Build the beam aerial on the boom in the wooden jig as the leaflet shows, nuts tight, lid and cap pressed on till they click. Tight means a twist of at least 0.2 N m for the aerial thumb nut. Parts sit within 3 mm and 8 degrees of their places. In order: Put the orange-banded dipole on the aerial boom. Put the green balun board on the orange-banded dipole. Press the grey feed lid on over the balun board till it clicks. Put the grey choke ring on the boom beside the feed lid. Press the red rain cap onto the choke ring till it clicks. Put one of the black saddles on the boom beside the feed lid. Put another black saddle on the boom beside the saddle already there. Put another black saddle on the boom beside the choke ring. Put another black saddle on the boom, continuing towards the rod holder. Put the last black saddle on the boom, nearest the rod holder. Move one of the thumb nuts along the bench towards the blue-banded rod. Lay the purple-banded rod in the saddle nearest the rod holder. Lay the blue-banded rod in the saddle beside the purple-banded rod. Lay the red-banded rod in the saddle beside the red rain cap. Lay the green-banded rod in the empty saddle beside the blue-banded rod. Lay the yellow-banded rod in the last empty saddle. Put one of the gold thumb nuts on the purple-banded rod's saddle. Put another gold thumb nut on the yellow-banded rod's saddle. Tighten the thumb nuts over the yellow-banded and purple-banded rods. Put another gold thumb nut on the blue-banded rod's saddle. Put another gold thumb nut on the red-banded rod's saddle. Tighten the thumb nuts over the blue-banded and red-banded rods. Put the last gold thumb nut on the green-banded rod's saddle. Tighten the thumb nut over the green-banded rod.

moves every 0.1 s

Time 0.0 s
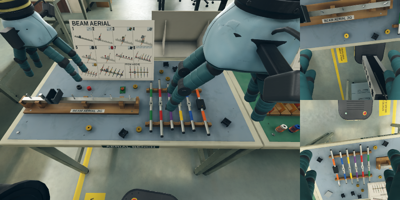C552 R526546285500600500401500512112t519434631i519566631m481566631r481434631e598506263 L440561322500600500599500486112t519566631i519434631m481434631r481566631e392511262 E508552

R501500499 L501499499
R501497499 L501497499
R501491499e500491500 L501491499e500491501
R500482498e500482500 L500482498e500482500
R500473498e499475500 L500472498e500474500
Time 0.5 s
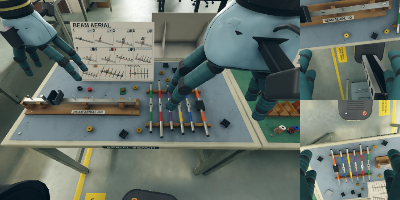C552 R526546285500600500401500513112t519434631i519566631m481566631r481434631e598506263 L440561322500600500599500486112t519566631i519434631m481434631r481566631e392511262 E508552

R500468498e499473500 L500468498e501472500
R501469498e499473500 L501468499e502472500
R501471499e500474500 L501471499e501473501
R501473499e500474501 L501473499e501473501
R501474499e500474501 L501474499e500473501
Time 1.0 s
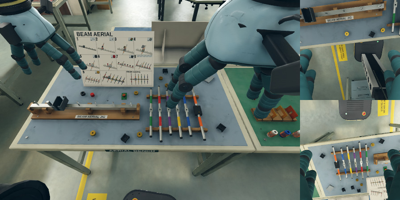C552 R526544286500600500401500512112t519434631i519566631m481566631r481434631e598507263 L440560322500600500599500487112t519566631i519434631m481434631r481566631e393511262 E508552

R501478498e501475501 L501478498e499474501
R501485498e502480501 L500485498e499480501
hold
hold
L501499499
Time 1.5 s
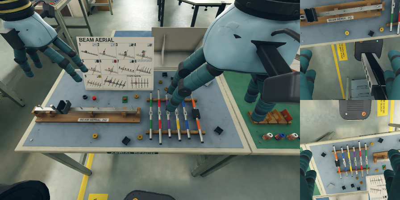C552 R526546285500600500401500512112t519434631i519566631m481566631r481434631e598506263 L440562322500600500599500486112t519566631i519434631m481434631r481566631e392511262 E508552

hold
hold
hold
R506514505500503500500t500508500i500492500m500492500r500508500 L490511492
R511529513500507500500t500512500i500488500m500488500r500512500 L479524485
R516541520500514500500t500511500i500489500m500489500r500511500 L469534479
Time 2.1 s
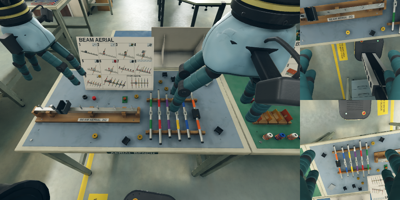C552 R527548287500600500401500514107t519439632i519562632m481562632r481438632e599508264 L438564321500600500599500487112t519566631i519434631m481434631r481566631e389514260 E508552

R518545523500520500500t500511499i500490499m500490499r500510499e514516502 L465537476
R520545524501526500500t500511500i500489500m500489500r500511500e513514501 L465537475e471556476
R520543523501531500500t500511500i500489500m500489500r500511500e511512500 L466538474e483531465
R521541523501534500500t500512500i500488500m500488500r500512500e509511501 L466537474
R522541523500538500500t500512500i500489500m500489500r500511500e507510502 L463540471
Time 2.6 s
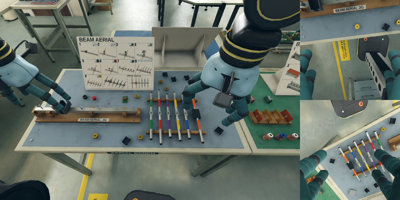C552 R536569298500600500414500551068t519459631i519543631m481543631r481457631e605514264 L422581311501600500599499486112t519566631i519434631m481434631r481566631e379531247 E508552

R523543524500544499500t500512500i500489500m500489500r500511500 L458546469
R522543525501549499500t500512500i500488500m500488500r500512500 L456553468
R521543526501551499500t500512500i500488500m500488500r500512500 L457559470
R520542525501552499500t500505500i500488500m500488500r500512500e501508506 L465558475
R520541524501553499500t500505500i500494500m500494500r500506500e499506507 L477549483
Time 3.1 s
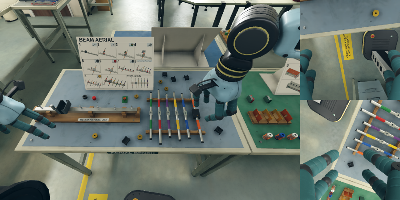C552 R544587309500600499466501594034t519476631i519527632m481527632r481474632e607519267 L405604299501600500599499487112t519566631i519434631m481434631r481566631e383524230 E508552

R519540523501553499500t500501500e498506508 L489534490
R519539523501553500500t500507498i500491497m500491497r500509497e501514510 L496518495
R519540522501552500500t500501500i500497500m500497500r500503500e503521512
R519540521501552500500t500505499i500491498m500491498r500509498e505527513
R518541520501552499500t500498501i500502501m500502501r500498501e504528513
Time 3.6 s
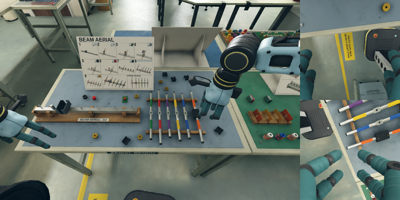C552 R551604319500600498540502592022t519481631i519519630m481519630r481481630e607525272 L401613297500600500599500487112t519566631i519434631m481434631r481566631e383524230 E508552

R518543520502553499500e503530513
R517546520502553499500e501530513
R517549520501553499500e500533513
R516555519501551500500e497534514
R515564517501548500500e495540515
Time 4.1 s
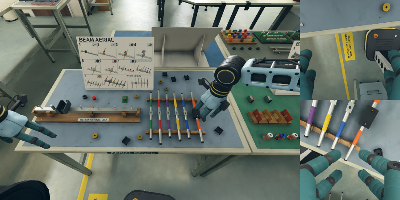C552 R558624328500600499592501538026t519479631i519521631m481521631r481479631e607538278 L401613297500600500599500487112t519566631i519434631m481434631r481566631e383524230 E508552

R512565513502540499500e494541513
R509556508502527499500e494536510 L501500499
R505540504502515500500
R502521501
R501509500501503500500
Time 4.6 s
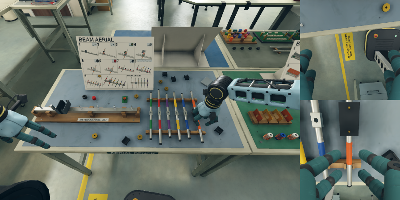C552 R561645332500600499600500501026t519479631i519521631m481521631r481479631e605551281 L401613296500600500599500487112t519566631i519434631m481434631r481566631e383524230 E508552

R501502499
R501500499
hold
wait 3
R501499498 L501498498
hold
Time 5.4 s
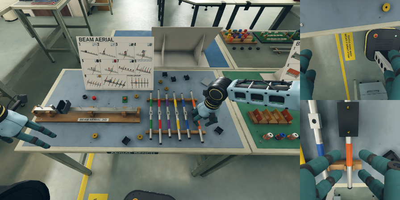C552 R561646332500600500600500500026t519479631i519521631m481521631r481479631e605552282 L401613297500600500599500487112t519566631i519434631m481434631r481566631e383524230 E508552

hold
hold
R500503501
R499507503
R499514503
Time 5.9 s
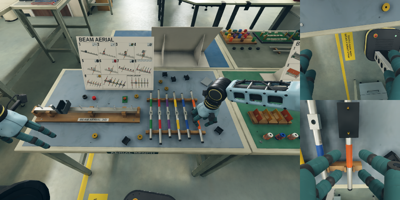C552 R561647332500600500600500500026t519479631i519521631m481521631r481479631e604552282 L402612296500600500599500487112t519566631i519434631m481434631r481566631e383524230 E508552

R500519502t500506500i500495500m500495500r500505500
R500521500501499500500
R500518499t500506500i500495500m500495500r500505500
R501513498t500506500i500495500m500495500r500505500
R501508499t500506500i500495500m500495500r500505500
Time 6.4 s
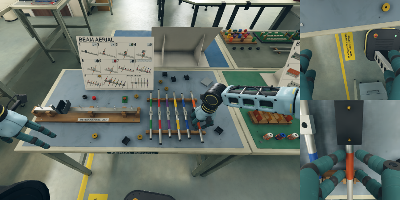C552 R561654333500600500600500500013t519486631i519516631m481516631r481484631e602557283 L402612296500600500599500487112t519566631i519434631m481434631r481566631e383524230 E508552

Rt500503500i500495500m500495500r500505500
Rt500500499i500495500m500495500r500505500
Ri500500499m500500499r500503500
Rt500509497i500489496m500490496r500510496
Rt500516494i500480490m500480490r500520490
Rt500520491i500473485m500473485r500527484
hold
Rt500518491r500525485
R501496499
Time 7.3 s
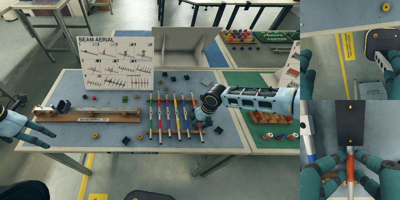C552 R561656333500600500600500501006t519490631i519512631m481512631r481490631e602557284 L402612296500600500599500487112t519566631i519434631m481434631r481566631e383524230 E508552

R501489499
R502474497
R504454494e513473489
R509439488e521467481
R516433479500500501500e528464470
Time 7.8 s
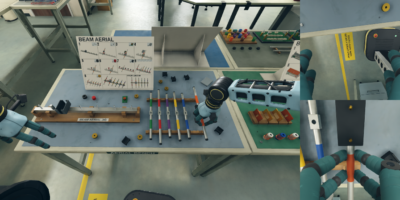C552 R562643331500600501600500501006t519490631i519512631m481512631r481490631e606550280 L402612296500600500599500487112t519566631i519434631m481434631r481566631e383524230 E508552

R524436468
R531444459
R537454452
R541463447e537505431
R544471444498500500500e532517426
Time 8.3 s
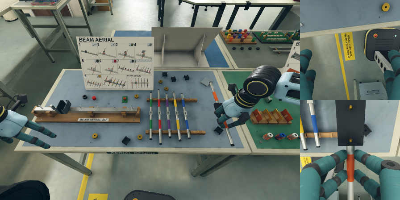C552 R576620315499600502600501500006t519490631i519512631m481512631r481490631e622542257 L402613296500600500599500487112t519566631i519434631m481434631r481566631e383524230 E508552

R546478441
R542485446
R533492455
R522496469
R512499483
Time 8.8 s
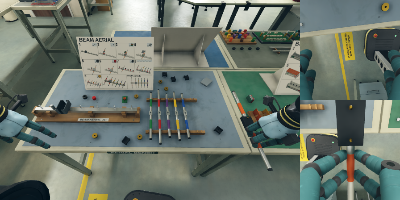C552 R591614297499600501600501500006t519490631i519512631m481512631r481490631e629553229 L401612297500600500599500487112t519566631i519434631m481434631r481566631e383524231 E508552

hold
hold
hold
hold
hold
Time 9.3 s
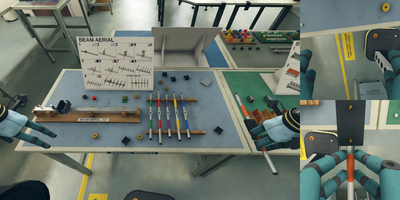C552 R593614294500600500600500500006t519490631i519512631m481512631r481490631e629554226 L402613297500600500599500487112t519566631i519434631m481434631r481566631e383524230 E508552

B502500505
B505499514
B508499523
B511499532
B514499542
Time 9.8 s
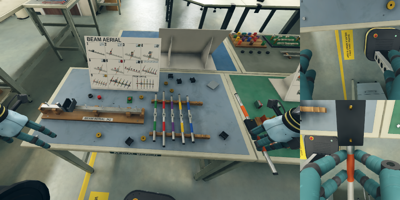C552 R593614294500600500600500500006t519490631i519512631m481512631r481490631e629554230 L401612297500600500599500487112t519566631i519434631m481434631r481566631e383524230 E508552

B516498550
B519498557
B521499564
B523499570
B525498574
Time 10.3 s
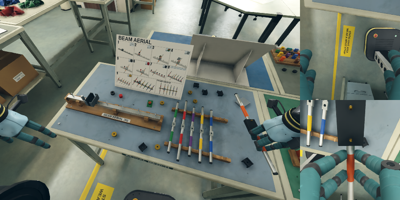C552 R593614294500600500600500500006t519490631i519512631m481512631r481490631e629554232 L401612297500600500599500487112t519566631i519434631m481434631r481566631e383524229 E508552

B526498577
B527498579
B527498581
R499499499 B527499581
B527499579
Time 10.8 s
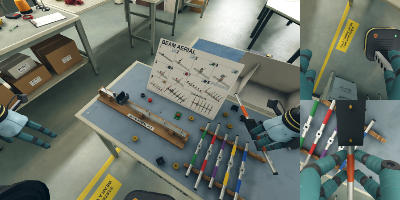C552 R593614294500600500600500500006t519490631i519512631m481512631r481490631e629554227 L401612297500600500599500487112t519566631i519434631m481434631r481566631e382524231 E508552

R498499499501500500500 B526498576
R499499499t500517492i500473485 B524498573
B522499568
B521499562
L499500498 B519498555
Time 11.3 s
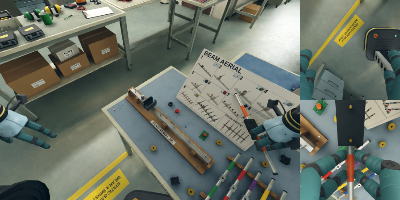C552 R593614294500600500600500500006t519490631i519512631m481512631r481490631e629554226 L401612297500600500599500487112t519566631i519434631m481434631r481566631e383524230 E508552

B516498548
B513499539
B510499530
B507499521
B503500511
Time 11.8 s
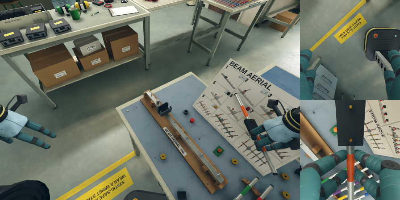C552 R593614294500600500600500500006t519490631i519512631m481512631r481490631e629554226 L401613296500600500599500487112t519566631i519434631m481434631r481566631e383524230 E508552

hold
hold
hold
hold
hold
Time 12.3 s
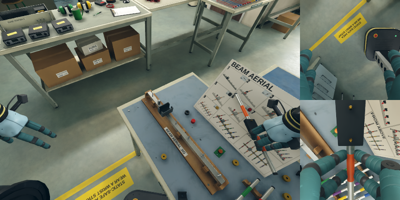C552 R593614294500600500600500500006t519490631i519512631m481512631r481490631e629554226 L402613297500600500599500487112t519566631i519434631m481434631r481566631e383524231 E508552

R489500510500488500500
R478500520500476500500
R465501533500462500500
R457502541501453500500
R451503546501448500500e481475571
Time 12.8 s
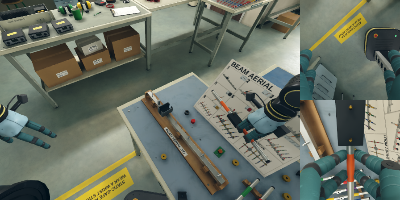C552 R583615303500600499593500536006t519490631i519512631m481512631r481490631e628547242 L401613297500600500599500487112t519566631i519434631m481434631r481566631e383524231 E508552

R449503547501445501500e473478571
R449505547501445501500
R449506547502445501500
R449509548502445501500
R449511548502444501500
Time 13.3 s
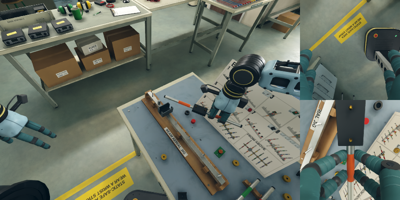C552 R564617321500600499546501589006t519490631i519512631m481512631r481490631e614542271 L401613296500600500599500487112t519566631i519434631m481434631r481566631e383524230 E508552

R449514548501444501500e450510551
R449518547501445501500e447515546
R452527545502447501500e445519540
R456533541502452501500
R469534529502465501500
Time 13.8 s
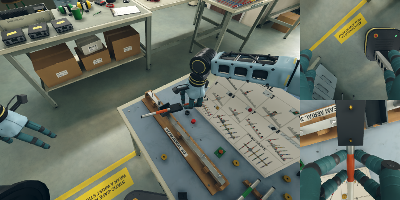C552 R543625341501600498469502595006t519490631i519512631m481512631r481490631e592548290 L402613296500600500599500487112t519566631i519434631m481434631r481566631e383524230 E508552

R482528517502479501500
R493518506
hold
hold
R501500499
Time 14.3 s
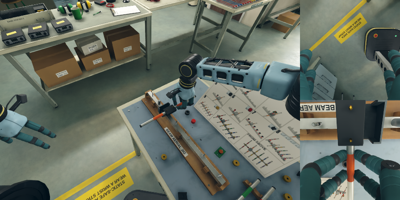C552 R536634347500600500447500585006t519490631i519512631m481512631r481490631e585553293 L402612296500600500599500487112t519566631i519434631m481434631r481566631e383523230 E508552

hold
Rt500516492i500472484
R500499500
R499499502
R498500504500500501500
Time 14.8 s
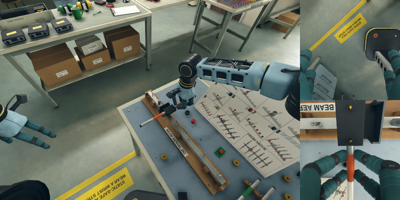C552 R536634348500600500447500585006t519490631i519512631m481512631r481490631e585554293 L402612296500600500599500487112t519566631i519434631m481434631r481566631e383524230 E508552

R497500505
R497500505500499501500
R497499505
R497499505
R497499505500500501500
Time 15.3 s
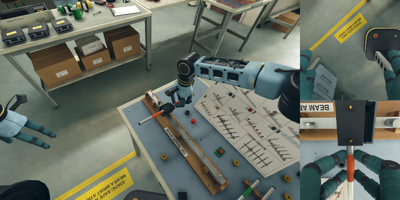C552 R535634350499600500446500584006t519490631i519512631m481512631r481490631e582555294 L402612296500600500599500487112t519566631i519434631m481434631r481566631e384524230 E508552

R497499505
R497500505500500501500
R497500505
R498501504
R499501503
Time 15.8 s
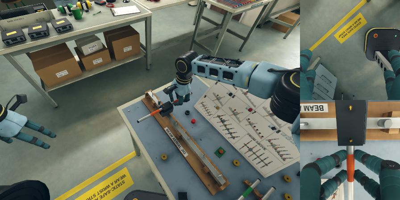C552 R533634353498600499446500584006t519490631i519512631m481512631r481490631e579556295 L402612296500600500599500487112t519566631i519434631m481434631r481566631e384524230 E508552

R499503502
R500505500
R500506499
R501507498
R501507499
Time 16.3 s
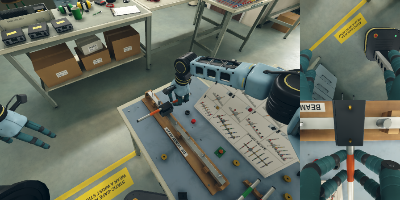C552 R533636354498600499446500584006t519490631i519512631m481512631r481490631e578558295 L402612296500600500599500487112t519566631i519434631m481434631r481566631e384523230 E508552

R501499499
hold
hold
hold
hold
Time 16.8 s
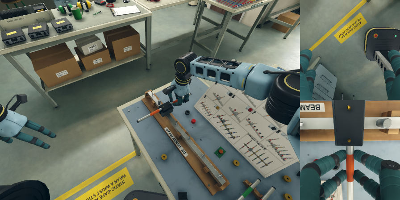C552 R533636354498600499446500584006t519489631i519511630m481511630r481489631e578558295 L402612296500600500599500487112t519566631i519434631m481434631r481566631e384524230 E508552

hold
hold
R501498499499499499500
R500497499496499497500
R500496499495499496500
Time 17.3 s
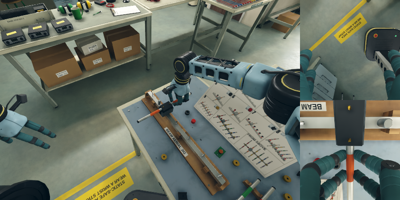C552 R533636354500600497445503584006t519489631i519511630m481511630r481489631e576558295 L402612296500600500599500487112t519566631i519434631m481434631r481566631e383524230 E508552

hold
R500499498
R501502498
R501505498
R501506499
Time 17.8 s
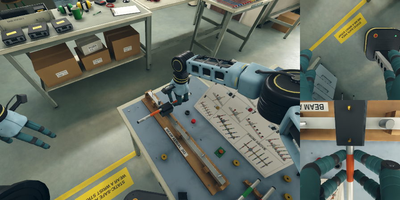C552 R533636354502600495445506583006t519489631i519511630m481511630r481489631e574558296 L402612296500600500599500487112t519566631i519434631m481434631r481566631e384523230 E508552

R501507499
R501507499
R501507498
R501506498
R501506498
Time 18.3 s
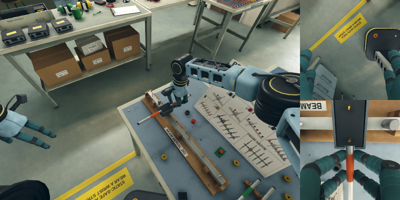C552 R533640353502600495445506583006t519489631i519511630m481511630r481489631e573560296 L402612296500600500599500487112t519566631i519434631m481434631r481566631e384524230 E508552

R501506499
R501506499i500474485m500476487r500526484
R501507499
R501507498
R501507498
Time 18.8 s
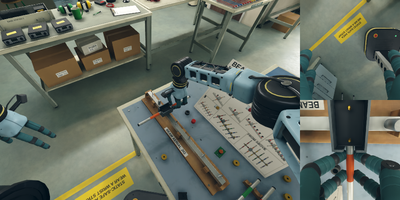C552 R533643353502600495445506584006t519489631i519511630m481511630r481489631e572562296 L402612296500600500599500487112t519566631i519434631m481434631r481566631e384523230 E508552

R501505498
hold
hold
R501500499
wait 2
R501499499t500514494i500478489m500480490r500522488
Rt500505498i500491496m500492497r500509496
R501498499t500499500i500501500m500501500r500499500
R501496499t500497500i500503500m500503500r500497500
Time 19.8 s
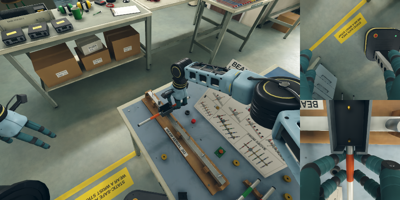C552 R533644354502600495445506583008t519488631i519512631m481512630r481488631e572563296 L402612296500600500599500487112t519566631i519434631m481434631r481566631e384524230 E508552

R501492499t500496500i500505500m500505500r500496500
R500487499t500493500i500507500m500507500r500494500
R500479498t500495500i500505500m500505500
R503474496500502500500t500495500i500505500m500505500r500494500
R514474484500511500500t500497500e528479495
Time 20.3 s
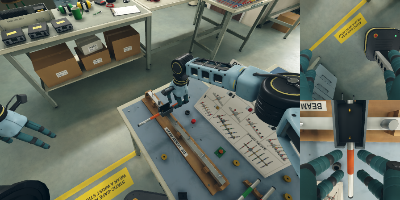C552 R533638353502600495446505584023t519481631i519519631m481519631r481481631e574560296 L402612296500600500599500487112t519566631i519434631m481434631r481566631e384524230 E508552

R527479469500522501500e548475488
R541487454501533501500
R549494444501541501500
R553499438500545501500
R553502436500546500500
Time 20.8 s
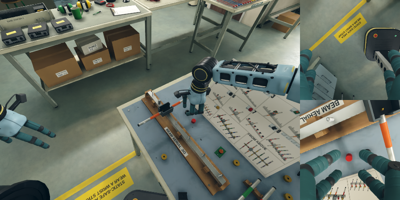C552 R548632337500600498488502599027t519479631i519521631m481521631r481478631e599550286 L402612296500600500599500487112t519566631i519434631m481434631r481566631e383523229 E508552

R552505436500546500500e557494449
R552508437500546500500e551496444 Le499498503
R552512438500546500500
R551517439500545499500
R547523442499542499500e532518436 Le500501500
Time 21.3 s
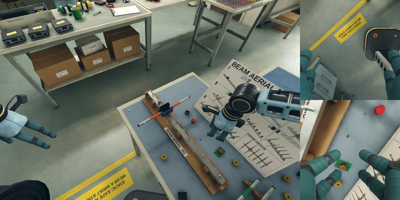C552 R571636312499600500552500586027t519479631i519521631m481521631r481478631e621550262 L401612296500600500599500487112t519566631i519434631m481434631r481566631e383524230 E508552

R542529448499537499500
R531530462499527499500
R518526477499516499500
R508517490
hold
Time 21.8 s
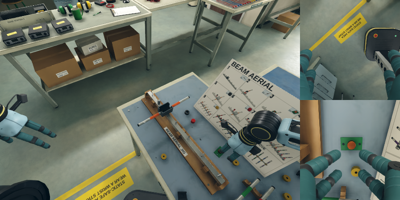C552 R583647298500600500579500561027t519479631i519521631m481521631r481478631e627556247 L401612297500600500599500487112t519566631i519434631m481434631r481566631e383524231 E508552

R501502499500501500500
R500500498
hold
hold
R501506500
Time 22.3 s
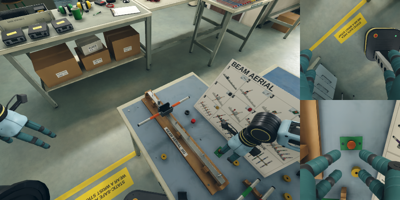C552 R583648297500600500580500561027t519479631i519521631m481521631r481478631e627556246 L401612297500600500599500487112t519566631i519434631m481434631r481566631e383524230 E508552

R502512500501499500500e498507503
R502519500e498510504
R502522500t500506500i500496500m500496500r500505500
R501522499
R500518499t500506500i500496501r500505500
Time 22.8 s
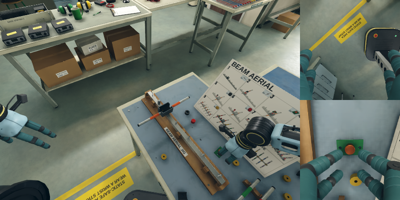C552 R583654297500600500579500561022t519482631i519520631m481520631r481480631e626559248 L401612297500600500599500487112t519566631i519434631m481434631r481566631e383524230 E508552

R500513499t500506500i500496501m500496501r500505500
R500508499t500506500i500495500m500496501r500505500
Rt500501500i500499500m500496500r500505500
Rm500495500r500505500
Rm500494500r500505500
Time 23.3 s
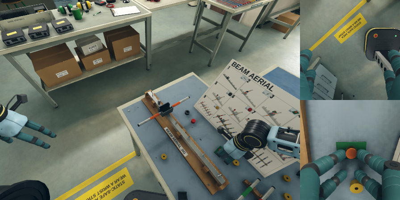C552 R584659298500600501579500561015t519487632i519517632m481514631r481488631e626560250 L402612297500600500599500487112t519566631i519434631m481434631r481566631e383524231 E508552

Rr500505500
Rm500495500r500505500
Rm500494500r500505500
Rt500503499i500496499m500497499r500503499
Rt500508497i500489496m500491495r500508495
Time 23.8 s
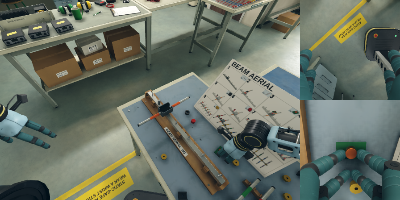C552 R584659298500600501579500561015t519486631i519517631m481508632r481494631e626560250 L402612297500600500599500487112t519566631i519434631m481434631r481566631e383524231 E508552

Rt500512495i500482493m500485492r500514492
Rt500512495i500481492m500484491r500516491
R500496499i500481492
R500487499
R495472503
R486456509500501500500
R474449517
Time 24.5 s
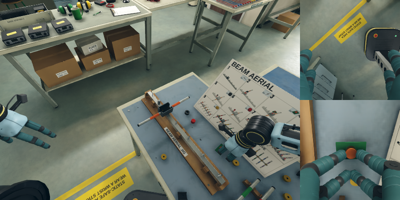C552 R583653298500600501579500561012t519488631i519516631m481506630r481495630e626558248 L401612297500600500599500487112t519566631i519434631m481434631r481566631e383524230 E508552

R462450526499502499500e489485534
R452457534499502499500
R444465539
R440473541500502500500
R438479542500503501500
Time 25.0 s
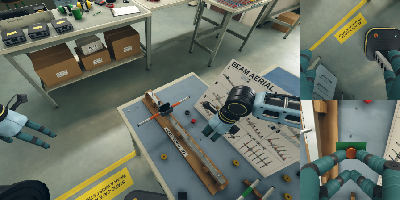C552 R565635311501600500581499559012t519488631i519516631m481506630r481495630e618554267 L402612297500600500599500487112t519566631i519434631m481434631r481566631e383524230 E508552

R437484542e452497556
R437489543501503501500e446498552
R436494543501503500500
R436499544501503500500
R444502538
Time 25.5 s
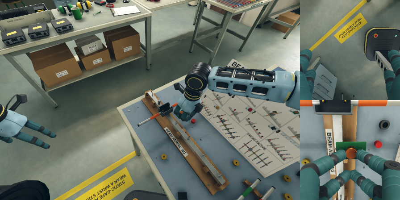C552 R538630329501600499583500555012t519488631i519516631m481506630r481495630e595554288 L402612296500600500599500487112t519566631i519434631m481434631r481566631e383523230 E508552

R459506528
R476507516502501501500
R490505508
hold
hold
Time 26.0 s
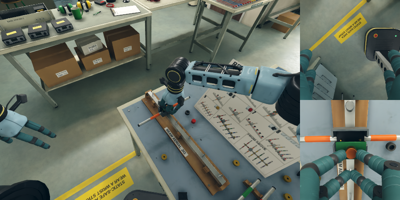C552 R524631338501600499584500554012t519488631i519516631m481506630r481495630e583557294 L402612296500600500599500487112t519566631i519434631m481434631r481566631e384523230 E508552

R501500499
hold
hold
R500500500
R499501502501500500500
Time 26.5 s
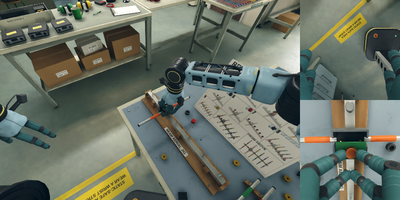C552 R524632339500600500584500554012t519488631i519516631m481506630r481495630e583557294 L402612296500600500599500487112t519566631i519434631m481434631r481566631e384523230 E508552

R497502503
R496503504502500500500
R497503503
R498503502
R500503501
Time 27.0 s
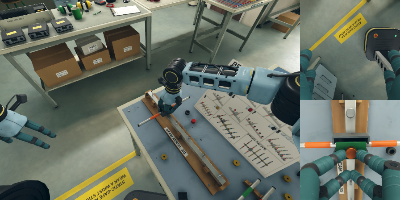C552 R522633340500600501584499554012t519488631i519516631m481506630r481495630e581558294 L402612296500600500599500487112t519566631i519434631m481434631r481566631e384523230 E508552

R500504500
R501506500
R501507499
R501507499
R500507498e498500500
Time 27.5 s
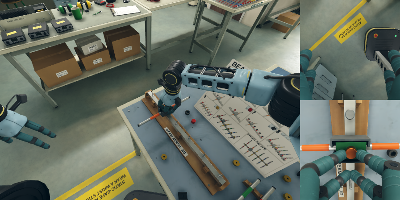C552 R522636341500600502584499554012t519488631i519516631m481506630r481495630e580559294 L402612296500600500599500487112t519566631i519434631m481434631r481566631e384523230 E508552

R500506498
R501506499
R501505499
hold
hold
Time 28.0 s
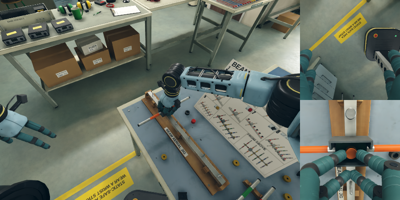C552 R522638341500600502584499554012t519488631i519516631m481506630r481495630e579560295 L402612296500600500599500487112t519566631i519434631m481434631r481566631e384523230 E508552

hold
Rt500506498i500490497m500492496r500508496
R501499499t500501500i500499500m500499500r500501500
R501498499t500498500i500502500m500502500r500498500
R501497499t500496500i500504500m500504500r500496500
R501493499t500494500i500506500m500509500r500490500
R504488497t500498500i500502500m500505500r500494500
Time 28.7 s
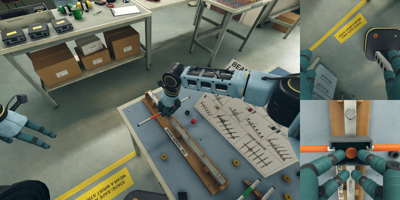C552 R522638341500600502584499554017t519485631i519519631m481509631r481492630e580559295 L402612296500600500599500487112t519566631i519434631m481434631r481566631e384524230 E508552

R517484485500498500500t500489500i500511500m500515500r500485500
R534482471500495500500t500478500i500522500m500524500r500476500
R550484458500493500500t500479500i500519500m500524500r500476500
R559488450499492501500i500511500e563486465
R563492447498491500500r500492500e563488457
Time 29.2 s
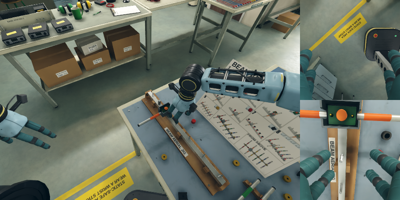C552 R536631330500600503580498560061t519462631i519539631m481536631r481464631e598554287 L402612296500600500599500487112t519566631i519434631m481434631r481566631e384523230 E508552

R564495446498491500500e558490449
R563497446498491500500
R563498446498491500500
R563498446498491500500r500499500
R563499446499491500500
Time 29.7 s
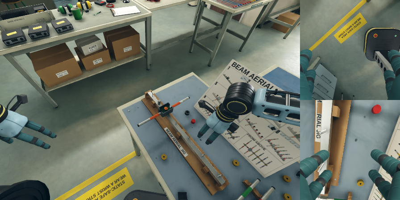C552 R563630308499600502572499570063t519460631i519540631m481539631r481461631e621552261 L402613296500600500599500487112t519566631i519434631m481434631r481566631e383524230 E508552

R563500446499491500500
R563500446499491499500
R562501446499491499500
R562502446499491499500e495513403
R563502447499491499500e484514407
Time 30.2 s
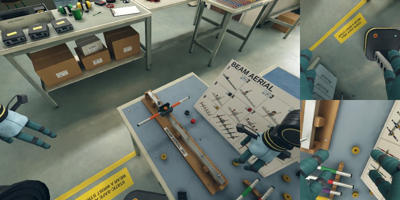C552 R587630289499600502563499578063t519460631i519540631m481539631r481461631e629556222 L401613297500600500599500487112t519566631i519434631m481434631r481566631e383524231 E508552

R563503447499491499500
R563503447499491499500
R563504446499491499500e466500436
R563504446499491499500e465499445
R564505446499491499500e467498455
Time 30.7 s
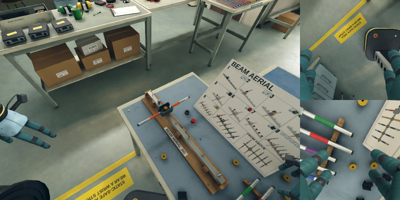C552 R614631267499600502552499585063t519460631i519540631m481539631r481461631e616558190 L401612297500600500599500487112t519566631i519434631m481434631r481566631e383524231 E508552

R564506447499491499500e472497466
R565507447499491498500e478495476
R565508447499491498500e484497484
R565509447499491498500e488499488
R564510446499491499500e494500494
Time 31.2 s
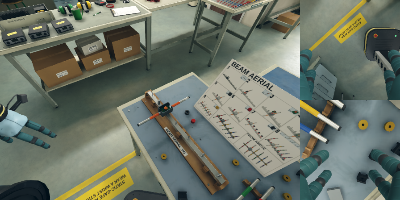C552 R641633246499600501540499592063t519460631i519540631m481539631r481461631e607557179 L401612297500600500599500487112t519566631i519434631m481434631r481566631e383524231 E508552

R563511447499491499500e500502500
R563513447499491499500e506504506
R563517448499491498500e510508511
R561522450499491498500e515511517
R555526454499492498500e517515521
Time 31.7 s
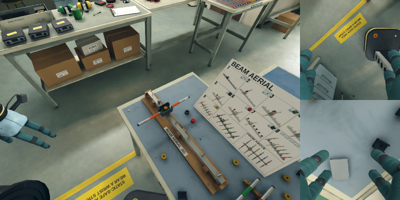C552 R670640222498600501526500596063t519460631i519540631m481539631r481461631e610560182 L401612297500600500599500487112t519566631i519434631m481434631r481566631e383524231 E508552

R541526466
R525523478499497498500
R512514489
hold
hold
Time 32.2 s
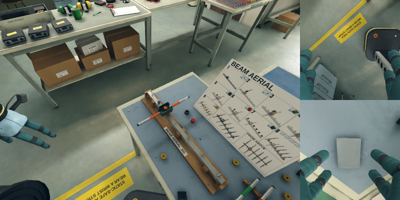C552 R680648213499600500521500598063t519460631i519540631m481539631r481461631e614564188 L401612297500600500599500487112t519566631i519434631m481434631r481566631e383524231 E508552

R500500499
hold
R500500500
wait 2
R499500501
hold
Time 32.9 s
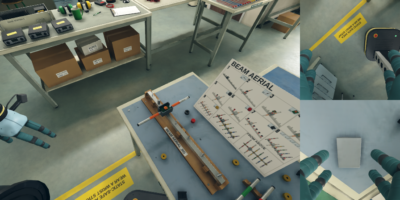C552 R681648213500600500521500598063t519460631i519540631m481539631r481461631e614564188 L401612297500600500599500487112t519566631i519434631m481434631r481566631e383524231 E508552

R499500501
hold
hold
R499505499
R499512499
R499519499
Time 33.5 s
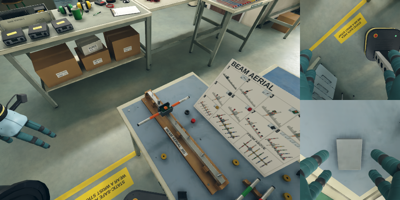C552 R681651213500600500521500598063t519460631i519540631m481539631r481461631e614565189 L401612297500600500599500487112t519566631i519434631m481434631r481566631e383524231 E508552

R500522500t500505500i500496499m500495500r500505500
R500521499
R500518500t500505500i500495500m500495500r500505500
R499512500t500505500i500495500m500495500r500505500
R499508500t500505500i500495500m500495500r500505500
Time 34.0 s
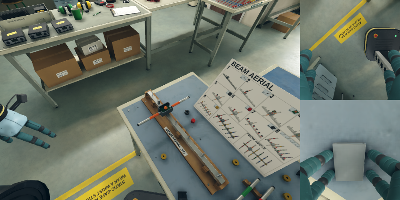C552 R681658213500600500522500598052t519466631i519535631m481534631r481466631e616569192 L401612297500600500599500487112t519566631i519434631m481434631r481566631e383524231 E508552

Rt500505500i500495500m500495500r500505500
Rt500505500i500495500m500495500r500505500
Rt500499500i500500501m500495500
Rt500504499i500493499m500493499r500507499
Rt500516496i500477494m500477494r500523494
Rt500526491i500463485m500464485r500537485
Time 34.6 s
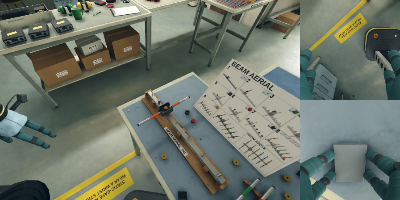C552 R681659213500600500521500598044t519471630i519530631m481530631r481470631e616569192 L402612297500600500599500487112t519566631i519434631m481434631r481566631e383524231 E508552

Rt500528490i500458482m500459482r500541482
Ri500459481m500459481
R500498500
R500492500
R500478500i500459481
R499459500
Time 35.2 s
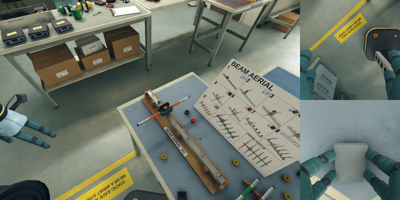C552 R680657213500600500521500598042t519472630i519530631m481529631r481471630e615568191 L401612297500600500599500487112t519566631i519434631m481434631r481566631e383524231 E508552

R499451500
R499455499
R499468500
R500483500
hold
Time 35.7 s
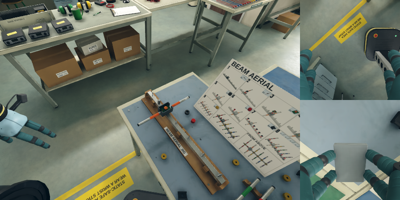C552 R681641213500600500521500598042t519472630i519530631m481529631r481471630e613561186 L401612297500600500599500487112t519566631i519434631m481434631r481566631e383524231 E508552

hold
hold
hold
R499499500 B501501500
B508506500
B520515500
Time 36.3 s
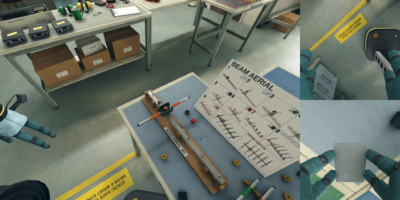C552 R680641213500600500521500598042t519472630i519530631m481529631r481471630e612561188 L401612297500600500599500487112t519566631i519434631m481434631r481566631e382524232 E508552

B530522500
B533525501
B529522501
B518514500
hold
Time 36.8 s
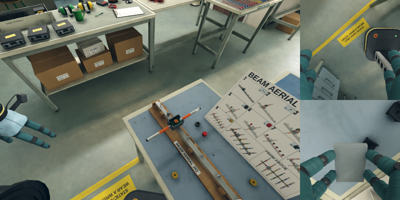C553 R681639212500600499521501598042t519472630i519530631m481529631r481471630e614560184 L402613296500600499599500487112t519566631i519434631m481434631r481566631e384523228 E508552

hold
hold
hold
hold
hold
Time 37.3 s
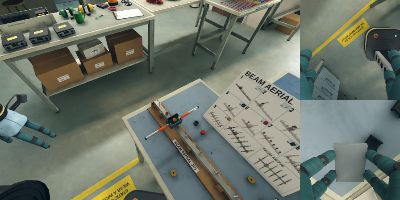C552 R680641213500600500521500598042t519472630i519530631m481529631r481471630e612561188 L401612297500600500599500487112t519566631i519434631m481434631r481566631e382524232 E508552

hold
hold
hold
hold
hold
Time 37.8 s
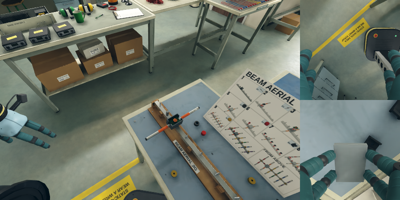C552 R681641213500600500521500598042t519472630i519530631m481529631r481471630e613561187 L401612297500600500599500487112t519566631i519434631m481434631r481566631e383524231 E508552

hold
hold
E492500
E468500
E435500
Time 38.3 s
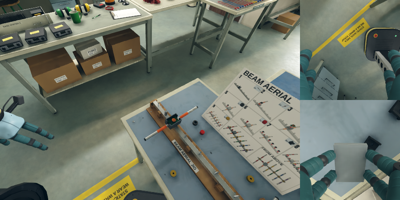C552 R681640220500600500518500598042t519472630i519530631m481529631r481471630e615561191 L399612293500600500600500490112t519566631i519434631m481434631r481566631e383524226 E506552

E404500
E387500
E387500
E406500
E440500
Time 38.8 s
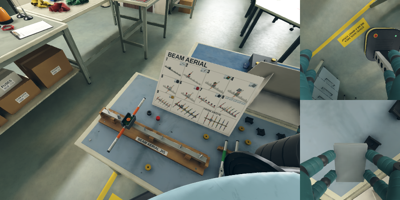C552 R662640315500600500464500593042t519472630i519530631m481529631r481471630e620561255 L382612231500600500590500543112t519566631i519434631m481434631r481566631e403524166 E475552

hold
hold
hold
hold
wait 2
R493490502500499500500
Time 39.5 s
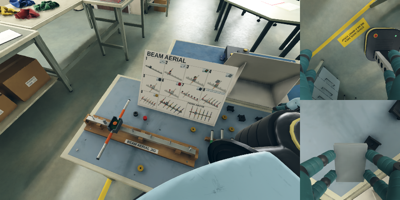C552 R652640331500600500455500589042t519472630i519530631m481529631r481471630e617561268 L383612219500600500585500552112t519566631i519434631m481434631r481566631e411524156 E469552

R483480505500498500500
R463472506500496500500
R443471506500494500500
R428474504500491500500t500526492r500539483
R421478502500490501500e499490485
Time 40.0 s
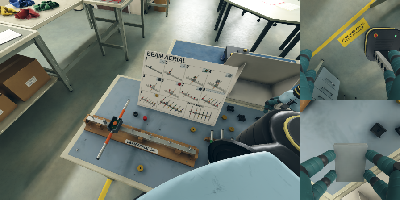C552 R636631333501600500449500586042t519472630i519530631m481529631r481471630e617555262 L383612219500600500585500552112t519566631i519434631m481434631r481566631e411524156 E469552

R418483501500490501500e499494489
R417486500499490501500e500496496
R417489499499490501500e501497504
R417491499499490502500e502498511
R416492498499490502500e502501519
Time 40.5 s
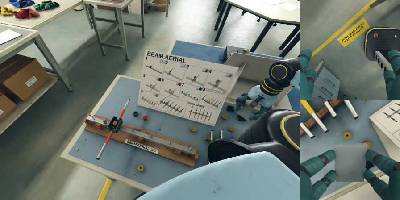C552 R602625333501600500437501578042t519472630i519530631m481529631r481471630e617553260 L383612219500600500585500552112t519566631i519434631m481434631r481566631e411524156 E469552

R416493498500490502500e501502528
R416494497500490501500e500504537
R416496497500490501500
R416497496500489501500
R416498496499489501500
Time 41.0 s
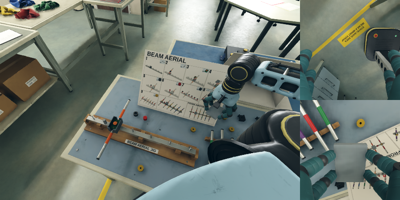C552 R567623332501600500426501568042t519472630i519530631m481529631r481471630e617554277 L383612219500600500585500552112t519566631i519434631m481434631r481566631e411524156 E469552

R417498496499490501500
R417499496500490501500
R417500495500490501500
R416501495500490501500
R416502494500490501500e438501572 Le500500500
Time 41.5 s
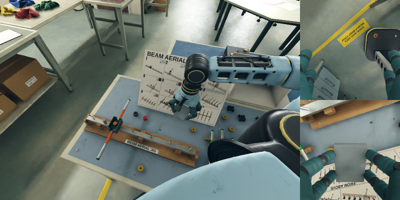C552 R535623331501600500418501557042t519472630i519530631m481529631r481471630e603555309 L383612219500600500585500552112t519566631i519434631m481434631r481566631e411524156 E469552

R416502494500490502500e430500564
R417503494500489501500e424499555
R417505493501489501500e420500545
R417507492501490501500
R418509491501490502500
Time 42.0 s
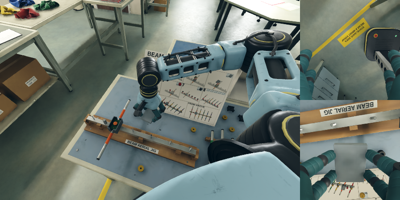C552 R500624328502600500410502544042t519472630i519530631m481529631r481471630e571555332 L384612219500600500585500552112t519566631i519434631m481434631r481566631e412523156 E469552

R419512489500490502500
R424516488500491502500
R442518488501493502500
R463517490501495502500
R483511493
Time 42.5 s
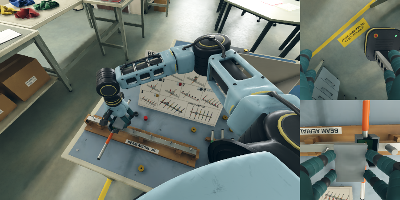C552 R469631323501600499405501532042t519472630i519530631m481529631r481471630e543560335 L384612218500600500585500552112t519566631i519434631m481434631r481566631e412523156 E469552

R494506497
hold
hold
R501500500
hold
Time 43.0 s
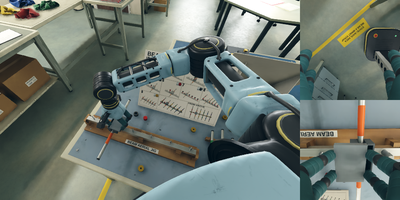C552 R467633323500600500405500531042t519472630i519530631m481529631r481471630e541561335 L384612219500600500585500552112t519566631i519434631m481434631r481566631e412523156 E469552

R500499500
R498500501
R496500502
R495500502501499500500e491498499
R495500502e491497499
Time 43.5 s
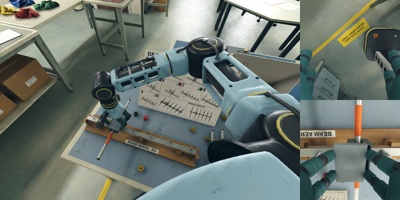C552 R466633323500600500405500531042t519472630i519530631m481529631r481471630e539561335 L384612219500600500585500552112t519566631i519434631m481434631r481566631e412523156 E469552

R494500502
R495500502
R495501502500499500500
R496501502
R496502501
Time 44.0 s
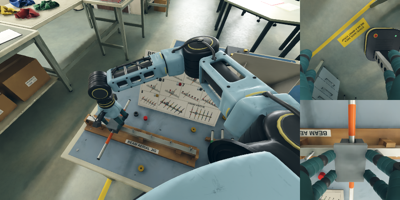C552 R463634324501600500405500530042t519472630i519530631m481529631r481471630e537561334 L384612219500600500585500552112t519566631i519434631m481434631r481566631e412523156 E469552

R498503501
R499504501
R501506500
R501506499
R502507499
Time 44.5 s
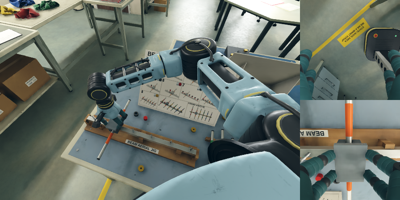C552 R462636325500600500404500530042t519472630i519530631m481529631r481471630e536562334 L384612219500600500585500552112t519566631i519434631m481434631r481566631e412523156 E469552

R502508499
R502510500
R502511500
R501500501t500526490
R501500500
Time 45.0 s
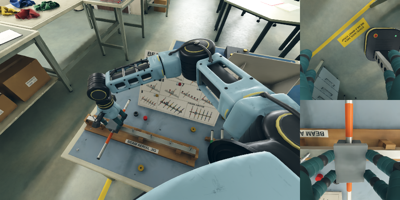C552 R461636325501600500404501529042t519472630i519530631m481529631r481471630e535562335 L383612219500600500585500552112t519566631i519434631m481434631r481566631e411524157 E469552

hold
hold
hold
hold
hold
R502500499501500501500
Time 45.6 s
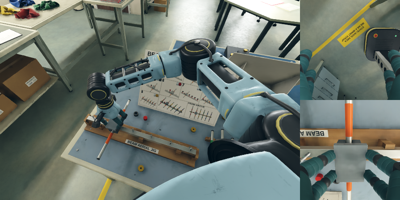C552 R461636325501600500404501529042t519472630i519530631m481529631r481471630e535562334 L384612219500600500585500552112t519566631i519434631m481434631r481566631e412524156 E469552

R503498499502500503500
R503497499
R503498499502500502500
R502500499
R502503499
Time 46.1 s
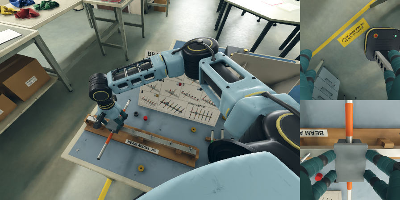C552 R462635324498600503404497530042t519472630i519530631m481529631r481471630e537562334 L384612219500600500585500552112t519566631i519434631m481434631r481566631e412523156 E469552

R501505499
R502507500
R502509500
R502511500
R502511500
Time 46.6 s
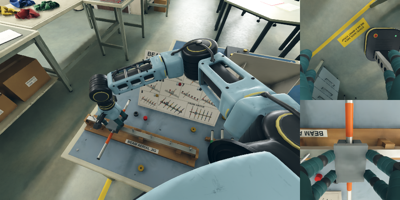C552 R462636325498600503404498529042t519472629i519530631m481530631r481471630e536562335 L384612219500600500585500552112t519566631i519434631m481434631r481566631e411524156 E469552

R501500501
R501499500
hold
hold
hold
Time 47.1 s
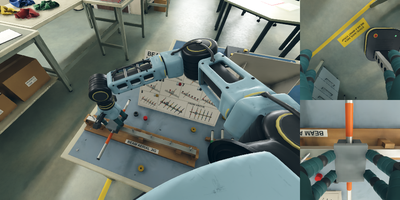C552 R462635324499600503404498529042t518472629i519530631m481530631r481471630e536562334 L384612219500600500585500552112t519566631i519434631m481434631r481566631e412524156 E469552

hold
R502498500
R502496500500500501500
R502493500
R503491499
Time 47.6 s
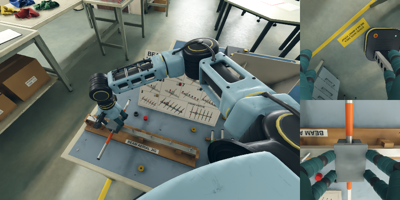C552 R462635324498600503404497529042t518472629i519530631m481530631r481471630e537562334 L384612219500600500585500552112t519566631i519434631m481434631r481566631e412523156 E469552

R511493495
R518496493
R517498494
R511499496
hold
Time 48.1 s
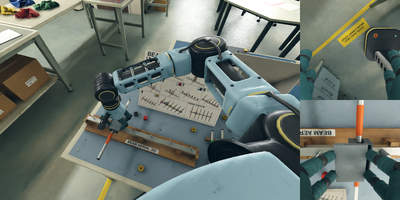C552 R466633323497600503404497529042t518472629i519530631m481530631r481471630e542561335 L384612219500600500585500552112t519566631i519434631m481434631r481566631e412523156 E469552

R502500499
hold
hold
hold
hold
R503500500
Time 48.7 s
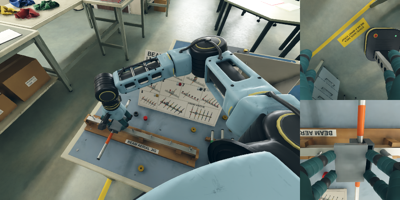C552 R467633323498600503404497529042t518472629i519530631m481530631r481471630e542561335 L384612219500600500585500552112t519566631i519434631m481434631r481566631e412523156 E469552

hold
R503500499
hold
hold
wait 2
R500500501
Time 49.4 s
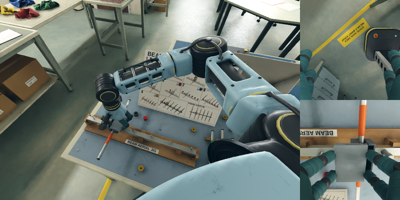C552 R467633322498600503404497529042t518472629i519530631m481530631r481471630e542561335 L384612219500600500585500552112t519566631i519434631m481434631r481566631e412523156 E469552

R498500501
R496500502
R494500502
R494500502
R494501502
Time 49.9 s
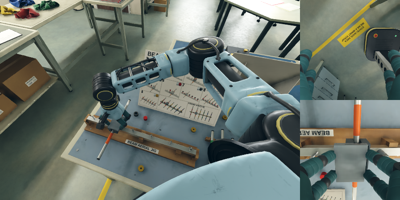C552 R465633323498600503404497529042t518472629i519530631m481530631r481471630e540561335 L384612219500600500585500552112t519566631i519434631m481434631r481566631e412523156 E469552

R495501502
R495501502
R496501502
R497502502
R498504501
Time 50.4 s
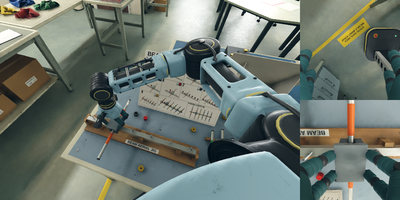C552 R463634324498600503404497529042t518472629i519530631m481530631r481471630e538562335 L384612219500600500585500552112t519566631i519434631m481434631r481566631e412523156 E469552

R500505500
R501506500
R502506500
R502507500
R501507499
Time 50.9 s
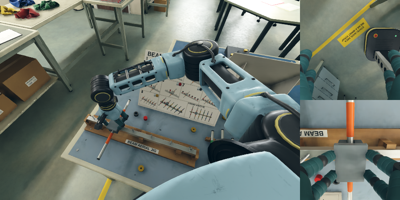C552 R462637324498600503404497529042t518472629i519530631m481530631r481471630e538563334 L384612219500600500585500552112t519566631i519434631m481434631r481566631e412523156 E469552

R501507499
hold
R501506500500499499500
hold
hold
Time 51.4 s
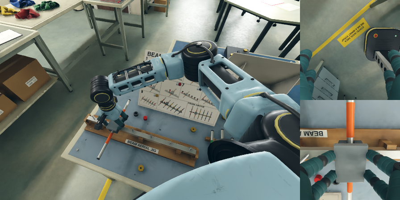C552 R462637325498600503404497529043t519472629i519531631m481530631r481471630e537564335 L383612219500600500585500552112t519566631i519434631m481434631r481566631e411524156 E469552

hold
R502505500t500520495i500468489m500468489r500531489
R502504500t500507499i500488498m500489498r500511498
R502503500t500499500i500501500m500501500r500499500
R502501500t500497500i500503500m500503500r500497500
R502496500t500495500i500505500m500505500r500495500
R502489500500502500500t500502501i500493499m500493499r500506500e500493501
R505478503501508500500t500515498i500475494m500475494r500524495e503488502
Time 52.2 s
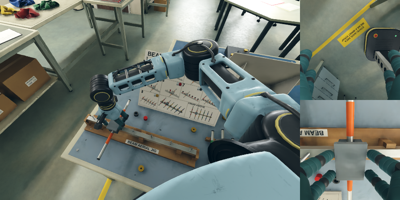C552 R463635324498600503405498530046t519470630i519531631m481530631r481470630e537563334 L384612219500600500585500552112t519566631i519434631m481434631r481566631e412524155 E469552

R508471507501517500500t500525493i500461486m500461485r500538486e507484503
R514473514502530499500t500526491i500462483m500463483r500537483
R518480520502542498500t500492504i500512505m500513505r500487505
R521489524502549497500
R522494526502552496500
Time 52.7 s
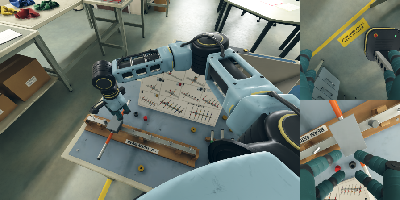C552 R468627332503600505432498573025t519477631i519518630m481519630r481481630e542559335 L384612219500600500585500552112t519566631i519434631m481434631r481566631e412524156 E469552

R523498526501553496500t500495501r500491502e510499501
R523501525501553496500e509498501
R523504525501553496500
R523507526501553496500
R523513526500553497500
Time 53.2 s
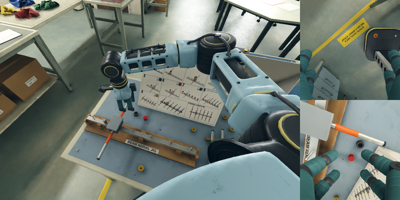C552 R477627342511599501496500600034t519475631i519525631m481525631r481475631e547558336 L384612219500600500585500552112t519566631i519434631m481434631r481566631e412523156 E469552

R522519526499551497500
R518523519499539498500
R512523512500525498500
R507516505500512499500
hold
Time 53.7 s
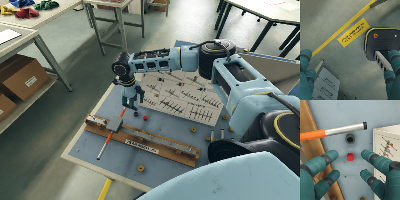C552 R483636349513599493547500588034t519475631i519525631m481525631r481475631e549563335 L384612218500600500585500552112t519566631i519434631m481434631r481566631e412523155 E469552

hold
R501500500
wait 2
R501501499501500500500
R501503499
R502508498
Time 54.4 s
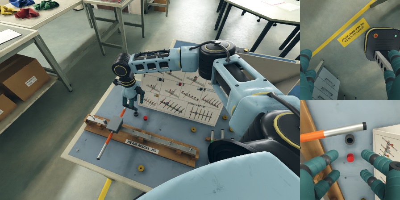C552 R483637349513599494547500588034t519475631i519525631m481525631r481475631e549564335 L384612218500600500585500552112t519566631i519434631m481434631r481566631e412523155 E469552

R503514498e499503499
R504520498500500501500e499505499
R505525498
R505528498
R505528498
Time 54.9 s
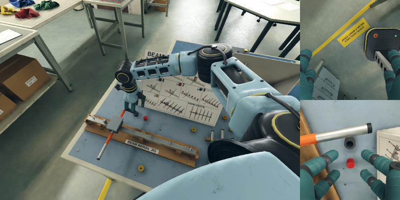C552 R484646349512599494547500588034t519475631i519525631m481525631r481475631e549567335 L384612218500600500585500552112t519566631i519434631m481434631r481566631e412523156 E469552

R504528498
R504526498t500505500i500494500m500495500r500505500
R504523498
R504518498t500505500i500494500m500495500r500505500
R503513498t500505500i500494500m500495500r500505500
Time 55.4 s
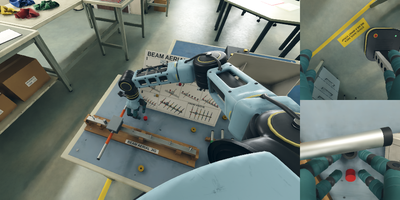C552 R486657348512599493547500588024t519480631i519520631m481521631r481479631e547572333 L384612218500600500585500552112t519566631i519434631m481434631r481566631e412523156 E469552

R502508499t500505500i500494500m500495500r500505500
Rt500499500i500499500m500495500r500505500
Rt500499500m500495500r500505500
Rm500495500r500505500
Rm500495500r500505500
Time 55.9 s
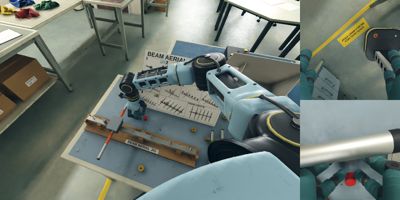C552 R486659348512599494547500588023t519480632i519519632m481514631r481487631e547573333 L384612219500600500585500552112t519566631i519434631m481434631r481566631e412523156 E469552

Rm500495500r500505500
Rm500495500r500505500
Rm500495500r500505500
Rm500495500r500505500
Rt500505499i500493498m500496498r500504498
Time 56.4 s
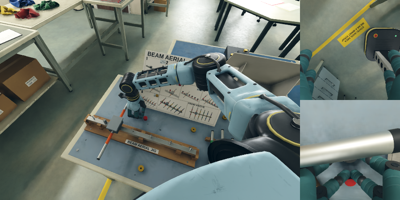C552 R486659348512599494547500588023t519480632i519519632m481507631r481493631e547573333 L384612219500600500585500552112t519566631i519434631m481434631r481566631e412523156 E469552

Rt500510497i500486495m500489494r500510494
Rt500514495i500479491m500483490r500517490
Ri500479491m500483490
R501494499t500513495i500479491m500483491r500517491
R500483499
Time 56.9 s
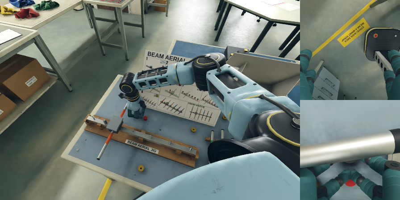C552 R486658348512599494547500588019t519482631i519517631m481505630r481494630e547573333 L384612218500600500585500552112t519566631i519434631m481434631r481566631e412523156 E469552

R499463498500497500500
R499441496500491500500e508472507
R495431492500479500500e505467507
R490434487500464500500e500470505
R484447483500453499500e491477503
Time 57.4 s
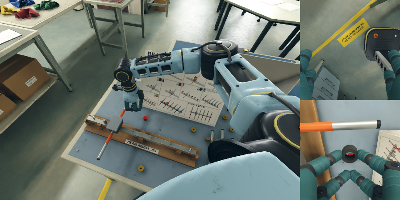C552 R484637346512599497528500596019t519482631i519517631m481505630r481494630e550563335 L384612218500600500585500552112t519566631i519434631m481434631r481566631e412523156 E469552

R479462482500446499500e482481502
R476474483499444499500
R475483484499444499500
R474488485499444499500
R474491486500445500500
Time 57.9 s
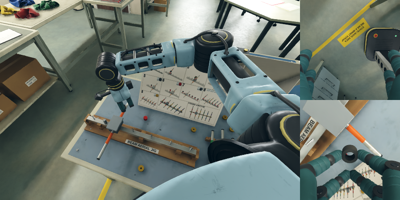C552 R474625339512599507450500587019t519482631i519517631m481505630r481494630e543557336 L384612219500600500585500552112t519566631i519434631m481434631r481566631e412523156 E469552

R473493487500445500500e481493498
R473495488500445500500 Le498500501
R472497489500444500500
R472497490500444501500
R472500491500444501500
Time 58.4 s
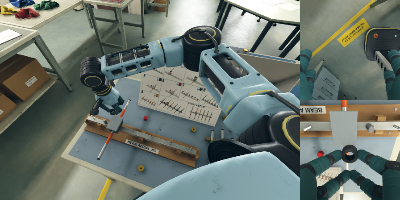C552 R461623334504599513403500523019t519482631i519517631m481505630r481494630e535554334 L384612219500600500585500552112t519566631i519434631m481434631r481566631e412524156 E469552

R472500492500444501500
R473501493500444500500
R473503495500444500500
R473506497500444501500
R474511500500444501500e483508494
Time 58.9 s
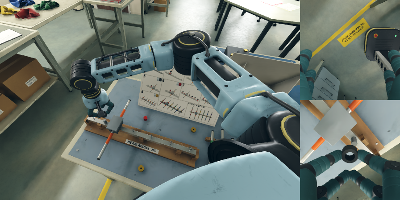C552 R449625332493599511417500444019t519482631i519517631m481505630r481494630e528556333 L384612219500600500585500552112t519566631i519434631m481434631r481566631e412524156 E469552

R478516501500452501500e484507494
R486521503500466501500e489510495
R494520503500480501500
hold
hold
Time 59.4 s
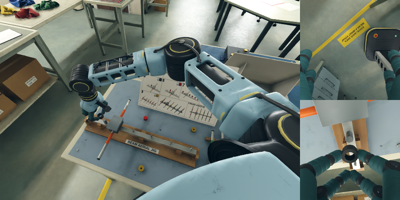C552 R442631332488599506451500413019t519482631i519517631m481505630r481494630e524560331 L384612219500600500585500552112t519566631i519434631m481434631r481566631e412524156 E469552

hold
R501500499
hold
R501500499
R503501499
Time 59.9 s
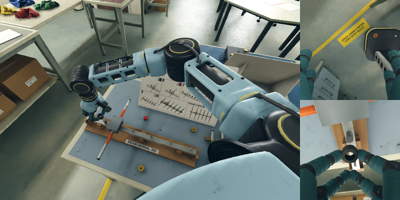C552 R442632332488599506452500412019t519482631i519517631m481505630r481494630e524560331 L384612219500600500585500552112t519566631i519434631m481434631r481566631e412524156 E469552

R506502498
R507502497
R507502496
R507502496499500501500
R507503496
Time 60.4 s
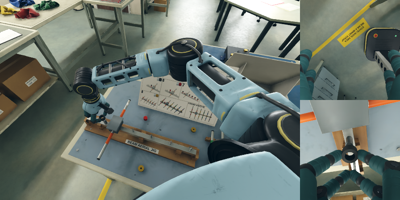C552 R444633331487599506452499412019t519482631i519517631m481505630r481494630e526561331 L384612219500600500585500552112t519566631i519434631m481434631r481566631e412524156 E469552

R506503497
R505503498
R504503499
R503505499
R502506499
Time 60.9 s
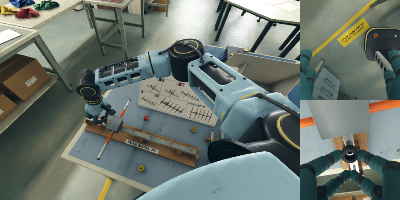C552 R446635330487599505452498412019t519482631i519517631m481505630r481494630e527561332 L384612219500600500585500552112t519566631i519434631m481434631r481566631e412524156 E469552

R501507500
R501506500
R501507500
R502507499
R502507499
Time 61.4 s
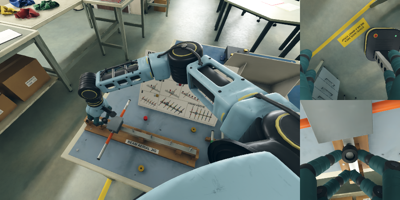C552 R446638330487599505452498412019t519482631i519517631m481505630r481494630e527563331 L384612219500600500585500552112t519566631i519434631m481434631r481566631e412524156 E469552

R502506499
R501506500
R501506500
R502507500
R502507499
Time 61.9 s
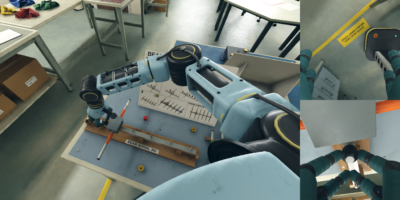C552 R445641331487599505452498412019t519482631i519517631m481505630r481494630e527565331 L384612219500600500585500552112t519566631i519434631m481434631r481566631e412524156 E469552

R502507499
R501505499
R501503500
hold
hold
hold
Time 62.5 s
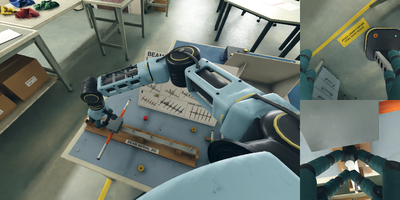C552 R445643331487599505452498412019t519482631i519517631m481505630r481494630e526566331 L384612219500600500585500552112t519566631i519434631m481434631r481566631e412524156 E469552

R502499500t500506498i500489496m500491496r500509496
Rt500501500i500501500m500500499r500501500
R502497500t500498500i500502500m500502500r500498500
R501496499t500496500i500504500m500504500r500496500
R501492499t500492500i500507500m500513500r500486500
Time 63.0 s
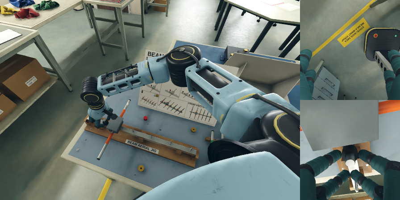C552 R446643331487599505452498412024t519480631i519520631m481508630r481492630e526566331 L384612219500600500585500552112t519566631i519434631m481434631r481566631e412524156 E469552

R502486499t500498500i500501500m500509500r500491500
R506475501500499500500t500498500i500502500m500512500r500489500
R512465503500498499500t500501500i500500499r500493500e513479507
R528461508499497498500
R545464514498495496500
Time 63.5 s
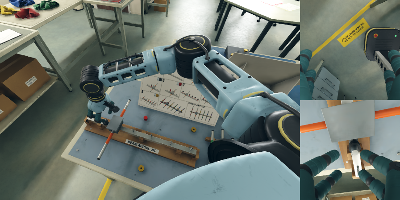C552 R451630332488599505454499411031t519477631i519523631m481522631r481478631e531559333 L384612219500600500585500552112t519566631i519434631m481434631r481566631e412523156 E469552

R561475519497493494500
R571488521497492493500i500500501
R574505522497492493500e555495503
R572520521498492493500
R563538518498493494500
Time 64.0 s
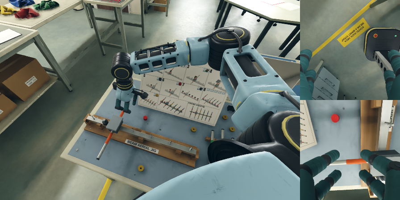C552 R479629341496600501465500406031t519477631i519524631m481523631r481477631e554555336 L384611218500600500585500552112t519566631i519434631m481434631r481566631e412523155 E469552

R551549514498494495500
R535550509499496496500
R520542505
R509527502
hold
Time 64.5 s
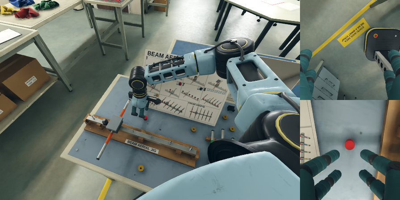C552 R490646345500600500469500405031t519477631i519524631m481523631r481477631e561562334 L384611219500600500585500552112t519566631i519434631m481434631r481566631e412523155 E469552

hold
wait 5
R500499499
hold
hold
hold
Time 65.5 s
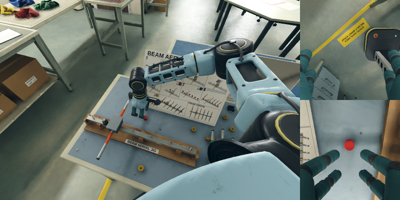C552 R490647345500600500469500405031t519477631i519524631m481523631r481477631e560562335 L384611219500600500585500552112t519566631i519434631m481434631r481566631e412523155 E469552

R501506500
R501513500
R502520500
R502523500t500504500i500494499m500496500r500504500
R501522500e492507499
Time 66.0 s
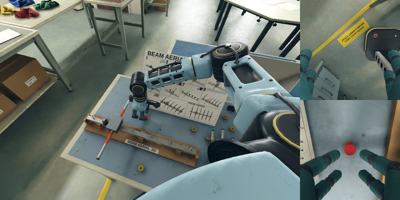C552 R490652345500600500469500405029t519478631i519523631m481522631r481478631e559565334 L384611219500600500585500552112t519566631i519434631m481434631r481566631e412523155 E469552

R501518500t500504500
R501513499t500504500i500495500m500496500r500504500
R501508499t500504500m500496500r500504500
Rt500504500i500496500r500504500
Rt500499500i500501500m500496500r500504500
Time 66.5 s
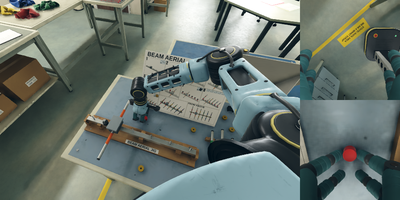C552 R490659345500600500469500405018t519483631i519517631m481516631r481485631e557568334 L384613219500600500585500552112t519566631i519434631m481434631r481566631e412524156 E469552

Rm500496501r500504501
Rr500504501
Rm500496500r500504500
Rm500495500r500506500
Rm500494500r500506500
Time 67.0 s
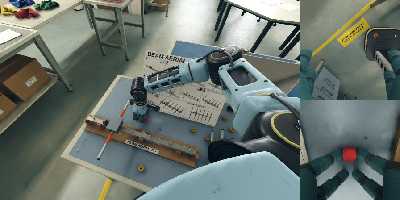C552 R490659345500600500469500405021t519481631i519518631m481510631r481491631e557568334 L384613219500600500585500552112t519566631i519434631m481434631r481566631e412524156 E469552

Rm500495500r500505500
Rr500502500
Rt500505499i500492498m500493497r500507497
Rt500505500i500495500m500497499r500503499
Rt500501500i500499500
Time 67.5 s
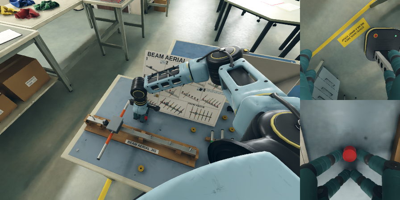C552 R490659345500600500469500405017t519483631i519516631m481507631r481494631e557568334 L384612219500600500585500552112t519566631i519434631m481434631r481566631e412524156 E469552

Rt500504498i500493497m500491496r500509496
Rt500508496i500485493m500485492r500515492
Rt500511495i500482492m500482490r500519490
Ri500484493
hold
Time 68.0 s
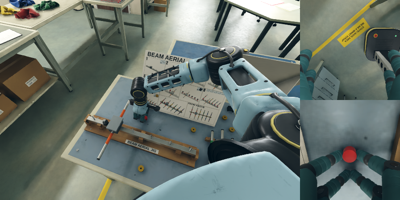C552 R490659345500600500469500405015t519484630i519515630m481506631r481495631e557568334 L384612219500600500585500552112t519566631i519434631m481434631r481566631e412524156 E469552

Rt500510497
hold
hold
R501491499
R500479499
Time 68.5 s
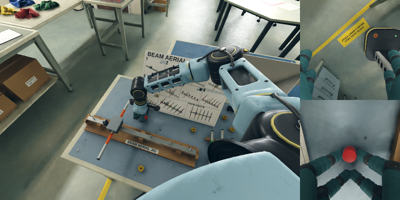C552 R490658345500600500469500405015t519484630i519515630m481506631r481495631e557567334 L384613218500600500585500552112t519566631i519434631m481434631r481566631e412524156 E469552

R494460498
R485445495
R472439491
R459442488e472478505
R447452485e456482504
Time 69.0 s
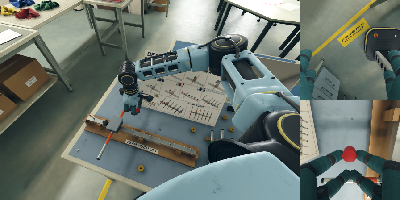C552 R480636342500600500469500405015t519484630i519515630m481506631r481495631e555560335 L383612219500600500585500552112t519566631i519434631m481434631r481566631e411524156 E469552

R439462482
R434474480
R431483479
R432496480
R437506481e437508478
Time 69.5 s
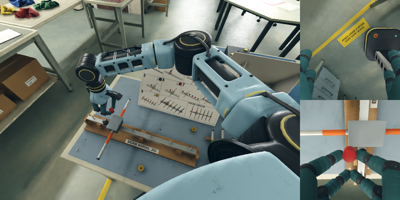C552 R452627334501600499469500405015t519484630i519515630m481506631r481495631e530557333 L384611218500600500585500552112t519566631i519434631m481434631r481566631e412523155 E469552

R453513485e450509479
R471515491
R487512496
R497507499
hold
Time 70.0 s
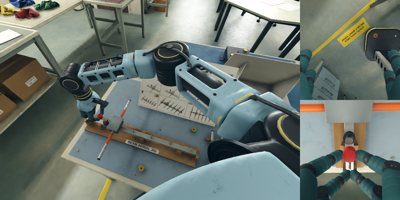C552 R441632331500600499469500405015t519484630i519515630m481506631r481495631e517561327 L384613219500600500585500552112t519566631i519434631m481434631r481566631e412524156 E469552

hold
hold
hold
R503500499
R505501499501500500500
R507502498
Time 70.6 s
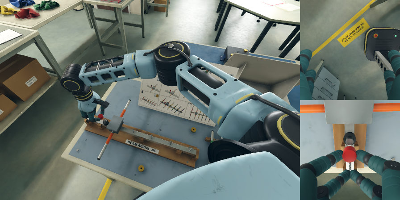C552 R442633331500600500469500405015t519484630i519515630m481506631r481495631e517561327 L384613219500600500585500552112t519566631i519434631m481434631r481566631e412524156 E469552

R507503497501500500500
R508503497501500501500
R508503497
R507503498501500500500
R505503499
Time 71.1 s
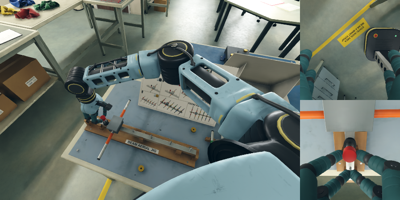C552 R444634330500600502469502405015t519484630i519515630m481506631r481495631e520561329 L384613219500600500585500552112t519566631i519434631m481434631r481566631e412524156 E469552

R504504499
R503505499
R502506499
R501506500
R501506500
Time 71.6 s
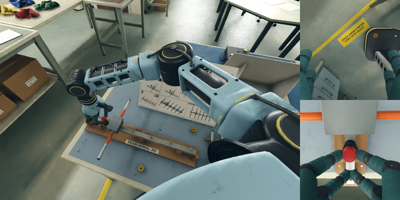C552 R445637330500600502469502405015t519484630i519515630m481506631r481495631e520562328 L384613219500600500585500552112t519566631i519434631m481434631r481566631e412524156 E469552

R501506500
R502507499
R502507499
R502507500
R501506500
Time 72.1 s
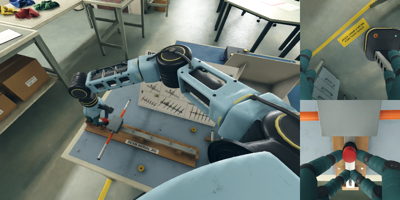C552 R445640330500600502469502405015t519484630i519515630m481506631r481495631e519564328 L384613219500600500585500552112t519566631i519434631m481434631r481566631e412524156 E469552

R502505500
R502505500
hold
hold
hold
R502503500
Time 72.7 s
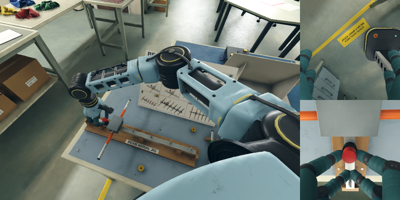C552 R445640330500600502469502405015t519484630i519515630m481506631r481495631e519564328 L384613219500600500585500552112t519566631i519434631m481434631r481566631e412524156 E469552

Rt500507497i500489496m500487494r500513494
R502502500t500502499i500497499m500496498r500504498
Rt500499500i500501500m500501500r500499500
R502500500t500497500i500503500m500503500r500497500
R502498500t500499501i500501500m500501500r500499500
R502491499t500497501i500502500m500503500r500498500
R504484498500501501500t500491501i500510501m500516500r500484500
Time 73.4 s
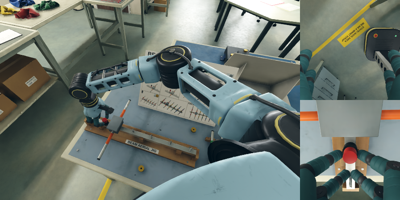C552 R445640330500600502469502405021t519481631i519518630m481508631r481492631e519564328 L384613219500600500585500552112t519566631i519434631m481434631r481566631e412524156 E469552

R515472496500503500500t500493500i500512501m500517500r500482500
R531463495500506500500t500496500i500507501e530478515
R551461495500509500500i500501501e548475519
R568465497499513500500i500498500e566475519
R579472498499515500500
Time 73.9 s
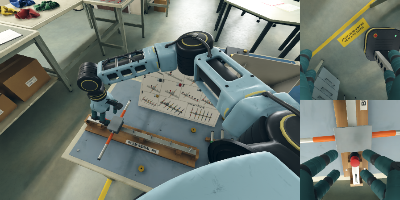C552 R459627329499600503460502408036t519474631i519526631m481525631r481475631e535556334 L384613219500600500585500552112t519566631i519434631m481434631r481566631e412524156 E469552

R584478499499516499500
R585483500498516499500
R585486501498517498500
R585490502498517498500
R586492503499517498500
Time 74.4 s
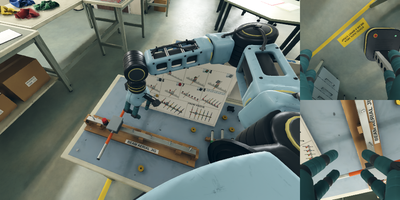C552 R490619329499600502442501419035t519474631i519526631m481526631r481474631e570552333 L384612218500600500585500552112t519566631i519434631m481434631r481566631e412524156 E469552

R586494503499517499500
R586495503499517499500
R586497503499517499500
R586499504499517499500
R586500504499517499500e553509423
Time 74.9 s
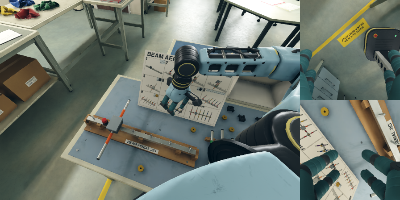C552 R529617332499600502422500438035t519474631i519526631m481526631r481474631e603554310 L383612219500600500585500552112t519566631i519434631m481434631r481566631e411524156 E469552

R586501505499517499500e542509422
R585503504499517499500e532511422
R585504505499517499500
R586506505499517499500
R586508506499517498500e508503445
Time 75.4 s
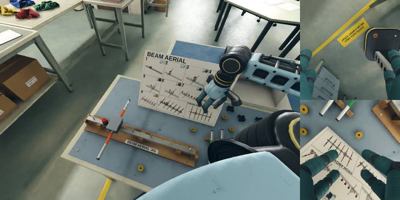C552 R561618335499600501410499456035t519474631i519526631m481526631r481474631e617557279 L383612219500600500585500552112t519566631i519434631m481434631r481566631e411524156 E469552

R586509507500517498500e503503456
R586511507500517498500e501503465
R586513507500517499500e500500475
R585515508500517499500e499502487
R585518508500517499500e500501495
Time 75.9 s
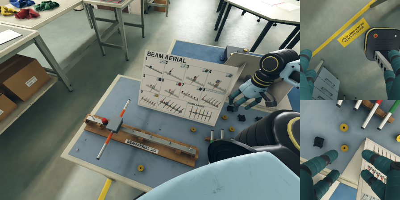C552 R600622339499600500402499481035t519474631i519526631m481526631r481474631e617558265 L383612219500600500585500552112t519566631i519434631m481434631r481566631e411524156 E469552

R583521509500517499500e500504504 Le500499500
R582526509500516498500e500506513
R579531511500516498500e499508523
R571541511500514498500
R560546512501512498500
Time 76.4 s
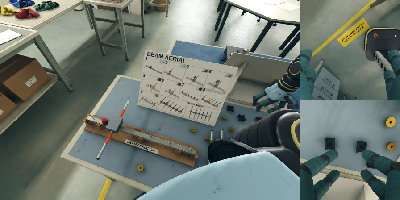C552 R633634343498600499400498505035t519474631i519525631m481526631r481474631e617561272 L383612219500600500585500552112t519566631i519434631m481434631r481566631e411524156 E469552

R542542509501508498500
R525532507501505497500
R511518503
R504508501
hold
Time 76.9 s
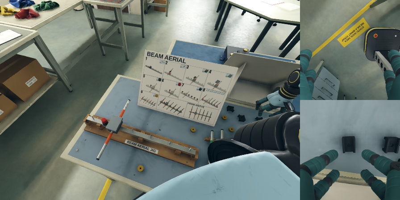C552 R644647346500600500401500512035t519474631i519526631m481526631r481474631e615564281 L383612219500600500585500552112t519566631i519434631m481434631r481566631e411524156 E469552

hold
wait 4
R499499499
hold
hold
R499500500
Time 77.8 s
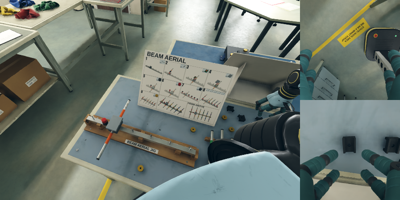C552 R644647346500600500401500512035t519474631i519526631m481526631r481474631e615564281 L383612219500600500585500552112t519566631i519434631m481434631r481566631e411524156 E469552

R500506500500499500500
R500512499500498501500
R500518499
R500522499500499500500t500505500i500495500m500495500r500506500
R500521500
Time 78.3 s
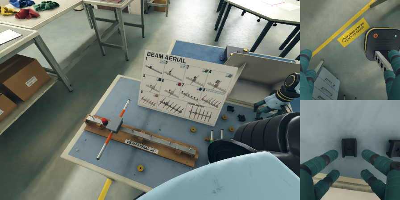C552 R644652346499600500401499510033t519475631i519525631m481525631r481475631e615566283 L383612219500600500585500552112t519566631i519434631m481434631r481566631e411524156 E469552

R500518500t500505500i500495500m500495500r500506500
R500512499t500505500i500495500m500495500r500506500
R500508499t500505500i500495500m500495500r500506500
Rt500499500i500500499m500495500r500506500
Rt500499500i500500499m500495500r500506500
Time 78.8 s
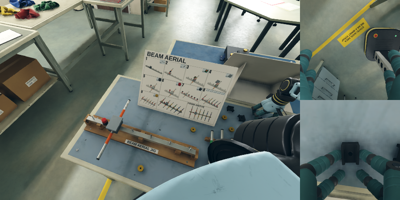C552 R644658346500600500401500510023t519481631i519520631m481517631r481485631e614568286 L383612219500600500585500552112t519566631i519434631m481434631r481566631e411524156 E469552

Rm500495500r500506500
Rm500495500r500506500
Ri500501501m500495500r500506500
Rm500495500r500506500
Rm500495500
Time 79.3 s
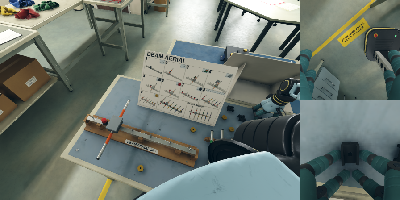C552 R644658346500600500401500510026t519480631i519522631m481510631r481493631e613568286 L383612219500600500585500552112t519566631i519434631m481434631r481566631e411524156 E469552

Rm500495500
Rt500503499i500495499m500497499r500504498
Rt500509497i500487496m500489495r500512494
Rt500503500i500497500m500496500r500502500
Rt500505498i500492497m500491496r500509496
Rt500510497i500484494m500484492r500516492
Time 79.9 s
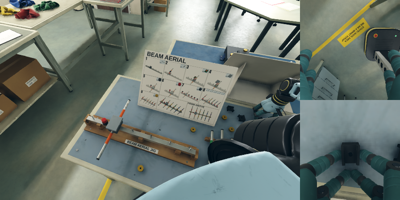C552 R644658346500600500401500510023t519482631i519520631m481507632r481495632e613568286 L383612219500600500585500552112t519566631i519434631m481434631r481566631e411524156 E469552

Rt500514495i500477491m500478488r500522487
R497496499t500513495i500478491m500479488
R494489498t500513495r500522487
R480482493
R461476484e509488461
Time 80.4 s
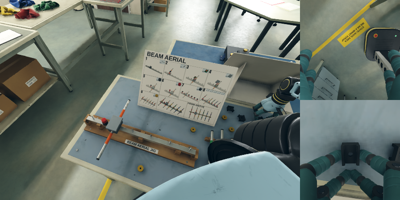C552 R642655345500600500401500510020t519483631i519519631m481506631r481496631e614566282 L383612219500600500585500552112t519566631i519434631m481434631r481566631e411524156 E469552

R443473477
R433474472500501500500
R427478471500502501500e503487459
R425482473e501490469
R423486475499502502500e500493478
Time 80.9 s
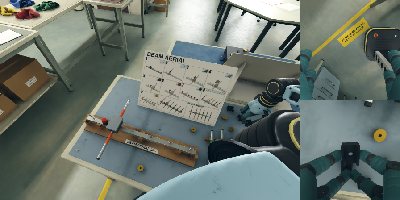C552 R616646335501600501401501512020t519483631i519519631m481506631r481496631e617560265 L383612219500600500585500552112t519566631i519434631m481434631r481566631e411524156 E469552

R422488477499502501500e500494488
R421490479499503501500e500498498
R420492482e501501508
R420493485499503502500e500505521
R419494488499503502500e500505534
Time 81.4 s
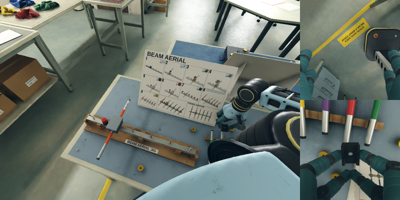C552 R583642327501600500401501515020t519483631i519519631m481506631r481496631e617559265 L383612219500600500585500552112t519566631i519434631m481434631r481566631e411524156 E469552

R419494492500503501500e498502550
R420494495500503501500e492496567
R420495498499504501500e483490583
R419495500499504501500
R418495502499504501500
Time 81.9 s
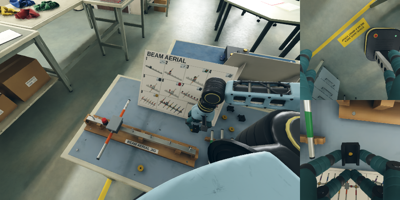C552 R549640325501600500402501521020t519483631i519519631m481506631r481496631e613557293 L383612219500600500585500552112t519566631i519434631m481434631r481566631e411524156 E469552

R418494503500504501500
R419493505500504501500
R420491505500504501500e430491567
R420488505500504501500e425489556
R420485503500504501500e423489545
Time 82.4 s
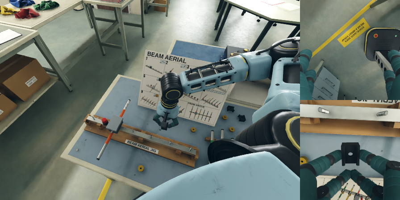C552 R515637327501600500403501526020t519483631i519519631m481506631r481496631e586554325 L383612219500600500585500552112t519566631i519434631m481434631r481566631e411524156 E469552

R422484500500504501500e425493534
R424484495500504501500e426494524
R438489493
R459498495501502502500
R479504498
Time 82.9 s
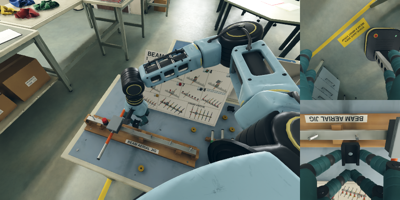C552 R487632325501600500405501531020t519483631i519519631m481506631r481496631e559552335 L384612219500600500585500552112t519566631i519434631m481434631r481566631e412523156 E469552

R493505500
R499502501500500501500
hold
hold
hold
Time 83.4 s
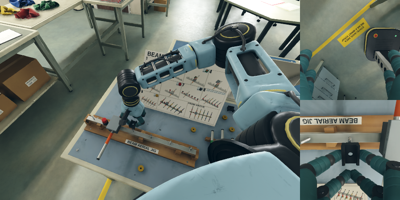C552 R484633325500600500405500531020t519483631i519519631m481506631r481496631e556553336 L384612219500600500585500552112t519566631i519434631m481434631r481566631e412523156 E469552

hold
hold
R502500500
R503500500
hold
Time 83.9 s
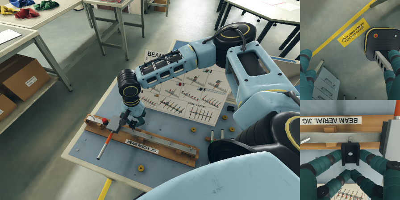C552 R485633326500600500405500531020t519483631i519519631m481506631r481496631e557553336 L384612219500600500585500552112t519566631i519434631m481434631r481566631e412523156 E469552

hold
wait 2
R501501497
R500502495
R500503494501500501500
R499503493
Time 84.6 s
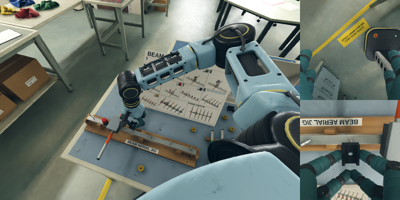C552 R484634324500600500405499531020t519483631i519519631m481506631r481496631e556553336 L384612219500600500585500552112t519566631i519434631m481434631r481566631e412523156 E469552

R500503493
R500503493500500501500
R500503495
R500503496
R501504498
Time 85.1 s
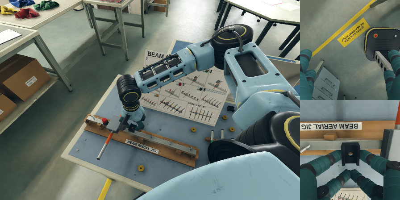C552 R484635322499600501405499531020t519483631i519519631m481506631r481496631e556554336 L384612219500600500585500552112t519566631i519434631m481434631r481566631e412523156 E469552

R501506499
R501507500
R501507500
R501506500
R501506499
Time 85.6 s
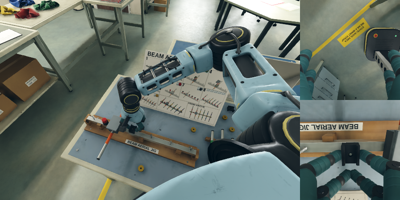C552 R484638322499600501405499531020t519483631i519519631m481506631r481496631e555555336 L384612219500600500585500552112t519566631i519434631m481434631r481566631e412523156 E469552

R501507499
R501507499
R501507499
R501507500
R502507500
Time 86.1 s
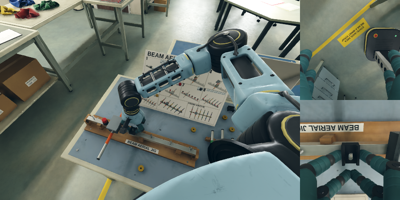C552 R484641322499600500405499531020t519483631i519519631m481506631r481496631e554557336 L384612219500600500585500552112t519566631i519434631m481434631r481566631e412523156 E469552

R502507500
R502506499
R501504499
hold
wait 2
Rt500510497i500483494m500484492r500517491
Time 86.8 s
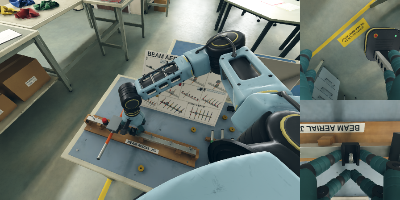C552 R484643322499600501405499531021t519483631i519519631m481506631r481495631e554558336 L384612219500600500585500552112t519566631i519434631m481434631r481566631e412523156 E469552

R501499500t500503499i500494498m500494497r500506497
R501498500t500499500i500501500m500501500r500499500
R501496500t500497500i500503500m500503500r500497500
R501492499t500495500i500505500m500505500r500495500
R502484499t500498500i500501500m500507500r500493500
R503463501500502500500t500493500i500507500m500515500r500483500e508481500
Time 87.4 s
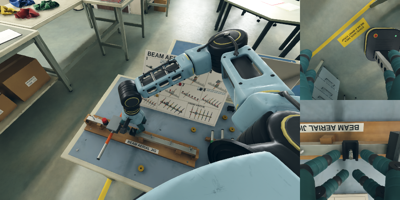C552 R484640322499600501405499531030t519478631i519523631m481513632r481489632e555557336 L384612219500600500585500552112t519566631i519434631m481434631r481566631e412523156 E469552

R506442503500506500500t500495500i500504500m500514500r500484500e515472498
R515431506500514500500t500498500i500501500r500488499e527468496
R527432508500523500500i500499500
R545441512500533499500t500501500
R560453514499541499500
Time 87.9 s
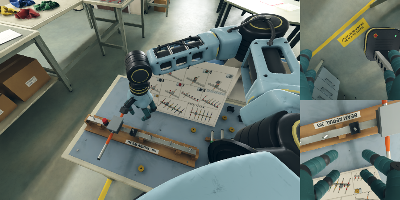C552 R494614326498600502418498557035t519475631i519526631m481525632r481474631e568547333 L384613219500600500585500552112t519566631i519434631m481434631r481566631e412524156 E469552

R571466515499545499500
R577477514499547499500
R580484513499548499500
R581489512499548499500
R582493511499548498500e557524436
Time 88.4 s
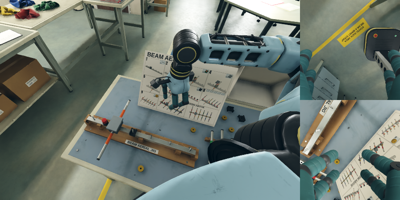C552 R523606332498600501466498594035t519475631i519526631m481525632r481474631e599551315 L383613219500600500585500552112t519566631i519434631m481434631r481566631e411524156 E469552

R582495511499547498500e546528434
R583498510499547498500
R583500509499547499500
R583502508499547499500
R583504508499547499500e513518443
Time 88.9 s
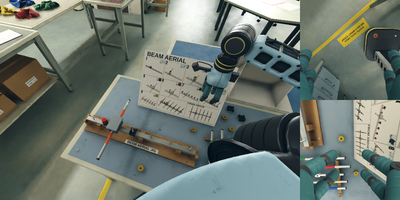C552 R560604337499600501539500592035t519475631i519526631m481525632r481474631e615561287 L383612219500600500585500552112t519566631i519434631m481434631r481566631e411524156 E469552

R583506507499547498500e508509451
R584508507499547498500e505502458
R584512506499547498500e503499464
R583516505500548498500e501501470
R581523503500548498500e500502476
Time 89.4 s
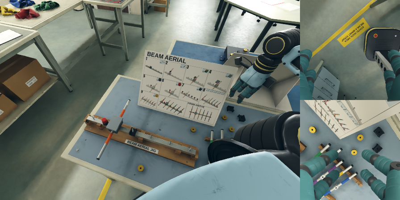C552 R595609341499600500589501546035t519475631i519526631m481525632r481474631e617564269 L383612219500600500585500552112t519566631i519434631m481434631r481566631e411524156 E469552

R577531501500547498500e499504483
R567544499500544499500e498508488
R555556498500538499500
R539568497500529499500
R524573496500519498500e498512502
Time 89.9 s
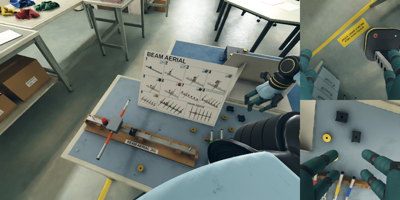C552 R619631341498600499600502492035t519475631i519526631m481525632r481474631e616567265 L383613219500600500585500552112t519566631i519434631m481434631r481566631e411524156 E469552

R512565496501511498500e498512505
R505550497e498511504
R502530498e498507502
R500515499501501499500
R500505499
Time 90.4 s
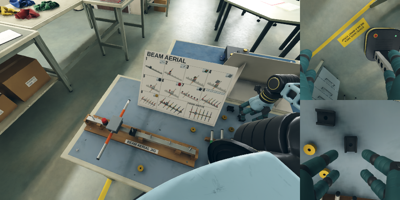C552 R621647340500600500599500485035t519475631i519526631m481525632r481474631e615570267 L383612219500600500585500552112t519566631i519434631m481434631r481566631e411524156 E469552

R500501499
hold
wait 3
R498500499
hold
hold
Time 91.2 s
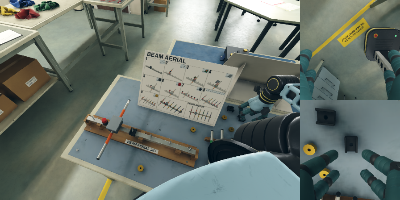C552 R620647340500600500599500485035t519475631i519526631m481525632r481474631e615570267 L383612219500600500585500552112t519566631i519434631m481434631r481566631e411524156 E469552

hold
hold
R501506500
R502512501
R502519501
R501522500t500505500i500495500m500494500r500504500
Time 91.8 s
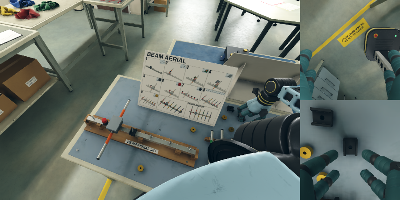C552 R621651340500600500599500485035t519475631i519526631m481525632r481474631e615571268 L383612219500600500585500552112t519566631i519434631m481434631r481566631e411524156 E469552

R500521500
R500518499t500505500i500495500m500494500r500504500
R500513500t500505500i500495500m500494499r500504500
R500508499t500504500i500495500m500494500r500504500
Rt500499500i500499500m500494500r500504500
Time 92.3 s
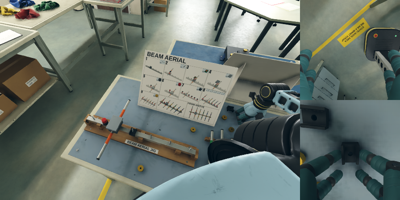C552 R621658340500600500599500485023t519481631i519520632m481517631r481480631e615573270 L383612219500600500585500552112t519566631i519434631m481434631r481566631e411524156 E469552

Rm500495500r500504500
R500501500i500500499m500494500r500504500
Rm500494500r500504501
Rm500495500r500504500
Rm500494500r500505500
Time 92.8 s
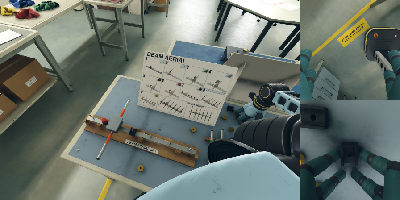C552 R621658340500600500599500485025t519479631i519520631m481508631r481486631e615573270 L383612219500600500585500552112t519566631i519434631m481434631r481566631e411524156 E469552

Rr500505500
Rr500505500
Rr500505500
Rr500505500
Rm500498499r500502499
Rt500506498i500491497m500490495r500509495
Rt500512496i500483494m500482490r500516491
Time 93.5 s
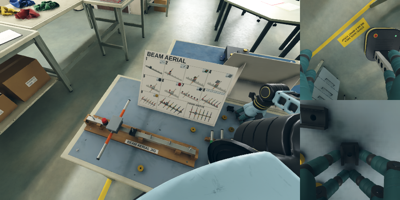C552 R621658340500600500599500485024t519480631i519520631m481505631r481492631e615573270 L383612219500600500585500552112t519566631i519434631m481434631r481566631e411524156 E469552

Rt500514495i500479492m500478488r500520489
R500494500m500479488
R500484500
R499466500500499500500e502494489
R498445500500497500500e503489486
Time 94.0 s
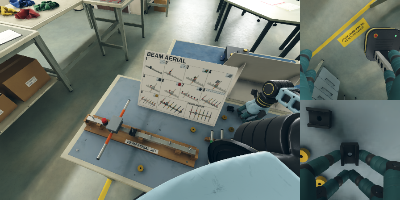C552 R621651340500600500599500486021t519482630i519518630m481503631r481493630e615571269 L383612219500600500585500552112t519566631i519434631m481434631r481566631e411524156 E469552

R494430501500493500500e503487485
R489423501500488500500e504483490
R478425501499480500500e503485494
R464430500499470500500e503486498
R450441499499460500500e502490504
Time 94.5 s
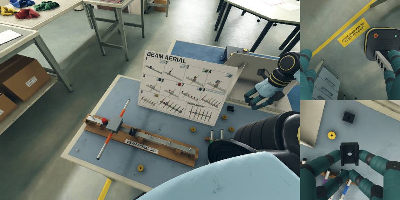C552 R612621341500600501599500513020t519482630i519518630m481503631r481493630e616565264 L383612219500600500585500552112t519566631i519434631m481434631r481566631e411523156 E469552

R437453496499453500500e502491507
R429465494499449500500e501494514
R424475491499448501500e501494518
R422482490499447501500e500495525
R421487488499447501500e498495533
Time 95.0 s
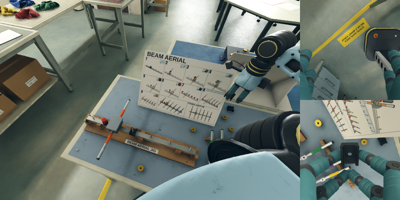C552 R582608338501600501565499576020t519482630i519518630m481503631r481493630e617563269 L383612219500600500585500552112t519566631i519434631m481434631r481566631e411524156 E469552

R420491487499446501500e498493538
R420494486499446501500e495491546
R420497485499447501500e490490554
R420499484499447501500
R421501483499447501500
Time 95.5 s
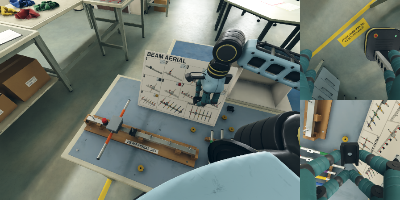C552 R549606332501600500493500600020t519482630i519518630m481503631r481493630e614559290 L383612219500600500585500552112t519566631i519434631m481434631r481566631e411524156 E469552

R422504482499446501500
R423507481500446502500
R425511480499447502500
R429518479499448502500
R435527478499449502500
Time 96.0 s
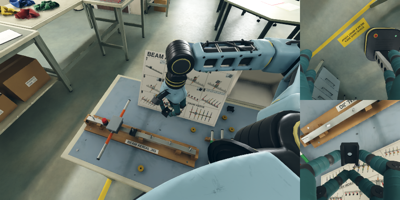C552 R517611325502600500426501567020t519482630i519518630m481503631r481493630e596551318 L383612219500600500585500552112t519566631i519434631m481434631r481566631e411524156 E469552

R448540480500455502500e444500539
R464554484500465502500e456508527
R480556488500477502500
R492547492
R498530496
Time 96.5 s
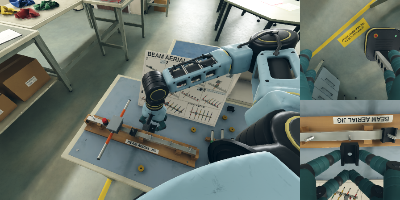C552 R505631319501600500405501532020t519482630i519518630m481503631r481493630e578554330 L384612219500600500585500552112t519566631i519434631m481434631r481566631e412523156 E469552

R500516498500498501500
hold
hold
R501500500
hold
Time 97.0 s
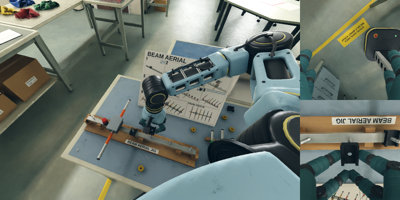C552 R505633319500600500405500531020t519482630i519518630m481503631r481493630e577555330 L384612219500600500585500552112t519566631i519434631m481434631r481566631e412523156 E469552

R501500499
R500501497501500501500
R499502495
R499503494500500501500
R499503494500500501500
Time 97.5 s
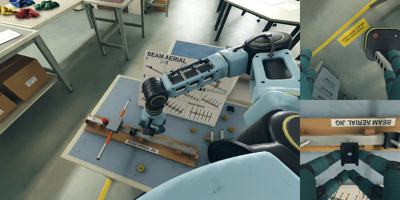C552 R504634318499600500405499531020t519482630i519518630m481503631r481493630e576556331 L384612219500600500585500552112t519566631i519434631m481434631r481566631e411523156 E469552

R499503494500500502500
R499503494
R500503495
R500503497
R500504498
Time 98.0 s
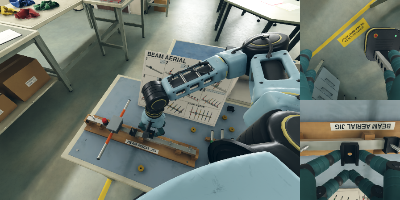C552 R503635316498600500405498531020t519482630i519518630m481503631r481493630e576556331 L383612219500600500585500552112t519566631i519434631m481434631r481566631e411523156 E469552

R501506499
R501507499
R501507499
R501507499
R501507500
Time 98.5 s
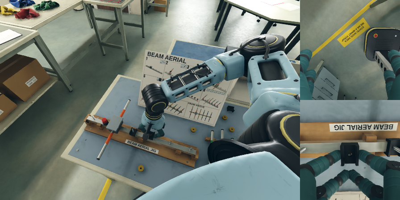C552 R503638316498600500405498531020t519482630i519518630m481503631r481493630e575558331 L383612219500600500585500552112t519566631i519434631m481434631r481566631e411524156 E469552

R501507500
R501507499
R501507499
R501507499
R501507500
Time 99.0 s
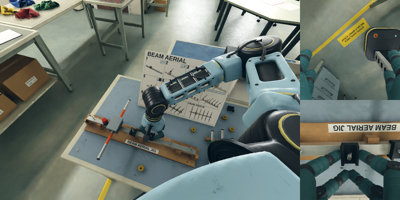C552 R503642316498600500405498531020t519482630i519518630m481503631r481493630e575559331 L384612219500600500585500552112t519566631i519434631m481434631r481566631e411524156 E469552

R501507500
R501506499
R501504499
hold
hold
hold
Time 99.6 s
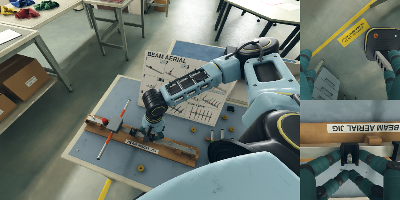C552 R503644316498600500405498531020t519482630i519518630m481503631r481493630e574560331 L384612219500600500585500552112t519566631i519434631m481434631r481566631e411523156 E469552

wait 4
R502499500t500509497i500486495m500485492r500514493
R502498500t500502499i500496499m500496498r500504498
R501497499t500499500i500501500m500501500r500499500
R501496499t500497500i500503500m500503500r500497500
R501493499t500495500i500505500m500506500r500494500
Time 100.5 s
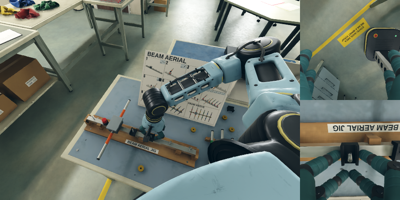C552 R504643316498600500405498531025t519479630i519520631m481505631r481491631e574560331 L384612219500600500585500552112t519566631i519434631m481434631r481566631e411523156 E469552

R501489500t500491500i500509500m500518500r500486500
R501482500t500495500i500505500m500517500
R503476500t500501501i500500501e506489498
R514473502i500498500e518487492
R527474505500500499500i500498500r500498500
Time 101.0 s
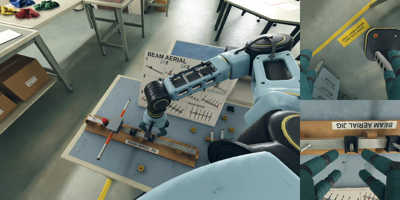C552 R506634316498600500405498531033t519476631i519525631m481523631r481477631e578556330 L384613219500600500585500552112t519566631i519434631m481434631r481566631e412524156 E469552

R535481507500500498500t500501500
R534489507m500501500
R524496505499500498500
R512499502
hold
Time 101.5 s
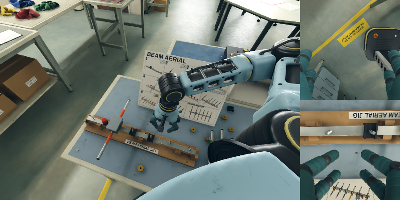C552 R516631319500600500405500531032t519476631i519525631m481524631r481476631e589555323 L383612219500600500585500552112t519566631i519434631m481434631r481566631e411524156 E469552

hold
hold
hold
B498498499
B491492495
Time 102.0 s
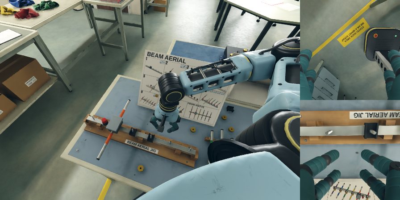C552 R516631319500600500405501531032t519476631i519525631m481524631r481476631e590555323 L384613219500600500585500552112t519566631i519434631m481434631r481566631e412524156 E469552

B482483490
B473474485
B465466481
B459461478
B456458476
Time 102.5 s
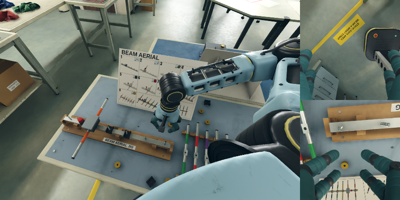C552 R516631319500600500405500531032t519476631i519525631m481524631r481476631e586555324 L384612218500600500585500552112t519566631i519434631m481434631r481566631e409523155 E469552

B454457475
B455458476
B459462477
B464466480
B471472484
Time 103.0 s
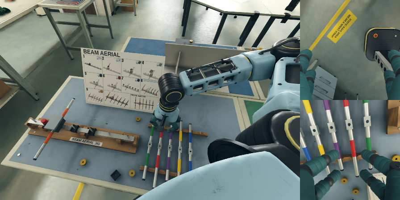C552 R516631319500600500405500531032t519476631i519525631m481524631r481476631e586555324 L383612219500600500585500552112t519566631i519434631m481434631r481566631e408524156 E469552

B479480489
B489490494
hold
hold
hold
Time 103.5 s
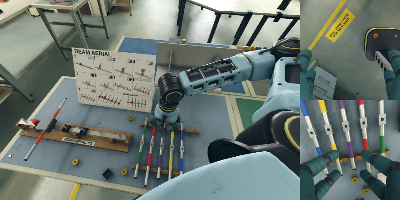C552 R516631319500600500405500531032t519476631i519525631m481524631r481476631e590555323 L384613219500600500585500552112t519566631i519434631m481434631r481566631e412524156 E469552

hold
hold
hold
hold
hold
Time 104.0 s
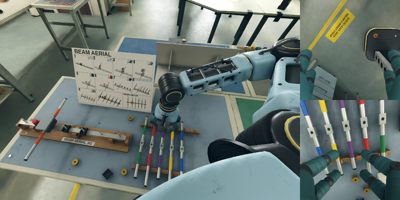C552 R516631319500600500405500531032t519476631i519525631m481524631r481476631e589555323 L383612219500600500585500552112t519566631i519434631m481434631r481566631e411524156 E469552

hold
hold
hold
hold
R508500511500491500500t500498500i500501500m500502500r500498500 L499499511500502500500t500488500i500512500m500512500r500488500
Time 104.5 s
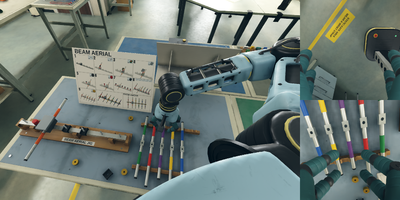C552 R516631319500600500405500531032t519476631i519525631m481524631r481476631e590555323 L383612219500600500585500552112t519566631i519434631m481434631r481566631e411524156 E469552

R514500524500480500500 L498500525500505500500
R518501543500466500500m500501500 L508501543500513500500t500489500i500511500m500511500r500489500
R517503556500455501500 L522503557500522500500t500489499i500510499m500510499r500490499
R515504566501449501500 L538504564500528500500t500489500i500511500m500511500r500489500
R513505569501446500500 L549506564501531500500t500489500i500511500m500511500r500489500
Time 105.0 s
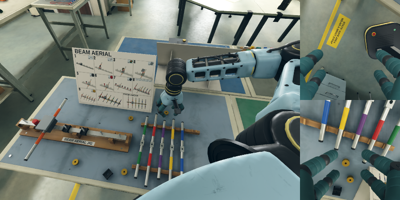C552 R522631337500600499401500483035t519474631i519525631m481525631r481474631e594555320 L389613237500600499594500533080t519547631i519451631m481451631r481549631e396535165 E469552

R510507570501445500500 L556508560501533500500t500488500i500512500m500512500r500488500
R508508570501445500500e478498517 L560510556502533500500t500488500i500511500m500511500r500489500
R505511571501445501500e472498519 L564512552502533500500t500488500i500511500m500511500r500489500e484591572
R503514571502445501500 L567515550501533500500t500490500i500512500m500512500r500488500e496581579
R500521569502447501500 L569519546501533500500t500495500i500511500m500511500r500490500
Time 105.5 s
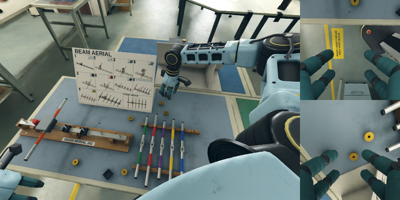C552 R525636366500600498444498417035t519474631i519525631m481525631r481474631e585554326 L413618260500600499599500485046t519529631i519467631m481467631r481533631e385572190 E469552

R497528563502452500500 L570523542501533500500t500496500i500505500m500505500r500495500e513547578
R494529545502465500500 L570529535501532500500i500502499m500502499r500498499e518536570
R492525526502479500500 L569536527501530500500t500493499i500509498m500509498r500491498
R493515511503490500500 L566545515501525499500t500499500i500502500m500502500r500498500
L560551505501521499500t500501500
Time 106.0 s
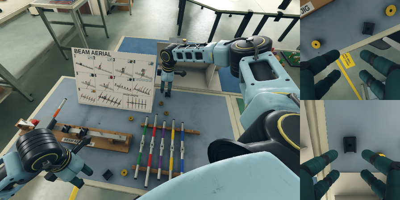C552 R523646384500600498488499401035t519474631i519525631m481525631r481474631e570559332 L442632274499600499583500444030t519523631i519477630m481477630r481523630e392589218 E469552

L545548496501514499500
L530540490501508499500
L515525491t500501500
R499499498500500500500 L506513494
hold
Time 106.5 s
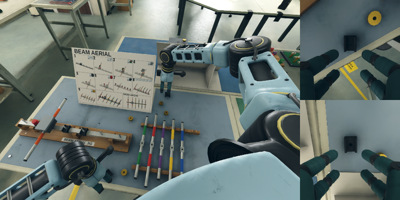C552 R522647384500600500489500401035t519474631i519525631m481525631r481474631e569560332 L455647273499600500575500433034t519526631i519475631m481475631r481525631e399596222 E469552

hold
L500500498
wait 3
R499499498 L498500498
hold
hold
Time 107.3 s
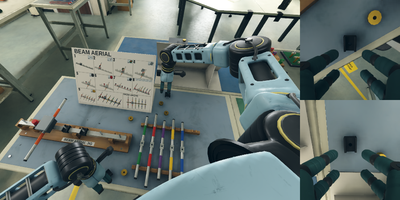C552 R522647384500600500489500401035t519474631i519525631m481525631r481474631e569560332 L454647273500600500575500434034t519526631i519475631m481475631r481525631e398596222 E469552

hold
hold
R500505498 L500506499
R501512498500499500500 L500513500
R501518498 L500520500
R500521498t500505500i500495500m500495500r500505500 L500523499t500495500i500505500m500505500r500495500
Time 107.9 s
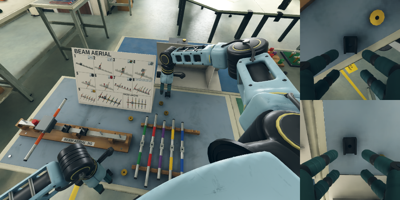C552 R522649384500600500489500401035t519474631i519525631m481525631r481474631e568561332 L454649273500600500575500434034t519526631i519475631m481475631r481525631e399597221 E469552

R500521498 L500522498
R500518498t500505500i500495500m500495500r500505500 L500519499t500495500i500505500m500505500r500495500
R500512499t500505500i500495500m500495500r500505500 L500513498t500495500i500505500m500505500r500495500
R500508499t500505500i500495500m500495500r500505500 L500508499t500495500i500505500m500505500r500495500
Rt500501500i500501500m500495500r500505500 Lt500500499i500501500m500505500r500495500
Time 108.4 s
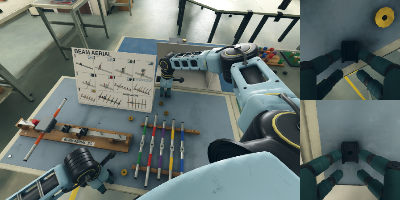C552 R522657384500600500490500401024t519481631i519520631m481519631r481481631e566565332 L455658273500600500575500434023t519519631i519480631m481481631r481519631e400598220 E469552

Rt500499500m500495500r500505500 Lt500501500m500505500r500495500
Rm500495500r500505500 Li500500499m500505500r500495500
Ri500499500m500495500r500505500 Lm500505500r500495500
Ri500499500m500495500r500505500 Lm500505500r500495500
Rm500495500r500505500 L500500498m500505500r500495500
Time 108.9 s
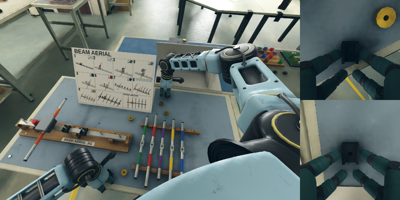C552 R522658384500600500490500401025t519480632i519521631m481511631r481489631e565565332 L454658273500600500575500434025t519521631i519480631m481489631r481511631e400599220 E469552

Rm500495500r500505500 Lm500505500r500495500
Rm500495500r500505500 Lm500505500r500495500
Rt500501500m500497500r500503500 Lt500495499i500505499m500504498r500496498
Rt500507497i500490497m500492496r500507496 Lt500490497i500513496m500511494r500489494
Rt500513496i500482494m500485492r500515492 Lt500486494i500521492m500518489r500482489
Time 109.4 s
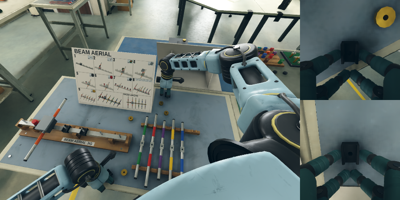C552 R522658384500600500490500401025t519480631i519521631m481507632r481493631e565565332 L454658273500600500575500434023t519519631i519480631m481494631r481507631e400599220 E469552

Rt500515494i500477491m500480488r500520489 Li500521491m500518489r500482489
Lt500487495i500522491m500518490r500482490
Rt500513495r500518490
R500495498 L500496499
R500489498 L500491499
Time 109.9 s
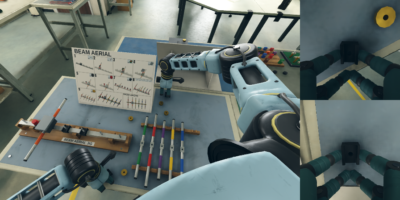C552 R522658384500600500490500401020t519483630i519519631m481505630r481495630e566565332 L455658273500600500575500434020t519517630i519481631m481495630r481505630e400599220 E469552

R502478496 L500479499
R505465492e517479498 L500463499
R511459485e528476494 L500455499e495492506
R518461477 L500459498
R521471473 L500471498
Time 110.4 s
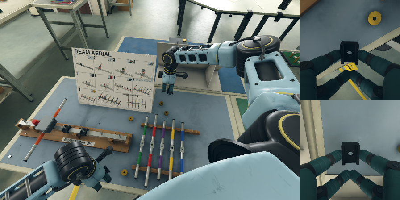C552 R524647381500600501490501401020t519483630i519519631m481505630r481495630e575558330 L455646273500600500575500434020t519517630i519481631m481495630r481505630e398596222 E469552

R520482474
R514491481
R508496489 L499498499
hold
hold
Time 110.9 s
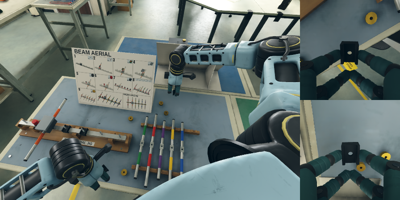C552 R531641374500600500490500401020t519483630i519519631m481505630r481495630e584556326 L454641273500600500575500434020t519517630i519481631m481495630r481505630e398595223 E469552

hold
hold
B500500499
B500504492
L500500499 B500510480
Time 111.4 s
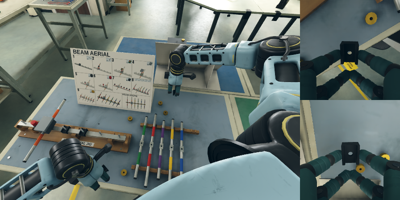C552 R531641373500600500490500401020t519483630i519519631m481505630r481495630e583556326 L454641273500600500575500434020t519517630i519481631m481495630r481505630e397595223 E469552

B500517465
B501523452
R499498497 B501528441
B501531434
B501533429
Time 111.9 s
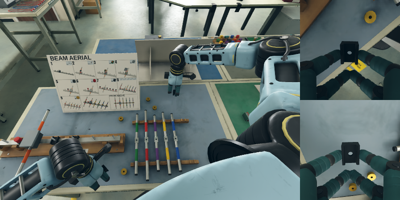C552 R531641373500600500490500401020t519483630i519519631m481505630r481495630e582556329 L454641273500600500575500434020t519517630i519481631m481495630r481505630e399595221 E469552

Lt500488496i500523490 B502534427
B502534429
B502532434
B501528442
B501522453
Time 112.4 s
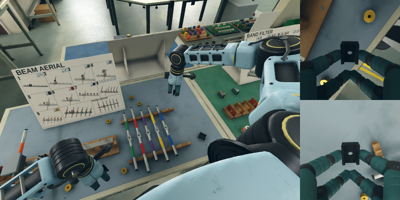C552 R531641374500600500490500401020t519483630i519519631m481505630r481495630e584556328 L455641274500600500575500434020t519518630i519481631m481495630r481505630e399595222 E469552

B500516466
B500509480
hold
hold
hold
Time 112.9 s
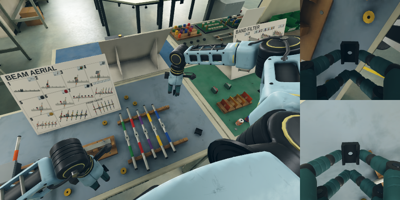C552 R531641373500600500490500401020t519483630i519519631m481505630r481495630e584556326 L454641273500600500575500434020t519518630i519481631m481495630r481505630e398595223 E469552

Rt500512496i500477490
hold
hold
hold
hold
E505500
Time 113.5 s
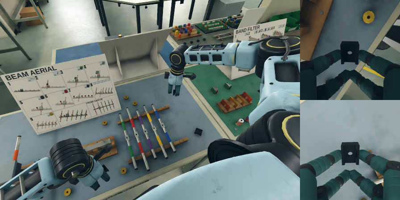C552 R531641373500600500490500401020t519482631i519519631m481505630r481495630e584556326 L454641273500600500575500434020t519518630i519481631m481495630r481505630e398595223 E469552

E526500
E554500
E577500
E581500
Rm500482489 Lm500517490r500483490 E563500
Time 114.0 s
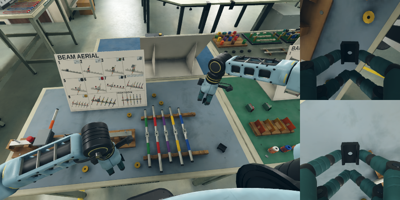C552 R573641357500600500460500409020t519482631i519519631m481505630r481495630e609556296 L469641286500600500551500414020t519518630i519481631m481495630r481505630e400595256 E487552

Rm500483489r500517490 Lm500516490r500484490
hold
Rm500484490r500516490
Rr500515490
Rm500484490 Lm500515491r500485491
Rm500485490r500514490 Lt500488496m500514491
Rr500514491 Lr500486491
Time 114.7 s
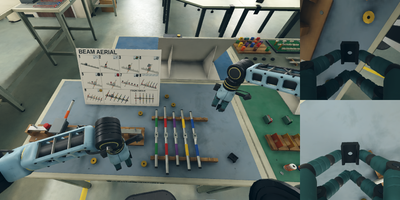C552 R584641351500600500452500412020t519482631i519519631m481505629r481494629e614556286 L474641288500600500543500410020t519518630i519481631m481495629r481505629e402595264 E491552

R493494498500502500500m500485491 L495494500500499500500m500515491r500485491
R482486496500504500500r500515492 L489485501500497500500
R463481492500509500500m500484492r500516492 L474477505500492500500m500516491r500484491
R443480488500514500500 L456474509500487500500
R427482485500519500500r500517492 L439476513500482500500m500517491
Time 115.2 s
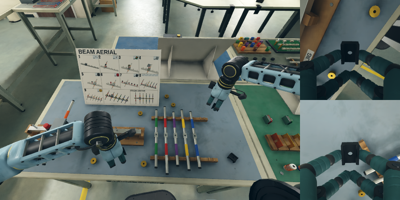C552 R573636349500600500444500417020t519482631i519519631m481505629r481494629e612555288 L467635290500600500550500413020t519518630i519482630m481495629r481505629e396591262 E491552

R418485484500521500500m500483491e475494529 L430480515500479500500r500483491
R417489483500521500500m500484491r500516492e468494533 L426484516500478500500m500516491r500484491
R417492483500521500500m500482491r500517491 L425488517500477500500m500517491r500483491
R417494483499522500500 L425491517500477501500
R417495483500522501500 L425493517500477501500
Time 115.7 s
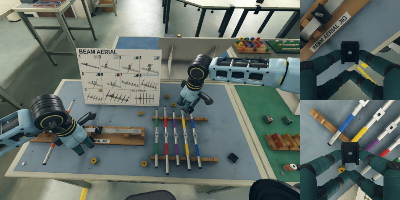C552 R539631342501600500422501438020t519482631i519519631m481505629r481495629e600553301 L437628297501600500575499434020t519518631i519482630m481495629r481505629e380576246 E491552

R417496483500522501500e444501532 L425495517500477501500
R417497483500522501500 L424496517500477501500
R416497484500522501500 L424498517501477501500
R416498483500522501500 L424499517501477501500
R417499483500522501500e429506512 L425501516501477501500
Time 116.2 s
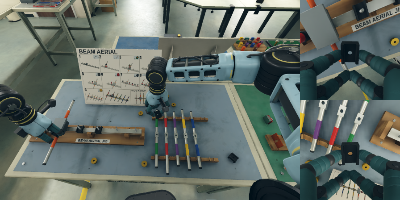C552 R504630336501600500406501466020t519482631i519519631m481505630r481494629e574554313 L405627305501600499593499462020t519518631i519482630m481495629r481505629e376565234 E491552

R417500483501522501500e424507506 L426503516500477501500
R417502484501522501500e424508498 L428507516500478501500
R417504484501521501500e421512490 L431512515501479501500
R432506486501518502500e433511487 L445514512501483501500
R454508490501512502500 L466515507501489501500
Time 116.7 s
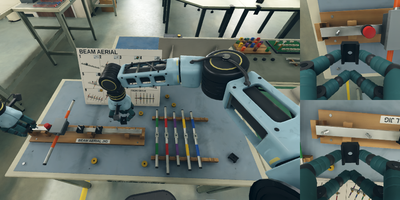C552 R472631329501600499400501494020t519482631i519519631m481505630r481494629e542558312 L377630311501600500600499491020t519518631i519482630m481495629r481505629e376566235 E491552

R478507495 L485512503
R493504498501503501500 L498506501500498502500
R500501499501501501500 L502502500
hold
hold
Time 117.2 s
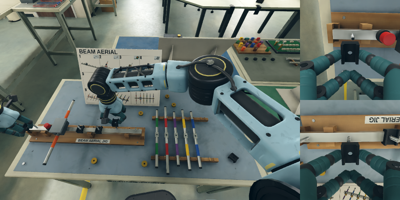C552 R464633327500600500400500503020t519482631i519519631m481505630r481494629e536560310 L371634313500600500600500498020t519518631i519482630m481495629r481505629e376567237 E491552

hold
R501500500
hold
L503498499
L504498499
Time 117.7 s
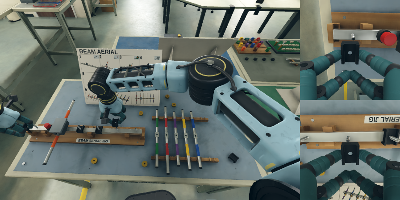C552 R464633328500600500400500502020t519482631i519519631m481505630r481494629e537560310 L371634313500600500600500498020t519518631i519482630m481495629r481505629e377567237 E491552

L504498499
hold
hold
hold
R501499498 L501499500
R502500496 L502500502
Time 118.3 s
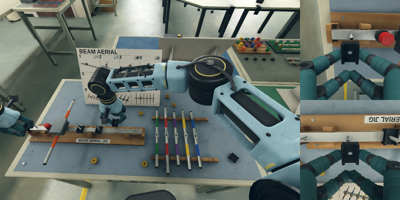C552 R464633327500600500400500502020t519482631i519519631m481505630r481494629e537560310 L371634313500600500600500498020t519518631i519482630m481495629r481505629e377567237 E491552

R502501495 L502501504
R502501494500500501500 L503501505500501500500
R502501493 L502501506
R502501493 L502501506
R503502493499500501500 L503502506
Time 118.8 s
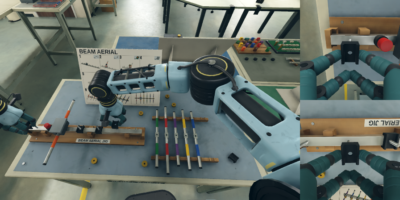C552 R464634325499600500400499502020t519482631i519519631m481505630r481494629e538560310 L372634316500600499600500497020t519518631i519482630m481495629r481505629e378569240 E491552

R502502493 L502502505
R502502494 L502502504
R502502496 L502502503
R502504497 L502503501
R501506498 L501505500
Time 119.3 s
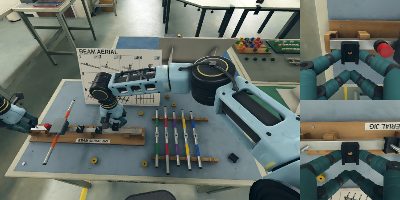C552 R464636324499600499400499502020t519482631i519519631m481505630r481494629e538561310 L372636317500600499600500497020t519518631i519482630m481495629r481505629e378571242 E491552

R501507498 L501506499
R501507499 L501506499
R502506499 L502506499
R501499499 L501499499
hold
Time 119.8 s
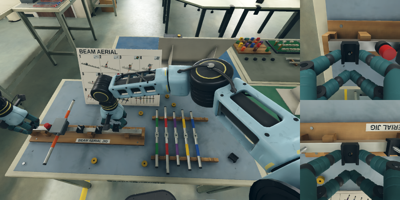C552 R464638324499600499400499502020t519482631i519518630m481505630r481494629e538562310 L372638318500600499600500497020t519518631i519482630m481495629r481505629e379572242 E491552

hold
R501498499
hold
hold
hold
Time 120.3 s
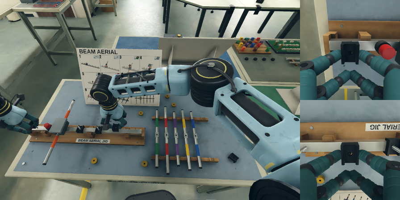C552 R464637324499600499400499502020t519482631i519518630m481505630r481494629e538562310 L372637317500600500600500497020t519518631i519482630m481495629r481505629e378571242 E491552

L502501499
L502503499
R501498499 L502505499
L501506499
R501498499500501500500 L501506499
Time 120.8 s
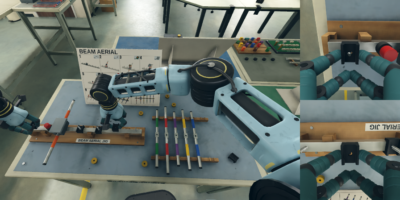C552 R464637324499600499400499502020t519482631i519518630m481505630r481494629e538562310 L372640318500600499600500497020t519518631i519482630m481495629r481505629e379572242 E491552

R502498499 L501506499
L501506499
R502498499 L501506499
R501498499 L501506499
R501498499499500500500 L501506499
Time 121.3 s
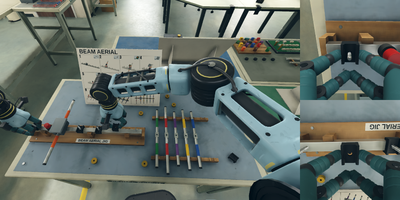C552 R464636324499600499400499503020t519482631i519518630m481505630r481494629e538561310 L372643318500600499600500497020t519518631i519482630m481495629r481505629e379573242 E491552

L501505499
R501499499
R501500499
R501503499
R501505499
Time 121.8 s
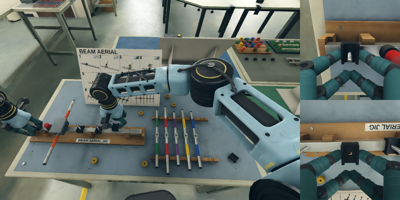C552 R464637324499600498400499503020t519482631i519518630m481505630r481494629e538562310 L372644318500600500600500497020t519518631i519482630m481495629r481505629e379573243 E491552

R501506499
R501507499
R501499499
hold
hold
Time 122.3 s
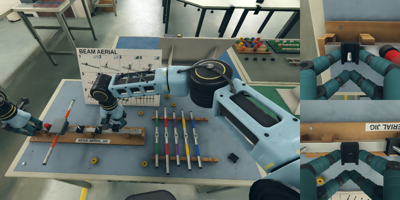C552 R464637324499600498400499503020t519482631i519518630m481505630r481494629e538563310 L372644318500600499600500497020t519518631i519482630m481495629r481505629e379573243 E491552

hold
hold
hold
R501495499
R501492499
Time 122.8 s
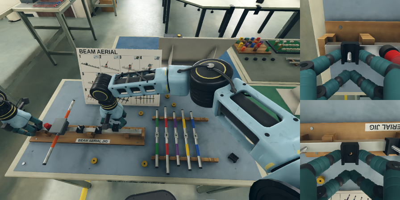C552 R464637324499600498400499503020t519482631i519518630m481505630r481494629e538562310 L372644318500600499600500497020t519518631i519482630m481495629r481505629e379573243 E491552

R501489499
R502489501
R501492507
R501495512
R501498511
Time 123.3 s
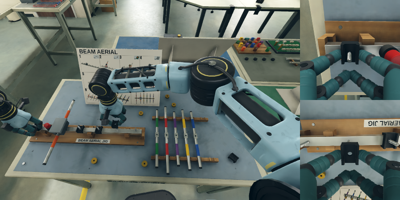C552 R464633326499600498400499503020t519482631i519518630m481505630r481494629e538561310 L372644318500600500600500497020t519518631i519482630m481495629r481505629e379573243 E491552

R501499506
hold
hold
hold
hold
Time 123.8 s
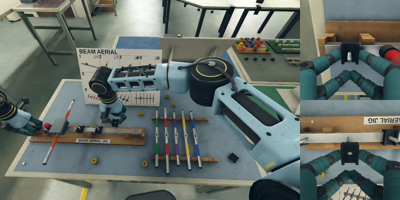C552 R464633327499600498400499503020t519482631i519518630m481505630r481494629e537561310 L372644318500600500600500497020t519518631i519482630m481495629r481505629e379573243 E491552

hold
R503500500
hold
R503500499
hold
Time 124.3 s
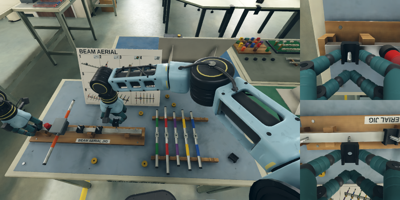C552 R464634328499600498400499503020t519482631i519518630m481505630r481494629e538561310 L372644318500600500600500497020t519518631i519482630m481495629r481505629e379573243 E491552

hold
hold
R501499498 Lt500488496i500523489m500518491r500482491
R501500496501500500500
R501501494
R502502492502500499500
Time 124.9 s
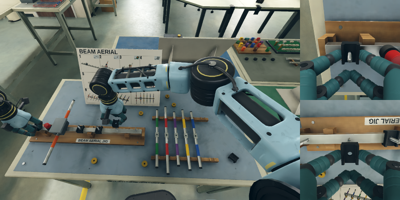C552 R464634326499600499400499503020t519482631i519518630m481505630r481494629e538561310 L372644318500600499600500497020t519519631i519482630m481495630r481505630e379573243 E491552

R502502492
R502502492
R501502493
R501502494
R501503496
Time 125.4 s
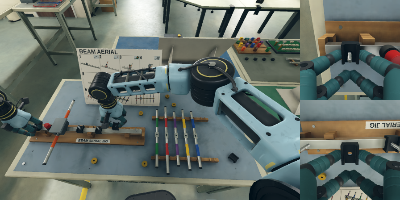C552 R464635324500600500400500503020t519482631i519518630m481505630r481494629e538561310 L372644318500600499600500497020t519519631i519482630m481495630r481505630e379573243 E491552

R501505497
R501506498
R502506499
R502506499
R502507499
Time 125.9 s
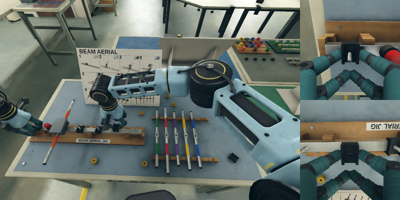C552 R464638324500600500400500503020t519482631i519518630m481505630r481494629e538563310 L372644318500600500600500497020t519519631i519482630m481495630r481505630e379573243 E491552

R501507499
R501507499
R501506499
R502506499501500500500
R502506499
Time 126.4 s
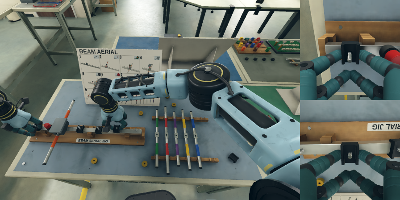C552 R464641324500600500400500503020t519482631i519518630m481505630r481494629e537564309 L372644318500600499600500497020t519519631i519482630m481495630r481505630e379573243 E491552

R502507499
R501507499
R501506499
hold
hold
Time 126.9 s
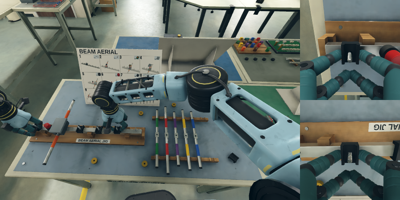C552 R464644324500600501400500503020t519482631i519518630m481505630r481494629e537566309 L372644318500600500600500497020t519519631i519482630m481495630r481505630e379573243 E491552

hold
Rt500512496i500482492m500484492r500516492 Lt500489497i500519492m500516492r500484492
R502498499t500505498i500492497m500493497r500507497e498496500 L501498499t500495499i500508497m500507497r500493497
R502497499t500499500i500501500m500501500r500499500 L501497499t500501500i500499500m500499500r500501500
R501495499 L502495499t500503500i500497500m500497500r500503500
R501490499t500497500i500502500m500503500r500498500 L502491499t500504500i500496500m500496500r500504500
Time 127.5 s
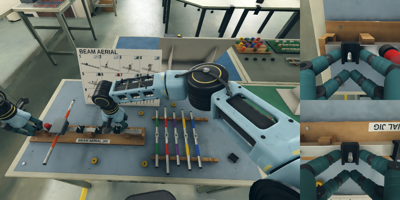C552 R464643324500600501400500503024t519480631i519520631m481507630r481492630e537565309 L372643318500600500600500497026t519521631i519480630m481492630r481508630e379573243 E491552

R504482499500499500500t500496500i500504500m500504500r500496500 L501485499t500507499i500492500m500485500r500515500
R516473500500496500500t500491500i500510500m500517501r500484501 L501475498t500505500m500485501r500515501
R531467500500493500500t500495500i500506500r500484501 L502465496t500501500i500498501
R552471497499490500500t500499500i500501500m500513500 L505453487t500498500i500502500m500494500
R570478494499488500500r500494500e569481510 L509446474m500497500r500503500
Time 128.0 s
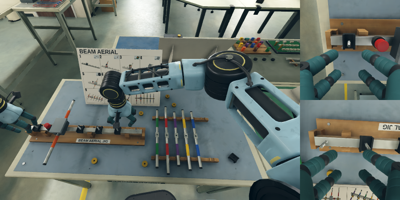C552 R476632324500600501400500495037t519474631i519527631m481523631r481477631e548559313 L373630315500600500600500497034t519525631i519475631m481477631r481523631e378569240 E491552

R581485490499487500500t500501500m500503500r500497500e577483504 L514446455i500502500
R584490486499486499500e578484497 L519453439
R585494483499486499500e578489488 L522464427
R584496483499487499500e578492479 L524473421
R584498483499487499500e576492471 L525480418
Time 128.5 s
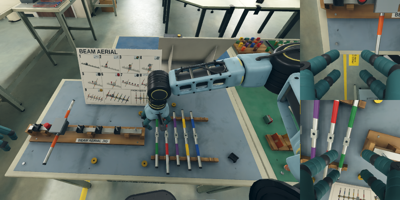C552 R510628319499600502403499475035t519474631i519525631m481525631r481475631e581552311 L380613289498600501600502496032t519524631i519476631m481476631r481524631e376545217 E491552

R584500482498487499500 L526487420e533438437
R584500480498487499500 L522491432e534454447
R584501479499487499500 L518495447
R583502479499487499500 L511498468
R582504478499487499500
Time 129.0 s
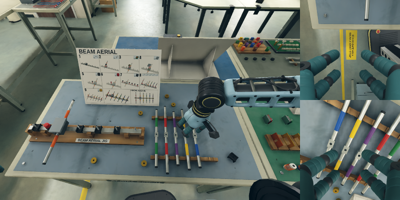C552 R545628312498600501410499457035t519474631i519525631m481525631r481475631e612552290 L387610267499600500600501497032t519524631i519476631m481476631r481524631e388526197 E491552

R581505478499487499500
R580508476499487499500
R580511474500486498500
R577516473500486498500
R567525474500487498500e503507428
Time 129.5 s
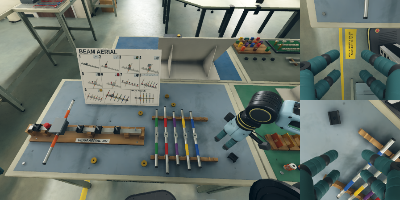C552 R578633303499600501420499440035t519474631i519525631m481525631r481475631e627557251 L387610266500600500600500497032t519524631i519476631m481476631r481524631e388525196 E491552

R553534477500489498500
R533538484
R517536490500496499500
R507524495
hold
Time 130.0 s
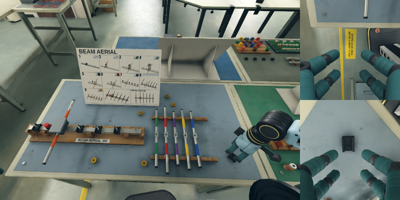C552 R589646298500600500425500434035t519474631i519525631m481525631r481475631e627557240 L387610266500600500600500497032t519524631i519476631m481476631r481524631e388525196 E491552

hold
R500501499
hold
L500500499
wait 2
R499500500 L498500499
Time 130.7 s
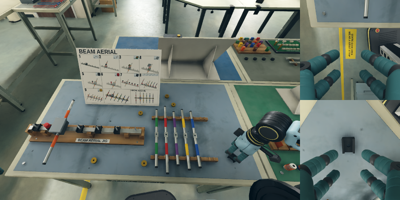C552 R589647298500600500425500434035t519474631i519525631m481525631r481475631e627557241 L387610266500600500600500497032t519524631i519476631m481476631r481524631e388525196 E491552

hold
R499500500 L498501499
hold
hold
hold
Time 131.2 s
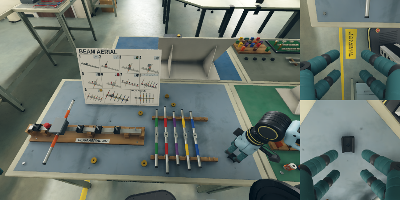C552 R589647298500600500425500434035t519474631i519525631m481525631r481475631e627557241 L387611266500600500600500497032t519524631i519476631m481476631r481524631e388525196 E491552

R502506501e500496510
R503513502499499499500e501495517
R503520502
R501523502t500505500i500496500m500495500r500505500
R501522501
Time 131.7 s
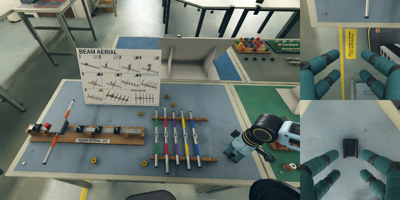C552 R590654299501600499426500433031t519477631i519524631m481523631r481477631e628556248 L387611266500600500600500497032t519524631i519476631m481476631r481524631e388525196 E491552

R500518499t500505500i500496500m500495500
R500512499t500505500i500496500m500495500r500505500
R500508499t500505500i500496500m500495500r500505500e501498508
R500504499t500501500i500499500m500495500e500497506
Rt500499500i500501500m500495500r500505500
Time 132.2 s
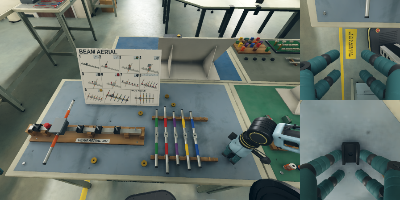C552 R590658299501600499426500433024t519481631i519521631m481516631r481483631e627556252 L387611266500600500600500497032t519524631i519476631m481476631r481524631e388525196 E491552

Rm500495500r500505500
Rm500495500
Rm500495500r500505500
Rm500495500r500505500
Rm500495500r500505500
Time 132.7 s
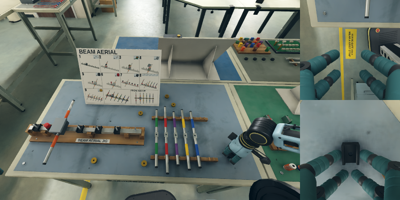C552 R590659299501600499426500433026t519480631i519522631m481509631r481490631e627556253 L387611266500600500600500497032t519524631i519476631m481476631r481524631e388525196 E491552

Rm500495500r500505500
Rm500496500r500505500
Rt500506498i500492498m500493497r500506497
Rt500505500i500495500m500497500r500503500
Rt500501500i500498500m500496499r500503499
Rt500506498i500490497m500489495r500511495
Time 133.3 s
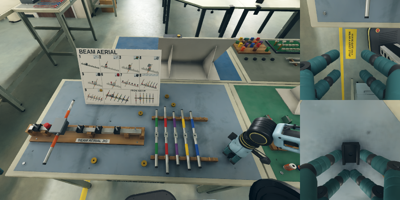C552 R590658299501600499426500433023t519482631i519521631m481506632r481493632e627556253 L387611266500600500600500497032t519524631i519476631m481476631r481524631e388525196 E491552

Rt500511495i500482493m500481489r500519490
R500495499t500513494i500479491m500478487r500522487
R499487500t500512495r500521488
R491474502500502500500t500512496i500479492r500522488
R478461505500505500500
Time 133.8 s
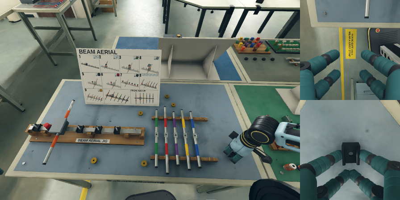C552 R589656299501600500426500433020t519483630i519520631m481505631r481494631e627555250 L387611266500600499600500497032t519524631i519476631m481476631r481524631e388525196 E491552

R461456510500508500500
R444458515500511500500
R432465519500514500500
R425471521500516500500
R422477522500516500500
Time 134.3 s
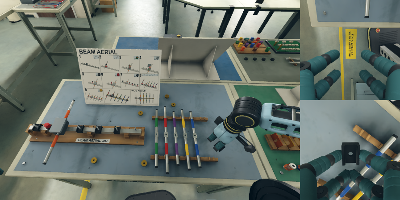C552 R566638306501600500415501447020t519483630i519519631m481505631r481494631e625557265 L387611266500600500600500497032t519524631i519476631m481476631r481524631e388525196 E491552

R421482522500516501500e461503582
R420485522500517501500
R420488521500517501500 L500499499
R419490521500517501500
R418492521500517501500
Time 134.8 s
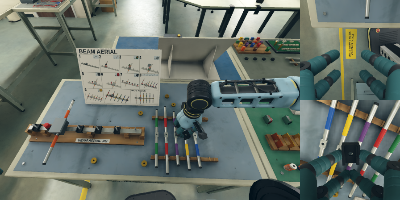C552 R536632314501600500406501467020t519483630i519519631m481505631r481494631e604558297 L387611266500600499600500497032t519524631i519476631m481476631r481524631e388525196 E491552

R418494522501517501500e426505546
R418496522501517501500e423504537
R418499522501517501500e421505528
R418502522501517501500
R431505518502514501500
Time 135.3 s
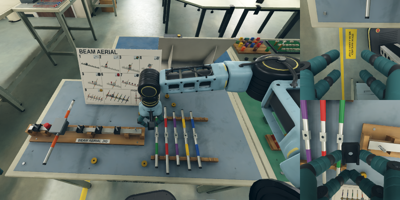C552 R498631324502600499400501493020t519483630i519519631m481505631r481494631e572561313 L387611266500600499600500497032t519524631i519476631m481476631r481524631e389525196 E491552

R453508512502510502500
R475508507
hold
R499502501501501501500
hold
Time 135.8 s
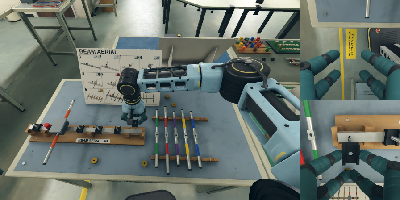C552 R485633327500600500400500502020t519483630i519519631m481505631r481494631e559563314 L387611266500600500600500497032t519524631i519476631m481476631r481524631e389525196 E491552

hold
hold
hold
hold
R503500499
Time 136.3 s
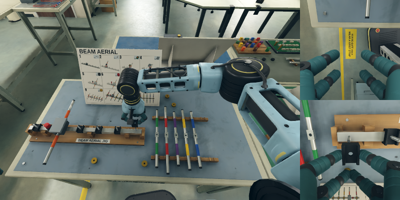C552 R485633327500600500400500503020t519483630i519519631m481505631r481494631e559563314 L387611266500600499600500497032t519524631i519476631m481476631r481524631e389525196 E491552

hold
hold
R501499499
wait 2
R501500498
R501501495500500501500
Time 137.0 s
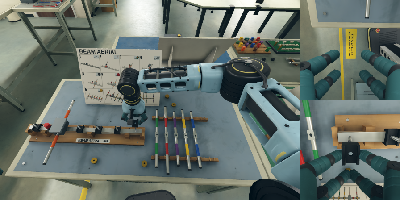C552 R485634327500600500400500503020t519483630i519519631m481505631r481494631e560563314 L387611266500600500600500497032t519524631i519476631m481476631r481524631e389525196 E491552

R502502493
R502502492499500502500
R502502493
R502503493
R501503493
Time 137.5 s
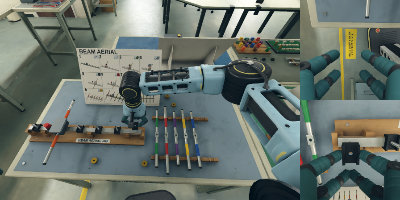C552 R485635325498600499400498503020t519483630i519519631m481505631r481494631e561564314 L387611266500600500600500497032t519524631i519476631m481476631r481524631e389525196 E491552

R501503494
R501503496
R501505498
R501506499
R501507499
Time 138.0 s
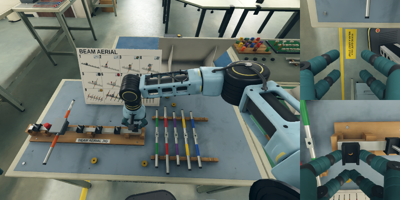C552 R485637324499600499400499503020t519483630i519519631m481505631r481494631e561565313 L387611266500600500600500497032t519524631i519476631m481476631r481524631e389525196 E491552

R502507499
R502507499
R501506499
R501506499
R501507499
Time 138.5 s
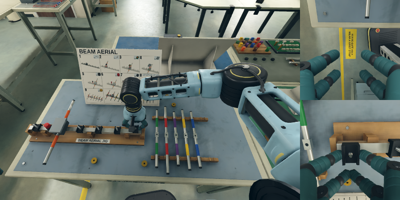C552 R485640323499600499400499503020t519483630i519519631m481505631r481494631e560567313 L387611266500600500600500497032t519524631i519476631m481476631r481524631e389525196 E491552

R501507499
R501507499
R501506500
R501506499
R501505499i500479491
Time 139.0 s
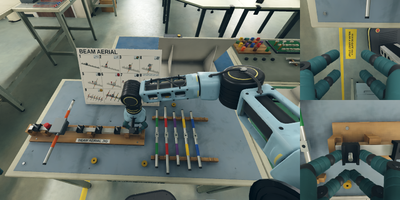C552 R485643324499600499400499503020t519483630i519519631m481505631r481494631e560568313 L387611266500600500600500497032t519524631i519476631m481476631r481524631e389525196 E491552

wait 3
R502500499
hold
Rt500510497i500484494m500484492r500516492
R501499499t500503499i500494498m500494497r500506497
R501498499t500499500i500501500m500501500r500499500
R501497499t500497500i500503500m500503500r500497500
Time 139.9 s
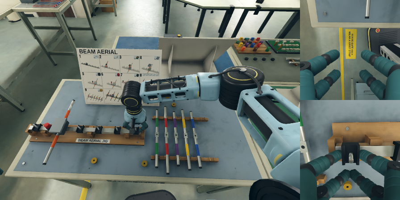C552 R485644323498600499400498503023t519482631i519520631m481506632r481493631e560569313 L387611266500600500600500497032t519524631i519476631m481476631r481524631e389525196 E491552

R501496500t500500499i500501500m500500499r500500499
R501493501500502501500t500498500i500502500m500502500r500498500
R502489503500506501500t500492500i500508500m500514500r500486500e501492502
R504488509500520500500t500491501i500508500m500518500r500483500
R506490515500533500500t500496500i500504500
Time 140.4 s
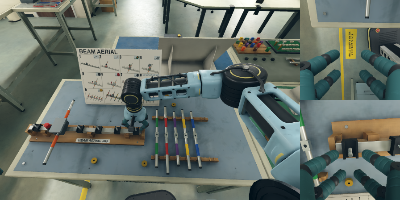C552 R486640325498600499401498511037t519474631i519527631m481517632r481482631e561567313 L387611266500600499600500497032t519524631i519476631m481476631r481524631e389525196 E491552

R507494520500543499500t500501500i500498500
R508496522500547499500i500496500
R508499523500548499500m500501500
R508500523501548500500e499501500
R508502523501548500500e498501500
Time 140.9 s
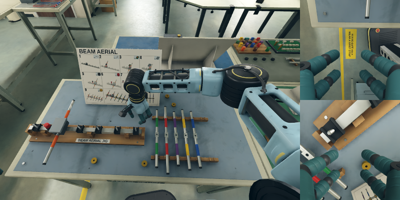C552 R488639333499600500424500565034t519475631i519525631m481525631r481475631e561567313 L387611266500600500600500497032t519524631i519476631m481476631r481524631e389525195 E491552

R508503523501548500500e496502500
R508504523500548500500e496504499
R508506522500548500500e494505499
R508510522500548500500
R508514522500547499500
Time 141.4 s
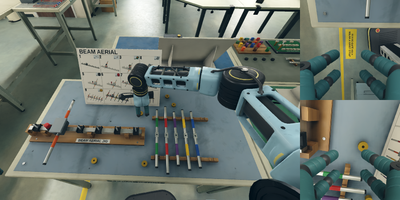C552 R491642344500600500492500600034t519475631i519525631m481525631r481475631e560569312 L387611266500600500600500497032t519524631i519476631m481476631r481524631e389525196 E491552

R506517517501537499500
R505518511501525500500
R503512505501513500500
R502506502
R501502500501502500500
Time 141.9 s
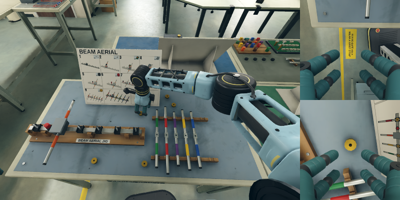C552 R493648349500600499528500596034t519475631i519525631m481525631r481475631e557573311 L387611266500600500600500497032t519524631i519476631m481476631r481524631e389525195 E491552

hold
hold
hold
R501505499500500501500
R501512499
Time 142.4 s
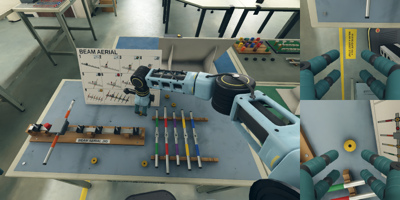C552 R493649349500600500529500596034t519475631i519525631m481525631r481475631e557573311 L387611266500600500600500497032t519524631i519476631m481476631r481524631e389525196 E491552

R501519499
R501523499t500504500i500496500m500494500r500505500
R501522499
R501518499t500504500i500496500m500494500r500505500
R502513499t500504500i500496500m500494500r500505500
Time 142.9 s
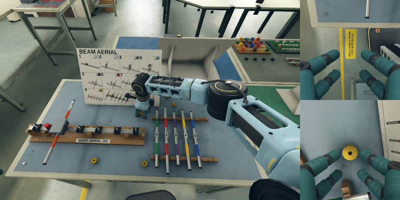C552 R493658349500600500529500596025t519479631i519521631m481519631r481480631e554578310 L387611266500600500600500497032t519524631i519476631m481476631r481524631e389525196 E491552

R501508499t500504500i500496500m500494500r500505500
Rt500504500i500496500m500494500r500505500
R501501499t500499500i500496500m500494500r500505500
Rt500499500i500501500m500494500r500505500
Rm500494500r500505500
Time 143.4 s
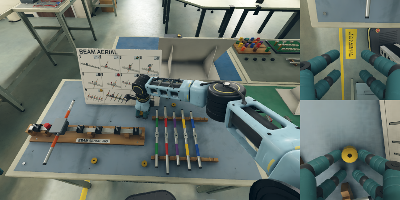C552 R493659349500600500528500596022t519481631i519518631m481511631r481486631e553579309 L387611266500600500600500497032t519524631i519476631m481476631r481524631e389525196 E491552

Rm500494500r500505500
Rm500495500r500505500
Rr500505500
Rr500505500
Rt500504499i500494499m500494497r500505498
Rt500510497i500485495m500485492r500513493
Rt500499500i500498500m500498499r500503499
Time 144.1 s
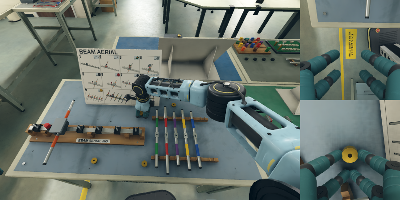C552 R493659349500600500528500596019t519482631i519518631m481505631r481493631e553579309 L387611266500600499600500497032t519524631i519476631m481476631r481524631e389525196 E491552

Rt500504499i500493498m500491496r500509496
R501494499t500510496i500485494m500483491r500517491
R502484499t500515494i500479490m500477486r500523487
R508472501e514484507
R520464504i500479491m500478487
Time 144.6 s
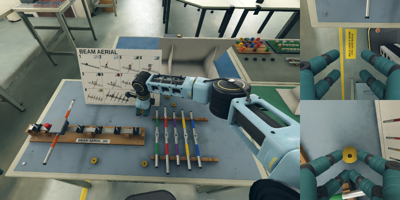C552 R493655349500600500529500596017t519483630i519517630m481504631r481494631e556576310 L387611266500600499600500497032t519524631i519476631m481476631r481524631e389525196 E491552

R539465509
R558472513
R573481517
R580489519e554489491
R583494519e551490488
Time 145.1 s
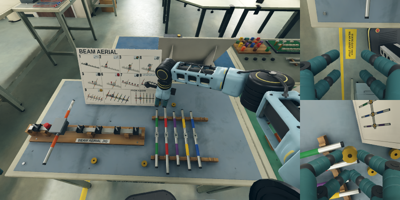C552 R519644356499600501528500596017t519483630i519517630m481504631r481494631e576570310 L387611266500600500600500497032t519524631i519476631m481476631r481524631e389525195 E491552

R583497519e545492486
R583501519e539496485
R583503519e533495486
R579510518e525500487
R571517517e516503490
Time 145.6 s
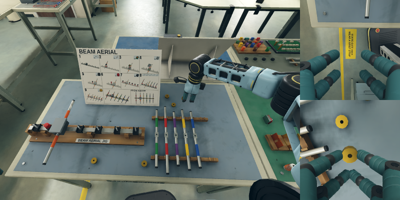C552 R553646365499600500528500596017t519483630i519517630m481504631r481494631e593567304 L387611266500600500600500497032t519524631i519476631m481476631r481524631e388525196 E491552

R554524512500500499500e505509495
R533527507
R515523503
R505514500
hold
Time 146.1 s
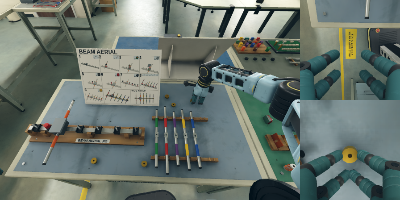C552 R565655368500600499528501596017t519483630i519517630m481504631r481494631e593571303 L387611266500600499600500497032t519524631i519476631m481476631r481524631e388525195 E491552

hold
hold
hold
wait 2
R499499499
hold
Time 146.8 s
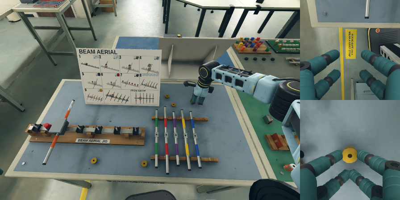C552 R565655368500600500528500596017t519483630i519517630m481504631r481494631e593571303 L387611266500600499600500497032t519524631i519476631m481476631r481524631e388525195 E491552

hold
hold
R500500499
R500502499
R500504500501500501500
R500506500
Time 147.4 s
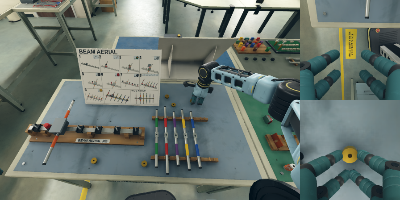C552 R564656368500600500528500596017t519483630i519517630m481504631r481494631e593572303 L387611266500600499600500497032t519524631i519476631m481476631r481524631e388525195 E491552

R500506500
R499505499501500500500
R499504499
R500504499
R500505499
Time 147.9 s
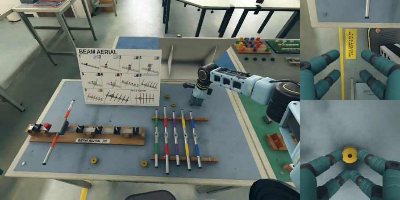C552 R564659368500600501528499596017t519483630i519517630m481504631r481494631e592573303 L387611266500600500600500497032t519524631i519476631m481476631r481524631e388525195 E491552

hold
hold
R501500499
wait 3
Rt500512496i500480491m500479488r500521488
Rt500506498i500490496m500489495r500511495
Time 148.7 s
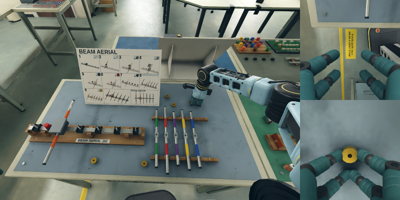C552 R564659368500600501528499596017t519483630i519517630m481504631r481494631e592573303 L387611266500600499600500497032t519524631i519476631m481476631r481524631e388525195 E491552

R501498499t500499500i500501500m500501500r500499500
R501497499t500498500i500502500m500502500r500498500
R500496499t500496500i500504500m500504500r500496500
R500492499t500491500i500508500m500514500r500486500
R499487498500498500500t500496500i500503500m500512500r500490500
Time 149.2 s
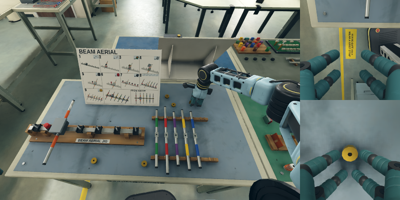C552 R564658368500600501528499596031t519476630i519523631m481513631r481485631e592573303 L387611266500600499600500497032t519524631i519476631m481476631r481524631e388525195 E491552

R495478492500491500500t500501501i500499501m500510500r500492500
R488472485500481500500t500505501
R480473474500468500500i500497500
R474478467499457500500t500502500
R470484462499451500500e512490494
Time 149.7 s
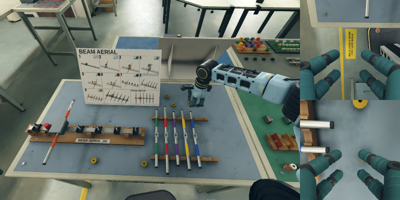C552 R557648360500600502490498599024t519480631i519520631m481520631r481480631e599568300 L387611266500600499600500497032t519524631i519476631m481476631r481524631e388525196 E491552

R469489461499449500500e508492496
R468492460499448500500e505493498
R468494460498447500500
R468495459498447500500
R468496459499447500500
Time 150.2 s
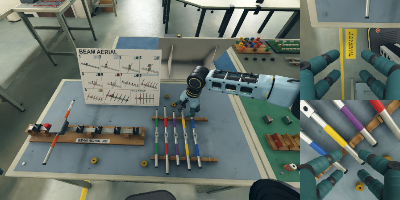C552 R543645344500600500424499565024t519480631i519520631m481520631r481480631e601565298 L387611266500600499600500497032t519524631i519476631m481476631r481524631e388525196 E491552

R468497460499448500500
R469498461499449500500e493498506
R474498467499457500500
R481499475499468500500
R489499485500481500500
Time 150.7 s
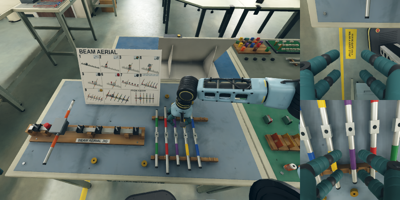C552 R533644331500600500401500510024t519480631i519520631m481520631r481480631e600565300 L387611266500600499600500497032t519524631i519476631m481476631r481524631e388525196 E491552

R495500492
hold
hold
hold
R501506500
R501513501499500500500
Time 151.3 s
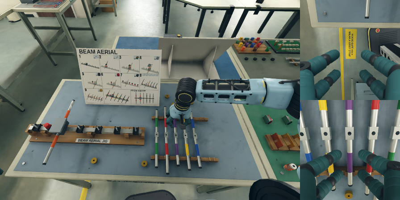C552 R531644329500600500400500503024t519480631i519520631m481520631r481480631e599565301 L387611266500600500600500497032t519524631i519476631m481476631r481524631e388525196 E491552

R501520500
R501523500t500505500i500495500m500494500r500505500
R500522499
R501518499t500505500i500495500m500494500r500505500
R501513499t500505500i500495500m500494500r500505500
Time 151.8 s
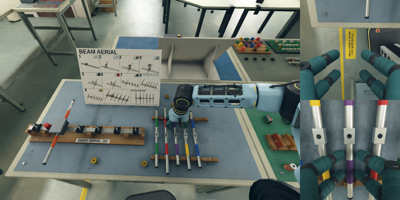C552 R531653329500600499400500503015t519485631i519516631m481515631r481485631e597569301 L387611266500600499600500497032t519524631i519476631m481476631r481524631e388525196 E491552

R501508499t500505500i500495500m500494500r500505500
Rt500505500i500495500m500494500r500505500
Rt500501500i500499500m500498499r500501500
Rt500507497i500491496m500488495r500510496
Rt500513493i500481491m500479489r500520490
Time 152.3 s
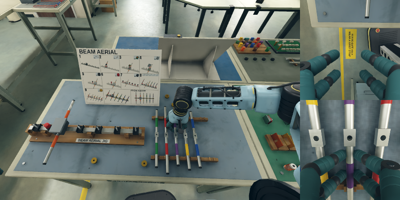C552 R531655329500600499400500502008t519488631i519512631m481512632r481488631e596570301 L387611266500600500600500497032t519524631i519476631m481476631r481524631e388525196 E491552

Rt500518491i500475487m500473485r500526486
Ri500476487r500525486
Rt500516492
hold
R501497499
R501491499
R498480499
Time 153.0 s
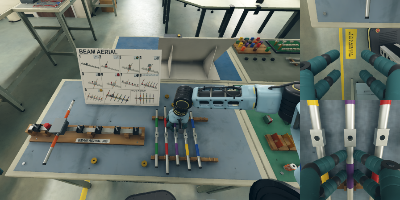C552 R531654329500600499400500502006t519489630i519511631m481511631r481489631e597570301 L387611266500600499600500497032t519524631i519476631m481476631r481524631e388525196 E491552

R492469500
R480463500
R464462500e477488517
R449467501e463490523
R439473501
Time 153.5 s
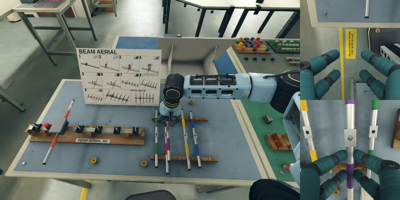C552 R518639330500600499400500503006t519489630i519511631m481511631r481489631e591565306 L387611266500600499600500497032t519524631i519476631m481476631r481524631e388525196 E491552

R433480501
R431486501501500500500
R437491500
R449495499
R466497499
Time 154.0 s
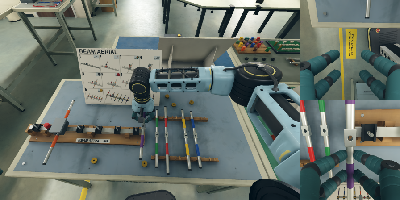C552 R492635330501600500400501503006t519489630i519511631m481511631r481489631e568566313 L387611266500600499600500497032t519524631i519476631m481476631r481524631e389525195 E491552

R482498499
hold
hold
hold
hold
hold
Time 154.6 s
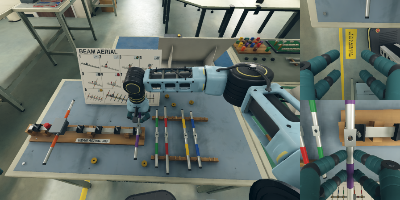C552 R489634330500600500400500503006t519489630i519511631m481511631r481489631e563566313 L387611266500600500600500497032t519524631i519476631m481476631r481524631e389525196 E491552

hold
R502500500
R503500500
hold
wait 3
R499499499500500501500
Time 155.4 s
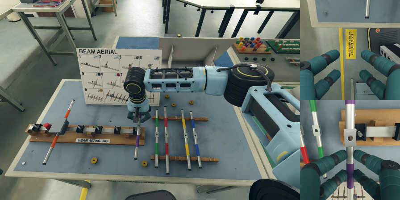C552 R490635330500600500400500503006t519489630i519511631m481511631r481489631e564566313 L387611266500600500600500497032t519524631i519476631m481476631r481524631e389525196 E491552

R496500499
R495500499500499502500t500515493i500476486
R494500500
R494500500500499502500
R494501500e495499500
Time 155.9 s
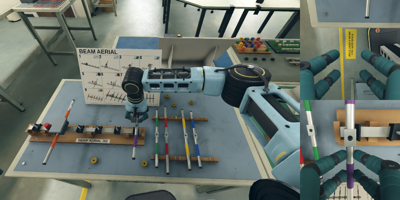C552 R487635330498600500400498502006t519489630i519511631m481511631r481489631e562567313 L387611266500600500600500497032t519524631i519476631m481476631r481524631e389525196 E491552

R496501499e496499500
R497502499500500501500e496499500
R499504499
R500505499
R501506500
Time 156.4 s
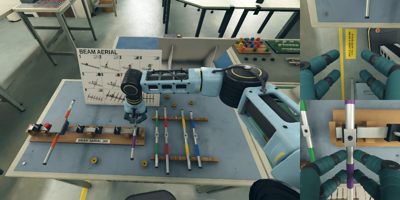C552 R485637330497600500400497502006t519489630i519511631m481511631r481489631e561567313 L387611266500600500600500497032t519524631i519476631m481476631r481524631e389525196 E491552

R502506500
R502507499
R502507499
R501507499
R501506499
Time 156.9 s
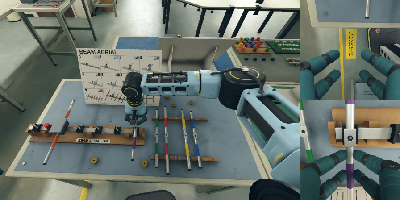C552 R486640330497600500400497502006t519489630i519511631m481511631r481489631e560569313 L387611266500600500600500497032t519524631i519476631m481476631r481524631e389525196 E491552

R501506499
R501506499
R501507499
R501507499
R501506499
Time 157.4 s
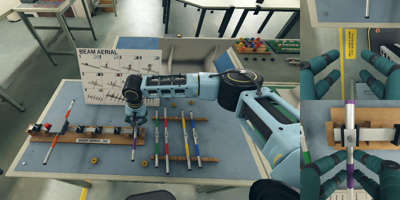C552 R485643330497600500400497502006t519489630i519511631m481511631r481489631e560570312 L387611266500600500600500497032t519524631i519476631m481476631r481524631e389525196 E491552

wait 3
Rt500512494i500479489m500477487r500521489
R501499499t500505498i500491496m500490496r500509496
R501498499t500499500i500501500m500501500r500499500
R502496499i500501500r500499500
R503490499t500497500i500503500m500503500r500497500
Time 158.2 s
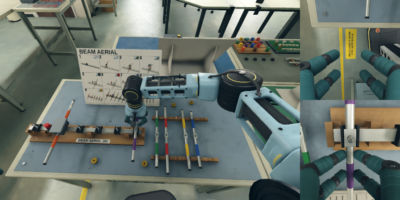C552 R485643330497600500400497502010t519487631i519513631m481513632r481487631e560571312 L387611266500600499600500497032t519524631i519476631m481476631r481524631e389525196 E491552

R507483499t500496500i500504500m500506500r500495500
R525475498t500493500i500507500m500508499r500493500
R546471498500500499500i500505500m500506499
R566474497m500503500r500497500e561482493
R579482496e569484485
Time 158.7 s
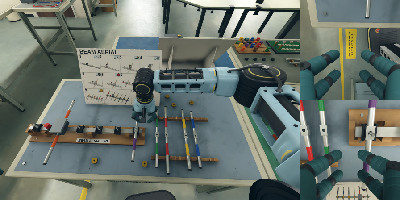C552 R498634330497600500400497502023t519480631i519520631m481520631r481480631e574566312 L387611266500600499600500497032t519524631i519476631m481476631r481524631e389525196 E491552

R585490496499501499500e573486476
R587497495499501498500e571489468
R587503495m500499500
R586510495
R582520496
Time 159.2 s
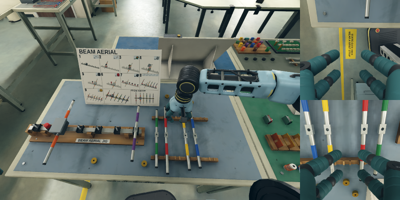C552 R529632329498600501400498502024t519480631i519520631m481520631r481480631e603561298 L387611266500600500600500497032t519524631i519476631m481476631r481524631e388525196 E491552

R573527496
R553529497
R532526497500500498500
R515518498
hold
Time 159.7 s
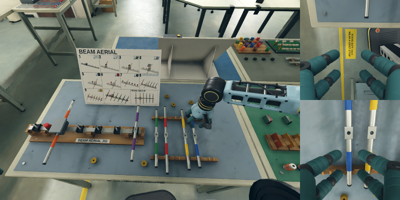C552 R554643329499600500400499502024t519480631i519520631m481520631r481480631e613562287 L387611266500600500600500497032t519524631i519476631m481476631r481524631e388525196 E491552

hold
hold
hold
hold
hold
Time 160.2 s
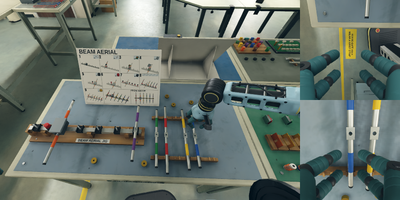C552 R554644328500600500400500502024t519480631i519520631m481520631r481480631e613563287 L387611266500600500600500497032t519524631i519476631m481476631r481524631e388525196 E491552

R499499500
hold
hold
hold
hold
R501506499500501500500
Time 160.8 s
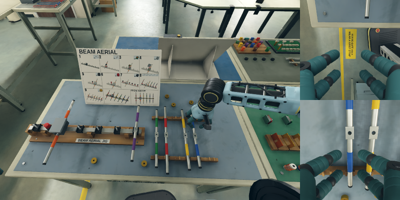C552 R554644329500600500400500502024t519480631i519520631m481520631r481480631e613563287 L387611266500600499600500497032t519524631i519476631m481476631r481524631e388525196 E491552

R501513500
R501520500
R501523500t500504500i500496500m500494500r500505500
R501522499e495505505
R500518499t500504500i500496500m500494500r500505500
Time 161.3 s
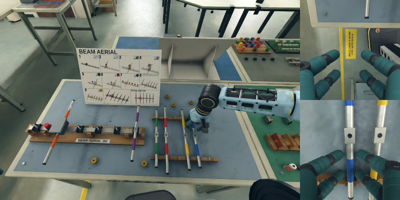C552 R554653329500600500400500503017t519483631i519517631m481515631r481484631e611565289 L387611266500600499600500497032t519524631i519476631m481476631r481524631e388525196 E491552

R500512499t500504500i500496500m500494500r500505500
R500508499t500504500i500496500m500494500r500505500
Rt500504501i500496501m500494500r500505500
Rt500499500i500496500m500499499r500501499
Ri500495500r500500499
Rt500505498i500494497m500491496r500508497
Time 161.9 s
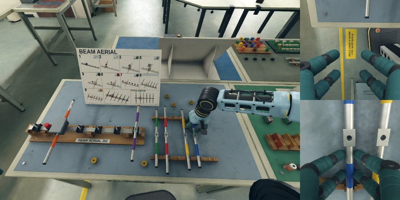C552 R554655329500600500400500503010t519486631i519512632m481512632r481486631e611566290 L387611266500600500600500497032t519524631i519476631m481476631r481524631e388525196 E491552

Rt500512496i500485493m500481492r500518493
Rt500518492i500477487m500474486r500527486
Rt500517492i500476486m500473485r500527486
Rm500473485
R501496499
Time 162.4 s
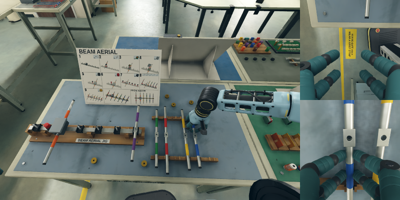C552 R554655329500600500400500503006t519488630i519510631m481510631r481488631e611566290 L387611266500600499600500497032t519524631i519476631m481476631r481524631e388525196 E491552

R501489499
R496476499
R487462500
R472453501
R455453501
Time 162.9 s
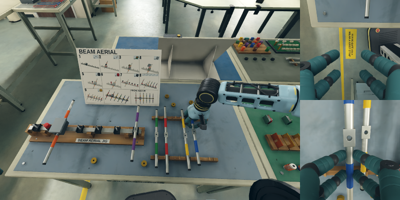C552 R548642329500600501400500503006t519488630i519510631m481510631r481488631e611563290 L387611266500600500600500497032t519524631i519476631m481476631r481524631e388525196 E491552

R440459501e467493534 L500500499
R430467501e456495540
R425475501e446498541
R422481501e440500538
R421486501e435502533
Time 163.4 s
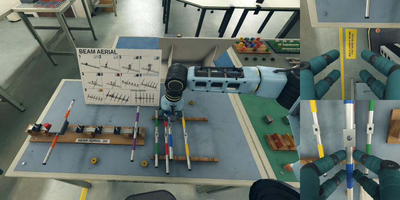C552 R522631330501600500400501503006t519488630i519510631m481510631r481488631e593561305 L387611266500600499600500497032t519524631i519476631m481476631r481524631e389525196 E491552

R421490501e429502528
R420494501
R420498501
R420503501
R421508502501499501500
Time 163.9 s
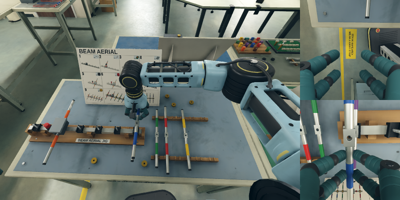C552 R484629330501600499400501503006t519488630i519510631m481510631r481488631e562563314 L387611266500600499600500497032t519524631i519476631m481476631r481524631e389525195 E491552

R434512501
R454515500
R475513500
R490509500
hold
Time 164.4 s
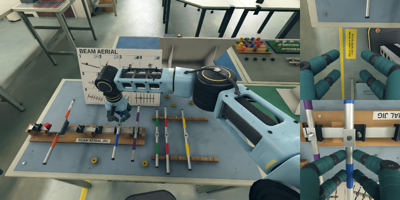C552 R468634330501600499400501502006t519488630i519510631m481510631r481488631e542567311 L387611266500600500600500497032t519524631i519476631m481476631r481524631e389525196 E491552

hold
hold
hold
hold
hold
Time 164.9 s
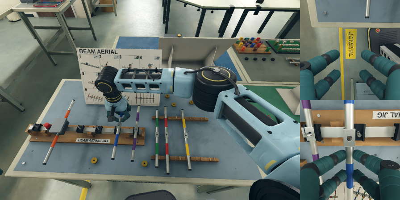C552 R468634330500600500400500502006t519488630i519510631m481510631r481488631e542567310 L387611266500600500600500497032t519524631i519476631m481476631r481524631e389525195 E491552

R503499500
hold
hold
hold
hold
R499500499
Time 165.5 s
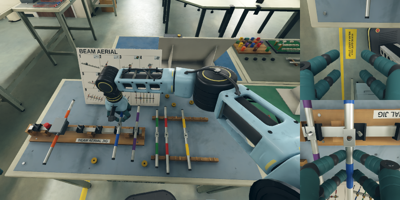C552 R468634331500600500400500502006t519488630i519510631m481510631r481488631e542567311 L387611266500600499600500497032t519524631i519476631m481476631r481524631e389525195 E491552

R497500499500500501500
R495500499e494498498
R494500499501500501500i500477487r500527485e493497498
R494500499
R494500499501500501500
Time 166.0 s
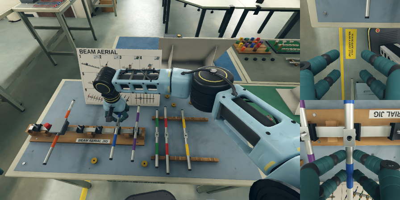C552 R466635331499600500400499502006t519488630i519510631m481510631r481488631e540567310 L387611266500600499600500497032t519524631i519476631m481476631r481524631e389525196 E491552

R495501499
R497502499
R499503499
R500505499
R501506499
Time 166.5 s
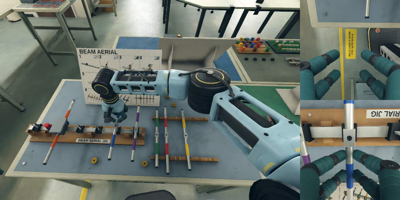C552 R464636331499600501400499503006t519488630i519510631m481510631r481488631e538568309 L387611266500600499600500497032t519524631i519476631m481476631r481524631e389525196 E491552

R501507499
R501506499
R501506499
R502506499
R502507499
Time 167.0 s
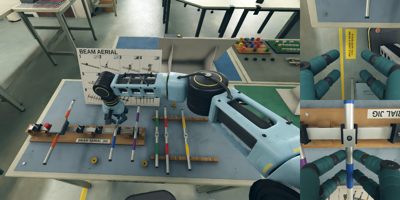C552 R464640331499600501400499502006t519488630i519510631m481510631r481488631e537569309 L387611266500600500600500497032t519524631i519476631m481476631r481524631e389525196 E491552

R502507500
R501506499
R501506499
R501506499
R501506499
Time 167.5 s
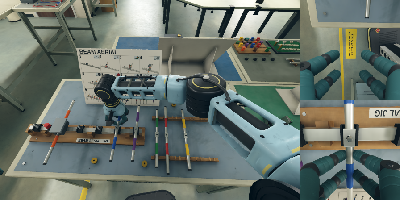C552 R464643331499600501400499503006t519489630i519511631m481510631r481488631e537571308 L387611266500600500600500497032t519524631i519476631m481476631r481524631e389525196 E491552

R501504499
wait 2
Rt500515494i500478489r500526486
Rt500507497i500489495m500487494r500513494
R501498499t500499500i500501500m500501500r500499500
Rt500498500i500502500m500502500r500498500
R501496499t500496500i500504500m500504500r500496500 L502499501t500496500i500504500m500504500r500496500
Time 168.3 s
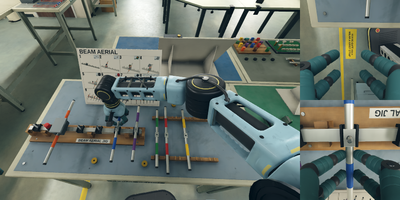C552 R464644331499600501400499502010t519487631i519513631m481513631r481486631e537571308 L387611266500600499600500497032t519524631i519476631m481476631r481524631e389525196 E491552

R501492499t500495500i500506500m500507500r500495500 L505499511t500496499i500506499m500507499r500493499
R503486500t500495500r500495500 L512499523t500497500i500503500m500503500r500497500
R508475501t500498501m500504500r500497500 L530501535t500495499i500508498m500508498r500492498
R516465502 L548501543t500501500i500499500m500500501r500500501
R533459500e538478514 L564502544t500495499i500508498m500509498r500491498
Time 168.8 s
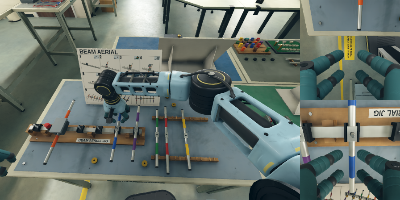C552 R466636331499600501400499502021t519482631i519518631m481519631r481481631e540568310 L395611276500600499600500497019t519519630i519483630m481483630r481517630e382532206 E491552

R550459496e552476515 L573502541t500501501i500497501m500497501r500503501
R565463491 L578503537t500501501m500496501
R573469487 L580503534e499589581
R577475485498500499500 L581504531e516585585
R578480484 L581505529e531571586
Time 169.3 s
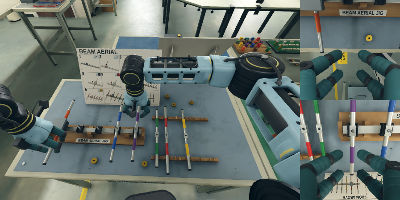C552 R491621328498600502400498502021t519482632i519519631m481519631r481481631e568559313 L426613292500600499600500497023t519520631i519481631m481481631r481519631e376565236 E491552

R579483482 L583507527501500500500e539549583
R579486481 L583508525e543522580
R580487480 L584509523e545501576
R580489479 L583511521e551497569
R579491479 L582513519e556494562
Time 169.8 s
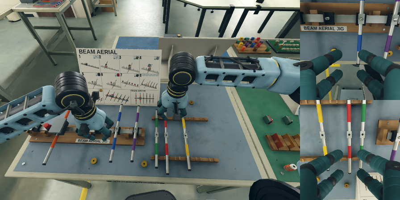C552 R520616322498600502400498502021t519482632i519519631m481519631r481481631e599556301 L457616303500600499600500498023t519520631i519480631m481480631r481519631e394577270 E491552

R578492479 L582515517e562497553
R578493478 L581518514
R578493477 L581521512
R577494476 L579526508
R577495476 L577531504
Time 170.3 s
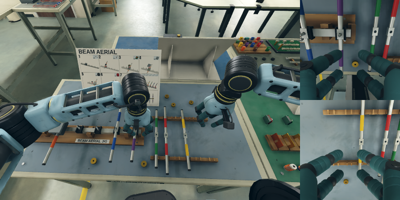C552 R556612313498600501400498502021t519482632i519519631m481519631r481481631e622554272 L494625311498600499600502497023t519520631i519480631m481480631r481519631e422578288 E491552

R576496476 L571539496
R576497475 L562545490
R575497473e502498420 L544543486
R572497472e494499427 L527535486
R557498474e491500443 L512522489
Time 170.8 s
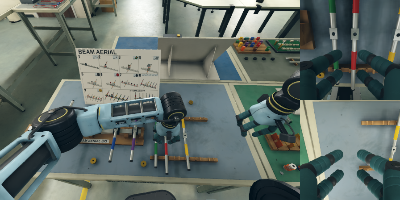C552 R585611305499600501400499502021t519482632i519519631m481519631r481481631e626552236 L517640308498600499600502497023t519520631i519480631m481480631r481520631e444583289 E491552

R539499478
R521499486
hold
R503500497
hold
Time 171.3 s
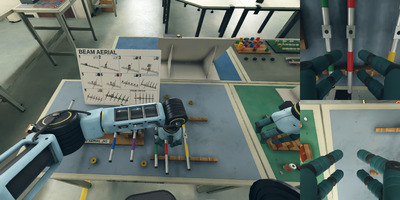C552 R599611299499600500400499502021t519482632i519519631m481519631r481481631e624552226 L519644307500600500600500497023t519520631i519480631m481480631r481520631e445585288 E491552

hold
R499499498
hold
hold
R497499499
L498499499
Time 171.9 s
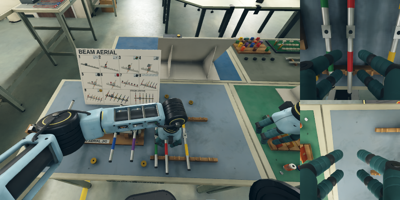C552 R599611298500600500400500502021t519482632i519519631m481519631r481481631e624552226 L519644307500600500600500497023t519520631i519480631m481480631r481520631e444585288 E491552

R497499498
hold
hold
hold
L500506499
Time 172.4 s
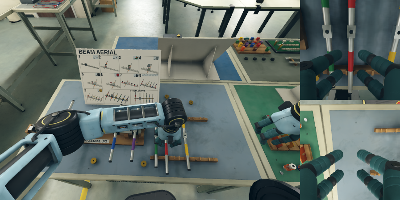C552 R599611298500600500400500502021t519482632i519519631m481519631r481481631e624552226 L519644307500600500600500497023t519520631i519480631m481480631r481520631e444585289 E491552

L500513500501500500500
L500520499
L500522499t500495500i500504501m500505500r500495500
L499521499
L499518499t500495500i500504500m500506500r500495500
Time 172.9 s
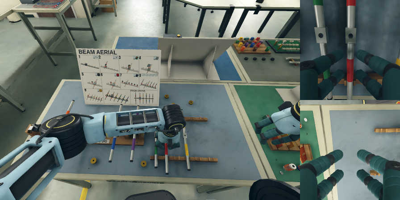C552 R599611298500600500400500502021t519482632i519519631m481519631r481481631e624552226 L519652307500600500600500497017t519516631i519483631m481483631r481517631e445587287 E491552

L499513499t500495500i500506500m500506500r500495500
L499508499t500495500i500506500m500505500r500495500
Lt500495500i500505500m500506500r500495500
Lt500499499i500502499m500502499r500499499
L499501499t500493497i500511495m500512495r500490496
Lt500487493i500520490m500521489r500481490
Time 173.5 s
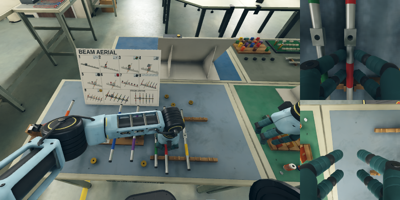C552 R599611298500600500400500502021t519482632i519519631m481519631r481481631e624552226 L519655307500600500600500497009t519512631i519487631m481487632r481513631e446589287 E491552

Lt500483491i500525486m500526485r500475486
Lt500484492i500524487m500525486
Lr500476487
hold
L499496499
L499489499
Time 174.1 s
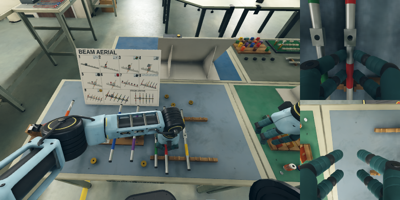C552 R599611298500600500400500502021t519482632i519519631m481519631r481481631e624552226 L519655307500600500600500497006t519511630i519489631m481489631r481511630e446588286 E491552

L494476499
L485462499e482490507
L468454500e467488507
L450453501
L434458501
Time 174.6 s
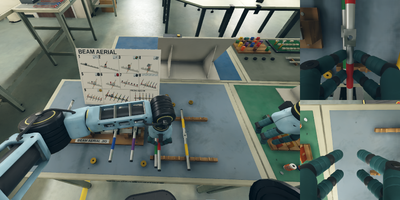C552 R598611298500600500400500502021t519482632i519519631m481519631r481481631e624552226 L507639307501600501600499497006t519511630i519489631m481489631r481511630e435584289 E491552

L425466501
L420473501
L419478501
R500499499 L418482501
L417485501
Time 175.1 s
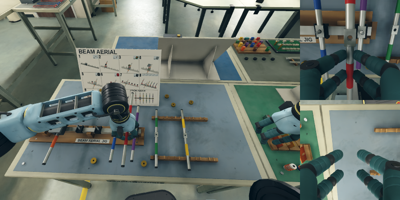C552 R599611298500600500400500502021t519482632i519519631m481519631r481481631e624552225 L475628308501600501600499497006t519511630i519489631m481489631r481511630e406577281 E491552

L416488501
L415491501
L415493501499500501500
L415495500
L415496500
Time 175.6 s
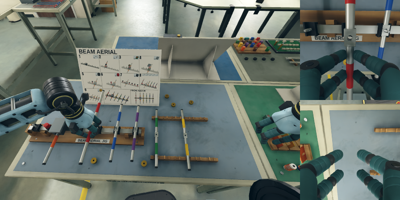C552 R599610298500600500400500502021t519482632i519519631m481519631r481481631e625552226 L440625309501600500600499497006t519511630i519489631m481489631r481511630e384569260 E491552

L415498501
L416500501
L416501501
L416504501
L417506501
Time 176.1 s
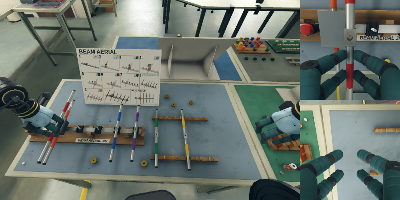C552 R599610298500600500400500502021t519482632i519519631m481519631r481481631e625552226 L404626310501600500600499497006t519511630i519489631m481489631r481511630e375562241 E491552

L418510501
L420515501
L433519500
L453520500
L474516499
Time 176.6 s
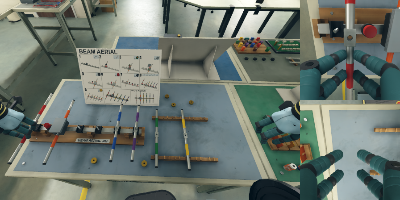C552 R599610298500600500400500502021t519482632i519519631m481519631r481481631e625552226 L376633311501600500600499497006t519511630i519489631m481489631r481511630e375561236 E491552

L489509499
hold
hold
hold
L501500500
L500500500
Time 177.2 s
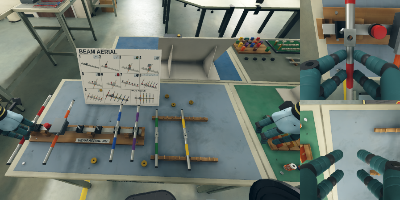C552 R599610298500600500400500502021t519482632i519519631m481519631r481481631e625552226 L374634311500600500600500497006t519511630i519489631m481489631r481511630e375561236 E491552

L498500500
L496500500500500501500
L495500501
L494501501501500501500
L494501501501501501500
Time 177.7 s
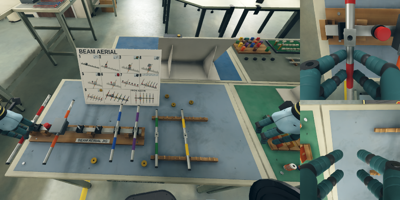C552 R599610298500600500400500502021t519482632i519519631m481519631r481481631e625552226 L373635311499600500600501497006t519511630i519489631m481489631r481511630e375561237 E491552

L494501501
L495501500
L497502500
L499504499t500486494m500526486r500477488
L500506499
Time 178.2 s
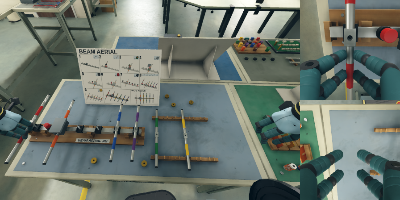C552 R599610298500600500400500502021t519482632i519519631m481519631r481481631e625552226 L371636312499600501600501496006t519511630i519489631m481489631r481511630e375562237 E491552

L500507499
L500507499
L501506499
L501506499
L501506499
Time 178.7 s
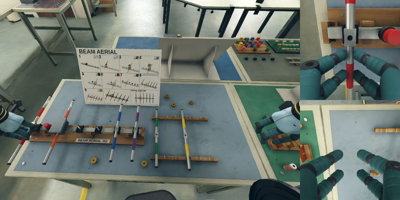C552 R599610298500600500400500502021t519482632i519519631m481519631r481481631e625552226 L371639312499600501600501496006t519511630i519489631m481489631r481511630e375563238 E491552

L500506499
L500506499
L500507499
L500507499
L500507499
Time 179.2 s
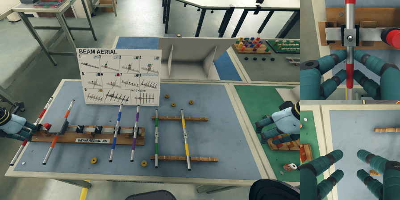C552 R599610298500600500400500502021t519482632i519519631m481519631r481481631e625552226 L371642312499600501600501496006t519511630i519489631m481489631r481511630e375564238 E491552

L500505499
hold
hold
hold
Lt500493497i500513494m500514494r500488495
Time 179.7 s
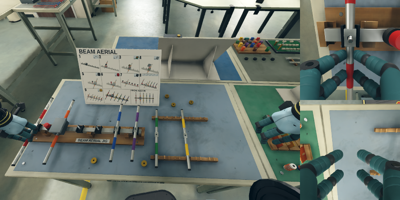C552 R599610298500600500400500502021t519482632i519519631m481519631r481481631e625552226 L371644312498600501600502496006t519511630i519489631m481489631r481511630e375564239 E491552

L501499499t500501500i500501500m500499500r500499500
L501498499t500502500i500498500m500498500r500502500
L500496499t500504500i500496500m500496500r500504500
L500492499t500504500i500496500m500496500r500504500
L502487497t500499500i500500499m500500499r500500499
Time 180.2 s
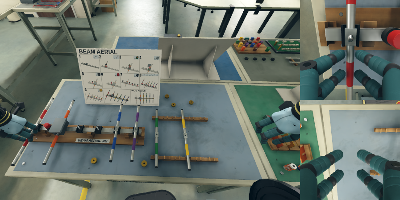C552 R599610298500600500400500502021t519482632i519519631m481519631r481481631e625552226 L371643312498600501600502496014t519515630i519485631m481485631r481515631e375564238 E491552

L511481487t500504500i500496500m500495500r500504500
L523477475i500496500r500504500
L542478469
L559480468i500497500
L571485473
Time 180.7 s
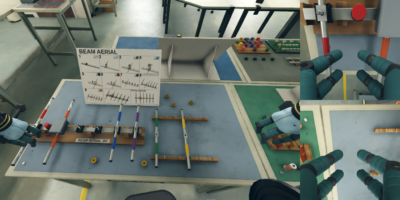C552 R599610298500600500400500502021t519482632i519519631m481519631r481481631e625552226 L386634302498600502600502496023t519519630i519480631m481480631r481519631e374558230 E491552

L577488478499499499500r500501500
L579492483
L580494486
L581496488e504515532
L581497490
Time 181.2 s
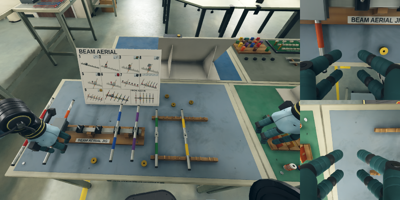C552 R599610298500600500400500502021t519482632i519519631m481519631r481481631e625552226 L415631296498600501600502497023t519519630i519480631m481480631r481520631e374561234 E491552

L581498492
L581499494
L581500496
L581502497499500498500
L580503499
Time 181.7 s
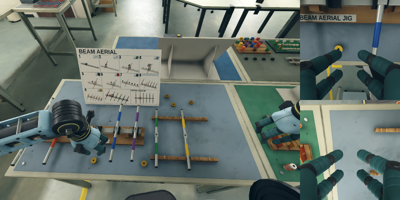C552 R599610298500600500400500502021t519482632i519519631m481519631r481481631e625552226 L453631295498600500600502497023t519519630i519480631m481480631r481520631e384573258 E491552

L580504501
L580506503
L580508505
L579511508
L576514511
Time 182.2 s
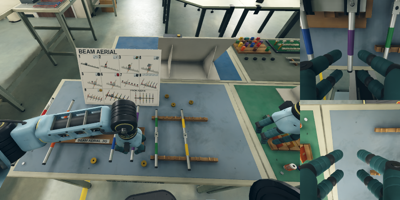C552 R599610298500600500400500502021t519482632i519519631m481519631r481481631e624552226 L484634297499600499600501497023t519519630i519480631m481480631r481520631e410584280 E491552

L570519518
L560523523
L542523523
L523519520
L509512513
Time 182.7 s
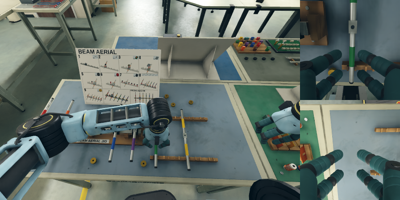C552 R599611298500600500400500502021t519482632i519519631m481519631r481481631e624552226 L507642305498600499600502497023t519519630i519480631m481480631r481520631e433587287 E491552

hold
hold
L498500500501500499500
hold
hold
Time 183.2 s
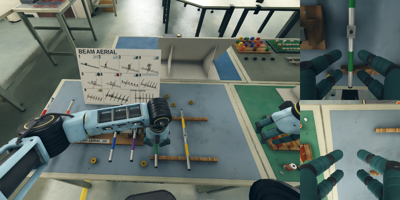C552 R599610298500600500400500502021t519482632i519519631m481519631r481481631e624552226 L507644307500600500600500497023t519519630i519480631m481480631r481520631e434587287 E491552

L500506500
L500513500501500499500
L500520500
L500523499t500496500i500504500m500506499r500496500
L499521499m500506499
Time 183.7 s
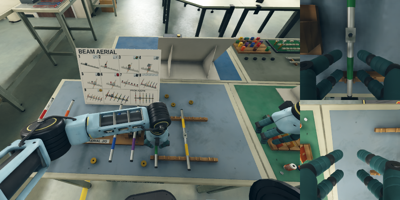C552 R599610298500600500400500502021t519482632i519519631m481519631r481481631e624552226 L508651307500600500600500497020t519517630i519481631m481482631r481518631e434589286 E491552

L499518499i500504500m500505500r500496500
L499513499t500496500i500504500m500504500r500496500
L499508499i500504500m500504500r500496500
Lt500496500i500504500m500505500r500496500
Lt500501500i500504500m500502500r500496500
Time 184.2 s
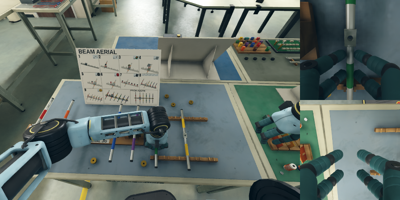C552 R599610298500600500400500502021t519482632i519519631m481519631r481481631e624552226 L508655307500600501600500497010t519513631i519487631m481487631r481513631e435591285 E491552

Li500504500m500499500r500501500
Lt500497499i500504498m500506498r500495498
Lt500490497i500513494m500515494r500485494
Lt500484493i500522488m500524488r500477488
Lt500484493i500523488m500525487r500475487
Li500523487m500524486r500476487
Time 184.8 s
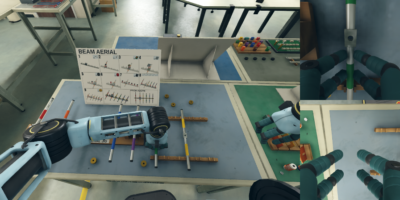C552 R599610298500600500400500502021t519482632i519519631m481519631r481481631e624552226 L508655307500600501600500497006t519511630i519489630m481489631r481512630e435591285 E491552

L499495499
L499488499
L494474499i500523488m500524487
L485456499
L469446500
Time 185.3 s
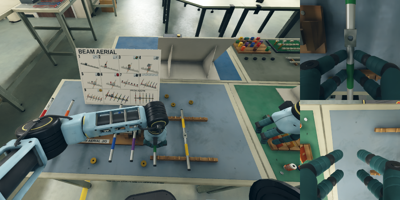C552 R599610298500600500400500502021t519482632i519519631m481519631r481481631e624552226 L505645307501600501600499497006t519511630i519489630m481490631r481512630e432588286 E491552

L450446501
L434455501499500501500e442482490
L423466500
L417477500
L415486500
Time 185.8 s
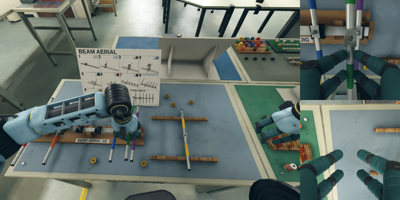C552 R599610298500600500400500502021t519482632i519519631m481519631r481481631e624552226 L477629308501600501600499498006t519511630i519489630m481490631r481512630e408580281 E491552

L415496500
L416505501
L428512500
L449516500
L471514499
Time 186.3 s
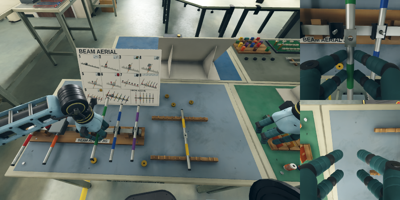C552 R599610298500600500400500502021t519482632i519519631m481519631r481481631e625552226 L448633309501600500600499497006t519511630i519489630m481490631r481512630e387574263 E491552

L487509499
hold
hold
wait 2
L498500499
L496500500
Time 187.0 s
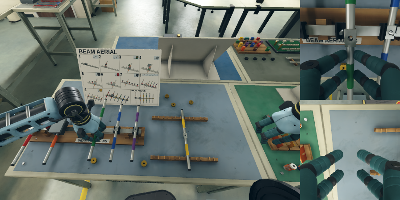C552 R599610298500600500400500502021t519482632i519519631m481519631r481481631e625552226 L445634309500600500600500497006t519511630i519489630m481490631r481512630e386574261 E491552

L494501500
L493501500501501500500
L493501500
L493501500501501499500
L494501500
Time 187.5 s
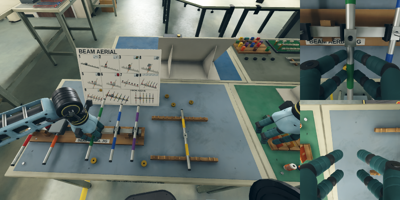C552 R599610298500600500400500502021t519482632i519519631m481519631r481481631e625552226 L443635309500600501600500497006t519511630i519489630m481490631r481512630e385574259 E491552

L495502500
L496503499
L498504499
L499506499
L500507499
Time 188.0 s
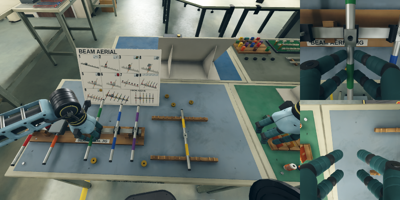C552 R599610298500600500400500502021t519482632i519519631m481519631r481481631e625552226 L442637309501600501600499496006t519511630i519489630m481490631r481512630e384574258 E491552

L500507499
L500507499
L499507499
L499507499
L499506498
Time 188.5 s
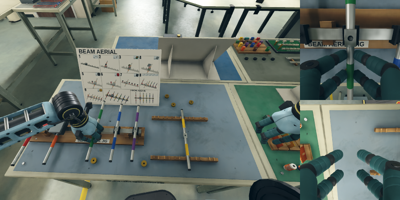C552 R599610298500600500400500502021t519482632i519519631m481519631r481481631e625552226 L442640309501600501600499496006t519511630i519489630m481490631r481512630e385575258 E491552

L500506498
L500507499
L500507499
L499507499
L499505499
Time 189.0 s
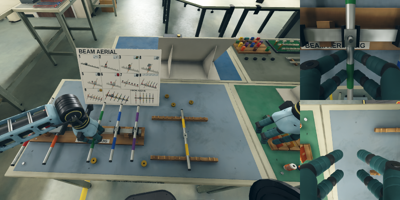C552 R599610298500600500400500502021t519482632i519519631m481519631r481481631e625552226 L442643309501600501600499496006t519511630i519489630m481490631r481512630e385576258 E491552

hold
hold
Lt500486493i500521489m500523487r500477488
Lt500493497i500510496m500512495r500489495
L500499499t500501500i500499500m500499500r500501500
L500498499t500502500i500498500m500498500r500502500
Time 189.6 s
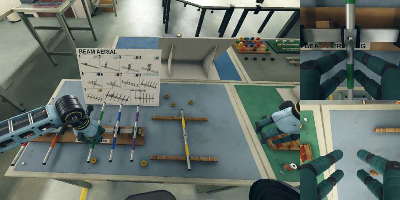C552 R599610298500600500400500502021t519482632i519519631m481519631r481481631e625552226 L442643309501600501600499496009t519513630i519488630m481488631r481513631e385576258 E491552

L499497499t500504500i500496500m500496500r500504500
L499494499
L499490499
L500481499t500502500i500497500m500496500r500502500
L500473499r500502500
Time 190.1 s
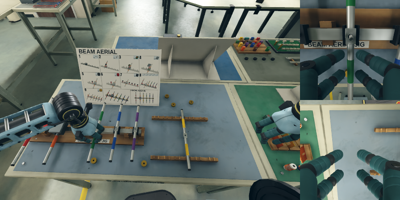C552 R599610298500600500400500502021t519482632i519519631m481519631r481481631e625552226 L442639309501600501600499496017t519517630i519484630m481484631r481517631e385575258 E491552

L500470499499500500500t500502501
L500473499499500501500i500498500
L500482499
hold
hold
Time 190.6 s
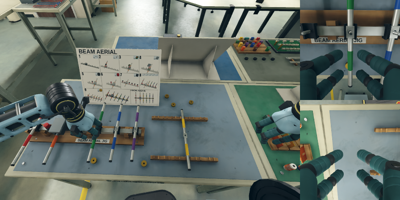C552 R599610298500600500400500502021t519482632i519519631m481519631r481481631e625552226 L442631309500600500600500496021t519518631i519481631m481482631r481518631e384572259 E491552

hold
hold
B499496503
B496486512
B493471523
B491459532
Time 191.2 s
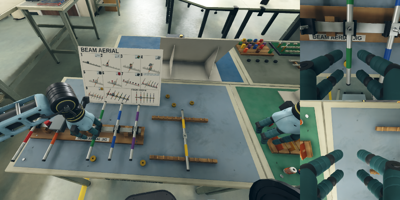C552 R600610298501600500400501502021t519482632i519519631m481519631r481481631e627552225 L443631309501600500600499496021t519518631i519481631m481482631r481518631e387572259 E492552

B490453537
B490453538
L499500500 B491458534
B493470525
B496485512
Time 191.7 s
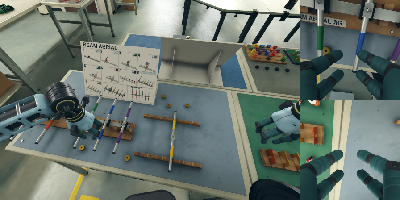C552 R598611298499600500400499502021t519482632i519519631m481519631r481481631e622552226 L440630310499600500600501496021t519518631i519481631m481482631r481518631e381572259 E491552

R494497499500500499500
hold
hold
hold
hold
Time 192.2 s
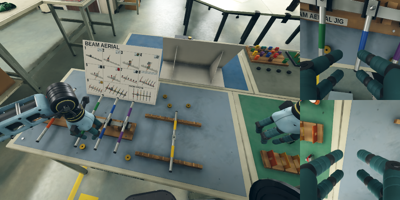C552 R599610298500600500400500502021t519482632i519519631m481519631r481481631e626552226 L442631309500600500600500496021t519518631i519481631m481482631r481518631e385572259 E491552

hold
hold
hold
hold
hold
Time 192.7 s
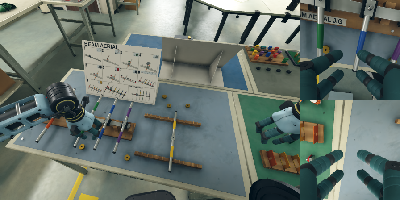C552 R599610298500600500400500502021t519482632i519519631m481519631r481481631e625552226 L442631309500600500600500496021t519518631i519481631m481482631r481518631e384572259 E491552

hold
L519500498500501500500t500502500i500499500m500498500r500502500
L538500496500502500500
L560501495500503500500
L574502494500504500500
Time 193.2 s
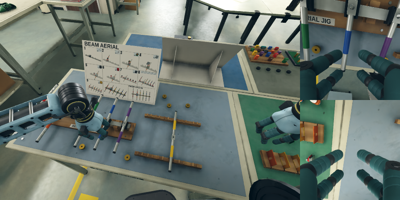C552 R599610298500600500400500502021t519482632i519519631m481519631r481481631e625552226 L452631309500600500600500495024t519520631i519481631m481480631r481520631e389575266 E491552

L583503493500505500500
L586503493500505500500
L586504492500505499500
L586506492501504499500
L586508492501504499500
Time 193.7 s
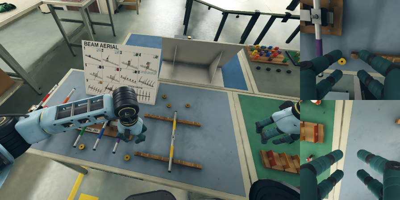C552 R599610298500600500400500502021t519482632i519519631m481519631r481481631e624552226 L487633307499600499599501488024t519520631i519480631m481480631r481520631e415582284 E491552

L585511492501505499500
L583516493501505499500
L577521493501504499500
L557522494501503498500
L535521496501502498500
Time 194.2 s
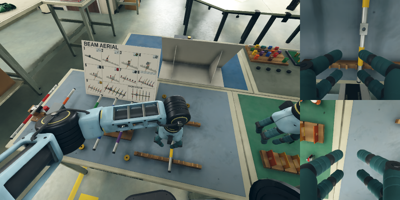C552 R599610298500600500400500502021t519482632i519519631m481519631r481481631e624552226 L519639304498600499598501482024t519520631i519480631m481480631r481520631e446585288 E491552

L515514498
hold
hold
L499501499
hold
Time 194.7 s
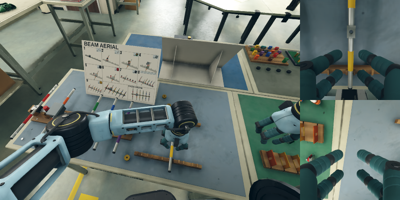C552 R599610298500600500400500502021t519482632i519519631m481519631r481481631e624552226 L525644304500600500598500481024t519520631i519480631m481480631r481520631e450585288 E491552

hold
L500506499
L500513500
L500520500
L499522499t500495500i500504500m500505500r500496500
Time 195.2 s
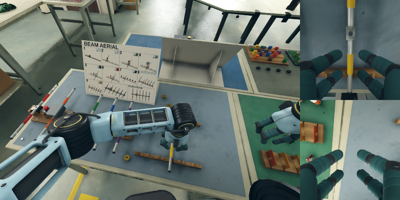C552 R599610298500600500400500502021t519482632i519519631m481519631r481481631e624552226 L525648304500600500598500481024t519520631i519480631m481480631r481520631e451587287 E491552

L499521499
L499518499t500495500m500505500r500496500
L499513499t500495500i500504500m500505500r500496500
L499508499t500495500m500505500r500496500
L499504499t500495500i500504500m500505500r500496500
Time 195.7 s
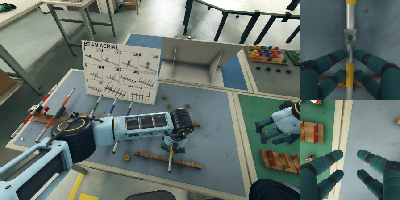C552 R599610298500600500400500502021t519482632i519519631m481519631r481481631e624552226 L525655304500600500598500481011t519513631i519486631m481487631r481514631e452589285 E491552

Lt500500499i500504501m500499500r500496501
Li500499501r500496501
Lt500495498i500504498m500507497r500496498
Lt500488496i500514493m500518493r500487493
Lt500483493i500523488m500525488r500478487
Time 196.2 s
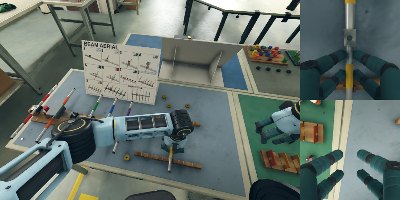C552 R599610298500600500400500502021t519482632i519519631m481519631r481481631e624552226 L525655304500600500598500481008t519511630i519487631m481488631r481511631e452589285 E491552

Lt500483492i500524487m500526486r500476487
Li500523488r500477488
L499495499
L499488499r500478488
L494477500e493496504
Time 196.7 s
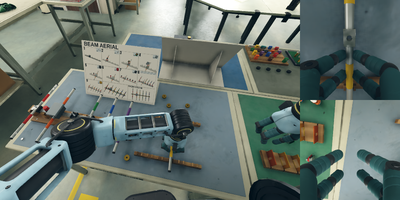C552 R599610298500600500400500502021t519482632i519519631m481519631r481481631e624552226 L525654304500600500598500481006t519510630i519488630m481488631r481511630e451589286 E491552

L485464502e483492507
L469457505
L450457509
L435462511
L426469513
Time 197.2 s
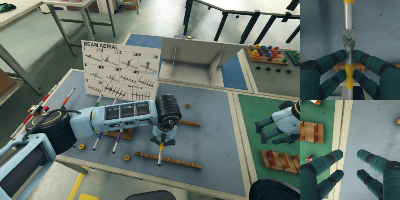C552 R599610298500600500400500502021t519482632i519519631m481519631r481481631e624552226 L511638307501600500598499481006t519510630i519488630m481488631r481511630e436584289 E491552

L422476514
L420481514
L420485514
L419488514
L418491515
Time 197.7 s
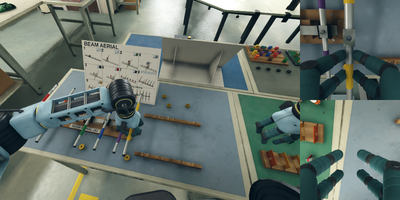C552 R599610298500600500400500502021t519482632i519519631m481519631r481481631e624552226 L482631313501600500598499481006t519510630i519488630m481488631r481511630e408578282 E491552

L418493515
L418495515
L418497515
L418500514
L418502515
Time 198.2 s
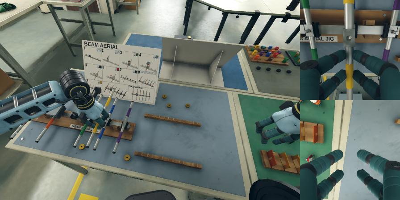C552 R599610298500600500400500502021t519482632i519519631m481519631r481481631e625552226 L448628319501600500598499481006t519510630i519488630m481488631r481511630e389571267 E491552

L419505514
L419509515
L431512512
L450514508
L471512504
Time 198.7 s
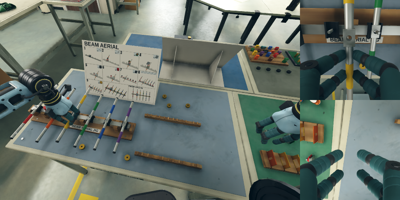C552 R599610298500600500400500502021t519482632i519519631m481519631r481481631e625552226 L414632326501600500598499481006t519510630i519488630m481488631r481511630e382568257 E491552

L487507501t500483492m500526486r500479489
hold
hold
hold
hold
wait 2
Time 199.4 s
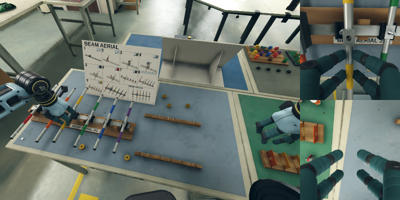C552 R599610298500600500400500502021t519482632i519519631m481519631r481481631e625552226 L410634326500600500598500481006t519510630i519488631m481489631r481511630e382569256 E491552

L501499500
hold
hold
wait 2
L499500499500500499500
L497501500500501497500
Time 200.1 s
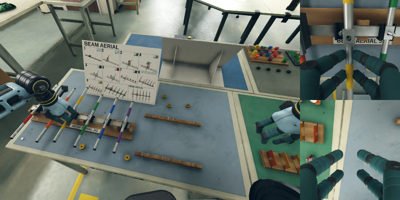C552 R599610298500600500400500502021t519482632i519519631m481519631r481481631e625552226 L411634327501600500598499481006t519510630i519488631m481489631r481511630e382569256 E491552

L494501501500501496500
L493501501500501495500
L492501501500502495500
L492501501501502495500
L494501501
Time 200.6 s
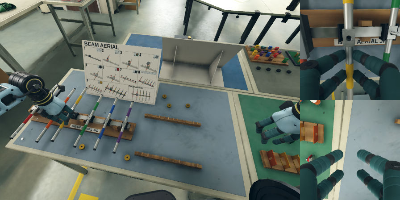C552 R599610298500600500400500502021t519482632i519519631m481519631r481481631e625552226 L408635328508600500597493478006t519510630i519488631m481489631r481511630e381569255 E491552

L495501500500500498500
L497503499
L499505499
L500506499
L500507499
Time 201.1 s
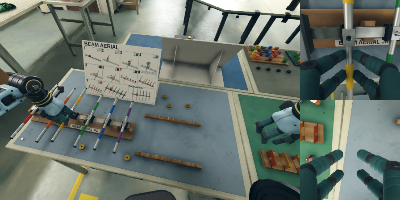C552 R599610298500600500400500502021t519482632i519519631m481519631r481481631e625552226 L407637328509600499597491479006t519510630i519488631m481489631r481511630e382569255 E491552

L500507499
L500506499t500483491m500526485r500480490
L500506499
L500506499
L500507499
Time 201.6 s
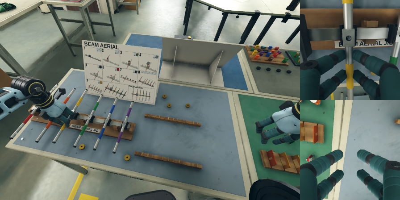C552 R599610298500600500400500502021t519482632i519519631m481519631r481481631e625552226 L407640328509600499597491478006t519510630i519488631m481489631r481511631e382570256 E491552

L500507499
L500507499
L500507499
L500507499
hold
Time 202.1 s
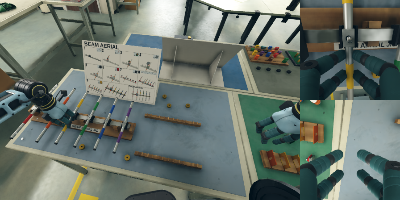C552 R599610298500600500400500502021t519482632i519519631m481519631r481481631e625552226 L407643328509600499597491479006t519510630i519488631m481489630r481511631e383572256 E491552

hold
hold
hold
R489500513500493500500t500497500i500503500m500502500r500498500 Lt500485493i500519491m500523488r500482492
R478501529500486500500t500493500i500506500m500506500r500494500 L499499499t500494497i500508497m500510496r500492497
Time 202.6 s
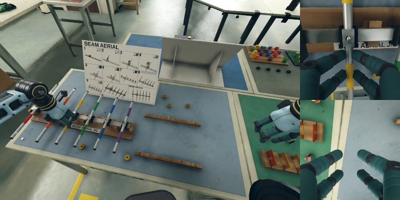C552 R598610299500600500400500501022t519481632i519519631m481519631r481481631e625552227 L407643328509600499597491479006t519510630i519488631m481489631r481511631e383572256 E491552

R466503546500477500500 L499498499t500501500i500499500m500499500r500501500
R458505557500472500500 L499496500t500503500i500497500m500497500r500503500
R453508563501469500500 L500492500t500504500i500496500m500496500r500504500
R451510565501468500500 L502487498500501500500t500502500i500499500m500499500r500502500
R451513564501468500500 L513480493499505500500t500506500i500495500m500494500r500506500
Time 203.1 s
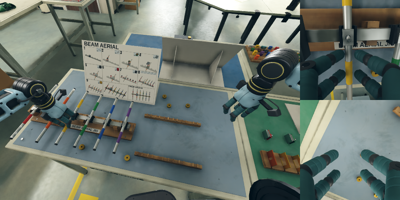C552 R580613325500600499409500458033t519475632i519524631m481525632r481475631e626553260 L407641327508600499597492478014t519514630i519484631m481485631r481515631e382571255 E491552

R451516564502468500500e470505580 L527474487498510501500t500510501i500492500m500491500r500509500
R452520563502469501500e463508572 L543475476496520502500m500491500r500509500
R454524563502470501500e457509566 L555480467495529504500t500506500i500495500
R456532560502471500500e451512561 L564487462494537505500t500503500
R458540557502472500500 L569492461493541506500
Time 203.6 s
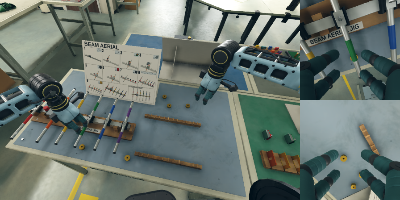C552 R560624351500600498436498423034t519475632i519525631m481525632r481475631e610557291 L428632316502600492583494445032t519524631i519476631m481476631r481525631e383569257 E491552

R463550550503475500500 L572495464494545508500
R469557541503479500500 L574498466494547509500
R480554527503486500500 L575501468496548510500
R489545514502492500500 L575503468497548510500
R496527505 L574508467499548510500e558503549
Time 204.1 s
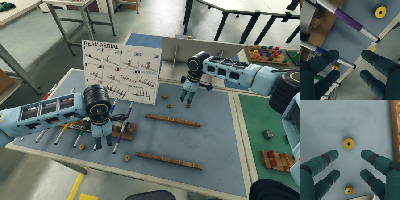C552 R549645365500600498456498410034t519475632i519525631m481525632r481475631e591566304 L458632303481598492530498405033t519525631i519476631m481475631r481525631e397574274 E491552

R500513501 L570515466500547510500e563494547
L554524469501540508500e556493536
L536532474501530506500e543501521
L516532484501519503500
R498499499501500500500 L503527493
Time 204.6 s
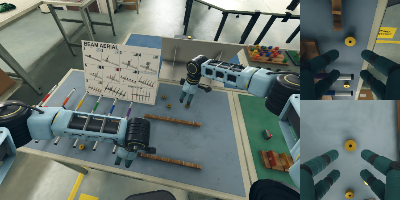C552 R549648366500600499456499410034t519475632i519525631m481525632r481475631e589568305 L476643293469595505484500401033t519525631i519476631m481475631r481525631e418575288 E491552

L497517498
L497508499500501499500
hold
hold
hold
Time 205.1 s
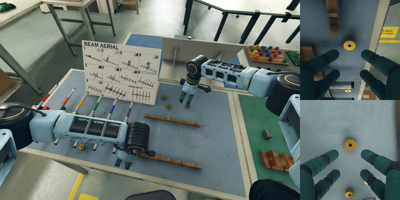C552 R549648366500600500456500410034t519475632i519525631m481525632r481475631e590568305 L476647293469595506481500402033t519525631i519476631m481475631r481525631e418576287 E491552

hold
R500505498 L498506500
R500512497 L496512501
R500519497 L494519501
R500523498t500506500i500495500m500494500r500506500 L493521501t500495500i500505500m500505500r500495500
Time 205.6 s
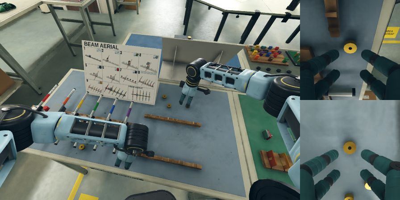C552 R549651365500600500456500410034t519475632i519525631m481525632r481475631e589570305 L475650294469595506481500402033t519525631i519476631m481475631r481525631e418577287 E491552

R500522499 L493521500
R499518499t500506500i500495500m500494500 L493517500t500495500i500505500m500505500r500495500
R499512499t500506500i500495500m500494500r500506500 L495512500t500495500i500505500m500505500r500495500
R500507499t500506500i500495500m500494500r500506500 L497508499t500495500i500505500m500505500r500495500
Rt500501500i500499500m500494500r500506500 L498504499t500501500i500502500m500505500r500495500
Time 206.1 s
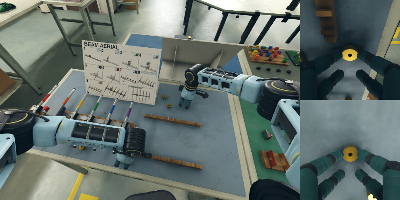C552 R549658365500600500456500410020t519483632i519519631m481516632r481484631e586573305 L473657294469595506481500402020t519518631i519481631m481482631r481518631e418579286 E491552

Rm500494500r500506500 Li500499500m500505500r500495500
R499501498m500494500r500506500 Lm500505500r500495500
Rt500501499m500494500r500506500 Lm500505500r500495500
Rm500494499r500506499 Lm500505500r500495500
Rt500502499m500496499 Li500501500m500505500r500495500
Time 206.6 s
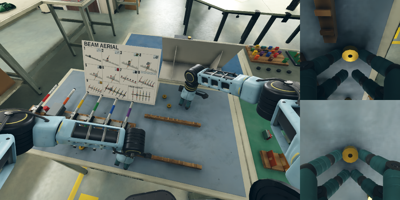C552 R549659365500600500456500410021t519482631i519519631m481507631r481493631e586573305 L472658294470595506481500402023t519520631i519481631m481490631r481510631e417580286 E491552

Rt500508498i500490497m500492496r500508496 Lm500505500r500495500
Rt500513496i500481493m500485492r500515492 Lm500505500r500495500
Rt500516493i500475489m500479488r500520488 Lt500494498i500509497m500507497r500493497
Lt500488496i500518493m500515492r500485492
Rt500515494 Lt500484494i500524489m500521487r500479487
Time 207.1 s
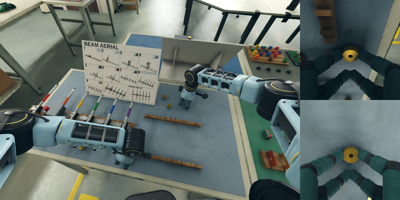C552 R549659365500600500456500410017t519485630i519518631m481505630r481495630e586573305 L472658294470595506481500402019t519518630i519483631m481494631r481506631e417579286 E491552

hold
L501496499
L503489498
L507480500
L512470505500499500500
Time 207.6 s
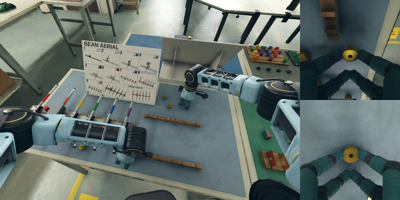C552 R549659365500600500456500410017t519485631i519518631m481505630r481495630e586573305 L474654294470595506481500402017t519517630i519483631m481495630r481505630e418578286 E491552

L515463512500491500500
L516458519500478500500
L511462520500464500500
L502471516500455500500e503492504
L494480510500449500500e495492501
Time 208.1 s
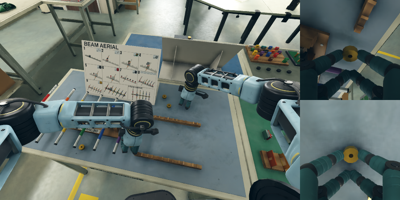C552 R549659365500600500456500410017t519485631i519518631m481505630r481495630e586573305 L478640301470595495515500401017t519517630i519483631m481495630r481505630e421574289 E491552

L489485507500447500500
L487488506500447500500
L485489506500447500500
L484490506500447500500
L483490507500447501500
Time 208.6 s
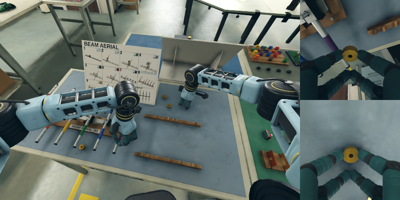C552 R549659365500600500456500410017t519485631i519518631m481505630r481495630e586573305 L473634304484595474585500447017t519517630i519483631m481495630r481505630e414573286 E491552

L483490507500447501500
L482490508500447501500
L482490509500447500500
L481490509500447500500
L481490510500447500500
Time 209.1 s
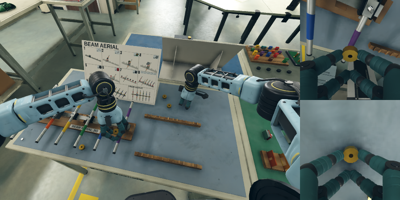C552 R549659365500600500456500410017t519485631i519518631m481505630r481495630e587573305 L466630308507595470597500523017t519517630i519483631m481495630r481505630e402573279 E491552

L480490510500447500500
R500494499 L480491511500447500500
R499485498 L479491512500447500500e477502475
R493471495500497500500e507485501 L478491513500446500500e478500474
R481457488500492500500e509479502 L478492513500446500500e480498475
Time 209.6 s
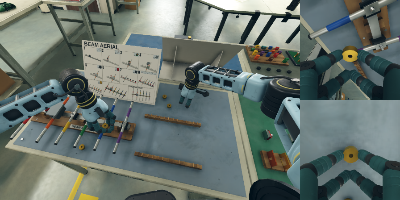C552 R548653364500600500458500409017t519485631i519518631m481505630r481495630e588571304 L458626314526595484553500585017t519517630i519483631m481495630r481505630e391573268 E491552

R466450480500485500500e505477503 L477492514500447500500e480494476
R451452472500478500500e498480506 L476493515500447500500
R440460466499473500500 L475494517500447500500
R433468462499469500500t500514495i500475488 L474495518500447500500
R429475460499468500500 L473496520500447500500
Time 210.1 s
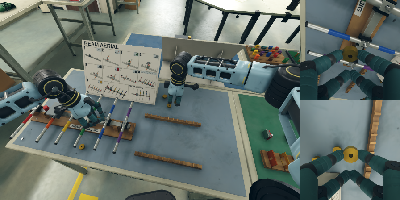C552 R526635353500600501491501400017t519485631i519518631m481505630r481495630e588563307 L448623322530595507477500597017t519517630i519483631m481495630r481505630e384570259 E491552

R427480459499467500500 L471497520500447500500
R427485459499467500500e457497514 L469498522500447500500
R427488459499467500500e450498513 L466500524500446500500
R427491459500467500500e447499510 L463503526501446500500
R427494459500467501500e442500507 L459506529501446500500
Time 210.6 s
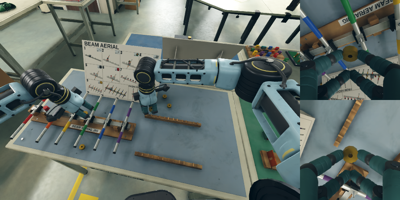C552 R495630335501600500538500408017t519484631i519517631m481505630r481495630e570562313 L433624333517595526415501553017t519517630i519483631m481495630r481505630e382569255 E491552

R427497459500467501500 L452511531501448501500
R427500459500467501500 L444516533500451501500
R436503463500470501500 L444518529500460501500
R452506471500478501500 L453515520500473501500
R471506482500486501500 L468510510501485501500
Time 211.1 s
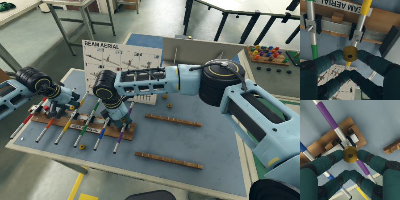C552 R470631321501600500571499430017t519484631i519517631m481505630r481495630e545564311 L413629344500595530400501499017t519517630i519483631m481495630r481505630e384571257 E491552

R487504491 L485504504
hold
hold
hold
hold
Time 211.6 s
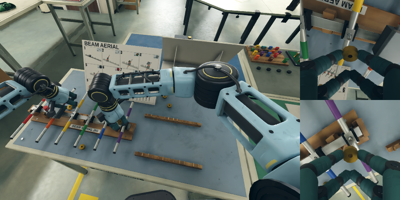C552 R466632319500600500575500434017t519484631i519517631m481505630r481495630e541565311 L409631345498595531400500493017t519517630i519483631m481495630r481505630e383571256 E491552

hold
hold
R503500499
R504500499
hold
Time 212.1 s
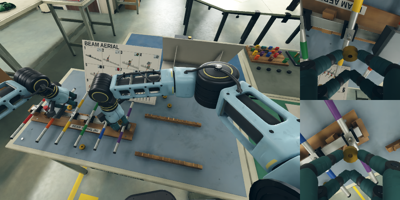C552 R466632319500600500575500434017t519484631i519517631m481505630r481495630e542565311 L409631345498595531400500493017t519517630i519483631m481495630r481505630e384571257 E491552

L502499499
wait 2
R502499500 L501499498
R503500501 L502500496
R505501503 L502501495
R505502504 L503502494
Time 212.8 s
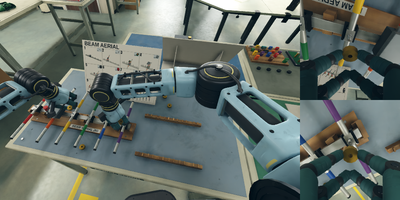C552 R467632320500600500575500434017t519484631i519517631m481505630r481495630e543565311 L409631345498595531400500493017t519517630i519483631m481495630r481505630e383571256 E491552

R505502504 L503502494
R505503504500500501500 L503502493
R505503504 L502502494
R505502503 L501502495
R503503502 L501503497
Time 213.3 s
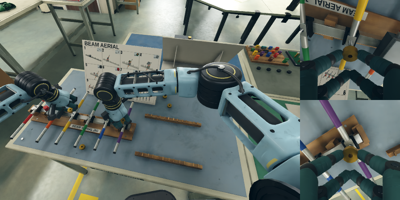C552 R468634322499600500575500434017t519484631i519517631m481505630r481495630e544565311 L410632343498595531400500493017t519517630i519483631m481495630r481505630e383571255 E491552

R502504500 L501504498
R501506499 L501506499
R502506499 L502506499
R502507499 L502506499
R502507499 L502506499
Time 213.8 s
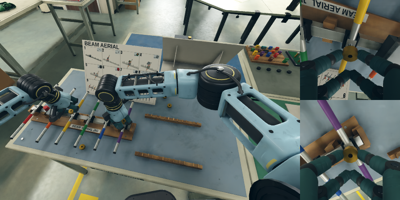C552 R469636322499600500575500434017t519484631i519517631m481505630r481495630e544567311 L410635342498595531400500493017t519517630i519483631m481495630r481505630e383572255 E491552

R501506499 L501506499
R501504499 L501505498
hold
L501500499
hold
hold
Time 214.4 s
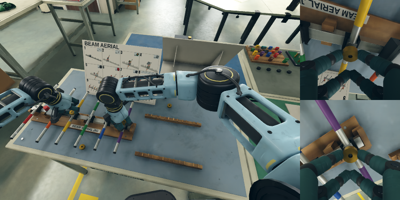C552 R469638322499600500575500434017t519484631i519517631m481505630r481495630e544568311 L410637342498595531400500493017t519517630i519484631m481495630r481505630e383573255 E491552

R499500502500524500500t500518492i500472485m500477485r500523486e495499499 L501499499501497500500t500493497i500513495m500511494r500489494
R497500506500549500500t500525487i500462476m500468475r500532476 L501499499501494500500t500499500i500501500m500501500r500499500
R497500509500567500500t500526486i500461475m500467474r500533475 L500499499500494500500t500502500i500498500m500498500r500502500
R498499510500573500500 L500499499499496500500t500504500i500496500m500496500r500504500
R501499511500574500500e496503498 L500500500495495499500t500508500i500492500m500488500r500512500
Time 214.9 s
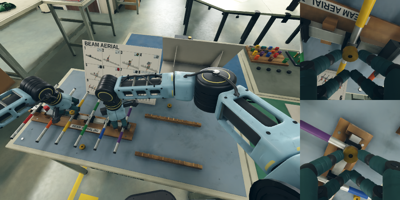C552 R468638325500600500520500402016t518485631i519517631m481505630r481495630e542569310 L409637342496595531401500487023t519520630i519481631m481492631r481508631e383573255 E491552

R503499510501575501500e499503499 L500500501491492499500t500508500i500491500m500485500r500515500
R505499510501575500500e502502499 L500500501488487498500t500502500i500496500m500487500
R508499509501575500500e503503500 L499500501487483497500t500498500i500501500
R509499507500575500500e504504500 L498500500488481497500
R511500505501575500500e507506500 L498501500488480496500i500502500r500502500
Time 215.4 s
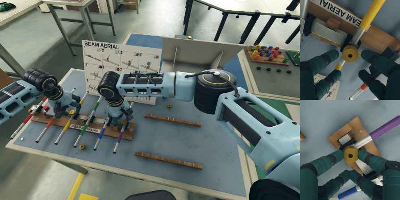C552 R469638329500600501422500438016t518485631i519517631m481505630r481495630e543570310 L408638343496599515405500469032t519524630i519476631m481477631r481522631e387574262 E491552

R512500502500575500500e508504501 L498501500488480495500
R512500500500575500500 L498501499489479495500
R512499497500575500500 L498500498492479496500
R512499495501575500500 L498500498496481498500t500496500i500505500m500504500r500495500
R510500493501575500500 L499499498499487500500
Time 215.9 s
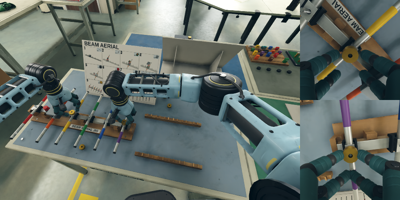C552 R474638329501600501409500541016t518485631i519517631m481505630r481495630e547572310 L407638342500600500418500442029t519523630i519477631m481477631r481523631e391575267 E491552

R509500491500575500500 L500499498500493500500i500505500m500504500
R507500489500575500500e507509498 Lt500496500i500505500m500504500r500495500
R505500488500575500500e505508498 Li500505500m500504500r500495500
R502500488500575500500 Lt500501500i500499500m500504500
R500500488500575500500 Lt500502500m500504500r500495500
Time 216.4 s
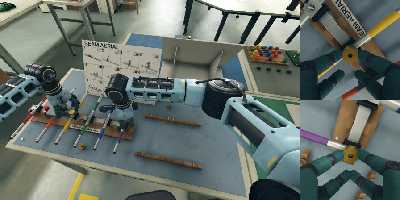C552 R476638326501600500495500600016t518485631i519517631m481505630r481495630e551576309 L407638342500600500422500437021t519519631i519482632m481484631r481515631e391575267 E491552

R498500488500575500500 Li500500499m500504500r500495500
R495500489500575500500e496512494 Lm500504500
R493500490501575500500 Lm500504500r500495500
R492500492500573500500t500519491i500468482m500474482r500526482 Li500500501m500504500r500495500
R493500494500558500500t500507498i500488496m500490495r500510495 Li500499500m500504500r500495500
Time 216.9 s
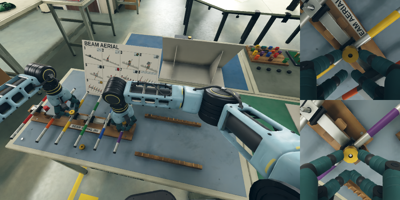C552 R474638322501600499587500550016t518485631i519517631m481505630r481495630e549582307 L407638342500600500422500437024t519521631i519481631m481489631r481509631e391575267 E491552

R496500497500539500500t500499500i500501500m500501500r500499500 Lm500504500r500495500
R498500498500521500500t500497500i500503500m500503500r500497500 Lm500504500r500497500
R500500498t500495500i500505500m500505500r500495500 Lm500504500
Rt500491500i500509500m500515501r500485501 Lt500496499i500508498m500507497r500492497
Rt500493500i500507500 Lt500485495i500523491m500521488r500478487
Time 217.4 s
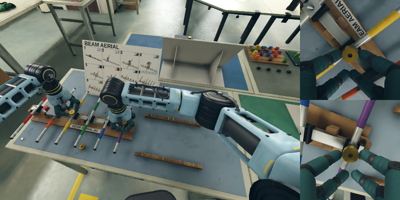C552 R472638321500600499599500516029t518478631i519523631m481512630r481488630e548584305 L407638342500600500422500437023t519520631i519481631m481493631r481506631e391575267 E491552

Rt500498500i500501500m500511501r500489501 Lt500496501i500499501m500503500r500498500
Ri500497500m500506500r500494500 Lt500494499i500510497m500512495r500488494
R503499500501487500500i500497500 L503499500500513500500t500484493i500525487m500526484r500474483
R507499501501464501500e507492505 L506500502500537500500t500476487i500538476m500537471r500463470
R511500504501444501500e510487508 L510499502500559500500
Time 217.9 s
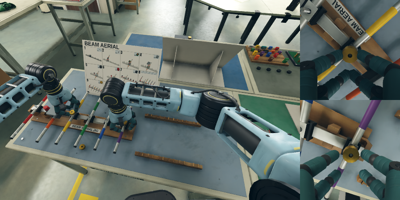C552 R473638321500600499595500531031t518476631i519524631m481523631r481477631e549584306 L408638342501600500414500450017t519516630i519483630m481494631r481504631e392575268 E491552

R512500506500433500500 L512499501500571500500t500477488i500538476r500463470
R510500507500429500500 L513498499500575500500
R508499508500428500500 L513499496501576500500
R505498510500427500500 L512499494501576500500
R503499510500427500500e498486505 L511499491501576500500
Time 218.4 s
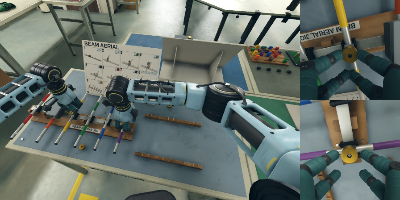C552 R476639324500600500534500594031t518476631i519524631m481523631r481477631e552579308 L412638342501600500409500542016t519516630i519483630m481495631r481504631e392574268 E491552

R500499511500427500500e495485505 L508499490500576500500
R498499510499427500500 L506499488500576500500
R496499509499427500500 L504499487500576500500e494493496
R494499508500427500500 L501499487500576500500
R492499507500427500500 L498499487500576500500
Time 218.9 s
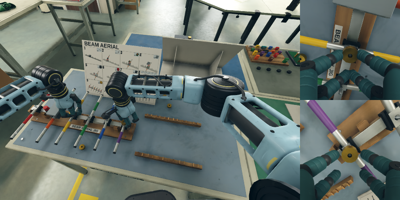C552 R475639329500600500434501575031t518476631i519524631m481523631r481477631e549573310 L414639338500600500498500600016t519516630i519484630m481495631r481504631e389571266 E491552

R491499504500427500500 L496499488500576500500
R490499502500427500500e486493499 L494499490500576500500
R489499499500427501500e488493499 L492499491500576500500
R490499497500427501500e489494499 L490499494500576500500
R491499494500427500500e489494499 L489499496500577500500
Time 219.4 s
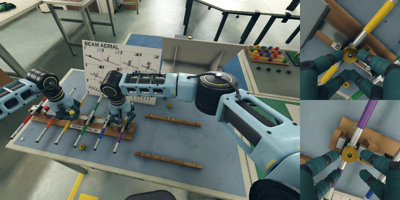C552 R470639330500600500406500467031t518476631i519524631m481523631r481477631e544571310 L411639334500600500593500536016t519516630i519484630m481495631r481504631e387569263 E491552

R492499493500427500500e489494499 L489499499500577500500
R493500490500427500500 L489499501500576500500
R495499489500428500500 L490499504500576500500
R499499488500428500500 L492499506500576500500
R501499488500427500500 L494499508500576500500
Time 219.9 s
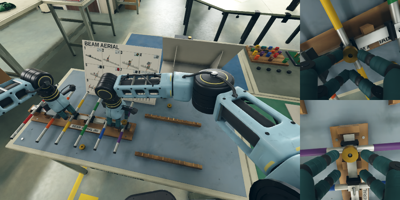C552 R467638326500600500483500401031t518476631i519524631m481523631r481477631e541569310 L407639335500600500573500432016t519517630i519484630m481495631r481504631e386568263 E491552

R503499488500427500500e502495502 L496499510500576500500
R505500488500427500500t500505500i500495500m500495500r500505500e503492503 L498499509500567500500t500487495i500521491m500521488r500479488
R508500489500427500500 L500499506500550500500t500499500i500499500m500501500r500501500
R508499491499436500500t500505500i500495500m500495500r500505500 L501499503500530500500t500502500i500498500m500498500r500502500
R507499494499453500500t500505500i500495500m500495500r500505500 L501499501t500504500i500496500m500496500r500504500
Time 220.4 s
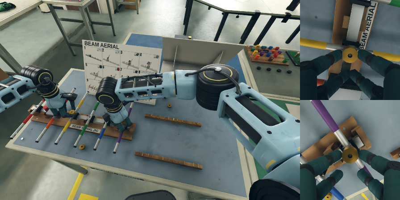C552 R469638322500600500571500430024t518480631i519520631m481520631r481480631e544566311 L405638338500600500499500400020t519518630i519482631m481493631r481506632e388567265 E491552

R505499496499472500500t500499500i500495500m500495500r500505500 L501499500500505500500t500509500i500493500m500487499r500512499
R503500498500486500500t500499500i500499500m500495500r500505500 Lt500510501i500492500m500485500r500516500
Rm500495500r500505500 Lt499504501i500496500
Rm500495500r500505500 Lt499498501i500501500r500508500
R501499499m500495500r500505500 Li500502500m500497500
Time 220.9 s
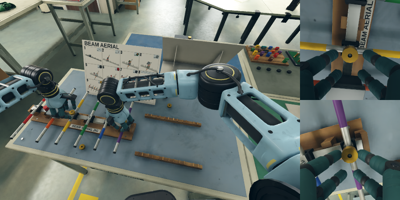C552 R470638321500600500591500458022t518480631i519519632m481513631r481487631e544566311 L405638339500600500491500400036t519527631i519474631m481479631r481521631e388567266 E491552

Rm500495500r500505500
Rm500495500r500505500
Rm500495500r500505500
R501499499500504500500t500506498i500490496m500492496r500508496 L501499498500496500500
R498500501500524500500t500517494i500475489m500478487r500521487 L501499495500476500500
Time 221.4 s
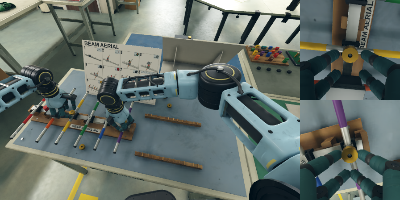C552 R470638321500600500591500458022t518481631i519519631m481507631r481493631e544566311 L405638339500600500491500400031t518524631i519476631m481477631r481523631e388567266 E491552

R495500504500546500500t500525488i500463478m500467475r500532475 L502499491500454500500
R494499506501563500500t500525487i500462476m500466473r500533474e490502497 L504499489500437500500
R495499508501570500500t501525487i500461475r500533474 L506499489500429500500
R497499509501572500500 L508499490500427500500
R499499510501573501500 L510499491500426501500
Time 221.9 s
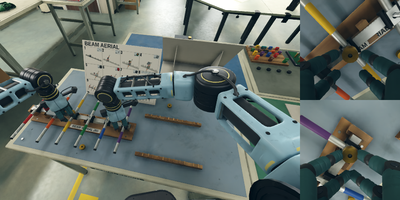C552 R468639324500600500539500408016t519484630i519516631m481505630r481495630e542568310 L406639336500600500561500421031t518524631i519476631m481477631r481523631e386568263 E491552

R501499510501573501500 L512499493500427501500e500500500
R504499510501573500500 L513499495500427500500
R506499509500572500500e500501500 L513499498500427500500
R508499508500572500500 L512499501500426500500
R510499506501572500500 L512499503500426500500
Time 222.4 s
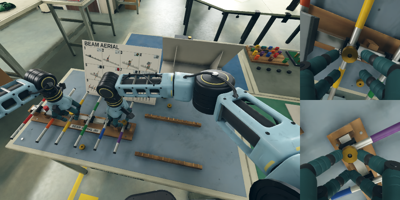C552 R469639329500600500430500428016t519484630i519516631m481505630r481495630e542570310 L411638334500600500597500526031t518524631i519476631m481477631r481523631e386569263 E491552

R511499504501573500500 L511499505500426500500
R511499502500573500500 L509499507500427500500
R512499500500573500500e509504501 L508499509500427500500
R512499497500573500500 L505499510500426501500
R511499495500573500500 L503499510500426501500
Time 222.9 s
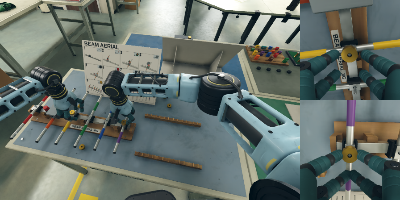C552 R473639330500600500404500527016t519484630i519516631m481505630r481495630e546572310 L414638337500600500522500597031t518524631i519476631m481477631r481523631e389571266 E491552

R510499493500573500500 L499499510500426501500
R509499491500573500500 L498499510500427500500
R507499490500572500500e508509498 L495499509501427500500
R504499489500572500500e505508498 L493500507500427500500
R502499488500573500500e503509497 L491499505500426501500
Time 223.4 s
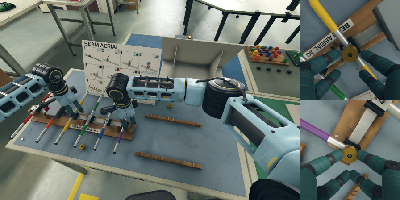C552 R476639327500600500476500597016t519484630i519516631m481505630r481495630e551576309 L413638342500600500425500566031t518524631i519476631m481477631r481523631e392573268 E491552

R500499487500573500500e500511496 L490499503500426500500
R497499488500573500500e498511495 L490499501500427501500
R495499489500573500500 L490499499500427500500t500494500i500504500m500505500r500495500
R493499490500573500500t499525488i501462476 L490499496500427500500
R492499492500570500500t499519492i501470484m500473482r500526483 L491500495500429500500t500494500i500504500m500505500r500495500
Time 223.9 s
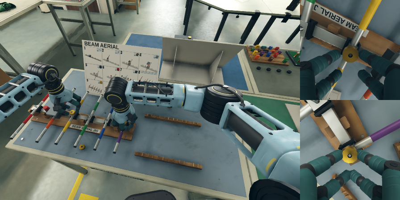C552 R475639322500600500574500568016t519484630i519516631m481505630r481495630e550581307 L408638343500600500406500465025t518520631i519479631m481480631r481520631e392575268 E491552

R493499494501556500500t500507498i500489496m500490495r500510495 L493500494500444501500t500499500i500504500m500505500r500495500
R495499496501538500500t501499500i500501500m500501500r500499500 L496499495500461501500i500504500m500505500r500495500
R498499497501520501500t501497500i500503500m500503500r500497500 L499499497500479500500i500504500m500505500r500495500
R500500498500509501500t501495500i500504500m500505500r500495500 Li500499500m500505500r500495500
R501500499t500491500i500507499m500515500r500485500 Li500499500m500505500r500495500
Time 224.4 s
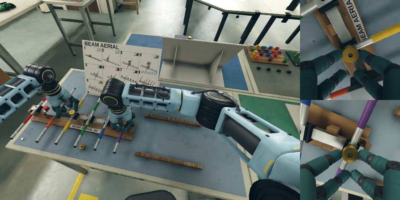C552 R473639321500600500598500520022t519481630i519520631m481508630r481492630e548584305 L406639341500600500439500421021t518519632i519482631m481486631r481514631e391576266 E491552

Rt500494501r500486501 Lm500505500r500495500
Rt499499501i500502500m500511501r500489501 Lm500505500r500495500
Rm500506500r500494500 Lm500505500r500495500
Rr500497500 Lt500498500i500501500
Lt500488496i500516494m500514493r500486493
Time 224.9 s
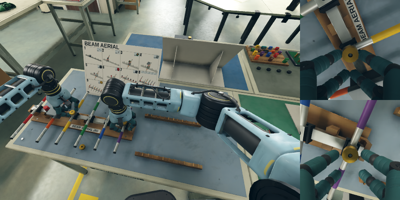C552 R473639321500600500598500518032t518476631i519524631m481523631r481477631e548584305 L406639341501600500440500420022t518519632i519481631m481493631r481507632e391576266 E491552

R503499500500487500500m500501500e501494503 L503499500500513501500t500479490i500530485m500527482r500473482
R507499501500464500500 L506499502501535500500t500473485i500538476m500534472r500466472
R510499503500444500500 L509498504501556500500m500533473r500467473
R511499505500433500500 L511498504500567500500i500538476m500533474r500467474
R510499507500429500500e506486507 L513498502500571500500
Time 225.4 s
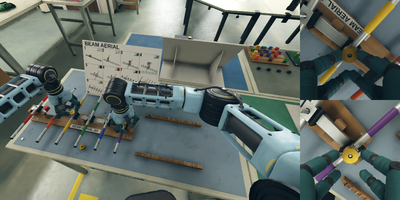C552 R475639322500600500575500566031t518477631i519524631m481523631r481477631e551582307 L408639343500600500408500462016t518516630i519483631m481495630r481505630e392575268 E491552

R508499509500428500500e503484507 L514498500500572500500t500475487
R505499510500427500500e500485506 L513498497500573500500
R503499510499427500500e497487505 L513498494500573500500
R501499510499427500500e495488504 L511498492500573500500
R498499510500428500500 L510498490500573500500
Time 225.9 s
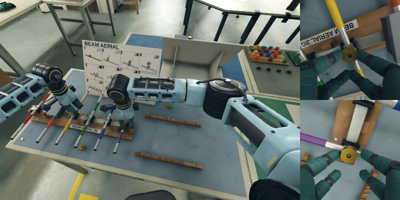C552 R477639326500600500490500599031t518477631i519524631m481523631r481477631e551576309 L412639342500600500415500553016t518516630i519483631m481495630r481505630e392574268 E491552

R496499509500428500500 L508498489500572500500
R493498508500427500500 L505498488500572500500e494493495
R492499506500427500500 L503498487500572500500e493492494
R491499503500427500500 L500498487500573500500
R491499501500428501500 L498498487500573500500
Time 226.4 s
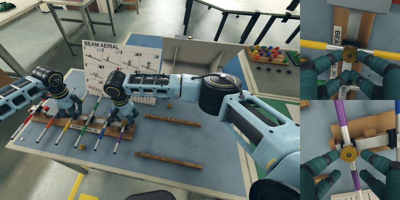C552 R474639330500600500408501539031t518477631i519524631m481523631r481477631e547572310 L415639338500600500505500600016t518516630i519483631m481495630r481505630e389571266 E491552

R490499499500427501500e487493499 L495498489500573500500
R490499497500427500500e486492499 L493498490500572500500
R491499494500427500500 L491498492500572500500
R492499492500428500500 L490498494500572500500
R493499490500428500500 L490498496500573500500
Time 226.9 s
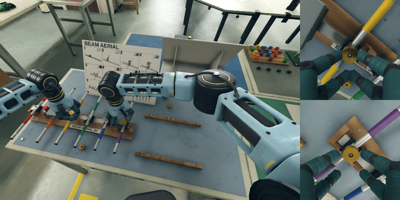C552 R469639329500600500428500430031t518477631i519524631m481523631r481477631e542570310 L411639334500600500594500534016t518516630i519483631m481495630r481505630e386569263 E491552

R495499489500427500500 L489498499500573500500
R498499488500427500500e498496500 L489498501501573500500
R501499488500427500500e500495501 L490498504501573500500
R504499488500428500500e504494502 L491498506501572500500
R506500488500428500500t500506500i500495500m500496500r500505500e504493503 L493498508500572500500
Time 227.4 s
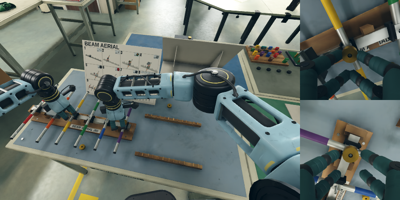C552 R467639325500600500526500404031t518477631i519524631m481523631r481477631e542568310 L407639335500600500575500434016t518516630i519483631m481495630r481505630e386568263 E491552

R508500489500428500500 L495498509500572500500
R507499491499436500500t500506500i500495500m500496500 L497498509500564500500t500487495i500521490m500519489r500481489
R507499493499453500500t500501499i500495500m500496500r500505500 L499498507500548500500t500501500i500501500m500501500r500501500
R505500496499471500500i500495500m500496500 L500498504500529500500t500502500i500498500m500498500r500502500
R503500498500486500500i500501500m500496500r500504500 L501498501500514500500t500503500i500496500m500496500r500504500
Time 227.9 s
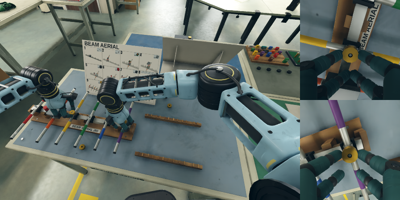C552 R470639321500600500589500454021t518481631i519518631m481518631r481484631e544566311 L405639338500600500502500400020t518519631i519482631m481494631r481507631e388567265 E491552

Ri500501500m500496500r500504500 Lt500507500i500491500m500486500r500513500
R501499499t500499500m500496500r500504500 Lt500509500i500491500m500485500r500515500
Rm500496500r500504500 Lt500504500i500496500
Rm500496500r500504500 Lt500499500i500501500m500493500r500507500
Rm500496500r500504500
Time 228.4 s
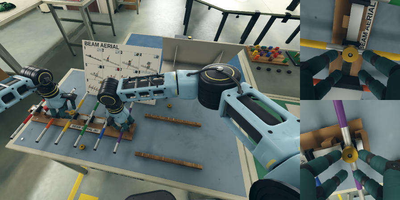C552 R470639321500600500591500458023t518480631i519519631m481513631r481488631e544566311 L405639339500600500497500400036t518526631i519474631m481479631r481521631e388567265 E491552

Rm500496500r500504500
Rm500496500r500505500
Rm500496500r500505500
Rm500496500
Rt500504499i500492497m500494497r500506497
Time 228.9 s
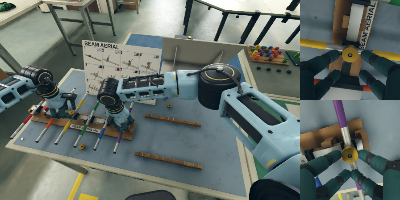C552 R470638321500600500591500458023t518480631i519519631m481508631r481494631e544566311 L405639339500600500497500400031t518524631i519476631m481477631r481523631e388567265 E491552

Rt500515495i500477490m500480488r500520488
Rt500523489i500464480m500468477r500532476
Rt500525487i500462476m500465473r500535472 L501499497500489500500
R501499499500501500500 L502500493500467500500
R500499500500512500500m500466474r500534473 L504500490500446500500
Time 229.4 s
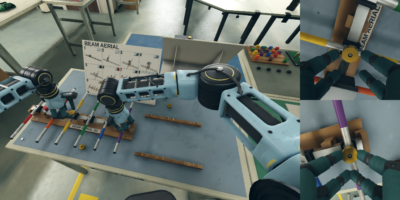C552 R470639321500600500590500457017t518484630i519516630m481505630r481496630e544566311 L405639337500600500519500402031t518524631i519476631m481477631r481523631e387567265 E491552

R497499502500533500500t500523488 L506499489500434501500
R495499505501553500500 L508499489500429501500
R495499507501565500500e491503497 L509499491500428500500
R496499509501570500500e492502497 L510499493500427500500
R497499509501572501500e494502498 L512499495500427500500
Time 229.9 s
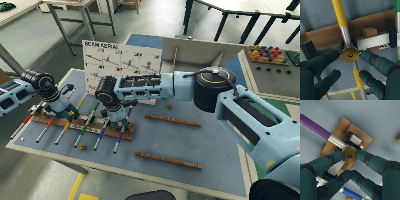C552 R468639324501600500541499409016t518484629i519516630m481505630r481496630e542568310 L408639334500600500590500456031t518524631i519476631m481477631r481523631e386569262 E491552

R500499510501573501500e496502499 L513499497500427500500
R502499510501573500500e498504499 L513499500500427500500e504502504
R504499509500573500500e499505499 L512499502500428500500e505501507
R506499509500573500500e502505499 L511499504500428500500
R508499507501573500500e505504500 L510499506500427501500
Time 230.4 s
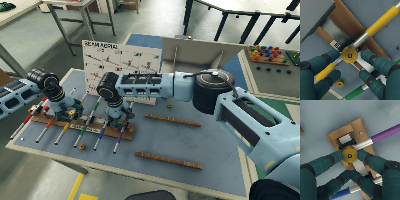C552 R468639329500600499432499427016t518484629i519516630m481505630r481496630e542569309 L413639335500600500575500566031t518524631i519476631m481477631r481523631e387569263 E491552

R510499506501572500500 L509499508500427501500
R511499503501572500500 L506499509500427501500
R512499501500572500500 L503499510500428500500
R512499499500573500500e510505501 L501499510500428500500
R512499496500573500500e510505501 L499499510500427500500
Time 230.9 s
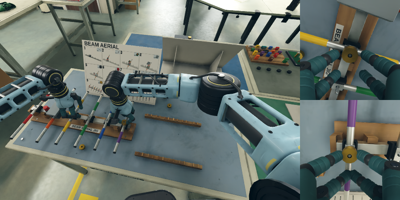C552 R473639330500600500403500524016t518483629i519516630m481505630r481496630e546572310 L414639339500600500479500598031t518524631i519476631m481477631r481523631e390571267 E491552

R511499494500573500500e510506500 L497499509500427501500
R510499492500573500500e509508499 L494499508500427501500
R508499491500573500500e508509498 L493499507501428501500
R506499489500573500500e506509498 L491499505501428500500
R504499488500573500500 L490499502501427500500
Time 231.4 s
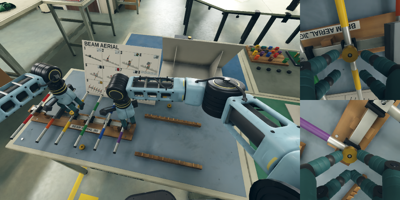C552 R476639327500600500464500593016t518483629i519516630m481505630r481496630e550575310 L411639343500600500408500539031t518524631i519476631m481477631r481523631e392573269 E491552

R502499488500573500500 L490500500500427500500
R499499488500573500500 L490499497500427500500t500496500i500504500m500504500r500496500
R497499489500572500500e497511495 L490499495500428500500
R495499489500572500500e493510495 L492499494500435500500t500496500i500504500r500496500
R493499491500572500500e492511494 L494499494500451500500t500496500i500504500m500504500r500496500
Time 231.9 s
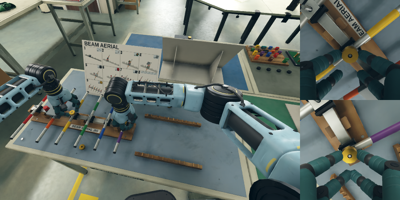C552 R475639323500600500564500577016t518484629i519516630m481505630r481496630e550580308 L407639342500600500420500440024t518520631i519480631m481480631r481520631e391575267 E491552

R493499493500565500500t501513495i500477489m500479488r500521487e491510494 L497499496500469500500t500496500i500504500m500504500r500496500
R494499495501549501500t500501499i500498499m500498499r500502499 Lt500498500i500504500m500504500r500496500
R496499497501531501500t500498500i500502500m500502500r500498500 Lt501501500i500499500m500504500r500496500
Rt500496500i500504500m500504500r500496500 Li500499500m500504501r500496501
R501500498500506500500t500492501i500506500m500512500r500489500 Lm500504501r500496501
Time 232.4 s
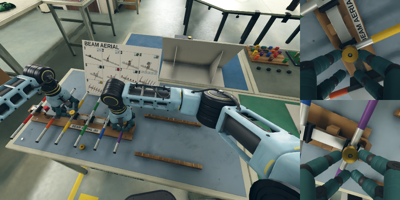C552 R473639321500600500598500521022t518481630i519520631m481508630r481493631e548583306 L406639341500600500440500420022t519519631i519481631m481486631r481514631e391575266 E491552

Rt500492501i500507500m500514500r500484500 Lm500504500r500496500
Rt500497501i500504500 Lm500506500r500494500
Rt500501500i500501500m500507500 Lm500506500r500494500
R502499500500498500500t500502500i500499500r500496500 Lm500505500r500495500
R504499501500479500500 Lt500496499i500506498m500505498r500495498
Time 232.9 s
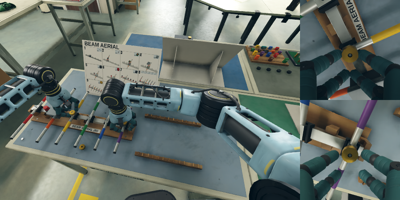C552 R473639321500600500598500521032t518476631i519524631m481523631r481477631e548583306 L406639341500600500439500420023t519519631i519481631m481493631r481507632e391575266 E491552

R508499502500456500500 L502499499500504500500t500485495i500522491m500519489r500480489
R510499504500438500500 L504499501500522500500t500476489i500535481m500531477r500469477
R510499506500430500500e508486507 L507499504500544500500t500474487i500538477m500535473r500465473
R509498508500428500500e505485507 L510499504500561500500i500538476
R507499509499427500500e502484507 L512498504500568500500
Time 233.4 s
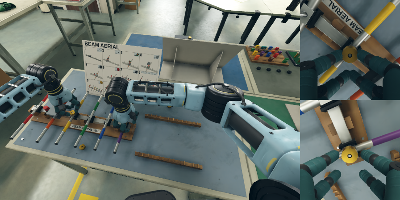C552 R476639323500600501553499585032t518476631i519524631m481523631r481477631e551579308 L408639342500600500413500451016t519516630i519483630m481495630r481505630e392575268 E491552

R504499510499427500500 L513498501500571500500
R502499511499427500500 L513498499501572500500
R499499510500428500500 L513498496501573500500
R497499509500428500500 L512498494501573500500
R495499508500427500500e490491501 L511499492500573500500
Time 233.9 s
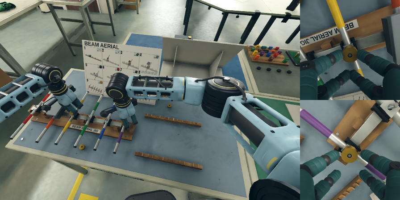C552 R476639328500600500442500581032t518476631i519524631m481523631r481477631e550575310 L413639342500600500420500560016t519516630i519484630m481495630r481505630e392573268 E491552

R493499507500427500500e488490501 L509499490500572500500
R492499505500427501500e487490501 L507499488500572500500
R491499503500428500500 L505499487500572500500
R490499501500428500500 L502499487500573500500
R490499498500427500500 L500499487500573500500
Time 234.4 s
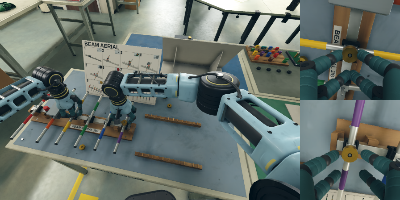C552 R471639330500600500401500489032t518476631i519524631m481523631r481477631e545571310 L415639338500600500514500599016t519516630i519484630m481495630r481505630e390572266 E491552

R490499495500427500500 L497498488500573500500
R491499493500427500500e489494499 L495498489500572500500
R493499491500427500500e492495499 L493499491500572500500
R495499490500427500500e493494500 L491499492500572500500
R497499489500427500500e496495500 L490499495500573500500
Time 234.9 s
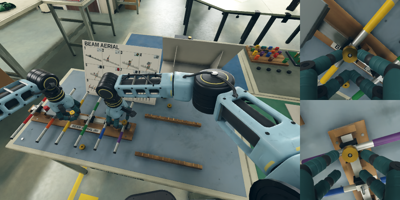C552 R468639328500600500462500407032t518476631i519524631m481523631r481477631e541569310 L412639334500600500593500536016t519516630i519484630m481495630r481505630e387570263 E491552

R499499488500428500500e497495501 L490499497500573500500
R501499487500428500500 L490499500500573500500
R504500488500428500500t501503500i500496500m500496500r500504500 L490499502500573500500
R507500489499427500500t501504500 L491499504500573500500
R509499490499429500500i500496500r500504500 L492499506501573500500
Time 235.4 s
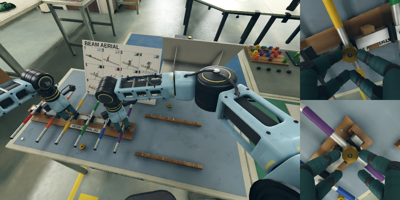C552 R468639323500600500563500422026t519479630i519521631m481520631r481480631e543567310 L407639335500600500577500436016t519516630i519483630m481495630r481505630e386568263 E491552

R508499492500443500500t500504500i500496500m500496500r500504500e506496502 L494499508501573500500
R506499495500460500500i500496500r500504500e502494502 L496498509500571500500t499480490i500532482m500528480r500472480
R504500497500478500500t500504500i500496500m500496500r500504500e500496501 L498498508500557500500t500492497i500513495m500512494r500488494
Rt500499500i500501500m500496500r500504500 L500498505500540500500t500501500i500499500m500499500r500501500
Ri500501500r500504500 L501499502500522500500t500503500i500497500m500497500r500503500
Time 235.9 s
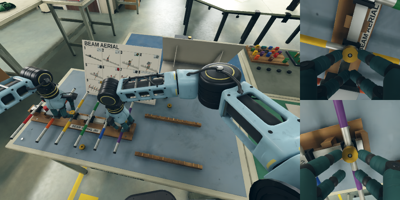C552 R470639321500600500591500459022t519481631i519519631m481515631r481485631e544566311 L405639338500600500503500400020t519518630i519482631m481493630r481507630e387568265 E491552

Rm500496501r500504501 Lt500504500i500495500m500496500r500504500
Rr500504501 L501499500t500509500i500492500m500485500r500515500
R501499499m500496500r500504500 Lt500507501i500492500r500515501
Rm500495500r500506500 Lt500501500i500498500m500488500
Rm500495500r500506500 Lt499498500i500502500m500494500
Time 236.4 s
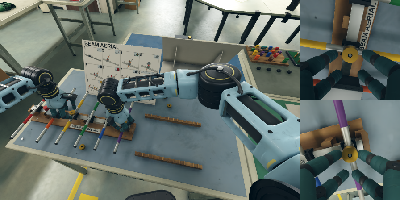C552 R470639321500600500591500459023t519480631i519520631m481510631r481492631e544566311 L405639339500600500498500400034t519525631i519474631m481479630r481521631e388568265 E491552

Rt500499500m500495500r500505500 L501499497500489500500r500503500
R501499499500501500500t500503500i500495499m500495498r500505498 L502498494500467500500
R500499500500512500500t500513495i500479491m500481489r500519488 L503498490500446500500e496498495
R497499502500533500500t500504501i500498500m500497500r500502500 L505498489500434501500
R495499505500553500500t500505498i500490496m500490495r500511495 L507499489500429501500
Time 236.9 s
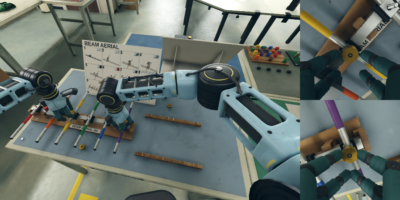C552 R469639322500600500580500440020t519482631i519518631m481507631r481494631e544566311 L406639336500600500555500417030t518523631i519477631m481477631r481524631e386567264 E491552

R494499507501565500500t500515493i500475488m500476485r500525485 L509499491500428500500
R496500508501570500500t500524487i500462477m500464473r500536472 L511499493500427500500
R497499509501572500500i500462476m500464472r500536471e493503497 L512499495500427500500
R500499510501573500500t500523488e495502498 L513499497500427500500
R502499510501573500500e497503498 L513499499500428500500
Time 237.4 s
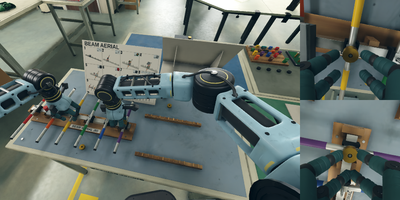C552 R467639326500600500490500400016t519484630i519516630m481505630r481496631e541568309 L410639334500600500600500508030t518523631i519477631m481477631r481524631e386568262 E491552

R504499510501573500500e499502499 L513499502500428500500
R506499509501572501500 L512499504500427500500
R508499508500572501500 L510499506500427500500
R510499506500573500500 L508499508500427501500
R511499504500573500500 L505499510500427501500
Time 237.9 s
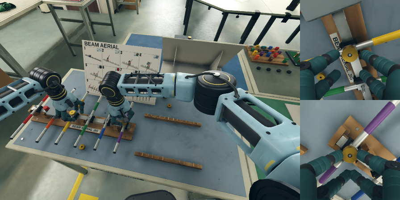C552 R470639330500600500408500460016t519484630i519516630m481505630r481496631e543570310 L414639337500600500541500591030t518523631i519477631m481477631r481524631e388571265 E491552

R512499501500573500500e511505501 L503500510500428500500
R512499499501573500500e512504501 L501499510500428500500
R512499496500573500500e511505501 L499499510500428500500
R511499494500573500500e511507500 L497499510500427501500
R510499492500572500500e509507500 L495499508500427501500
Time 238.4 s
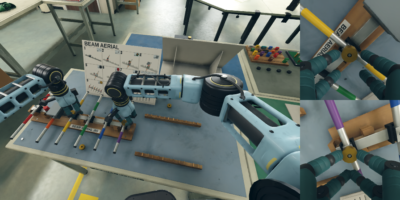C552 R474639329500600500421500561016t519483630i519516630m481505630r481496631e548573310 L413639341500600500440501580030t518523631i519477631m481477631r481524631e391573268 E491552

R508499491500572500500e508508499 L493499506500427501500
R506499489500573500500e506509498 L491499504501428500500
R504499488500573500500e504510497 L490500502500428500500
R502499488500573500500e502511496 L489499500500428500500
R499499488500573500500e500510496 L489499498500427500500t500496500i500504500m500504500r500495500
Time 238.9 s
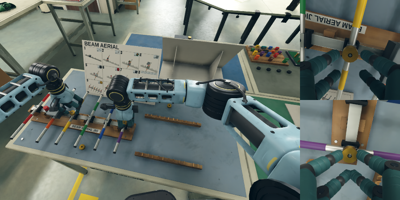C552 R476639325500600500515500599016t519484630i519516630m481505630r481496631e551577309 L409639343500600500401500487030t518523631i519477631m481477631r481524631e392574269 E491552

R497499488500573500500 L490499495500427501500
R495499489500573500500 L492500494500435501500t500496500i500504500r500495500
R493499491500572500500 L495499495500451500500t500496500i500504500m500504500r500495500
R493499493500565501500t500514495i500478490m500478488r500522487 L497499496500469500500t500496500i500504500r500495500
R494499495501549501500t500501499i500498499m500498499r500502499 Lt500501500i500504500m500504501r500495500
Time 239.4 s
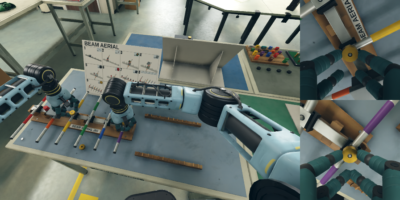C552 R474639322500600500589500546017t519484630i519516630m481505630r481496631e549582307 L406639341500600500436500423021t518518631i519481631m481482630r481517631e391575267 E491552

R496499497501531500500t500498500i500502500m500502500r500498500 Li500499500m500504501r500495500
Rt500496500i500503500m500504500r500496500 Lm500504500r500495500
R500499498500506500500t500492501i500507500m500512500r500488500 Lm500505500r500495500
Rt500491501i500508500m500515500r500484500 Lm500505500r500495500
Rt500496501i500504500r500486500 Lm500505500r500495500
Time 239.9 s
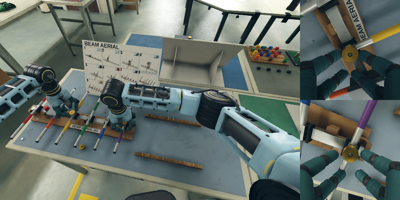C552 R473639321500600500598500520035t519474631i519525631m481519631r481482631e548584306 L406639341500600500440500420023t518520631i519480631m481489631r481509631e391575266 E491552

R502500499t500502501i500500501 Lm500505500r500495500
Rt500503500i500498500 Lm500505500r500496500
Li500501499m500501499r500499499
Lt500490497i500517494m500515492r500485492
Lt500496500i500505500m500504499r500498499
R503499500500487500500e501494503 L503499500500512500500t500499500i500503500m500504499r500496499
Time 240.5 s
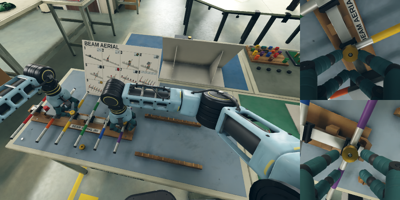C552 R473639321500600500598500520031t519477631i519524631m481523631r481477631e548584305 L406639341500600500440500420019t518518631i519483631m481493631r481505631e391575266 E491552

R507498502500464500500 L506499502500535500500t500489495i500518492m500519490r500481489
R509498504500443500500 L509500504500556500500t500479489i500532481m500531478r500468477
R510499506500432500500 L511499504501567500500t500475487i500537476m500536472r500464471
R509499508500428500500e506486507 L512498502501571500500t500477488i500536477m500535473r500465472
R508499509499427500500e504485507 L513498500501572500500e502494506
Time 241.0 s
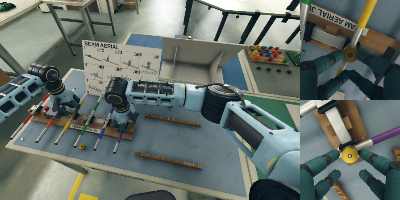C552 R475639323500600500558500581031t519477631i519523631m481523631r481477631e551580308 L409639343500600500402500481016t518516629i519484630m481494630r481504630e392575268 E491552

R505499510499426500500e501485506 L513499497500573500500i500536477
R502499511499426500500e498487504 L512498495500573500500
R500499511500426500500e495489503 L511498493500573500500
R497499510500427501500e492490502 L510498491500573500500
R495499508500427500500e490491501 L508498489500572500500
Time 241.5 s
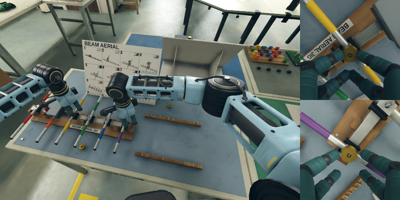C552 R476639328500600500446500584031t519477631i519523631m481523631r481477631e550574310 L414639341500600500445500583016t518516629i519484630m481494630r481504630e392572268 E491552

R494499507500427500500e487491501 L506499488500572500500
R492499505500426500500 L503499487500572500500
R491499504500426500500 L501499487500573500500
R490499501500426500500 L498498488500573500500
R490499498500426500500 L496498488500573500500
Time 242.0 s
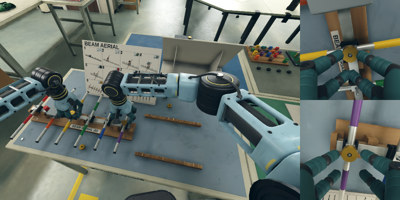C552 R471639330500600500400500492031t519477631i519523631m481523631r481477631e545571310 L414639336500600500546500589016t518516629i519484630m481494630r481504630e389571265 E491552

R490499496500426500500e487495498 L494498490500573500500
R491499494500426500500e488492499 L492499492500573500500
R493499492500427500500 L491499494500572500500
R494499489500427500500 L490499496500572500500
R497499489500427500500 L489498499500573500500
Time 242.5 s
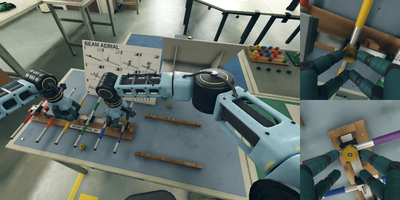C552 R468639328500600500460500408031t519477631i519523631m481523631r481477631e541569310 L410639334500600500600500503016t518516629i519484630m481494630r481504630e386569263 E491552

R499499488499426500500 L490498501500573500500
R502499487499426500500e502496501 L490499503500573500500
R504500487500426500500e503494502 L492499506500573499500
R506500488500427500500t500504500i500495500m500495500r500506500e505495502 L493499507500573500500
R508500490500427500500e505494503 L495498509500572500500
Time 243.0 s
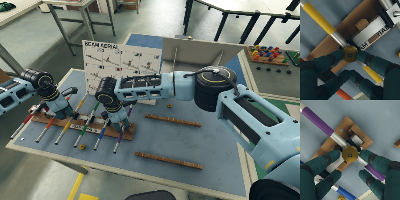C552 R468639323500600500553500415029t519478631i519523631m481522631r481478631e542567310 L406639336500600500559500420016t518516629i519484630m481494630r481504630e386568263 E491552

R509499492499436500500t500504500i500495500m500495500r500506500 L497498508500563500500t500488496i500520491m500520489r500480489
R508499494499452500500t500504500i500495500m500495500r500506500 L499498506500547500500t500499500i500499500m500499500r500501500
R505499497500471500500t500504500i500495500m500495500r500506500 L500499504500529500500t500502500i500498500m500498500r500502500
R503499498500486500500t500499500i500501500m500495500r500506500 L501499501501515500500t500504500i500496500m500496500r500504500
Ri500501500m500495500r500506500 L501499500t500508500i500493500m500488500r500512500
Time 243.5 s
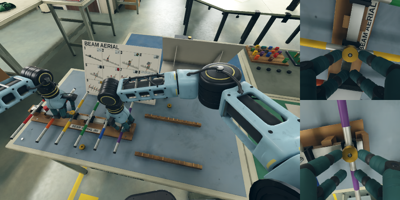C552 R470639321500600500594500466022t519481631i519519632m481514631r481488631e544566311 L405639338500600500498500400024t518520630i519480631m481491631r481508631e388567265 E491552

Rm500495500r500506500 Lt500509501i500492500m500486500r500516500
Rm500495500r500506500 L501499499500500500500t500504501i500497500m500488500
Rm500495500r500506500 Lt500498501r500508500
Rm500495500 Lr500504500
Rm500495500
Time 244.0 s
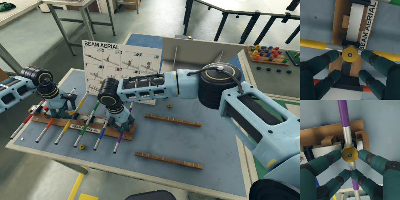C552 R470639321500600500594500466023t519480631i519519632m481508631r481494632e545566311 L405639339500600500497500400032t518524631i519476631m481477631r481523631e388567265 E491552

R501500500500504500500t500510497i500484494m500486493r500515492 L501499498500496500500
R498500501500524500500t500520492i500469485m500473483r500529481 L502499495500476500500
R494499504500548500500t500526486i500461475m500464471r500537469 L503499492500453500500
R493499506501566500500t500525487i500462476m500465472r500536470 L505499489500436500500
R494499508501573500500r500536471e491503497 L507499489500429500500
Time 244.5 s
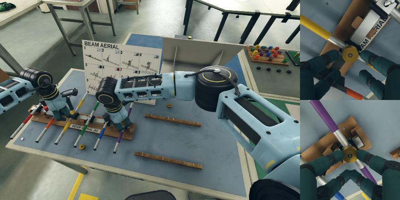C552 R468639323501600499563499422016t519484629i519516631m481505630r481496631e543567310 L406639336500600500549500413031t518523631i519476631m481477631r481523631e387568264 E491552

R496499509501575500500m500466473e492502497 L509499490500427500500e498501498
R498499510501576501500e494502498 L510499492500426500500e499500499
R501499511501576501500 L512498494500426500500
R503499511501576500500 L513499496500426500500
R506499510501576500500 L513499499500426500500
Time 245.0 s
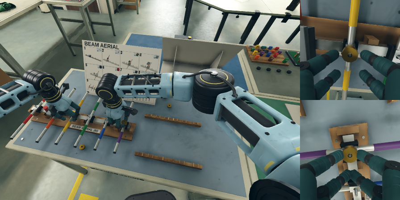C552 R468639328500600500458500409016t519484630i519516631m481505630r481496631e541569310 L410639334500600500600500502031t518523631i519476631m481477631r481523631e386568262 E491552

R507499509501575500500e503503500 L512499501500426500500
R510499507501575500500e506503501 L512499504500427500500
R511499505500576500500e508503501 L510499506500427500500
R512499502500576500500e510505501 L509499508500426500500
R512499500500576500500e511505501 L507499510500426500500
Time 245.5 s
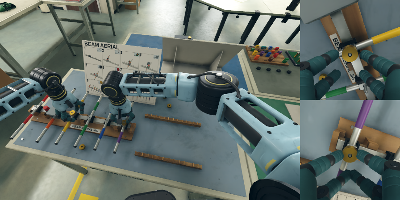C552 R471639330500600500401500486016t519484630i519516631m481505630r481496631e544571310 L414639336500600500555500584031t518523631i519476631m481477631r481523631e388570265 E491552

R512499497500576500500e512506501 L504500510500426500500
R511499495500576500500e512507500 L502500510500427500500
R510499492500576500500e512509499 L499499510500426500500
R509499490500576500500e509509499 L496499510500426500500
R506499489500576500500e507509498 L494499509500426501500
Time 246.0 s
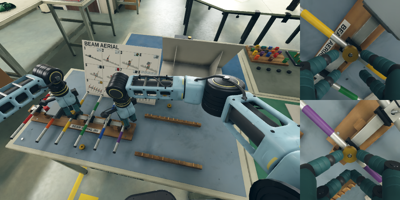C552 R476639328500600500453500588016t518484630i519516631m481505630r481496631e550574310 L413639341501600500442500582031t518523631i519476631m481477631r481523631e391572268 E491552

R504499488500575500500 L493499507500427501500
R502499488500571500500 L491499505500427501500
R500499488500566500500 L490499503500427500500
R498499490500558500500 L489500500500426500500
R498499492500548500500e497506497 L489499498500426500500t500495500i500504500m500504500r500495500
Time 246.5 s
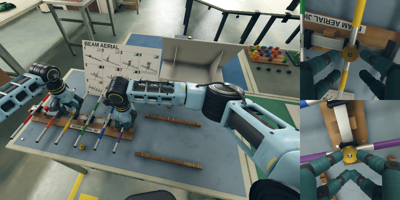C552 R476639324500600500546500589016t518484630i519516631m481505630r481496631e551579308 L409639343500600500401500488031t518523631i519476631m481477631r481523631e392574269 E491552

R499499494500531500500 L490499495500426501500
R500499496500516500500 L492499493500429501500t500495500i500504500m500504500r500495500
L495499493500444500500i500504500m500504500r500495500
L497499495501462500500t501500500i500504500m500504500r500495500
L499499496500479500500i500504500m500504500r500495500
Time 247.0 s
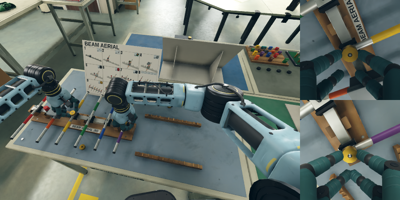C552 R475639323500600500563500578016t518484630i519516631m481505630r481496631e551579308 L406639341500600500443500418021t519519631i519481631m481483631r481516631e391575266 E491552

Li500499500m500504500r500495500
Lm500504500r500495500
Rt501524488i499462475 L501499499m500504500r500495500
Lm500504500r500495500
Lm500504500r500495500
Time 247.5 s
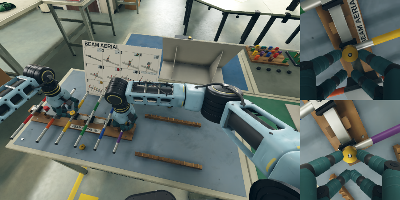C552 R475639323500600500563500578016t518484630i519516631m481505630r481496631e551579308 L406639341500600499447500415023t519519631i519480631m481488631r481509631e391575266 E491552

Lm500504500r500495500
Lm500504500
R501499498500507500500 L503499501501513500500m500504500
R500499497500516501500 L506499503501536500500m500505500
R499499497500520501500t501524489i499462475 L509499505501557500500t499489496i500514495m500513493r500485492
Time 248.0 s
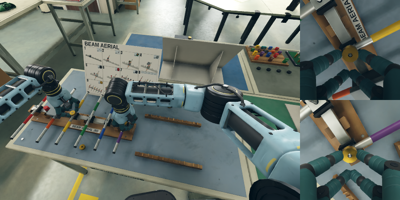C552 R475639322500600500570500571016t518484630i519516631m481505630r481496631e551580308 L407639342500600500429500430022t519519631i519480631m481493632r481506632e391575266 E491552

Ri499462475 L511499505500569500500t499480491i500528487m500526483r500472482
Ri498462475 L512499503500573500500t500473486i500537478m500535472r500463470
R501499499500503500500i498462475 L513498501500574500500i500535479
Ri498462475 L513498499500575500500m500534474r500465472
Ri498462475 L513498496500575500500
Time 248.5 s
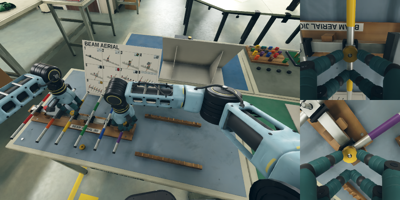C552 R475639322500600500576500565017t517483630i519516631m481505630r481496631e551581307 L411639343500600500404501529017t519516630i519484630m481494630r481504631e393574269 E491552

Ri498462475 L512498494501574500500
Ri498462475 L511498491501574500500
Ri498462475 L509498490500574500500e496493499
Ri498462475 L506498488500574500500
Ri498462475 L504498488500574500500
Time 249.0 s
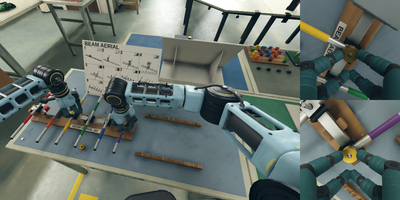C552 R475639322500600500576500565017t517483630i519516631m481505630r481496631e551581307 L415639339500600500481500598016t519516630i519483630m481494630r481504631e391572268 E491552

Ri498462475 L501498487500575500500
Ri498462475 L499498488500575500500
Ri497462475 L496498488500575500500
Ri497462475 L494498490500574500500
Ri497462475 L492498492500574500500
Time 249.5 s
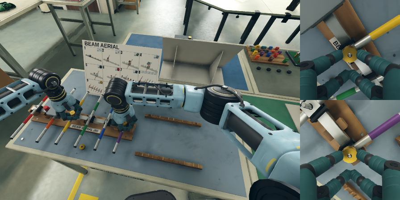C552 R475639322500600500576500565017t517483630i519516631m481505630r481496631e551581307 L413639335500600500578500562016t519516630i519483630m481494630r481504631e388570264 E491552

Ri497462475 L491498494500574500500
Ri497462475 L490498496501575500500
Rt502524488i497462475 L490498498501573500500t499476488i500536478
Ri497462475 L491498501500569500500
Ri497462475 L492498502500562500500
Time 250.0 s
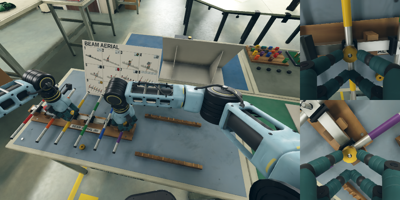C552 R475639322500600500576500565017t518483630i519516631m481505630r481496631e551581307 L409639334500600500596500471017t519516630i519483630m481494630r481504631e386569262 E491552

Ri497462475 L494498503500553500500
Ri497462475 L496498502500540500500
Ri497462475 L498498501500523500500
Ri497462475
Ri497462475
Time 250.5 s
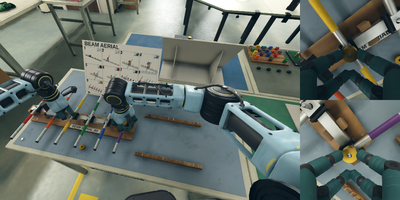C552 R475639322500600500576500565017t518483630i519516631m481505630r481496631e551581307 L406639335500600500569500427017t519516630i519483630m481494630r481504631e386568263 E491552

Ri497462475
Ri497462475
Ri497462475
Ri497462475
Ri496462475
Ri496462475
Ri496462475
Ri496462475
Ri496462475
Ri496462475
Ri496462475
Rt501519492i498470483m500472481r500529480 Lt499481492i500528485m500527482r500472481
Rt500506498i499489496m500490495r500511495 L501497499t500493498i500510496m500510495r500489495
R501498499t500499500i500501500m500501500r500499500 L501496499t500501500i500499500m500499500r500501500
R501497499t500497500i500503500m500503500r500497500 L501496499t500503500i500497500m500497500r500503500
R501495499t500495500i500505500m500504500r500495500 L501494499t500504500i500495500m500496500r500505500
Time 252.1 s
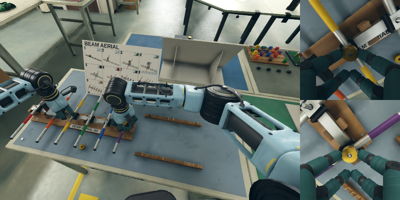C552 R475639322500600500576500565022t518481630i519518631m481508631r481494631e550580307 L406639335500600500568500427022t519519631i519481630m481492631r481506631e386568263 E491552

R501491499t500491501i500508500m500515500r500483500 L501491499t499508500i500491500m500486500r500517500
R504487501500498500500t500493501i500506500m500513500r500485500 L502487496500498500500i500493501r500515500
R516481511500487500500i500503500m500512500r500486499 L507483481500487500500t499504500i500496501m500488500r500514500
R531478522500474500500t501502500m500507500 L513482463500473500500t500499500i500501500m500493500
R546481533500461500500r500496500 L519486443500461500500i500502500e479488462
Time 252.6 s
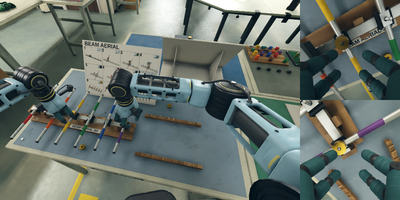C552 R481632327500600500563500577035t519474631i519525631m481523631r481476631e555578309 L409633328500600500580500441035t518525631i519474631m481477631r481524631e383566258 E491552

R555486540500454500500t500502500e541480507 L524492431500454500500i500501500
R560494544499450500500 L525500426499451500500
R561498546499448500500 L524506428499452499500
R561504546500447500500 L518512446499463499500
R561508546500447500500 L512515466499476499500
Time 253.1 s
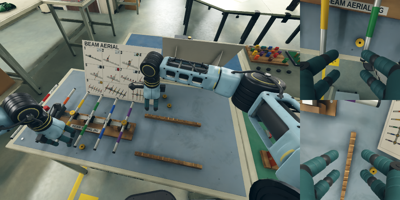C552 R505631347499600500495500600034t518475631i519525631m481525631r481475631e572571311 L417634302499600501600501500033t519524631i519475631m481476631r481525631e376562240 E491552

R561513547501447500500 L506512484499488499500
R560519546501448500500
R556528542501452500500 L501502498499498500500
R549535535501458499500
R534534524501470499500
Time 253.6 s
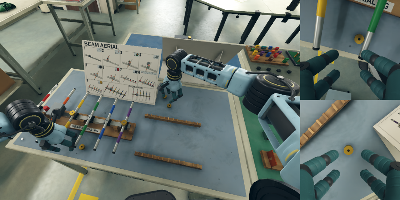C552 R528641364499600499432500573034t518475631i519525631m481525631r481475631e579572308 L418637299500600500600500507033t519524631i519475631m481476631r481525631e375562238 E491552

R519529513501483499500
R508518505e494504500
R502509500e496500501
R501502499501499500500
hold
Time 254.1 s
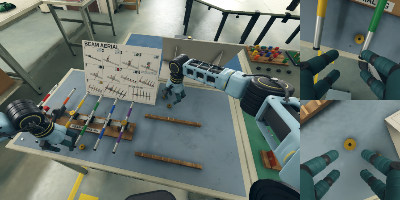C552 R531648367500600500425500566034t518475631i519525631m481525631r481475631e578574308 L418637299500600500600500507033t519524631i519475631m481476631r481525631e376562238 E491552

hold
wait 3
R500500498 L501501499
hold
hold
R500499499
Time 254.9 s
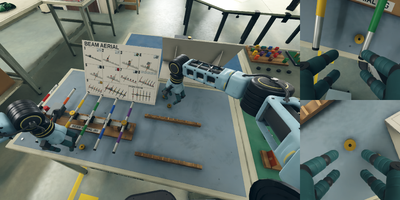C552 R531648367500600500425500566034t518475631i519525631m481525631r481475631e578574308 L418637299500600500600500507033t519524631i519475631m481476631r481525631e376562239 E491552

hold
hold
R500506499 L508499500
R500513498 L515500501
R501519498 L518501502
R501522499t500505500i500495500m500495500r500505500 L515502501
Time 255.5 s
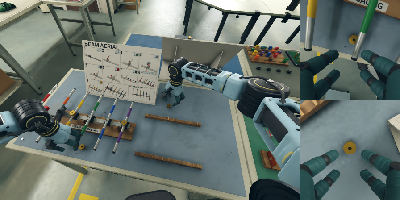C552 R531652367500600500425500566033t518475631i519525631m481525631r481475631e576575308 L422637300500600500600500507033t519524631i519475631m481476631r481525631e376563241 E491552

R501521499 L509507500
R501518499t500505500i500495500m500495500r500506500 L504513499
R500512499t500505500i500495500m500495500r500506500 L502520499
R500508498t500505500i500495500m500495500r500506500 L501525499
Rt501500500i500498500m500495500r500506500 L501528499
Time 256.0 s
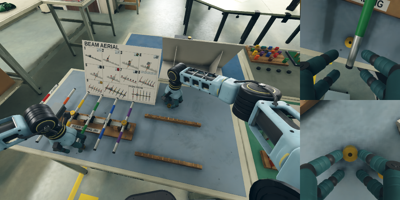C552 R531658367500600500425500566021t518482631i519519631m481518631r481483631e574578308 L424644300500600500600500507033t519524631i519475631m481476631r481525631e377566244 E491552

R501502499t500499500i500500499m500495500r500506500 L500528499
Rm500495500r500506500 L501527499
Rm500495500r500506500 L500526499t500496500i500504500m500504500r500494499
Rm500495500r500506500 L501522499r500494499
Ri500501501m500495500r500506500 L501518499t500496500i500504500m500504500r500495500
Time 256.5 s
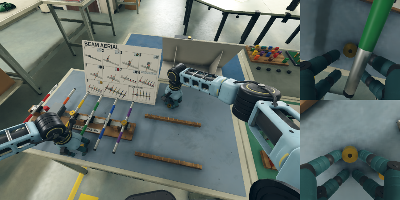C552 R531659367500600500425500566023t518481631i519520631m481510631r481492631e573579307 L424656300500600499600500507027t519521631i519478631m481479631r481521631e379571246 E491552

Rm500495500 L501513499t500496500i500504500m500504500r500496500
Rm500495500 L501508499t500496500i500504500m500504500r500496500
Rt500507498i500491497m500492496r500509496 Lt500496500i500504500m500504500r500496500
Rt500513495i500482493m500484491r500517490 Lt500501500i500501500m500504500r500496500
Rt500501500i500498500m500497499r500503499 Li500499500m500504500r500496500
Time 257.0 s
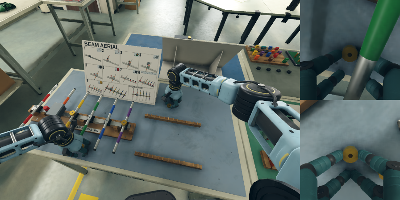C552 R531659367500600500425500566019t518483631i519518631m481506631r481495631e573579307 L424659300500600500600500507021t519518631i519481631m481483631r481516631e379572246 E491552

Rt500505498i500490497m500489495r500511495 Lm500504500r500496500
Rt500511496i500482493m500481491r500519490 Lm500504500r500496500
Rt500515494i500477490m500477487r500523486 Lm500504500r500496500
Lm500504500r500496500
Lm500504500r500496500
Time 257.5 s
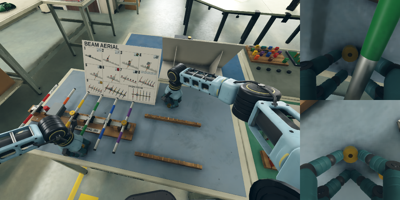C552 R531659367500600500425500566018t518484630i519518631m481506631r481496631e573579307 L424659300500600500600500507023t519519631i519480631m481489631r481510631e379572246 E491552

Lm500504500r500496500
Rt500513495 Lm500504500r500496500
Lm500504500r500496500
Lt500497499i500505498m500504498r500496498
Lt500491497i500514495m500512493r500488493
Lt500496501i500504501m500503500r500498500
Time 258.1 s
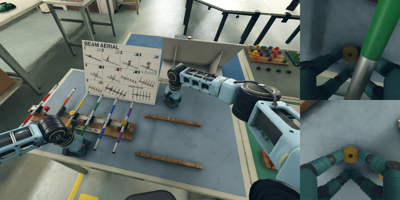C552 R531659367500600500425500566018t518484630i519518631m481506631r481496631e573579307 L424659300500600500600500507019t519518630i519482630m481494630r481506630e379572246 E491552

Lt500497499i500505499m500507497r500493497
Lt500492497i500514495m500515493r500485493
Lt500487494i500522490m500522487r500478487
hold
Lt500487495m500522488r500478488
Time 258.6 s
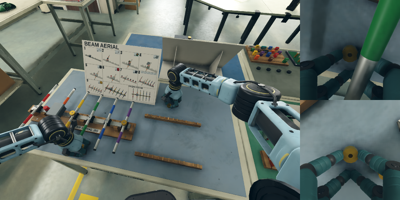C552 R531659367500600500425500566018t518484630i519518631m481506631r481496631e573579307 L424659300500600500600500507017t519516630i519483631m481494631r481505631e379572246 E491552

Li500522490
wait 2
R501491498 L499496494
R502482497 L498492488
R510470489 L497488481
R520462479 L497486477
R534462466 L497484475
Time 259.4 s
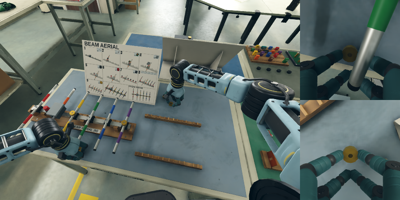C552 R533651364500600501425500566018t518484630i519518631m481506631r481496631e581575306 L423656295500600500600500507017t519516630i519483631m481494631r481505631e378569241 E491552

R545468455e563481474 L497482474
R552477447e565480465 L498473475
R554484444 L500462478
R546490451 L502454485
R535495462 L503452494
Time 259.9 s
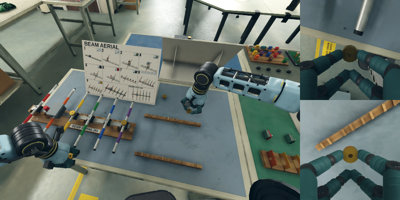C552 R553641345500600502425498566018t518484630i519518631m481506631r481496631e607567292 L422643286500600501600500507017t519516630i519483631m481494631r481505631e374562232 E491552

R521498477 L501458504
L498468510
L496481510
hold
R500500499499501500500 L499496501
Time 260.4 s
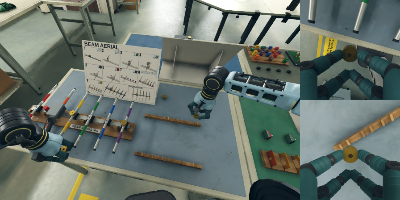C552 R558640339500600500425500566018t518484630i519518631m481506631r481496631e612566287 L421631289500600500600500507017t519516630i519483631m481494631r481505631e374559231 E491552

hold
hold
R501499499
B502503500
B509511500
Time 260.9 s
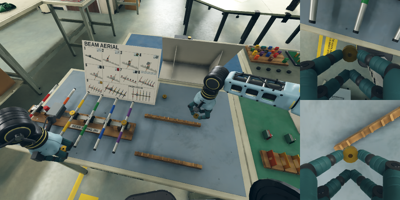C552 R558641340500600500425500566018t518484630i519518631m481506631r481496631e611566288 L421630289500600500600500507017t519516630i519483631m481494631r481505631e373559231 E491552

B519522500
B528532501
B534540501
L496502502500500499500 B537543501
B537543501
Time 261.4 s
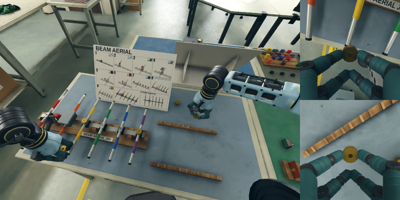C552 R558640340500600500425500566018t518484630i519518631m481506631r481496631e612566288 L421631289500600500600500507017t519516630i519483631m481494631r481505631e374559230 E491552

B532538501
B525530500
B517519500
B508508500
hold
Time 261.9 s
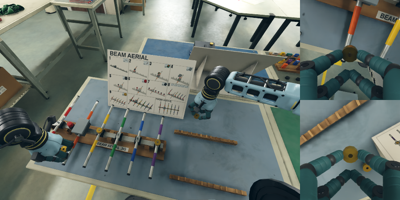C552 R559640339500600500425500566018t518484630i519518631m481506631r481496631e614566286 L422631288501600500600499507017t519516630i519483631m481494631r481505631e376558230 E492552

R503500498
hold
hold
hold
hold
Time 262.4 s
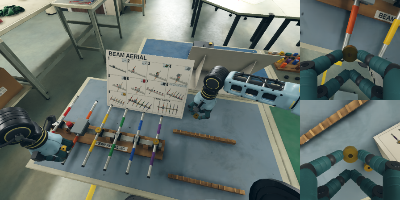C552 R558641339500600500425500566018t518484630i519518631m481506631r481496631e612566288 L421631289500600500600500507017t519516630i519483631m481494631r481505631e374559231 E491552

hold
hold
hold
hold
hold
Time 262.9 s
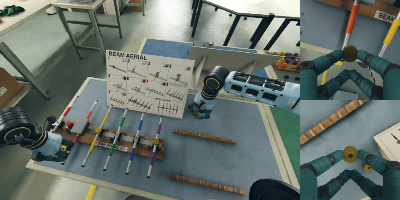C552 R558640339500600500425500566018t518484630i519518631m481506631r481496631e612566288 L421630289500600500600500507017t519516630i519483631m481494631r481505631e374559231 E491552

R492490496500492500500 L495500501500489500500
R484482491500483500500 L490499503500477500500
R470478485500468500500 L485499507500464500500
R459479480500456500500 L482499512500455500500
R451483477500449500500 L480500517500450500500
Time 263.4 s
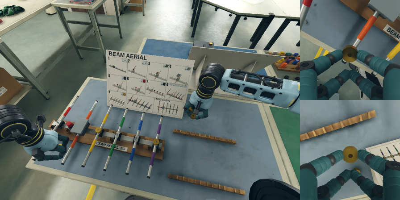C552 R550634336500600500408500540018t518484630i519518631m481506631r481496631e610565290 L417630291500600500591500541017t519516630i519483631m481494631r481505631e374558230 E491552

R448487476500446500500 L480500520500449500500
R448491475499445500500e475501524 L480500521500449501500
R448492475499445501500 L481500522500448501500
R449494475499445500500 L483499523501448501500
R449495475500445501500 L483499524501448501500
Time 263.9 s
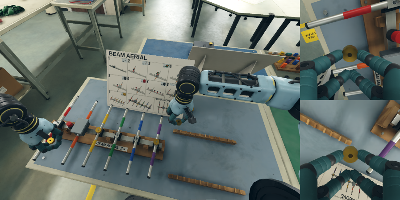C552 R530630326500600500405500469018t518484630i519518631m481506631r481496631e599566300 L409631299500600499545500589017t519516630i519483631m481494631r481505631e374560234 E491552

R449496475500445501500 L483499524501448501500
R449497475500445501500 L483499525500448501500
R448498475500445501500i499477489e455500521 L484499525500448500500
R448499476500445500500 L485500526500448500500
R449500476500445500500 L486500526501448501500e505505520
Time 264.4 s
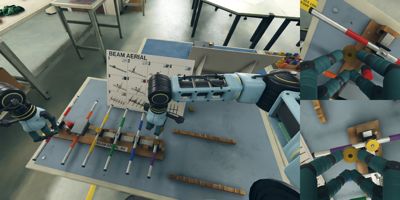C552 R506629315501600500464500407017t518484630i519517630m481506631r481496631e582567309 L401631311500600499463501593017t519516630i519483631m481494631r481505631e376563240 E491552

R449501475500445501500 L487500526501448501500e505503520
R449502475500445501500 L488499526501448501500
R451504476500446501500 L488499527501448501500
R460506480500455501500 L489499527501449501500
R470507485500467501500 L491499527500449501500
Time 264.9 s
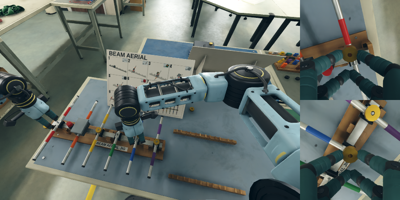C552 R485631305501600500541500409017t518484630i519517630m481506631r481496631e560568313 L396631323500600500409500541017t519516630i519483631m481494631r481505631e379565249 E491552

R484505491500481501500 L493500526500448500500
R494503495 L496500524501449500500
L499502519501457501500
L501502514501468501500
L502502507500481501500
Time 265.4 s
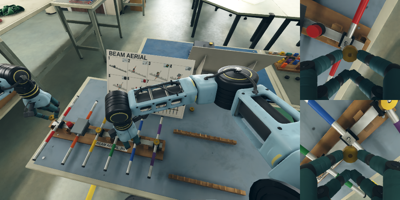C552 R480632303500600500556500417017t518484630i519517630m481506631r481496631e556568312 L393632333500600500403500475017t519516630i519483631m481494631r481505631e383567257 E491552

hold
L501500500
L501499499501500500500
Lt500488496i500523489r500478487
hold
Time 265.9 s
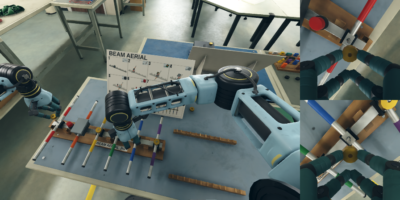C552 R480632303500600500555500417017t518484630i519517630m481506631r481496631e556568312 L393632334500600500405500468017t519516630i519483631m481494631r481505631e383568258 E491552

hold
hold
hold
R502499500
hold
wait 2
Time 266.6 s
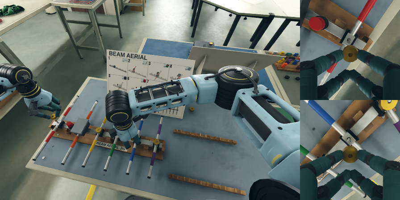C552 R480632303500600500555500417017t518484630i519517630m481506631r481496631e556568312 L393632334500600500405500468017t519517630i519484630m481494631r481505631e383568258 E491552

hold
R503501501 L502500498
R504502502 L503501496499500500500
R506502503499500501500 L504502495
R506502503 L504502495
R506502503 L504502495
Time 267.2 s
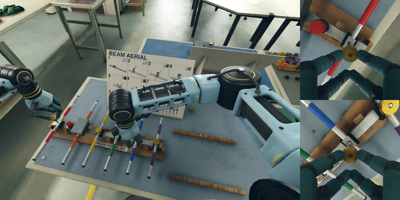C552 R482633304499600499555500417017t518484630i519517630m481506631r481496631e558569312 L394633332500600499405500468017t519517630i519484630m481494631r481505631e383568258 E491552

R506502503 L504501495499500500500
R506503503 L504501496
R505503502 L503502497
R503504501 L502504498
R502505500 L502505498
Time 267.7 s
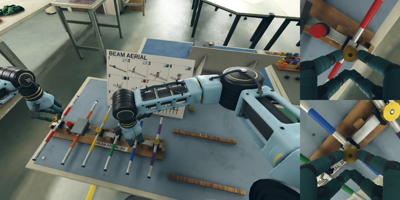C552 R483634306499600499555499417017t518484630i519517630m481506631r481496631e560569312 L395634331500600498405500468017t519517630i519484630m481494631r481505631e383568257 E491552

R501506499 L501506499
R501506499 L501506499t500487495i500521490
R501507499500500501500 L501506499
R501507499 L502506499
R501506499 L502505499
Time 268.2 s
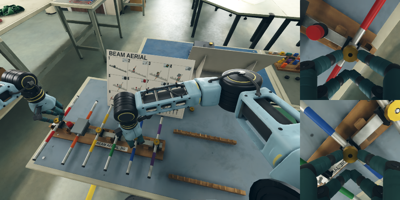C552 R483637306499600499555500417017t518484630i519517630m481506631r481496631e560571312 L395638331500600498405500468017t519517630i519484630m481494631r481505631e383569257 E491552

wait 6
L502499500
hold
hold
R500500503500524500500t501516494i499474487m500474484r500526483e499500500 L506499500501524500500t500484493i500525488m500526484r500474483
R499500506500548500500t501523489i499464478m500465474r500535473 L511499500501549500500t500476488i500534479m500535474r500465473
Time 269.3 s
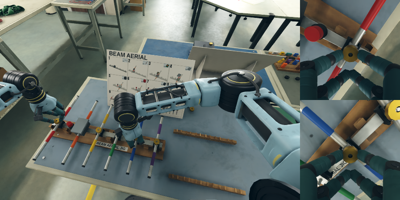C552 R483638306499600499550500414017t518484630i519517630m481506631r481496631e560571312 L396638332500600499403500474017t519517630i519484630m481494631r481505631e384570258 E491552

R500500509500566500500t500524488i499463477m500464472r500536471 L514499499500568500500t500475488i500536478m500536472r500464472
R502500510500572500500i499463476 L514499496500574500500i500536477r500464471
R504500510501574500500m500464472 L513499494500576500500
R506500510501574500500 L512499491500576500500
R508500508501574500500 L510499489500576500500e496494495
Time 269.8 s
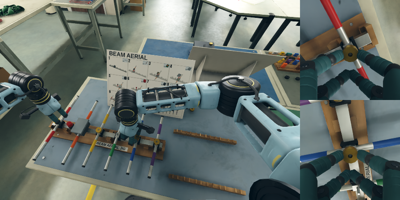C552 R483638310499600500453500412016t518484630i519517630m481505631r481496631e561575310 L400638330499600499429500570016t519517630i519484630m481495631r481504631e383569257 E491552

R510500507500574500500 L507499488500576500500
R511500505500575500500e508511495 L504499487500577500500
R512500503501575500500e508511495 L502499487500576500500
R512500500501574500500e508512494 L499499487500576500500
R512500497501574500500e508514493 L496499488500576500500
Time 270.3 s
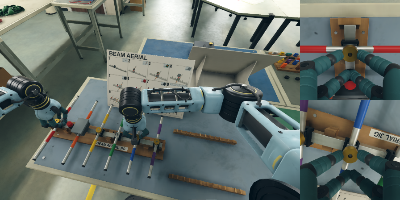C552 R487638313500600502400500501016t518484630i519517630m481505631r481496631e564581308 L401638325499600501532500595016t519516630i519484630m481495631r481504631e381566253 E491552

R512500495500574500500e507515492 L494499490500577500500
R511500493500574500500 L492499492500577500500
R509500491500574500500 L490499495500577500500
R507500490501574500500 L489499497500576500500
R505500489501574500500 L489499500500576500500
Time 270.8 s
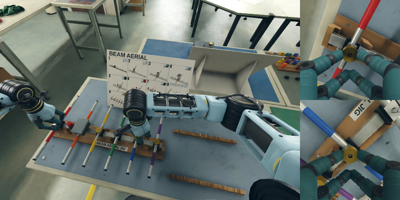C552 R491638311501600501445500584016t518484630i519517630m481505631r481496631e567588304 L398639322500600501597500523016t519516630i519484630m481495631r481504631e379565249 E491552

R503500488500575500500 L490499503500576500500
R500500488500575500500e494520486 L491499506500577500500
R498500488500574500500e493514490 L492499508500577500500
R495500490501574500500e492510493 L494499510500576500500
R494500491500571500500t501518492i499470485m500471481r500529480e490512492 L496499511500573500500t500482491i500529484m500529480r500471480
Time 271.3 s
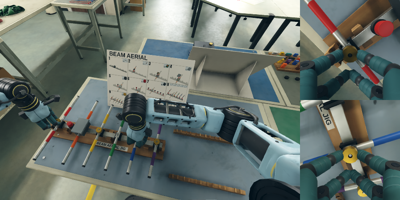C552 R491639306501600499558500581016t518484630i519517630m481505631r481496631e566596299 L393639325501600500555499416016t519516630i519484630m481495631r481504631e380565251 E491552

R494500493500557500500t500506498i500489496m500489495r500511495e490512491 L499499509500558500500t500494498i500511496m500511495r500489495
R496500496500539500500t500499500i500501500m500501500r500499500 L501499506501540500500t500501500i500499500m500499500r500501500
R498500497500521500500t500497500i500503500m500503500r500497500 L502499503501521500500t500503500i500496500m500497500r500503500
Rt500495500i500504500m500505500r500495500 Lt500504500i500495500m500495500r500505500
Rt500490500i500509500m500516499r500483499 L501499500500503501500t500509500i500490500m500485499r500516499
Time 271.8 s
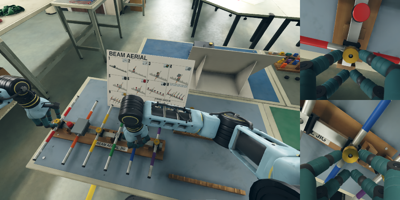C552 R489638304501600498592500539022t518482630i519520631m481508631r481493632e563599296 L392639327502600500501500400023t519520630i519481630m481492631r481507631e381565253 E491552

Rt500492501m500515500 Li500494501m500485500r500516500
Rt500498501i500502501 Lt500502501i500499501
Rt500502500i500498500r500495500 Lt500497501
hold
Ri500498500 Lt500498500
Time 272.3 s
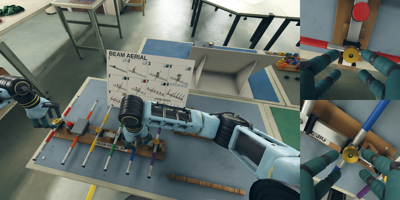C552 R488639304501600498593500538033t518476631i519525631m481523631r481477631e563599296 L392639327501600500500500400031t519524631i519477631m481477631r481523631e381565254 E491552

L501499498
hold
hold
hold
R505500502501475501500 L501499495500476500500
R509500504501450501500 L502498491500452501500
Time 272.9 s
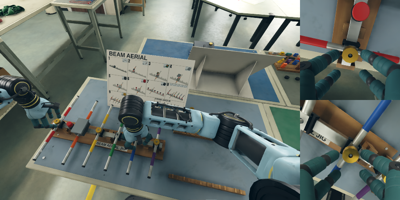C552 R489639304501600499590500543032t518476631i519524631m481523631r481477631e563599297 L392639327501600500506500400030t519523631i519477631m481476631r481524631e380565253 E491552

R511500506501432501500 L504498488500434501500
R509499508500426501500e512476517 L507499488500429501500
R507499510500425501500e509475517 L509499490500427500500
R504499512499425500500e505476516 L510499492500427500500e499498498
R501499512499424500500e501478514 L511496495500426500500
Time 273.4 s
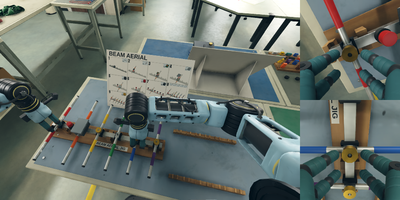C552 R491639308500600500508500600031t518476631i519524631m481524631r481477631e568590303 L394638323500600500588500452030t519523631i519477631m481476631r481524631e379565250 E491552

R498499511499424500500e498479512 L513492497500426500500
R496499510500424501500e496480511 L513491499500426500500
R494499508500424501500 L513492501500427500500
R492499507500424501500 L512495504500427500500
R490499505500424500500 L511498506500427500500
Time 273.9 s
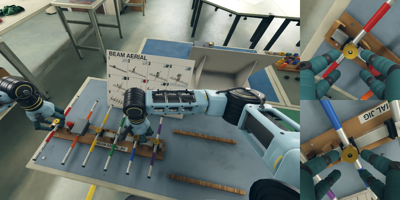C552 R489639312500600500414500550031t518476631i519524631m481524631r481477631e566582308 L399636323500600500584500554030t519523631i519477631m481476631r481524631e379565250 E491552

R489499502500424500500 L508500508500426500500
R489500499500424500500 L506502509500426500500
R490499496500424500500 L504500510500427500500
R491499494500424500500e488485506 L502498511500427500500
R492499491500424500500 L500499511500427500500
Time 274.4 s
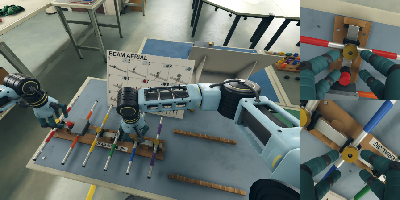C552 R484639312500600500417500445031t518476631i519524631m481524631r481477631e561576310 L401636327500600500492500600030t519523631i519477631m481476631r481524631e381567254 E491552

R494499490500424500500 L497501510500426500500
R496499489499424500500 L495503508500427500500e505503510
R499500488499424500500 L492504507500427501500e504502507
R502500488500424500500 L491504505500427501500e503501505
R504500487500424500500t500504500i500495500m500495500r500505500 L490504503500426500500
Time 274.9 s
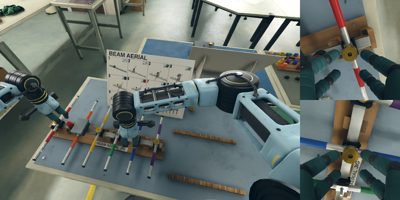C552 R482639308500600500513500401031t518476631i519524631m481524631r481477631e558571312 L398637331500600500408500540030t519523631i519477631m481476631r481524631e383568257 E491552

R507499488500424500500 L490502500500426500500
R508499489499426500500t500504501i500495500m500495500r500505500 L490501497500427500500t500495500i500505500m500505500r500494500
R508499492499438500500t500504501i500495500m500495500r500505500 L490500495500427501500
R507499495500454500500t501500500i500495500m500495500r500505500e503491502 L491500494500430500500t500495500i500505500m500505500r500494500
R505500497500473500500i500499500m500495500r500505500 L494499494500444500500t500495500i500501500m500505500r500494500
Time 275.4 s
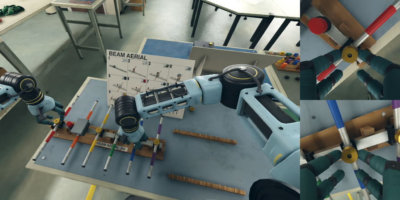C552 R485639304500600500590500456021t518480632i519518631m481516631r481484631e560567313 L394638330500600500421500439023t519519631i519480631m481481631r481518631e382569256 E491552

R503500498500487500500m500495500r500505500 L497499495500461500500t500499500m500505500r500494500
Rm500495500r500505500 L499499496500479500500m500505500r500494500
Rm500495500r500505500 Lm500505500r500494500
R501499500m500495500r500505500 Lm500505500r500494500
Rm500495500r500505500 Lm500505500r500494500
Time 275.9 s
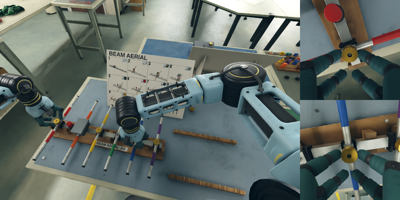C552 R485639304500600500594500466022t519480631i519518631m481510631r481490631e560566313 L393638329500600500447500415022t519518632i519480631m481487631r481511631e382569254 E491552

Ri500498500 Lm500505500r500494500
Rt500510497i500483494m500486493r500514493 Lm500505500
Rt499520491i500469484m500473482r500527482 Lm500505500
Rt499526487i500461475m500465472r500534472 Lt500489496i500516494m500514493r500485492
R499499500500513500500m500467473r500533473 L503499501500513500500t500479491i500530485m500527482r500472481
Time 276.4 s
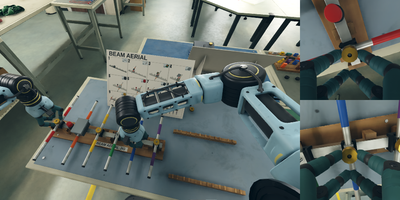C552 R485639304500600500594500466017t518483630i519516631m481505630r481495630e560566313 L392638329500600500447500415020t519517631i519482631m481493631r481505632e382569254 E491552

R496499502500537500500t500524488i500462475m500466474r500533474 L505499503500535500500t500473485i500539476m500535472r500464470
R494499504501559500500 L508498505500556500500t500474486r500465471
R493499506501571501500 L510498505500567500500
R495499508501575500500 L512498504501571500500r500465472
R497499509501576500500e498508498 L513498501501572500500
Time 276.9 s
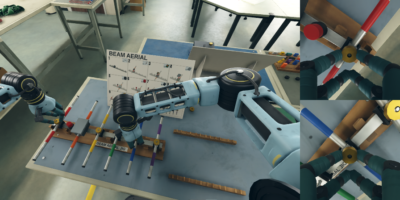C552 R483639306500600500544499410016t518483630i519516631m481505630r481496630e559570312 L395639331500600500404500473016t519515630i519483631m481494630r481504631e383569256 E491552

R499499510501576500500 L513498499500573500500
R502499510501576500500 L513498496500573500500e501496504
R504499510501576500500 L512498494500573500500
R506499509501576500500 L511498492500572500500
R508499507501576500500 L509498490500572500500
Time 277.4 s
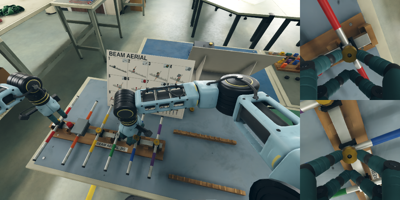C552 R483639310500600500438500421016t518483630i519516631m481505630r481496630e560574310 L400639330500600500430500571016t519515630i519483631m481494630r481504631e383568256 E491552

R510499505501576500500 L507498489500572500500
R511499503501576500500 L505498488500573500500
R512499501501576500500e511512495 L502499487500573500500
R512499498500576500500e510512495 L499498487500573500500
R512499496500576500500e510513494 L497498488500573500500
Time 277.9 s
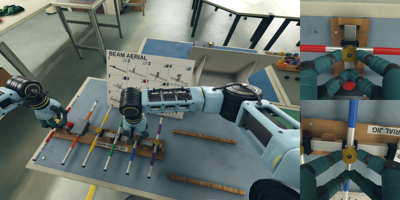C552 R487639312500600500402500521016t518483630i519515631m481505630r481496630e564580308 L401639325500600500529500596016t519515630i519483631m481494630r481504631e381567253 E491552

R510499494500576500500e509515492 L495498490500572500500
R509499491500576500500i499462475e507516491 L493498491500572500500
R507499489500577500500 L491498493501572500500
R505499488500577500500t501524488i499462475 L490499495501573500500
R503499488500576500500i499462475 L489498497500573500500
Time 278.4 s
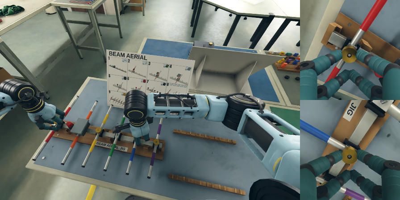C552 R491639309500600500476500597016t518483630i519516631m481505630r481496630e567587304 L398639322500600500598500522016t519515630i519483631m481494630r481504631e379565250 E491552

R500499488500576500500i499462475 L489498500500573500500
R497499488500576500500i498462475 L490498502500573500500e500496502
R495499488500576500500i498462475 L491498505500573500500e501496504
R494499490500566500500t500513495i499478490m500481489r500519489 L492499507500573500500e502496506
R495499493500549500500t500499500i500499500m500501500r500501500 L494499508500573500500
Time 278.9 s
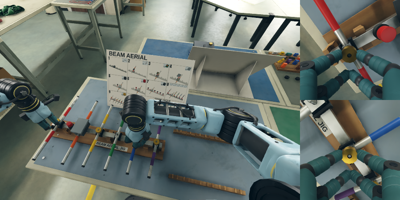C552 R490639305500600500575500566017t519483630i519516631m481505630r481495630e565597298 L393639324500600500566500425016t519515630i519483631m481494630r481504631e379564251 E491552

R497499495500530500500t500498500i500502500m500502500r500498500 L496498508500563500500t500487495i500521491m500519489r500480488
Rt500496500i500503500m500504500r500496500 L498498506500547500500t500501500i500501500m500499500r500499500
R500500498t500492500i500507499m500512500r500487500 L500498504500529500500t500502500i500498500m500498500r500502500
Rt500492501i500507499m500514500r500485500 Lt500503500i500496500m500497500r500504500
Rt500497501i500504500m500512501r500487501 Lt500508500i500491500m500487500r500514500
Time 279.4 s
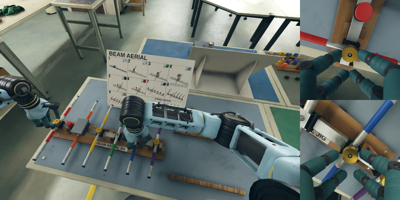C552 R489639304500600499590500544032t519475630i519523631m481516631r481484631e564599296 L392639326500600500507500400022t519519630i519480631m481491631r481506631e380564253 E491552

Rt500502501i500501500m500507500 Lt500510500i500491500m500486500r500517500
Ri500499500m500504500 Lt500505500i500497500m500488500
Rr500498500 Lt500499500i500502500
R502499500501496500500 L502500498500496500500
R505499501500476500500e505490508 L502500495500477500500
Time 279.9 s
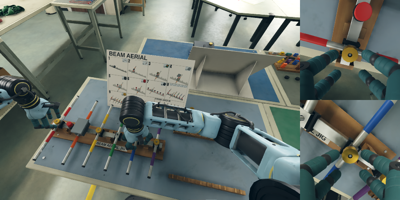C552 R489639304500600500589500545031t519477631i519524631m481523631r481477631e564599296 L392639326500600500507500400033t519524631i519476631m481477631r481523631e380564253 E491552

R508499504500452500500e510483514 L503499492500454500500
R509499507500434500500e511478516 L505499490500437500500
R508499509500427500500e510477516 L507499490500430500500
R505499510499425500500e506477515 L510499491500428500500
R503499511499424500500e504478514 L511498493500428501500
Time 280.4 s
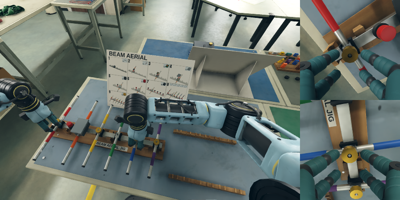C552 R491639307500600500523500597031t519477631i519524631m481524631r481477631e567591302 L394639323500600500579500438031t519524631i519477631m481477631r481523631e379564250 E491552

R500499512499424500500e500479513 L511494495500428501500
R498499511499424500500e498480512 L512489497500428500500
R496500510499424500500e495482510 L512488500500427500500
R493499508500424501500e492483509 L512489502500427500500
R491499506500424501500e490483509 L512493505500427500500
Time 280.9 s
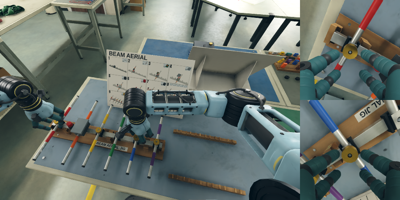C552 R490639311501600500430501571031t519477631i519524631m481524631r481477631e566582307 L398636322500600500596500529031t519524631i519477631m481477631r481523631e379564250 E491552

R490499504500424501500 L510497506500428500500
R490499501500424500500 L508501508500428500500
R489499498500424500500 L506503509500428500500
R490499496500424500500 L504501510500428500500
R491500493500424500500 L502497510500427501500
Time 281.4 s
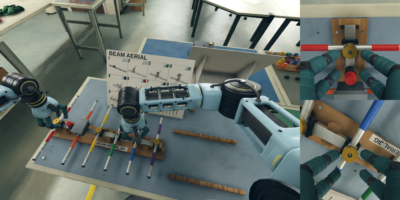C552 R485638312500600500405500468031t519477631i519524631m481524631r481477631e562576310 L401635326500600500522500598031t519524631i519477631m481477631r481523631e381566253 E491552

R493499491500424500500e489485505 L500498510500427501500
R495500489499424500500 L497502509500427500500
R497499488500424500500 L495506508500428500500
R499499488500424500500 L492507507500428500500e505504509
R502499487500424500500 L491507505500428501500e504502507
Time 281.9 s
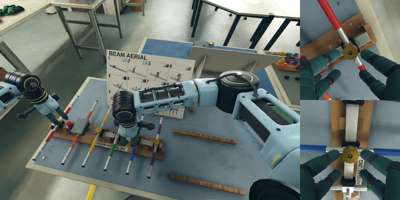C552 R482639309500600500487500401031t519477631i519524631m481524631r481477631e558571312 L400636330500600500425501566031t519524631i519477631m481477631r481523631e383568257 E491552

R505499488499424500500t500505500i500495500m500495500r500505500 L491506503500428501500
R507499488499424500500 L490503500500428501500
R509500491499427500500t500505500m500495500r500505500 L490501498501427500500t500496501i500505500m500505500r500495500
R508500493500442500500t500505500i500495500m500495500r500505500 L490500495500427500500
R507500495500460500500t499500500i500500501m500495500r500505500 L491500493500430500500t500496500i500505500m500505500r500495500
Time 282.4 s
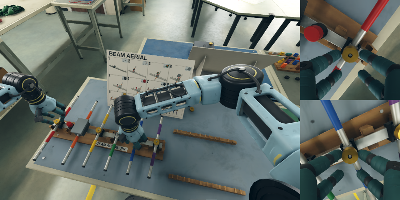C552 R485639304500600500586500449022t519482632i519519631m481518631r481482631e559568312 L395639331500600500410500457025t519521631i519480631m481480631r481520631e383569256 E491552

R504499496500479500500i500501500m500495500r500505500 L494499494500445500500t500494500i500505500m500505500r500495500
R503499498500491500500t500500499m500495500r500505500 L497499495500462500500i500505500m500505500r500495500
Rm500495500r500505500 L499498496500480500500t499500500i500499500m500505500r500495500
Rm500495500r500505500 L501499498500491500500m500505500r500495500
Rm500495500r500505500 L501499499t500500499i500500499m500505500r500495500
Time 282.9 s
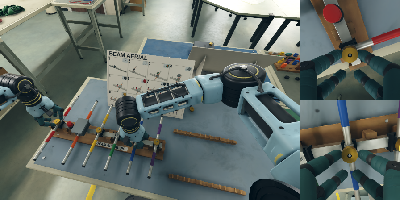C552 R485639304500600500594500466024t519481631i519520631m481511631r481489631e560567313 L393639329501600500445500416022t518519632i519481632m481487631r481513631e382569255 E491552

Rm500495500r500505500 Lm500505500r500495500
Rm500495500r500505500 Lm500505500r500495500
Rt500505499i500492498m500494497r500507497 Lm500505500r500495500
Rt500515494i500477490m500480488r500521487 Lm500505500r500495500
Rt500524489i500465481m500468477r500532476 Lt500490496i500514495m500513493r500487493
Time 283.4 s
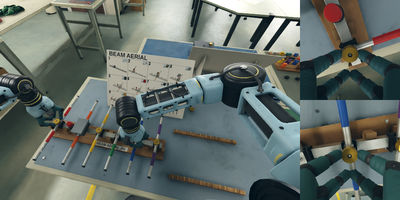C552 R485639304500600500594500466019t519482631i519517630m481506630r481495631e560567313 L393639329501600500446500416022t519519631i519481631m481493631r481507632e382569255 E491552

R499500500500513500500t500526487i500464478m500466474r500534473 L503499500500513501500t500480491i500529486m500526483r500474483
R496499502500537500500i500464478m500466474e496504499 L506499503500535501500t500474486i500538477m500534472r500465472
R494499504500559500500e495505499 L509498505500556500500t500475487m500533474r500467473
R494499506501571500500 L511498505500567500500r500467474
R495499508501574500500 L513498503500571500500t500476488
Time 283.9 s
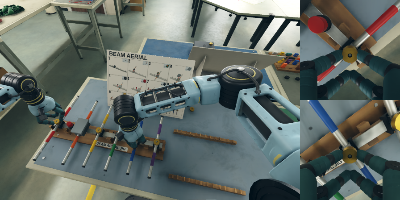C552 R484639305500600499571499429017t519483630i519516630m481505630r481496630e559569312 L394639331500600500416500446016t519516630i519483630m481495630r481505630e383569256 E491552

R497499509501576500500 L514498500500572500500
R499499510501576500500 L514498498500573500500
R502499510501576500500 L513498495500573500500e500496502
R504499509501576500500 L512498493500573500500e499495500
R506499508501576500500 L510498491500572500500e498495498
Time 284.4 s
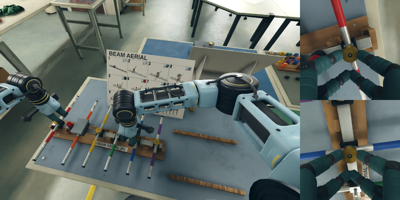C552 R483639309500600500458500409017t519483630i519516630m481505630r481496630e559574311 L399639330500600500417500556016t519516630i519484630m481495630r481505630e383568257 E491552

R508499507501576500500 L509498489500572500500
R510499505501576500500 L506498488500572500500
R511499503501576500500 L504498488500573500500
R512499501501577500500e511512495 L501498487500573500500
R512499498500577500500e511511495 L499498488500573500500
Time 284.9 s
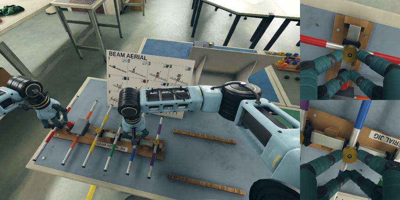C552 R486639312500600500400500498017t519483630i519516630m481505630r481496630e563579309 L401639326500600500509500600016t519516630i519484630m481495630r481505630e381567254 E491552

R511499496500576500500 L496498488500572500500
R510499493500576500500 L494498490500572500500
R508499491501576500500 L492498491500573500500
R507499490501576500500 L491498493500573500500
R504499488500576500500 L490499495500573500500
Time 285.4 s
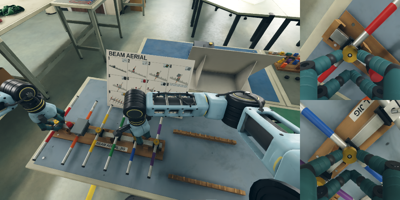C552 R490639310500600500455500589017t519483630i519516630m481505630r481496630e567585305 L398639322500600500591500541016t519516630i519484630m481495630r481505630e379566250 E491552

R502499488500576500500e500519489 L489498498500573500500e499495499
R499499487500576500500e497519488 L489498500500573500500e500495501
R497499488501576500500e494520487 L490498503501573500500
R495499488501577500500e491522485 L491498505501572500500
R494499490501567500500t500513495i500480491m500481489r500519489e490520486 L493498507500572500500
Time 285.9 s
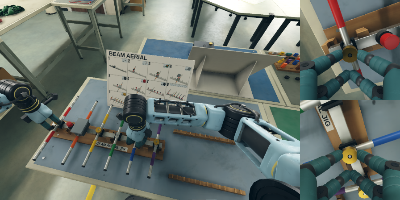C552 R490639306500600500551500586017t519483630i519516630m481505630r481496630e566594300 L394639323500600500586500448016t519516630i519484630m481495630r481505630e379564250 E491552

R495500493500549500500t500499500i500499500m500499500r500499500e491514489 L495498509500573500500
R497500496500529501500t500498500i500502500m500502500r500498500 L497498509500564500500t500487495i500521491m500518489r500481489
R499499497500514501500t500496500i500503500m500504500r500496500 L499498507500548500500t500499500i500499500m500501500r500501500
Rt500492500i500507500m500514500r500488500 L500498504500529500500t500502500i500498500m500498500r500502500
Rt500492501i500508500m500515501r500485501 L501499501t500504500i500496500m500496500r500504500
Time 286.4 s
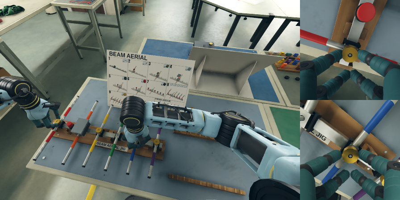C552 R489639304500600500590500544027t519478630i519521631m481511630r481490630e564598297 L392639326500600500509500400020t519518630i519481631m481494630r481507631e380565253 E491552

R501500499t500497500i500506500 Lt500508500i500493500m500487500r500512500
Rt500502500i500500501m500507500 Lt500509500i500492500m500485500r500515500
Ri500498500r500496500 Lt500504500i500497500
Lt500498500m500493500r500507500
R502499500500496500500t500500501 L501499498500496500500t500497501m500496501
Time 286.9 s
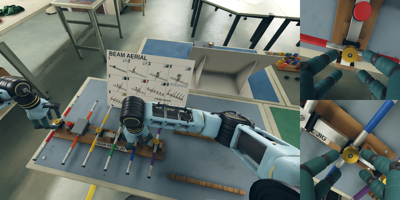C552 R489639304500600500590500544032t519477630i519525631m481523631r481477631e564598297 L392639326500600500505500400035t519526630i519475631m481479630r481521631e380565253 E491552

R505499502500476500500 L502498495500477500500
R508499504500454500500 L504498492500454500500i500501500
R509499506500437500500 L506498490500437500500
R508499508500430500500e509478516 L507498490500430500500
R506499510500428500500e507477516 L509499491500428500500
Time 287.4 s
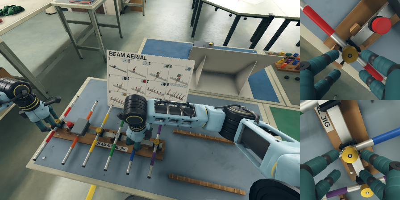C552 R491639306500600500546500589032t519476631i519524631m481523631r481476631e567593301 L393639324500600500563500422031t519524631i519476631m481476631r481523631e379565251 E491552

R504499511500427500500e504477515 L510498492500428501500
R501499511499427500500e501479513 L511494495500427501500
R498499511499427500500e498481511 L513489497500427500500
R496500510499427500500e495482510 L513487500500427500500
R494499508500427501500e493483509 L512489502500428500500
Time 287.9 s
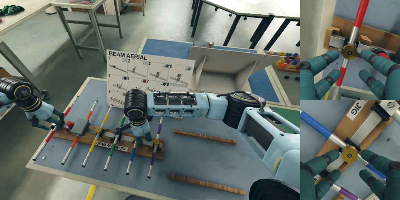C552 R491639311500600500444500583032t519476631i519524631m481523631r481476631e567584306 L397636322500600500598500518031t519524631i519476631m481476631r481523631e379564249 E491552

R492499506500427501500e491483509 L511493505500428500500
R491499505500427501500 L510497506500427500500
R490499503500427500500 L508501508500427500500
R490499500500428500500 L507503509500427500500e505503511
R490499497500427500500 L504501510500428500500
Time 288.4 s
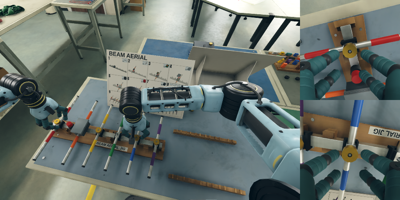C552 R486639313500600500400500490032t519476631i519524631m481523631r481476631e563578309 L401635325500600500532500595031t519524631i519476631m481476631r481523631e380566253 E491552

R491499495500427500500t500506500i500495500m500495500r500506500 L502497510500428500500
R492499493500427500500 L499498510500427501500
R494500491500430500500t500506500r500506500e490488504 L497501509500427501500
R496500492500444500500t500506500i500496500m500495500r500506500 L495506508500427500500
R498500494500462500500t500501500i500501500m500495500r500506500 L493508507500428500500
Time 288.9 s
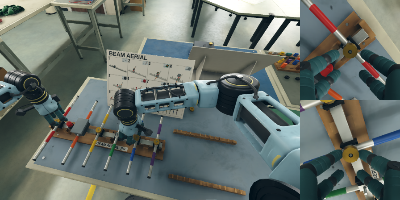C552 R483639310500600500456500410022t519482632i519521631m481518631r481483631e559573311 L400636330500600500433500574031t519524631i519476631m481476631r481523631e382567256 E491552

R500499496500480500500i500500499r500506500 L491508505500428500500
R501499497500491500500t500500499m500495500r500506500 L490506503500428500500
R501499498m500495500r500506500 L490503500500427501500
Ri500501500r500506499 L490501497500427501500t500495500i500504501m500506500r500496501
Rm500495500r500506500 L490500495500427501500e498498496
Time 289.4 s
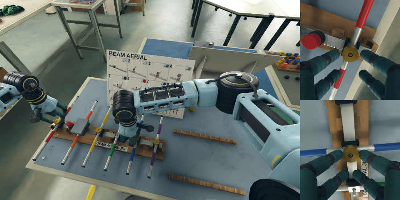C552 R482639309500600500473500404023t519482631i519521630m481511631r481492631e558572311 L396639331500600500403500477029t519522631i519477631m481477631r481522631e383569257 E491552

Rm500495500 L491499493500430500500t500495500i500505500m500506500r500495500
Rm500495500 L494499494500445500500t500495500i500506500m500506500r500494500
Rm500495500 L497499495500462500500t500494500i500506500m500506500r500494500
Rt500511496i500486496m500486493r500515492 L499499497500480500500t499500500i500501500m500506500r500495500
Rt500520491i500471488m500473483r500529481 L500499498500491500500t500500499m500506500r500494500
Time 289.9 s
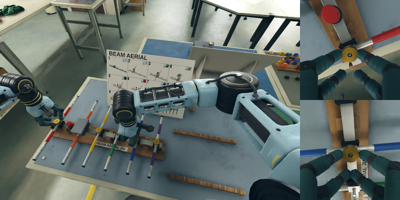C552 R482639310500600500473500404023t519482631i519521631m481507632r481494632e559572311 L393639329500600500442500419020t519517632i519481632m481486631r481515631e382569255 E491552

Rt500523488i500468483m500469477r500533475 L501499499m500506500r500494500
Rt500524488i500466481m500467475r500535473 Lm500506499r500494499
Rt500524487i500465479m500466473r500536471 Lm500506500r500494500
Li500503499m500501499r500499499
Lt500489496i500518493m500514492r500486492
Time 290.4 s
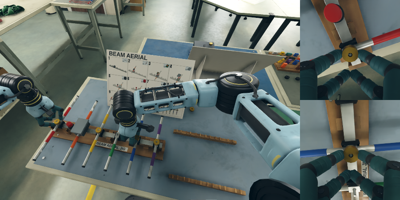C552 R482639309500600500473500404017t519485630i519518630m481505630r481496631e559572311 L393639329500600500446500416021t519519631i519482631m481494631r481508631e382569255 E491552

R501499499 Lt500479491i500531484m500527482r500473482
R502499501500514500500 L503499500501512500500t500473486i500539476m500534473r500465474
R504499504500537500500 L506499503501535500500r500467475
R507499506500558500500 L509498505500556500500m500533474
R510499506500570500500 L511498505500568500500
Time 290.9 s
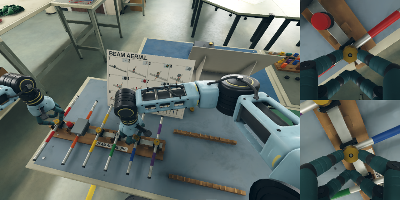C552 R484639311500600500434500425017t519485630i519518630m481505630r481496631e560574311 L394639330500600500416500446016t519516630i519484631m481496630r481505629e382569255 E491552

R511499505500574500500e510508497 L513498503500572500500
R513499503501575500500e511509496 L513498501500572500500
R513499500501576500500e511511495 L513498498500572500500
R513499497501576500500e511513494 L513498495500572500500
R512499494500576500500 L512498493500573500500
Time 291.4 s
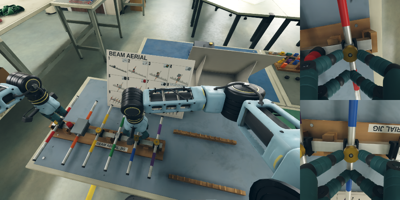C552 R488639312500600500401500514017t519485630i519518630m481505630r481496631e565579308 L398639331500600500407500537016t519516630i519484631m481496630r481505629e383569257 E491552

R511499492500576500500 L510498491500573500500
R509499490500576500500 L508498490500573500500
R507499489500575500500 L506498488500572500500
R505499488500575500500 L504498487500572500500
R502499487500575500500e500518489 L501499487500572500500
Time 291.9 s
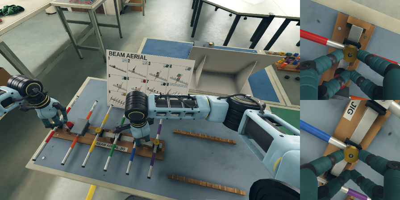C552 R491639308500600500479500598017t519485630i519518630m481505630r481496631e568587304 L401639326500600500498500600016t519516630i519484631m481496630r481505629e381568254 E491552

R500499487500576500500e497518489 L499498487500573500500
R497499487500576500500 L497498488500573500500
R494499488500576500500 L494498490500573500500
R492499490500575500500 L493498491500573500500e496493493
R492499492501566500500t500512495i500480492m500481489r500520488 L491498493500573500500
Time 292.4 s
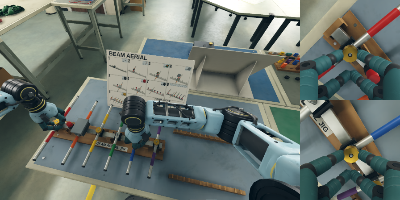C552 R489639304500600500578500563017t519486630i519518630m481505630r481496631e565595299 L399639322500600500587500550016t519516630i519484631m481496630r481505629e380566251 E491552

R494499494501549500500t500499500i500499500m500501500r500501500 L490498496500572500500
R496499496501530500500t500498500i500502500m500502500r500498500 L490498498500572500500
Rt500496500i500503500m500503500r500496500 L490498500500573500500
Rt500491501i500508500m500513500r500486500 L490498503500573500500
Rt500491501i500509500m500514500r500483500 L491499505500573499500
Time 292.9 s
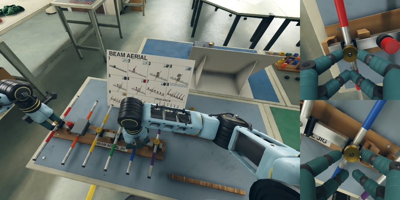C552 R488639303500600500595500532031t519478630i519525631m481514631r481487632e563600296 L394639323500600500586500449016t519516630i519484631m481496630r481505629e379565250 E491552

Rt500497501i500507500m500512500 L493498507500573499500
Ri500500501 L495498509501573500500
Rt500501500i500495500m500503500 L497498508501564500500t500487495i500521491m500518490r500482490
Ri500494500 L499498506501547500500t500499500i500499500m500501500r500501500
L501498504500529500500t500502500i500498500m500498500r500502500e502497506
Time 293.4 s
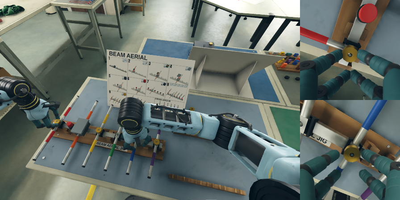C552 R488639303500600500595500532032t519477631i519525631m481523631r481477631e563600296 L392639326500600500513500401019t519517631i519482631m481495630r481507630e380565252 E491552

Lt500504500i500496500m500496500r500504500
L501499500t500508500i500493499m500486500r500513500
Lt500509500m500485501r500514501
Lt500504501i500497500m500487501
Lt500499500
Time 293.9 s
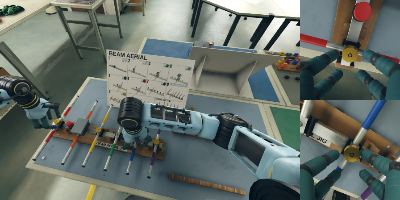C552 R488639303500600500595500532031t519477631i519524631m481523631r481476631e562600296 L392639326500600500505500400035t519526631i519475631m481479631r481521631e380564253 E491552

R502500500500496500500 L501499498500496500500i500501500r500503500
R506499502500476500500e507489508 L502499495500476500500i500501500m500498500r500502500
R510499505499452500500e512482514 L504498492500453500500
R512499507499435500500e514477517 L505498490500436500500
R510499509499428500500 L507499489500429501500
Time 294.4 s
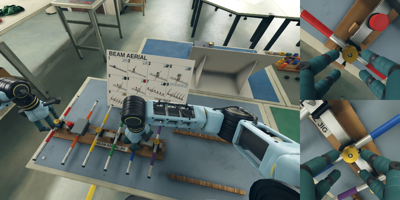C552 R490639305501600500564500577031t519476631i519524631m481523631r481476631e566595299 L393639324500600500555500417032t519524631i519476631m481477631r481523631e379564251 E491552

R507499510499426501500 L509499491500427500500
R505499511499425501500 L511499492500427500500
R502500511499424500500 L512494495500426500500
R500499511500424500500e499478513 L513489497500426500500
R497499511500425500500e496479512 L513488500500426500500
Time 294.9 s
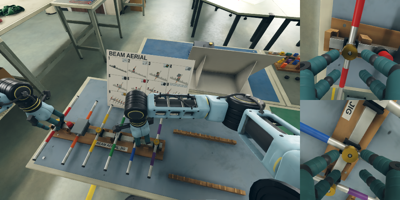C552 R491639310500600500460500592031t519476631i519524631m481523631r481476631e568586305 L397637322500600500600500509032t519524631i519476631m481477631r481523631e379564249 E491552

R495499510500425501500e494480511 L512489502500427500500
R492499508499425500500e491483509 L511493505500427500500
R491499505499424500500e489484508 L510497507500426500500
R490499503500424500500e488485507 L508501508500426500500
R489500500500425501500e488485507 L506503510500426500500
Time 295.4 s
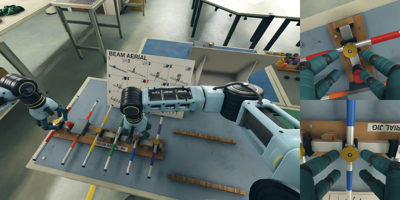C552 R487639313500600500400500505031t519476631i519524631m481523631r481476631e564579309 L401635325500600500539500592032t519524631i519476631m481477631r481523631e380565252 E491552

R489500497500425501500 L504500510500426500500
R490499495500425500500t500504500i500495500m500495500r500506500 L501497511500426500500
R492499493500425500500 L499498510500427500500
R494499491500427500500t500504500m500495500r500506500 L496502510500427500500
R496499492500442500500t500504500i500495500m500495500r500506500 L494508508500427500500e505504508
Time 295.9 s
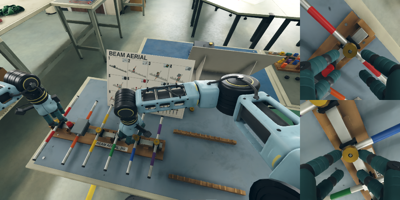C552 R483639311500600500448500414024t519481631i519520631m481518631r481482631e560574311 L400636330501600500437500578032t519524631i519476631m481477631r481523631e382567256 E491552

R498499494500460500500t500504500i500499500m500495500r500506500 L492511506500426501500e505504508
R500499496500479500500t500505500m500495500r500506500 L491509504500426501500
Rt500499500i500501500m500495500r500506500 L491505502500426500500
Rm500495500r500506500 L490501499500426500500
Rm500495500r500506500 L489499497500426500500t500496500i500505500m500505500r500496500
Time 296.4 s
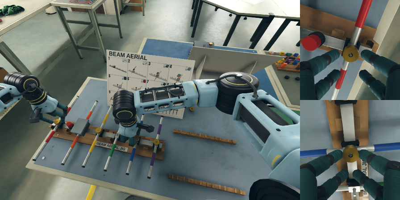C552 R482639309500600500472500404023t519482631i519521632m481511631r481491632e558573311 L396639331500600500402500481031t519524631i519477631m481477631r481523631e383569257 E491552

Rm500495500r500506500 L490499494500427501500
Rm500495500 L491499493500430501500t500496500m500505500r500496500
R501500500i500498500m500497500r500502500 L495499494500444500500t500496500i500505500m500505500r500496500
Rt500511497i500483494m500485493r500516492 L497499495500461500500t500496500i500499500m500505500r500496500
Rt500505500i500494499m500496499r500502499 L499499496500479500500t500496500m500505500r500496500
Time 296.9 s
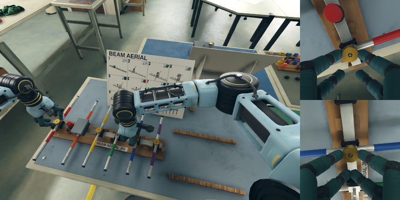C552 R482639310500600500472500404019t519484631i519518631m481507631r481495632e559573311 L392639329500600500449500414022t519518631i519481631m481484631r481517631e382569255 E491552

Rt500502499i500495498m500494497r500506497 Lt500501500i500498500m500505500r500496500
Rt500512495i500479491m500480489r500521488 Lm500505500r500496500
Rt500522489i500466481m500467477r500534476 Lm500505500r500496500
Rt500525487i500461476m500463472r500538470 Lm500505500r500496500
R501499499 Lm500505500r500496500
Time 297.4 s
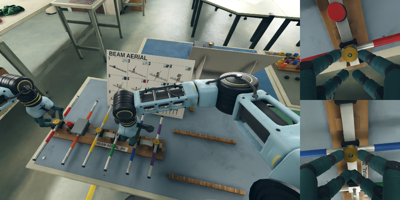C552 R482639310500600500472500404017t519485630i519518631m481506631r481496631e559573311 L392639329500600500453500412024t519520631i519479631m481491631r481512631e382569254 E491552

Lm500505500r500496500
Rm500464472 Lr500496500
Lr500496500
Lr500495500
Lt500492498i500513496m500513494r500488495
Lt500498500i500503500m500502499r500497500
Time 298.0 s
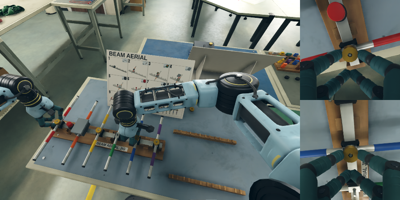C552 R482639309500600500472500404016t519485630i519517631m481506631r481497631e559573311 L392639329500600500453500412020t519518631i519482631m481495632r481507631e382569254 E491552

Li500502499m500505498r500496498
R501499499500502500500 L501499499500501500500t500489496i500518493m500519489r500481490
R503499502500520500500 L503499502500519500500t500479490i500532483m500532477r500468478
R505499505500544500500 L506499505500543500500t500475487i500537477m500537470r500463471
R508499507500563500500e506507498 L509498506501562500500e504497509
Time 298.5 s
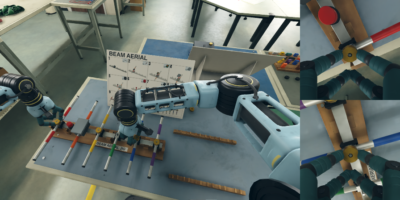C552 R483639311500600500445500416016t519485630i519517631m481506631r481497631e559574311 L393639330500600499429500429017t519516630i519483630m481496631r481505631e382569255 E491552

R510499506500572500500 L511498505501571500500
R512499504500574500500 L513498503500574500500
R513499502501575500500 L513498501500575500500
R513499499500575499500 L513498498500575500500
R513499497500576499500 L513498496500574500500
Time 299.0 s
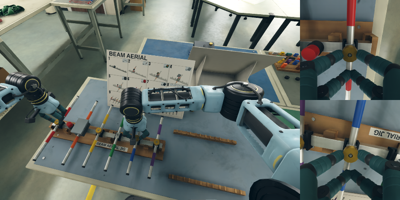C552 R488639312500600500400500509016t518485630i519517631m481506631r481497631e564579309 L398639331500600500404500529016t519516630i519483630m481496631r481505631e383569257 E491552

R512499494500576500500e510513494 L512498493500574500500
R511499492501575500500e509513493 L510498491500574500500
R509499490501575500500e507515492 L508498489500575500500
R507499488500575500500e505517491 L506498488500575500500
R505499487500576500500e502518490 L503498487500575500500
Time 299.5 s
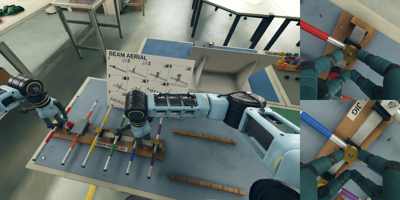C552 R491639309500600500464500593016t518485630i519517631m481506631r481497631e568585305 L401639327500600500482500598016t519516630i519483630m481496631r481505631e382567255 E491552

R502499487500576500500 L501498487500574500500
R499499487500576500500 L498499487500574500500
R497499487500575500500 L496499488500574500500
R494499488500575500500 L494498490500575500500
R492499490500574500500t500520490i500466480m500468477r500532476e488520486 L492498492500575500500e497494494
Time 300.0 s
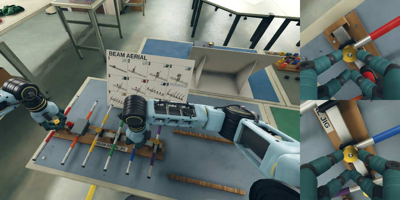C552 R490639305500600500567500574016t518485630i519517631m481506631r481496631e566594300 L399639323500600500579500562016t519516630i519483630m481496631r481505631e380566251 E491552

R493499493501561500500t500509497i500484494m500485493r500515492 L490498494500575500500e497494495
R495499495501543500500t500499500i500501500m500501500r500499500 L490498496500574500500e498495497
R497499497501524500500t500497500i500503500m500503500r500497500 L489498499500574500500e499497499
Rt500496500i500504500m500504500r500496500 L490499501500574500500e500498501
Rt500490500i500508499m500515499r500483499 L491498504500572500500
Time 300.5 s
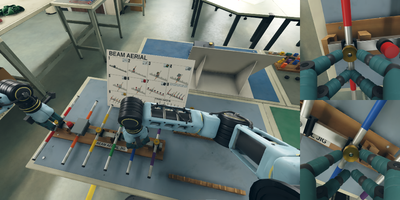C552 R488639304500600500595500532025t518481630i519522631m481510631r481492631e563599297 L395639322500600500591500459016t519516630i519483630m481496631r481505631e379564250 E491552

Rt500493501i500508500m500514500 L492498505500568500500
Rt500498501i500503500 L494498506500559500500
Ri500498500r500494500 L496499506500550500500
R502500499 L498498504501535500500
Ri500497500m500501500
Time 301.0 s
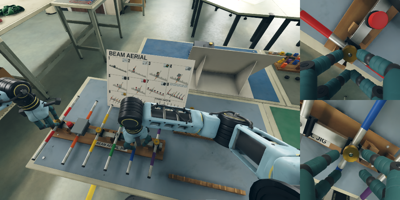C552 R488639303500600500595500532032t518477631i519525631m481523631r481477631e563599297 L392639325500600500540500408016t520516630i519483630m481496631r481505631e380564252 E491552

hold
L501498499500502500500
hold
Lt498477488i501536477
Li501536477
Li501536477
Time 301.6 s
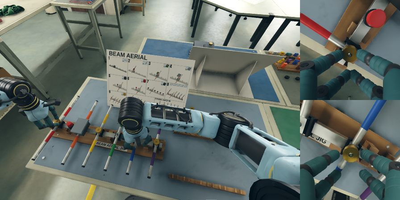C552 R488639303500600500595500532031t518477631i519523631m481523631r481477631e563599297 L392639325500600500537500407016t520516630i519483630m481496631r481505631e380564252 E491552

Li501536477
Li501536477
Li501536477
Li501536477
Li502536477
Li502536477
Li502536477
R502499500500492500500 Li502536477
R506499502500470500500 Li502536477
R509499505499448500500 Li502536477
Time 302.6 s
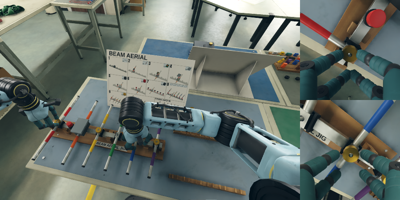C552 R489639304501600500590499543031t518477631i519523631m481523631r481477631e564598297 L392639325500600500537500407016t519516630i519483630m481496631r481505631e380564252 E491552

R510499507499435501500 Li502536477
R509499509499430500500e511477515 Li502536477
R507499510500428500500e509476515 Li502536477
R505500511500428500500e505477514 Li502536477
R502499511499428500500e502479513 Li502536477
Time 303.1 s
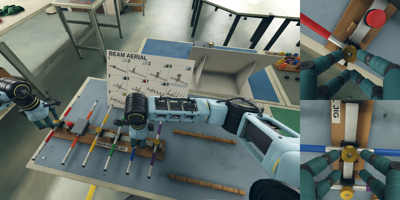C552 R491639308500600500502500600030t518477631i519523631m481523631r481477631e568589303 L392639325500600500537500407016t519516630i519483630m481496631r481505631e380564252 E491552

R499499510499428500500e499480512 Li502536477
R497499510499428500500 Li502536477
R495499508499428501500 Li502536477
R493499507499428501500 Li502536477
R492499505500427501500 Li502536477
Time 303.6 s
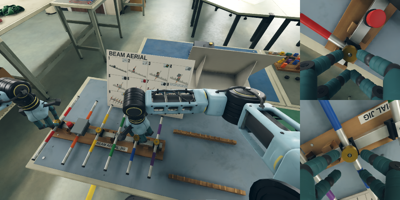C552 R490639312500600500420500560030t518477631i519523631m481523631r481477631e566582307 L392639325500600500537500407016t519516630i519483630m481496631r481505631e380564251 E491552

R491499503500427500500 Li502536477
R490499501500428500500e487485507 Li502536477
R490499498500428500500e487486506 Li502536477
R490499496500428501500e488485506 Li502536477
R491500494500428500500 Li502536477
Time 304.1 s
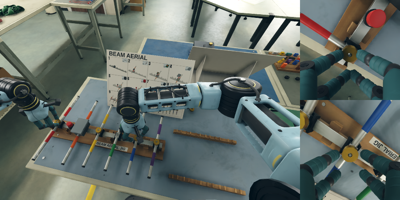C552 R484639312500600500414500449030t518477631i519523631m481523631r481477631e562576310 L392639325500600500537500407016t519516630i519483630m481496631r481505631e380564252 E491552

R493500492500428500500t500505500i500495500m500494500r500505500 Li502536477
R495499490500428500500 Li502537477
R497499489499434500500t500505500i500495500m500494500r500505500 Li502536477
R498499491500449500500t500505500i500495500m500494500r500505500 Li502536477
R500499494500467500500t500505500i500499500m500494500r500505500 Li502537477
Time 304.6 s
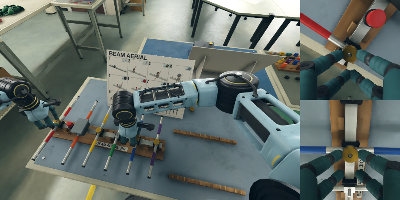C552 R482639309500600500488500401021t519482632i519519631m481516631r481483631e558572311 L392639325500600500537500407016t519516630i519483630m481496631r481505631e380564252 E491552

Rt500500499m500494500r500505500 Li502537477
Rt500500499m500494500r500505500 Li502537477
R501500499500498500500m500494500r500505500 Li502536477
Rm500494500r500505500 Li502537477
Rm500495500r500505500 Li502537477
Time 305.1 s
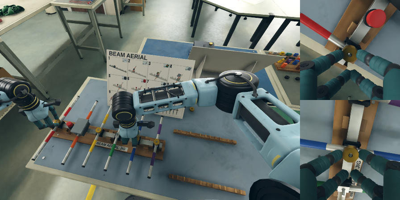C552 R482639308500600500498500400022t519482631i519520631m481508631r481490631e558571311 L392639325500600500537500407016t519516630i519483630m481496631r481505631e380564251 E491552

Rr500505500 Li502537477
Rt500502499i500495498m500496498r500504498 Li502537477
R501499499500502501500t500513495i500479492m500481489r500518490 Li502537477
R502499502500519501500t500522490i500466482m500469478r500530479 Li502537477
R503499505500541500500t500526486i500461476m500464471r500535473e502503499 Li502537477
R505499508500558500500t500525487r500534474 Li502537477
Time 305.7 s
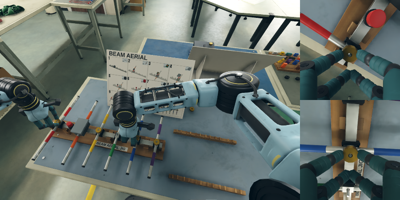C552 R482639309500600500479500402017t518484630i519517631m481504630r481494630e559572311 L392639325500600500537500407016t519516630i519483630m481496631r481505631e380564251 E491552

R507499508500566500500m500466472 Li502537477
R509499506501569500500 Li502536477
R510499505501570500500 Li502537477
R511499503501570500500 Li502537477
R512499501500570500500e510510496 Li502537477
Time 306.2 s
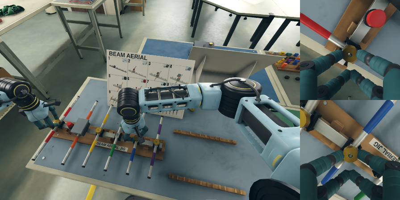C552 R485639312500600500407500464017t518485630i519517631m481504630r481494630e562577310 L392639325500600500537500407016t519516630i519483630m481496631r481505631e380564251 E491552

R512499499500570500500e510509496 Li503537477
R512499496500571500500 Li503537477
R511499494500571499500 Li503537477
R510499492500570500500 Li503537477
R508499491500570500500 Li503537477
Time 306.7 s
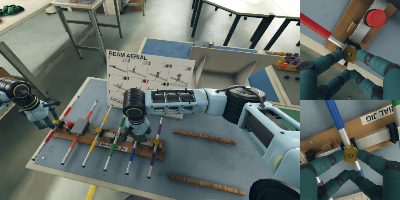C552 R490639311500600500421500562017t518485630i519517631m481504630r481494630e567582307 L392639325500600500537500407016t519516630i519483630m481496631r481505631e380564251 E491552

R507499489500570500500 Li503537477
R505499488500568500500e502515491 Li503537477
R503499488500565500500e500514492 Li503537477
R501499489500558500500 Li503537477
R500499491500550500500 Li503536477
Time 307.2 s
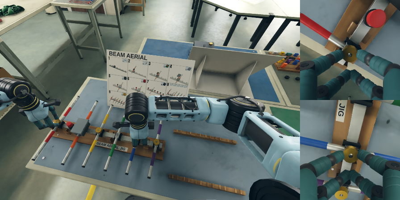C552 R491639307500600500506500600016t518485630i519517631m481504630r481494630e568589303 L392639325500600500537500407016t519516630i519483630m481496631r481505631e380564251 E491552

R500499493500535500500 Li503537477
Li503537477
Li503537477
Li503536477
Li503536477
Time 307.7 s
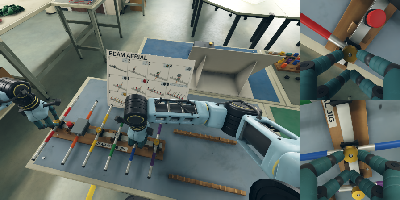C552 R491639306500600500536500593017t517485630i519518631m481504630r481494630e568591302 L392639325500600500537500407016t519516630i519483630m481496631r481506631e380564251 E491552

Li503537477
Rt501515494i499475488m500477486r500522487 Lt499485494i502524488m500524485r500476485
Rt500503499i500495498m500496498r500504498 L501497499t500497499i500504499m500504498r500496498
R501498498t500498500i500502500m500502500r500498500 L501496499t500502500i500498500m500498500r500502500
R501497499t500496500i500503500m500504500r500496500 L502495499t500503500i500496500m500496500r500504500
R501494499t500492500i500507500m500511500r500489500 L502494499t500508500i500493500m500490500r500510500
R501490499t501491501i500507500m500516500r500486500 L502490499t499509501i500491500m500484500r500515500
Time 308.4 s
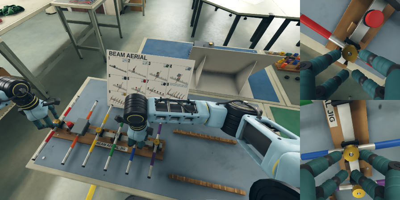C552 R491638306500600500536500593029t517479630i519524631m481511631r481487630e567591302 L392638325500600500536500407029t519523630i519478631m481489631r481513631e379564251 E491552

R507486498500496500500t501493501i500506500m500515501r500487501 L501482497t499505501i500496501
R522482497500484500500t501499501i500501500m500511500 L500468493500499500500t499499501i500501501m500490500
R538482498500471500500i500498500 L499457483500496500500t500497500i500502500
R549484505500459500500t500501500r500498500 L499452465500491500500
R552489512499451500500 L498454448499486500500
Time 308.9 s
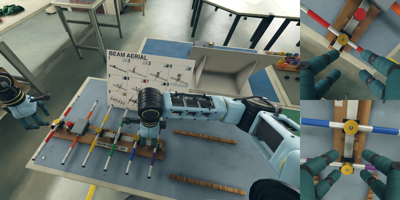C552 R501632306500600501510499600034t518476631i519526631m481524631r481476631e577587302 L392625320500600501540501408031t519524631i519476631m481477631r481523631e377559245 E491552

R551492517499448499500r500499500 L496461434499483500500
R549495521499446499500e546474491 L494469426499481499500
R548497524500446500500e542474488 L494478422499480499500
R548499526500447500500e538476486 L495483420499479499500
R547500527500447500500e534479485 L495488419498478500500e519483420
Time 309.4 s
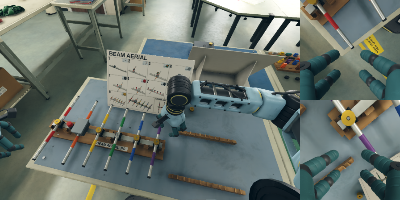C552 R521630316499600500437500578034t518475631i519525631m481525631r481476631e597577299 L389613291500600502563502422031t519523631i519476631m481476631r481523631e375551215 E491552

R547501527500447500500 L496491423498479499500e527485424
R545502528500446500500 L497495436498483499500e528489438
R544504530500446500500 L499497454499488499500e524492457
R543506531500446499500 L500499475e514497477
R542507533501447499500 L500500489
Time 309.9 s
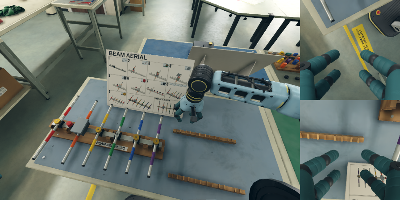C552 R541631330500600499400500502034t518475631i519525631m481525631r481476631e607569293 L387610267500600501579501439031t519523631i519476631m481476631r481523631e385546191 E491552

R541509533501447500500
R541511534501446500500 L500500498499499500500
R540514535501446500500
R538518537501447500500e498498502
R533526540501449500500
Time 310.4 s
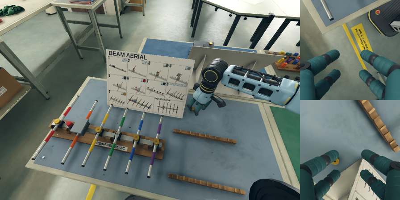C552 R556636344499600499422499437034t518475631i519525631m481525631r481476631e610568290 L387610266500600500580500439031t519523631i519476631m481476631r481523631e386546190 E491552

R526530539501456499500
R514529531501470499500
R505522520501483499500
R500513509
hold
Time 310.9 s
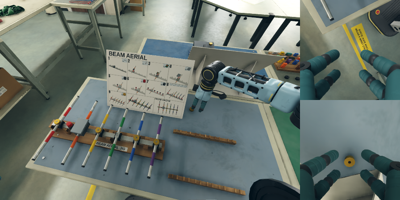C552 R563647355500600499455499411034t518475631i519525631m481525631r481476631e604571294 L387610266500600500580500439031t519523631i519476631m481476631r481523631e386546189 E491552

hold
R500500499501500500500 L501499499
R500500500
hold
hold
L500500499
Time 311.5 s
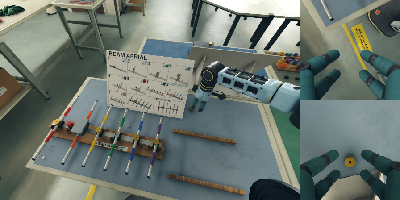C552 R563648356500600500455500410034t518475631i519525631m481525631r481476631e604572295 L387610266500600500580500439031t519523631i519476631m481476631r481523631e386546190 E491552

R499499499 L499501498
hold
hold
hold
R501506500
R501513500501500501500
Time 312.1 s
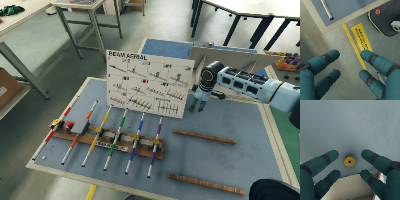C552 R562648356500600500455500411034t518475631i519525631m481525631r481476631e603572295 L387611266500600500580500439031t519523631i519476631m481476631r481523631e386546190 E491552

R501519499
R500522499t500505500i500495500m500496500r500505500
R501522499
R501518499t500505500i500495500m500496500r500505500
R500513499t500505500i500495500m500496500r500505500
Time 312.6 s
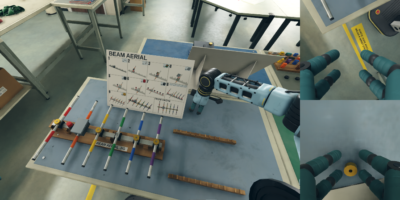C552 R562657356499600500455500411024t518480631i519521631m481521631r481480631e601575295 L387611266500600500580500439031t519523631i519476631m481476631r481523631e386546190 E491552

R500508499t500505500i500495500m500496500r500505500
Rt500505500i500495500m500496500r500505500
Rt500505500i500495500m500501500r500501500
Rt500505500i500495500m500501500r500500499
Rt500505500i500495500
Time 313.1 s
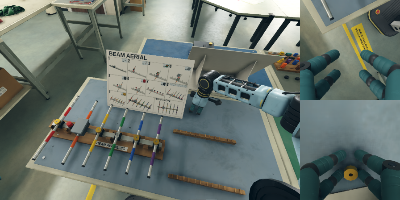C552 R562659356499600500455500411010t518488631i519514631m481520631r481482632e601576295 L387611266500600500580500439031t519523631i519476631m481476631r481523631e386546190 E491552

Rt500505500i500495500
Rt500505500i500495500
Rt500505500i500495500
Ri500495500r500499500
Rt500502499i500495498m500494499r500505499
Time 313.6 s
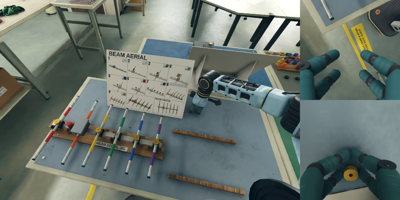C552 R562659356499600500455500411000t518494631i519508632m481521631r481482631e601576295 L387611266500600500580500439031t519523631i519476631m481476631r481523631e386546190 E491552

Rt500502498i500495497m500494498
Rt500503498i500495497m500493498r500506498
Ri500495498r500506499
hold
R501495497
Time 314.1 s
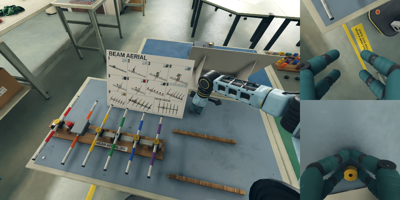C552 R562659356499600500455500411000t518494631i519507631m481519631r481483631e601576295 L387611266500600500580500439031t519523631i519476631m481476631r481523631e386546190 E491552

R501486494
R498473484500497500500
R490459470500492500500
R478453458500486500500i500496498
R462455451499480500500e513483493
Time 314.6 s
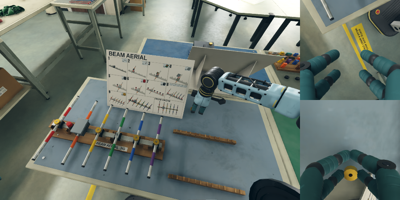C552 R561649350500600501460501408000t518494631i519507631m481519631r481483631e608571291 L387611266500600500580500439031t519523631i519476631m481476631r481523631e386546189 E491552

R449462450499476500500e501489503
R439469452498473500500
R433476456498471500500
R429480459498469500500
R426484461499468500500t500502499
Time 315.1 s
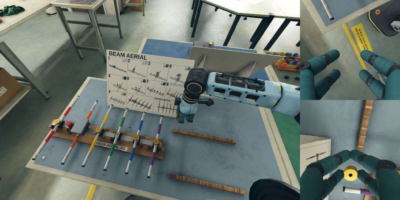C552 R535634329500600501500501400000t518494631i519507631m481519631r481483631e603569296 L387610266500600500580500439031t519523631i519476631m481476631r481523631e386546190 E491552

R424487464499469500500i500496498
R423490467500469500500e440506533
R422493470500469500500
R421495474500469501500
R420497478499469501500
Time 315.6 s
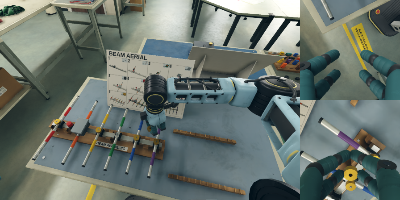C552 R502630316501600500544500410000t518494631i519507631m481519631r481483631e578573309 L387611266500600500580500439031t519523631i519476631m481476631r481523631e386546190 E491552

R420500485500470501500
R422503495500473501500
R435505504500478501500
R454505511501486502500i500497498
R475504512501493502500
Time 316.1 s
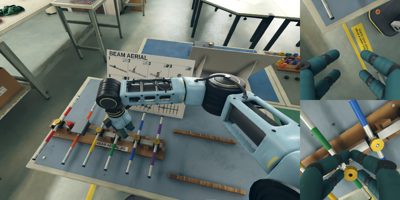C552 R472631314502600499573498432000t518494631i519507631m481519631r481483631e549573311 L387611266500600500580500439031t519523631i519476631m481476631r481523631e387546190 E491552

R490502509
hold
hold
hold
hold
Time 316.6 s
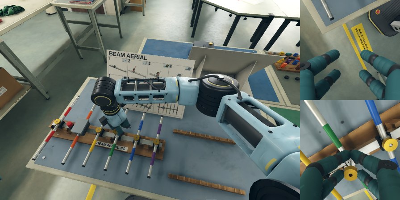C552 R469632316500600500575500434000t518494630i519507630m481519631r481483631e545573310 L387611266500600500580500439031t519523631i519476631m481476631r481523631e386546190 E491552

R501500499
hold
hold
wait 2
R501500499
R501503499501500502500
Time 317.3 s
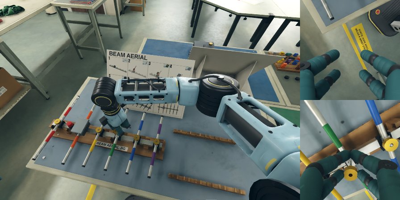C552 R469632316500600500575500434000t518494630i519507630m481519631r481483631e546573310 L387611266500600500580500439031t519523631i519476631m481476631r481523631e386546190 E491552

R501505499
hold
R501504499
R501505499
R501506499
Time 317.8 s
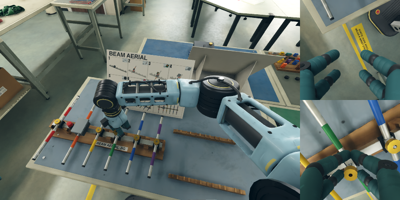C552 R469635316499600501575502434000t518494630i519507630m481519631r481483631e546574310 L387611266500600500580500439031t519523631i519476631m481476631r481523631e386546190 E491552

R501506499
R501506499
R501507499
R502507499
R502505499
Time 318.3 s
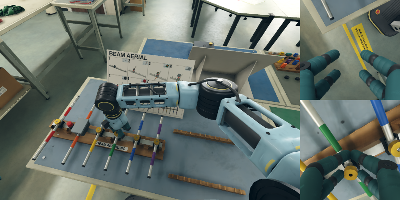C552 R469638316499600501575502434000t518494630i519507630m481519631r481483631e546575309 L387611266500600500580500439031t519523631i519476631m481476631r481523631e386546190 E491552

hold
hold
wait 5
R500500499500496500500t500501499i500497499m500495499r500505498
R500500500500493500500t500494500i500504500m500498499r500501499
Rt500485501i500513501m500503500r500496500
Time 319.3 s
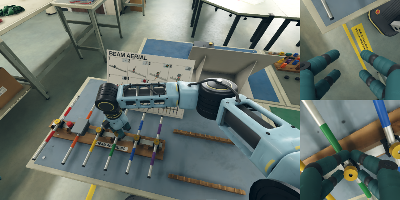C552 R469638316498600500578501437002t518491630i519509630m481519631r481482631e546576309 L387611266500600500580500439031t519523631i519476631m481476631r481523631e386546190 E491552

Rt500482501i500517501m500504500r500494500
Rm500504501r500494500
Rt500494500i500507500m500503500
Rt500499500r500498500
hold
Rt500501500
R500500498
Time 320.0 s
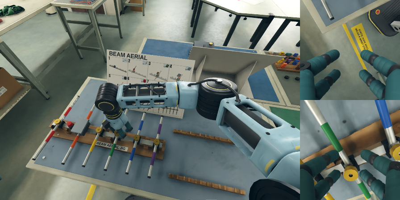C552 R469638316498600500579502438032t518476631i519524631m481524631r481476631e546575309 L387611266500600500580500439031t519523631i519476631m481476631r481523631e386546190 E491552

R498500496500501499500
R496500492500502498500
R494500490499500499500
R493500488500498499500
R493500488500495500500
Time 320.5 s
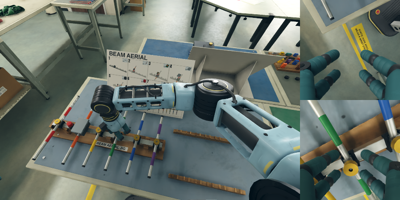C552 R467638314500600500579500438032t518476631i519524631m481524631r481476631e543576309 L387611266500600500580500439031t519523631i519476631m481476631r481523631e386546190 E491552

R493500488500494500500
R493499488500494500500
R494499488500494500500
R497499491500489500500
R500500494500486500500
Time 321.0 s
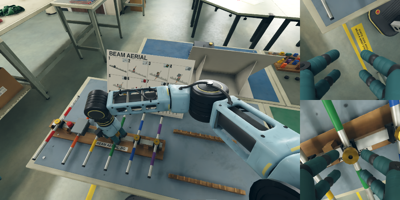C552 R464638309500600500583500445032t518476631i519524631m481524631r481476631e540576308 L387611266500600500580500439031t519523631i519476631m481476631r481523631e386546190 E491552

R502500497500488500500
hold
hold
Rt500505500i500495500m500496500r500505500
hold
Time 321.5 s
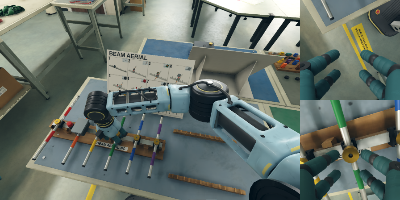C552 R464639308500600500590500455030t518477631i519523631m481523631r481477631e540576308 L387611266500600500580500439031t519523631i519476631m481476631r481523631e386546190 E491552

Rt500505500i500495500m500496500r500505500
Rt500505500i500498500m500496500r500505500
Rt500505500i500500499m500496500r500505500
Rt500500499m500496500r500505500
Rt500499499m500496500r500505500
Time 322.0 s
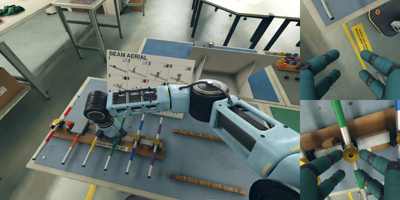C552 R464638308500600500590500455023t518483632i519522631m481517631r481485631e540575308 L387611266500600500580500439031t519523631i519476631m481476631r481523631e386546190 E491552

Rm500496500r500505500
Ri500501500m500496500r500505500
Rm500496500r500505500
Rm500496500r500505500
Rm500496500r500505500
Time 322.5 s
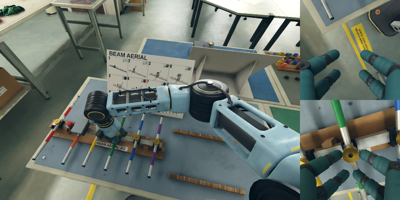C552 R464639308500600500589500455025t518481631i519522631m481512631r481491631e540576308 L387611266500600500580500439031t519523631i519476631m481476631r481523631e386546190 E491552

Rm500496500r500504500
Rm500496500
Rm500496500
Rm500497500
Rt500510497i500485496m500486493r500516492
Rt500520491i500470487m500472482r500530480
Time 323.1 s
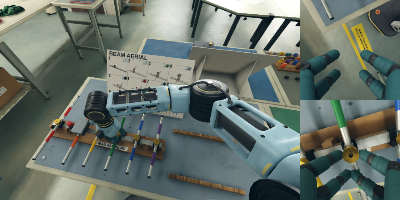C552 R464639308500600500589500455020t518483630i519520630m481507631r481496631e540576308 L387611266500600500580500439031t519523631i519476631m481476631r481523631e386546190 E491552

Rt500526487i500462479m500464472r500537470
Ri500464479m500465473
Ri500464479r500536471
hold
hold
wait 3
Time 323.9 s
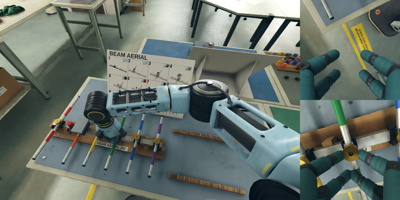C552 R464639308500600500590500455016t518485629i519518630m481506630r481497631e540576308 L388611266500600500580500439031t519523631i519476631m481476631r481523631e386546190 E491552

R499499504500525500500e496499499
R496499507500550500500
R495499511501568500500
R496499512501574500500
R498499513501576500500
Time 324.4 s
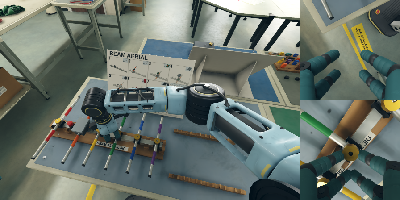C552 R462639311500600499544499410016t518485629i519517630m481506630r481497631e539577307 L388611266500600500580500439031t519523631i519476631m481476631r481523631e387546190 E491552

R501499514501577500500
R505499514501577500500
R507499513501577500500
R511499511501577500500e506508498
R513499508501577500500e508509498 L502499499
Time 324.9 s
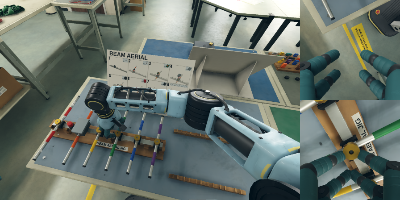C552 R463639317500600499430500428014t518487629i519517630m481506630r481497631e539582304 L388611266500600500580500439031t519523631i519476631m481476631r481523631e387546190 E491552

R515499505501577500500t501520490i499465478e510510498
R516499502501577500500
R516499499500577500500
R515499496500577500500
R514499493500577500500
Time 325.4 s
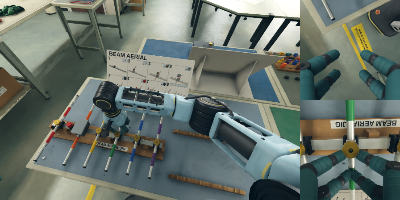C552 R469639318500600500405500532012t518487629i519515629m481506630r481497631e543587303 L387611266500600500580500439031t519523631i519476631m481476631r481523631e386545189 E491552

R512499490500577500500
R509499487500577500500i499468480
R505499486500577500500
R502499485500577500500e498520483
R499499485501577500500t500522489i499469482e495520482
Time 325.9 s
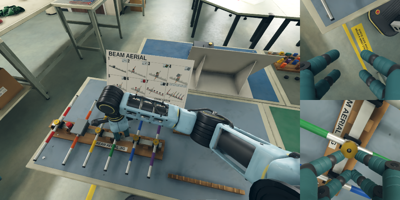C552 R472639314500600500476501597012t518486630i519514629m481506630r481497631e545597297 L387611266500600500580500439031t519523631i519476631m481476631r481523631e385546190 E491552

R495499486501577500500e490519479
R491499487501577501500e486519476
R488499489501577501500e482517474
R487499491501574501500t501517492i499475487m500472482r500529480e480514475
R488499495501559500500t501506498i500491496m500490495r500511495
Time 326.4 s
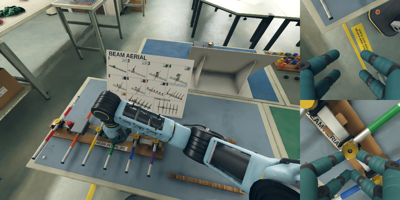C552 R469639309500600499582500557013t517487629i519515630m481506630r481497631e540604288 L387610266500600500580500439031t519523631i519476631m481476631r481523631e385546191 E491552

R491499499501541500500t500498500i500500499m500501500r500499500
R495500501501522500500t500496501i500502500m500503500r500497500
Rt500494500i500503499m500504499r500495499
Rt501489501i500508500m500514500r500483500
R501499499500501501500t501488501i500510501r500483500
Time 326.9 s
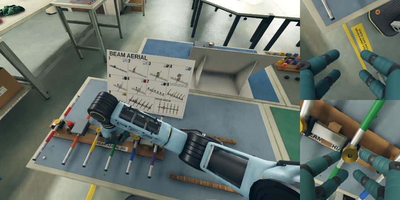C552 R468639308501600500594499533030t518477630i519523630m481516631r481486631e537606284 L387611266500600500580500439031t519523631i519476631m481476631r481523631e386546190 E491552

Rt501493501i500505501m500511501r500487500
Rt501501501i500499501
Rt501504500i500496500
Ri500497500m500501500
R502500501500487500500t500502500
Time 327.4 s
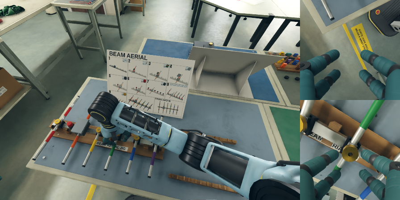C552 R468639308500600500594500534032t519476631i519524631m481523631r481477631e538606284 L387611266500600500580500439031t519523631i519476631m481476631r481523631e386546190 E491552

R505500504500464500500
R508500507500443500500
R510499509500431500500
R509499510500427500500e515482527
R506499510499427500500e512479526
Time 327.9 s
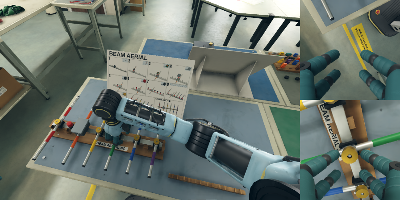C552 R470639311500600501536500593031t519477631i519524631m481523631r481477631e542602291 L387611266500600500580500439031t519523631i519476631m481476631r481523631e386546190 E491552

R503499511499427500500
R501499511499427500500
R499499511500426500500
R497499510500426500500
R494499508499426500500
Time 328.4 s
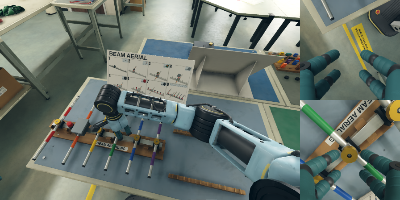C552 R470639316500600500435500576031t519477631i519524631m481523631r481477631e545593300 L387611266500600500580500439031t519523631i519476631m481476631r481523631e386546190 E491552

R492499507499426500500
R490499504499426500500
R490499502500426500500
R490499500500426501500
R490499497500426501500e490483507
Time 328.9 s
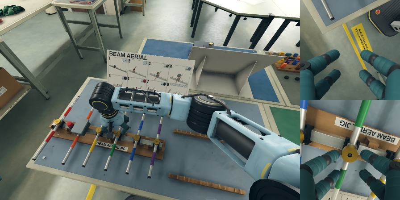C552 R465639317500600500403500477031t519477631i519524631m481523631r481477631e541586303 L387611266500600500580500439031t519523631i519476631m481476631r481523631e386546190 E491552

R491499494500426500500e491483506
R492499492500426500500
R494499491499426500500
R496499489499426500500
R498499488500426500500
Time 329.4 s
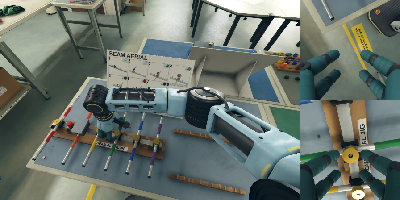C552 R462639314500600500475500403031t519477631i519524631m481523631r481477631e538580305 L388611266500600500580500439031t519523631i519476631m481476631r481523631e386546190 E491552

R501499488500426500500
R503500488500426500500t500505500i500495500m500494500r500505500
R506500489500427500500
R506499490499436500500t500505500m500494500r500505500
R506499493499452500500t500505500i500501500m500494500r500505500e503492504
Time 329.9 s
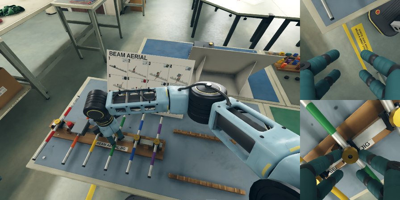C552 R463639310500600500564500423023t519481631i519520631m481518631r481481631e539577307 L388611266500600500580500439031t519523631i519476631m481476631r481523631e386546190 E491552

R504499496500471500500t500501500m500494500r500505500
R503500497500486500500m500494500r500505500
Rm500494500r500505500
Rm500494500r500505500
Rm500494500r500505500
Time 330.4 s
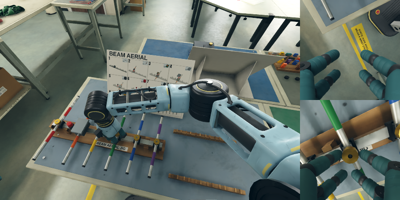C552 R463639309500600500582500443024t519482631i519522631m481510631r481488631e540575308 L388611266500600500580500439031t519523631i519476631m481476631r481523631e386546190 E491552

Rm500494500r500505500
Rm500496500r500505500
Rr500505500
Rt500507498i500491498m500491496r500508497
Rt500517493i500476491m500476486r500522487
R502499499t500525487i500465481m500465473r500533475
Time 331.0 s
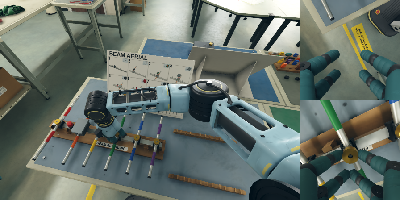C552 R463639309500600500582500443020t519483631i519519630m481505632r481493631e540575308 L388611266500600500580500439031t519523631i519476631m481476631r481523631e386546190 E491552

Rt500526486i500464478m500464470r500535472
R503498498i500464478m500464470
hold
hold
hold
R500498502500524500500
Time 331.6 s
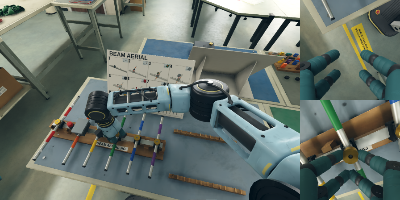C552 R464639309500600500582500443016t519485630i519517630m481504631r481494630e541575308 L388611266500600500580500439031t519523631i519476631m481476631r481523631e387545190 E491552

R497498505500549500500
R497498508501567500500
R498499509501573500500
R500498510501575500500
R502498510501576500500e498507496
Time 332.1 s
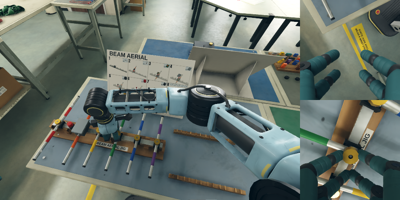C552 R462639312500600500510500401016t518485630i519517630m481504631r481494630e539579306 L388611266500600500580500439031t519523631i519476631m481476631r481523631e387546190 E491552

R505498509501576500500e500507497
R507498508501576500500e502508497
R509498507500575500500e504510497
R511499505500575500500
R512498503500575500500
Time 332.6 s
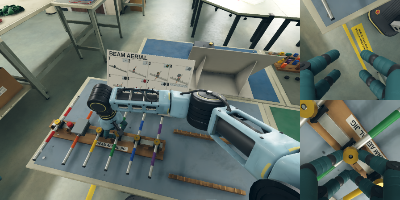C552 R464639316500600500415500447016t518485630i519518630m481504631r481494630e541583304 L388611266500600500580500439031t519523631i519476631m481476631r481523631e386545189 E491552

R512498501500575500500
R512498498500575500500
R512498496500575500500
R511499493500575500500
R510498491500574500500e504516490
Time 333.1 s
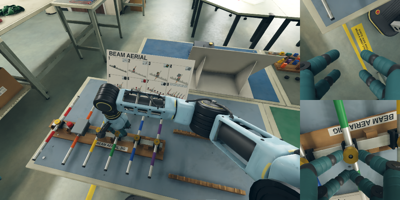C552 R469639316500600500414500551016t518485630i519518630m481504631r481494630e545590301 L387611266500600500580500439031t519523631i519476631m481476631r481523631e386545190 E491552

R508498490500574500500
R506498489500575500500
R503498487500575500500
R501498487500575500500
R498498488500575500500
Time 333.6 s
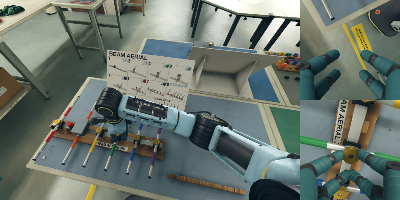C552 R471639312500600500506500600016t518485630i519518630m481504631r481494630e545599295 L387611266500600500580500439031t519523631i519476631m481476631r481523631e386546190 E491552

R496498489500575500500
R493498490501575500500e484515478
R492498491501572500500t500519491i500471485m500471480r500528481e483512478
R494498493501557500500t500507498i500489496m500489495r500510495
R496498496501539501500t500499500i500501500m500501500r500499500
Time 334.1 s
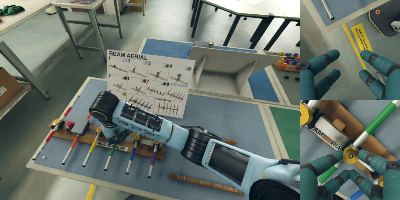C552 R468639308500600500590500545017t518485630i519518630m481504631r481494631e538605285 L388611266500600500580500439031t519523631i519476631m481476631r481523631e386546190 E491552

R498498497501520501500t500497500i500503500m500503500r500497500
R500499498t500495500i500505500m500505500r500496500
R501499498500502500500t500490500i500510500m500517500r500486500
R501500499t500493500i500508500r500486500
Rt500498500i500502500
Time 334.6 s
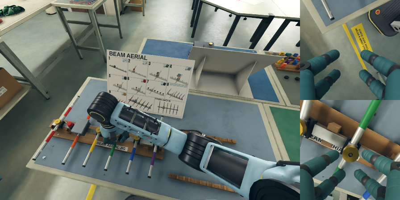C552 R468639308500600500596500528036t518475631i519527631m481518632r481482631e537606284 L387611266500600500580500439031t519523631i519476631m481476631r481523631e386546190 E491552

R501500500500500500500i500496500m500506499
R503499500500487500500
R507499502500464500500
R510499505500443500500
R511499507500431500500e518485526
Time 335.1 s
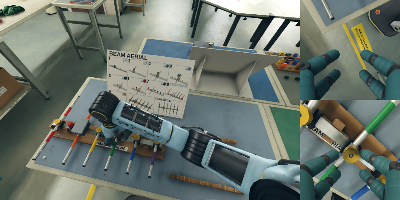C552 R469639309500600500587500550031t518476631i519524631m481523631r481477631e540605287 L388611266500600500580500439031t519523631i519476631m481476631r481523631e386546190 E491552

R510499509499427500500
R507499510499426500500
R504500511499425500500
R501499511499425500500
R499499511499425500500
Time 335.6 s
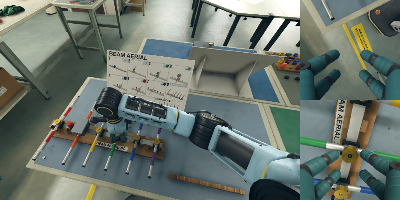C552 R471639313500600500487500599031t518476631i519523631m481523631r481477631e545597297 L387611266500600500580500439031t519523631i519476631m481476631r481523631e386546190 E491552

R497499510499426500500
R495499509499426500500
R492499507500426500500e494477514
R491499505500425501500
R490499503500425501500
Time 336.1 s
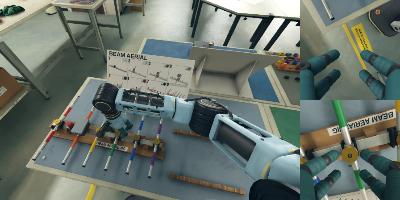C552 R468639317501600500410501544031t518476631i519523631m481523631r481477631e543588303 L387611266500600500580500439031t519523631i519476631m481476631r481523631e386546190 E491552

R490499500499425500500
R490499497500426500500
R491499495500426500500
R492499492500425500500
R494499491500425500500
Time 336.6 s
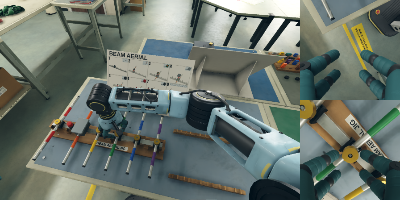C552 R463639316500600500427500432031t518476631i519523631m481523631r481477631e540582305 L387611266500600500580500439031t519523631i519476631m481476631r481523631e386546190 E491552

R496499489500425500500
R498499488499426500500
R500499487499426500500e498487505
R503500488500426500500t500504500i500496500m500496500r500505500
R505500488500425500500
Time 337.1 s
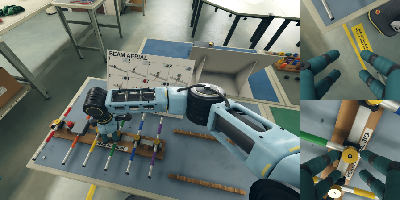C552 R462639312500600500517500401031t518476631i519523631m481523631r481477631e539577307 L388611266500600500580500439031t519523631i519476631m481476631r481523631e386546190 E491552

R507500490500435500500t500504500i500496500m500496500
R506499493499452500500t500504500i500496500m500496500r500505500
R505499496499471500500t500504500i500496500m500496500r500505500
R503499498500486500500t500499500i500496500m500496500r500505500
Ri500501500m500496500r500505500
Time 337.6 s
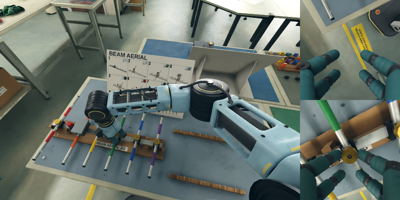C552 R464639309500600500581500441022t518481631i519518631m481517631r481485631e540575308 L387611266500600500580500439031t519523631i519476631m481476631r481523631e386546190 E491552

Rm500496500r500505500
Rm500496500r500505500
R501499499500500500500m500496500r500505500
Rm500496500r500505500
Rm500496500r500505500
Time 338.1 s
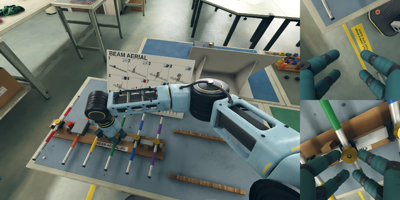C552 R464639309500600500582500442024t518479631i519519631m481511631r481492631e540575308 L387611266500600500580500439031t519523631i519476631m481476631r481523631e386546190 E491552

Rm500496500
R501500499m500496500
Rm500495500
Rt500506498i500490497m500491496r500510495
Rt500501500i500499500m500498499r500502499
Rt500501500i500498499m500496498r500504498
R501499499500501500500t500511496i500483493m500481490r500518490
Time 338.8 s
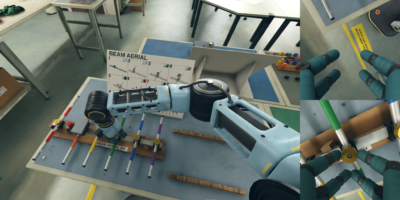C552 R464639309500600500582500442021t518480631i519518631m481507631r481495631e540575308 L387611266500600500580500439031t519523631i519476631m481476631r481523631e386546190 E491552

R500499500500506500500t500521491i500469484m500468479r500531479
R498499502500525500500t500525488i500463478m500463472r500536471
R496499505500547500500
R496499507501563500500r500536471
R497499509501571500500
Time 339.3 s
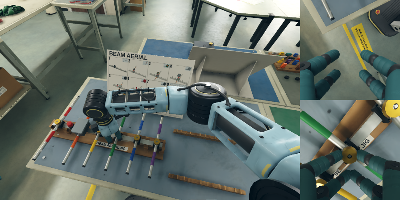C552 R462639311500600500540499408017t518483630i519516630m481505630r481496631e539577307 L387611266500600500580500439031t519523631i519476631m481476631r481523631e386546190 E491552

R499499510501573500500e497506496
R501499510501574501500
R503499510501575500500
R505499509501575500500
R507499508500575500500
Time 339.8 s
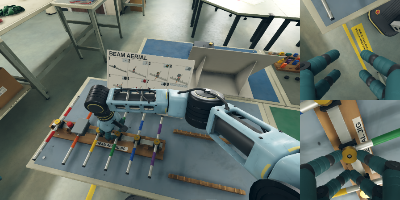C552 R463639315500600500437500422017t518483630i519516630m481505630r481496631e539581305 L388611266500600500580500439031t519523631i519476631m481476631r481523631e386546190 E491552

R509499506501574500500
R510499504501574500500
R511499502501575500500e508512496
R512499499500575500500
R511499497500575500500
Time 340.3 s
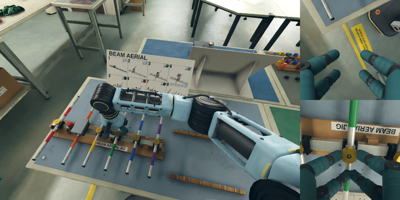C552 R467639317500600500402500520017t518483630i519515630m481505630r481496631e542586303 L387611266500600500580500439031t519523631i519476631m481476631r481523631e386546190 E491552

R511499494500575500500
R509499492500575500500
R508499490501575500500
R506499489500575500500
R504499488500574500500e498518485
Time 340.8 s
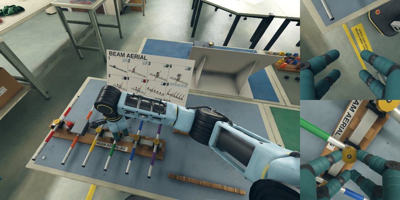C552 R470639314500600500474500596017t518483630i519516630m481505630r481496631e544595298 L387611266500600500580500439031t519523631i519476631m481476631r481523631e386546190 E491552

R501499488500574500500
R499499488501574500500
R496499488501575500500
R494499489501575500500
R493499491500572501500t500518492i500472485m500471481r500529480
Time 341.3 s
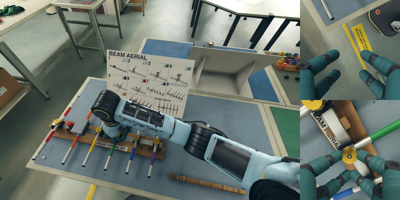C552 R469639310500600500566500575017t518483630i519516630m481505630r481496631e541603290 L387610266500600500580500439031t519523631i519476631m481476631r481523631e386546190 E491552

R494499493500557501500t500506498i500490496m500489495r500511495e486509482
R495499495500539500500t500499500i500501500m500501500r500499500
R498499497501521500500t500497500i500503500m500503500r500497500
Rt500495500i500504500m500505500r500495500
Rt500491501i500507500m500515500r500484500
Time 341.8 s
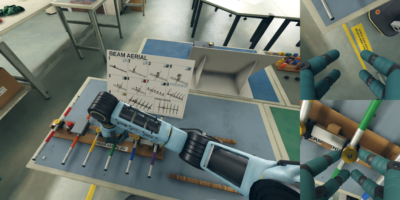C552 R468639308500600500596500529024t518479630i519520631m481509631r481492631e538605284 L388611266500600500580500439031t519523631i519476631m481476631r481523631e386546190 E491552

R501499499i500507500r500484500
Rt500499501i500502501m500511500
Rt500503501
R503499500500487500500t500503500
R506499501500463500500i500499500
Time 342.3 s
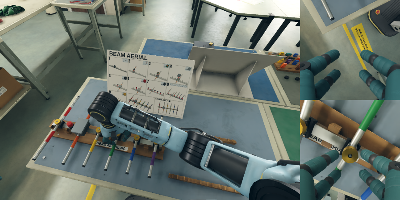C552 R468639309500600500593500536032t518476631i519524631m481523631r481477631e538605285 L388611266500600500580500439031t519523631i519476631m481476631r481523631e386546190 E491552

R509499504500442500500
R510499506499431500500
R509499509499427500500e515482526
R507499510499426500500e512479526
R504499511499425500500
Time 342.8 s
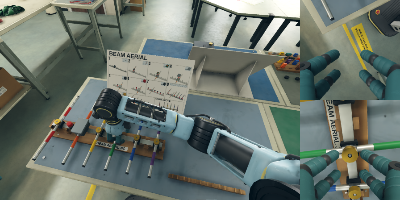C552 R471639312500600500519500598031t518476631i519523631m481523631r481477631e544600294 L387611266500600500580500439031t519523631i519476631m481476631r481523631e386546190 E491552

R501499511499425500500
R499499511500425500500
R496499510500426500500
R495499509500426500500
R493499507499425500500
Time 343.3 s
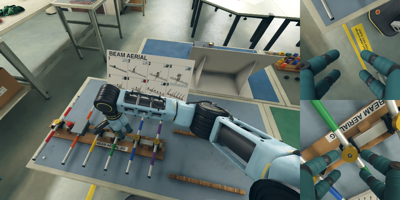C552 R469639316500600500421500562031t518476631i519523631m481523631r481476631e544591301 L387611266500600500580500439031t519523631i519476631m481476631r481523631e386546190 E491552

R491499505499425500500
R490499502499425500500
R489499500500425500500e489481507
R490499497500425501500e490482507
R490499495500425501500
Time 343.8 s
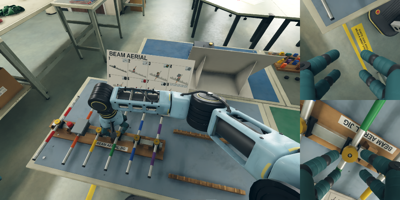C552 R464639317500600500410500457031t518476631i519523631m481523631r481476631e541583304 L387611266500600500580500439031t519523631i519476631m481476631r481523631e386546190 E491552

R492499493500426500500
R494499491500426500500
R496499489500425500500
R498500487500425500500
R501500487500425500500
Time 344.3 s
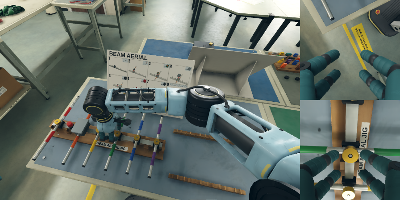C552 R462639313500600500486500401031t518476631i519523631m481523631r481476631e538579306 L388611266500600500580500439031t519523631i519476631m481476631r481523631e386546190 E491552

R503499487499425500500t500505500i500495500m500495500r500505500
R506499489499425500500e503488506
R507499490499435500500t500505500i500495500m500495500r500505500
R506499493500452500500t500505500i500495500m500495500r500505500
R505500496500471500500t501500500i500495500m500495500r500505500
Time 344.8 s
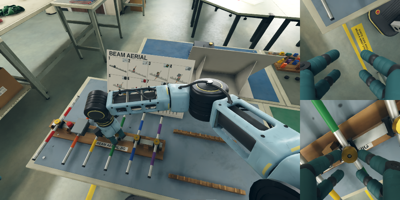C552 R463639309500600500578500437022t518481631i519519632m481517631r481483631e540575308 L387611266500600500580500439031t519523631i519476631m481476631r481523631e386546190 E491552

R503499498500486500500i500499500m500495500r500505500
Ri500500499m500495500r500505500
R501500499m500495500r500505500
Rm500495500r500505500
Rm500495500r500505500
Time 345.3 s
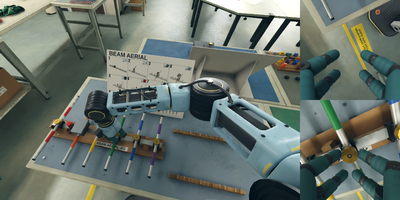C552 R464639309500600500583500444023t519480631i519519631m481510631r481490631e540574308 L387611266500600500580500439031t519523631i519476631m481476631r481523631e386546190 E491552

Rt499500500m500495500r500505500
Rm500495500r500505500
R501499499500504500500t500508497i500487495m500489494r500511494
R498499502500524500500t500514495i500480492m500482490r500518490
R496499505500547500500m500483490
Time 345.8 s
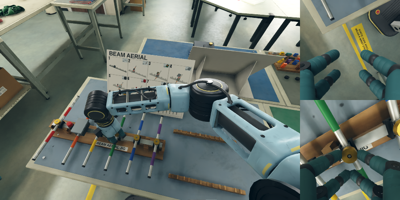C552 R463639309500600500573500432019t519482630i519517630m481505630r481494630e540575308 L387611266500600500580500439031t519523631i519476631m481476631r481523631e386546190 E491552

R495499507501565500500t500514495i500480492m500481489r500518489
R496499509501572500500t500516494i500475489m500478486r500522486
R498499510501574500500t500518492i500472486m500475483r500525483
R501499510501575500500t500520491i500469483m500472480r500528481
R503499509501575500500t500522489i500465480m500469477r500531477e501506497
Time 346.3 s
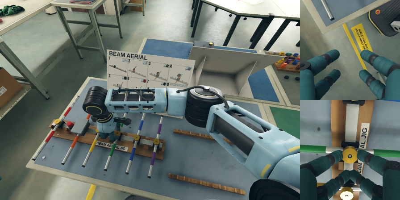C552 R462639313500600500488500401017t518483630i519517630m481505630r481495630e538579306 L387610266500600500580500439031t519523631i519476631m481476631r481523631e386546190 E491552

R505499509501575500500t500524488i500463477m500467474r500533474
R508499508501575500500t500525487
R509499506501575500500
R510499504501575500500
R511499502500575500500
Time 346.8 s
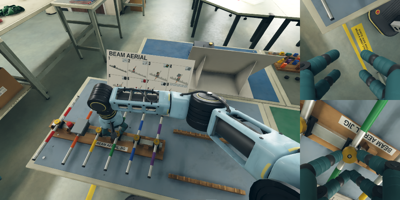C552 R465639317500600500403500476017t518483630i519516630m481505630r481495630e540583304 L387611266500600500580500439031t519523631i519476631m481476631r481523631e386546190 E491552

R512499499500575501500
R511499497500575500500
R511499495501575500500
R510499493501575500500e506516491
R508499490501575500500
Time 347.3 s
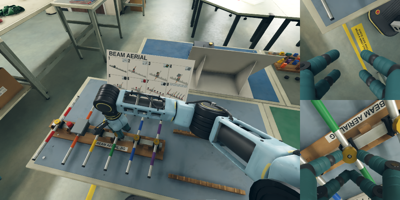C552 R469639316500600500434500575017t518483630i519516630m481505630r481495630e544591301 L387611266500600500580500439031t519523631i519476631m481476631r481523631e386546190 E491552

R506499489500575500500
R504499488500575500500i499463477
R501499488500575500500i499464477
R499499488500575500500t501524488i498463477
R496499488501575500500i498463477e489517479
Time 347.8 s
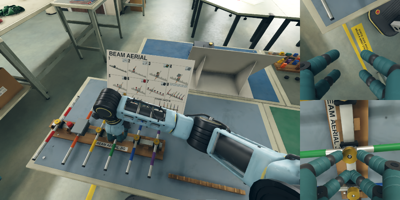C552 R470639312500600500527500596017t518483630i519516630m481505630r481495630e543599294 L387611266500600500580500439031t519523631i519476631m481476631r481523631e386546190 E491552

R494499489501575501500i498464477
R493499491501572501500t500519491i498471484m500473482r500526482
R493499493500557501500t500507498i499489496m500490495r500510495
R495499495500539500500t500499500i500501500m500501500r500499500
R498499497500521500500t500497500i500503500m500503500r500497500
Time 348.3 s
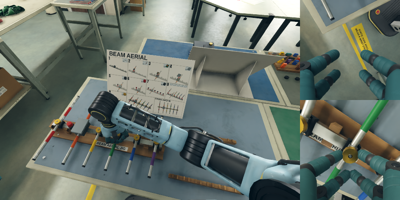C552 R468639309500600499595500533021t518482630i519519631m481507631r481493630e538605285 L387611266500600500580500439031t519523631i519476631m481476631r481523631e386546190 E491552

R500499498t500495500i500504500m500505500r500495500
Rt500490500i500507500m500515500r500485500
Rt500494501i500506500m500515501r500486501
Rt500499500i500501500
Rt500502500i500499500r500494500
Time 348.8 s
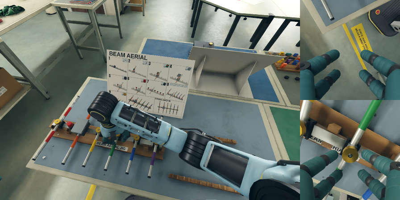C552 R468639308500600500596500528033t518475631i519525631m481522631r481479631e537605284 L387611266500600500580500439031t519523631i519476631m481476631r481523631e386546190 E491552

R503499500500487500500t500502500r500497500
R507499501500463500500
R510499504500441500500m500501500e516488522
R510499507500429500500e517484526
R509499509500426500500e515481527
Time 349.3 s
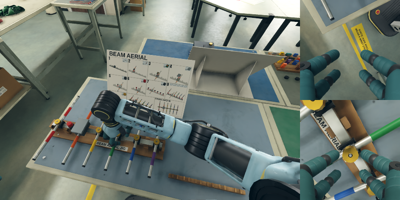C552 R470639310500600500558500581031t518477631i519524631m481523631r481477631e542602290 L387611266500600500580500439031t519523631i519476631m481476631r481523631e386546190 E491552

R507500510499425500500
R504500511499424500500
R501499512499424500500
R499499512499424500500
R496499510500424500500
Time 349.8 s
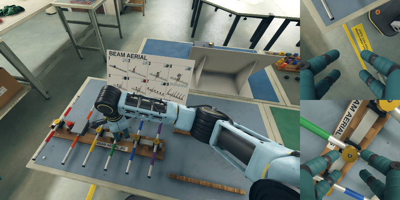C552 R470639314500600500463500593031t518477631i519524631m481523631r481477631e545594299 L387611266500600500580500439031t519523631i519476631m481476631r481523631e386546190 E491552

R494499509500424500500
R492499507499424500500
R491499504499424500500e491479510
R489499501499424500500e490480508
R490499499500425501500e490482507
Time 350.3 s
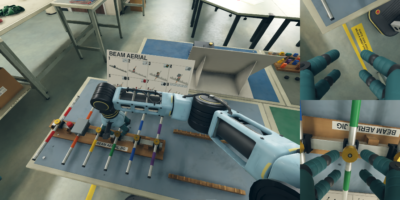C552 R466639317501600500400501496031t518477631i519524631m481523631r481477631e542586304 L387611266500600500580500439031t519523631i519476631m481476631r481523631e386546190 E491552

R490499497500425500500
R491499494500424500500
R492499492500424500500
R494499490499424500500
R496499488499424500500
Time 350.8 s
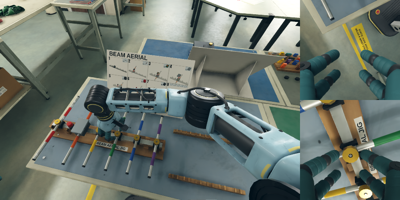C552 R462639315500600500449500414031t518477631i519524631m481523631r481477631e539580305 L388611266500600500580500439031t519523631i519476631m481476631r481523631e386546190 E491552

R499499487499424500500
R502499487500424500500e500489505
R504499488500424500500t500504500i500496500m500494500r500505500e503490505
R507499489500424500500e504489506
R507500491499434500500t500504500i500496500m500494500e505490505
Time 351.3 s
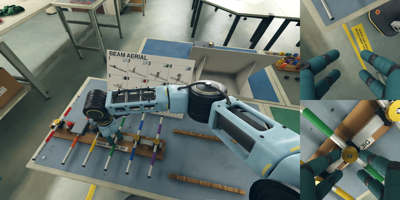C552 R463639310500600500564500423025t518480631i519521631m481519631r481480631e539576307 L388611266500600500580500439031t519523631i519476631m481476631r481523631e386546190 E491552

R506500493499451500500t500504500i500496500m500494500r500505500e503494503
R505499496499471500500t500499500i500496500m500494500r500505500
R503499497500486500500i500496500m500494500
Ri500501500m500494500r500505500
R501500499i500501500m500494500r500505500
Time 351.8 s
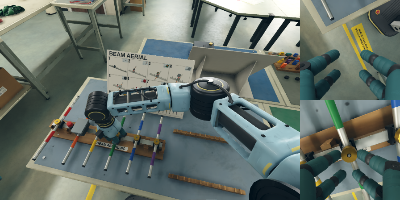C552 R464639308500600500587500450023t518479631i519518631m481511631r481486631e540574308 L387611266500600500580500439031t519523631i519476631m481476631r481523631e386546190 E491552

Rm500494500r500505500
Rm500494500r500505500
Rr500505500
Rr500505500
Rt500501500i500497499m500497498r500502499
Rt500512496i500481493m500481490r500517491
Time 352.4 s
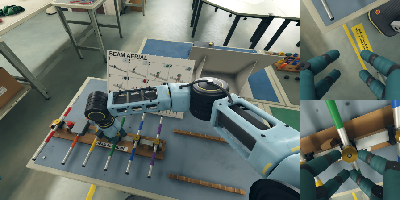C552 R464639308500600500587500450023t518479631i519519631m481506632r481492632e540574308 L387611266500600500580500439031t519523631i519476631m481476631r481523631e386546190 E491552

Rt500521491i500468483m500469478r500530480
Rt500525487i500462476m500463470r500536472
R500499500500509500500m500464471r500535473
R497499503500532500500t500523489r500535473
R495499505500554500500
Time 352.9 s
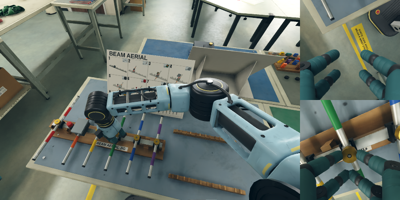C552 R463639309500600500580499440016t518483629i519516630m481503631r481494630e540575308 L387611266500600500580500439031t519523631i519476631m481476631r481523631e386546190 E491552

R495498508501569500500
R496499510501574500500
R498499511501575500500e496506496
R501499511501576501500
R503498510501576500500
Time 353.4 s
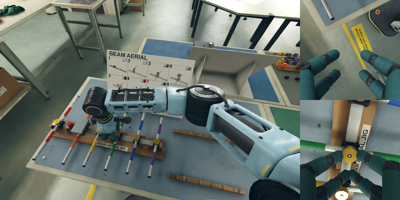C552 R462639312500600499499499400016t518483629i519516630m481503631r481494630e538578306 L388611266500600500580500439031t519523631i519476631m481476631r481523631e386546190 E491552

R506499510501576500500
R508499508501576500500
R510498506501576500500
R511499504501576500500
R512499502500576500500e508512496
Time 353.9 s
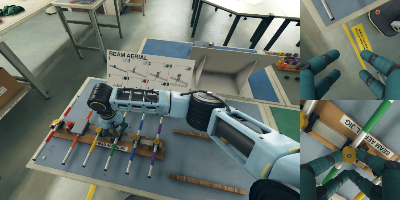C552 R465639317500600500405500467016t518483629i519515630m481503631r481494630e541584304 L388611266500600500580500439031t519523631i519476631m481476631r481523631e386546190 E491552

R512499499500576500500e508512496
R512499496500576500500
R511499494500576500500
R510499492500576500500
R508499490500576500500
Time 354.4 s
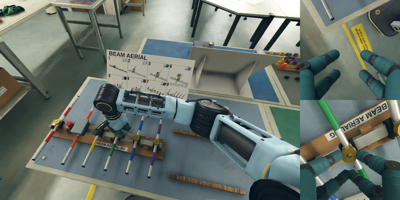C552 R469639316500600500429500570016t518483629i519515630m481503631r481494630e545590301 L387611266500600500580500439031t519523631i519476631m481476631r481523631e386546190 E491552

R506499489500576500500
R503499487500576500500
R501498487500576500500
R498499487500576500500e491517481
R496499488500576500500
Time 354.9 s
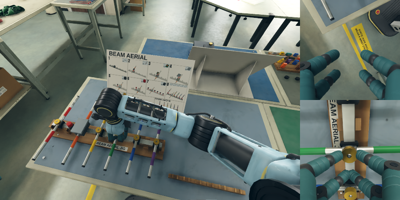C552 R470639311500600500532500595016t518483629i519515630m481503631r481494630e544599294 L387611266500600500580500439031t519523631i519476631m481476631r481523631e386546190 E491552

R493498489500576500500
R492499491501569500500
R493499493501552500500
R495498496501533500500
R498498497500517501500
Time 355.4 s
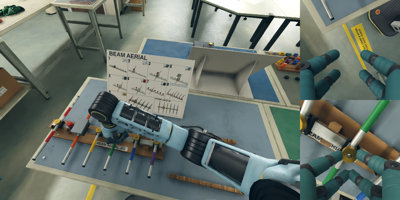C552 R468639309500600500592500538016t518483629i519515630m481503631r481494630e538605286 L387611266500600500580500439031t519523631i519476631m481476631r481523631e386546190 E491552

R499498498
hold
hold
R500498499501496500500t501520491i499467480m500469476r500531478
R501499499501493500500t500509497i500485494m500485492r500514493
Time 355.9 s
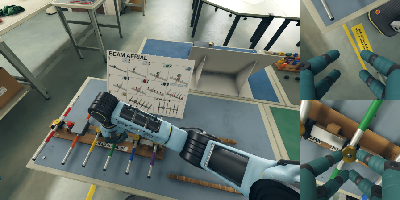C552 R468639308500600500596500529017t518483629i519516630m481503631r481494630e538605285 L387611266500600500580500439031t519523631i519476631m481476631r481523631e386546190 E491552

Rt500499500i500501500m500501500r500499500
R501498499500493500500t500497500i500503500m500503500r500497500
R504498500500477500500t500495500i500504500m500504500r500496500
R507499502500457500500t500491501i500507500m500516500r500486500e512491517
R509499505500439500500t501494501i500507500m500517500e515486523
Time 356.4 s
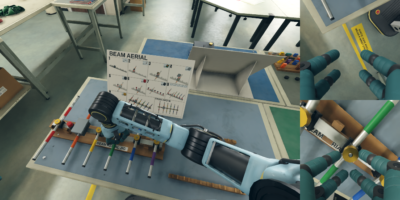C552 R469639309500600500585500553028t518477630i519521631m481509631r481487631e540604288 L387611266500600500580500439031t519523631i519476631m481476631r481523631e386546190 E491552

R509500508499433500500t501502501i500496500m500501500r500503500e515483524
R508500507499442500500t501504501i500495500r500505500
R505500506499457500500m500495500r500505500
R503499502499475500500t500505500i500495500m500494500r500505500
R502499501t500505500i500495500m500495500r500505500
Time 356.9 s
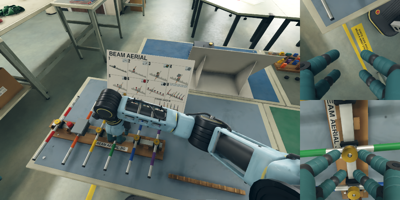C552 R471639311500600500528500596025t519478631i519519631m481512631r481486631e544599295 L387611266500600500580500439031t519523631i519476631m481476631r481523631e386546190 E491552

Rt500505500i500499500m500495500r500505500
Rt500501500i500500499m500494500r500505500
Rr500505500
Rt500506498i500491497m500493497r500506497
Rt500516493i500476490m500480487r500520488
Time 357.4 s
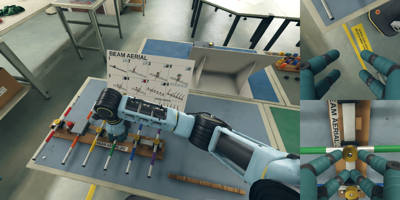C552 R471639312500600500522500598020t519482631i519518631m481505631r481493631e544598295 L387611266500600500580500439031t519523631i519476631m481476631r481523631e386546190 E491552

Rt500525488i500464481m500468476r500532477
Rt500527485i500462476m500466472r500534473
Rt500526486m500467473r500534474
R501499498500507500500
R500499496500520500500
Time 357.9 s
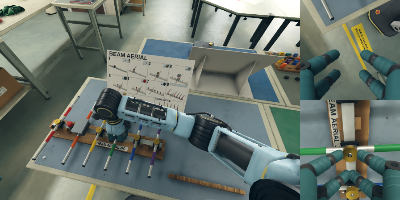C552 R471639312500600500524500597017t519484630i519517631m481504630r481494630e544598295 L387611266500600500580500439031t519523631i519476631m481476631r481523631e386546190 E491552

R499499494501530500500
R499499494501533500500
R499499495501526501500
R500499497500516501500
hold
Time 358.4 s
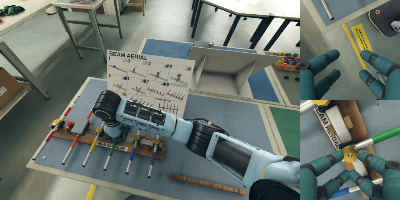C552 R470639310500600500558500582016t518484630i519517631m481504630r481494630e543602291 L388611266500600500580500439031t519523631i519476631m481476631r481523631e386546190 E491552

hold
hold
hold
R499499497500516500500
R498499495500530500500
R498499495500529500500
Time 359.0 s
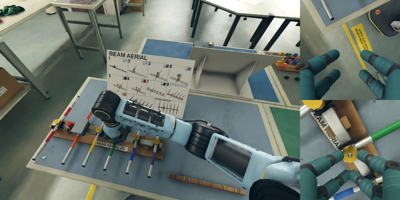C552 R470639309500600500570500571016t518484630i519517631m481504630r481494630e542603290 L387611266500600500580500439031t519523631i519476631m481476631r481523631e386546190 E491552

R499499497
Re499499501
hold
hold
hold
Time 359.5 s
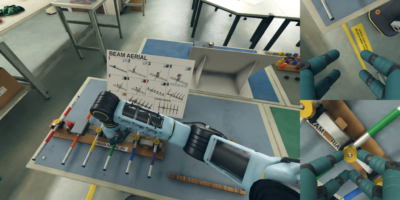C552 R469639309500600500579500561016t518484630i519517631m481504630r481494630e541603289 L387611266500600500580500439031t519523631i519476631m481476631r481523631e386546190 E491552

hold
R501498499t501513495i500479491m500481489r500519489
Rt500499500i500499500m500501500r500501500
R501497499t500498500i500502500m500502500r500498500
R501494499t500499500i500500499m500500499r500499500
R501486498t500499499i500501499m500501499r500498499e499494507
R502475496t500497500i500503500m500503500r500496500e500488514
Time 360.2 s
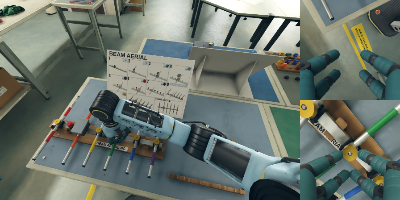C552 R469637309500600500580500560021t518482630i519519631m481507630r481492630e541602290 L387611266500600500580500439031t519523631i519476631m481476631r481523631e386546190 E491552

R502458490t500483501i500516501m500524501r500477501e502478523
R504446481t501486501i500513500m500525501r500477501e502470528
R506445466i500509500e503465530
R509452454e502465527
R510468453m500504500r500496500e501474518
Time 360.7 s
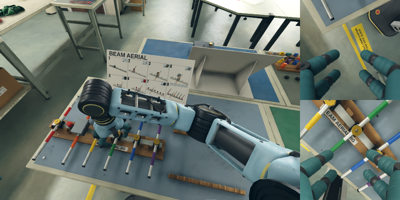C552 R470618299499600501580500560049t519467631i519532631m481531631r481469631e542591300 L387611266500600500580500439031t519523631i519476631m481476631r481523631e386546190 E491552

R509482461i500501500m500502500e499484510
R506492475e498492504
hold
R502499495
hold
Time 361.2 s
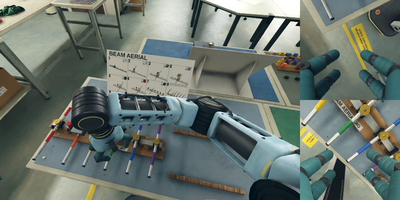C552 R472613289500600500580500560050t519467631i519533631m481533631r481467631e542587303 L387611266500600500580500439031t519523631i519476631m481476631r481523631e386546190 E491552

hold
hold
hold
hold
hold
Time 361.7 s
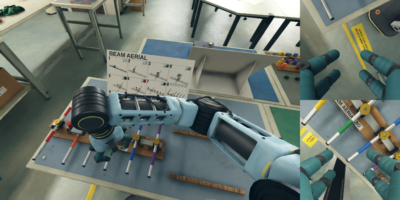C552 R472613289500600500580500560050t519467631i519533631m481533631r481467631e542587303 L387611266500600500580500439031t519523631i519476631m481476631r481523631e386546190 E491552

hold
hold
hold
hold
hold
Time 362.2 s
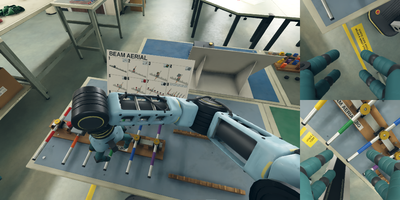C552 R472613289500600500580500560050t519467631i519533631m481533631r481467631e542587303 L387611266500600500580500439031t519523631i519476631m481476631r481523631e386546190 E491552

done
